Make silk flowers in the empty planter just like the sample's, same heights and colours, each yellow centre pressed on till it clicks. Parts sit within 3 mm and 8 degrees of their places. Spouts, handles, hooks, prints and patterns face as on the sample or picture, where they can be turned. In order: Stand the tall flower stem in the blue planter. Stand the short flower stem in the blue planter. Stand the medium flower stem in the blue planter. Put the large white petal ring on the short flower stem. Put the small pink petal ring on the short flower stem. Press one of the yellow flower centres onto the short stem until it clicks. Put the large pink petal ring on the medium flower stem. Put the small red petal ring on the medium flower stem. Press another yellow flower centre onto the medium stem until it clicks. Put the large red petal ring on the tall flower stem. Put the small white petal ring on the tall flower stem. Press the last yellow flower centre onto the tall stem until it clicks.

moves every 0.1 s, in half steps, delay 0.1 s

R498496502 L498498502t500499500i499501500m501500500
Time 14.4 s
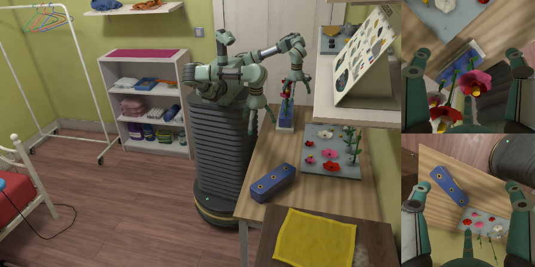C532 R546681546500600500546500589142t500418647i571541647m429541647e479623567 L617698645500600500454500411142t500582647i571459647m429459647e630644714

L497496505t500491500i492505500m508505500
L495492505t500488500i490506500m510506500
R499498504 L491484506t500489500i490505500m510506500
L485476507t500492500i491505500m509505500
L479464507t500494500i491505500m509505500
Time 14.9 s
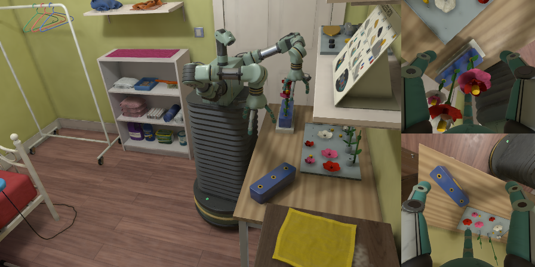C532 R546681545500600500546500589142t500418647i571541647m429541647e479623567 L617697645500600500454500411125t500571647i561465647m439465647e629643715

L474452503t500495500i496502500m504502500
L469440498t500495500i497502500m503502500
L466434495t500502500i495503500m505503500
L470436494t500492501i482510500m518510500
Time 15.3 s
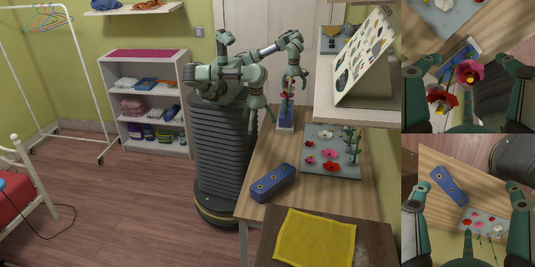C532 R546681546500600500546500589142t500418647i571541647m429541647e479623567 L612689646500600500454500411110t500564647i554468647m446469647e627638714

L474444495t500498500i499501500m501500500
L481456496t500492500i494504500m506503500
L487468499t500501499i508495499m492495499
L492482500
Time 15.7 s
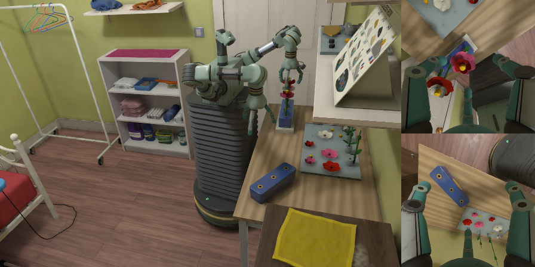C532 R546681545500600500546500589142t500418647i571541647m429541647e479623567 L607679644500600500454500411095t500559647i547473647m453473647e622631712

hold
hold
hold
hold
hold
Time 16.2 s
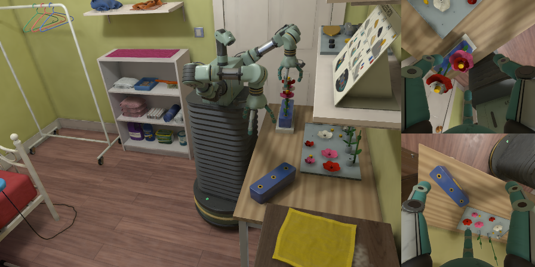C532 R546681545500600500546500589142t500418647i571541647m429541647e479623567 L607677644500600500454500411104t500560647i552470646m448470646e621630711

L497496507
hold
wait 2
B500499499
B501496490
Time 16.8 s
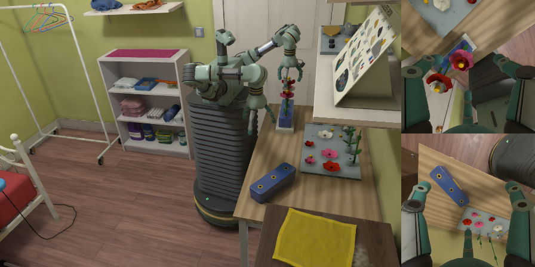C532 R546681546500600500546500589142t500418647i571541647m429541647e479623567 L606677644500600500454500411104t500560647i552470646m448470646e621630712

B503489475
B505481459
B507475446
B508471437
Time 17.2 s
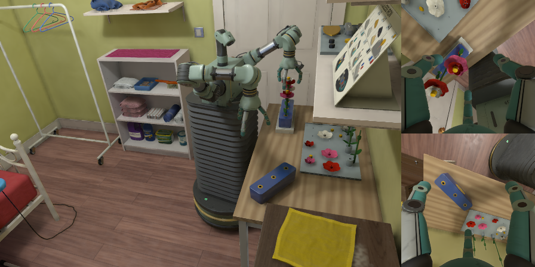C532 R536680541500600500552500585142t500418647i571541647m429541647e470623565 L603677635499600500448499414104t500560647i552470646m448470646e621630700

B508468432
B508467431
B507470434
B506474442
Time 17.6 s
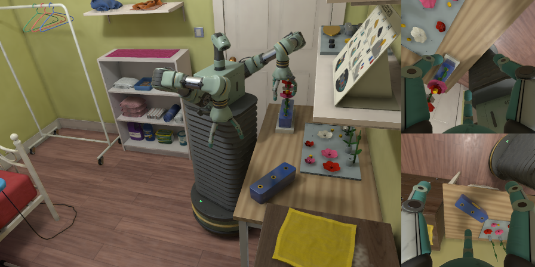C532 R502681524500600501568499574142t500418647i571541647m429541647e442624563 L586677603500600501432500426104t500560647i552470646m448470646e618630665

L504496511498500500500 B505479454
L506498509 B504486469
B502493485
B502496490
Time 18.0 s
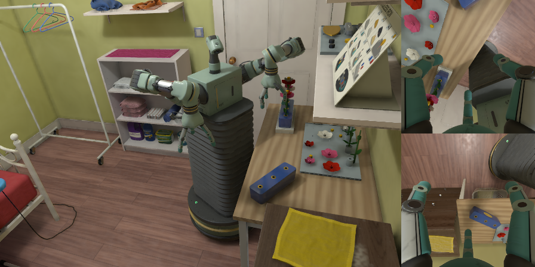C532 R475681518501600500578499563142t500418647i571541647m429541647e422623565 L570677585500600500423500437104t500560647i552470646m448470646e611630642

B506493481
B511487465
B515481450
B517476439
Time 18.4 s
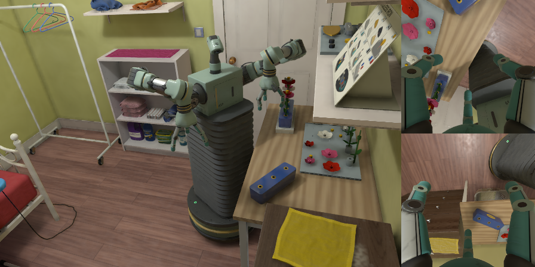C532 R467680518500600500581501558142t500418647i571541647m429541647e416623566 L566676579499600499419499441104t500560647i552470646m448470646e609630631

B519473432
B520473430
B519474433
B516477440
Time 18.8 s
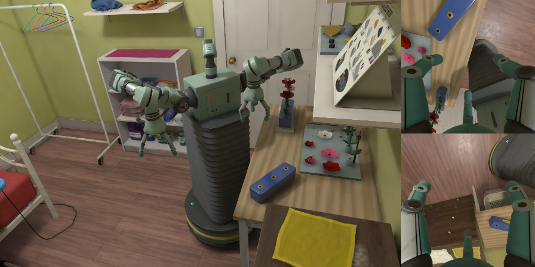C532 R434681513500600501591499541142t500418647i571541647m429541647e394624572 L542677553500600501409500459104t500560647i552470646m448470646e596630598

L506496509 B513482451
B510487466
B505493482
hold
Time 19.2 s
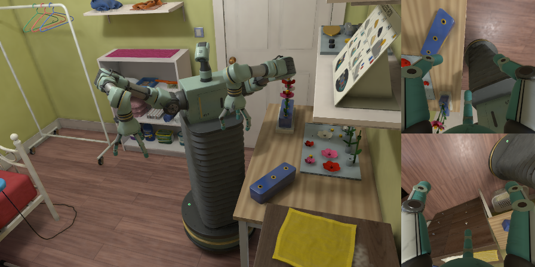C532 R409681516501600500596499527142t500418647i571541647m429541647e379623580 L522677539500600500404500473104t500560647i552470646m448470646e583630575

hold
hold
hold
hold
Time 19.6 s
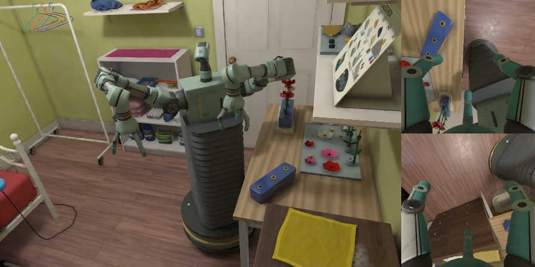C532 R408680517500600500596500526142t500418647i571541647m429541647e378623581 L522677539500600500404500473104t500560647i552470646m448470646e582630574

hold
hold
hold
R503496505 L505498505t500497500i499501500m501501500
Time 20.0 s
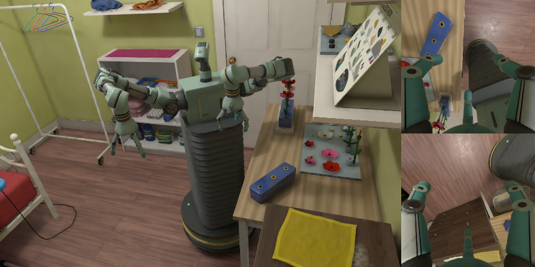C532 R407681516500600500596500526142t500418647i571541647m429541647e378624580 L521677539500600500404500473104t500560647i552470646m448470646e581630574

L511504506t500488500i491505500m509505500
R500498502 L520514506t500486500i489507500m511507500
L537530511t500490500i489507500m511507500
L554544515500502500500i489507500m511507500
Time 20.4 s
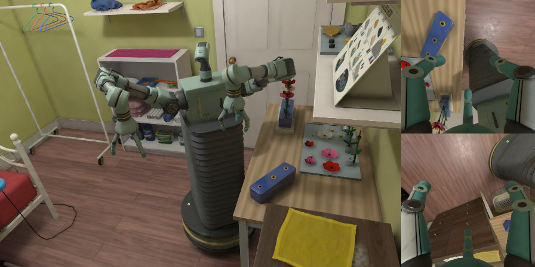C532 R408681516500600500596500526142t500418647i571541647m429541647e378624580 L523678539500600500404500473088t500551647i546473646m454473646e583631574

L576558521t500498500i490506500m510506500
L590568522t500492500i490506500m510506500
L597576524500502500500t500488500i490506500m510506500
L597578524500504500500t500488500i490506500m510506500
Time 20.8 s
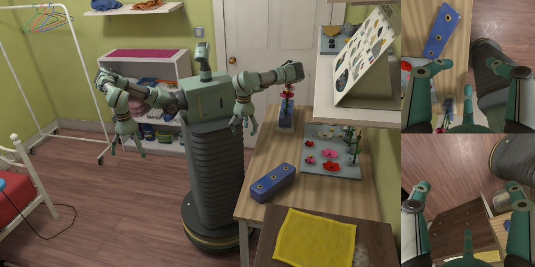C532 R408681516500600500596500526142t500418647i571541647m429541647e378624580 L535688542500600500403500474066t500545647i534481646m466481646e595638577

L598572526t500488500i492505500m509505500
L600566530t500489500i496502500m504502500
L605554533t500495500i497501500m503501500
L611542540t500498499i497501499m503502499
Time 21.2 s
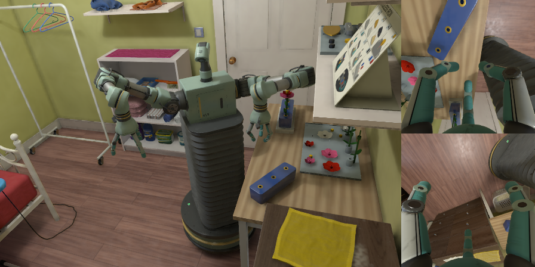C532 R408681516500600500596500526142t500418647i571541647m429541647e378624580 L553702546500600500403500476040t500530647i524486646m476486646e611648586

L613526543t500493497i489506496m511507496
L617518549t500497499i497502499m503502499
L617512549t500492498i493504497m507504497
L617510551t500503502i505497503m495497503
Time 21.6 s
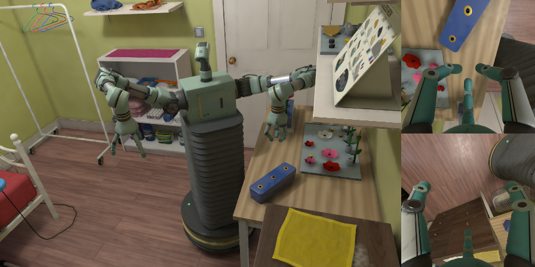C532 R408681516500600500596500526142t500418647i571541647m429541647e378624580 L574709553500600500403500476026t500523645i517490644m483490644e625654603

L619508550500496498500i505497502m495497502
L619508550500492500500
L617504551500490500500
L616504553500486500500
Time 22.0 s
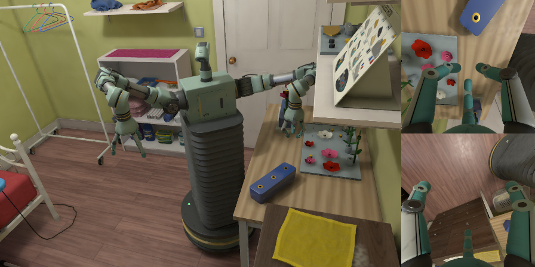C532 R408681516500600500596500526142t500418647i571541647m429541647e378624580 L594711561500600500403499475033t500525647i521488646m479488646e633658622

L616502553500484498500
L617502553502484498500
L617500553502484498500
L616500553502482498500
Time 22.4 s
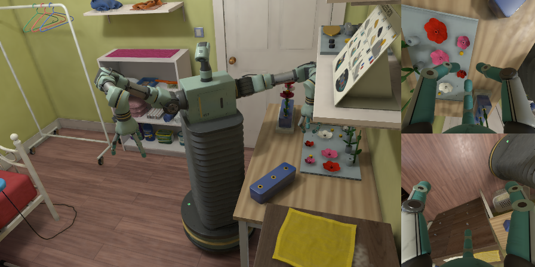C532 R408681516500600500596500526142t500418647i571541647m429541647e378624580 L619712571499600499406499465036t500526647i522487646m478487646e637664639

L616500553500482498500
L615500551500482498500
L615500551500482500500
L615500551502482500500
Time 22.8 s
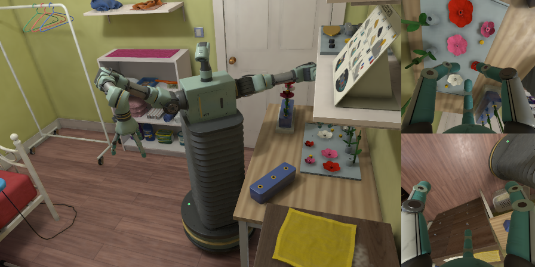C532 R408681516500600500596500526142t500418647i571541647m429541647e378624580 L641713581499600499411499455036t500526647i522487646m478487646e637669650

L615500551502482498500
L613498552502482498500
L600498546500482498500
L584496539500484498500
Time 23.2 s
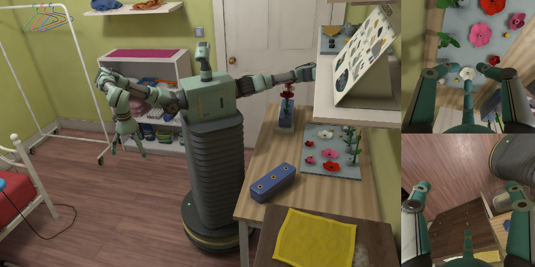C532 R408681516500600500596500526142t500418647i571541647m429541647e378624580 L663713590499600500417499444036t500526647i522487646m478487646e637672653

L559496528500490498500
L539496518502494498500
hold
L505496503
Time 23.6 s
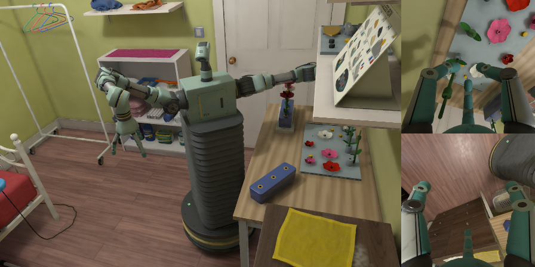C532 R408681516500600500596500526142t500418647i571541647m429541647e378624580 L676713595499600500421499438036t500526647i522487646m478487646e637671652

L498496502
hold
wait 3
L494496499
L494494499
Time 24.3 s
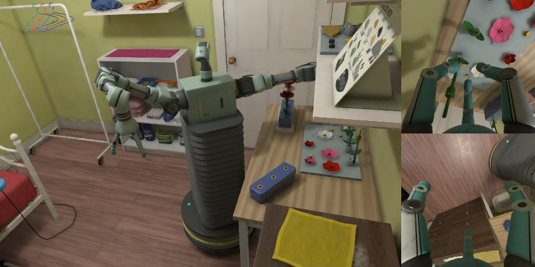C532 R408681516500600500596500526142t500418647i571541647m429541647e378624580 L677713596500600500422500438036t500526647i522487646m478487646e637671652

hold
hold
hold
L499498506
L502500512
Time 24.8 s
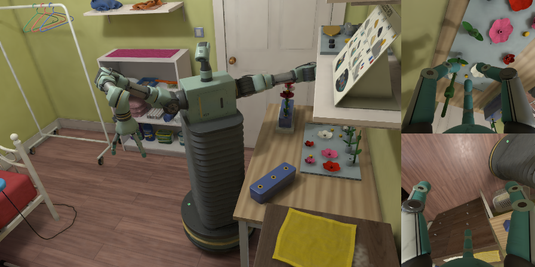C532 R408681516500600500596500526142t500418647i571541647m429541647e378624580 L676713595500600500422500438036t500526647i522487646m478487646e637671652

L508502521
L516504525
L523506530
L525506532
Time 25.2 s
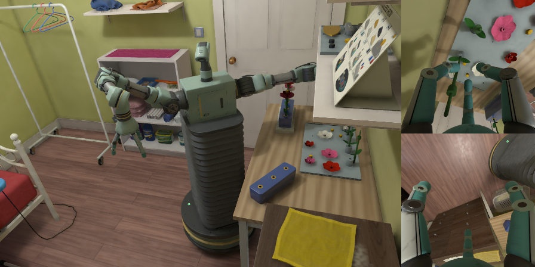C532 R408681516500600500596500526142t500418647i571541647m429541647e378624580 L678714598500600500422500438036t500526647i522487646m478487646e637672653

L523506530
L519506523
L512504516
L506502509
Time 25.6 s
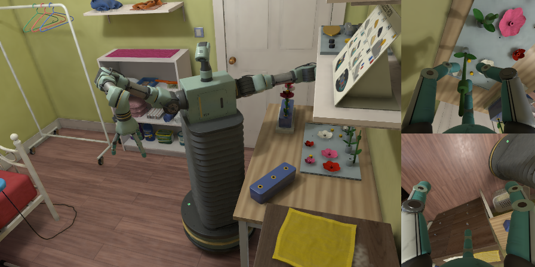C532 R408681516500600500596500526142t500418647i571541647m429541647e378624580 L683716603500600500422500438036t500526647i522487646m478487646e637673655

L501500506
hold
hold
hold
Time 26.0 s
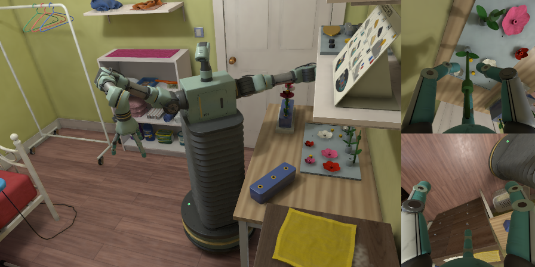C532 R408681516500600500596500526142t500418647i571541647m429541647e378624580 L684716604500600500422500438036t500526647i522487646m478487646e637673655

Lt500494500i496502500m504502500
L498498500
Li496502500
Lt500494500i496502500m504502500
Lt500495500i496502500m504502500
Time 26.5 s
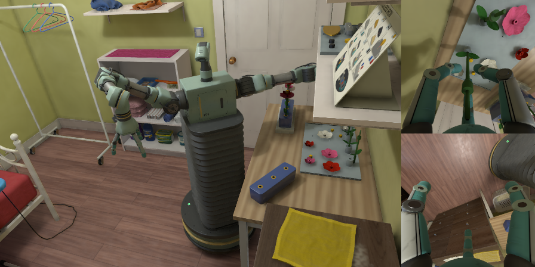C532 R408681516500600500596500526142t500418647i571541647m429541647e378624580 L684717604500600500422500438027t500520647i519489646m481489646e637673655

Lt500494500i496503500m504502500
L496496503t500494500i496503500m504502500
Lt500495500i496503500m504502500
Lt500494500i496502500m504502500
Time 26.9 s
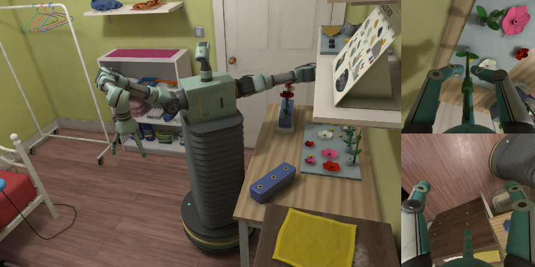C532 R408681516500600500596500526142t500418647i571541647m429541647e378624580 L684717604500600500422500438015t500513647i514492646m486492646e637673655

Lt500494500i496502500m504503500
Lt500494500i496502500m504503500
Lt500495500i496503500m504503500
Lt500499500i498501500m501500500
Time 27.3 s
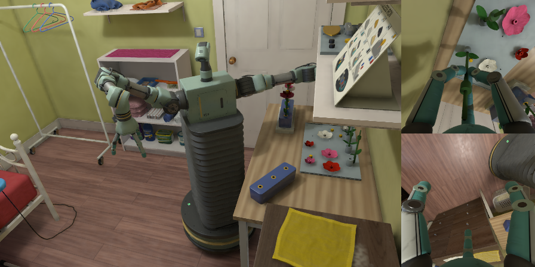C532 R408681516500600500596500526142t500418647i571541647m429541647e378624580 L684717604500600500422500438005t500507647i511494647m489494647e637673655

Lt500495497i495503497m506503497
L498494502t500491494i490506493m511506493
L498488502t500488493i486508491m514508491
L498478500t500490494
L498470500
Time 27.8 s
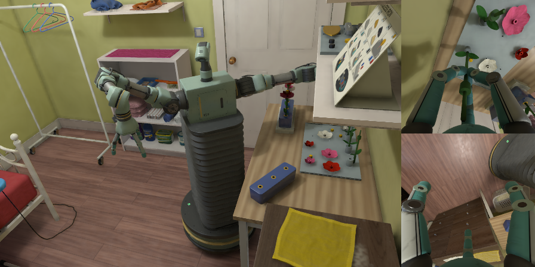C532 R408681516500600500596500526142t500418647i571541647m429541647e378624580 L684716604500600500422500438001t500505646i509495646m491495646e637673655

L496462501
L496458503
L496462503
L496468503
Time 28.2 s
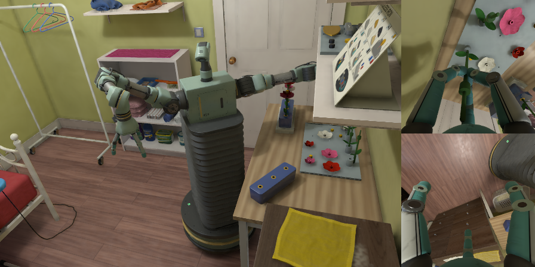C532 R408681516500600500596500526142t500418647i571541647m429541647e378624580 L684710604500600500422500438001t500504646i509495646m491495646e637671653

L494478501
L487484497
L469492490500498500500
L449496482
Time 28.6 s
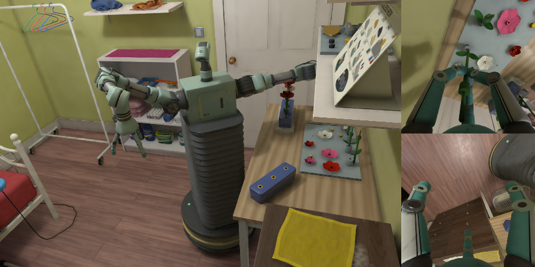C532 R408681516500600500596500526142t500418647i571541647m429541647e378624580 L683706604500600500422500438001t500504646i509495646m491495646e637669653

L425498473i486506492
L405500465
L389502458500498500500
L383502457
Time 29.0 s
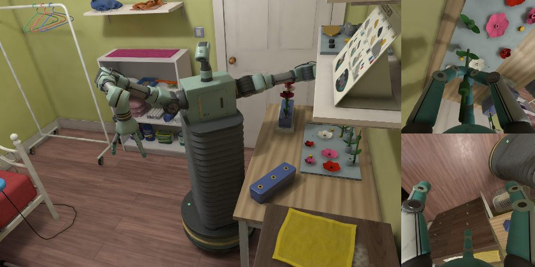C532 R408681516500600500596500526142t500418647i571541647m429541647e378624580 L671706599500600500422500437001t500504646i509495646m491495646e637672656

L380502456
L380502454498498502500e499486488
L380502454
L380502454498496502500
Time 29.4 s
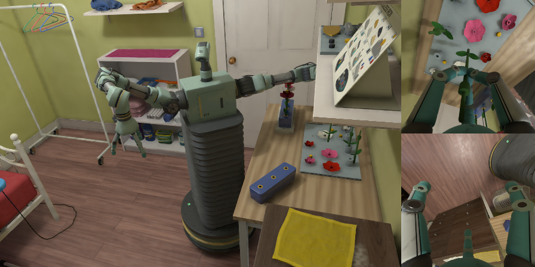C532 R408681516500600500596500526142t500418647i571541647m429541647e378624580 L649708591501600500423501436001t500504646i509495646m491495646e637672656

L380506454500494500500
L380506454500492500500t500492496m514507492
L382506453498488502500e499470439
L381506451498484502500e495464429
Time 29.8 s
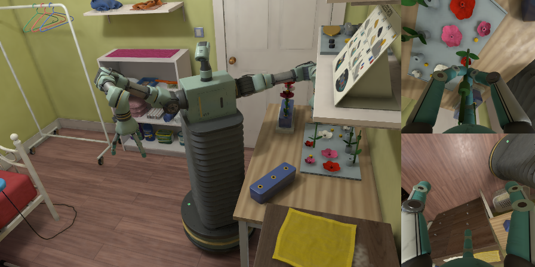C532 R408681516500600500596500526142t500418647i571541647m429541647e378623580 L627709582501600501425501434001t500504646i509495646m491495646e637668649

L381508451498480502500i485505491
L381510451498478502500
L381510451498478502500
L383510451498478502500
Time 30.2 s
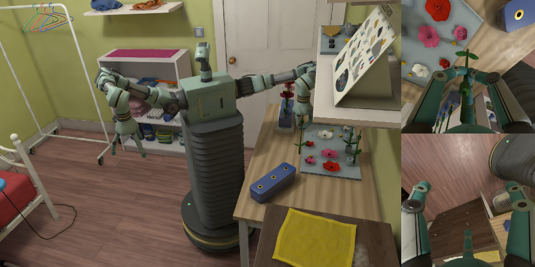C532 R408681516500600500596500526142t500418647i571541647m429541647e378624580 L605711573501600500433501426001t500504646i509495646m491495646e636662635

L384510453498478500500
L384510453498478500500
L384508453498476502500
L387504450500476502500
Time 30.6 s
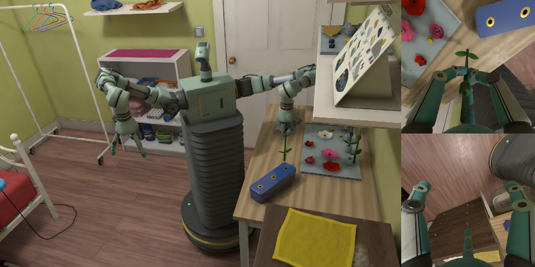C532 R408681516500600500596500526142t500418647i571541647m429541647e378624580 L586713565501600500443501418001t500504646i509495646m491495646e631659615

L396492444498474502500i486505492m515506491
L407478438498470500500
L420458431498466500500
L433444426500462500500
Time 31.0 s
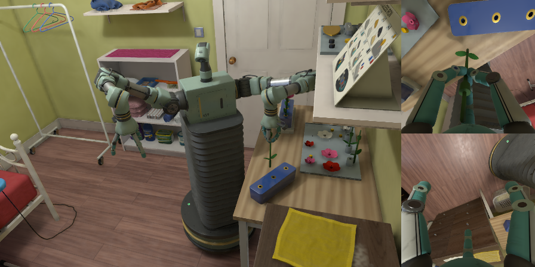C532 R408681516500600500596500526142t500418647i571541647m429541647e378624580 L563713553500600500459500409001t500504646i509494646m491495646e620657594

L449436421500460502500
L465436422498458502500
L488442425498458500500
L510452432498458500500
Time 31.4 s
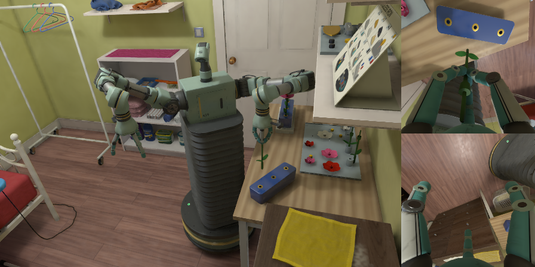C532 R408681516500600500596500526142t500418647i571541647m429541647e378624580 L552702539500600501483501401001t500504646i509494646m491495646e608650581

L529468445498462500500
L538484457498468500500
L535496470500478500500
L525504482500486500500
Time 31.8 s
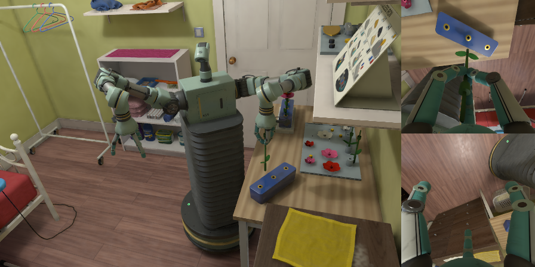C532 R408681516500600500596500526142t500418647i571541647m429541647e378624580 L555696527500600500508500400001t500504646i509494646m491495646e603646579

L513508493
L506508499
hold
hold
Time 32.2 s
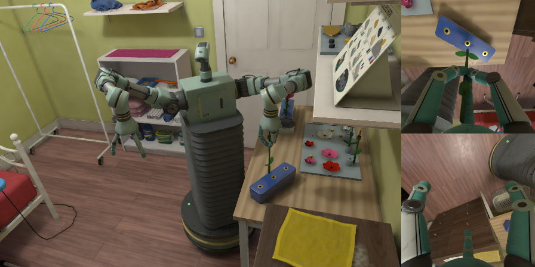C532 R408681516500600500596500526142t500418647i571541647m429541647e378624580 L558697524500600500514500401001t500504646i509494646m491495646e603648578

hold
hold
L501498504
Lt500493496i485505492m515506491
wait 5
L505498505
hold
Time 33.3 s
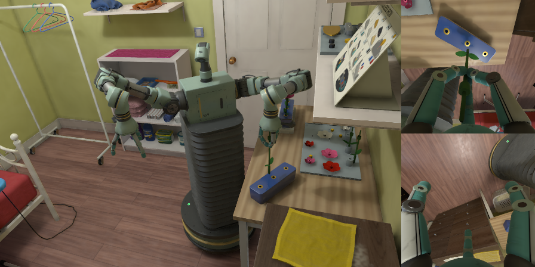C532 R408681516500600500596500526142t500418647i571541647m429541647e378624580 L558697524500600500514500401001t500504646i509494646m491494646e603648578

hold
hold
hold
L504500501
L506500501i484504491m516507490
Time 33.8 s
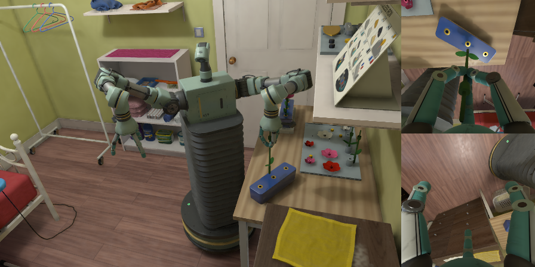C532 R408681516500600500596500526142t500418647i571541647m429541647e378624580 L559698524500600500514500401001t500504646i509494646m491494646e604648579

L510502500
L512504499
L512504499t500494497m515506491
L512504499
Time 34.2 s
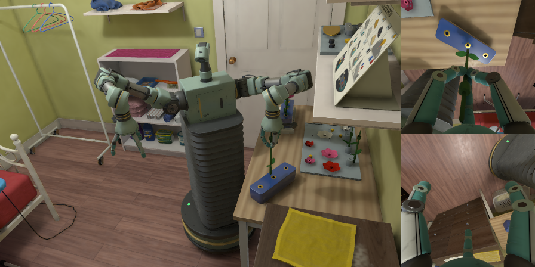C532 R408681516500600500596500526142t500418647i571541647m429541647e378624580 L560698524500600500514500401001t500504646i509494646m491495646e604648579

L512504499
L513504501
L513504501
L512504499
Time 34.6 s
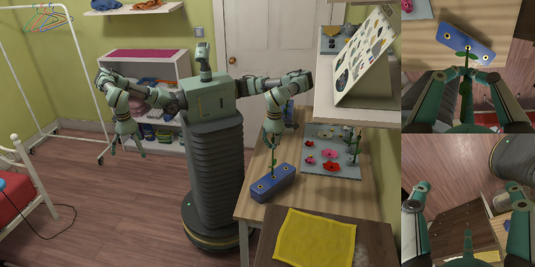C532 R408681516500600500596500526142t500418647i571541647m429541647e378624580 L562699523500600500514500401001t500504646i509494646m491494646e605649579

L510506500
L506506501
L503508504
L501510504
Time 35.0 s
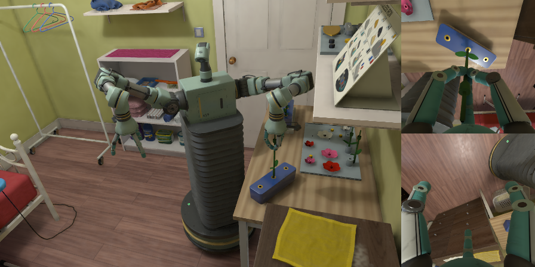C532 R408681516500600500596500526142t500418647i571541647m429541647e378624580 L564701523500600500514500401001t500504646i509494646m491494646e606650579

L501510504
L500510502
L501498504
hold
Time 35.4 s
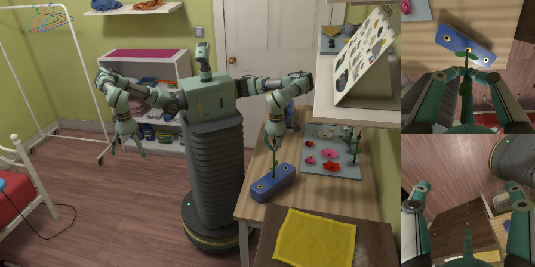C532 R408681516500600500596500526142t500418647i571541647m429541647e378624580 L563702523500600500514500401001t500504646i509494646m491495646e606651579

hold
L502498502
hold
hold
L501492504
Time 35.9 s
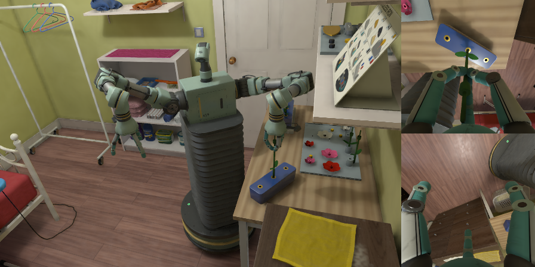C532 R408681516500600500596500526142t500418647i571541647m429541647e378624580 L564702523500600500514500401001t500504646i509494646m491495646e606651579

L499486504498500498500
L491480506
L484480510
L478484513
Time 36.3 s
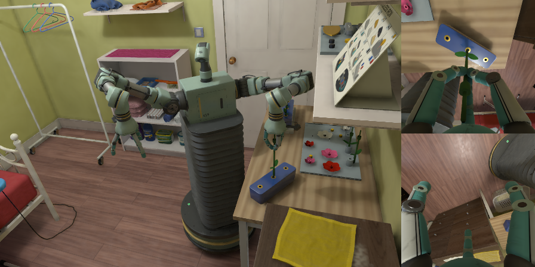C532 R408681516500600500596500526142t500418647i571541647m429541647e378624580 L563700523500600499514499401001t500504646i509494646m491495646e605649580

L480488512
L488494509
L495496505
hold
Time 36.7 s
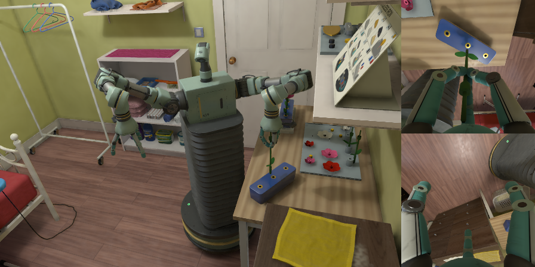C532 R408681516500600500596500526142t500418647i571541647m429541647e378624580 L559698525501600499514499401001t500504646i509494646m491495646e604648579

hold
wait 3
L502498502
L506500499502500502500
L510502498
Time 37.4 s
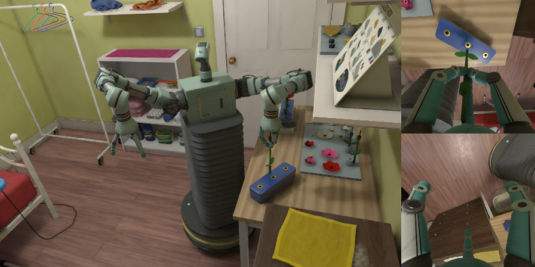C532 R408681516500600500596500526142t500418647i571541647m429541647e378624580 L559698525500600499514499401001t500504646i509494646m491495646e604648579

L512502498
L512502498t500495497m516505491
L511502496
L511502496
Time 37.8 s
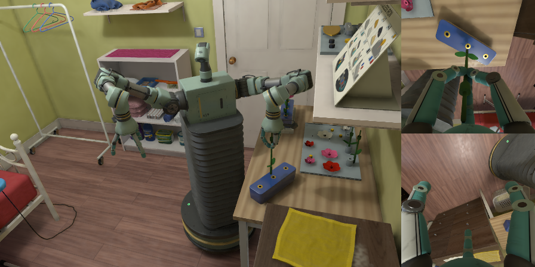C532 R408681516500600500596500526142t500418647i571541647m429541647e378624580 L561699524500600500514500401001t500504646i509494646m491495646e604648579

L511502496
L510504498
L508506498
L506508501
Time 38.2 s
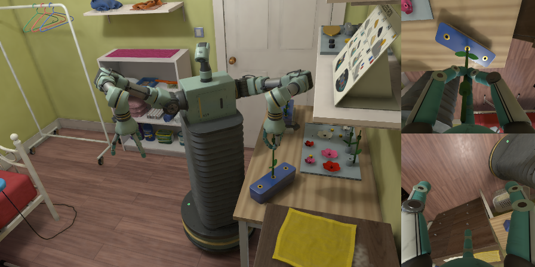C532 R408681516500600500596500526142t500418647i571541647m429541647e378624580 L563700522500600500514500401001t500505646i509494646m491494646e604649579

L504508501
L503510504
L501510504
L501510504
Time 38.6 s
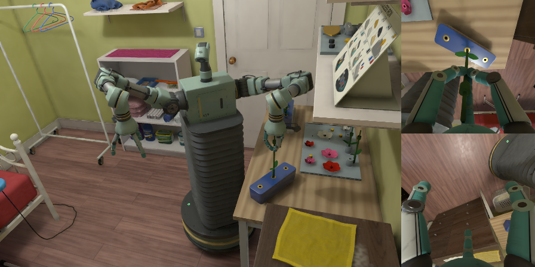C532 R408681516500600500596500526142t500418647i571541647m429541647e378624580 L563702522500600500514500401001t500505646i509494646m491494646e605650579

L500510502
L500510502500498500500
L501512504500496500500
L501512504
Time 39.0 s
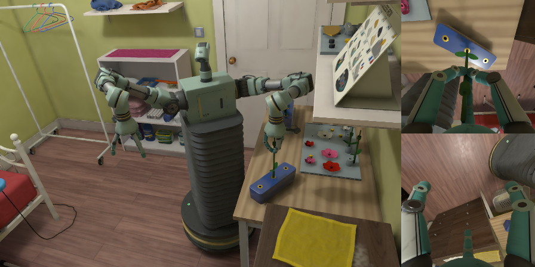C532 R408681516500600500596500526142t500418647i571541647m429541647e378624580 L563704522500600500514500401001t500505646i509494646m491494646e605652578

L501510504500496500500
L501510504
L501510504500496500500
L500510502
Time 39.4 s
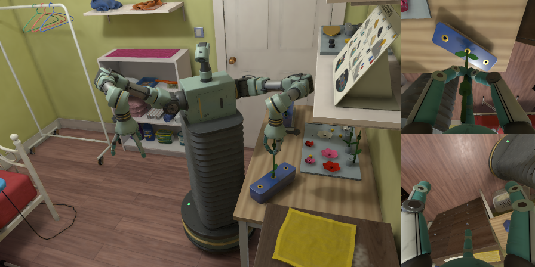C532 R408681516500600500596500526142t500418647i571541647m429541647e378624580 L563707522500600501517501401001t500505646i509494646m491494646e606653578

L500510502498496500500
L500512502498496500500
L503512504
L503510504500496500500
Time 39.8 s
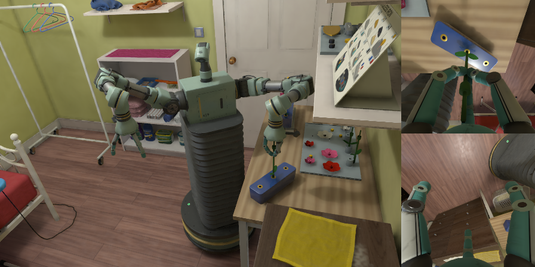C532 R408681516500600500596500526142t500418647i571541647m429541647e378624580 L563709522500600500519500402001t500505646i509494646m491494646e606655578

L503508504
L501506504
hold
hold
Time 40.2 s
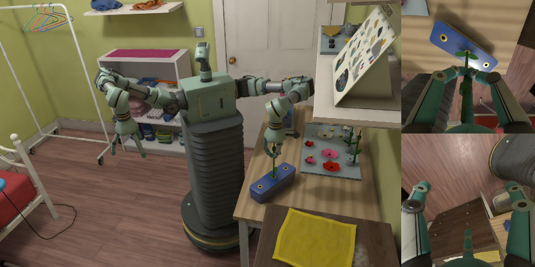C532 R408681516500600500596500526142t500418647i571541647m429541647e378624580 L563711522500600500521500402001t500505646i509494646m491494646e607656578

hold
Lt500496498i488503494m513504493
L500496502t500499499i496501498m504501498
Lt500501500i501500500m499500500
L500494502t500502500i502499500m498499500
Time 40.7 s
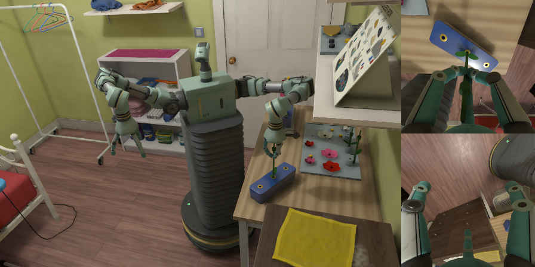C532 R408681516500600500596500526142t500418647i571541647m429541647e378624580 L563711522500600500521500402002t500505646i509494646m491494646e607657578

L503490504t500503500i502498500m498499500
L503480504t500504500i503498500m497498500
L503466504t500515500i510494500m490494500
L501450504t500517500i512494500m489493500
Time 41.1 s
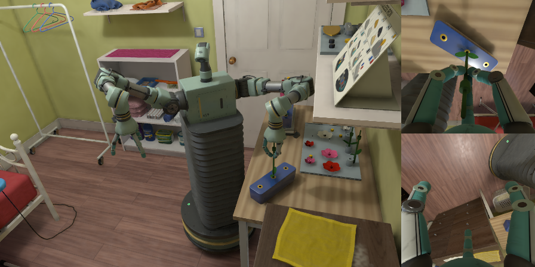C532 R408681516500600500596500526142t500418647i571541647m429541647e378624580 L563710522500600500521500402008t500508646i512492646m488493646e606656578

L501434504t500514500i508496500m492495500
L501422504
L499418504
L495422505500498502500
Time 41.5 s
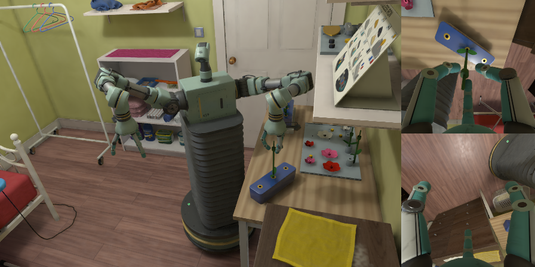C532 R408681516500600500596500526142t500418647i571541647m429541647e378624580 L563699522500600500521500402034t500525646i522487646m478487646e604649579

L484442512t500501500
L470466521
L449500531
L433528541500498500500
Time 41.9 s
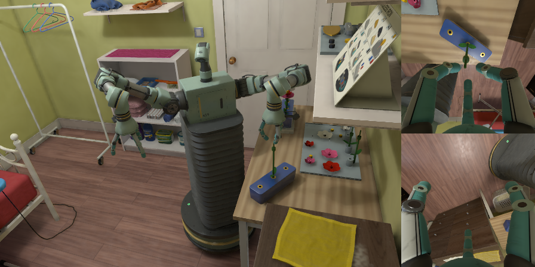C532 R408681516500600500596500526142t500418647i571541647m429541647e378624580 L560688524499600500522501402035t500526646i522487646m478487646e601642580

L418550548
L415560553500496500500
L430560554500494500500
L457556556500492500500
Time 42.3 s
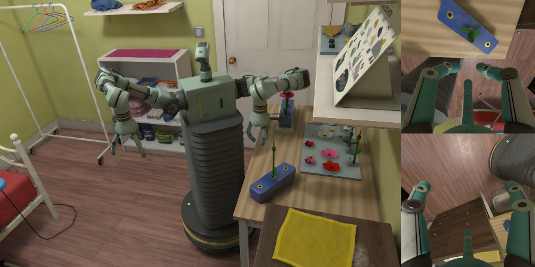C532 R408681516500600500596500526142t500418647i571541647m429541647e378624580 L546696532500600500523500403035t500526646i522487646m478487646e600646576

L499544555500488502500
L538534555500484502500
L579522553500480502500
L603516552500478500500
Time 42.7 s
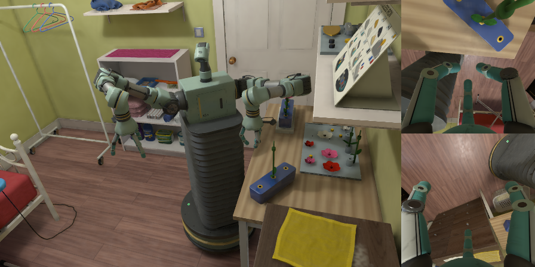C532 R408681516500600500596500526142t500418647i571541647m429541647e378624580 L543705541500600500530500405035t500526646i522487646m478487646e604653577

L617512551500476500500
L619512552500476500500
L619512552500478500500
L617512553502478500500
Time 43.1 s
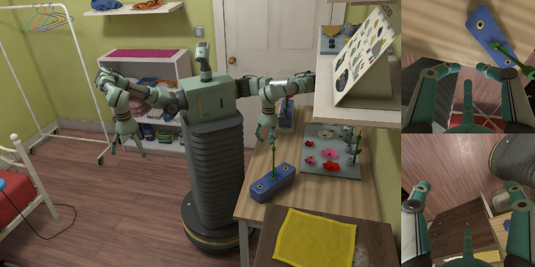C532 R408681516500600500596500526142t500418647i571541647m429541647e378624580 L564708550499600500544500410035t500526646i522487646m478487646e620657593

L617512551502476500500
L617510551502476500500
L619510550500476498500
L619510552500476498500
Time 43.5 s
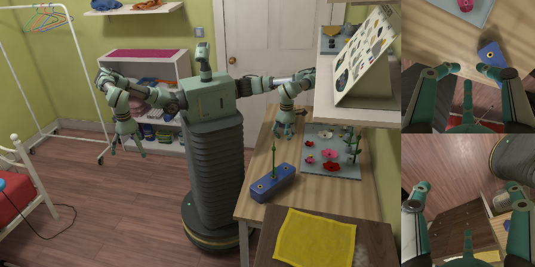C532 R408681516500600500596500526142t500418647i571541647m429541647e378624580 L586711559499600500557501418035t500526646i522487646m478487646e631661613

L617512553500476498500
L617512553500476500500
L617512551500476500500
L617512551502476500500
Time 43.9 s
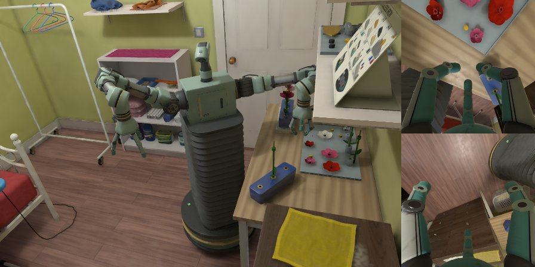C532 R408681516500600500596500526142t500418647i571541647m429541647e378624580 L608713569499600500569501428035t500526646i522487646m478487646e637666632

L617508551502476498500
L616508553502474498500
L616506553500472498500
L616504553500472498500
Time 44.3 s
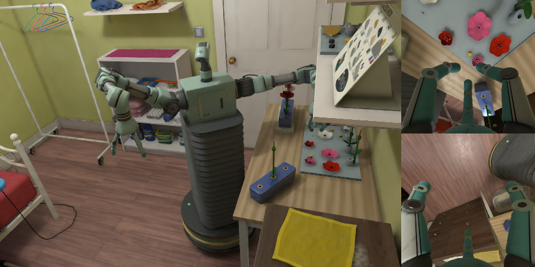C532 R408681516500600500596500526142t500418647i571541647m429541647e378624580 L630716578499600500580501440035t500526646i522487646m478487646e638671646

L615502551500472498500
L615504549502476498500
L613514542502482498500
L607526535502490498500
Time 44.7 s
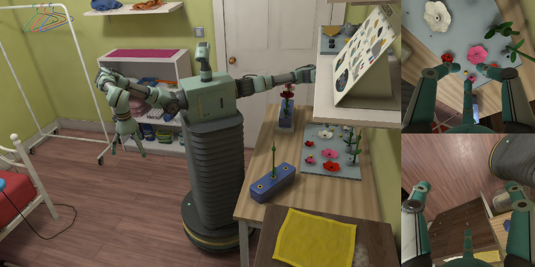C532 R408681516500600500596500526142t500418647i571541647m429541647e378624580 L652717587499600500589501455035t500526646i522487646m478487646e637674654

L592534521500498498500
L576536513500504498500
L552530503500508498500
L533520501500508498500
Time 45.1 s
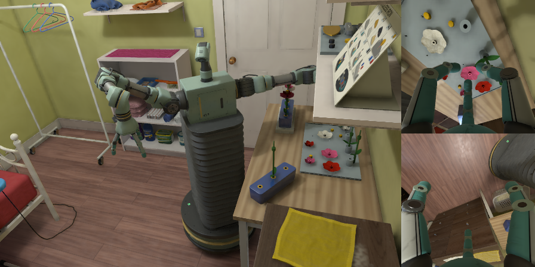C532 R408681516500600500596500526142t500418647i571541647m429541647e378624580 L671723591499600500591501458035t500526646i522487646m478487646e638675652

L514508499
L504502501
hold
hold
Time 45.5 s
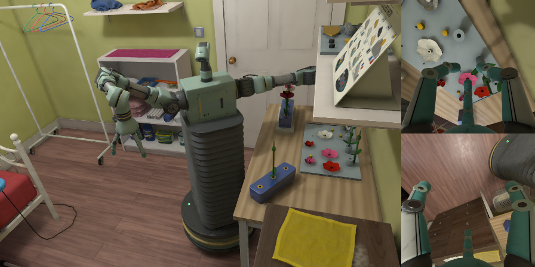C532 R408681516500600500596500526142t500418647i571541647m429541647e378624580 L675726591499600500589501454035t500526646i522487646m478487646e638675650

hold
hold
L498496500
L496494499
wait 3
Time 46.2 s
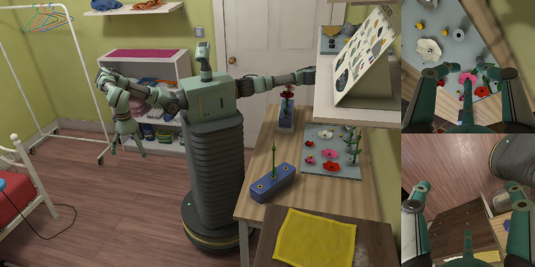C532 R408681516500600500596500526142t500418647i571541647m429541647e378624580 L675726591500600500589500454035t500526646i522487646m478487646e638675650

L497498496
L498498488
L499500476
L499502467
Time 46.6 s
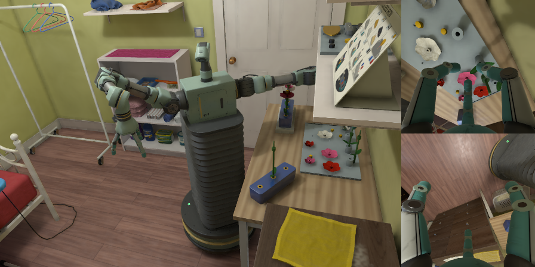C532 R408681516500600500596500526142t500418647i571541647m429541647e378624580 L675726590500600500589500455035t500526646i522487646m478487646e638675649

L498504460e501484455
L497504458e499486457
L498504462
L498506470
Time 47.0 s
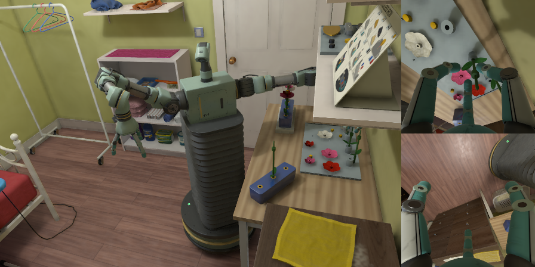C532 R408681516500600500596500526142t500418647i571541647m429541647e378624580 L675727583500600500589500454035t500526646i522487646m478487646e638673643

L498506480
L498502490
L497500496
L498498500
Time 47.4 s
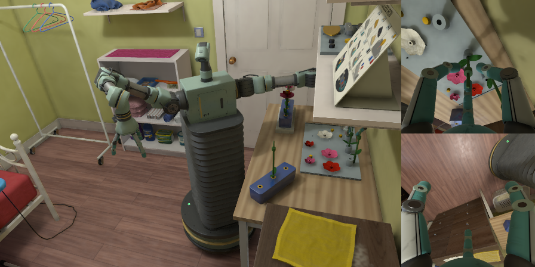C532 R408681516500600500596500526142t500418647i571541647m429541647e378624580 L675729578500600500589500454035t500526646i522487646m478487646e638673638

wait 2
Lt500496500i497502500m503502500
L498498502
Lt500496500m503502500
Lt500496500i497502500m504502500
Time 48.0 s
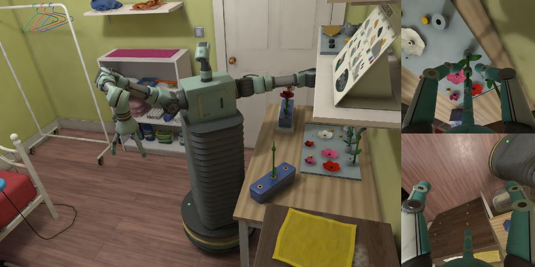C532 R408681516500600500596500526142t500418647i571541647m429541647e378624580 L675729578500600500589500454029t500523646i520489646m480488646e638673638

Lt500496500i497502500m503502500
Lt500496500i497502500m504502500
Lt500496500i497502500m504502500
Lt500496500i497502500m504502500
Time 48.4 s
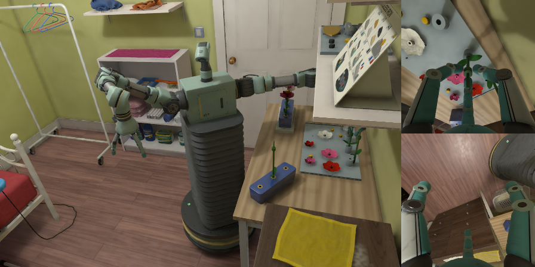C532 R408681516500600500596500526142t500418647i571541647m429541647e378624580 L675729578500600500589500454021t500518646i516491646m484490646e638673638

Lt500496500i497502500m504502500
Lt500496500i496502500m504503500
L498494500t500500501i499501500m504503500
L498488500t500497499i496502498m504503498
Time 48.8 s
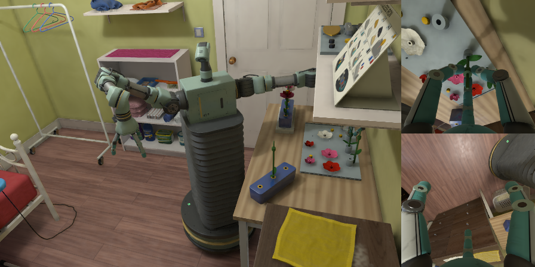C532 R408681516500600500596500526142t500418647i571541647m429541647e378624580 L675729578500600500589500454015t500515647i514492647m487492647e638673638

L498480502t500493496i491505495m509505494
L498472502t500489494i486507492m513507491
L498464502t500491495i489506494m510506493
L498460500m510506494
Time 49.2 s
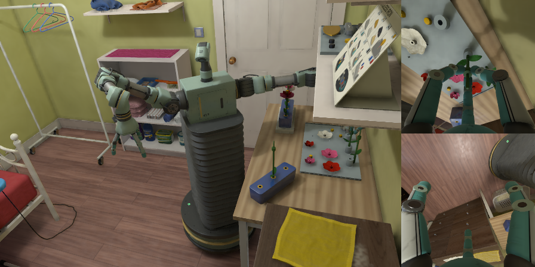C532 R408681516500600500596500526142t500418647i571541647m429541647e378624580 L675726578500600500589500454012t500514646i513493646m488493646e638672638

L496462501i489506494
L496468503m511506494
L496476503
L492484500500502500500i488506494
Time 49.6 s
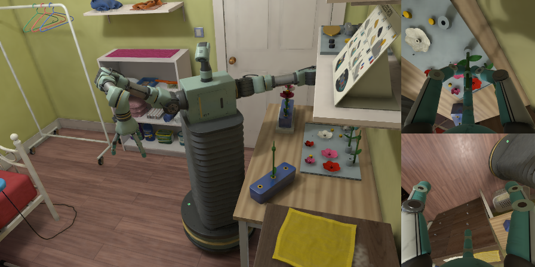C532 R408681516500600500596500526142t500418647i571541647m429541647e378624580 L675720578500600500589500454012t500514646i513493646m488493646e637669637

L480488494500508500500t500491496m511507494
L465488489500516500500i488507493
L445488481500526500500m512507493
L430488476500532500500
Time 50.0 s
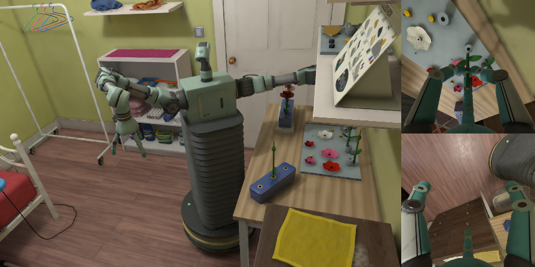C532 R408681516500600500596500526142t500418647i571541647m429541647e378624580 L671718576500600500586500449012t500514646i513493646m488493646e637669638

L416486471500538500500
L409486468498540500500
L407484466498542500500
L407486466500542500500
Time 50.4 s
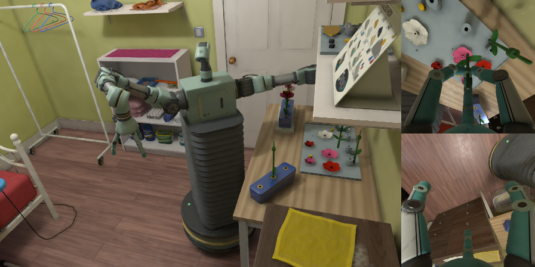C532 R408681516500600500596500526142t500418647i571541647m429541647e378624580 L655716571500600500571500429012t500514646i513493646m488493646e637668638

L405486467500542502500
L405486467500542502500
L407486466500544500500
L407486466500544500500
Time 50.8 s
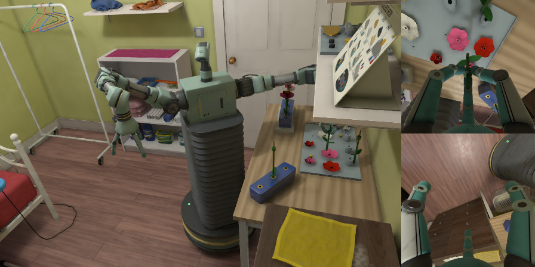C532 R408681516500600500596500526142t500418647i571541647m429541647e378624580 L638714564500600500549500413012t500514646i513493646m488493646e637667635

L407486466498542500500e491478457
L407486466498542502500
L407484466500542502500
L407486466500542500500
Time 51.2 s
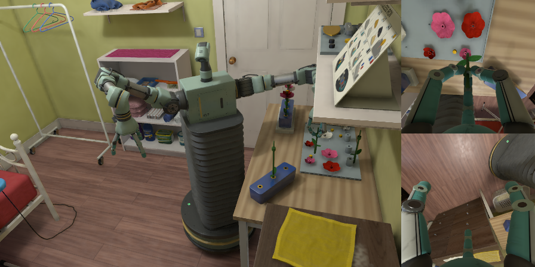C532 R408681516500600500596500526142t500418647i571541647m429541647e378624580 L621712558500600500523500403012t500514646i513493646m488493646e635663627

L407486466500542500500
L407486466498542500500
L409486466500542502500
L409486468500542502500
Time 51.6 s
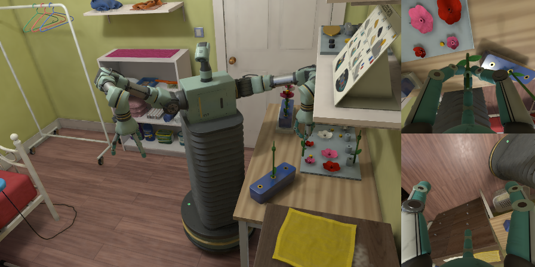C532 R408681516500600500596500526142t500418647i571541647m429541647e378624580 L603709551500600500496500400012t500514646i513493646m488493646e632660617

L409486468500542500500
L412488470498542500500
L423494473498536500500
L436500479500530502500
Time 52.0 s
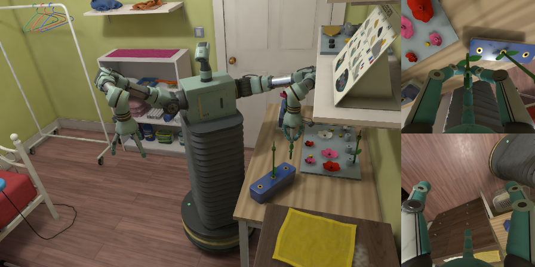C532 R408681516500600500596500526142t500418647i571541647m429541647e378624580 L586707545500600500469500405012t500514646i513493646m488493646e626656604

L454506485500520502500
L471508490500514500500
L487508497498506500500t500490495m512506494
L496506501
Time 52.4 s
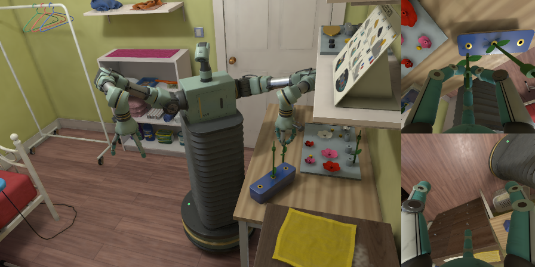C532 R408681516500600500596500526142t500418647i571541647m429541647e378624580 L578709542500600500457500410012t500514646i513493646m488493646e622656597

L501504504
hold
hold
hold
hold
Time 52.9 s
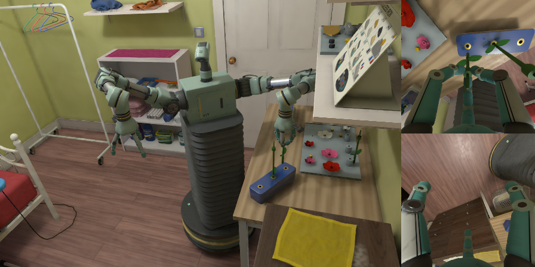C532 R408681516500600500596500526142t500418647i571541647m429541647e378624580 L578710542500600500456500410012t500513646i513493646m488493646e622657597

hold
L503498504
L505498503
hold
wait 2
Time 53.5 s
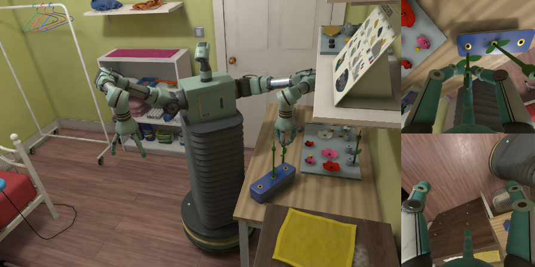C532 R408681516500600500596500526142t500418647i571541647m429541647e378624580 L578710542500600500457500410012t500513646i513493646m488493646e623657597

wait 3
L500498502
L502500500
L503502495
L505504495
L507504492
L507504492
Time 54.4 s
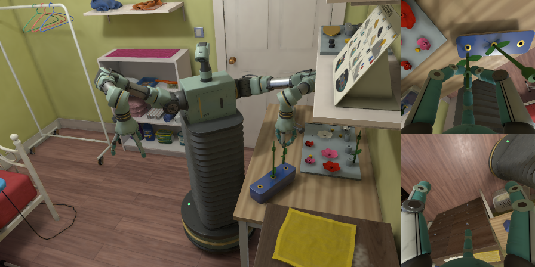C532 R408681516500600500596500526142t500418647i571541647m429541647e378624580 L579710541500600500457500410012t500513646i513493646m488493646e622657597

L507504492
L507504494
L507504494
L507504494
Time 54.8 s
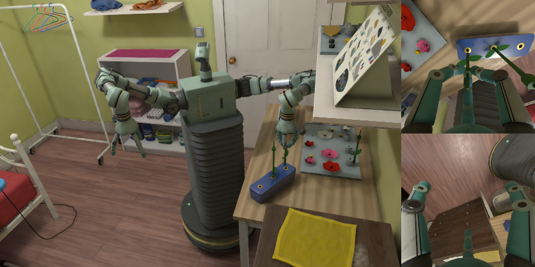C532 R408681516500600500596500526142t500418647i571541647m429541647e378624580 L580712539500600500457500410012t500513646i513493646m488493646e622658596

L505504495
L504506497
L500508500
L500510502
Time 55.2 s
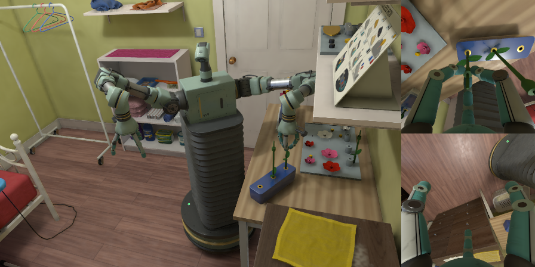C532 R408681516500600500596500526142t500418647i571541647m429541647e378624580 L581713537500600500457500410012t500513646i513493646m488493646e622658595

L500512502
L500512502
L501510504
L501510504
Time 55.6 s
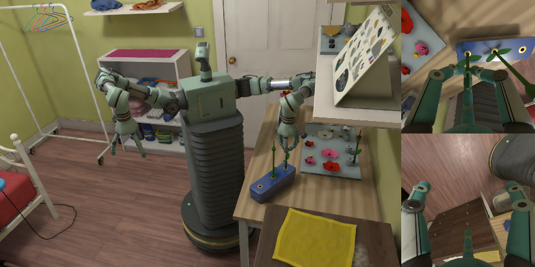C532 R408681516500600500596500526142t500418647i571541647m429541647e378624580 L581715537500600500456500410012t500513646i513493646m488493646e622660595

L500510502
L500510502
L500510502
L500510502
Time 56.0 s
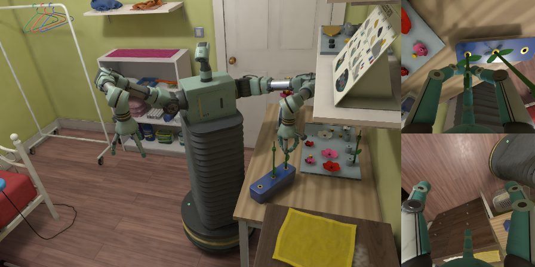C532 R408681516500600500596500526142t500418647i571541647m429541647e378624580 L581718537500600500457500410012t500513646i513493646m488493646e622661595

L500510502
L500510502
L501510504
L501510504
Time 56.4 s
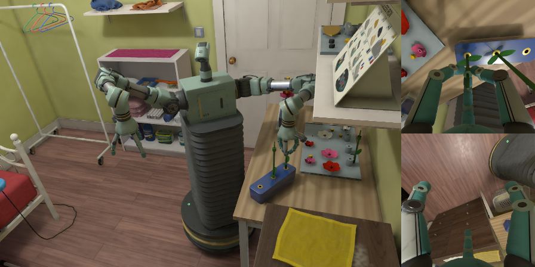C532 R408681516500600500596500526142t500418647i571541647m429541647e378624580 L581720537500600500457500410012t500513646i513493646m488493646e622662595

L500510502
L500512502
L500510502
L500508502
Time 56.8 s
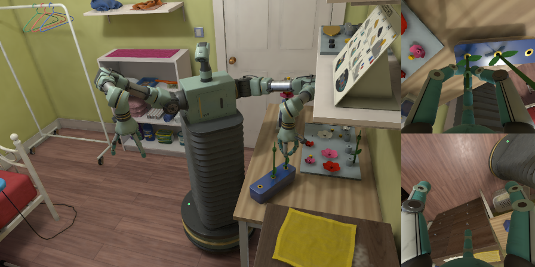C532 R408681516500600500596500526142t500418647i571541647m429541647e378624580 L581722537500600500457500410012t500513646i513493646m488493646e623664595

L500506502
hold
hold
hold
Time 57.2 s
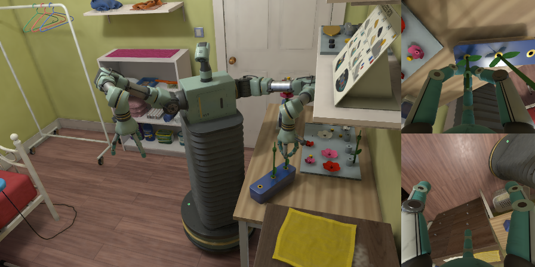C532 R408681516500600500596500526142t500418647i571541647m429541647e378624580 L581724537500600500457500410012t500513646i513493646m488493646e623665594

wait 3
L500498502t500495497i494503497m506503497
L500496502t500501500i499500500m501500500
Lt500502500i501499500m499499500
L501496504t500503500i502499500m498499500
L501490504502500500500t500503500i503498500m497498500
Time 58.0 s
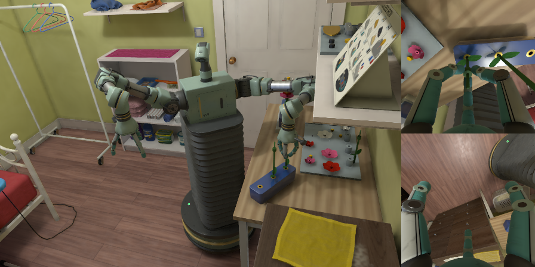C532 R408681516500600500596500526142t500418647i571541647m429541647e378624580 L581724537500600500457500410016t500516646i515492646m487492646e623665594

L501482504t500508500i507496500m492496500
L500468502t500508500i507496500m492496500
L500456502t500507500
L502442502
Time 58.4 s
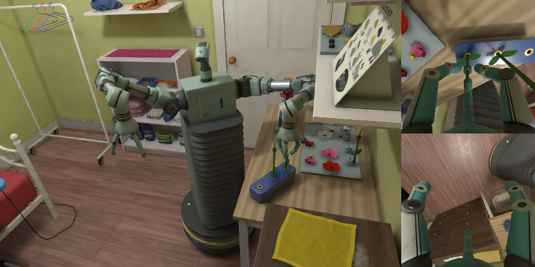C532 R408681516500600500596500526142t500418647i571541647m429541647e378624580 L581720537500600501457501410031t500523646i521489646m480488646e622663594

L509434502500502498500i501499501
L524438505500506500500
L540452508500510500500
L568472512500512500500
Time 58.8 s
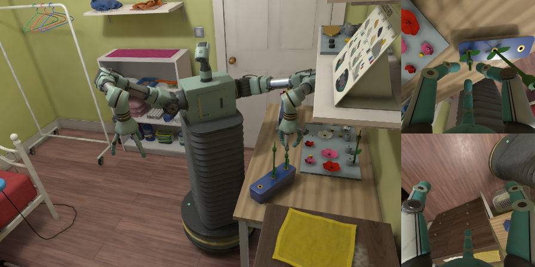C532 R408681516500600500596500526142t500418647i571541647m429541647e378624580 L583709538500600501454501411035t500526646i523487647m478487646e622656596

L591488514500516500500t500500501
L608500516500520500500
L616508518500522500500
L621512519500524500500
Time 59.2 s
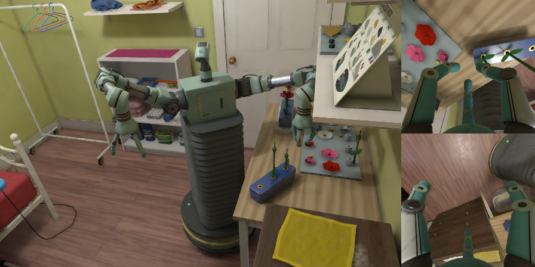C532 R408681516500600500596500526142t500418647i571541647m429541647e378624580 L600707539500600501445500416035t500526647i523487647m478487646e625655603

L620512518500524498500
L620510518500524498500
L618512518500524498500
L618512518500524500500
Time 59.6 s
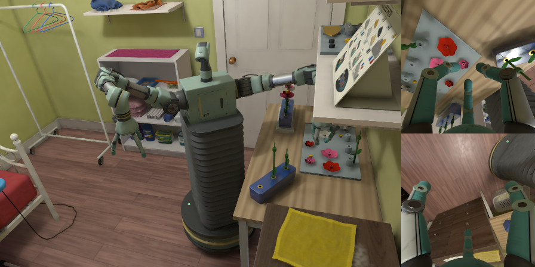C532 R408681516500600500596500526142t500418647i571541647m429541647e378624580 L623710542500600501433500426035t500526647i523487647m478487646e629656611

L618512518500524500500
L618510518500524498500
L614510517500524498500
L599510516500522498500
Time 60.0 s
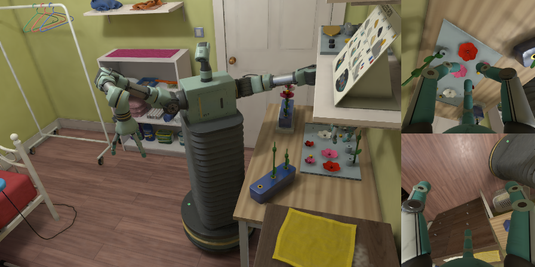C532 R408681516500600500596500526142t500418647i571541647m429541647e378624580 L645713545500600501423500437035t500526647i523487647m478487646e631658614

L583508513500518498500
L557504510500512498500
L536500507500508498500
L517498505
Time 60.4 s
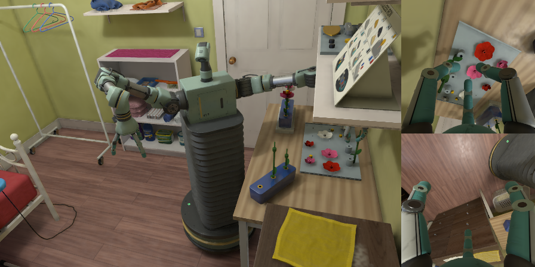C532 R408681516500600500596500526142t500418647i571541647m429541647e378624580 L659714547500600501417500445035t500526647i523487647m478487646e630659611

hold
L500498502
hold
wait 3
L496496503
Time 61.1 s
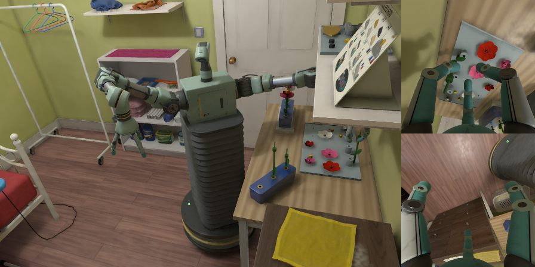C532 R408681516500600500596500526142t500418647i571541647m429541647e378624580 L662715547501600501416501446035t500526647i523487647m478487646e630659610

L496496501
hold
hold
L496498503
hold
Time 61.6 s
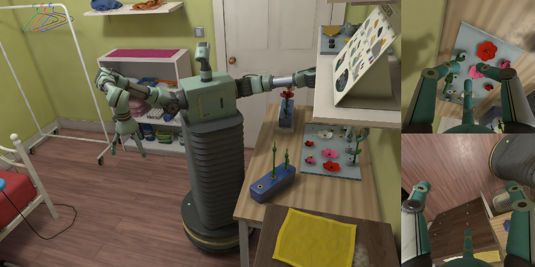C532 R408681516500600500596500526142t500418647i571541647m429541647e378624580 L661714547501600501416501446035t500526647i523487647m478487646e630659610

hold
hold
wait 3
L506498507498502502500
L511500512498504502500
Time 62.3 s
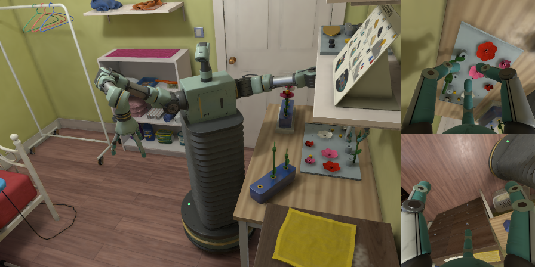C532 R408681516500600500596500526142t500418647i571541647m429541647e378624580 L661715547501600501416501446035t500526647i523487647m478487646e630659610

L520502518498506502500
L527504523500508500500
L534506527500512500500
L535508529500514500500
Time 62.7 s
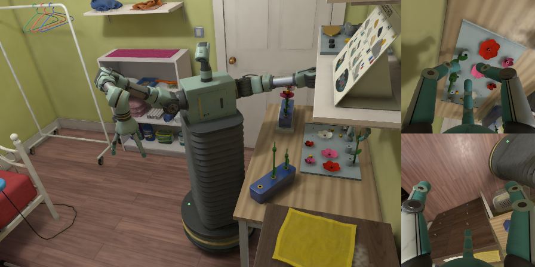C532 R408681516500600500596500526142t500418647i571541647m429541647e378624580 L665715549499600500414499449035t500526647i523487647m478487646e630660611

L532508528500512500500
L525506523500510498500
L515504515500508498500
L508504509500506500500
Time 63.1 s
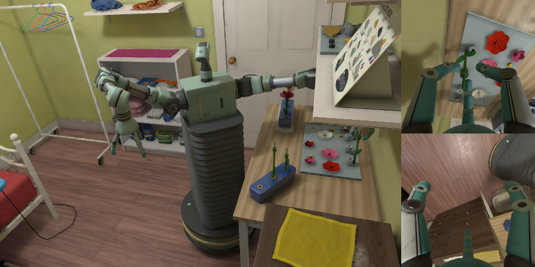C532 R408681516500600500596500526142t500418647i571541647m429541647e378624580 L671717554499600500410499456035t500526647i523487647m478487646e631661612

hold
hold
L498496502
hold
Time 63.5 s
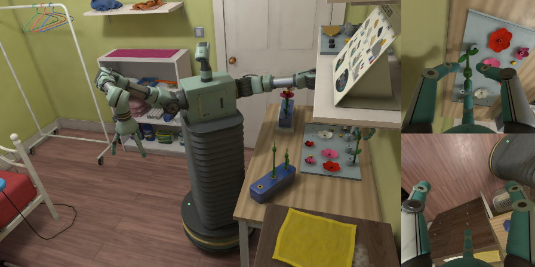C532 R408681516500600500596500526142t500418647i571541647m429541647e378624580 L672718554499600500409499459035t500526647i523487647m478487646e631662611

hold
L498498502t500495500i496502500m503502501
L498500502t500494500i495503500
Lt500494499m504502500
Lt500494500i495503500m505503500
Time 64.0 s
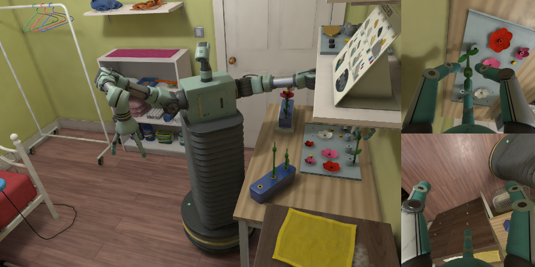C532 R408681516500600500596500526142t500418647i571541647m429541647e378624580 L672718554499600500409499458030t500522647i520488647m480488647e631662611

Lt500494500i495503500m505503500
Li495503500m505503500
Lt500494500i495503500m505503500
Lt500494500i495503500m505503500
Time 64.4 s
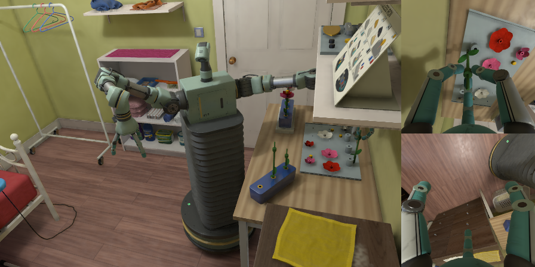C532 R408681516500600500596500526142t500418647i571541647m429541647e378624580 L672718554499600500409499458017t500515647i515492647m485491647e631662611

Lt500498499i497502498m503502498
Lt500495497i491505495m509505495
L496494503500500498500t500491494i486508491m514508491
L496488503t500489493i485508491m515508491
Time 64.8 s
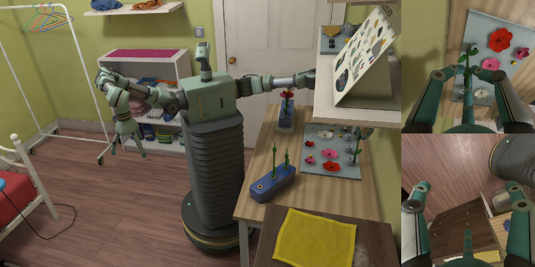C532 R408681516500600500596500526142t500418647i571541647m429541647e378624580 L672718554499600500409499458013t500514647i513493647m486492647e631662611

L498478502m514508492
L498470502t500490495
L496462503
L496460503
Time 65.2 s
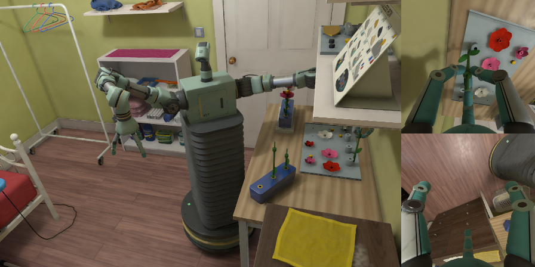C532 R408681516500600500596500526142t500418647i571541647m429541647e378624580 L672715554500600500409500458012t500513646i513493646m487493646e630661611

L496462503
L498468502
L496478499500498500500
L489486494500496500500
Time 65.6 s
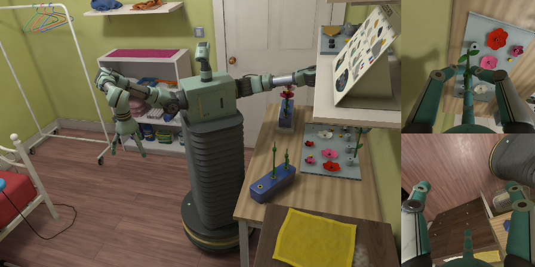C532 R408681516500600500596500526142t500418647i571541647m429541647e378624580 L672709554500600500409500458012t500513646i513493646m487493646e629657610

L476490483500490500500
L461490469500484500500
L440490449500476500500
L423492435500470500500
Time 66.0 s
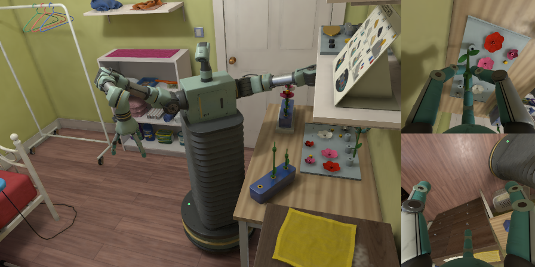C532 R408681516500600500596500526142t500418647i571541647m429541647e378624580 L669707551500600500412500453012t500513646i513493646m487493646e628656609

L411498425500470500500
L404504424500474500500
L402512425500480500500
L401518427498486500500
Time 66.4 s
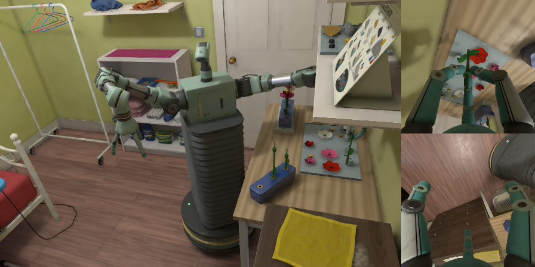C532 R408681516500600500596500526142t500418647i571541647m429541647e378624580 L654707538500600500422500438012t500513646i513493646m487493646e625655602

L401524429
L401526429
L401528429500498500500
L401526429
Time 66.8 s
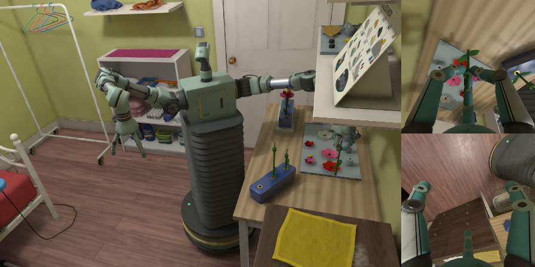C532 R408681516500600500596500526142t500418647i571541647m429541647e378624580 L638711526500600500426500433012t500513646i513493646m487493646e620657593

L400520431500494500500
L398512436498492500500
L396496444498484500500
L396484451498478500500
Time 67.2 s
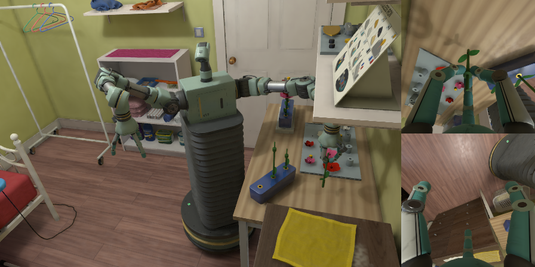C532 R408681516500600500596500526142t500418647i571541647m429541647e378624580 L616716511500600500428501431012t500513646i513493646m487493646e611659581

L393468457498472500500
L392458462498468500500
L389452468500466502500
L390452474500468502500
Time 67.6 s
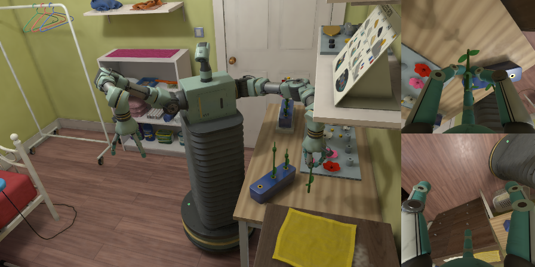C532 R408681516500600500596500526142t500418647i571541647m429541647e378624580 L596712502501600500440500420012t500513646i513493646m487493646e601657573

L389456489500474500500
L391458505498482500500
L391466527
L393468543500500502500
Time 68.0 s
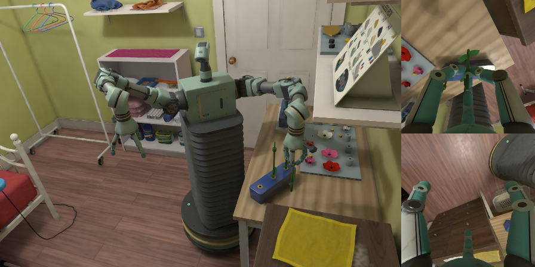C532 R408681516500600500596500526142t500418647i571541647m429541647e378624580 L575704498500600500455500411012t500513646i513493646m487493646e590652568

L393472553500506500500
L395476555500508500500
L406484550500508500500
L421492541500508502500i485506492
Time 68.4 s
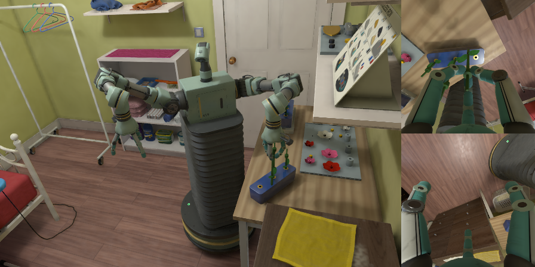C532 R408681516500600500596500526142t500418647i571541647m429541647e378624580 L555698507501600499454500411012t500513646i513493646m487493646e589647569

L445500530
L466504522500504502500
L484506514
L493506508
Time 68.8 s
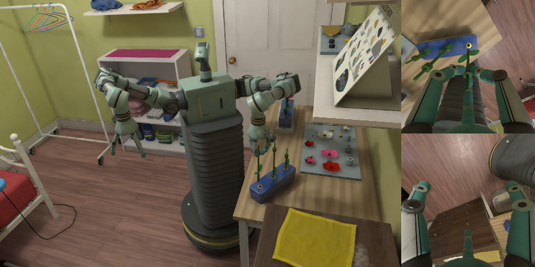C532 R408681516500600500596500526142t500418647i571541647m429541647e378624580 L543698513500600499450500413012t500513646i512493646m487493646e587646568

hold
hold
hold
hold
L503498504
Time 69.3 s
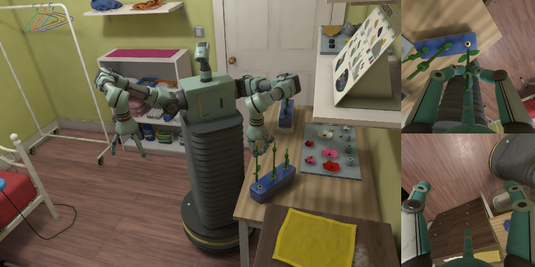C532 R408681516500600500596500526142t500418647i571541647m429541647e378624580 L542699513500600500450500414012t500513646i512493646m487493646e587647567

L505498503
L507498505
hold
hold
hold
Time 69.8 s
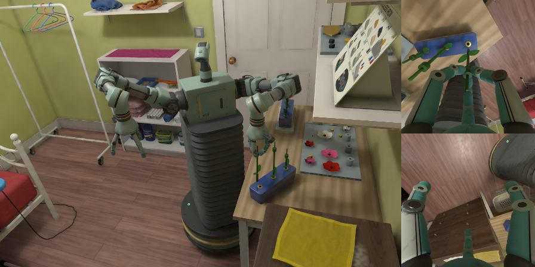C532 R408681516500600500596500526142t500418647i571541647m429541647e378624580 L542699513500600500450500414012t500513646i512493646m487493646e588647568

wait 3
L502500502
L504500499
L505502497
L507502494
L507502494
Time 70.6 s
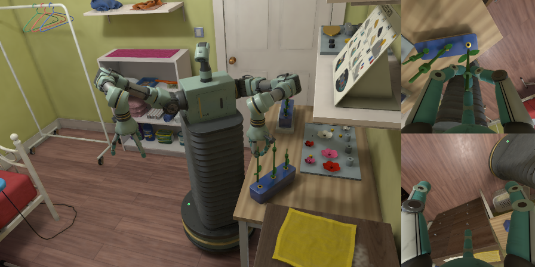C532 R408681516500600500596500526142t500418647i571541647m429541647e378624580 L543700512500600500450500413012t500513646i512493646m487493646e588647568

L507502494
L507502494
L507504492
L507504492t500491496i486507492m515507492
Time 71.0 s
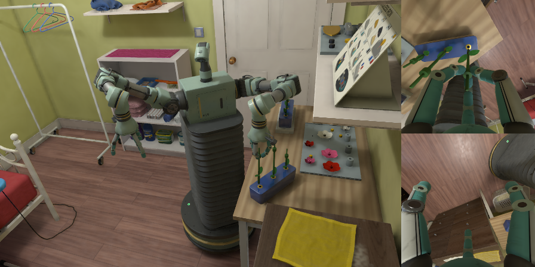C532 R408681516500600500596500526142t500418647i571541647m429541647e378624580 L544701511500600500450500414012t500513646i512493646m487493646e587648567

L507504494
L505504497
L504506499
L502508502e496516493
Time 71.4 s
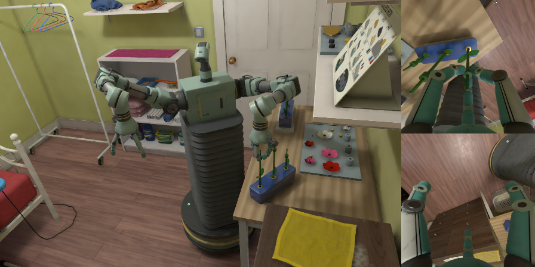C532 R408681516500600500596500526142t500418647i571541647m429541647e378624580 L545702509500600500450500414012t500513646i513493646m487493646e587649567

L503510504
L503512504
L501510504
L500510502
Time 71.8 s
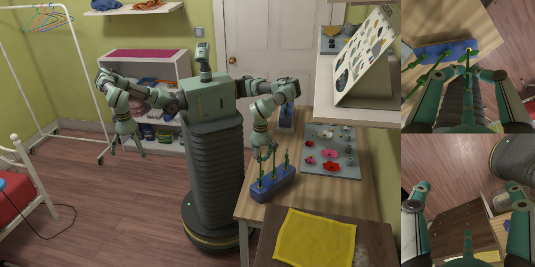C532 R408681516500600500596500526142t500418647i571541647m429541647e378624580 L545704509500600500450500414012t500513646i513493646m487493646e587651566

L500510502
L500510502
L501510504
L501510504
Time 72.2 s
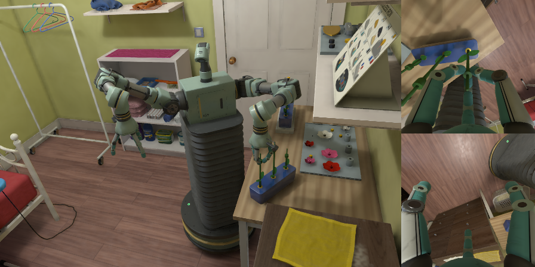C532 R408681516500600500596500526142t500418647i571541647m429541647e378624580 L545707509500600500450500414012t500513646i513493646m487493646e587652566

L502510502
L502510502
L502508502
L500510502
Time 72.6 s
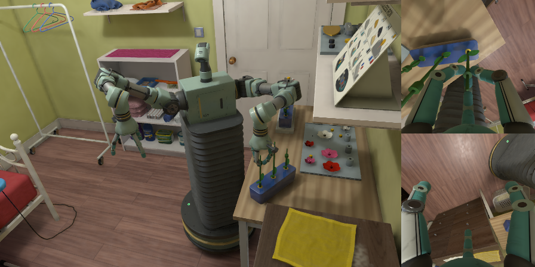C532 R408681516500600500596500526142t500418647i571541647m429541647e378624580 L545709509500600500450500413012t500513646i513493646m487493646e588654565

L500510502
L500510502
L500510502
L501510504
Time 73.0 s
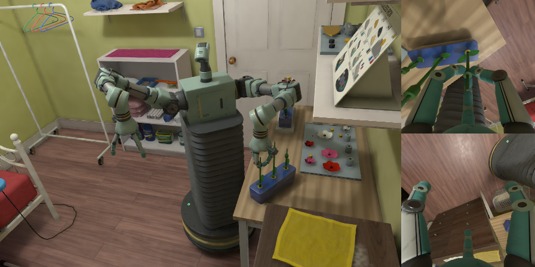C532 R408681516500600500596500526142t500418647i571541647m429541647e378624580 L545711508500600500450500414012t500513646i513493646m487493646e588655565

L501508504
L502504502
hold
hold
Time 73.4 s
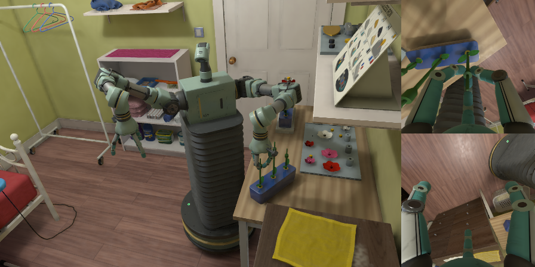C532 R408681516500600500596500526142t500418647i571541647m429541647e378624580 L545713508500600500450500414012t500513646i513493646m487493646e588657565

L501498504
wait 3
Lt500493496i488505494m511506494
L501496504t500498499i496502498m504502498
Lt500501500i501500500m499500500
L501494504t500502500i502499500m498499500
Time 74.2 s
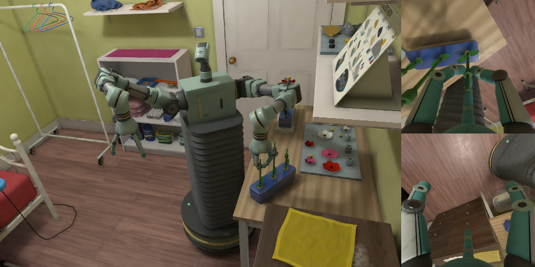C532 R408681516500600500596500526142t500418647i571541647m429541647e378624580 L545713508500600500450500414012t500513646i513493647m487493647e588657565

L500490502t500503500i503498500m497498500
L502484502t500504500i503498500m497498500
L501472504t500508500i506496500m494496500
L501458504
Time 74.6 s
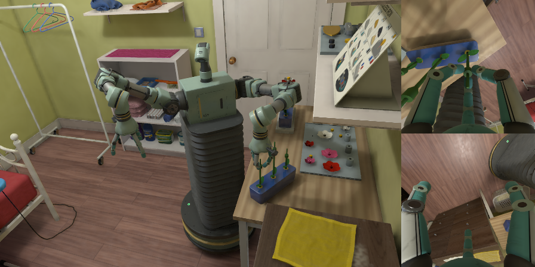C532 R408681516500600500596500526142t500418647i571541647m429541647e378624580 L545712508500600500450500414019t500517646i516492647m484491647e588656565

L501442504t500505500
L503432504
L501422504
L501418504
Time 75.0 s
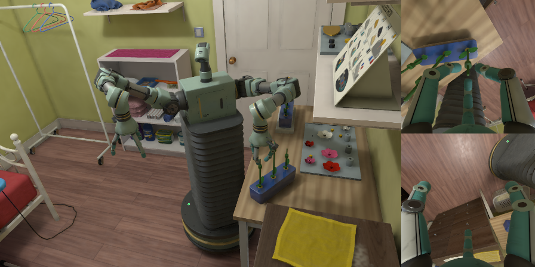C532 R408681516500600500596500526142t500418647i571541647m429541647e378624580 L545703508500600500450500413031t500524646i521489647m479488647e586650566

L500422502
L503432504
L501450504502500500500
L503464504
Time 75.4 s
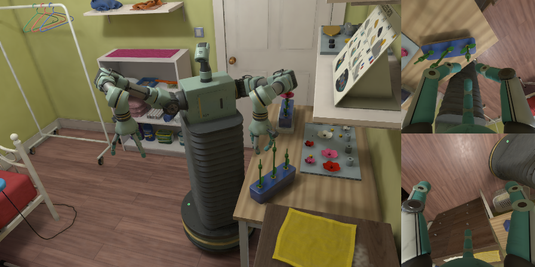C532 R408681516500600500596500526142t500418647i571541647m429541647e378624580 L545689508500600500450500414032t500524647i521488647m479488647e582641568

hold
hold
hold
hold
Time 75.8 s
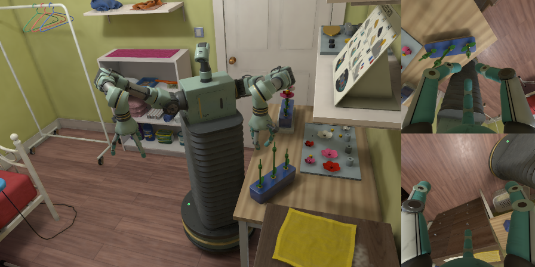C532 R408681516500600500596500526142t500418647i571541647m429541647e378624580 L545684508500600501450501414032t500524647i521488647m479488647e580638568

L501496504
hold
hold
hold
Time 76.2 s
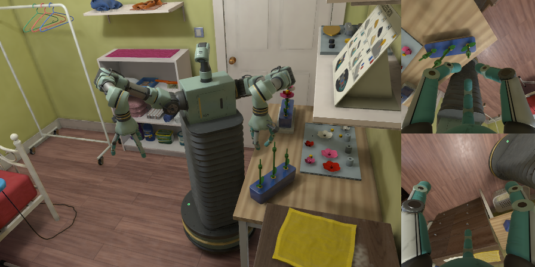C532 R408681516500600500596500526142t500418647i571541647m429541647e378624580 L545684508500600501450501414032t500524647i521488647m479488647e580638568

hold
R503490504e503492493 L503492504e499500494
R501480504e503482493 L503482504e499490494
R501466504e503468493 L501466504e497474495
R501454504e505458493 L501456504e495460497
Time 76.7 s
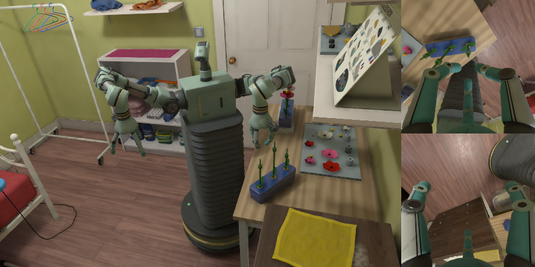C532 R408679516500600500596500526142t500418647i571541647m429541647e378622580 L545682508500600501450501414032t500524647i521488647m479488647e580637568

R503442504e507448494 L501442504e491450498
R503438504e507446494 L503440504e491448498
R501442504e507448494 L503444504e493452497
R501448504e505452493 L503450504e495454497
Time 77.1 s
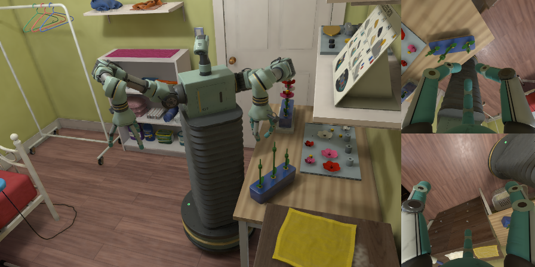C532 R408669516500600500596500526142t500418647i571541647m429541647e378614581 L545672508500600501450501413032t500524647i521488647m479488647e580628568

R500450502e505452493 L500450502e495454495
R502448502e503450493 L500450502e495454495
R503444504e505448493 L501446504e495452497
R503448504e503450493 L501450506e497454496
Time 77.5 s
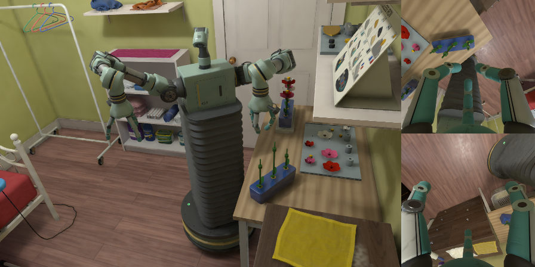C532 R408659516500600500596500526142t500418647i571541647m429541647e378604581 L545663508500600501450501414032t500524647i521488647m479488647e579619568

R501446504e503450493 L503448505e495452497
R501450504e503452493 L503450504e495454497
R501448504e503452493 L503448504e495454497
R501450504e503452493 L501450504e495456495
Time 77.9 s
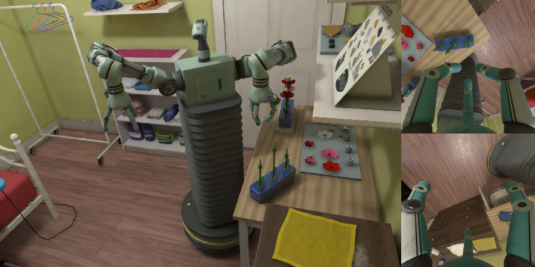C532 R408650516500600500596500526142t500418647i571541647m429541647e378595581 L545653508500600501450501413032t500524647i521488647m479488647e580609569

R503448504e505450493 L501450504e495454495
R503450504e503452493 L501452504e495454495
R503458504e500456492 L501458504e499458494
R501470504e498466490 L501470504e501468494
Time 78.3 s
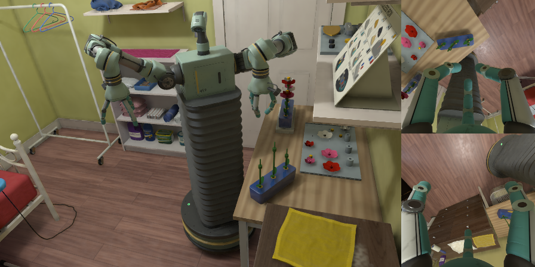C532 R408641516500600500596500526142t500418647i571541647m429541647e378586581 L545644508500600501450501414032t500524647i521488647m479488647e580600568

R501482504 L503484504
hold
hold
hold
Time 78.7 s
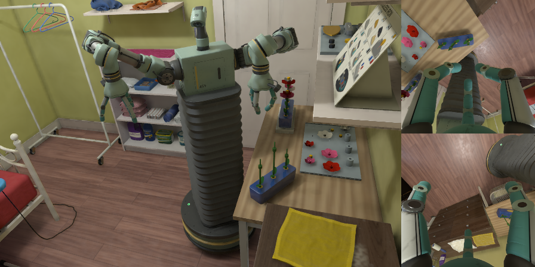C532 R408639516500600500596500526142t500418647i571541647m429541647e377581580 L545642508500600501450501414032t500524647i521488647m479488647e580596568

hold
hold
hold
B502495503
B507485510
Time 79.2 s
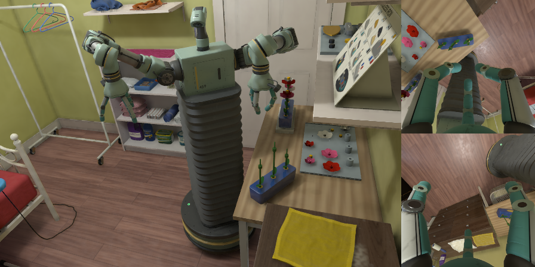C532 R408638516500600500596500526142t500418647i571541647m429541647e378581581 L545642508500600501450501413032t500524647i521488647m479488647e580596568

B513472518
B519462525
B523454529
B525450531
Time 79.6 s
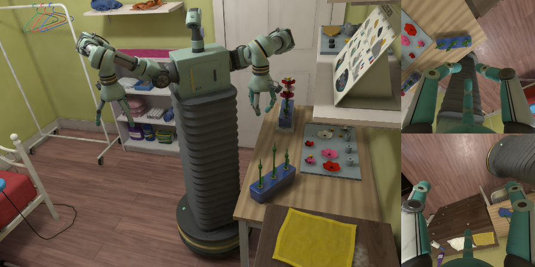C532 R407637506500600500595500531142t500418647i571541647m429541647e372581567 L544641505499600500454500411032t500524647i521488647m479488647e574596564

B524450532
B523454530
R510490516 B519461525
B514471519
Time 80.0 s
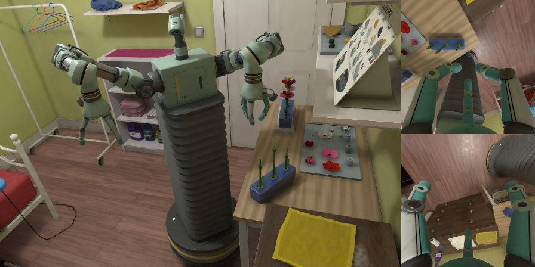C532 R399639477501600501591499541142t500418647i571541647m429541647e362581540 L536642490501600501463501407032t500524647i521488647m479488647e564596557

B508483512
hold
hold
hold
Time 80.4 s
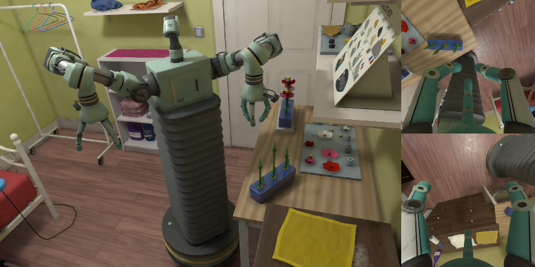C532 R399639471500600501590500543142t500418647i571541647m429541647e358581530 L536642488500600501466501406032t500524647i521488647m479488647e561596555

hold
hold
hold
hold
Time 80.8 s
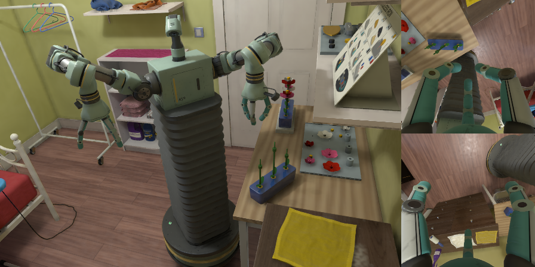C532 R400638472500600500590500543142t500418647i571541647m429541647e359581530 L536642489500600501466500406032t500524647i521488647m479488647e560596554

hold
hold
hold
hold
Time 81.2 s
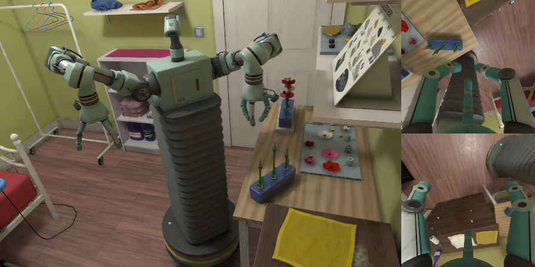C532 R400638472500600500590500543142t500418647i571541647m429541647e358581530 L536642488500600501466501406032t500524647i521488647m479488647e560596554

L506504511
L512512518498500500500
L524524534
L537532549
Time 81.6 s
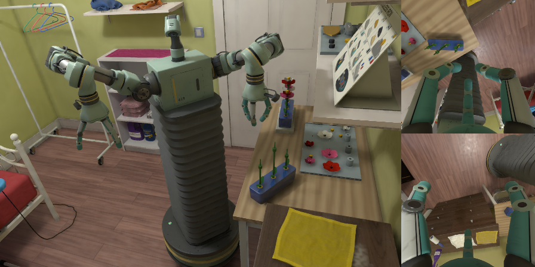C532 R399638472500600500590500543142t500418647i571541647m429541647e358581530 L537643490500600500466500406032t500524647i521488647m479488647e562596555

L551544567
L562554579500498500500
L565562586
L565562586
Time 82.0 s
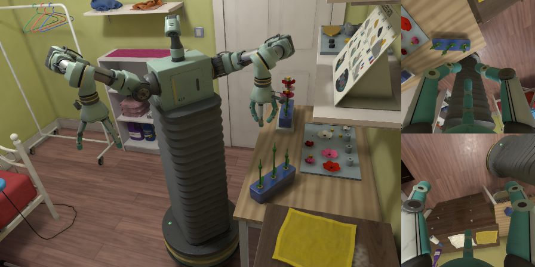C532 R400638472500600500590500543142t500418647i571541647m429541647e358581530 L547652502500600500467500406032t500524647i521488647m479488647e576602564

L565562586
L565562584
L567562586502498500500
L567562586
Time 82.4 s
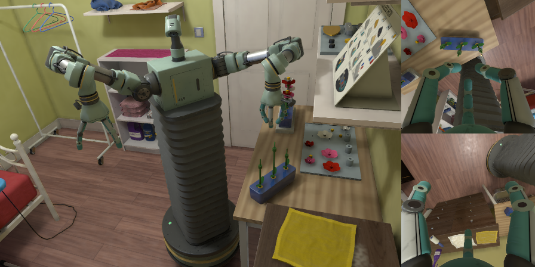C532 R400638472500600500590500543142t500418647i571541647m429541647e358581530 L558663516500600499467500406032t500524647i521488647m479488647e590610579

L567562586500498500500
L567564586
L567562586500498500500
L567562584
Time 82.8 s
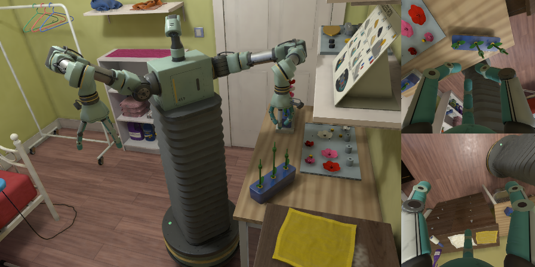C532 R400638472500600500590500543142t500418647i571541647m429541647e358581530 L572677533500600500468500405032t500524647i521488647m479488647e599618596

L567562584
L569562584500498500500
L571560583
L571558583500496500500
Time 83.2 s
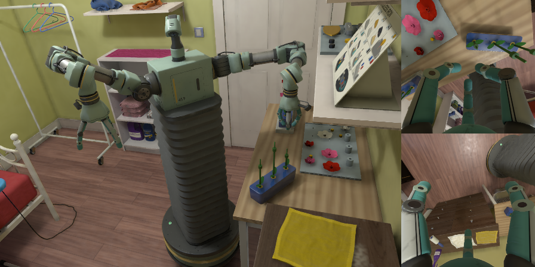C532 R400638472500600500590500543142t500418647i571541647m429541647e358581529 L585689548500600500469500405032t500524647i521488647m479488647e604626614

L572556581500496500500
L574556580502494500500
L576554580
L576554580500496500500
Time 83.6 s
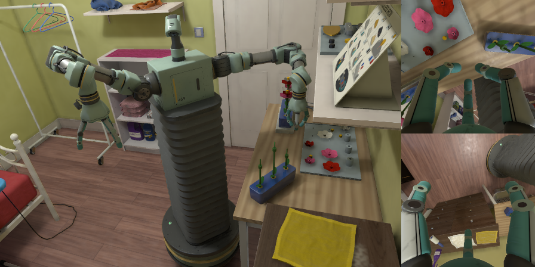C532 R400638472500600500590500543142t500418647i571541647m429541647e359581529 L599700563500600500472500404032t500524647i521488647m479488647e604632631

L577554582500494500500
L577554582500494498500
L576554580500494498500
L576554580500494498500
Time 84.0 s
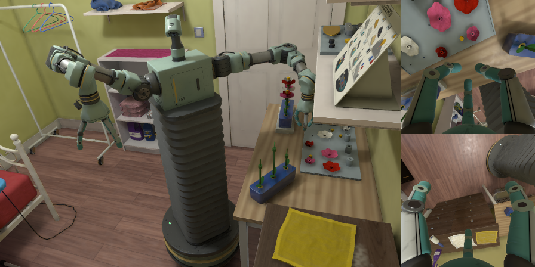C532 R400638472500600500590500543142t500418647i571541647m429541647e359581529 L614711578499600500475500403032t500524647i521488647m479488647e602637645

L576552580500494500500
L578552580500494500500
L578552580500494500500
L578552578500494498500
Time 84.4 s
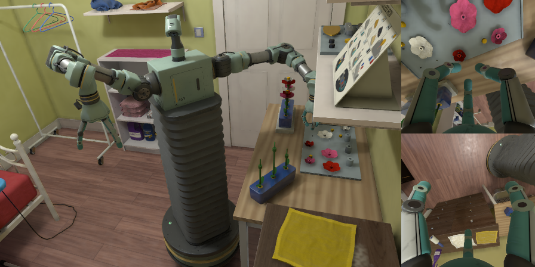C532 R400638472500600500590500543142t500418647i571541647m429541647e359581529 L629721592499600500479500402032t500524647i521488647m479488647e600639652

L578550578500494498500
L576550580500494498500
L576550580500494498500
L573550576500494498500
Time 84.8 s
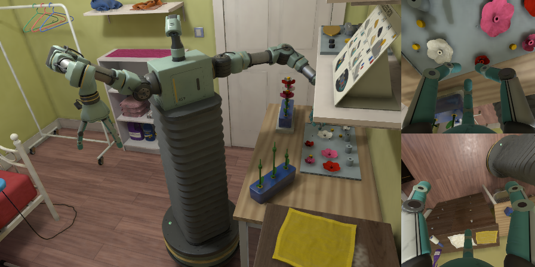C532 R400638472500600500590500543142t500418647i571541647m429541647e359581529 L644731607499600500483499401032t500524647i521488647m479488647e600640652

L565546566502494498500
L554540554502494498500
L539532539e511520455
L524524528
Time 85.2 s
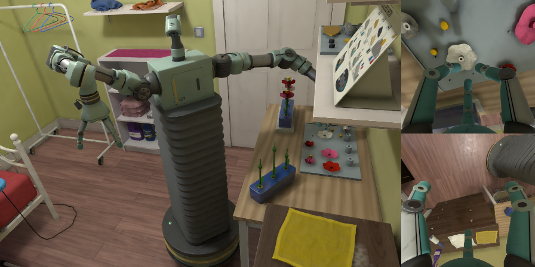C532 R400638472500600500590500543142t500418647i571541647m429541647e359581529 L656740618500600500487500401032t500524647i521488647m479488647e602644646

L511512514
L501506506500500500500
hold
hold
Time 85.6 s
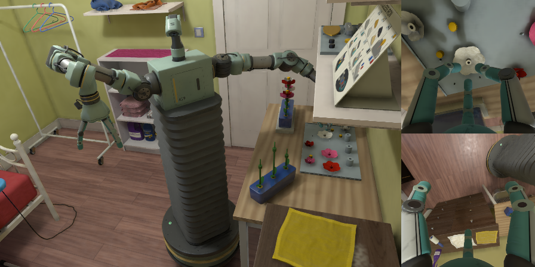C532 R400638472500600500590500543142t500418647i571541647m429541647e359581529 L658744621500600500487500401032t500524647i521488647m479488647e602646641

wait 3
L496496499
L493496497
hold
hold
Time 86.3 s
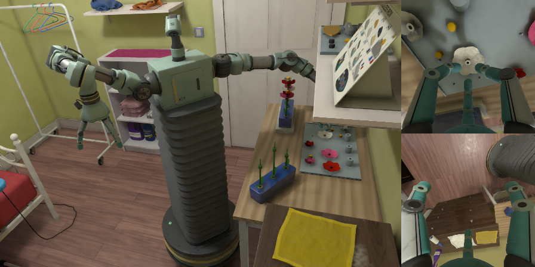C532 R400638472500600500590500543142t500418647i571541647m429541647e359581529 L658744620500600500487500401032t500524647i521488647m479488647e602646641

L496496501
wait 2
L498500502t500498500i497501500m502501500
L498506502i496502499m503502499
L498516500t500494498i492504497m508505497
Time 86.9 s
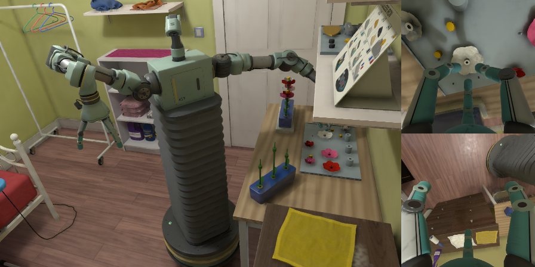C532 R400638472500600500590500543142t500418647i571541647m429541647e359581529 L658743620500600500487500401032t500524647i521488647m479488647e602646641

L498526500t500499499i498501499m502501499
L498534500t500495499i494503498m506503498
L498536502t500501501i501500501m499500501
L498532500t500496499i495503498m505503498
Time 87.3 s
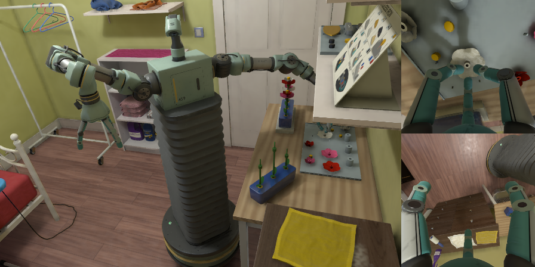C532 R400638472500600500590500543142t500418647i571541647m429541647e359581529 L658748620500600500487500401021t500520645i515491645m484491645e603650638

L498526502t500502501i504498502m497498502
L498516500
L496508501
Lm498499501
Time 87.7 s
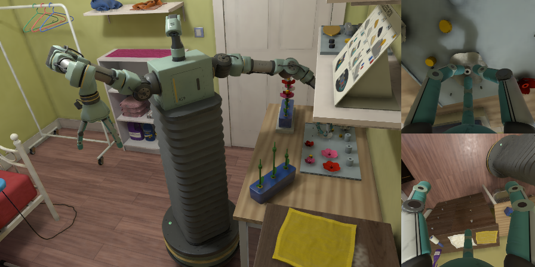C532 R400638472500600500590500543142t500418647i571541647m429541647e359581529 L658754620500600500487500401021t500519646i515491646m484491646e602654635

hold
hold
L498498502500498500500t500496500i496502500m504502500
Lm505503500
Lt500495500i495503500
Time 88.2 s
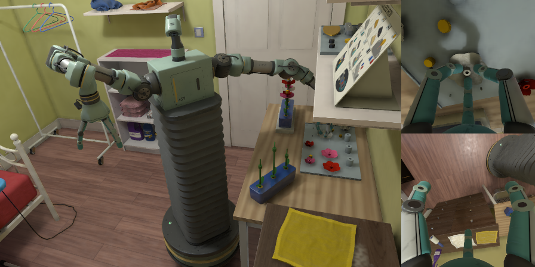C532 R400638472500600500590500543142t500418647i571541647m429541647e359581529 L658755620500600500487500401023t500520646i517490647m483490647e602655634

Lt500495500i495503500m505503500
Lt500496500i495503500m505503500
Lt500495500i495503500m505503500
Lt500499499i497502498m503502498
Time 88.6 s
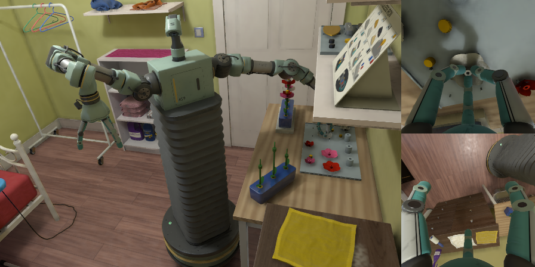C532 R400638472500600500590500543142t500418647i571541647m429541647e359581529 L658755620500600500488500401012t500514647i512493647m488493647e602655634

Lt500496497i493504495m507504495
L498496500t500493496i490505493m510506493
L498492500i491505495m510505495
L498482500i491504496
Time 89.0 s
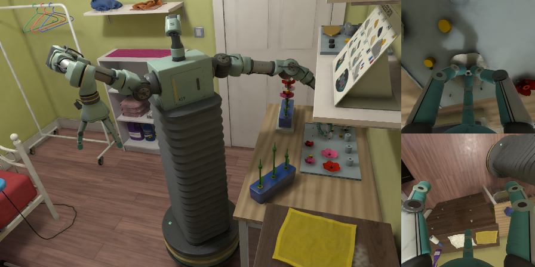C532 R400638472500600500590500543142t500418647i571541647m429541647e359581529 L658755620500600500488500401009t500513646i511494646m489494647e602655634

L494472499
L486460491500502498500t500494497m510505495
L475450481500504498500
L460442464500506500500
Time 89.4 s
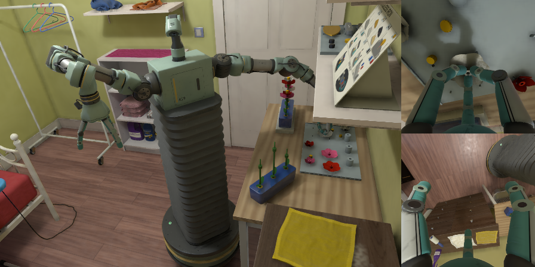C532 R400638472500600500590500543142t500418647i571541647m429541647e359581529 L658751620500600500487500401009t500513646i511494646m489494647e603651637

L447440450500508500500
L431442435500510500500
L423444426498512500500
L418446421498512502500
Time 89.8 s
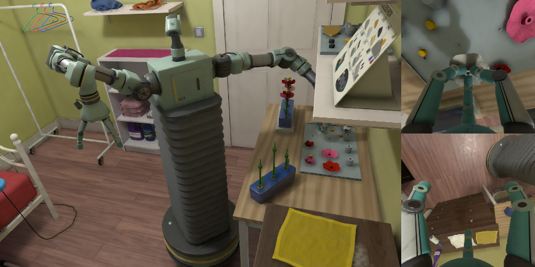C532 R400638472500600500590500543142t500418647i571541647m429541647e359581529 L649741611500600500483500402009t500513646i511494647m489494647e601643647

L418448419500512500500
L416448420500512500500
L416448420500512500500
L416448422500512502500
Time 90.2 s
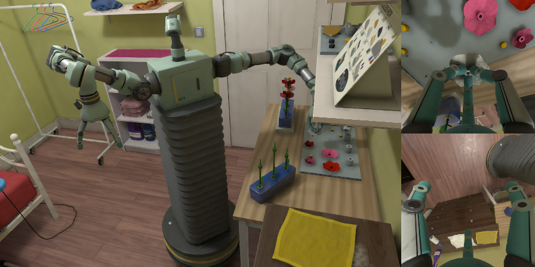C532 R400638472500600500590500543142t500418647i571541647m429541647e359581529 L633731596501600500475500403009t500513646i511494647m489494647e600640650

L416448422500514502500
L416448420500514502500e514488458
L416448420500512500500e516484450
L416448420500512500500e516482441
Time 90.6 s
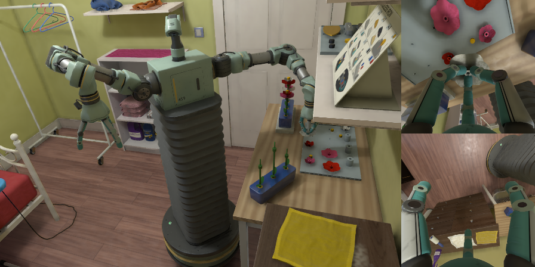C532 R400638472500600500590500543142t500418647i571541647m429541647e359581529 L618722581500600500467500406009t500513646i511494647m489494647e602639646

L416450422500512500500e515482434
L416450424500512502500e511482426
L418450423498512502500e509478418
L423454426498512500500
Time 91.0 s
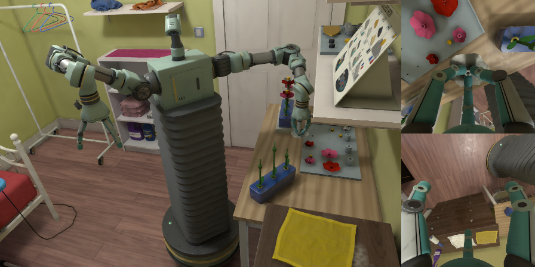C532 R400638472500600500590500543142t500418647i571541647m429541647e358581529 L602713566500600500460500408009t500513646i511494647m489494647e604635634

L429460433500510500500
L444470446500508500500
L457480462500506502500
L475492479
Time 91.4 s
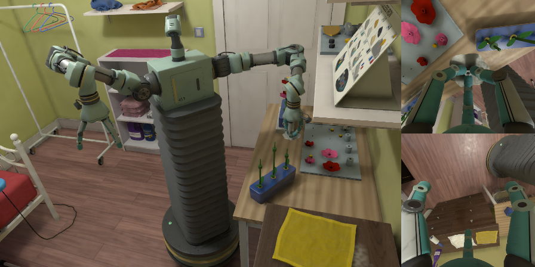C532 R400638472500600500590500543142t500418647i571541647m429541647e359581529 L589706553500600500454500411009t500513646i511494647m489494647e605632621

L488498492
Li491503495m510506494
hold
hold
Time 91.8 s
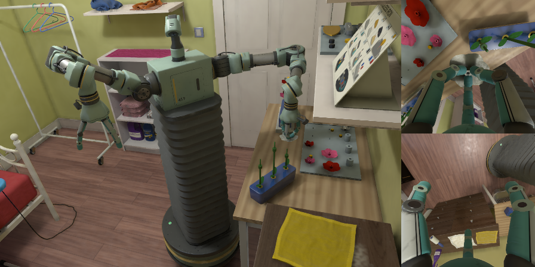C532 R400638472500600500590500543142t500418647i571541647m429541647e359581529 L586705550500600500452500412009t500513646i511494647m489494647e605631617

hold
hold
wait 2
L501500504
hold
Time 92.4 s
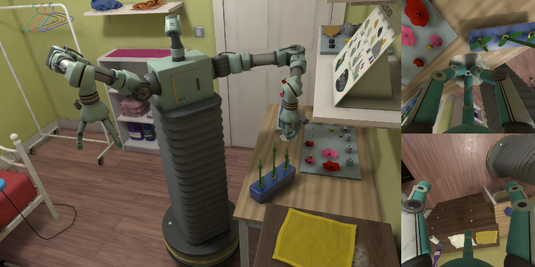C532 R400638472500600500590500543142t500418647i571541647m429541647e359581529 L586705550500600500452500412009t500513646i511494646m489494647e605631617

hold
hold
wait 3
L495498497500502498500
L493500487
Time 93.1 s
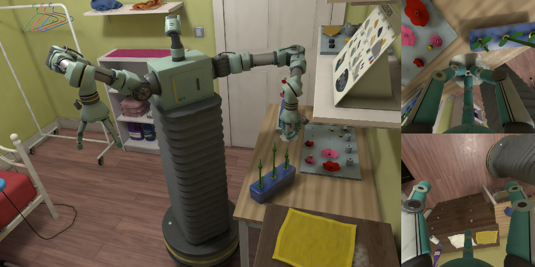C532 R400638472500600500590500543142t500418647i571541647m429541647e359581529 L586705550500600500452500412009t500513646i511494646m489494647e605631617

L488502474500506498500
L484504463500508500500
L480506455498508500500
L480510453498508500500
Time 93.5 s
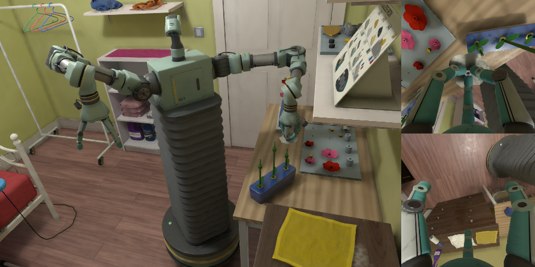C532 R400638472500600500590500543142t500418647i571541647m429541647e359581529 L584706546501600500450500414009t500513646i511494646m489494647e604631612

L484510463500506500500
L488510474500506500500i492504496m511504494
L493508487
L497506496
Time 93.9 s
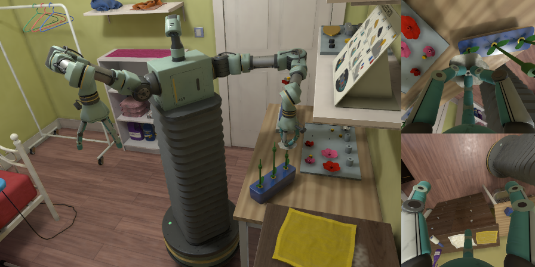C532 R400638472500600500590500543142t500418647i571541647m429541647e359581529 L581708538500600500446500416009t500513646i511494646m489494647e603632604

hold
hold
hold
hold
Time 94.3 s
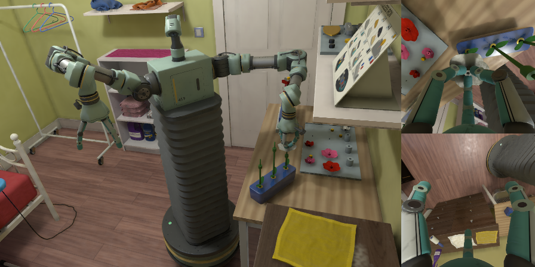C532 R400638472500600500590500543142t500418647i571541647m429541647e358581530 L581709538500600500445500416009t500513646i511494646m489493646e603633603

L500500502
L500504502
L500506502i491503496m510506494
L498508502
L498510502500498500500
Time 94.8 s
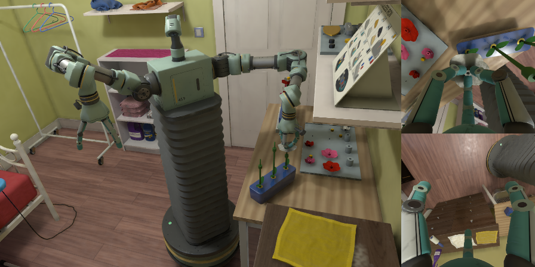C532 R400638472500600500590500543142t500418647i571541647m429541647e358581529 L581710537500600500445500416009t500513646i511494646m489493646e603633603

L498512502
L500512502
L500510502
L500510502
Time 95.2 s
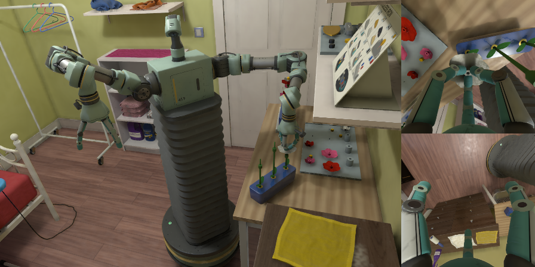C532 R400638472500600500590500543142t500418647i571541647m429541647e358581529 L581713538500600500446500416009t500513646i511494646m489494646e603634602

L499510504
L499512504
L500512502
L500512502
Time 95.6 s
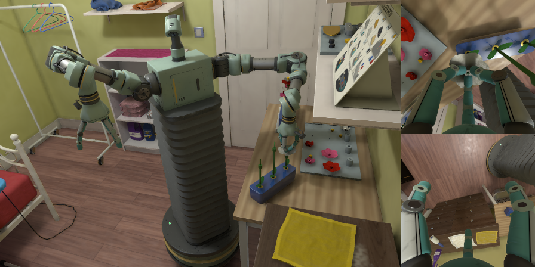C532 R400638472500600500590500543142t500418647i571541647m429541647e358581529 L581715538500600500446500416009t500513646i511494646m489494646e603636602

L500510502
L500510502
L500510502
L498510502
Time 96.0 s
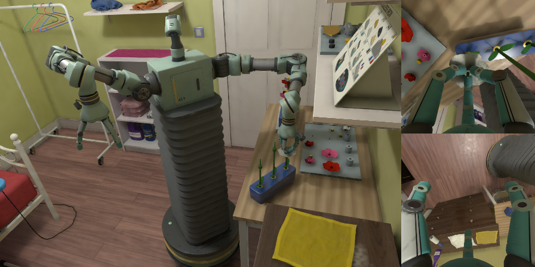C532 R400638472500600500590500543142t500418647i571541647m429541647e358581529 L581718538500600500446500416009t500513646i511494646m489494646e603637602

L498510502
hold
L500502502
hold
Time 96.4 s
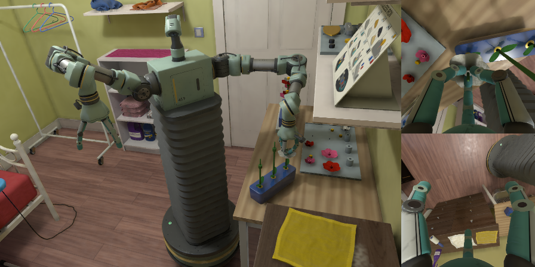C532 R400638472500600500590500543142t500418647i571541647m429541647e358581529 L581720538500600500446500416009t500512646i511494646m489494646e603638601

hold
Lt500497499i495502498m505503498
L498498502t500500501i499500500m500500501
Lt500502500i501499500m499499500
L498498502t500503500i503498500m498499500
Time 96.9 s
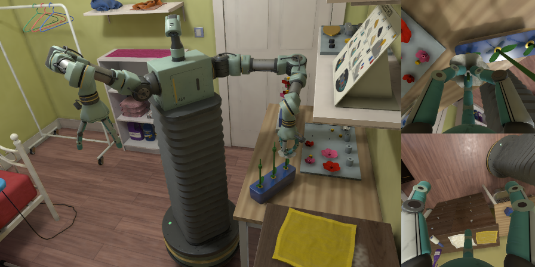C532 R400638472500600500590500543142t500418647i571541647m429541647e359581529 L581719537500600500446500416010t500513646i511494647m488494647e603638601

L500492502t500504499i504498499m497498499
L500484502t500505500i505497500m495497500
L500468502500500502500
L501454504
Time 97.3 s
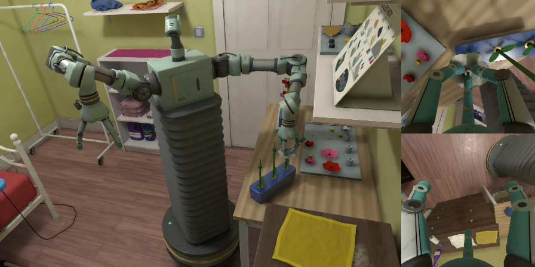C532 R400638472500600500590500543142t500418647i571541647m429541647e359581529 L581719537500600500446500416018t500517646i515492646m485492646e603637601

L507442503500498500500
L517438503500494500500
L533450509500490500500
L551466520500486500500
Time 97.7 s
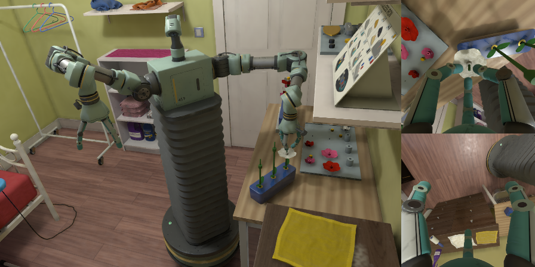C532 R400638472500600500590500543142t500418647i571541647m429541647e358581530 L583709537500600500447500415024t500519646i517490647m482490647e603633603

L566494533500486500500
L575520544500488500500
L574548552500492500500e505518544
L571566556
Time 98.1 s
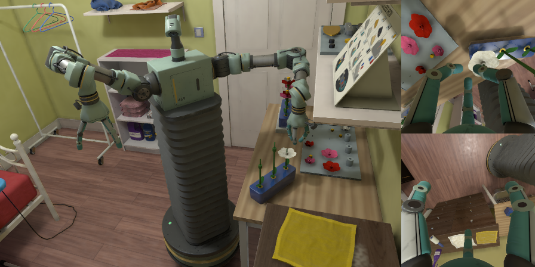C532 R400638472500600500590500543142t500418647i571541647m429541647e358581529 L594707542499600500455500411024t500519646i517490647m482490647e604632611

L565580556
L561588555500502498500
L556592554500504498500
L555590550500506500500
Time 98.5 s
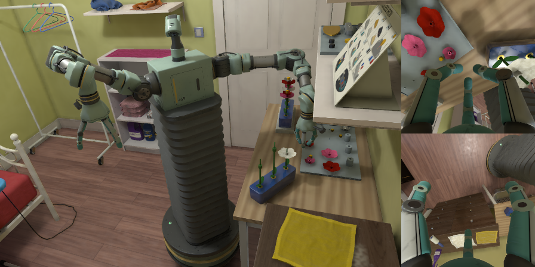C532 R400638472500600500590500543142t500418647i571541647m429541647e359581529 L607721552499600500456500410024t500519646i517490647m482490647e605638618

L548582543500506500500
L540570536
L528554527500504498500
L518538517
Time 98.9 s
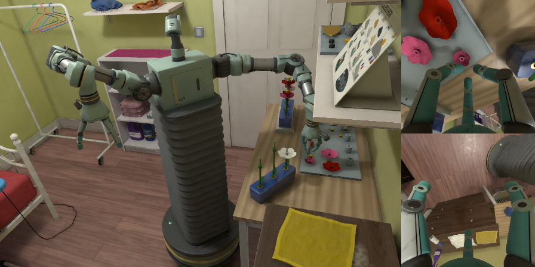C532 R400638472500600500590500543142t500418647i571541647m429541647e359581529 L616738560499600500453500412024t500519646i517490647m482490647e605644621

L506520509
L501508504
hold
hold
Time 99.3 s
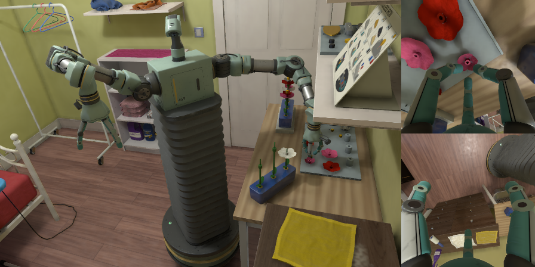C532 R400638472500600500590500543142t500418647i571541647m429541647e359581529 L619743562500600500452500412024t500519646i517490647m482490647e605647620

hold
L498502502i499500500m501500500
L498508502500498500500
L498520502
L500528500500496500500
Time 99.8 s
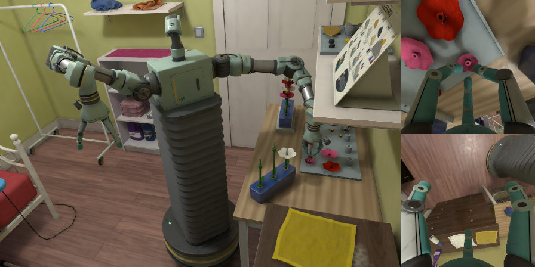C532 R400638472500600500590500543142t500418647i571541647m429541647e359581529 L619745562500600500452500412023t500519646i517490647m483490647e604647620

L500534500
L498536502
L498532502
L498526502
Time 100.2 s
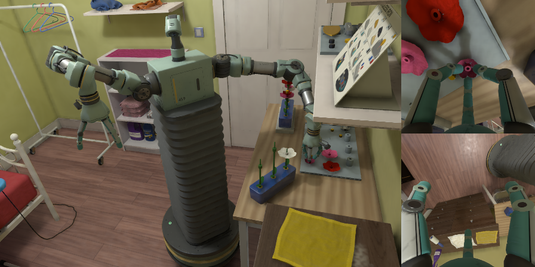C532 R400638472500600500590500543142t500418647i571541647m429541647e359581529 L619751562500600501454500411023t500519646i517490647m483490647e604651618

L498516500
L498508502
L498502502
hold
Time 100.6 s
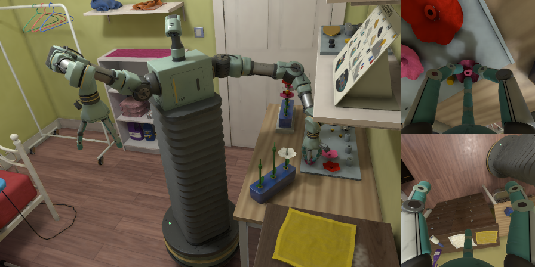C532 R400638472500600500590500543142t500418647i571541647m429541647e359581529 L619755562500600500454500411023t500519646i517490647m483490647e603653616

hold
hold
Lt500496500i496503500m505503500
L500500500
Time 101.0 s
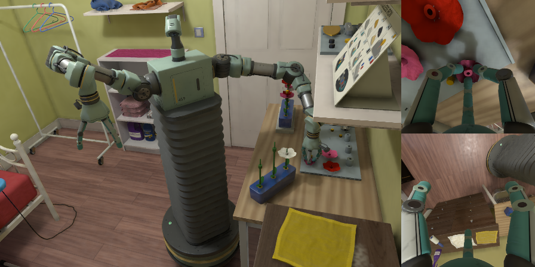C532 R400638472500600500590500543142t500418647i571541647m429541647e359581529 L619755562500600500454500411022t500519646i517490647m483490647e603653616

Li496503500
Lt500496501i495503500m505503500
L498498502t500496501i495502500m505503500
Lt500500501i495503500m501501499
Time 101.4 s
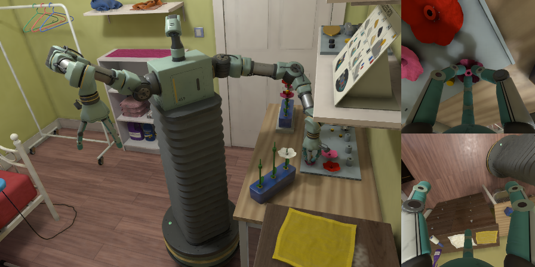C532 R400638472500600500590500543142t500418647i571541647m429541647e359581529 L619755562500600500454500411012t500515647i512493647m488493648e603653616

Lt500498498i496502498m505503497
Lt500494496i493505495m509505494
L498498502t500493496
L498492502498498500500t500495497i495504496m507504496
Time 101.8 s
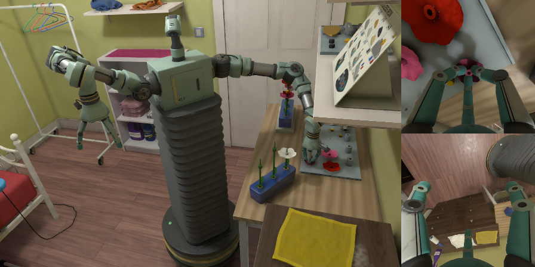C532 R400638472500600500590500543142t500418647i571541647m429541647e359581529 L619755562500600500454500411010t500514646i510494647m489494647e603653616

L498480502t500495498m506504497
L496468501
L488450501500494500500i494504497
L479434498500488500500
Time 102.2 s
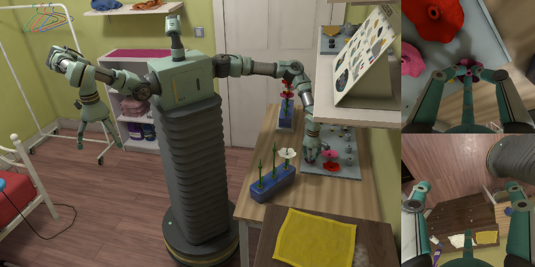C532 R400638472500600500590500543142t500418647i571541647m429541647e359581529 L619752562500600500455499411010t500514646i511494646m490493646e604652618

L465418497500478500500m506505497e505458523
L452410496500470500500t500494497i493504496e505458522
L440404494500462500500e503460524
L431402494500458500500m507505496e502468518
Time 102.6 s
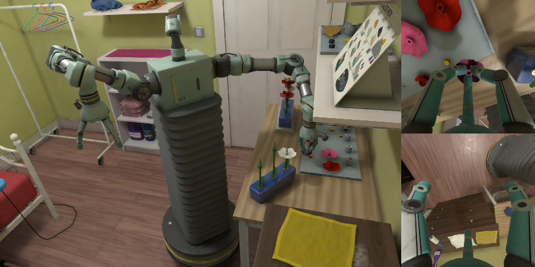C532 R400638472500600500590500543142t500418647i571541647m429541647e359581529 L612737561500600499469499405009t500514646i511494646m490494647e605645623

L431400492500456500500t500493497i492505496m508506496e501470514
R498498502 L430400490500456502500m508506495e501472504
L434400485500456502500e503472493
L435404481500456502500e500472480
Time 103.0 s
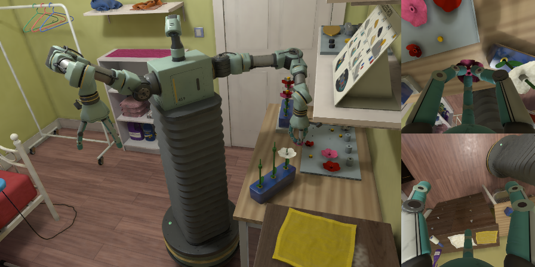C532 R400638472500600500590500543142t500418647i571541647m429541647e359581529 L599719559500600499496499400009t500514646i510494646m490494647e605639627

L439416472502456500500
L441434461502456500500
L444456448500456502500
L446476438500456502500
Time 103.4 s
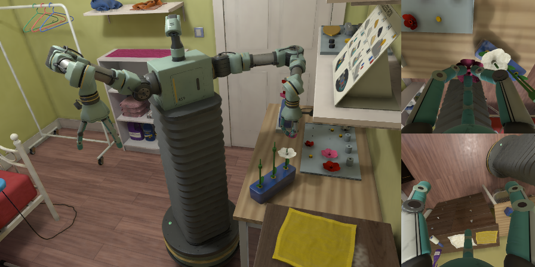C532 R400638472500600500590500543142t500418647i571541647m429541647e359581529 L588704554501600500525500403009t500514646i510494646m490494646e605634623

L451496435500458502500
L456510436500462500500
L465516448498470500500
L473516461498478500500
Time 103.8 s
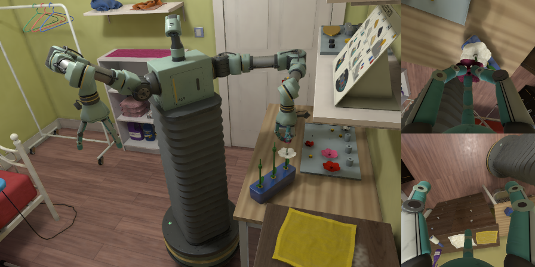C532 R400638472500600500590500543142t500418647i571541647m429541647e359581529 L579704541500600500549500413009t500514646i510494646m490494646e604634608

L485512479498486500500
L492508491500492500500
hold
hold
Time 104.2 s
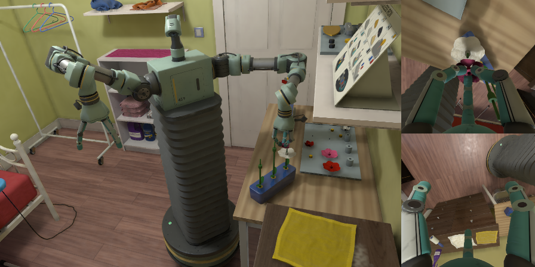C532 R400638472500600500590500543142t500418647i571541647m429541647e358581529 L576706537500600500557500418009t500514646i510494646m490494646e603636602

hold
Li493506495m507506496
hold
L500498502
hold
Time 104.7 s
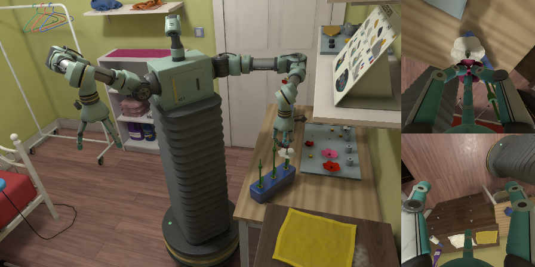C532 R400638472500600500590500543142t500418647i571541647m429541647e358581529 L576707537500600500557500418009t500514646i511495646m490494646e603636601

hold
L500500502
L503500504
L507502505
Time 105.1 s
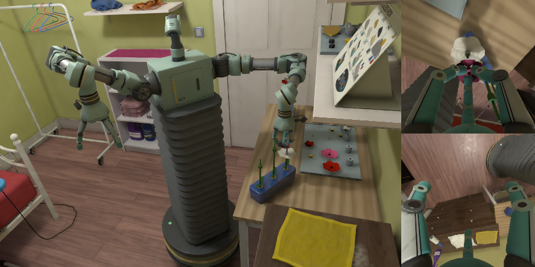C532 R400638472500600500590500543142t500418647i571541647m429541647e358581529 L576707537500600500557500418009t500514646i511495646m490494646e603636601

L511504504
L511504506
L511504506
L511504506
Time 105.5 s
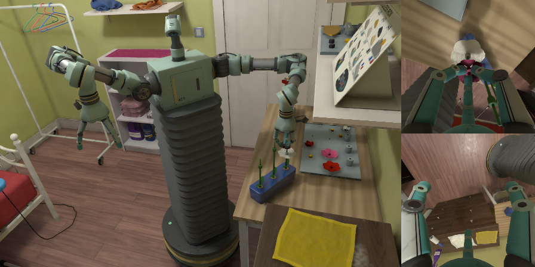C532 R400638472500600500590500543142t500418647i571541647m429541647e358581529 L578708537500600500557500418009t500514646i511495646m490494646e603637602

L511504504
L511504504
L509504504
L507506505
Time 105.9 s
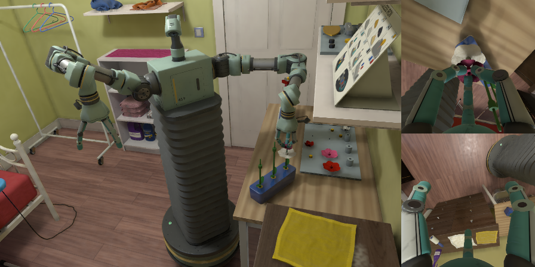C532 R400638472500600500590500543142t500418647i571541647m429541647e358581529 L580709538500600500557500418009t500514646i511495646m490494646e603637603

L505508503
L503510504t500492496i493505496m506506496
L500510502
L498510502
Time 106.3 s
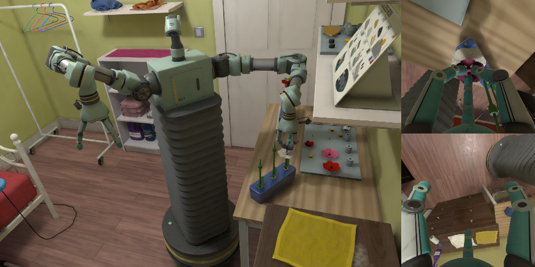C532 R400638472500600500590500543142t500418647i571541647m429541647e358581529 L581711538500600500557500418009t500514646i511495646m490494646e603638604

L498510502
L498512502
L498512502
L498512502
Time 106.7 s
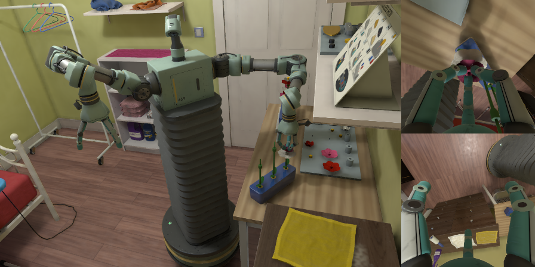C532 R400638472500600500590500543142t500418647i571541647m429541647e358581529 L581713538500600500557500418009t500514646i511495646m489494646e603639604

L500510502
L500510502
L500508502
L500506502
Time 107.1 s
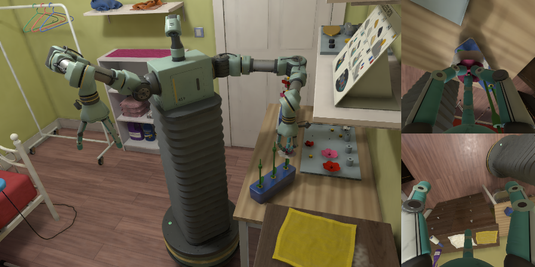C532 R400638472500600500590500543142t500418647i571541647m429541647e358581529 L581716538500600500557500418009t500514646i511495646m489494646e603640603

hold
hold
hold
Lt500494497i495504497m505505497
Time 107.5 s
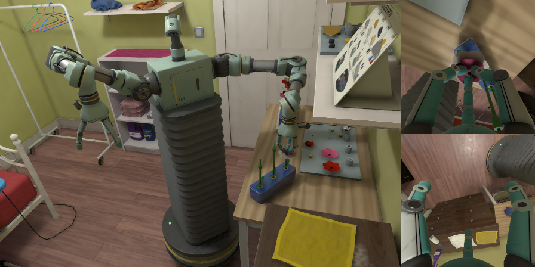C532 R400638472500600500590500543142t500418647i571541647m429541647e358581529 L581716538500600500557500418009t500514646i511495646m490494646e603641603

L498500502t500498499i498501499m502502499
Lt500501500i501500500m499500500
L499498504t500502500i502499500m498499500
L501492504t500503500i503498500m497498500
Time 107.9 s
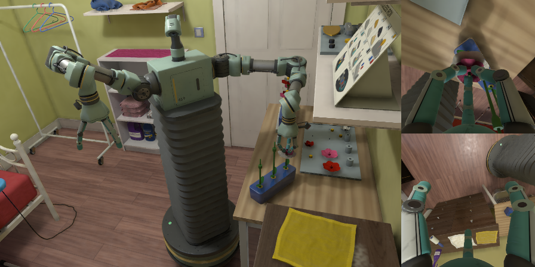C532 R400638472500600500590500543142t500418647i571541647m429541647e358581529 L581716538500600500557500418010t500515646i511495646m489494646e603641603

L501484504t500504500i504498500m496498500
L501470504i503498500m496498500
L504458507t500501500i503498500m496498500
L514450518500498500500i502498500m497498500
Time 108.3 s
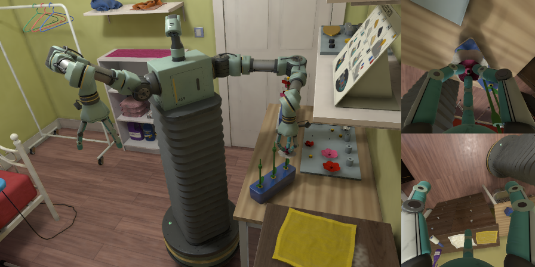C532 R400638472500600500590500543142t500418647i571541647m429541647e358581529 L581714538500600500557500418018t500519646i515493646m486492646e603640604

L527454529500496500500
L542472544500494500500t500501500
Re505500495 L557496555t500501500e506492558
L567524564
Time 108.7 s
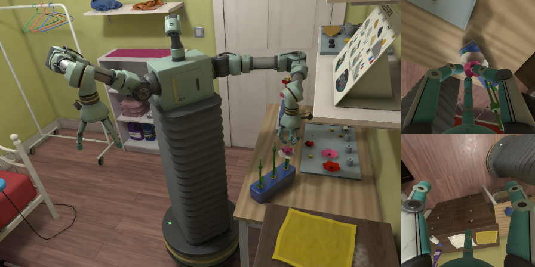C532 R400638472500600500590500543142t500418647i571541647m429541647e358581529 L586706542500600500558500419022t500519646i517491646m483491646e604636610

L573546566
L573564566
L571574563
L570578561
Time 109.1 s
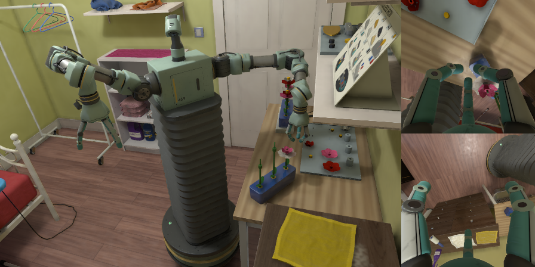C532 R400638472500600500590500543142t500418647i571541647m429541647e358581529 L599714554500600500559500419023t500520646i517491646m483490646e605638622

L570578559
L570578559500502500500
L567576557500506498500
L560570551500508498500
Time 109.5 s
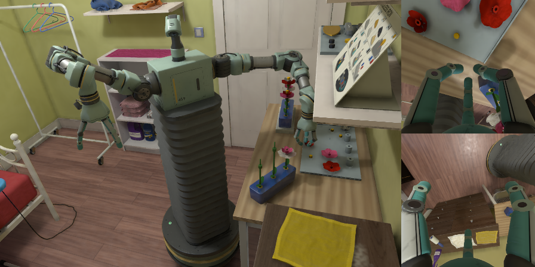C532 R400638472500600500590500543142t500418647i571541647m429541647e359581529 L612729564499600500559500419023t500520646i517491646m483490646e605643629

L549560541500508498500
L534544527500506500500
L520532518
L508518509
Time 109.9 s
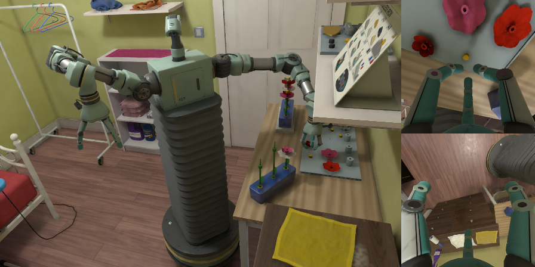C532 R400638472500600500590500543142t500418647i571541647m429541647e359581529 L622741572499600500555500416023t500520646i517491646m483490646e604647631

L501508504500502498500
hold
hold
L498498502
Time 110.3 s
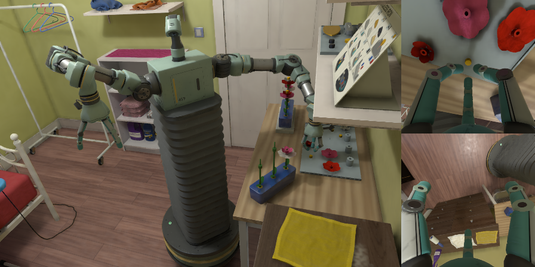C532 R400638472500600500590500543142t500418647i571541647m429541647e359581529 L624744573500600500554500416023t500520646i517491646m483490646e604648630

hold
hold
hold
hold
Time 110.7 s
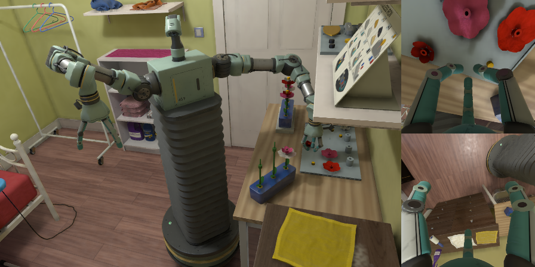C532 R400638472500600500590500543142t500418647i571541647m429541647e359581529 L624744573500600500554500416023t500520646i517491646m483490646e604648630

hold
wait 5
L498494490
L497492478500502500500
L495490456498504500500
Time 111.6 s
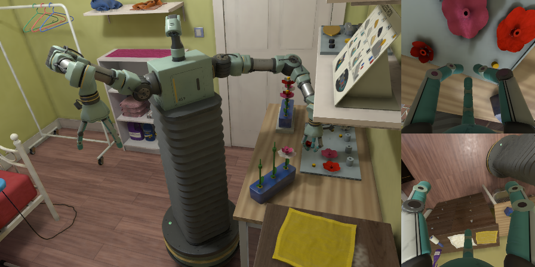C532 R400638472500600500590500543142t500418647i571541647m429541647e359581529 L624744572500600500554500416023t500520646i517491646m483490646e604648630

L493488440500506500500e503500444
L493490428500508500500
L493492430500508500500
L493498446
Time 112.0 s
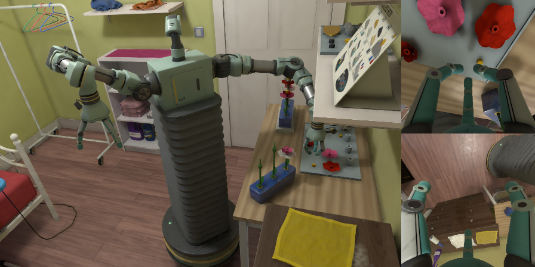C532 R400638472500600500590500543142t500418647i571541647m429541647e359581529 L623743561500600500550500413023t500520646i517491646m483490646e604648621

L494500462
L496502482500502500500
L499502496
hold
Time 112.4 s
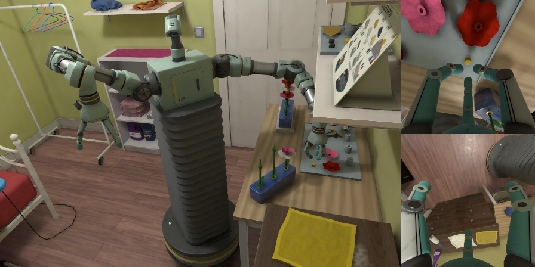C532 R400638472500600500590500543142t500418647i571541647m429541647e358581530 L622743554500600500548500412023t500520646i517491646m483490646e604650614

hold
hold
L498504500t500502500i502498500m498499500
L498510502
L498520502
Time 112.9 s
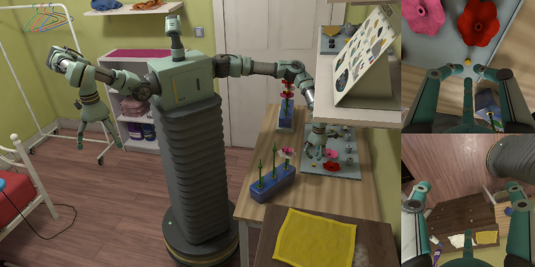C532 R400638472500600500590500543142t500418647i571541647m429541647e359581529 L622744554499600500548500412024t500520646i517491646m483490646e604650613

L500528502
L500534502
L500536502
L498534502
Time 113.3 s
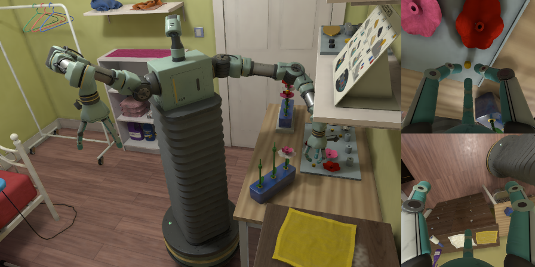C532 R400638472500600500590500543142t500418647i571541647m429541647e359581529 L622749554499600500548500412027t500522646i519489646m481489646e603653612

L498528502
L498518502
L498508500
L498502500
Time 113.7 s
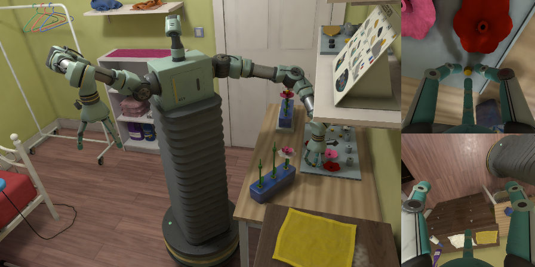C532 R400638472500600500590500543142t500418647i571541647m429541647e359581529 L622755554499600500548500412027t500522646i519489646m481489646e602656610

hold
hold
hold
Lt500495500i497502500m504502500
L498498502
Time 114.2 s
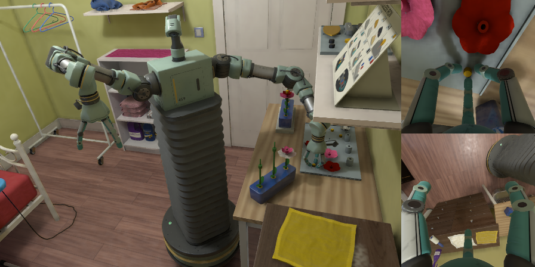C532 R400638472500600500590500543142t500418647i571541647m429541647e359581530 L622755554499600500548500412027t500522646i519489646m481489646e602657610

Lt500495500
Lt500495500i497502500m504502500
Lt500495500i497502500m504502500
Lt500495500i497502500m504502500
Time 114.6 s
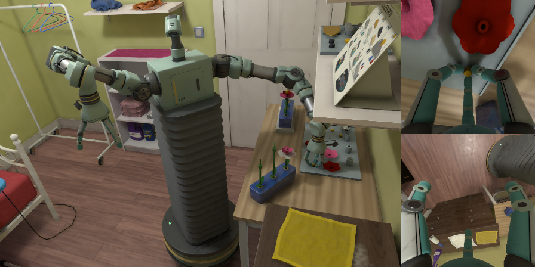C532 R400638472500600500590500543142t500418647i571541647m429541647e359581529 L622756554499600500548500412017t500515647i515491646m486492646e602657610

Lt500495500i496502500m504502500
Lt500498499i498501499m502502499
L498496502500500498500t500495497i493504496m508505496
L498494502t500491494i488507492m513508492
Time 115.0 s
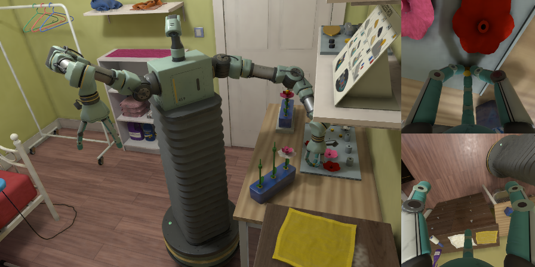C532 R400638472500600500590500543142t500418647i571541647m429541647e359581529 L622755554500600500548500412013t500513647i514492647m487492647e602657610

L498484500t500489494i487508492m514508491
L496470501t500490495i488507493m513508492
L492452500500502500500t500494497i492504496m508505495
L484436499500506500500
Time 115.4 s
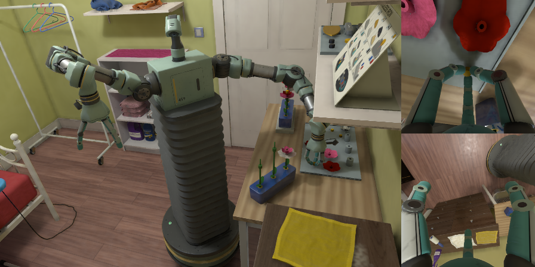C532 R400638472500600500590500543142t500418647i571541647m429541647e359581529 L622752554500600500548500412011t500512646i513493646m488493646e603655611

L471418496
L458406497
L448396495500496500500
L442392496500490502500t500492496i490505495m510506494
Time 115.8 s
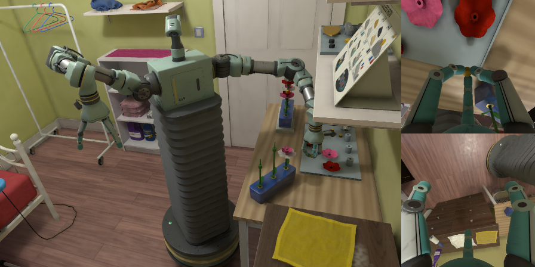C532 R400638472500600500590500543142t500418647i571541647m429541647e359581530 L616737553501600500546499411012t500512646i513493646m488493646e604648615

L438390495500482502500t500491496i489505495m511507494
L438392495500476502500t500490495i487506493m513507493e504454507
L434400489500476500500
L431410484500482500500
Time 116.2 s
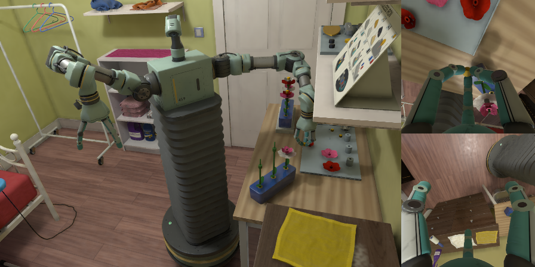C532 R400638472500600500590500543142t500418647i571541647m429541647e359581529 L605717552500600499556499417011t500512646i513492646m488493646e605640620

L422430471
L420450460500504502500t500493497i489505495m510506495
L416478452502514502500t500494497i491504496m508505496
L419496448500520502500
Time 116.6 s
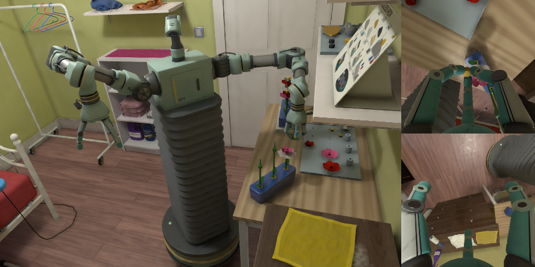C532 R400638472500600500590500543142t500418647i571541647m429541647e359581529 L591705546500600499559499419011t500512646i513492646m488493646e605634616

L433508455500520500500
L450510468500516500500m509505495
L470510484500510500500
L484506493
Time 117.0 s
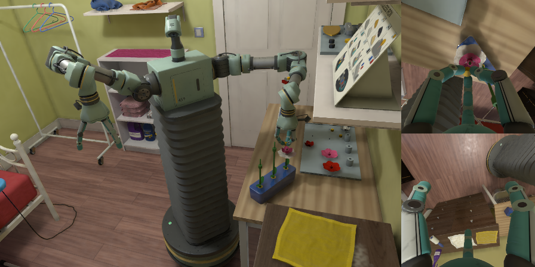C532 R400638471500600500590500543142t500418647i571541647m429541647e359581529 L580707539500600500550500413012t500512646i513492646m488493646e603634604

hold
L500500502
hold
hold
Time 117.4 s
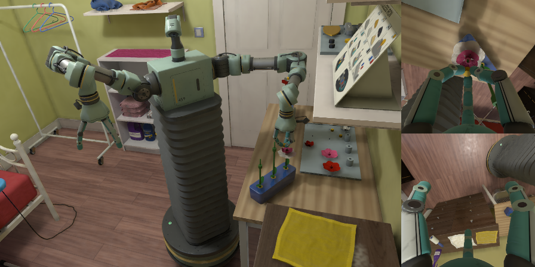C532 R400638472500600500590500543142t500418647i571541647m429541647e359581530 L578708538500600500548500413012t500512646i513492646m488493646e603635602

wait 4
L500498502
L504500501
L506504501
L509504502
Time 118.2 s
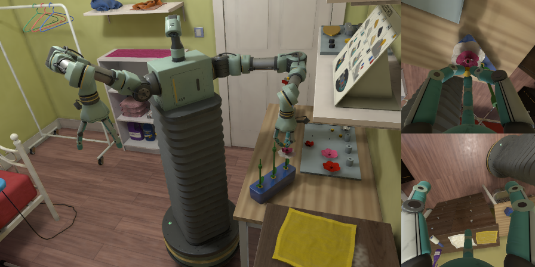C532 R400638472500600500590500543142t500418647i571541647m429541647e359581530 L579708537500600500549500413012t500512646i513492646m488493646e603635602

L511504502
L511504502
L508506500
L506508501
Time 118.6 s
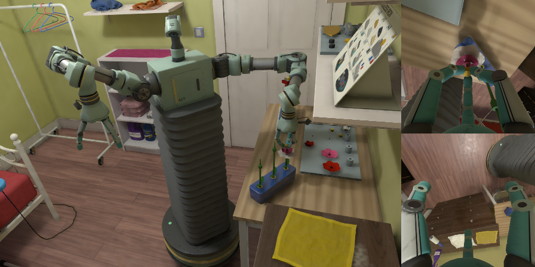C532 R400638472500600500590500543142t500418647i571541647m429541647e359581530 L580709537500600500548500413012t500512646i513492646m488493646e603636603

L504508501
L502510502
L500510502
L498510502
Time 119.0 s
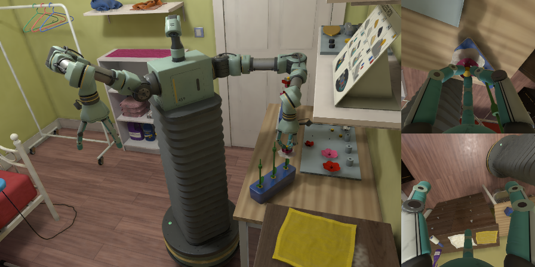C532 R400638472500600500590500543142t500418647i571541647m429541647e359581530 L581711537500600500548500413012t500512646i513492646m488493646e603637603

L498510502
L498508502
L500506502
L500498502t500493497i489505495m510505495
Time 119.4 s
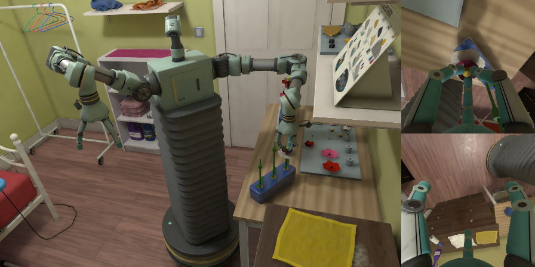C532 R400638472500600500590500543142t500418647i571541647m429541647e359581530 L581713537500600500548500413011t500512646i513492646m488493646e603638602

Li489505494m511506494
hold
hold
hold
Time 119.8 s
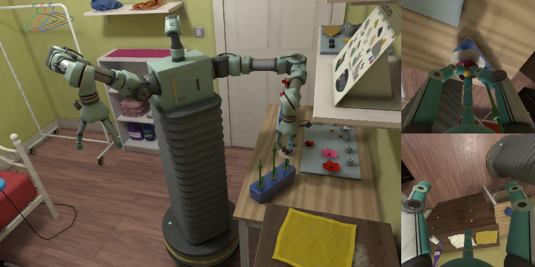C532 R400638472500600500590500543142t500418647i571541647m429541647e359581529 L581713537500600500548500413011t500512646i513492645m488493646e603637602

L499498504
Lt500490495i486507493m514508492
L501502504t500484491i479511487m521512486
L503504504500500502500t500488494i484508491m516509491
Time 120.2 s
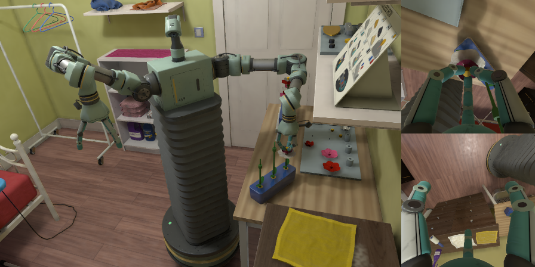C532 R400638472500600500590500543142t500418647i571541647m429541647e359581530 L581713537500600500548500413011t500512646i513492645m488493646e603637602

L503510504
L501514504t500487493i482509489m518510489
L501518506t500485492i480511488m520511487
L501520506t500483491i478512486m523512485
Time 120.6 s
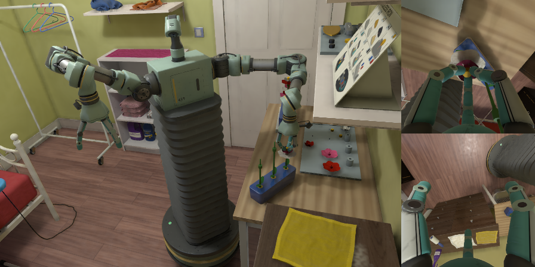C532 R400638472500600500590500543142t500418647i571541647m429541647e359581529 L581713537500600500548500413010t500511646i512493645m488493645e603638602

hold
Lt500483490i479512486m522513485
L501518506
hold
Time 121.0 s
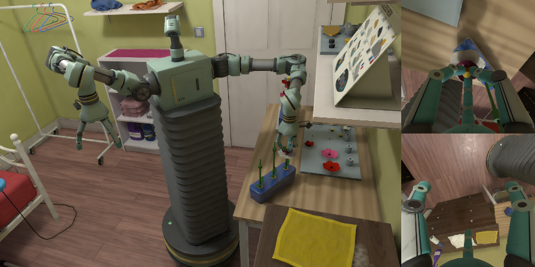C532 R399638472500600500590500543142t500418647i571541647m429541647e359581529 L581714537500600499549500413010t500511645i512493645m488493645e603638602

hold
L500522508
L500526508
hold
hold
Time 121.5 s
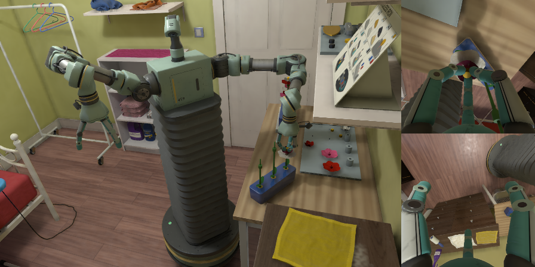C532 R399638472500600500590500543142t500418647i571541647m429541647e359581529 L581714537500600499548499413009t500511645i513493644m489494645e603638602

hold
hold
L502528508
L502532508
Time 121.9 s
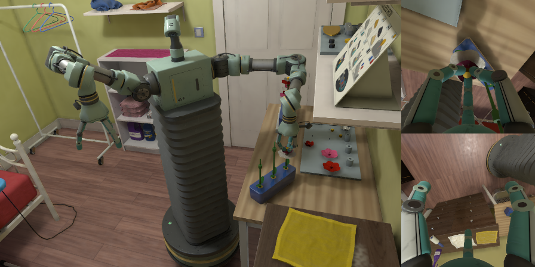C532 R399638472500600500590500543142t500418647i571541647m429541647e359581529 L581714536500600499548499413009t500511645i513493644m489494645e603638602

hold
hold
hold
L502530510
hold
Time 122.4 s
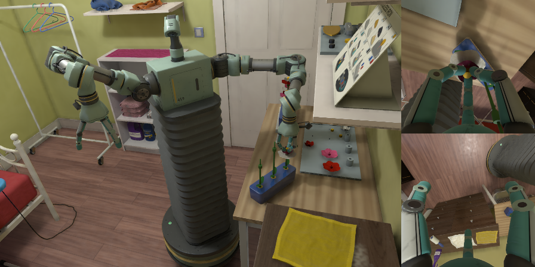C532 R399638472500600500590500543142t500418647i571541647m429541647e359581529 L581714536500600499548499413009t500511645i513494644m489494644e603639602

L502526510t500487494i484509492m516509491
L502514510t500496498i494503498m506503498
L502500510t500501500i501500500m499500500
L502498508t500502500i501499500m499499500
L499498506t500503500i502499500m498499500
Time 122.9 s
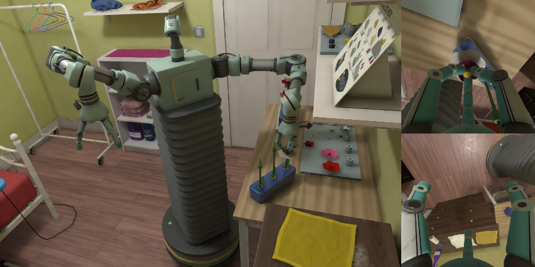C532 R400638472500600500590500543142t500418647i571541647m429541647e359581529 L582714537500600500549500413013t500513645i514493644m487493645e603638602

L497494507i502499500m498499500
L497484507t500502500m498499500
L504468507i501499500
L510456510t500504501i501499501m498499501
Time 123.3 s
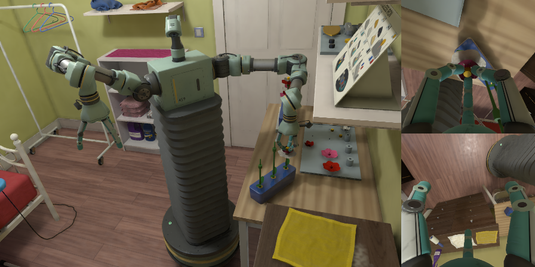C532 R400638472500600500590500543142t500418647i571541647m429541647e359581530 L582713537499600500549501413017t500516645i516492644m485492645e603638603

L526458519t500504501
L541468530500498500500t500504501i501499502m498498502
L564490544500492500500i501499501m498499501
L579510555500488500500i501499501m498499501
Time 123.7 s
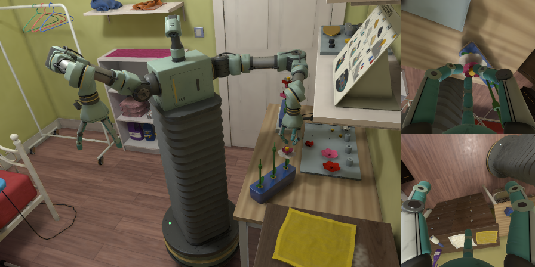C532 R400638472500600500590500543142t500418647i571541647m429541647e359581530 L587706541499600500549500413023t500520646i517491646m484490646e604635608

L591530563500486500500t500501500
L593542564500484500500
L595550564500484500500
L595552562500486498500
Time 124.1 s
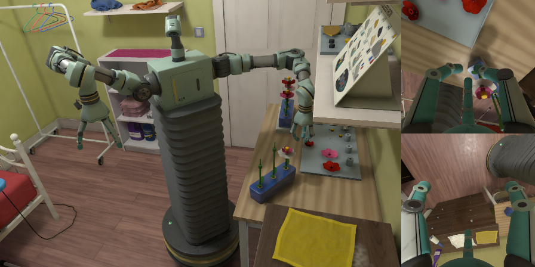C532 R400638472500600500590500543142t500418647i571541647m429541647e359581530 L604712552499600500557501418025t500521646i518490646m482490647e605637620

L594554560
L594556556500496498500
L593558554500500500500
L594562550500504500500
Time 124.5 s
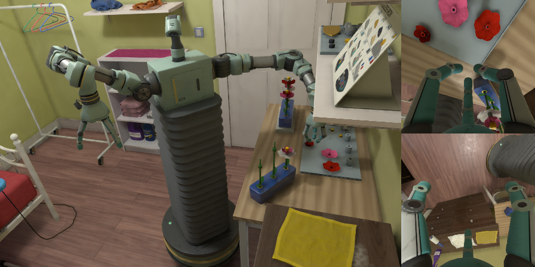C532 R400638472500600500590500543142t500418647i571541647m429541647e359581529 L622723562499600500561500421025t500521646i518490646m482490647e605641627

L592564548500508498500e501522477
L589562545500510498500
L580556540500510498500
L567552535500510498500
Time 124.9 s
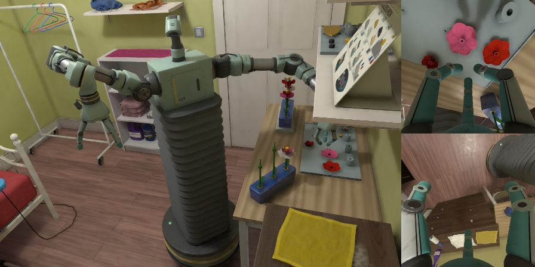C532 R400638472500600500590500543142t500418647i571541647m429541647e359581529 L640735571499600500558501418025t500521646i518490646m482490647e605645625

L546540525500508498500
L528530515
L512516508
L503508504
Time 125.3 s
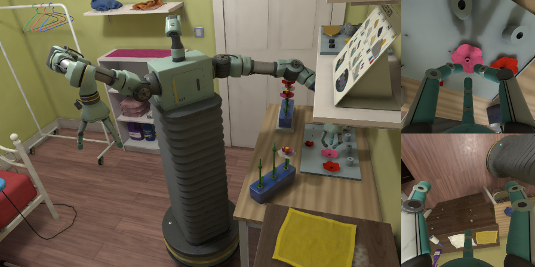C532 R400638472500600500590500543142t500418647i571541647m429541647e359581530 L648743575499600500554500416025t500521646i518490646m482490647e604651619

hold
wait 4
L496496501
hold
hold
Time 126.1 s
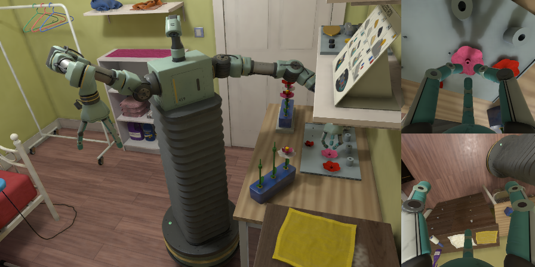C532 R400638472500600500590500543142t500418647i571541647m429541647e359581530 L649744575499600500554500416025t500521646i518490646m482490647e604652618

hold
L498500502
L498508502
L498518500
L498526500
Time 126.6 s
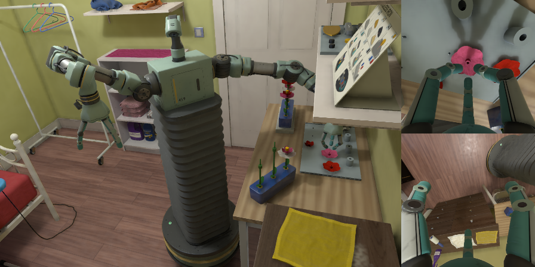C532 R400638472500600500590500543142t500418647i571541647m429541647e359581530 L649745575499600500554500416025t500521646i518490646m482490647e604652618

L496534501
L496536501
L496532503
L498526502
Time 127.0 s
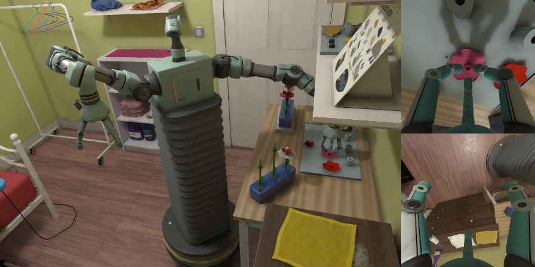C532 R400638472500600500590500543142t500418647i571541647m429541647e359581530 L649751575499600500554500416025t500521646i518490646m482490647e603656615

L498516502
L498508502
hold
hold
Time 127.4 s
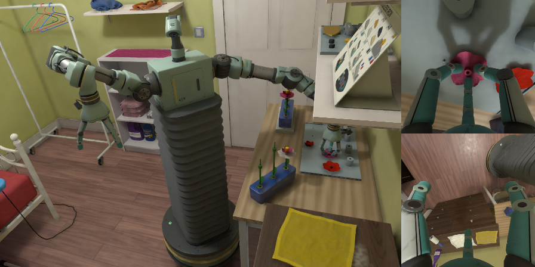C532 R400638472500600500590500543142t500418647i571541647m429541647e359581530 L649755575499600500554500416025t500521646i518490646m482490647e602659613

hold
L498498500t500495500i496502500m505502500
hold
Lt500495500i496502500m505503500
Lt500495500i496502500m505503500
L496498503t500495500i496502500m505503500
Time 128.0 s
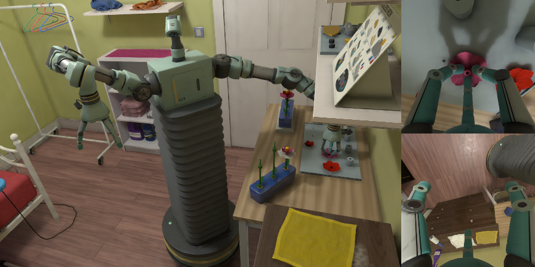C532 R400638472500600500590500543142t500418647i571541647m429541647e359581530 L649755575499600500554500416016t500516646i515492646m486492647e602660613

Lt500495500i496502500m505503500
Lt500499499i498501499m503502498
Lt500496498i494503497m506504496
L498496500t500493496i490505494m510506493
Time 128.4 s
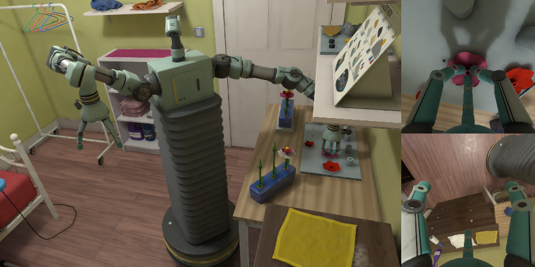C532 R400638472500600500590500543142t500418647i571541647m429541647e359581530 L649755575499600500554500416011t500513647i513493647m489493648e602660613

L498492500500502498500i491505495m509505495
L498482500
L495472503
L485458499
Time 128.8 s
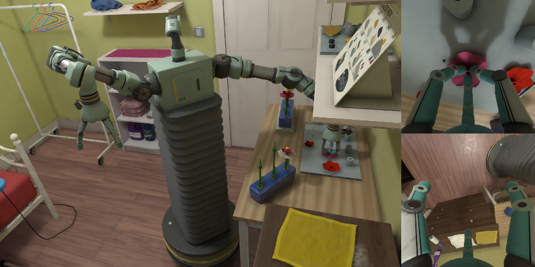C532 R400638472500600500590500543142t500418647i571541647m429541647e359581529 L649754575500600500553500415009t500513646i512493646m490494646e602659614

L473448498500504500500
L453438491500506500500
L434434489500508500500
L417432485500510500500
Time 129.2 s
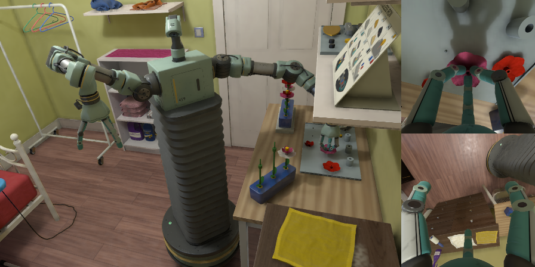C532 R400638472500600500590500543142t500418647i571541647m429541647e359581530 L644746574500600500552500414009t500513646i512494646m490494646e604652621

L405434483500512502500
L396434481500512502500
L393436480500512502500
L395436477500512500500
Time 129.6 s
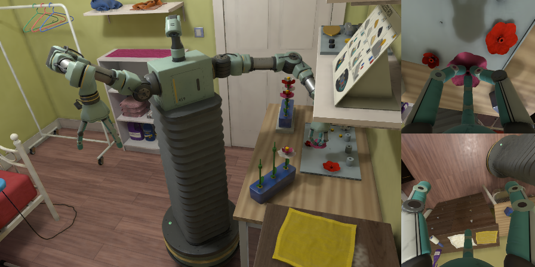C532 R400638472500600500590500543142t500418647i571541647m429541647e359581529 L628734571500600500546500411009t500513646i512494646m490494646e604644630

L395436479500510500500
L395436479500510502500
L396436481500510502500
L395436479500510502500e505480483
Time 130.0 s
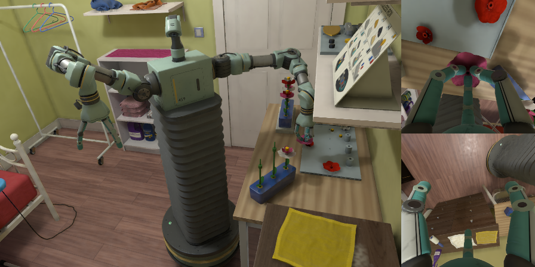C532 R400638472500600500590500543142t500418647i571541647m429541647e359581529 L608722567501600500539499408009t500513646i512494646m490494646e604641634

L395436479500510502500e504480472
L395436479500510502500e502480463
L395438477500512502500e504482452
L397444469500514500500e505480436
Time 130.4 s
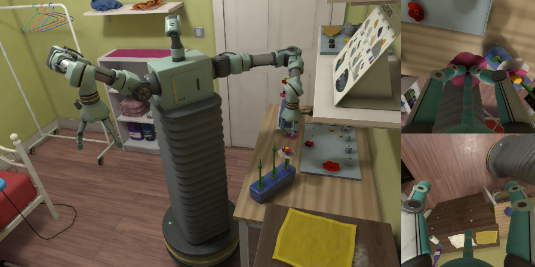C532 R400638472500600500590500543142t500418647i571541647m429541647e359581529 L589711563500600500533500406009t500513646i512494646m490494646e605637630

L400450462500516500500e500480414
L401460449500520500500e497476396
L404468441500522502500
L406474432500526502500
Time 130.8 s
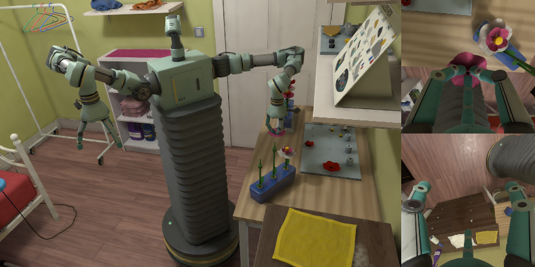C532 R400638472500600500590500543142t500418647i571541647m429541647e359581529 L570701556501600500524500403009t500513646i512494646m490494646e605633616

L409476425500526502500
L414478422500528500500
L423478418500526500500
L438480419498522500500
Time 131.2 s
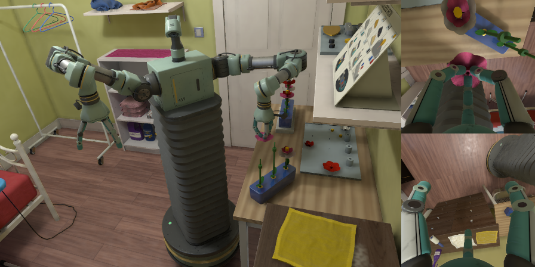C532 R400638472500600500590500543142t500418647i571541647m429541647e359581530 L553697542500600500507500400009t500513646i512494646m490494646e600630593

L455482422498518502500
L472488436498512502500
L488492451500508500500
L496498472
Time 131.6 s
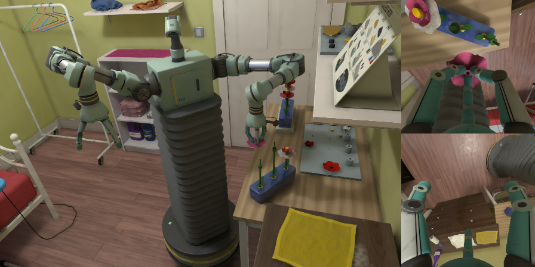C532 R400638472500600500590500543142t500418647i571541647m429541647e359581530 L543694527500600500494500400009t500513646i512494646m490494646e593628577

L499500488498502500500
hold
hold
hold
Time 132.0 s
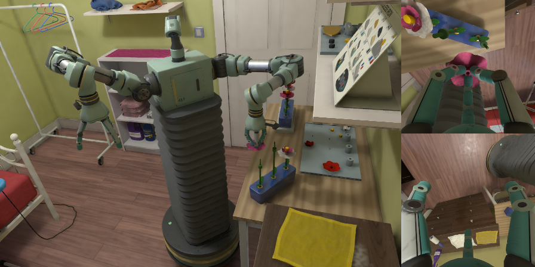C532 R400638472500600500590500543142t500418647i571541647m429541647e359581530 L542694523500600500492500400009t500513646i512494646m490494646e591627574

hold
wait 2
L503500504
L505500505
hold
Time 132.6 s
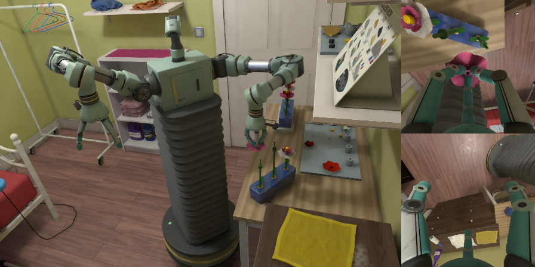C532 R400638472500600500590500543142t500418647i571541647m429541647e359581530 L543694523500600500492500400009t500513646i512494646m490494646e591628574

Li492505496m507506496
hold
hold
hold
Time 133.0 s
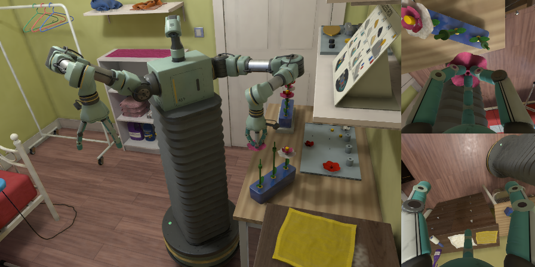C532 R400638472500600500590500543142t500418647i571541647m429541647e359581530 L543695523500600500492500400009t500513646i512494646m489494647e592628574

hold
hold
L501500496
L503500487502502500500
L504504472
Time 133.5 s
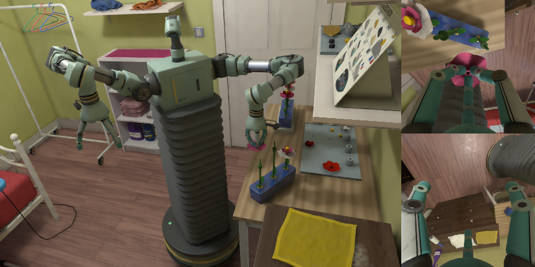C532 R400638472500600500590500543142t500418647i571541647m429541647e359581530 L543695522500600500492500400009t500513646i512494646m489494647e591628574

L506504460500502500500t500493496i493505496m508504495
L506508452
L508508449498502500500
L505510458
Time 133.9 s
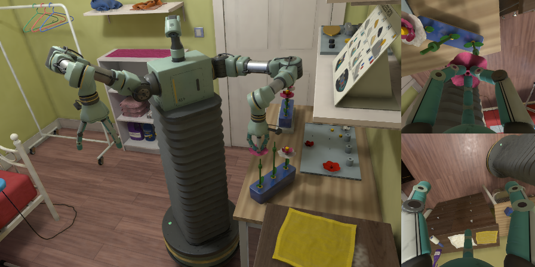C532 R400638472500600500590500543142t500418647i571541647m429541647e359581530 L544696514500600500491500400009t500512646i512494646m489494646e589628570

L504510471500502500500
L503508487
L504504497
L502502502
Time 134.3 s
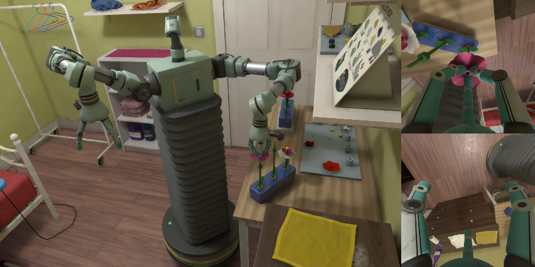C532 R400638472500600500590500543142t500418647i571541647m429541647e359581530 L545698509500600501490501401009t500512646i512494646m489494646e586629566

hold
hold
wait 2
L501500504
L501504504498500500500
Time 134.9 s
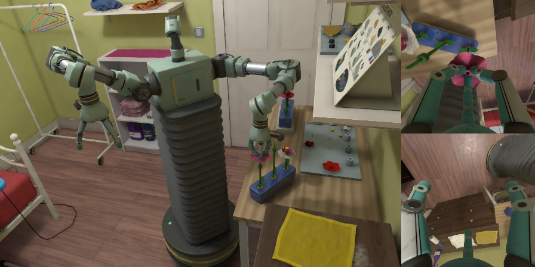C532 R400638472500600500590500543142t500418647i571541647m429541647e359581530 L545699509500600501490501401009t500512646i512494646m489494646e586630565

L501508504i492504496m507505497
L501510504
L501510504
L501512504
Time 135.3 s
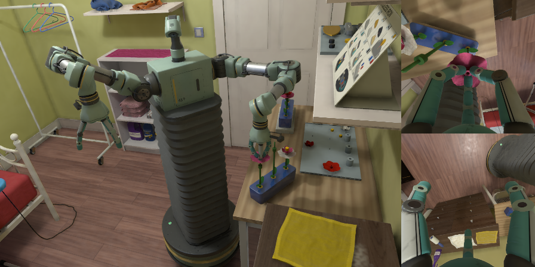C532 R400638472500600500590500543142t500418647i571541647m429541647e359581530 L545701509500600500490500401010t500512646i512493646m489494647e586631566

L500510502m509505495
L500510502
L501510504
L501512504
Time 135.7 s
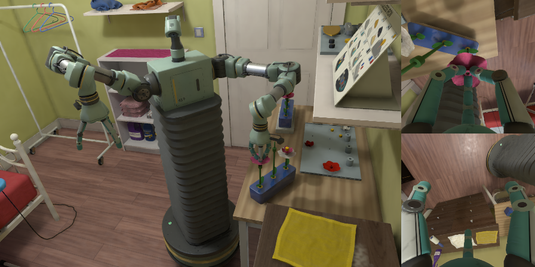C532 R400638472500600500590500543142t500418647i571541647m429541647e359581530 L545703509500600500490500400009t500512646i512493646m489494647e586632565

L501512504
L501510504
L501510504
L500510502
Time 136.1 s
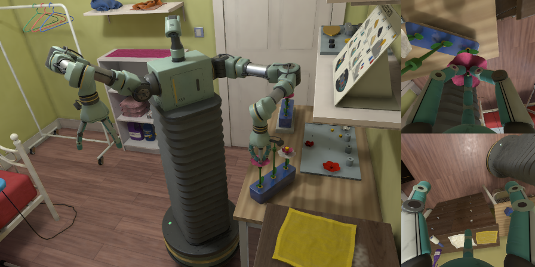C532 R400638472500600500590500543142t500418647i571541647m429541647e359581530 L545705509500600500490500401009t500512646i512493646m489494647e586634565

L500510502
L500510502
L501510504
L501508504
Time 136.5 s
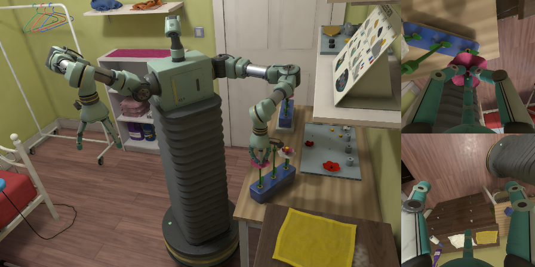C532 R400638472500600500590500543142t500418647i571541647m429541647e359581530 L545708509500600500490500401009t500512646i512493646m489494647e586635565

L501504504
hold
hold
Lt500497499i496502498m504503498
Lt500499500i499500500m501500500
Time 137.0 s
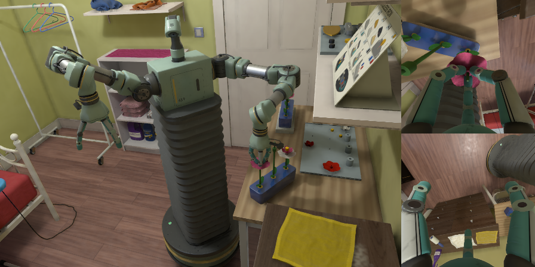C532 R400638472500600500590500543142t500418647i571541647m429541647e359581530 L545709509500600500490500401009t500512646i512493646m489494646e586636565

L500498502t500502500i501499500m499499500
L501496504t500503500i502499500m498498500
L501492504t500504500i503498500m496498500
L501484504t500505500i504498500m494497500
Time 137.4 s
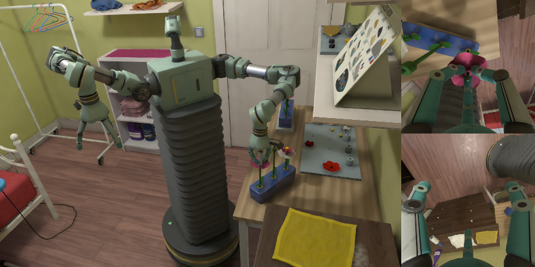C532 R400638472500600500590500543142t500418647i571541647m429541647e359581530 L545709509500600500490500401013t500514646i513492646m488493647e586636565

L500468502m496498500
L501452504
L502438512500502500500
L507430521500506498500
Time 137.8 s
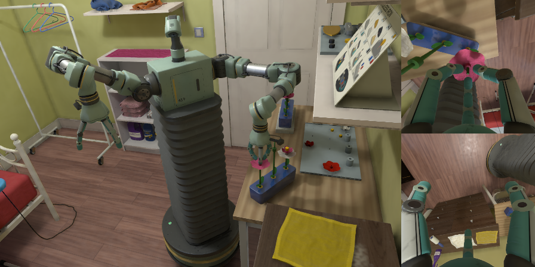C532 R400638472500600500590500543142t500418647i571541647m429541647e359581530 L545702509500600500490500401022t500519646i517491646m483490647e586633565

L512428538500508500500
L520432555500512500500
L533446577500514500500
L544462591500514500500
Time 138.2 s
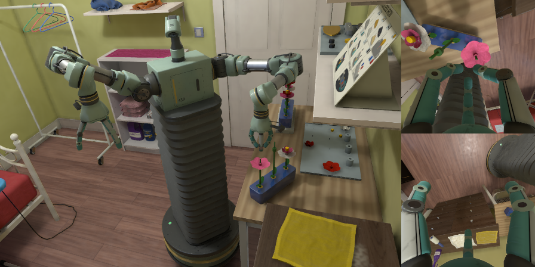C532 R400638472500600500590500543142t500418647i571541647m429541647e359581530 L547690516500600499484499401023t500519646i517490646m483490647e589625571

L554482601500512500500
L561496604500510500500
L565508605502508500500
L569514602502506500500
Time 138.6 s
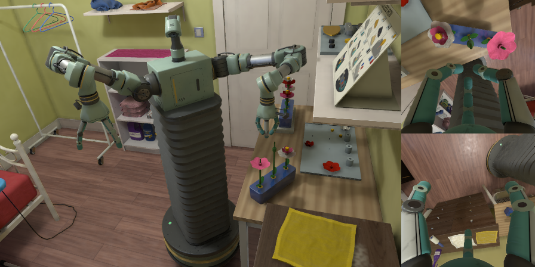C532 R400638472500600500590500543142t500418647i571541647m429541647e359581530 L558687534500600499476499403023t500519646i517490646m483490647e598622589

L570520600
L571526595
L572534589500498500500
L573542585500494500500
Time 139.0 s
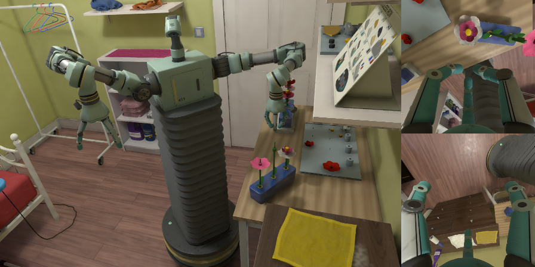C532 R400638472500600500590500543142t500418647i571541647m429541647e359581530 L571691552500600499475499403023t500519646i517490646m483490647e604626611

L576552578500492500500
L578560571502494500500
L580566567
L579568563
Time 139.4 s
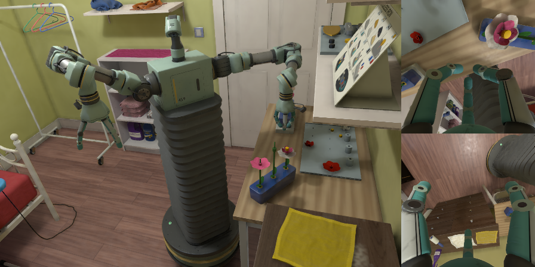C532 R400638472500600500590500543142t500418647i571541647m429541647e359581529 L585702566500600500478500402023t500519646i517490646m483490647e604633632

L579568563500504498500
L579568563500506498500
L579568563500506498500
L579568563500506500500
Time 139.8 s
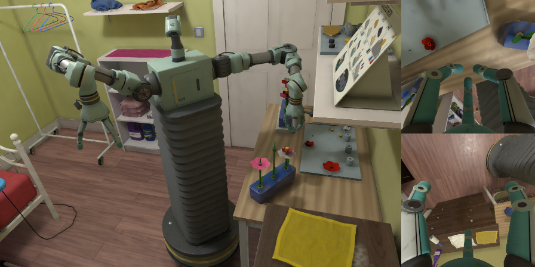C532 R400638472500600500590500543142t500418647i571541647m429541647e359581529 L601715577500600500476500403023t500519646i517490646m483490647e602638644

L579568563500506500500
L579568563500506500500
L578566561500506498500
L574564560500506498500
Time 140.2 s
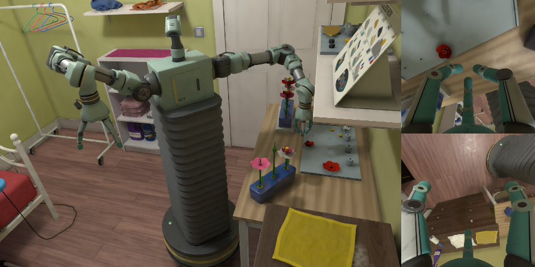C532 R400638472500600500590500543142t500418647i571541647m429541647e359581529 L616728588499600500472500404023t500519646i517490646m483490647e600640651

L566560553500506498500
L554552544
L537540531
L523528520500502498500e508502482
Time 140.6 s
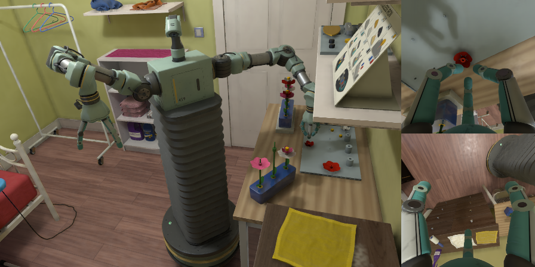C532 R400638472500600500590500543142t500418647i571541647m429541647e359581529 L628740598500600500469500405023t500519646i517490646m483490647e600642650

L510516508
L503506504
L498502500
hold
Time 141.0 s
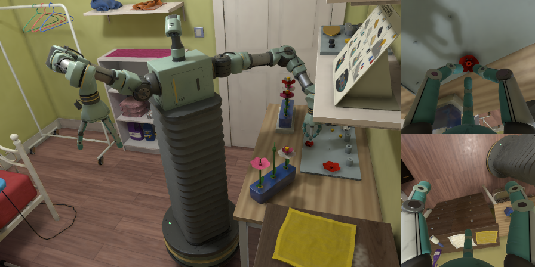C532 R400638472500600500590500543142t500418647i571541647m429541647e359581529 L630743599500600500469500405023t500519646i517490646m483490647e601642648

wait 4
L496496499
hold
hold
hold
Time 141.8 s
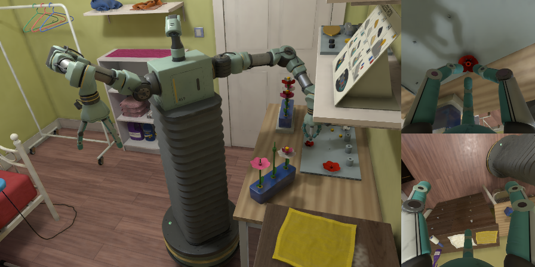C532 R400638472500600500590500543142t500418647i571541647m429541647e359581529 L630743599500600500469500405023t500519646i517490646m483490647e601642648

L496500501i499500500m501501500
L496508503500502502500m501500500
L495518503
L495526503
L494534501500502500500
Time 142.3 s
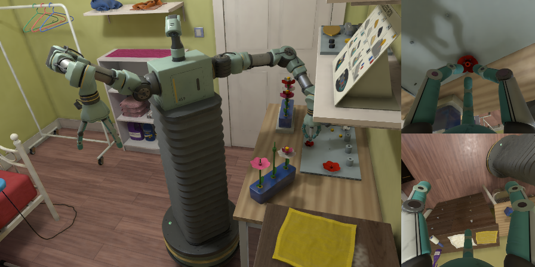C532 R400638472500600500590500543142t500418647i571541647m429541647e359581529 L630745599499600500468500405022t500519646i516490646m484491647e601643647

L496536503
L498534502
L498526502
L496516501
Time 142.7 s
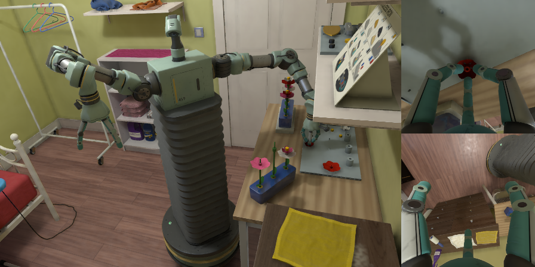C532 R400638472500600500590500543142t500418647i571541647m429541647e359581529 L629752599499600500467500406022t500519646i516490646m484490647e602645643

L498508500
hold
Li501500501
Li502499501
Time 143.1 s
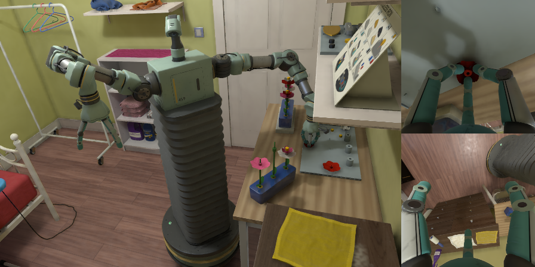C532 R400638472500600500590500543142t500418647i571541647m429541647e359581529 L629755599499600500467500406021t500519646i515491646m484490647e602646641

hold
hold
L498492502
L498488502498500498500i503498501
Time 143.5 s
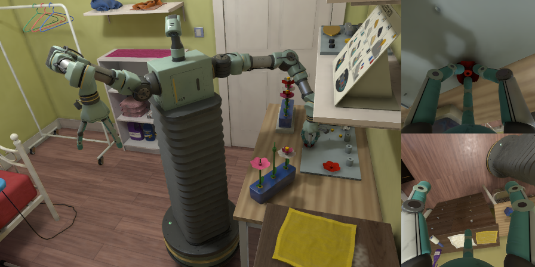C532 R400638472500600500590500543142t500418647i571541647m429541647e359581529 L629755599500600500467500406021t500519646i515492646m484490647e602646641

L498486502
L500488502i500499500
Li499500500
L500496502
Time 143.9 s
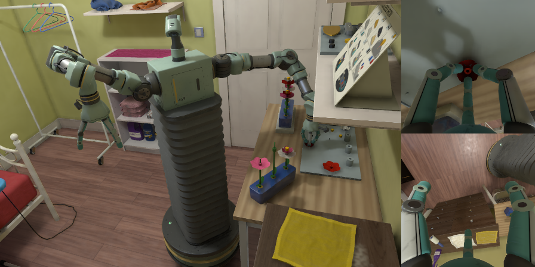C532 R400638472500600500590500543142t500418647i571541647m429541647e359581529 L629753599500600499467499406023t500519646i518490647m484490647e602645643

L500502502
L498506502
L498508502
L498508500
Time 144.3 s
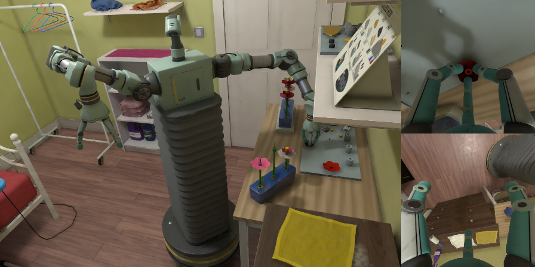C532 R400638472500600500590500543142t500418647i571541647m429541647e359581529 L630754599500600499467499406022t500519646i517490647m484490647e602645643

L498504500
hold
Li502499501
Li503499501
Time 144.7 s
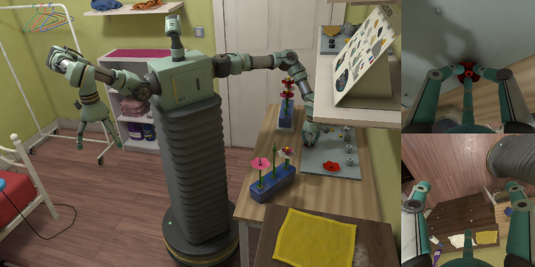C532 R400638472500600500590500543142t500418647i571541647m429541647e359581529 L630755599500600499467499406021t500519646i515491646m484490647e602646642

hold
Li503498502
Li503498502
Lt500497501i499500502m504502500
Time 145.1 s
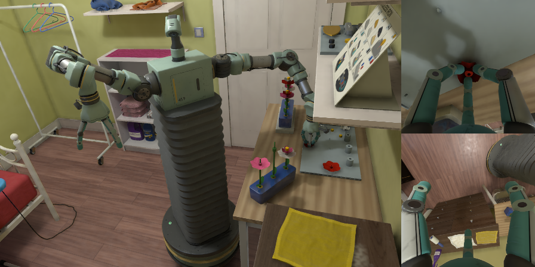C532 R400638472500600500590500543142t500418647i571541647m429541647e359581529 L630755599500600499467499406021t500519646i515492646m484490647e602646642

Lt500496501i497501501m504503500
L499502504t500496500i496502500m504503500
Lt500494500i495502500m505503500
Lt500494500i496502500m500500499
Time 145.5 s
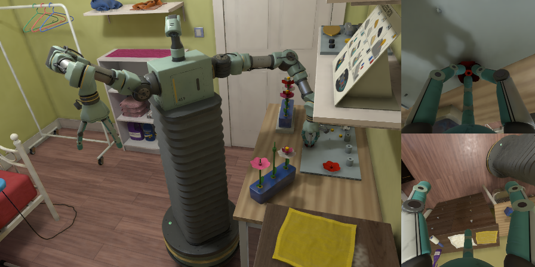C532 R400638472500600500590500543142t500418647i571541647m429541647e359581529 L629755599500600499467499406014t500516647i512493646m487493647e602646642

Lt500499499i499500500m502501499
Lt500496497i495503497m506504496
Lt500494495i492505494m511507494
Lt500494497i493504496m508505496
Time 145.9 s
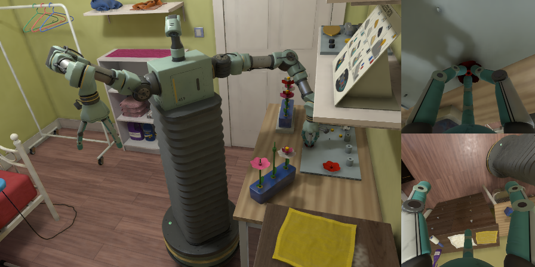C532 R400638472500600500590500543142t500418647i571541647m429541647e359581529 L630755599500600499467499406011t500515647i510494647m488493646e602646642

L500496500t500496498i495502497m506504497
L498492500502500502500
L498482500
L495470497
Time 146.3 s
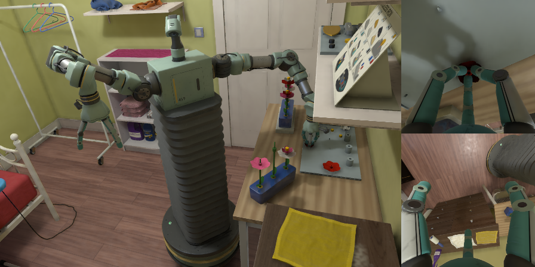C532 R400638472500600500590500543142t500418647i571541647m429541647e359581529 L630755600500600500467500406010t500514646i510494646m489493646e602646642

L486454491
L472442481500502500500
L454434467500506498500
L437432454500506500500
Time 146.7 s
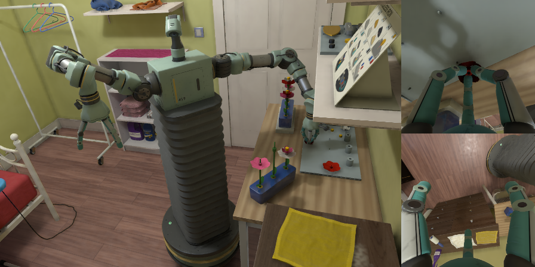C532 R400638472500600500590500543142t500418647i571541647m429541647e359581529 L627748598499600500467500406010t500514646i510494646m489493646e602643645

L422432443500508500500
L415434434500508500500
L410436433500510500500
L408436432500510500500
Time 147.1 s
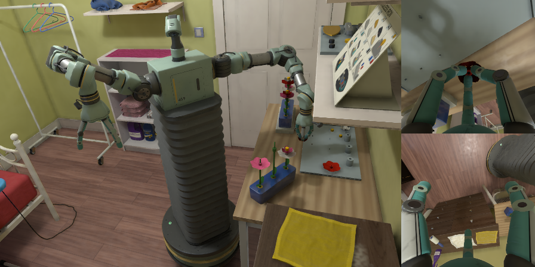C532 R400638472500600500590500543142t500418647i571541647m429541647e359581529 L614736588500600500462500407010t500514646i510494646m489493646e601641647

L408434434498508502500
L408436434498506502500i495503497
L408436432500506500500
L408438432e516480421
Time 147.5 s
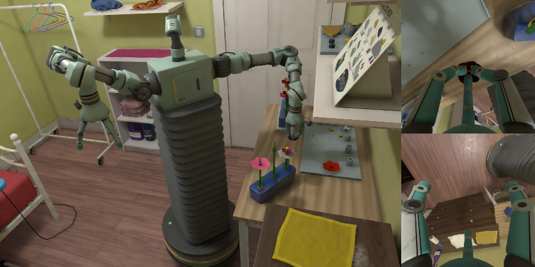C532 R400638472500600500590500543142t500418647i571541647m429541647e359581529 L597724575500600500457500410010t500514646i510494646m489493646e603640641

L408438432e512478414
Re503500495 L408438432500502502500e508474404
L406440432500504502500e502474395
L407440430
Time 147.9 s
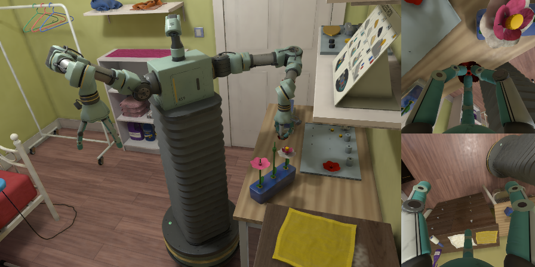C532 R400638472500600500590500543142t500418647i571541647m429541647e359581529 L580713562500600500455500411010t500514646i510495646m489493646e605636626

L409442429500506500500
L409442427498508500500
L412446424498512502500
L418450419498512502500
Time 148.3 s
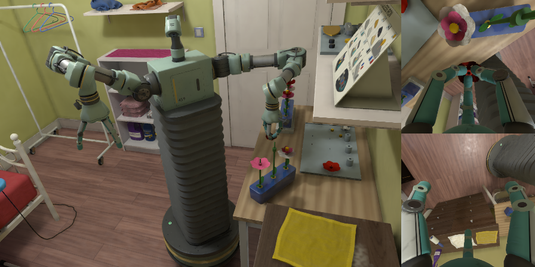C532 R400638472500600500590500543142t500418647i571541647m429541647e359581529 L563702549500600500452501412010t500514646i510495646m489493646e603631605

L428460413500512502500
L441470404500512500500
L454484399500512500500
L465494401498512500500
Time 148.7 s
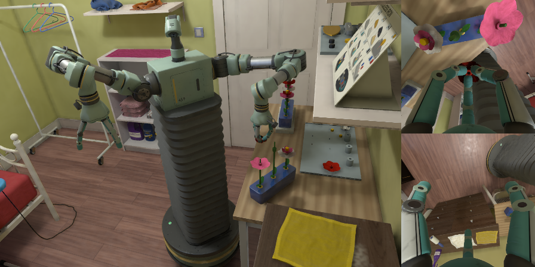C532 R400638472500600500590500543142t500418647i571541647m429541647e359581529 L549695532500600501445500416010t500514646i510495646m489493646e596626584

L476502417498510500500
L485506438498508500500
L493508465
L497506486
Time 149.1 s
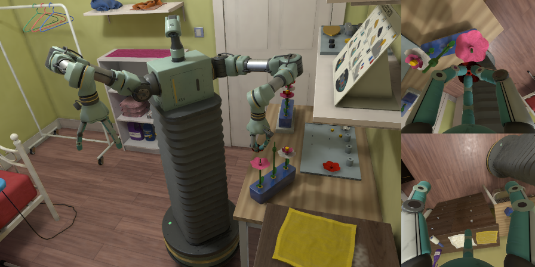C532 R400639471500600500590500543142t500418647i571541647m429541647e358581530 L543695515500600501440500420010t500514646i510495646m489493646e588626569

L502502498
hold
hold
Lm505504498
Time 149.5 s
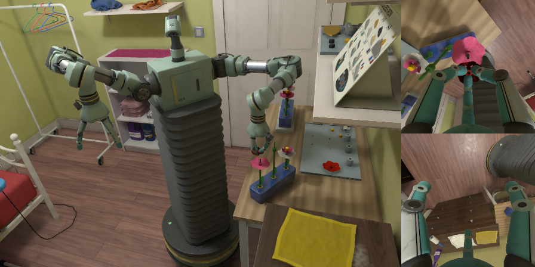C532 R400638472500600500590500543142t500418647i571541647m429541647e358581530 L543696513500600500439500421010t500514646i510495646m489493646e587626568

hold
hold
hold
L501498506
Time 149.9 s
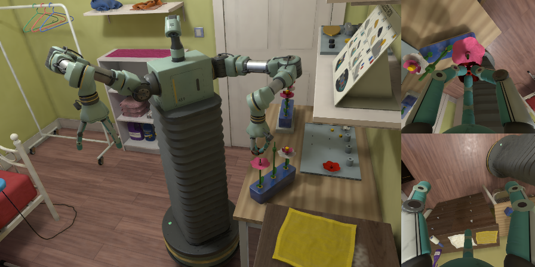C532 R400638472500600500590500543142t500418647i571541647m429541647e358581530 L543696513500600500439500421010t500514646i510495645m488494647e587626568

L504498507
hold
hold
hold
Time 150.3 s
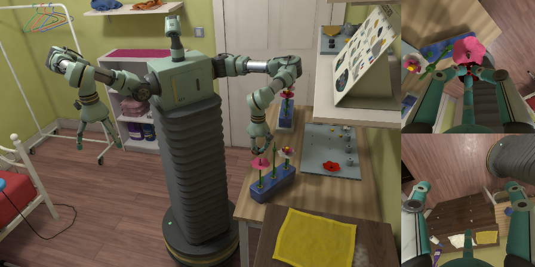C532 R400638472500600500590500543142t500418647i571541647m429541647e358581530 L543696513500600500439500421010t500514646i510495645m488494647e587626568

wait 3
L500498502
L502500500
L503502495
L505504495
L505504493
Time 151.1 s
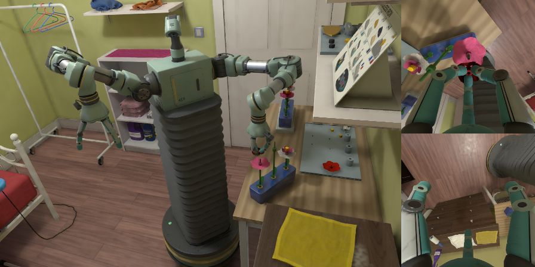C532 R400638472500600500590500543142t500418647i571541647m429541647e358581530 L544696513500600500439500421010t500514646i510495645m488494647e587627568

L507504492
L507504492
L505504493
L505504493i496502498m506504496
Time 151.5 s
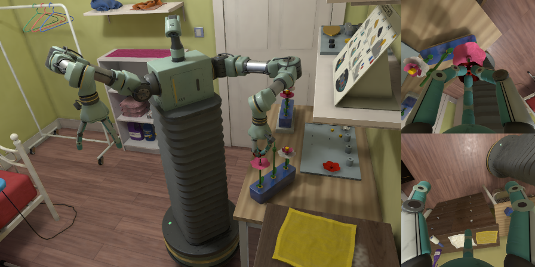C532 R400638472500600500590500543142t500418647i571541647m429541647e358581530 L544697511500600500439500421010t500514646i510495645m488494647e587627567

L505504493
L505506495
L502508500
L502510502
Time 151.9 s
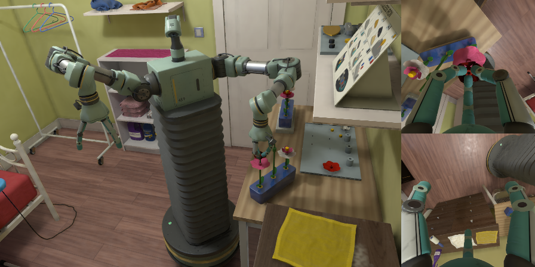C532 R400638472500600500590500543142t500418647i571541647m429541647e358581530 L545698509500600500439500421010t500514646i510495646m489494646e586628566

L501512504
L501512504
L501510504
L501510504
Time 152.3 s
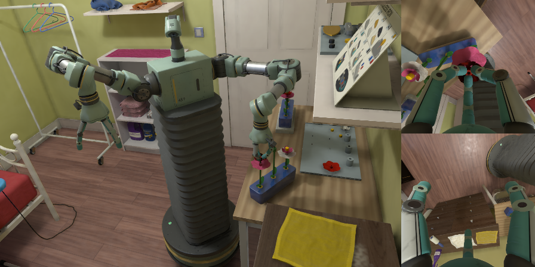C532 R400638472500600500590500543142t500418647i571541647m429541647e358581530 L545701509500600500439500421010t500514646i510495646m489494646e586630566

L501510504
L500512502
L500512502
L500510502
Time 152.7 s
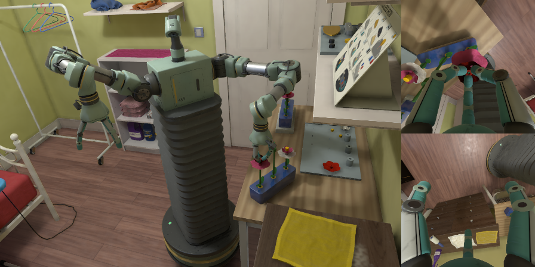C532 R400638472500600500590500543142t500418647i571541647m429541647e358581530 L545703509500600500439500421010t500514646i510495646m489494646e586631565

L501508504
L501506504
hold
Lt500495498i494504497m506503497
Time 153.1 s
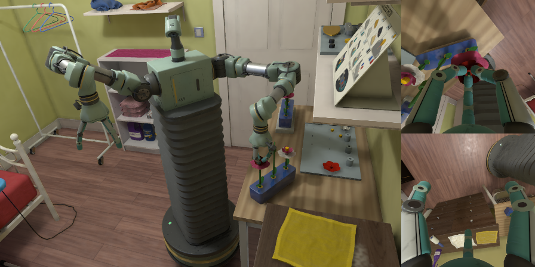C532 R400638472500600500590500543142t500418647i571541647m429541647e358581530 L545705509500600500439500421010t500514646i510494646m489494646e586632565

Lt500494498m507504497
Lt500493497i493505496m508504496
hold
Lt500497498i496502498m504503498
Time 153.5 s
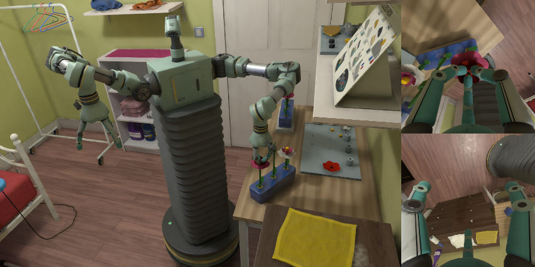C532 R400638472500600500590500543142t500418647i571541647m429541647e358581530 L545705509500600500439500421010t500514646i511495646m489493646e586632565

L501500504t500501500i499500500m500501500
Lt500502500i501499500m498500500
Lt500503500i502498500m497498500
L501496504t500504500i504498500m496498500
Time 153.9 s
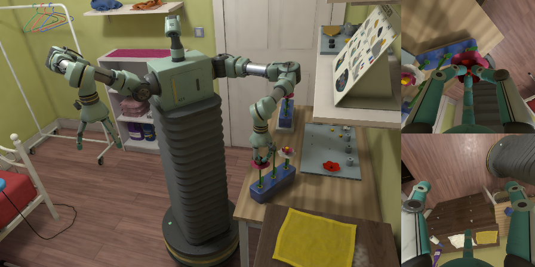C532 R400638472500600500590500543142t500418647i571541647m429541647e358581530 L545705509500600500439500421012t500516646i511495646m488493646e586632565

L501490504
L501480504m497498501
L500468502i502499500
L494454501i502498500
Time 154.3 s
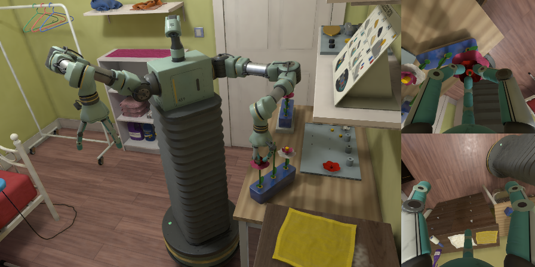C532 R400638472500600500590500543142t500418647i571541647m429541647e358581530 L545704509500600500439500421019t500519646i515493646m485492646e586631565

L485442499m499499500
L472436496502500500500
L461434490i501499500m499499500
L454440487i501499501
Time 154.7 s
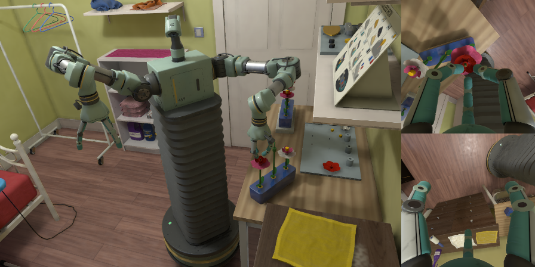C532 R400638472500600500590500543142t500418647i571541647m429541647e358581530 L543695508500600500439500421022t500520646i516491646m484491646e584626564

L452450486
L459462488
L470472494
L483482497
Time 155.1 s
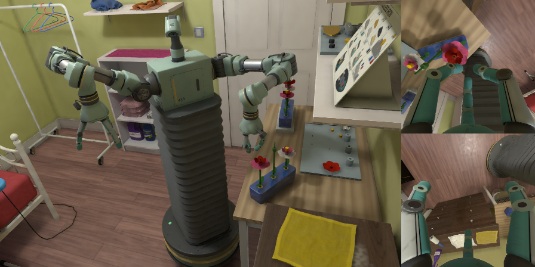C532 R400638472500600500590500543142t500418647i571541647m429541647e358581530 L534685505500600501439501421023t500520646i518490647m483490646e579620559

L492492502
hold
hold
hold
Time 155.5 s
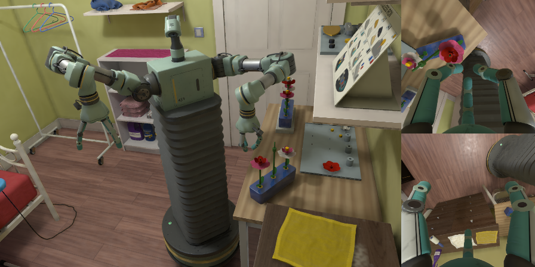C532 R400638472500600500590500543142t500418647i571541647m429541647e358581530 L532683505500600501439501421023t500520646i518490647m483490646e577618558

B498502498
B492509494
B485520488
B477530481
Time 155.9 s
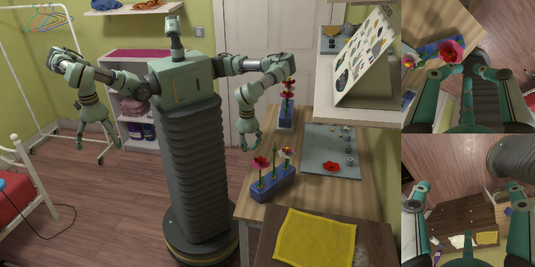C532 R399639474500600501591499542142t500418647i571541647m429541647e359581532 L531684505500600501438501421023t500520646i518490647m483490646e578618559

B470539475
B465545472
B463550470
B462551468
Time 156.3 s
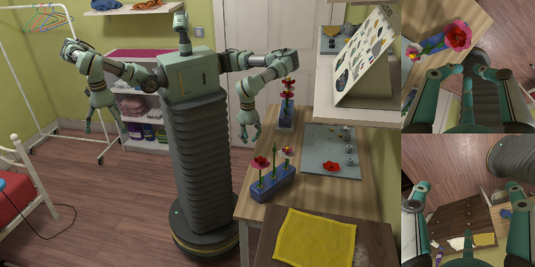C532 R400638501500600500594500535142t500418647i571541647m429541647e363581558 L534683522500600500433500426023t500520646i518490647m483490646e584618570

B462549468
B465545471
B470540475
B475533479
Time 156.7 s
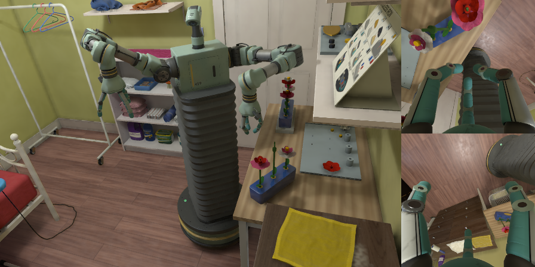C532 R403638529500600500596500526142t500418647i571541647m429541647e371581589 L539683538500600501426500433023t500520646i518490647m483490646e591619581

B482524484
B490513491
hold
hold
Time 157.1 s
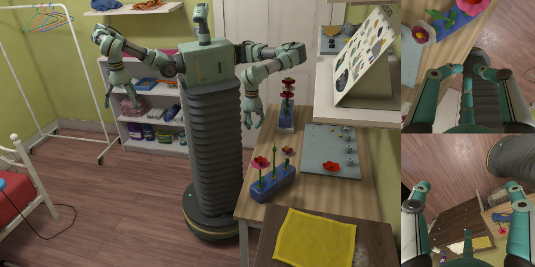C532 R406638542500600500597500523142t500418647i571541647m429541647e377581605 L542683545500600500423500436023t500520646i518490647m483490646e596619586

hold
hold
hold
hold
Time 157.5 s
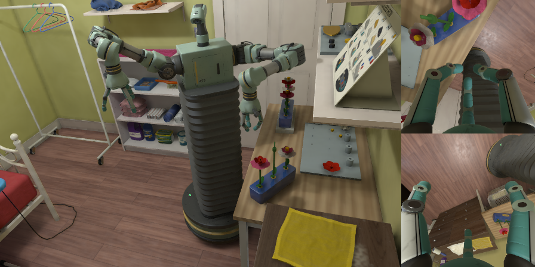C532 R403639539501600501597499523142t500418647i571541647m429541647e377581606 L539684543500600501423501436023t500520646i518490647m483490646e596619586

L508496509498500500500
hold
hold
hold
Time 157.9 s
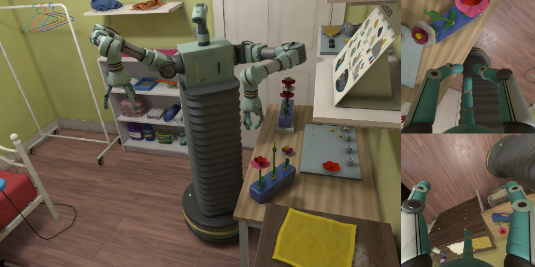C532 R405638541500600500597500523142t500418647i571541647m429541647e377581606 L541683544500600500423500436023t500520646i518490647m483490646e597618587

hold
hold
R504504507e503508493 L503506505e498510498
R504520507e505524493 L503520505e498526498
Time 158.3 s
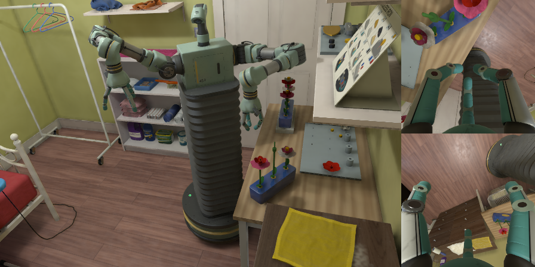C532 R404639540500600500597500523142t500418647i571541647m429541647e377581606 L540684544500600500423501436023t500520646i518490647m483490646e596619586

R503538504e505542493 L503540504e497544496
R500548502e505550493 L502548502e497554496
R500542500e507548492 L500544500e496550499
R500528502e505534495 L500528502e498534498
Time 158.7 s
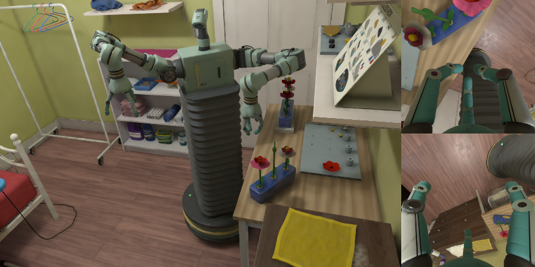C532 R404646540500600500597500523142t500418647i571541647m429541647e376588606 L541691544500600500423500436023t500520646i518490647m483490646e597625586

hold
hold
hold
hold
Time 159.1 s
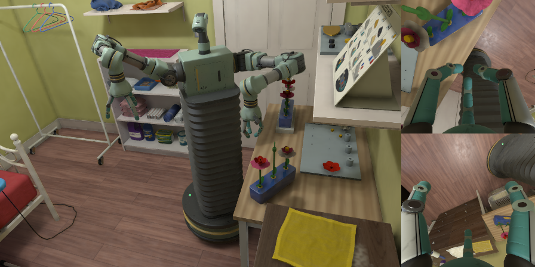C532 R404649540500600500597500523142t500418647i571541647m429541647e377592606 L540694544500600500423500436023t500520646i518490647m483490646e597629587

hold
hold
L502508510500498500500
L502518520500496500500
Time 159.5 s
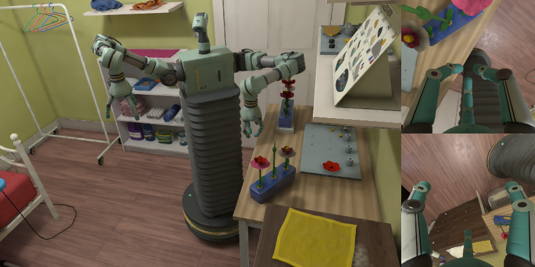C532 R404649540500600500597500523142t500418647i571541647m429541647e377592606 L540694544500600500423500436023t500520646i518490647m483490646e596629586

L504536536498492500500
L503552553498488500500
L504572569500482500500
L504586579500478502500
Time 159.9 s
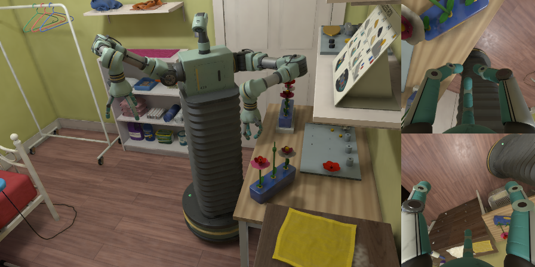C532 R404649540500600500597500523142t500418647i571541647m429541647e377592606 L541702551500600500427500431023t500520646i518490647m483490646e600633588

L504594585500478502500
L504594587500478502500
L504594589500478500500
L506594589500478500500
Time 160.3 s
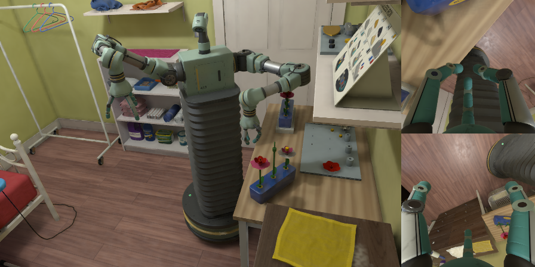C532 R404649540500600500597500523142t500418647i571541647m429541647e377592606 L541717564500600500437500423023t500520646i518490647m483490646e606646591

L512590585500480500500
L523582579500482500500
L545564566
L567548557500498500500
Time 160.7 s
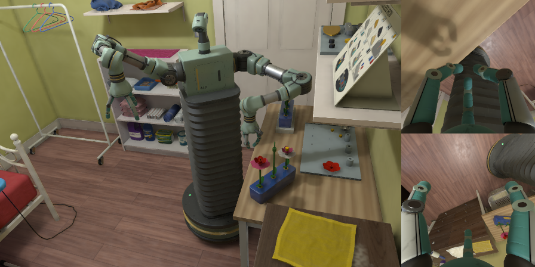C532 R404649540500600500597500523142t500418647i571541647m429541647e377592606 L544736581500600500448500414023t500520646i518490647m483490646e610659596

L595528545500506500500
L612514536500514500500
L623506529500516500500
L627504528500518500500
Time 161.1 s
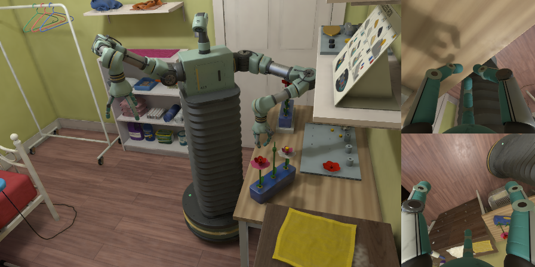C532 R404649540500600500597500523142t500418647i571541647m429541647e377592606 L562741589500600500444500417023t500520646i518490647m483490646e623661611

L629502528500518500500
L629502528500518500500
L626502526500518498500
L627502528500518498500
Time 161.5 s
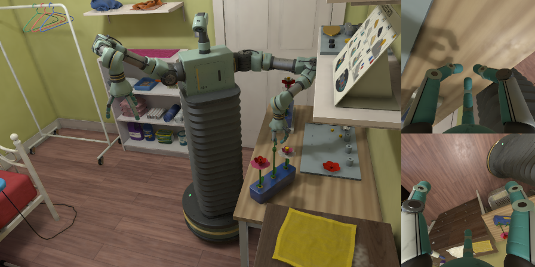C532 R404649541500600500597500523142t500418647i571541647m429541647e377592606 L586742593499600500435499424023t500520646i518490647m483490646e634656633

L627502528500518500500
L627502528500518500500
L625500531500516500500
L624498535500514498500
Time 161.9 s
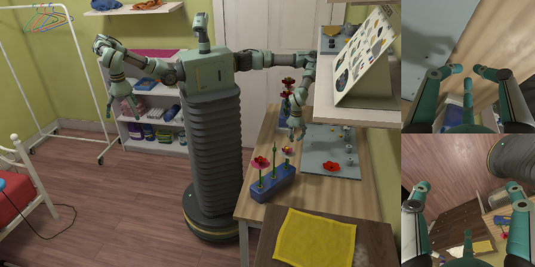C532 R405649541500600500597500523142t500418647i571541647m429541647e377592606 L610743598499600500427499432023t500520646i518490647m483490646e639653652

L621496542500510498500
L619492549500508498500
L616490555
L613488560500504500500
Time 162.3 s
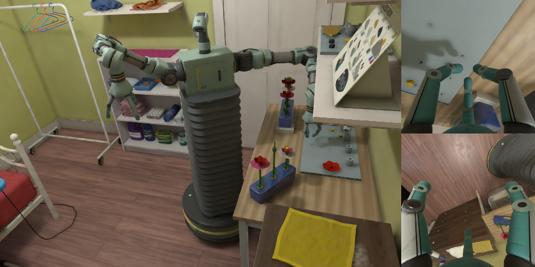C532 R405649540500600500597500523142t500418647i571541647m429541647e377592606 L633743605499600500423499436023t500520646i518490647m483490646e639652667

L610490565500510500500
L608492567502516498500
L605496572502524498500
L601498573500530498500
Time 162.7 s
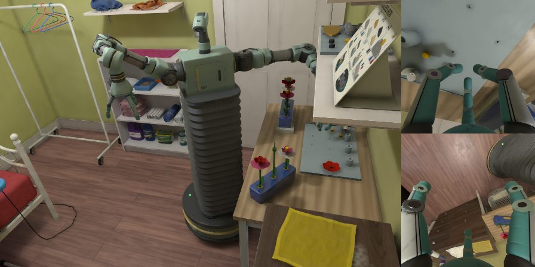C532 R405649541500600500597500523142t500418647i571541647m429541647e377592605 L654741617500600500419500442023t500520646i518490647m483490646e638651677

L588500569500530500500
L574504560500528500500
L552506542500520498500
L534508527500514498500
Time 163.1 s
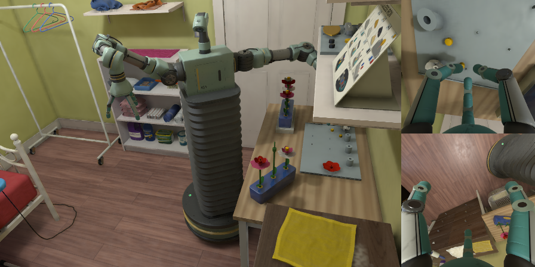C532 R405649541500600500597500523142t500418647i571541647m429541647e377592605 L670742629499600500410499457023t500520646i518490647m483490646e637650682

L517508515
L506506507
hold
hold
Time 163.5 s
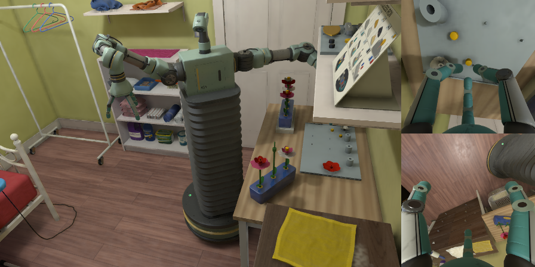C532 R405649540500600500597500523142t500418647i571541647m429541647e377592605 L674744632500600500408500461023t500520646i518490647m483490646e637651682

hold
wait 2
L496496499
hold
L496496499
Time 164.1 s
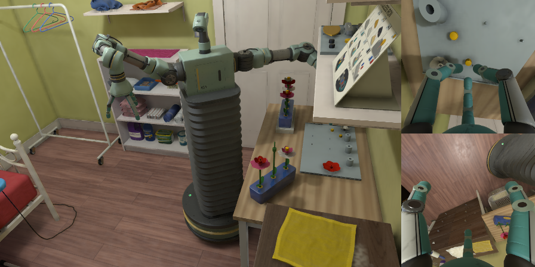C532 R405649541500600500597500523142t500418647i571541647m429541647e377592605 L673744631500600500408500461023t500520646i518490647m483490646e637651682

L496496501
hold
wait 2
L498502502500502500500t500502500i501499500m498499500
L498508502
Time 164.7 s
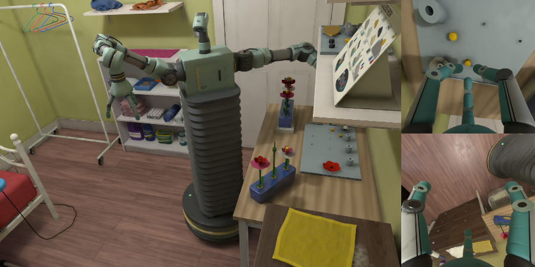C532 R405649541500600500597500523142t500418647i571541647m429541647e377592605 L673744631500600500408500461023t500520646i518490647m483490646e637651682

L498518502
L498526502
L497534505
L497536505
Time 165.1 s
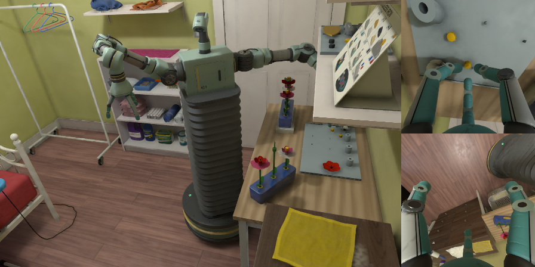C532 R405649541500600500597500523142t500418647i571541647m429541647e377592605 L673748631500600500408500462027t500521646i518489647m482489646e638651680

L498532502
L498526502
L498516500
L498508500
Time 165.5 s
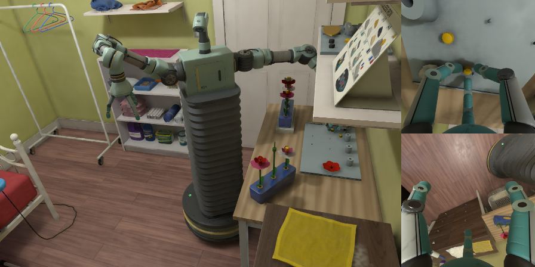C532 R405649541500600500597500523142t500418647i571541647m429541647e377592605 L673755632500600500408500462027t500522646i518489647m482489646e638653676

hold
L498498502
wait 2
L498498502t500496500i495503500m503502500
hold
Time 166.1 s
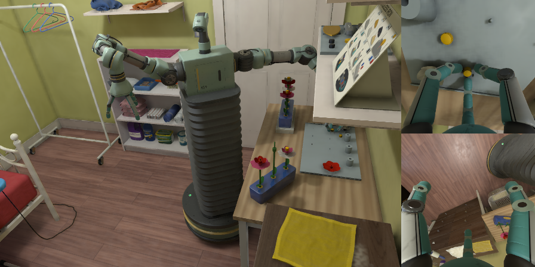C532 R405649541500600500597500523142t500418647i571541647m429541647e377592605 L673755632500600500408500462027t500521646i518489647m482489646e638653675

Lt500496500m503502500
L498498500t500496500i495503499m503502500
Lt500496500i495503499m503502500
Lt500496500i495503500m503502500
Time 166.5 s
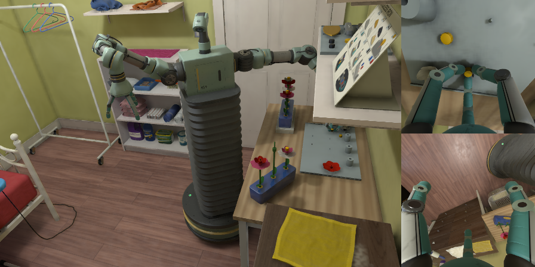C532 R405649541500600500597500523142t500418647i571541647m429541647e377592605 L673756632500600500408500462016t500516646i513493647m485491646e638653675

Lt500495500i500500501m499500500
Lt500497499i496502498m504503498
L498496502t500494496i490505493m510506494
L498492502t500491494i486509490m515509491
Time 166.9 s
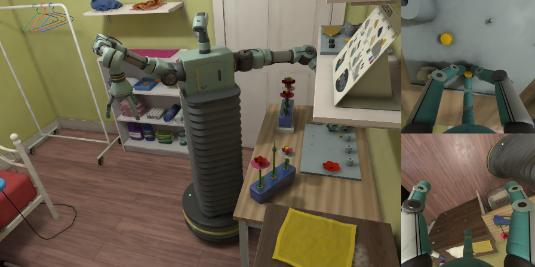C532 R405649541500600500597500523142t500418647i571541647m429541647e377592605 L673756632500600500408500462013t500514647i511493647m485492646e638653675

L498482500i488508492m514507493
L496472499i489507493
L484464491i489506494
L467462478
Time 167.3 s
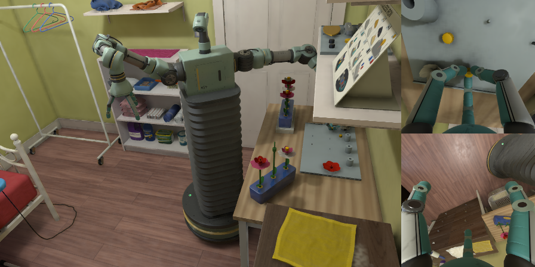C532 R405649541500600500597500523142t500418647i571541647m429541647e377592605 L673753631500600500408500462011t500514646i510495645m487492646e638652677

L445470463502498500500m512507493
L426480448502496500500
L409490435500496500500
L399498429500496500500
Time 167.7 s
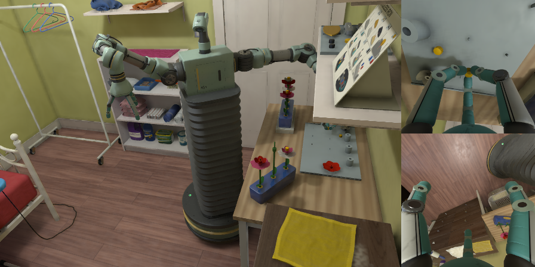C532 R405649541500600500597500523142t500418647i571541647m429541647e377592605 L662748624500600501408500460011t500514646i510495646m487492646e638651679

L395504428500496500500
L393504427
L390504433
L387504438e505510436
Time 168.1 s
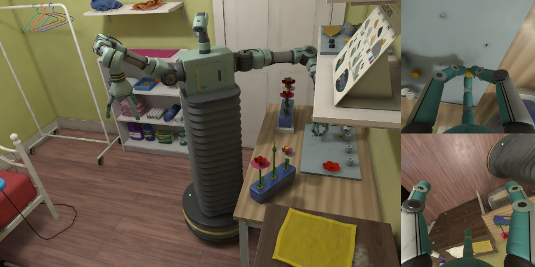C532 R405649540500600500597500523142t500418647i571541647m429541647e377592605 L643749610500600501409501459011t500514646i510495646m487492646e639653671

L384504445498504502500e502510430
L381502448498506502500e500506422
L380502454500508500500e495514417
L378502454500508500500e492516412
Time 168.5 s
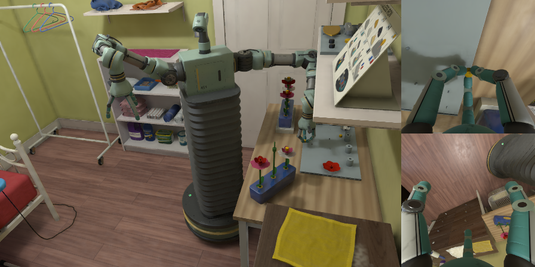C532 R405649541500600500597500523142t500418647i571541647m429541647e377592606 L621750600500600500408500461011t500514646i510495646m487492646e639654659

L376502457500510500500
L378504456498510500500
L379502458500510500500i488505493m512508493
L379502458500510502500
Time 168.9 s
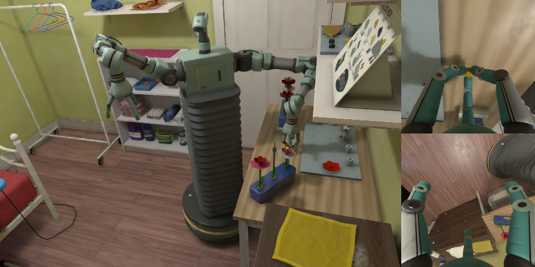C532 R405649540500600500597500523142t500418647i571541647m429541647e377592606 L598751591500600500406501467011t500514646i510495646m487492646e637658642

L378502456500510502500
L378502456498510500500
L380500456498508500500
L386494453498508500500e435516393
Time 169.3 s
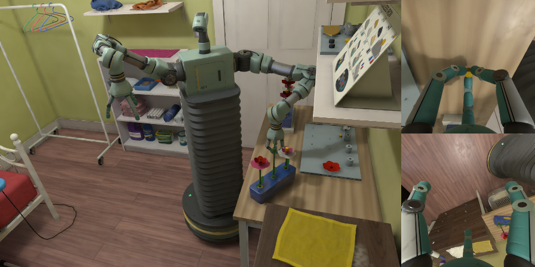C532 R405649540500600500597500523142t500418647i571541647m429541647e377592606 L575752583500600500404500473011t500514646i510494645m487493646e629663622

L401478447
L418462442500500500500
L439440433500494502500
L454424428500490502500
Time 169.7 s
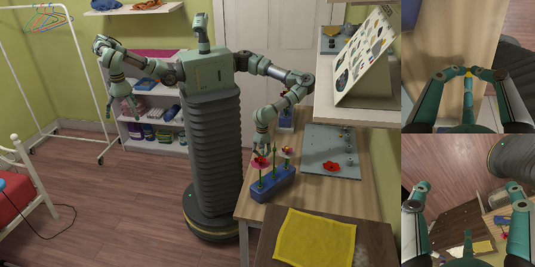C532 R404649540500600500597500523142t500418647i571541647m429541647e377592606 L557748573500600500403501475011t500514646i510494645m487493646e617664604

L467410423500488500500
L473404420500488500500
L475402419500488500500
L473402420498488500500
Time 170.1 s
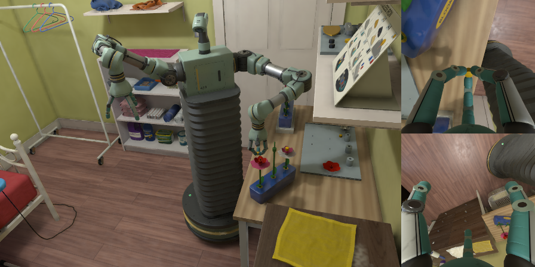C532 R404649540500600500597500523142t500418647i571541647m429541647e377592606 L550731558500600501405500468011t500514646i510494645m487493646e609656594

L473402420498486500500
L473402420500486500500
L475402419500486500500
L475404419500488500500
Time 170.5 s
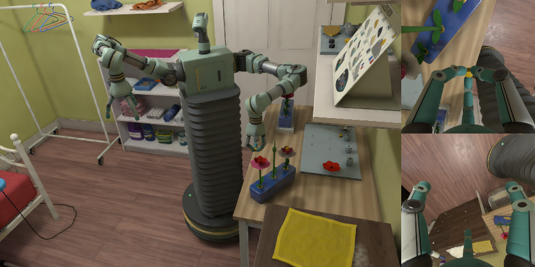C532 R404649540500600500597500523142t500418647i571541647m429541647e377592606 L545714542500600501409500459011t500514646i510494645m487493646e600645587

L481412418498490500500
L488424415
L502446414498502500500
L513466416500508500500
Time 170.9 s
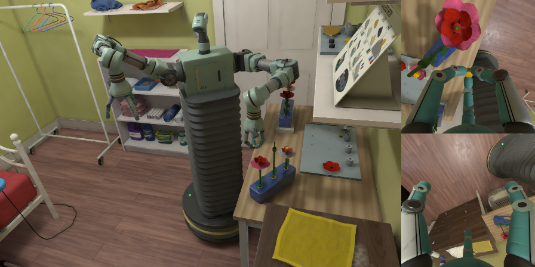C532 R404649540500600500597500523142t500418647i571541647m429541647e377592606 L541698526500600500411500455011t500514646i510494645m487493646e588635581

L520488428500512500500
L521502444498512498500
L516508468
L509506486498504500500
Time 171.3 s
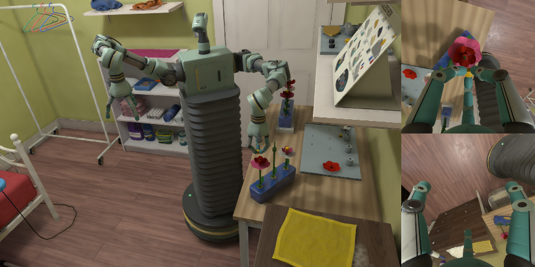C532 R404649540500600500597500523142t500418647i571541647m429541647e377592606 L544696513500600501408500461011t500514646i510494645m487493646e577633576

L506502499
hold
hold
hold
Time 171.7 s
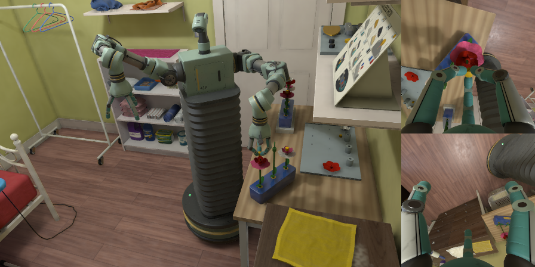C532 R404649540500600500597500523142t500418647i571541647m429541647e377592606 L545697511500600500408500462011t500514646i510494645m487493646e575635575

hold
Li489506494
L503500505
hold
L505498505
hold
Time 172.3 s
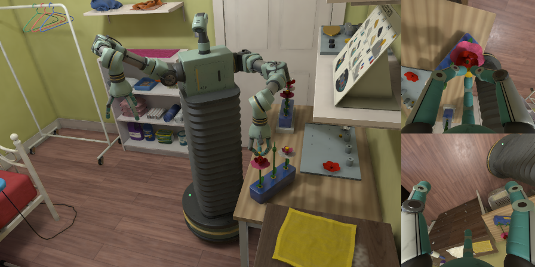C532 R404649540500600500597500523142t500418647i571541647m429541647e377592606 L545698511500600500408500462011t500514646i510494646m487493646e576635576

hold
hold
L501498504
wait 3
L502500500
L502502498500500498500
L501504494
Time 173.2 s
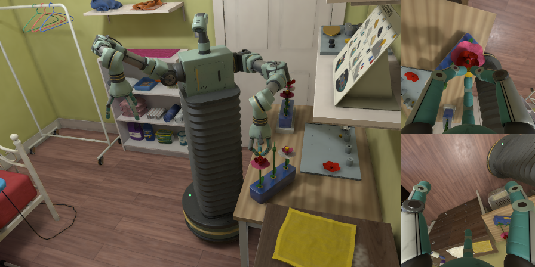C532 R404649540500600500597500523142t500418647i571541647m429541647e377592606 L545698511500600500408500462011t500514646i510494646m487493646e576635576

L501502494
L503502493
L503502495
L503506495
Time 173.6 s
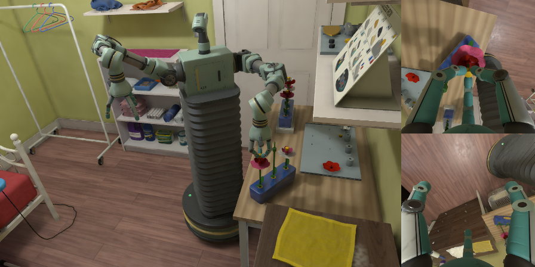C532 R404649540500600500597500523142t500418647i571541647m429541647e377592606 L545699509501600500408501462011t500514646i510494646m487493646e573636575

L502508500
L502508502
L501508504
L501510504
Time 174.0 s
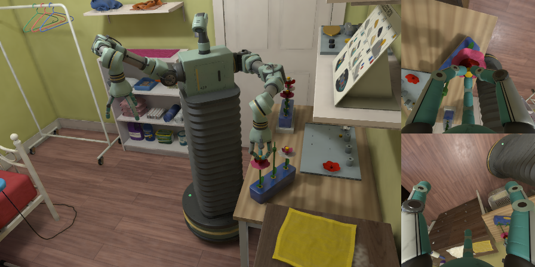C532 R404649540500600500597500523142t500418647i571541647m429541647e377592606 L545700508501600500408501462011t500514646i510494646m487493646e571637574

L501510504
L501510506
hold
L501498504
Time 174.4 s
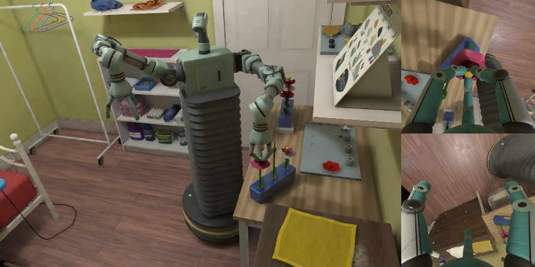C532 R404649540500600500597500523142t500418647i571541647m429541647e377592606 L545702508501600500408501462011t500514646i510494646m487493646e571638574

L503496504
L503498504
hold
hold
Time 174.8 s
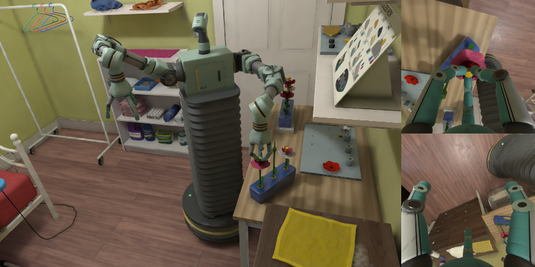C532 R404649540500600500597500523142t500418647i571541647m429541647e377592606 L545702508501600500408501462011t500514646i510494646m487493646e571638574

hold
L501502506t499492496i491505495m511506494
L501506506498500502500t499489495i487507493m514508492
L501510506t499487494i485508491m516509491
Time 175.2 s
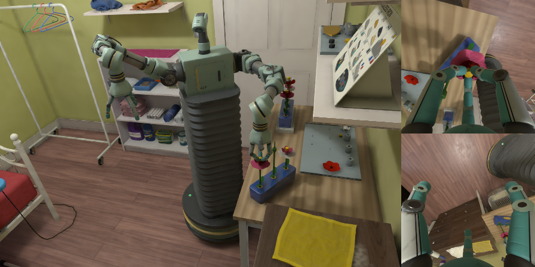C532 R404649540500600500597500523142t500418647i571541647m429541647e377592606 L545702508501600500408501462011t500514646i510494646m487493646e572638574

L503516505t499485492i482510488m519511488
L503522504t499484491i480511486m521512486
L503526504t499483490i479512486m522513485
L501530504m521513486
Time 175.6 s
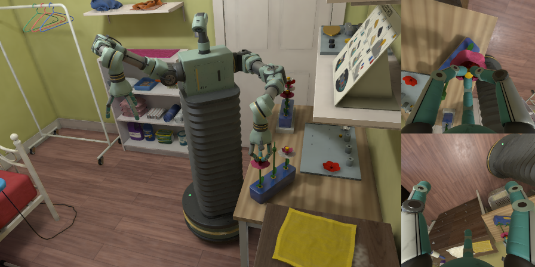C532 R404649541500600500597500523142t500418647i571541647m429541647e377592606 L545703508499600499408499462010t500513645i510495645m488492645e573639574

L501534504t500484491i479512485
L503534504
hold
hold
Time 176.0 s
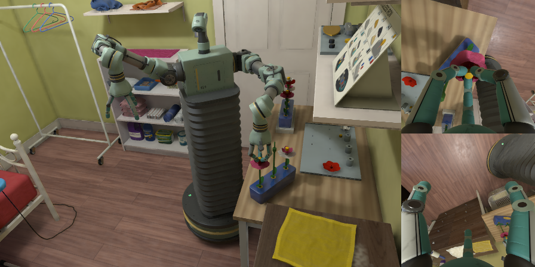C532 R404649541500600500597500523142t500418647i571541647m429541647e377592605 L545703508499600498408499462009t500513645i510495644m488493644e572640574

hold
L503514505t500491496i489506494m511507494
L503500505t500500501i499500500m501500500
L503498505t500502500i501499500m499500500
L503498504t500503500i502499500m498499500
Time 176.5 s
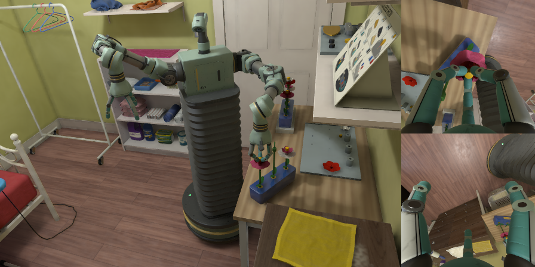C532 R404649541500600500597500523142t500418647i571541647m429541647e377592605 L545703508499600499408499462011t500514645i510495645m487492645e572639574

L501494506
L501484506m499499500
L506466507500498500500
L516452507500496500500i502499500
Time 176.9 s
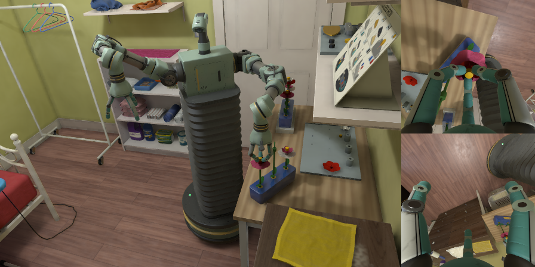C532 R404649540500600500597500523142t500418647i571541647m429541647e377592606 L545702508500600500408500462016t500517645i512494645m485491645e573638574

L533438509500492500500t500502501i504497501m499500501
L549430510500488500500t500503501i505497502m498499502
L570434512500486500500t500503501i504497502
L583448513500488500500t500503501m498499501
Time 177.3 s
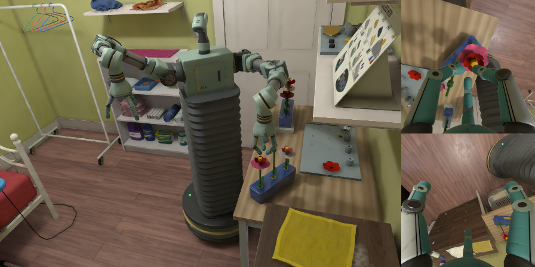C532 R404649540500600500597500523142t500418647i571541647m429541647e377592606 L550692509500600500409500458020t500518646i515492645m484491646e575632576

L590476518500496500500
L590506520500506500500i501499500
L588540522500518500500
L587566523500528500500
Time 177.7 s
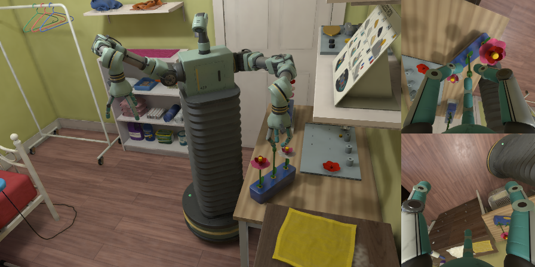C532 R404649540500600500597500523142t500418647i571541647m429541647e377592606 L566687511500600500411500454025t500521647i517490647m482490647e584628580

L585582523500534500500
L583586523500536500500
L583586525500536500500
L583584527500532500500
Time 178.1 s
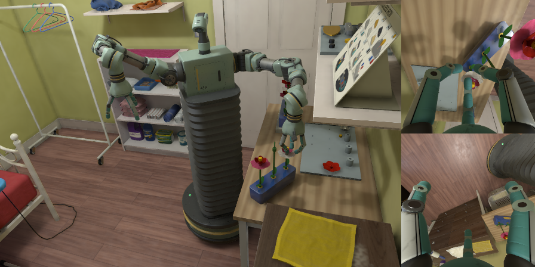C532 R404649540500600500597500523142t500418647i571541647m429541647e377592606 L582701514500600500404500473025t500521647i518490647m482490647e595636584

L587580533500526500500
L590574538500520500500
L593568546
L594562550
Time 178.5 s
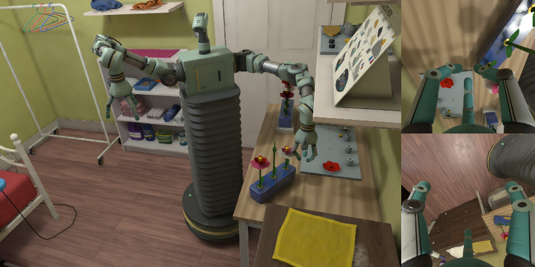C532 R404649540500600500597500523142t500418647i571541647m429541647e377592606 L598716519499600501400499491025t500521647i518490647m482490647e603645589

L595558553
L596556555
L596556557
L594552560498504498500
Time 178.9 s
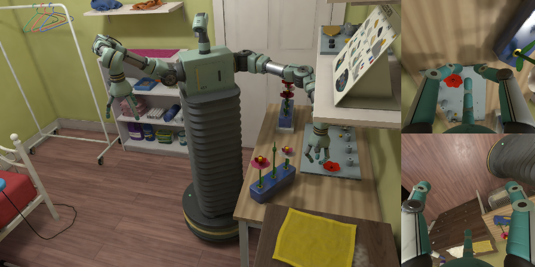C532 R404649540500600500597500523142t500418647i571541647m429541647e377592606 L615728528499600501400499493025t500521647i518490647m482490647e612651597

L589546565498510498500
L584540568500516500500
L571532567500518500500
L560528561500518500500
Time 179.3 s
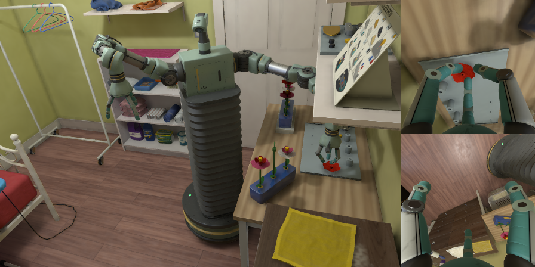C532 R405649540500600500597500523142t500418647i571541647m429541647e377592606 L633738539500600500400500498025t500521647i518490647m482490647e620657606

L540520545500516500500
L525516530500512500500
L509510514
L504506507
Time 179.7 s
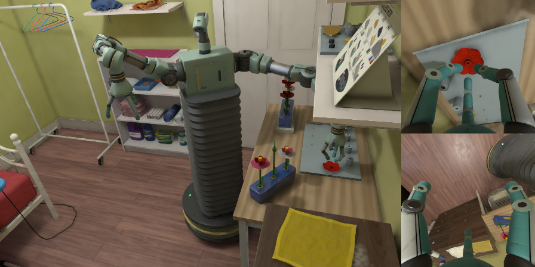C532 R405649541500600500597500523142t500418647i571541647m429541647e377592606 L642743548499600500400499509025t500521647i518490647m482490647e624659612

hold
hold
hold
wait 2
L496496503
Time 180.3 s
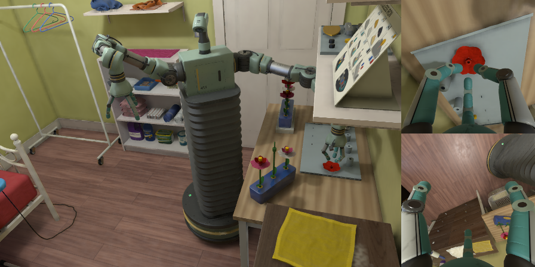C532 R405649540500600500597500523142t500418647i571541647m429541647e377592606 L642744549499600500400499509025t500521647i518490647m482490647e624660613

L496496501
hold
hold
hold
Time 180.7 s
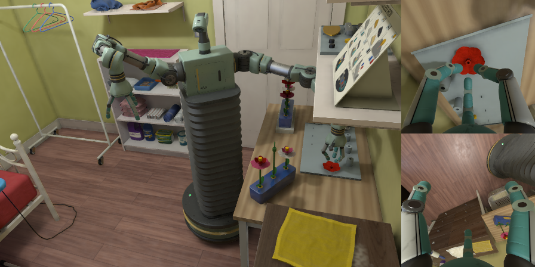C532 R405649540500600500597500523142t500418647i571541647m429541647e377592606 L642744548499600500400499509025t500521647i518490647m482490647e624659612

L498502502t500499500
L496508503
L496518503
L499526504500500498500
L499534504
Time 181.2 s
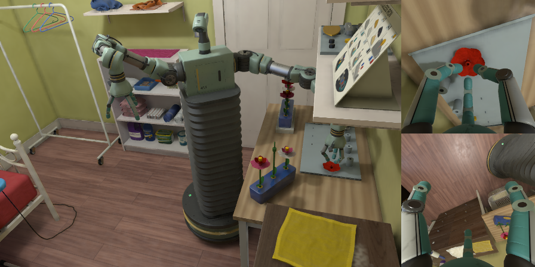C532 R405649540500600500597500523142t500418647i571541647m429541647e377592606 L642746548499600500400499509025t500520647i518490647m482490647e624661612

L498536502
L496534503
L498526502
L499516504
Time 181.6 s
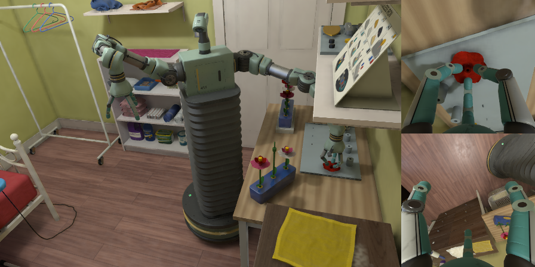C532 R405649540500600500597500523142t500418647i571541647m429541647e377592606 L642753549500600500400500509025t500520647i518490647m482490647e622665611

L500506502
L498502502
hold
hold
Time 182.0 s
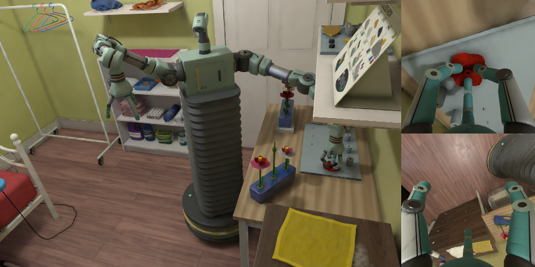C532 R405649540500600500597500523142t500418647i571541647m429541647e377592606 L642755548500600500400500509025t500520647i518490647m482490647e621667610

hold
Lt500495500i496502500m504502500
L498498502m504503500
Lt500494500i496502500m504503500
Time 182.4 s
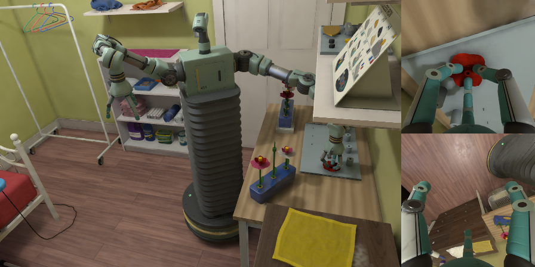C532 R405649540500600500597500523142t500418647i571541647m429541647e377592606 L642755548500600500400500509021t500518647i517490647m483490647e621667610

Lt500494500i496503500m505503500
Lt500495500i496503500m505502500
Lt500494500i496503500m505502500
Lt500498499i499501499m502501499
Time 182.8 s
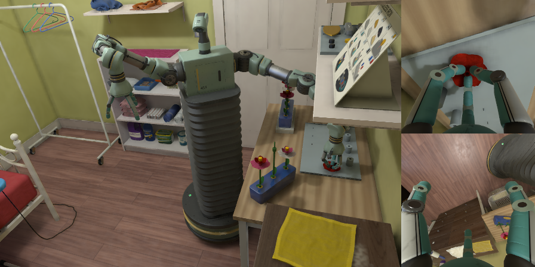C532 R405649540500600500597500523142t500418647i571541647m429541647e377592606 L642755548500600500400500509011t500512647i513493647m488493647e621667610

Lt500495497i494503496m505504496
Lt500493495i490505494m510507494
L498492502
L498482502
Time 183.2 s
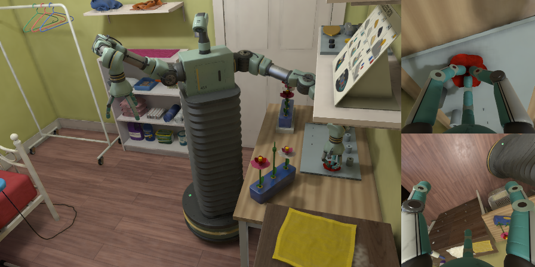C532 R405649540500600500597500523142t500418647i571541647m429541647e377592606 L642755548500600500400500509009t500511646i512493646m488493647e621667610

L498472500
L491462494
L482452483500502500500m509505495
L467442468500500502500
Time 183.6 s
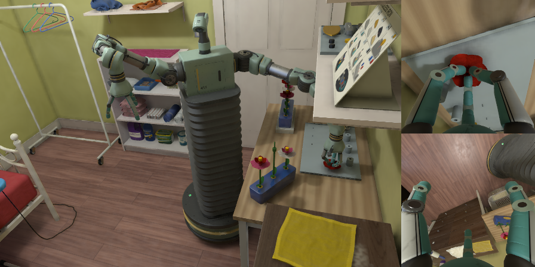C532 R405649541500600500597500523142t500418647i571541647m429541647e377592606 L641750547500600500400500509009t500511646i512493646m488493647e622664610

L452438455500498500500
L437434444500494500500
L428432440500492500500
L423428437500490500500
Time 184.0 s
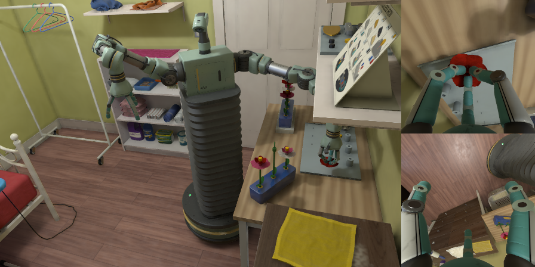C532 R405649540500600500597500523142t500418647i571541647m429541647e377592606 L632739538500600500400500507009t500511646i512493646m489493647e620658606

L421428437500488500500
L421428437500486500500
L422428441500486500500
L421430447500484500500
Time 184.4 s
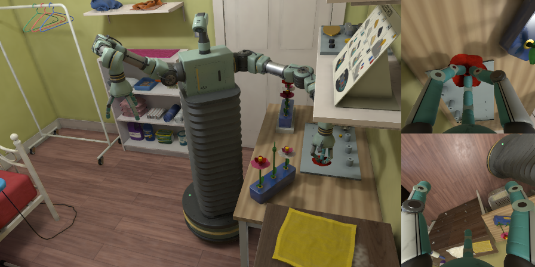C532 R404649540500600500597500523142t500418647i571541647m429541647e377592606 L617726526500600500400500500009t500511646i512493646m489493647e612652596

L423432455500482500500
L422438468500476500500
L421442482500470500500
L420444500500468500500
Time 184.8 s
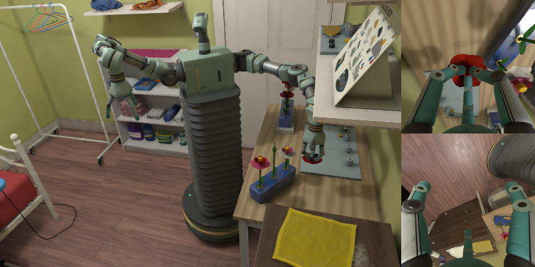C532 R404649540500600500597500523142t500418647i571541647m429541647e377592606 L602714518500600500401500486009t500511646i512493646m489493647e603645588

L423442512498470502500
L427434524498478502500
L433426531
L440416537500502500500
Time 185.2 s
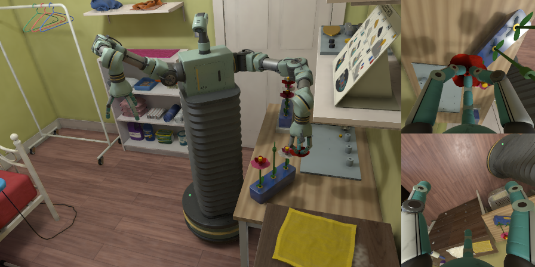C532 R404649540500600500597500523142t500418647i571541647m429541647e377592606 L588703520500600500405500469009t500511646i512493646m489493647e602638589

L449412539502510500500
L457420538502514500500
L466434534500514502500
L479454525500512502500
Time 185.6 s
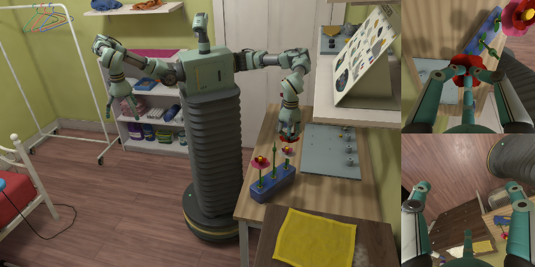C532 R404649540500600500597500523142t500418647i571541647m429541647e377592606 L578688526500600500403500475009t500511646i512493646m489493647e603627592

L489472517
L496486509e495500495
Le497508495
Lt500494498m510506495
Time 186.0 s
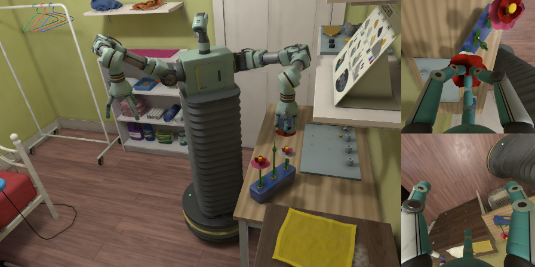C532 R404649540500600500597500523142t500418647i571541647m429541647e377592606 L576683528500600500402500479009t500511646i512493646m489493647e604623594

hold
hold
hold
hold
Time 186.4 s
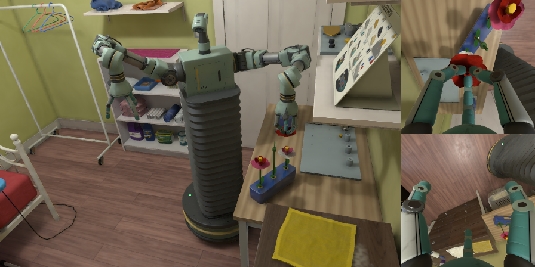C532 R404649540500600500597500523142t500418647i571541647m429541647e377592606 L576683528500600500402500479009t500511647i512493646m489494647e604624594

L503498504
hold
hold
L503498504
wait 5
L494500501
L487502497500502498500
L472504492
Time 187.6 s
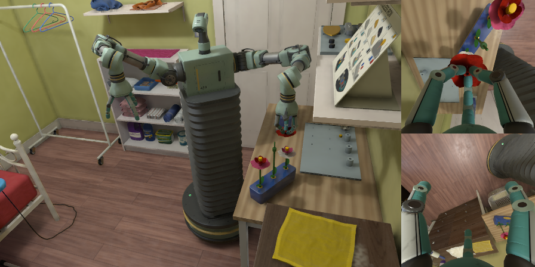C532 R404649540500600500597500523142t500418647i571541647m429541647e377592606 L575684528500600500402500479009t500511647i512493646m489494647e604624594

L460506486498504500500
L452508484498504500500
L451510482500504500500
L458510486500504500500
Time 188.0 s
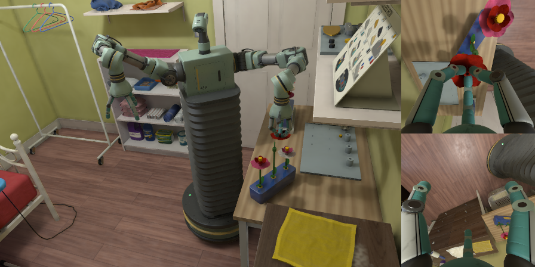C532 R404649540500600500597500523142t500418647i571541647m429541647e377592606 L568685525500600500402500481009t500511647i512493646m489494647e600625590

L472510492t500493496i492504496m510506494
L485508497
L496506501
hold
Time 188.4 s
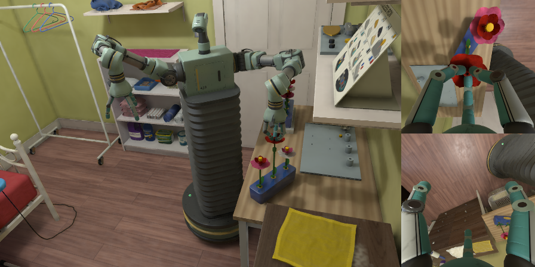C532 R404649540500600500597500523142t500418647i571541647m429541647e377592606 L562687523500600500401500483009t500511646i512493646m489494646e595626586

hold
hold
hold
L501500504
L500504502
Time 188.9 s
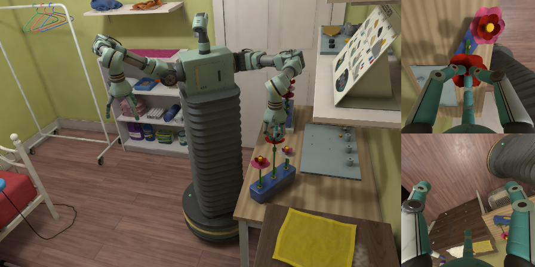C532 R404649540500600500597500523142t500418647i571541647m429541647e377592606 L563688523500600500402500483009t500511646i512493646m489494646e595626586

L501506504
L501508504
L501510504
L503512504
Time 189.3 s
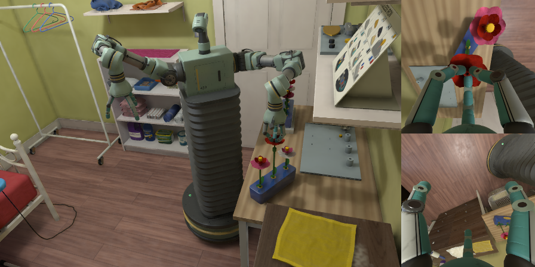C532 R404649540500600500597500523142t500418647i571541647m429541647e377592606 L562689523500600500402500483009t500511646i512493646m489494646e595627586

L503512504
L503510504
L501510504
L501510504
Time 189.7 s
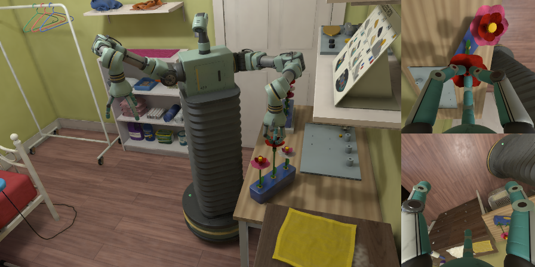C532 R404649540500600500597500523142t500418647i571541647m429541647e377592606 L563692523500600500402500483009t500511646i512493646m489494646e596629586

L501510504
L500510502
L500512502
L501512504
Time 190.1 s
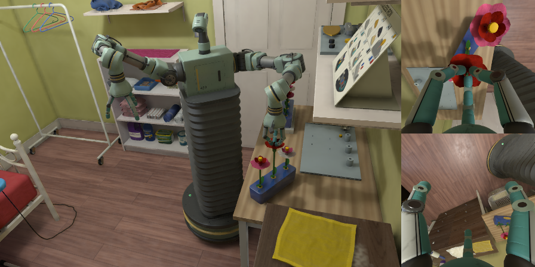C532 R404649540500600500597500523142t500418647i571541647m429541647e377592606 L562694523500600500402500483009t500511646i512493646m489494646e596630586

L503510504
L503510504
L502510502
L501508504
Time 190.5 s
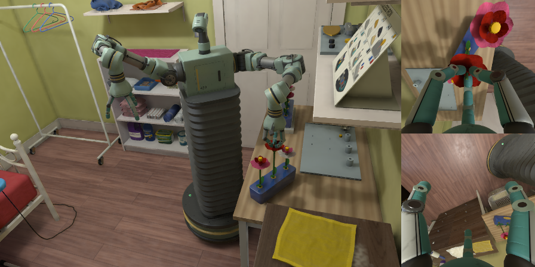C532 R404649540500600500597500523142t500418647i571541647m429541647e377592606 L562697523500600500402500483009t500511646i512493646m489494646e596632586

L501506504
L501502504
hold
hold
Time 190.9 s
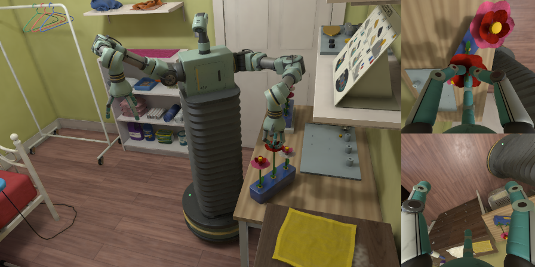C532 R404649540500600500597500523142t500418647i571541647m429541647e377592606 L562698523500600500402500483009t500511646i512493646m489494646e596632585

Lt500497498i496502498m505503497
L503498504t500500501i499500500m501500500
Lt500502500i501499500m499499500
Lt500503500i502499500m498499500
L501492504t500504499i503498500m497498500
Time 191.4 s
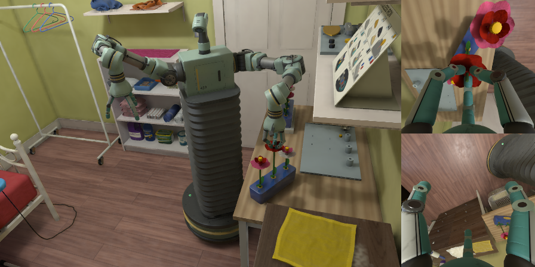C532 R404649540500600500597500523142t500418647i571541647m429541647e377592606 L563698523500600500402500483011t500512647i513493647m488493647e596632585

L501482504t500507500i505497500m495497500
L501466504i505497500m495497500
L499450504i502499500m497498500
L492438512
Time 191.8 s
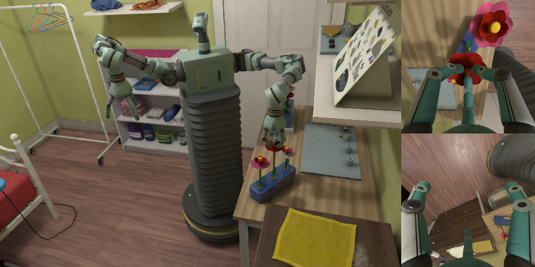C532 R404649540500600500597500523142t500418647i571541647m429541647e377592606 L563695523500600500402500483022t500518646i517490646m484491646e596631586

L484436522
L467448540502498500500
L454468555502494502500
L441500568500492502500
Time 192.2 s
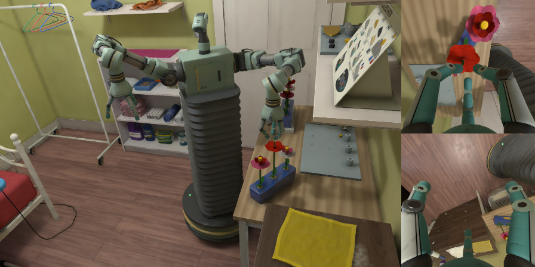C532 R404649540500600500597500523142t500418647i571541647m429541647e377592606 L560686525500600500402500483024t500520647i518490646m483490646e596624587

L438528574500492500500
L440558576500492500500
L448578572500492500500
L461594567500492502500
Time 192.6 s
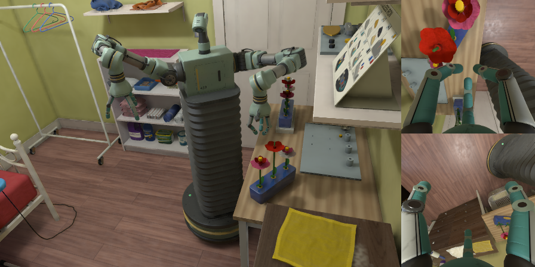C532 R404649540500600500597500523142t500418647i571541647m429541647e377592606 L550687537500600500402500478024t500520647i517490646m483490646e598626589

L473602565500492502500
L485606564500492502500e516584499
L493608565500492500500e519586504
L503608565500492500500e523578512
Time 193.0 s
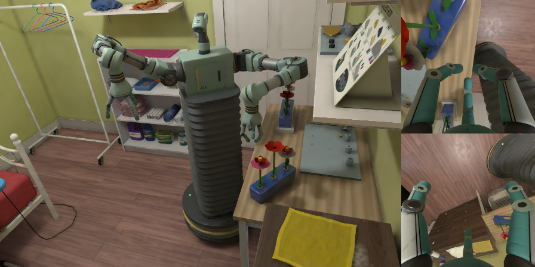C532 R404649540500600500597500523142t500418647i571541647m429541647e377592606 L542707551500600500404500472024t500520647i517490646m483490646e601638588

L514606567500494500500e525576519
L525606568500494500500e531576528
L533600569500494502500e534568536
L544594571500492502500e538564545
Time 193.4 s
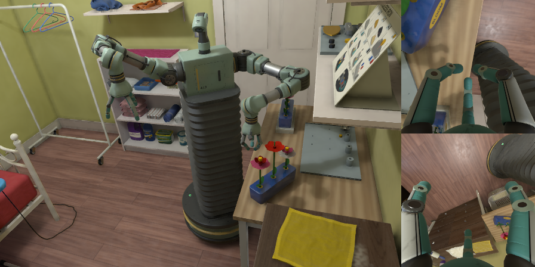C532 R404649540500600500597500523142t500418647i571541647m429541647e377592606 L544728563500600500405500468024t500520647i517490646m483490646e606653591

L554586572500492500500
L568572571500492500500
L582558569500492500500
L597540561500492500500
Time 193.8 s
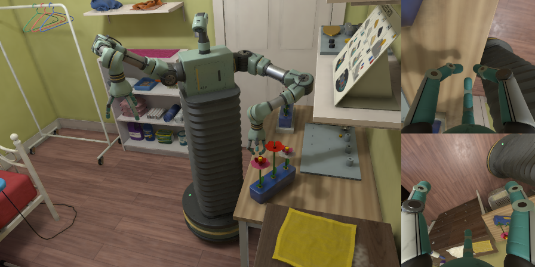C532 R404649540500600500597500523142t500418647i571541647m429541647e377592606 L553745576500600501407500463024t500520647i517490646m483490646e615663602

L608526555500492500500
L616512547500494500500
L621502542500494500500
L622494536500494500500
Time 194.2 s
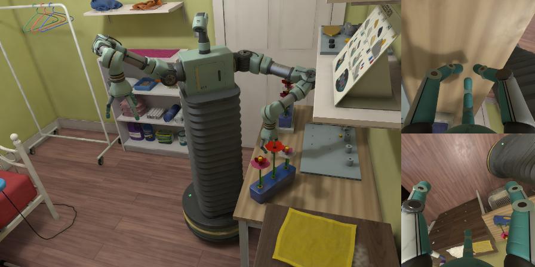C532 R404649540500600500597500523142t500418647i571541647m429541647e377592606 L573751586500600501409500459024t500520647i517490646m483490646e628664620

L624490533500492498500
L623488531500492498500
L625486531500492500500
L623486531500494500500
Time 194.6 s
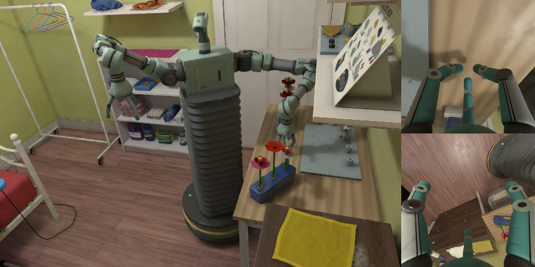C532 R405649541500600500597500523142t500418647i571541647m429541647e377592606 L593750591500600500411500455024t500520647i517490646m483490646e636659640

L623486531500494500500
L622486536500494498500
L620486538500494498500
L620484544500494500500
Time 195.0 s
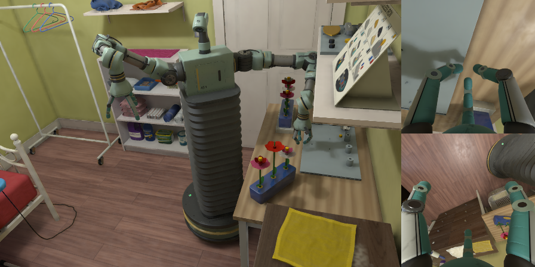C532 R405649541500600500597500523142t500418647i571541647m429541647e377592606 L619748597500600500413500451024t500520647i517490646m483490646e639655656

L617486549500494500500
L616486553500494500500
L614486554500494498500
L614486556500492498500
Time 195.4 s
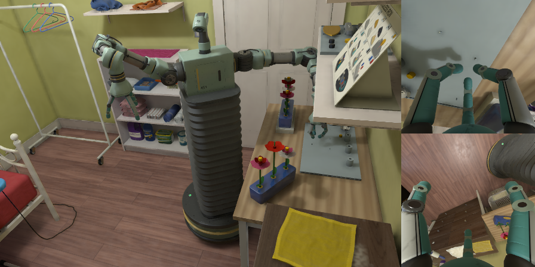C532 R405649541500600500597500523142t500418647i571541647m429541647e377592606 L641745605499600500415499448024t500520647i517490646m483490646e639653667

L612488558
L613488560500494500500
L611488560500494500500
L611488560500494498500
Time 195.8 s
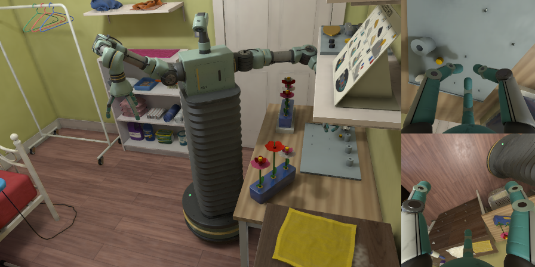C532 R405649541500600500597500523142t500418647i571541647m429541647e377592605 L663743616499600500417499444024t500520647i517490646m483490646e639652673

L607488559502494498500
L595490553502494498500
L579494545
L556502533500496500500
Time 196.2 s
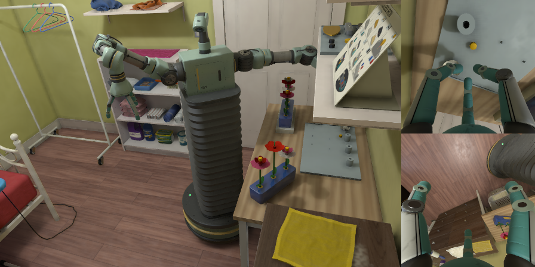C532 R405649541500600500597500523142t500418647i571541647m429541647e377592605 L683742626499600500420500441024t500520647i517490646m483490646e639653671

L535504521e502504469
L517504513
L507502505
hold
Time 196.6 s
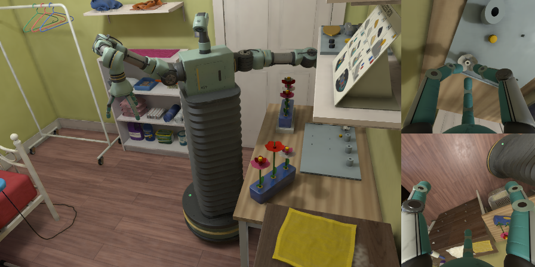C532 R405649541500600500597500523142t500418647i571541647m429541647e377592605 L692743631499600500421499439024t500520647i517490646m483490646e639654666

hold
L496496501500500498500
hold
hold
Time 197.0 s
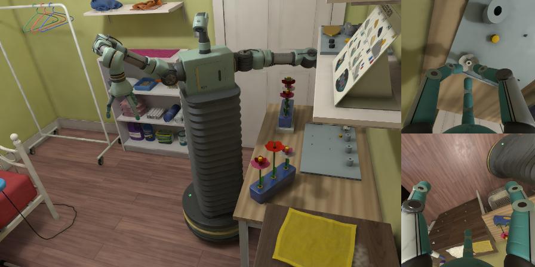C532 R405649541500600500597500523142t500418647i571541647m429541647e377592605 L692744631500600500421500439024t500520647i517490646m483490646e639654666

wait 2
L498496502
L498500502t500498499i497501499m502502499
L498504502t500494498i493504497m507504497
L496512503t500498499i498501499m502501499
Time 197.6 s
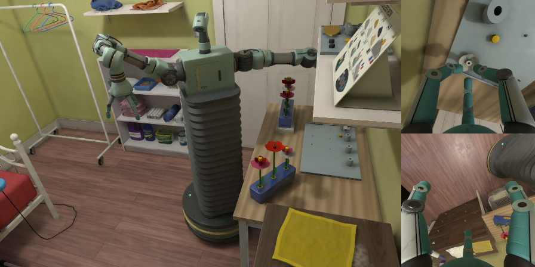C532 R405649541500600500597500523142t500418647i571541647m429541647e377592605 L692744631500600500421500439022t500519646i516491646m483490646e639654666

L496522503t500496499i496502498m505503498
L495530503t500503501i503498502m497498502
L496536503i503498502
L498534502
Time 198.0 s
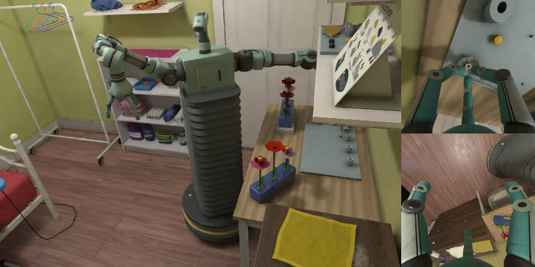C532 R405649541500600500597500523142t500418647i571541647m429541647e377592605 L692749631500600500421500439016t500517646i514492645m486492645e639656664

L498530500
L498520502
L496512503
hold
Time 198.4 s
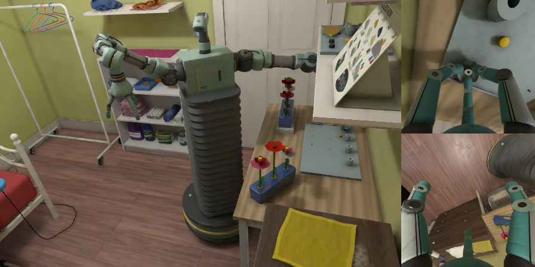C532 R405649540500600500597500523142t500418647i571541647m429541647e377592605 L692754631500600500421500439021t500519646i516491646m484491646e639659661

hold
L498496500
hold
hold
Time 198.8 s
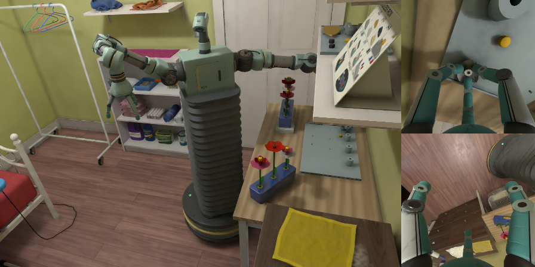C532 R405649541500600500597500523142t500418647i571541647m429541647e377592606 L692755631500600500421500439021t500519646i516491646m484491647e639660660

hold
hold
L494496499
hold
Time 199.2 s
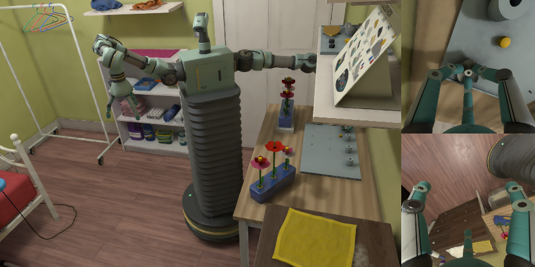C532 R405649541500600500597500523142t500418647i571541647m429541647e377592605 L692755631500600500421500439021t500519646i516491646m484491647e639660660

hold
hold
Lt500498500i497502500m503502500
L498498502t500496500i496502500m504503500
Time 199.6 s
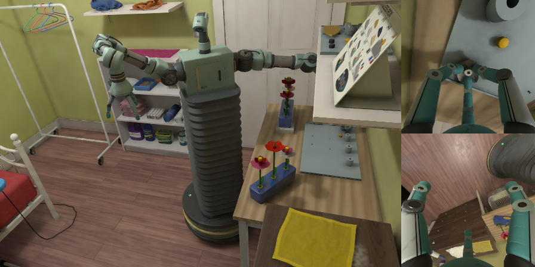C532 R405649541500600500597500523142t500418647i571541647m429541647e377592605 L691755631500600500421500439021t500519646i516491646m484491647e639659661

Li496503500
Lt500496500i496503500m504503500
Lt500496500i496503500m504502500
Lt500496500i498501500m505502500
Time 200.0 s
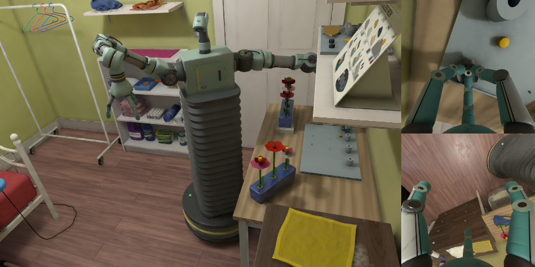C532 R405649541500600500597500523142t500418647i571541647m429541647e377592605 L691755631500600500421500439012t500515646i512493647m488493647e639660661

Lt500498499i496502498m504502498
Lt500496497i492504495m507505495
L498496500t500494497i490506494m509506494
L498492500t500494497i491505495
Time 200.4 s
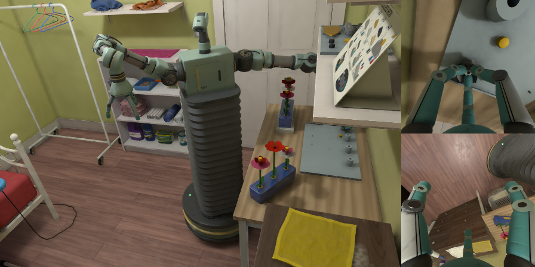C532 R405649541500600500597500523142t500418647i571541647m429541647e377592605 L691755631500600500421500439010t500514646i511494646m489494647e639660661

L496480501m509504495
L494470501i492504496
L480462494
L464458485
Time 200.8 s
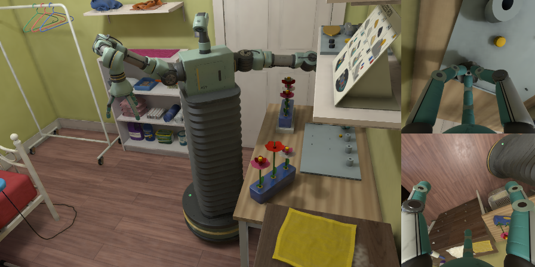C532 R405649541500600500597500523142t500418647i571541647m429541647e377592605 L691752631500600500421500439009t500514646i511494646m489494646e639658662

L441460472500498500500
L422468461
L402478451500496500500
L390486445m508505496
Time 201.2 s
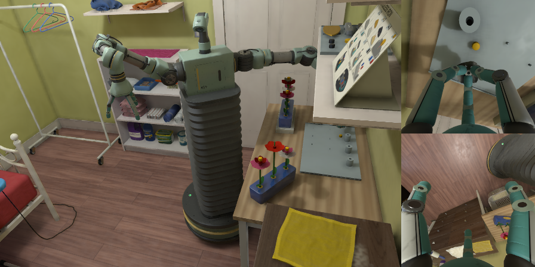C532 R405649541500600500597500523142t500418647i571541647m429541647e377592605 L680746625500600500421500438009t500514646i511494646m489494646e639653671

L383492441
L383494441498498502500
L383498441498496502500
L384500443
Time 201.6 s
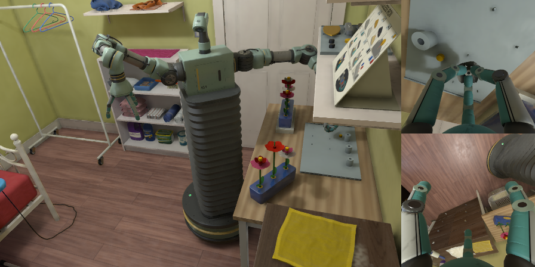C532 R405649540500600500597500523142t500418647i571541647m429541647e377592605 L659745614500600500422500437009t500514646i511494646m489494647e639652673

L382502445500496500500
L381502448
L379504452500496500500e504504442
L380504454
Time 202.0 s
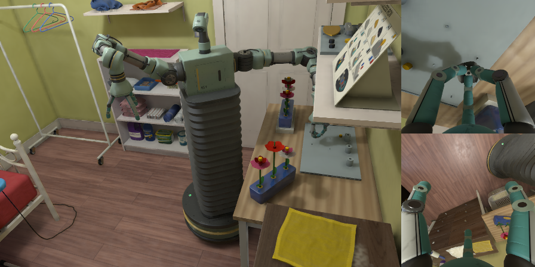C532 R405649540500600500597500523142t500418647i571541647m429541647e377592605 L637745604500600500424500436009t500514646i511494646m489494647e639653667

L379506458500496502500
L376506463500496502500
L375508469
L373506472498496500500
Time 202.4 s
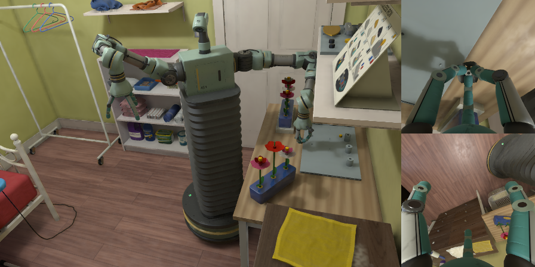C532 R405649540500600500597500523142t500418647i571541647m429541647e377592606 L614747596500600501425500434009t500514646i511494646m489494647e639655655

L374508475e483520410
L372506476e475524401
L375506477500496500500e468528396
L372504476e459532392
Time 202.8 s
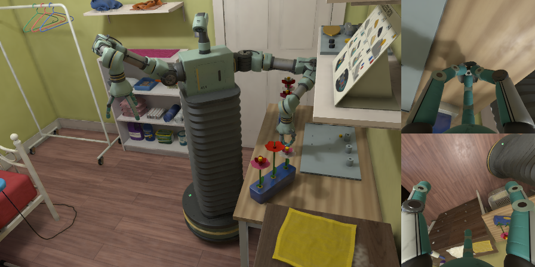C532 R405649541500600500597500523142t500418647i571541647m429541647e377592606 L590749591500600500426500433009t500514646i511494646m489494647e636658638

L376500473500496502500e450528390
L377494469500496502500
L383482461t500494497m508506495
L388470454500496500500
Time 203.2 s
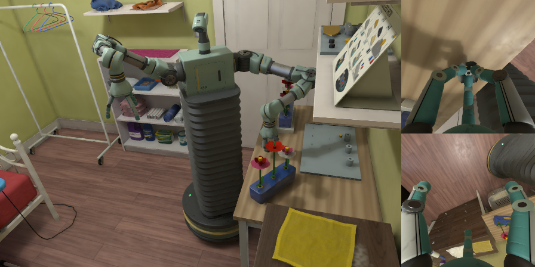C532 R404649540500600500597500523142t500418647i571541647m429541647e377592606 L567749586500600500428500431009t500514646i511494646m489494647e627664618

L403454447
L414438441498496500500
L431422437498496502500
L445410434500496502500
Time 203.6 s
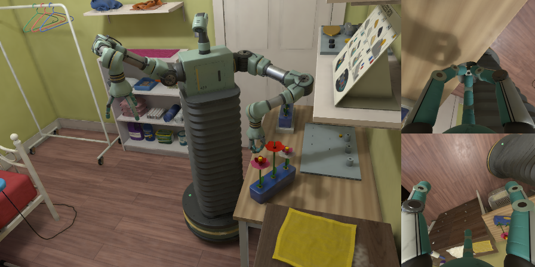C532 R404649540500600500597500523142t500418647i571541647m429541647e377592606 L549740575500600500429500429009t500514646i511494646m489495646e614664600

L459402433500496500500
L470396435500496500500
L482392434498496500500
L491390437500496500500
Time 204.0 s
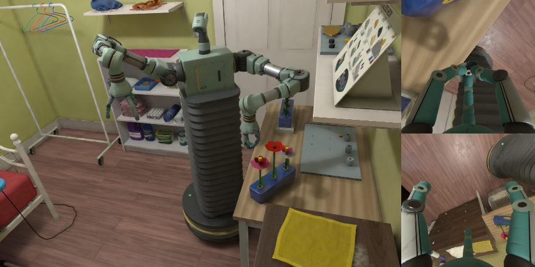C532 R404649540500600500597500523142t500418647i571541647m429541647e377592606 L541722562500600500431500427009t500514646i511494646m489495646e605653591

L501388436500496500500
L511388438500496500500
L524390440500494500500
L535394442498494500500
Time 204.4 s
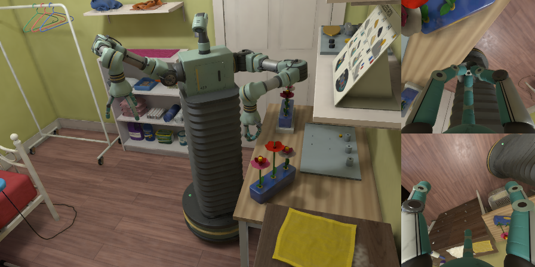C532 R404649540500600500597500523142t500418647i571541647m429541647e377592606 L541702550500600500433500425009t500514646i511494646m489495646e601639588

L549404441498494500500
L561416438500494500500i493504496m508505495
L568442436500494500500
L567466439500494500500
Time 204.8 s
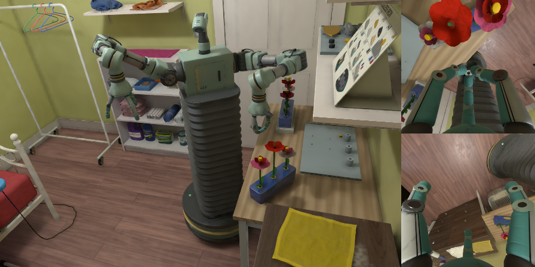C532 R404649540500600500597500523142t500418647i571541647m429541647e377592606 L550684538500600500437500423009t500514646i511494646m489495646e599627589

L559492449
L545506462
L528512480498498498500
L514510491
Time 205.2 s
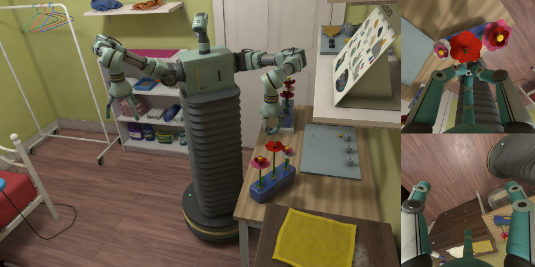C532 R404649540500600500597500523142t500418647i571541647m429541647e377592606 L560683528499600501438500421009t500514646i511494646m489495646e598625588

L506504499
L502500502500500500500
hold
hold
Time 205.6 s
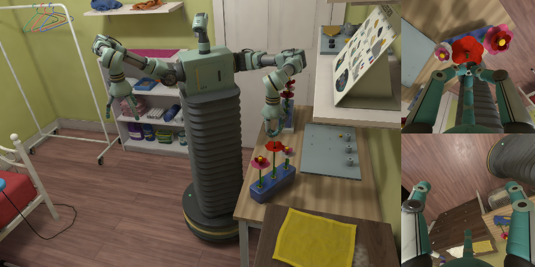C532 R404649540500600500597500523142t500418647i571541647m429541647e377592606 L561684527500600500439500421009t500514646i511494646m489495646e598626588

L503498504
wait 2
L503498505
L506498507
hold
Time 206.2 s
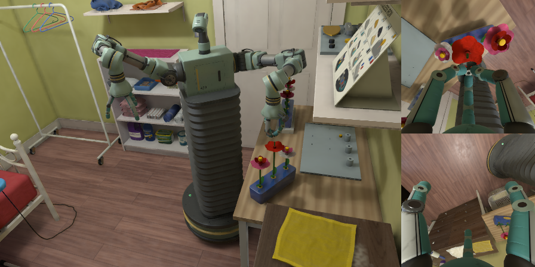C532 R404649540500600500597500523142t500418647i571541647m429541647e377592606 L561684527500600500439500421009t500514646i511494646m489495646e598626588

hold
hold
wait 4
L502498502t500493496i494504497m508504496
L504500499
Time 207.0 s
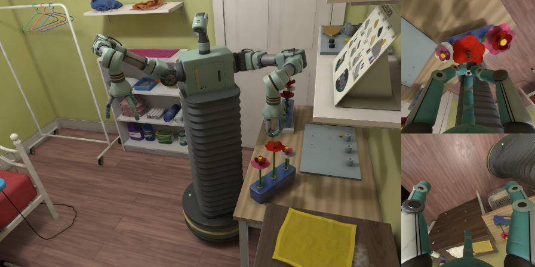C532 R404649540500600500597500523142t500418647i571541647m429541647e377592606 L561684528500600500439500421009t500514646i511494646m489495646e598626588

L504502497
L505504495
L505504495
L507506494
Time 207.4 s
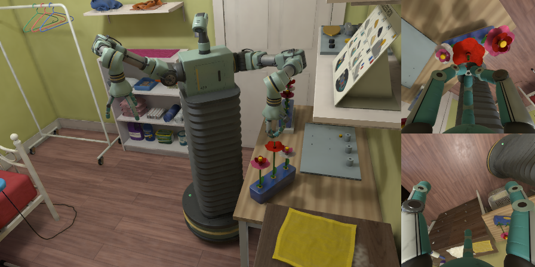C532 R404649540500600500597500523142t500418647i571541647m429541647e377592606 L562685527500600500439500421009t500513645i511494646m489494646e598626588

L507506494
L507506492
L507504492
L505504493
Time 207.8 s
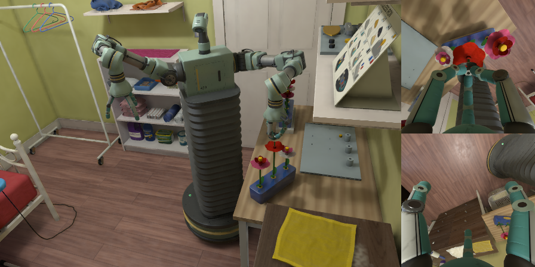C532 R404649540500600500597500523142t500418647i571541647m429541647e377592606 L563687525500600500439500421009t500513645i511494646m489494646e597627587

L505504495
L504506497t500494497i493504496m507506495
L504508499
L502510502
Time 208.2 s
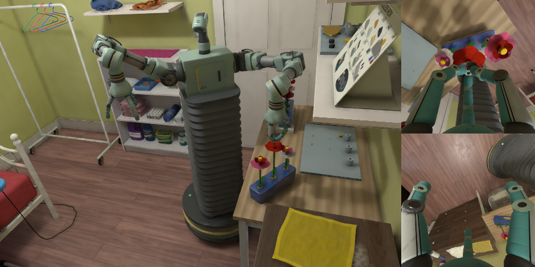C532 R404649540500600500597500523142t500418647i571541647m429541647e377592606 L563688523500600500439500421009t500513645i511494646m489494646e596628586

L501512504
L501512504
L501512504
L501510504
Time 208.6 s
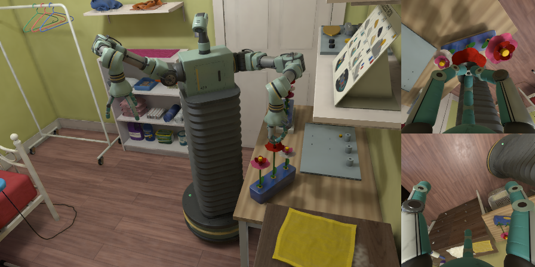C532 R404649540500600500597500523142t500418647i571541647m429541647e377592606 L563691523500600500439500421009t500513645i511495646m489495646e596630586

L501510504
L503510504
L503510504
L501510504
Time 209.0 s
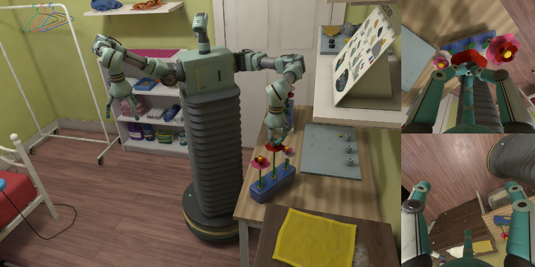C532 R404649540500600500597500523142t500418647i571541647m429541647e377592606 L563693523500600500439500421009t500513645i511495646m489495646e596631586

L501508504
hold
L503502504
hold
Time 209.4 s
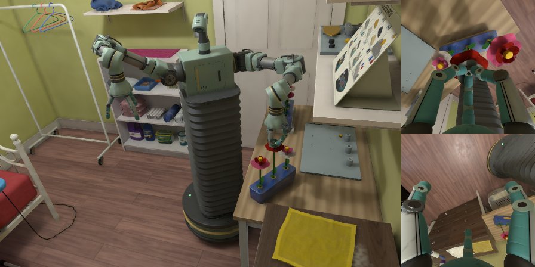C532 R404649540500600500597500523142t500418647i571541647m429541647e377592606 L563694523500600500439500421009t500513645i511495646m489495646e596632586

hold
L501500504t500497499i496501499m504502499
Lt500500501i500500501m500500501
Lt500502500i501499500m499499500
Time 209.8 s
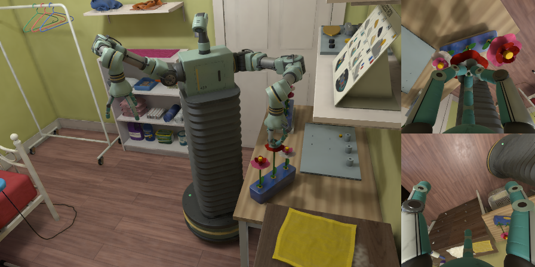C532 R404649540500600500597500523142t500418647i571541647m429541647e377592606 L563694523500600500439500421010t500514646i511494646m489494646e596632586

L501498504t500503499i502499499m498499499
L501492504t500504499i503498499m497498499
L501484504
L499466504t500501500i504498500m497498500
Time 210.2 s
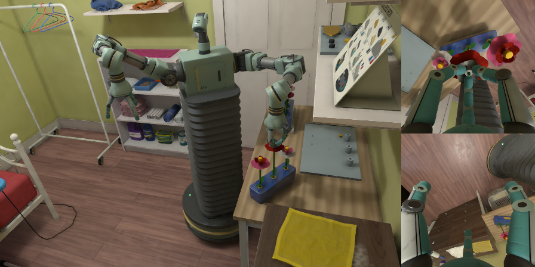C532 R404649540500600500597500523142t500418647i571541647m429541647e377592606 L563694523500600500439500421016t500517645i513493646m486493645e596632586

L493454508498502500500t500501501i503498501m498498501
L479446517498506500500m498498501
L461452527500512500500t500501501
L444470543500518500500i501499500
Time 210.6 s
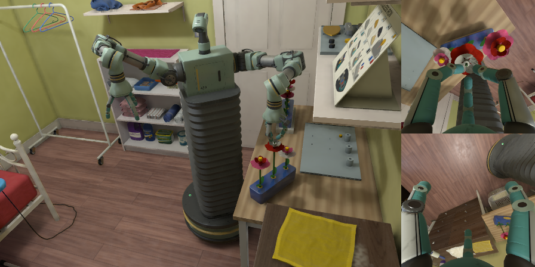C532 R404649540500600500597500523142t500418647i571541647m429541647e377592606 L561686525500600500437499422021t500519646i516491646m484491646e596628587

L434496557500522500500
L435524571500522500500
L445546579500518500500
L457568585500514500500
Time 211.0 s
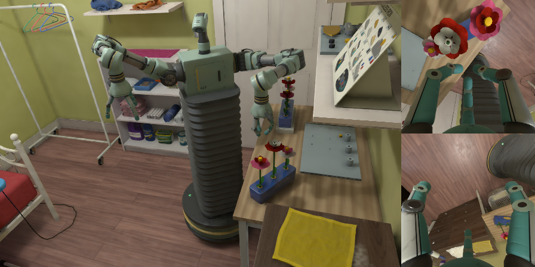C532 R404649540500600500597500523142t500418647i571541647m429541647e377592606 L550685533500600499428500430023t500519646i517490646m483490646e596626587

L468580589500512502500
L472586592500512502500e526568505
L474588591500510502500
L472588592500510500500
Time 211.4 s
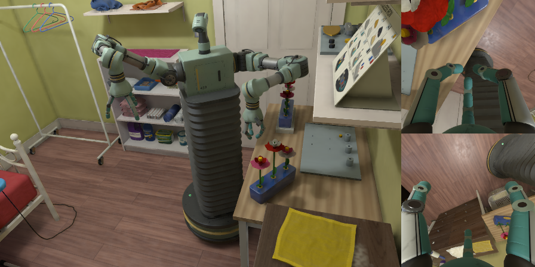C532 R404649540500600500597500523142t500418647i571541647m429541647e377592606 L542702551500600499422500438023t500519646i517490646m483490646e601635589

L474588591502510500500
L474588591502510500500
L474588591500510502500
L478586590500510502500
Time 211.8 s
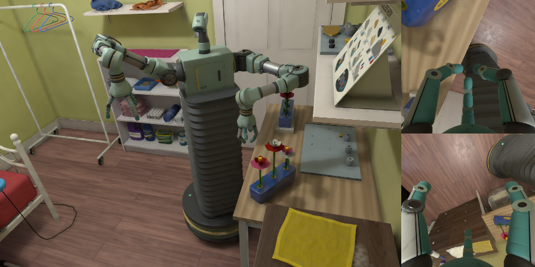C532 R404649540500600500597500523142t500418647i571541647m429541647e377592606 L537719568500600500418500443023t500519646i517490646m483490646e603647589

L488580586500508500500
L510568576500502500500
L536556564500498500500
L570538549500492500500
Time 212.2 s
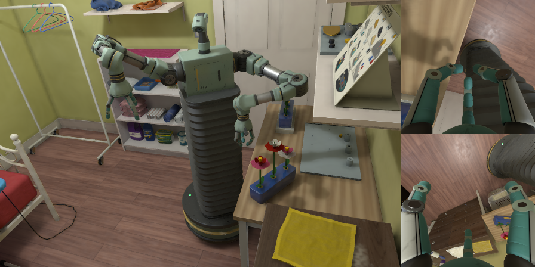C532 R404649540500600500597500523142t500418647i571541647m429541647e377592606 L536733583500600500416500446023t500519646i517490646m483490646e604659590

L598526537500486500500
L616516529500482500500
L626512526500480500500
L628508526500478500500
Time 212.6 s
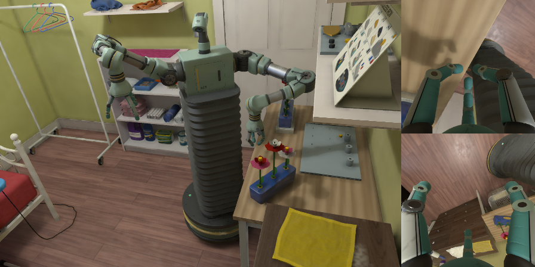C532 R404649540500600500597500523142t500418647i571541647m429541647e377592606 L554739589500600500421500439023t500519646i517490646m483490646e618661604

L628506524500478500500
L628508524500480500500
L627508522500480500500
L627508522500480500500
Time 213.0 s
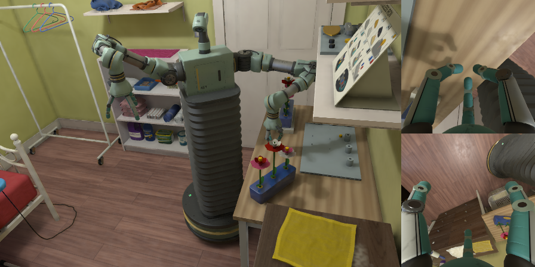C532 R404649541500600500597500523142t500418647i571541647m429541647e377592606 L578740593500600500430500428023t500519646i517490646m483490646e632658628

L627508522500478498500
L628508524500478498500
L628508524500480498500
L628506524500482500500
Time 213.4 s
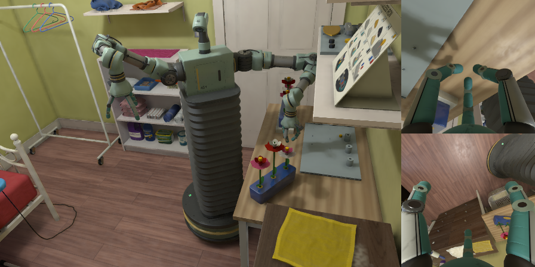C532 R405649541500600500597500523142t500418647i571541647m429541647e377592606 L602742597500600500441500419023t500519646i517490646m483490646e638656648

L626506525500484500500
L626502526500486500500
L625500531500490498500
L625496533
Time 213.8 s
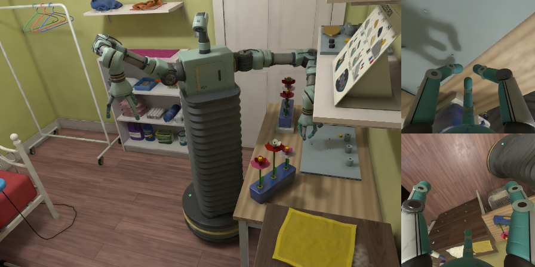C532 R405649541500600500597500523142t500418647i571541647m429541647e377592606 L626744601499600500449500414023t500519646i517490646m483490646e639654662

L624494535
L622492536500502500500
L622492538
L622492536
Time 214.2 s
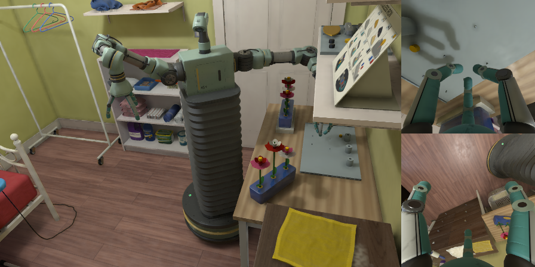C532 R405649541500600500597500523142t500418647i571541647m429541647e377592605 L650743607499600500450500413023t500519646i517490646m483490646e639652669

L620492536500502498500
L607496533500504498500
L590498528
L565502519
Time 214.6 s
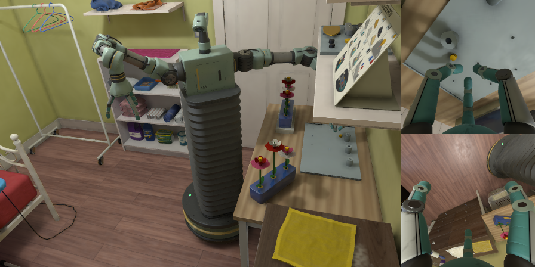C532 R405649541500600500597500523142t500418647i571541647m429541647e377592605 L672743613499600500449499414023t500519646i517490646m483490646e639653668

L542504514e503502475
L520506508
L507504503
hold
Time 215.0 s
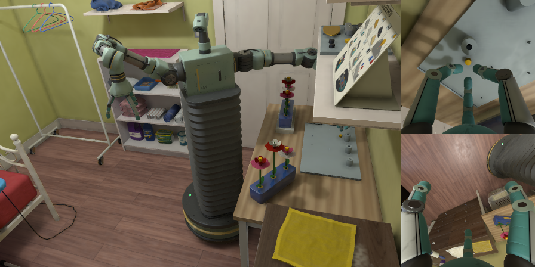C532 R405649541500600500597500523142t500418647i571541647m429541647e377592605 L679744615499600500448499414023t500519646i517490646m483490646e639653664

Lt500501500
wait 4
L494496499
hold
hold
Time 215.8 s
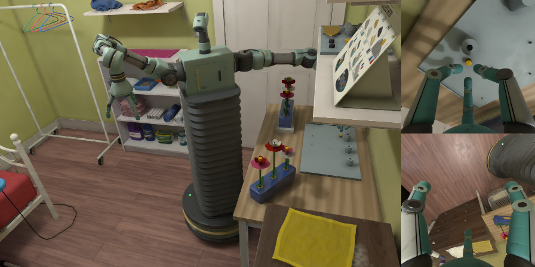C532 R405649541500600500597500523142t500418647i571541647m429541647e377592606 L679744615500600500448500414023t500520646i517490646m483490646e639654664

hold
L496500501t500502500i502499500m498499500
L496506501
L496516501m498499500
L498526500
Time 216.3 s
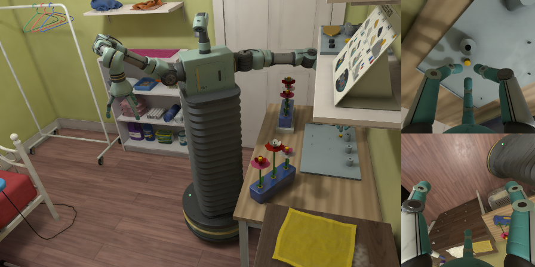C532 R405649541500600500597500523142t500418647i571541647m429541647e377592606 L679745615500600500448500414026t500521646i518490646m482490646e639654664

L498534500
L496536501
L496532501
L496524501
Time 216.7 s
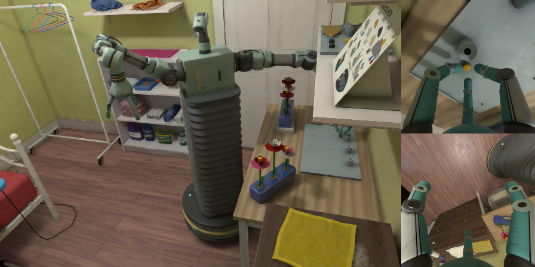C532 R405649541500600500597500523142t500418647i571541647m429541647e377592606 L678751614500600500448500414028t500522646i519489646m481489646e639656661

L498514500
L498508502
hold
hold
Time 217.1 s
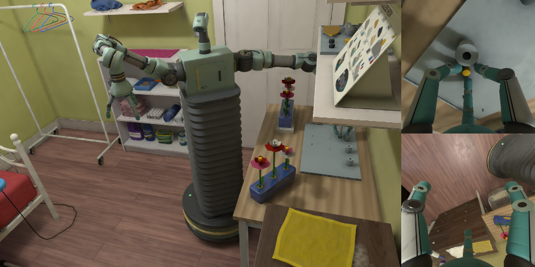C532 R405649541500600500597500523142t500418647i571541647m429541647e377592606 L678755614500600500448500414028t500522646i519489646m481489646e639658659

hold
Lt500496500i497502500m503502500
L498498500t500495500i496502500m504502500
Li496502500m504502500
Lt500495500i496502500m504502500
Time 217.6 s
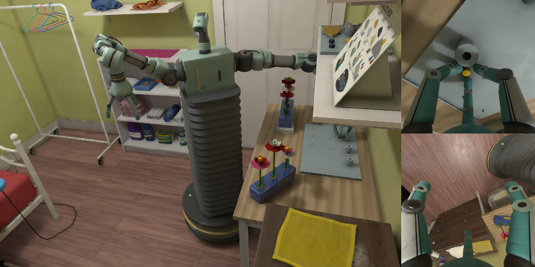C532 R405649541500600500597500523142t500418647i571541647m429541647e377592606 L678756614500600500448500414023t500519646i517490647m483490647e639658659

Lt500495500i496502500m504502500
Li496502500m504502500
Lt500495500i499500500m500501500
Lt500499500i498501499m502501499
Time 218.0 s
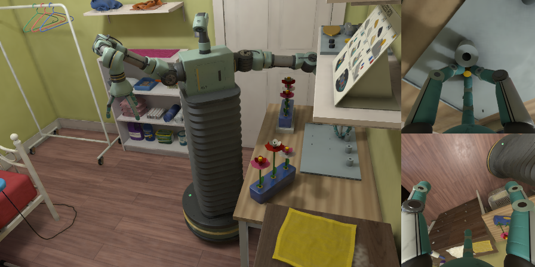C532 R405649541500600500597500523142t500418647i571541647m429541647e377592606 L678756614500600500448500414014t500513647i514492647m486492647e639658659

L498496502t500496497i493504496m507504496
L498492502t500493495i488507493m513507493
L498482502t500490495i485508492m515508492
L494472501
L481462498
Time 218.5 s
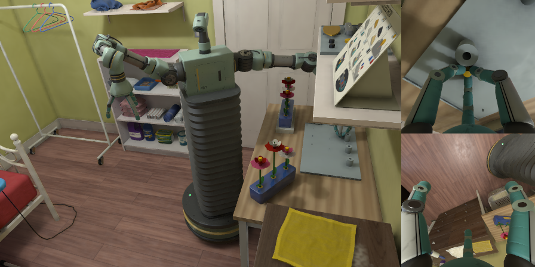C532 R405649540500600500597500523142t500418647i571541647m429541647e377592606 L678755614500600500448500414011t500512645i513493646m488493646e639658659

L466458493
L440460488
L419466482
L397476477
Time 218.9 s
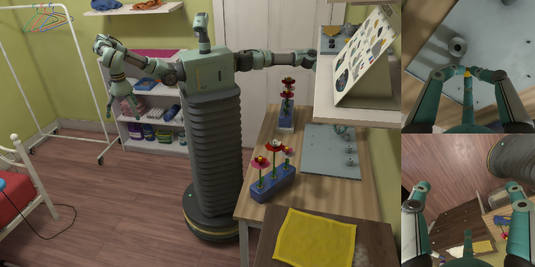C532 R405649541500600500597500523142t500418647i571541647m429541647e377592606 L673748613500600500448500414011t500512646i513493646m488493646e639654665

L385486469
L378494464
L378498462
L378500462
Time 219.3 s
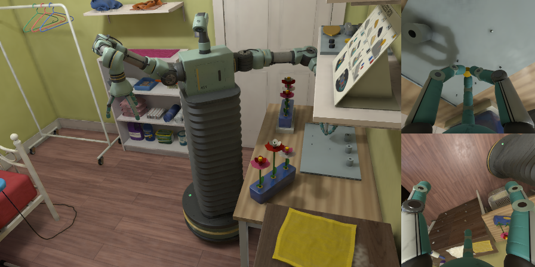C532 R405649541500600500597500523142t500418647i571541647m429541647e377592605 L653745608500600500448500414011t500512646i513493646m488493646e639653669

L379504460e503504454
L379506460e502502440
L380506462e498510433
L378508466e495516427
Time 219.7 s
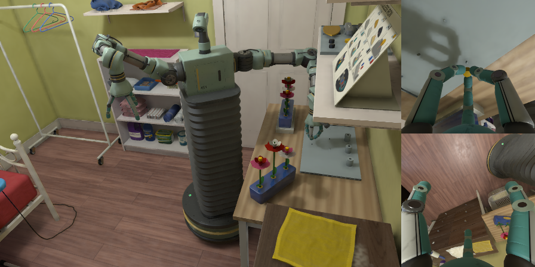C532 R405649541500600500597500523142t500418647i571541647m429541647e377592605 L630746600500600500448500414011t500512646i513493646m488493646e639653662

L377510471
L376510473
L376510473
L376510475
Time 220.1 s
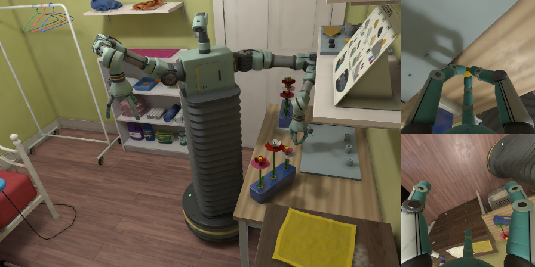C532 R405649540500600500597500523142t500418647i571541647m429541647e377592606 L607748594500600500448500414011t500512646i513493646m488493646e638656649

L376508473e470528398
L376506475500502502500t500491495i485506492e461528394
L378502473e455528393
L379496470e444526391
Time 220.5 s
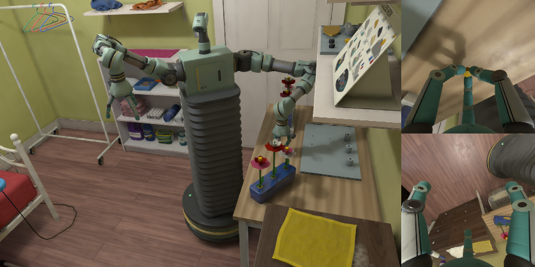C532 R405649540500600500597500523142t500418647i571541647m429541647e377592606 L584750589500600500448500415011t500512646i513493646m488493646e633662630

L382488466e439524394
L387474460e433510396
L397460456e430498402
L408444450e434482412
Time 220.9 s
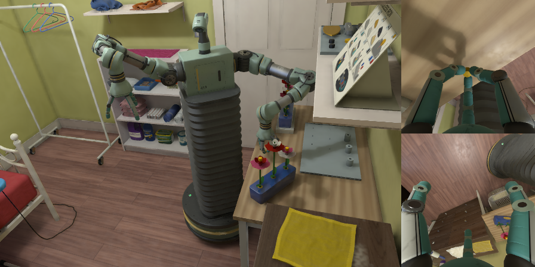C532 R404649540500600500597500523142t500418647i571541647m429541647e377592606 L562749583500600500447500415011t500511646i512493646m488493646e622666611

L421428445e439474425
L437414442e446458436
L449406441500502500500
L463400440
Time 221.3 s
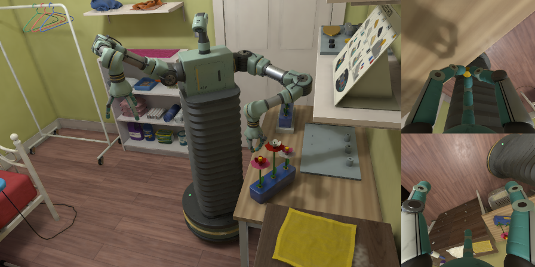C532 R404649540500600500597500523142t500418647i571541647m429541647e377592606 L546737573500600500447500415011t500511646i512493646m488493646e610661596

L473396438
L484392436
L493392436
L505394436
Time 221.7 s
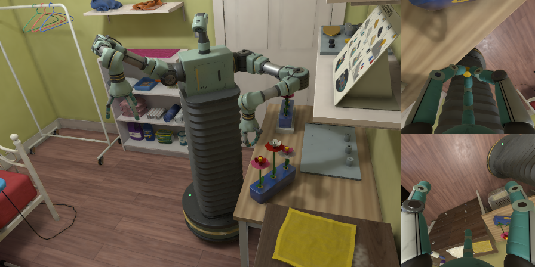C532 R404649540500600500597500523142t500418647i571541647m429541647e377592606 L540718561500600500447500415011t500511646i512493646m488493646e603648589

L517396435
L531398434t500492496m515506492
L541402434500498500500
L553412432
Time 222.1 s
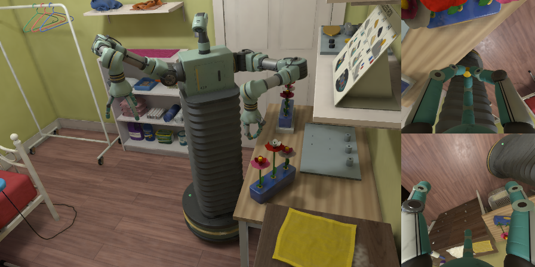C532 R404649540500600500597500523142t500418647i571541647m429541647e377592606 L542699548500600501447500415011t500511646i512493646m488493646e600635588

L561426432
L566450433
L564472435
L556494447
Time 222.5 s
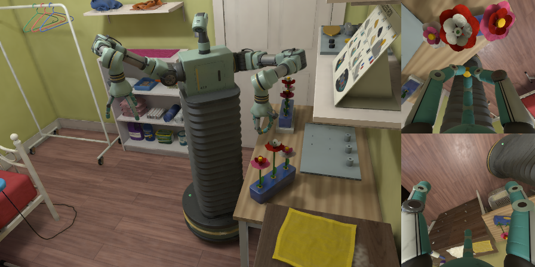C532 R404649540500600500597500523142t500418647i571541647m429541647e377592606 L552685535500600501448501415011t500511646i513493646m488492646e598626588

L543506460
L526512478
L512510491
L506504501498498498500
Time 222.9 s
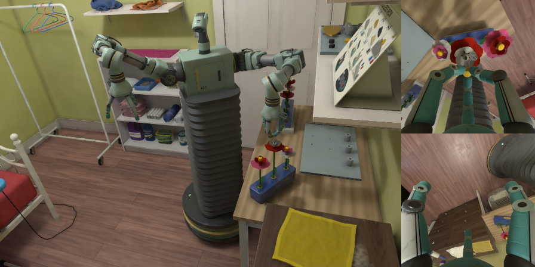C532 R404649540500600500597500523142t500418647i571541647m429541647e377592606 L560685526500600501448501415011t500511646i513493646m488492646e596626587

hold
hold
hold
hold
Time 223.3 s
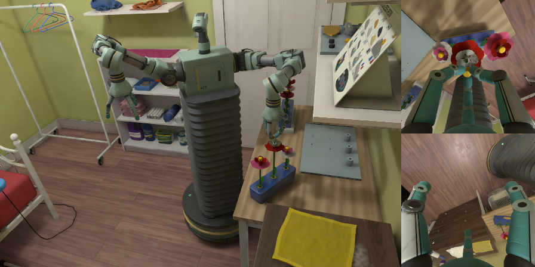C532 R404649540500600500597500523142t500418647i571541647m429541647e377592606 L561686525500600500448500414011t500511646i513493646m488492646e596626587

hold
L503500504
L503500505
Li485505492
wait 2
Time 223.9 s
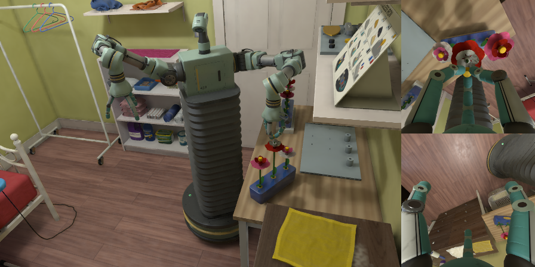C532 R404649540500600500597500523142t500418647i571541647m429541647e377592606 L561686526500600500448500414011t500511646i512492646m488492646e596627587

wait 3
L502498502
L504500499500500502500
L505502497
L507502494
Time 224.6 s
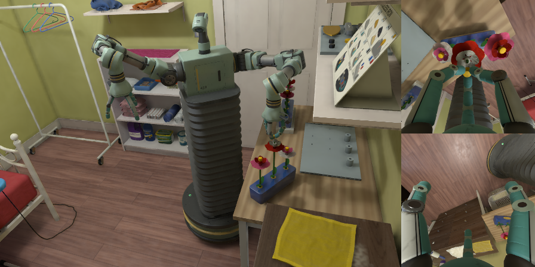C532 R404649540500600500597500523142t500418647i571541647m429541647e377592606 L561686525500600500448500414011t500511646i512492646m488492646e596627587

L507502492
L507504492
L507504494
L505506497
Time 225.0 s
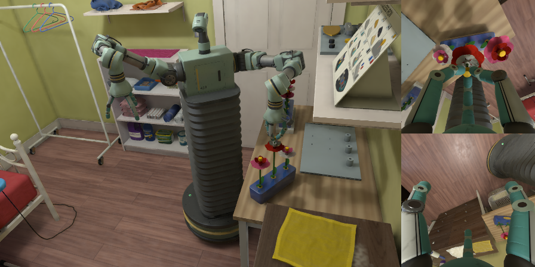C532 R404649540500600500597500523142t500418647i571541647m429541647e377592606 L562687523500600501448500414011t500511646i512492646m488492646e595628586

L506506499
L502510502
L502510502
L501510504
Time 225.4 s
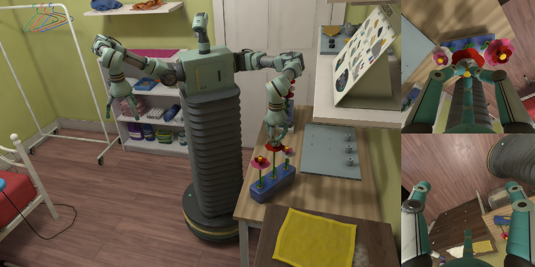C532 R404649540500600500597500523142t500418647i571541647m429541647e377592606 L563689522500600500448500414011t500511646i512492646m488492646e595629586

L501510504
L501510504
L503506504
L501498504
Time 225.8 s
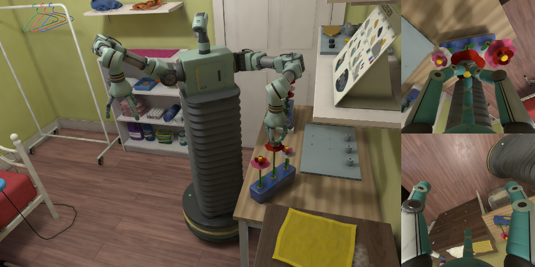C532 R404649540500600500597500523142t500418647i571541647m429541647e377592606 L563691522500600500448500414011t500511645i512492646m488492646e595630586

L503498504
hold
hold
hold
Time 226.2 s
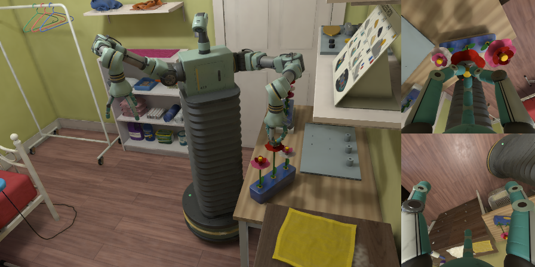C532 R404649540500600500597500523142t500418647i571541647m429541647e377592606 L563691522500600500448500414011t500511645i512492646m488492646e595630585

L501498504
Lt500491495i483507491m517508490
L501502504t500485492i476511485m524512484
L501506504i476512484m524513483
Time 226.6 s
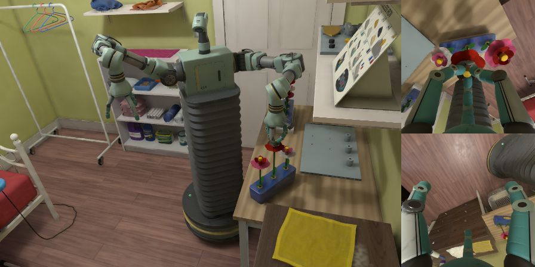C532 R404649540500600500597500523142t500418647i571541647m429541647e377592606 L563691522500600500448500414011t500511645i512492646m488492646e595630585

L503510504t500485491
L503516504
L503522504m524512484
L503526504t500485492i476511485
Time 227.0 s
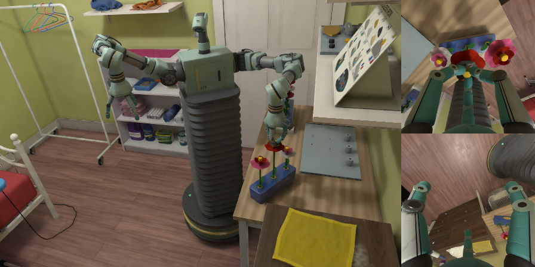C532 R404649541500600500597500523142t500418647i571541647m429541647e377592606 L563692522500600500448500414010t500511645i512493645m488493645e595630585

L505530503500500500500t500484491i477513485m522513485
L505534503
L505534503
hold
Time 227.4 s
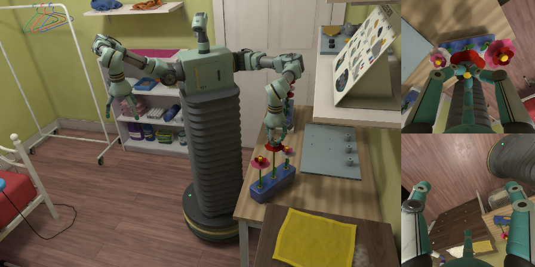C532 R404649541500600500597500523142t500418647i571541647m429541647e377592605 L562692522499600499448499414009t500511645i512494645m488494645e596631585

hold
L505514503t500491495i487507493m513507493
L505500505t500499500i498501500m502501500
L505498503t500501500i501499500m499499500
L503498504t500502500i502499500m498499500
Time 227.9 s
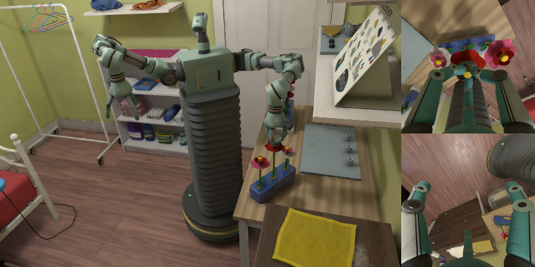C532 R404649541500600500597500523142t500418647i571541647m429541647e377592605 L563692522500600499448499414011t500512645i513494645m488493645e595631585

L501494506t500503500i502498500m497499500
L500484508t500508500i506496500m494496500
L501464506t500518501i515491501m485491501
L501446504t500524501i520488501m480488501
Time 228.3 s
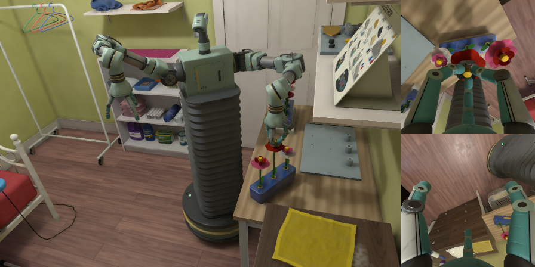C532 R404649540500600500597500523142t500418647i571541647m429541647e377592606 L563691522500600500448500414018t500516645i516491646m484492645e596630586

L500426502t500521501i518489501m482489501
L501412504t500513500
L503410504
L501418504i502499500
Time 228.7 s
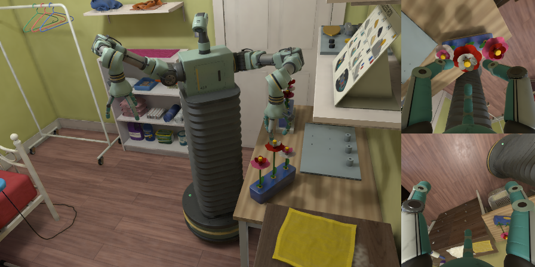C532 R404649540500600500597500523142t500418647i571541647m429541647e377592606 L563679522500600500448500414065t500541647i535480647m465480647e594622587

L501438504
L501458504
L503478504
hold
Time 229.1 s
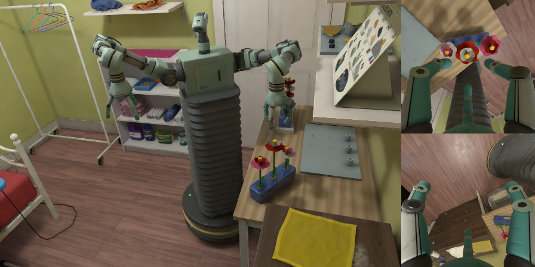C532 R404649540500600500597500523142t500418647i571541647m429541647e377592606 L563667522500600500448500414069t500543646i537479647m463479646e591615588

hold
hold
hold
hold
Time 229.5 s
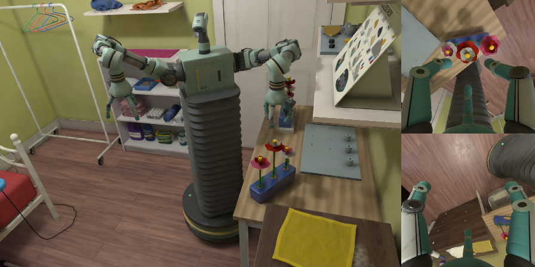C532 R404649540500600500597500523142t500418647i571541647m429541647e377592606 L563666522500600500448500414069t500543646i537479647m463479646e590614588

hold
hold
hold
hold
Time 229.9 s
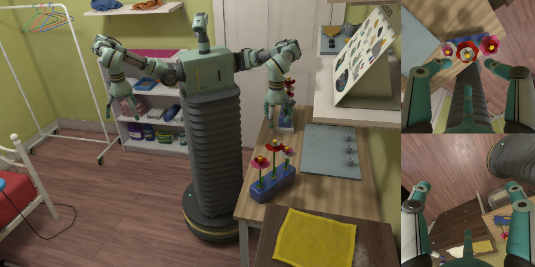C532 R404649540500600500597500523142t500418647i571541647m429541647e377592606 L563666522500600500448500414069t500543646i537479647m463479646e590614588

hold
hold
hold
hold
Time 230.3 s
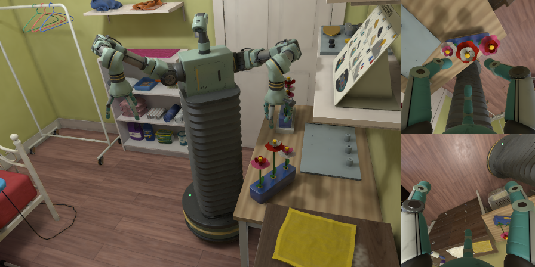C532 R404649540500600500597500523142t500418647i571541647m429541647e377592606 L563666522500600500448500414069t500543646i537479647m463479646e590614588

done
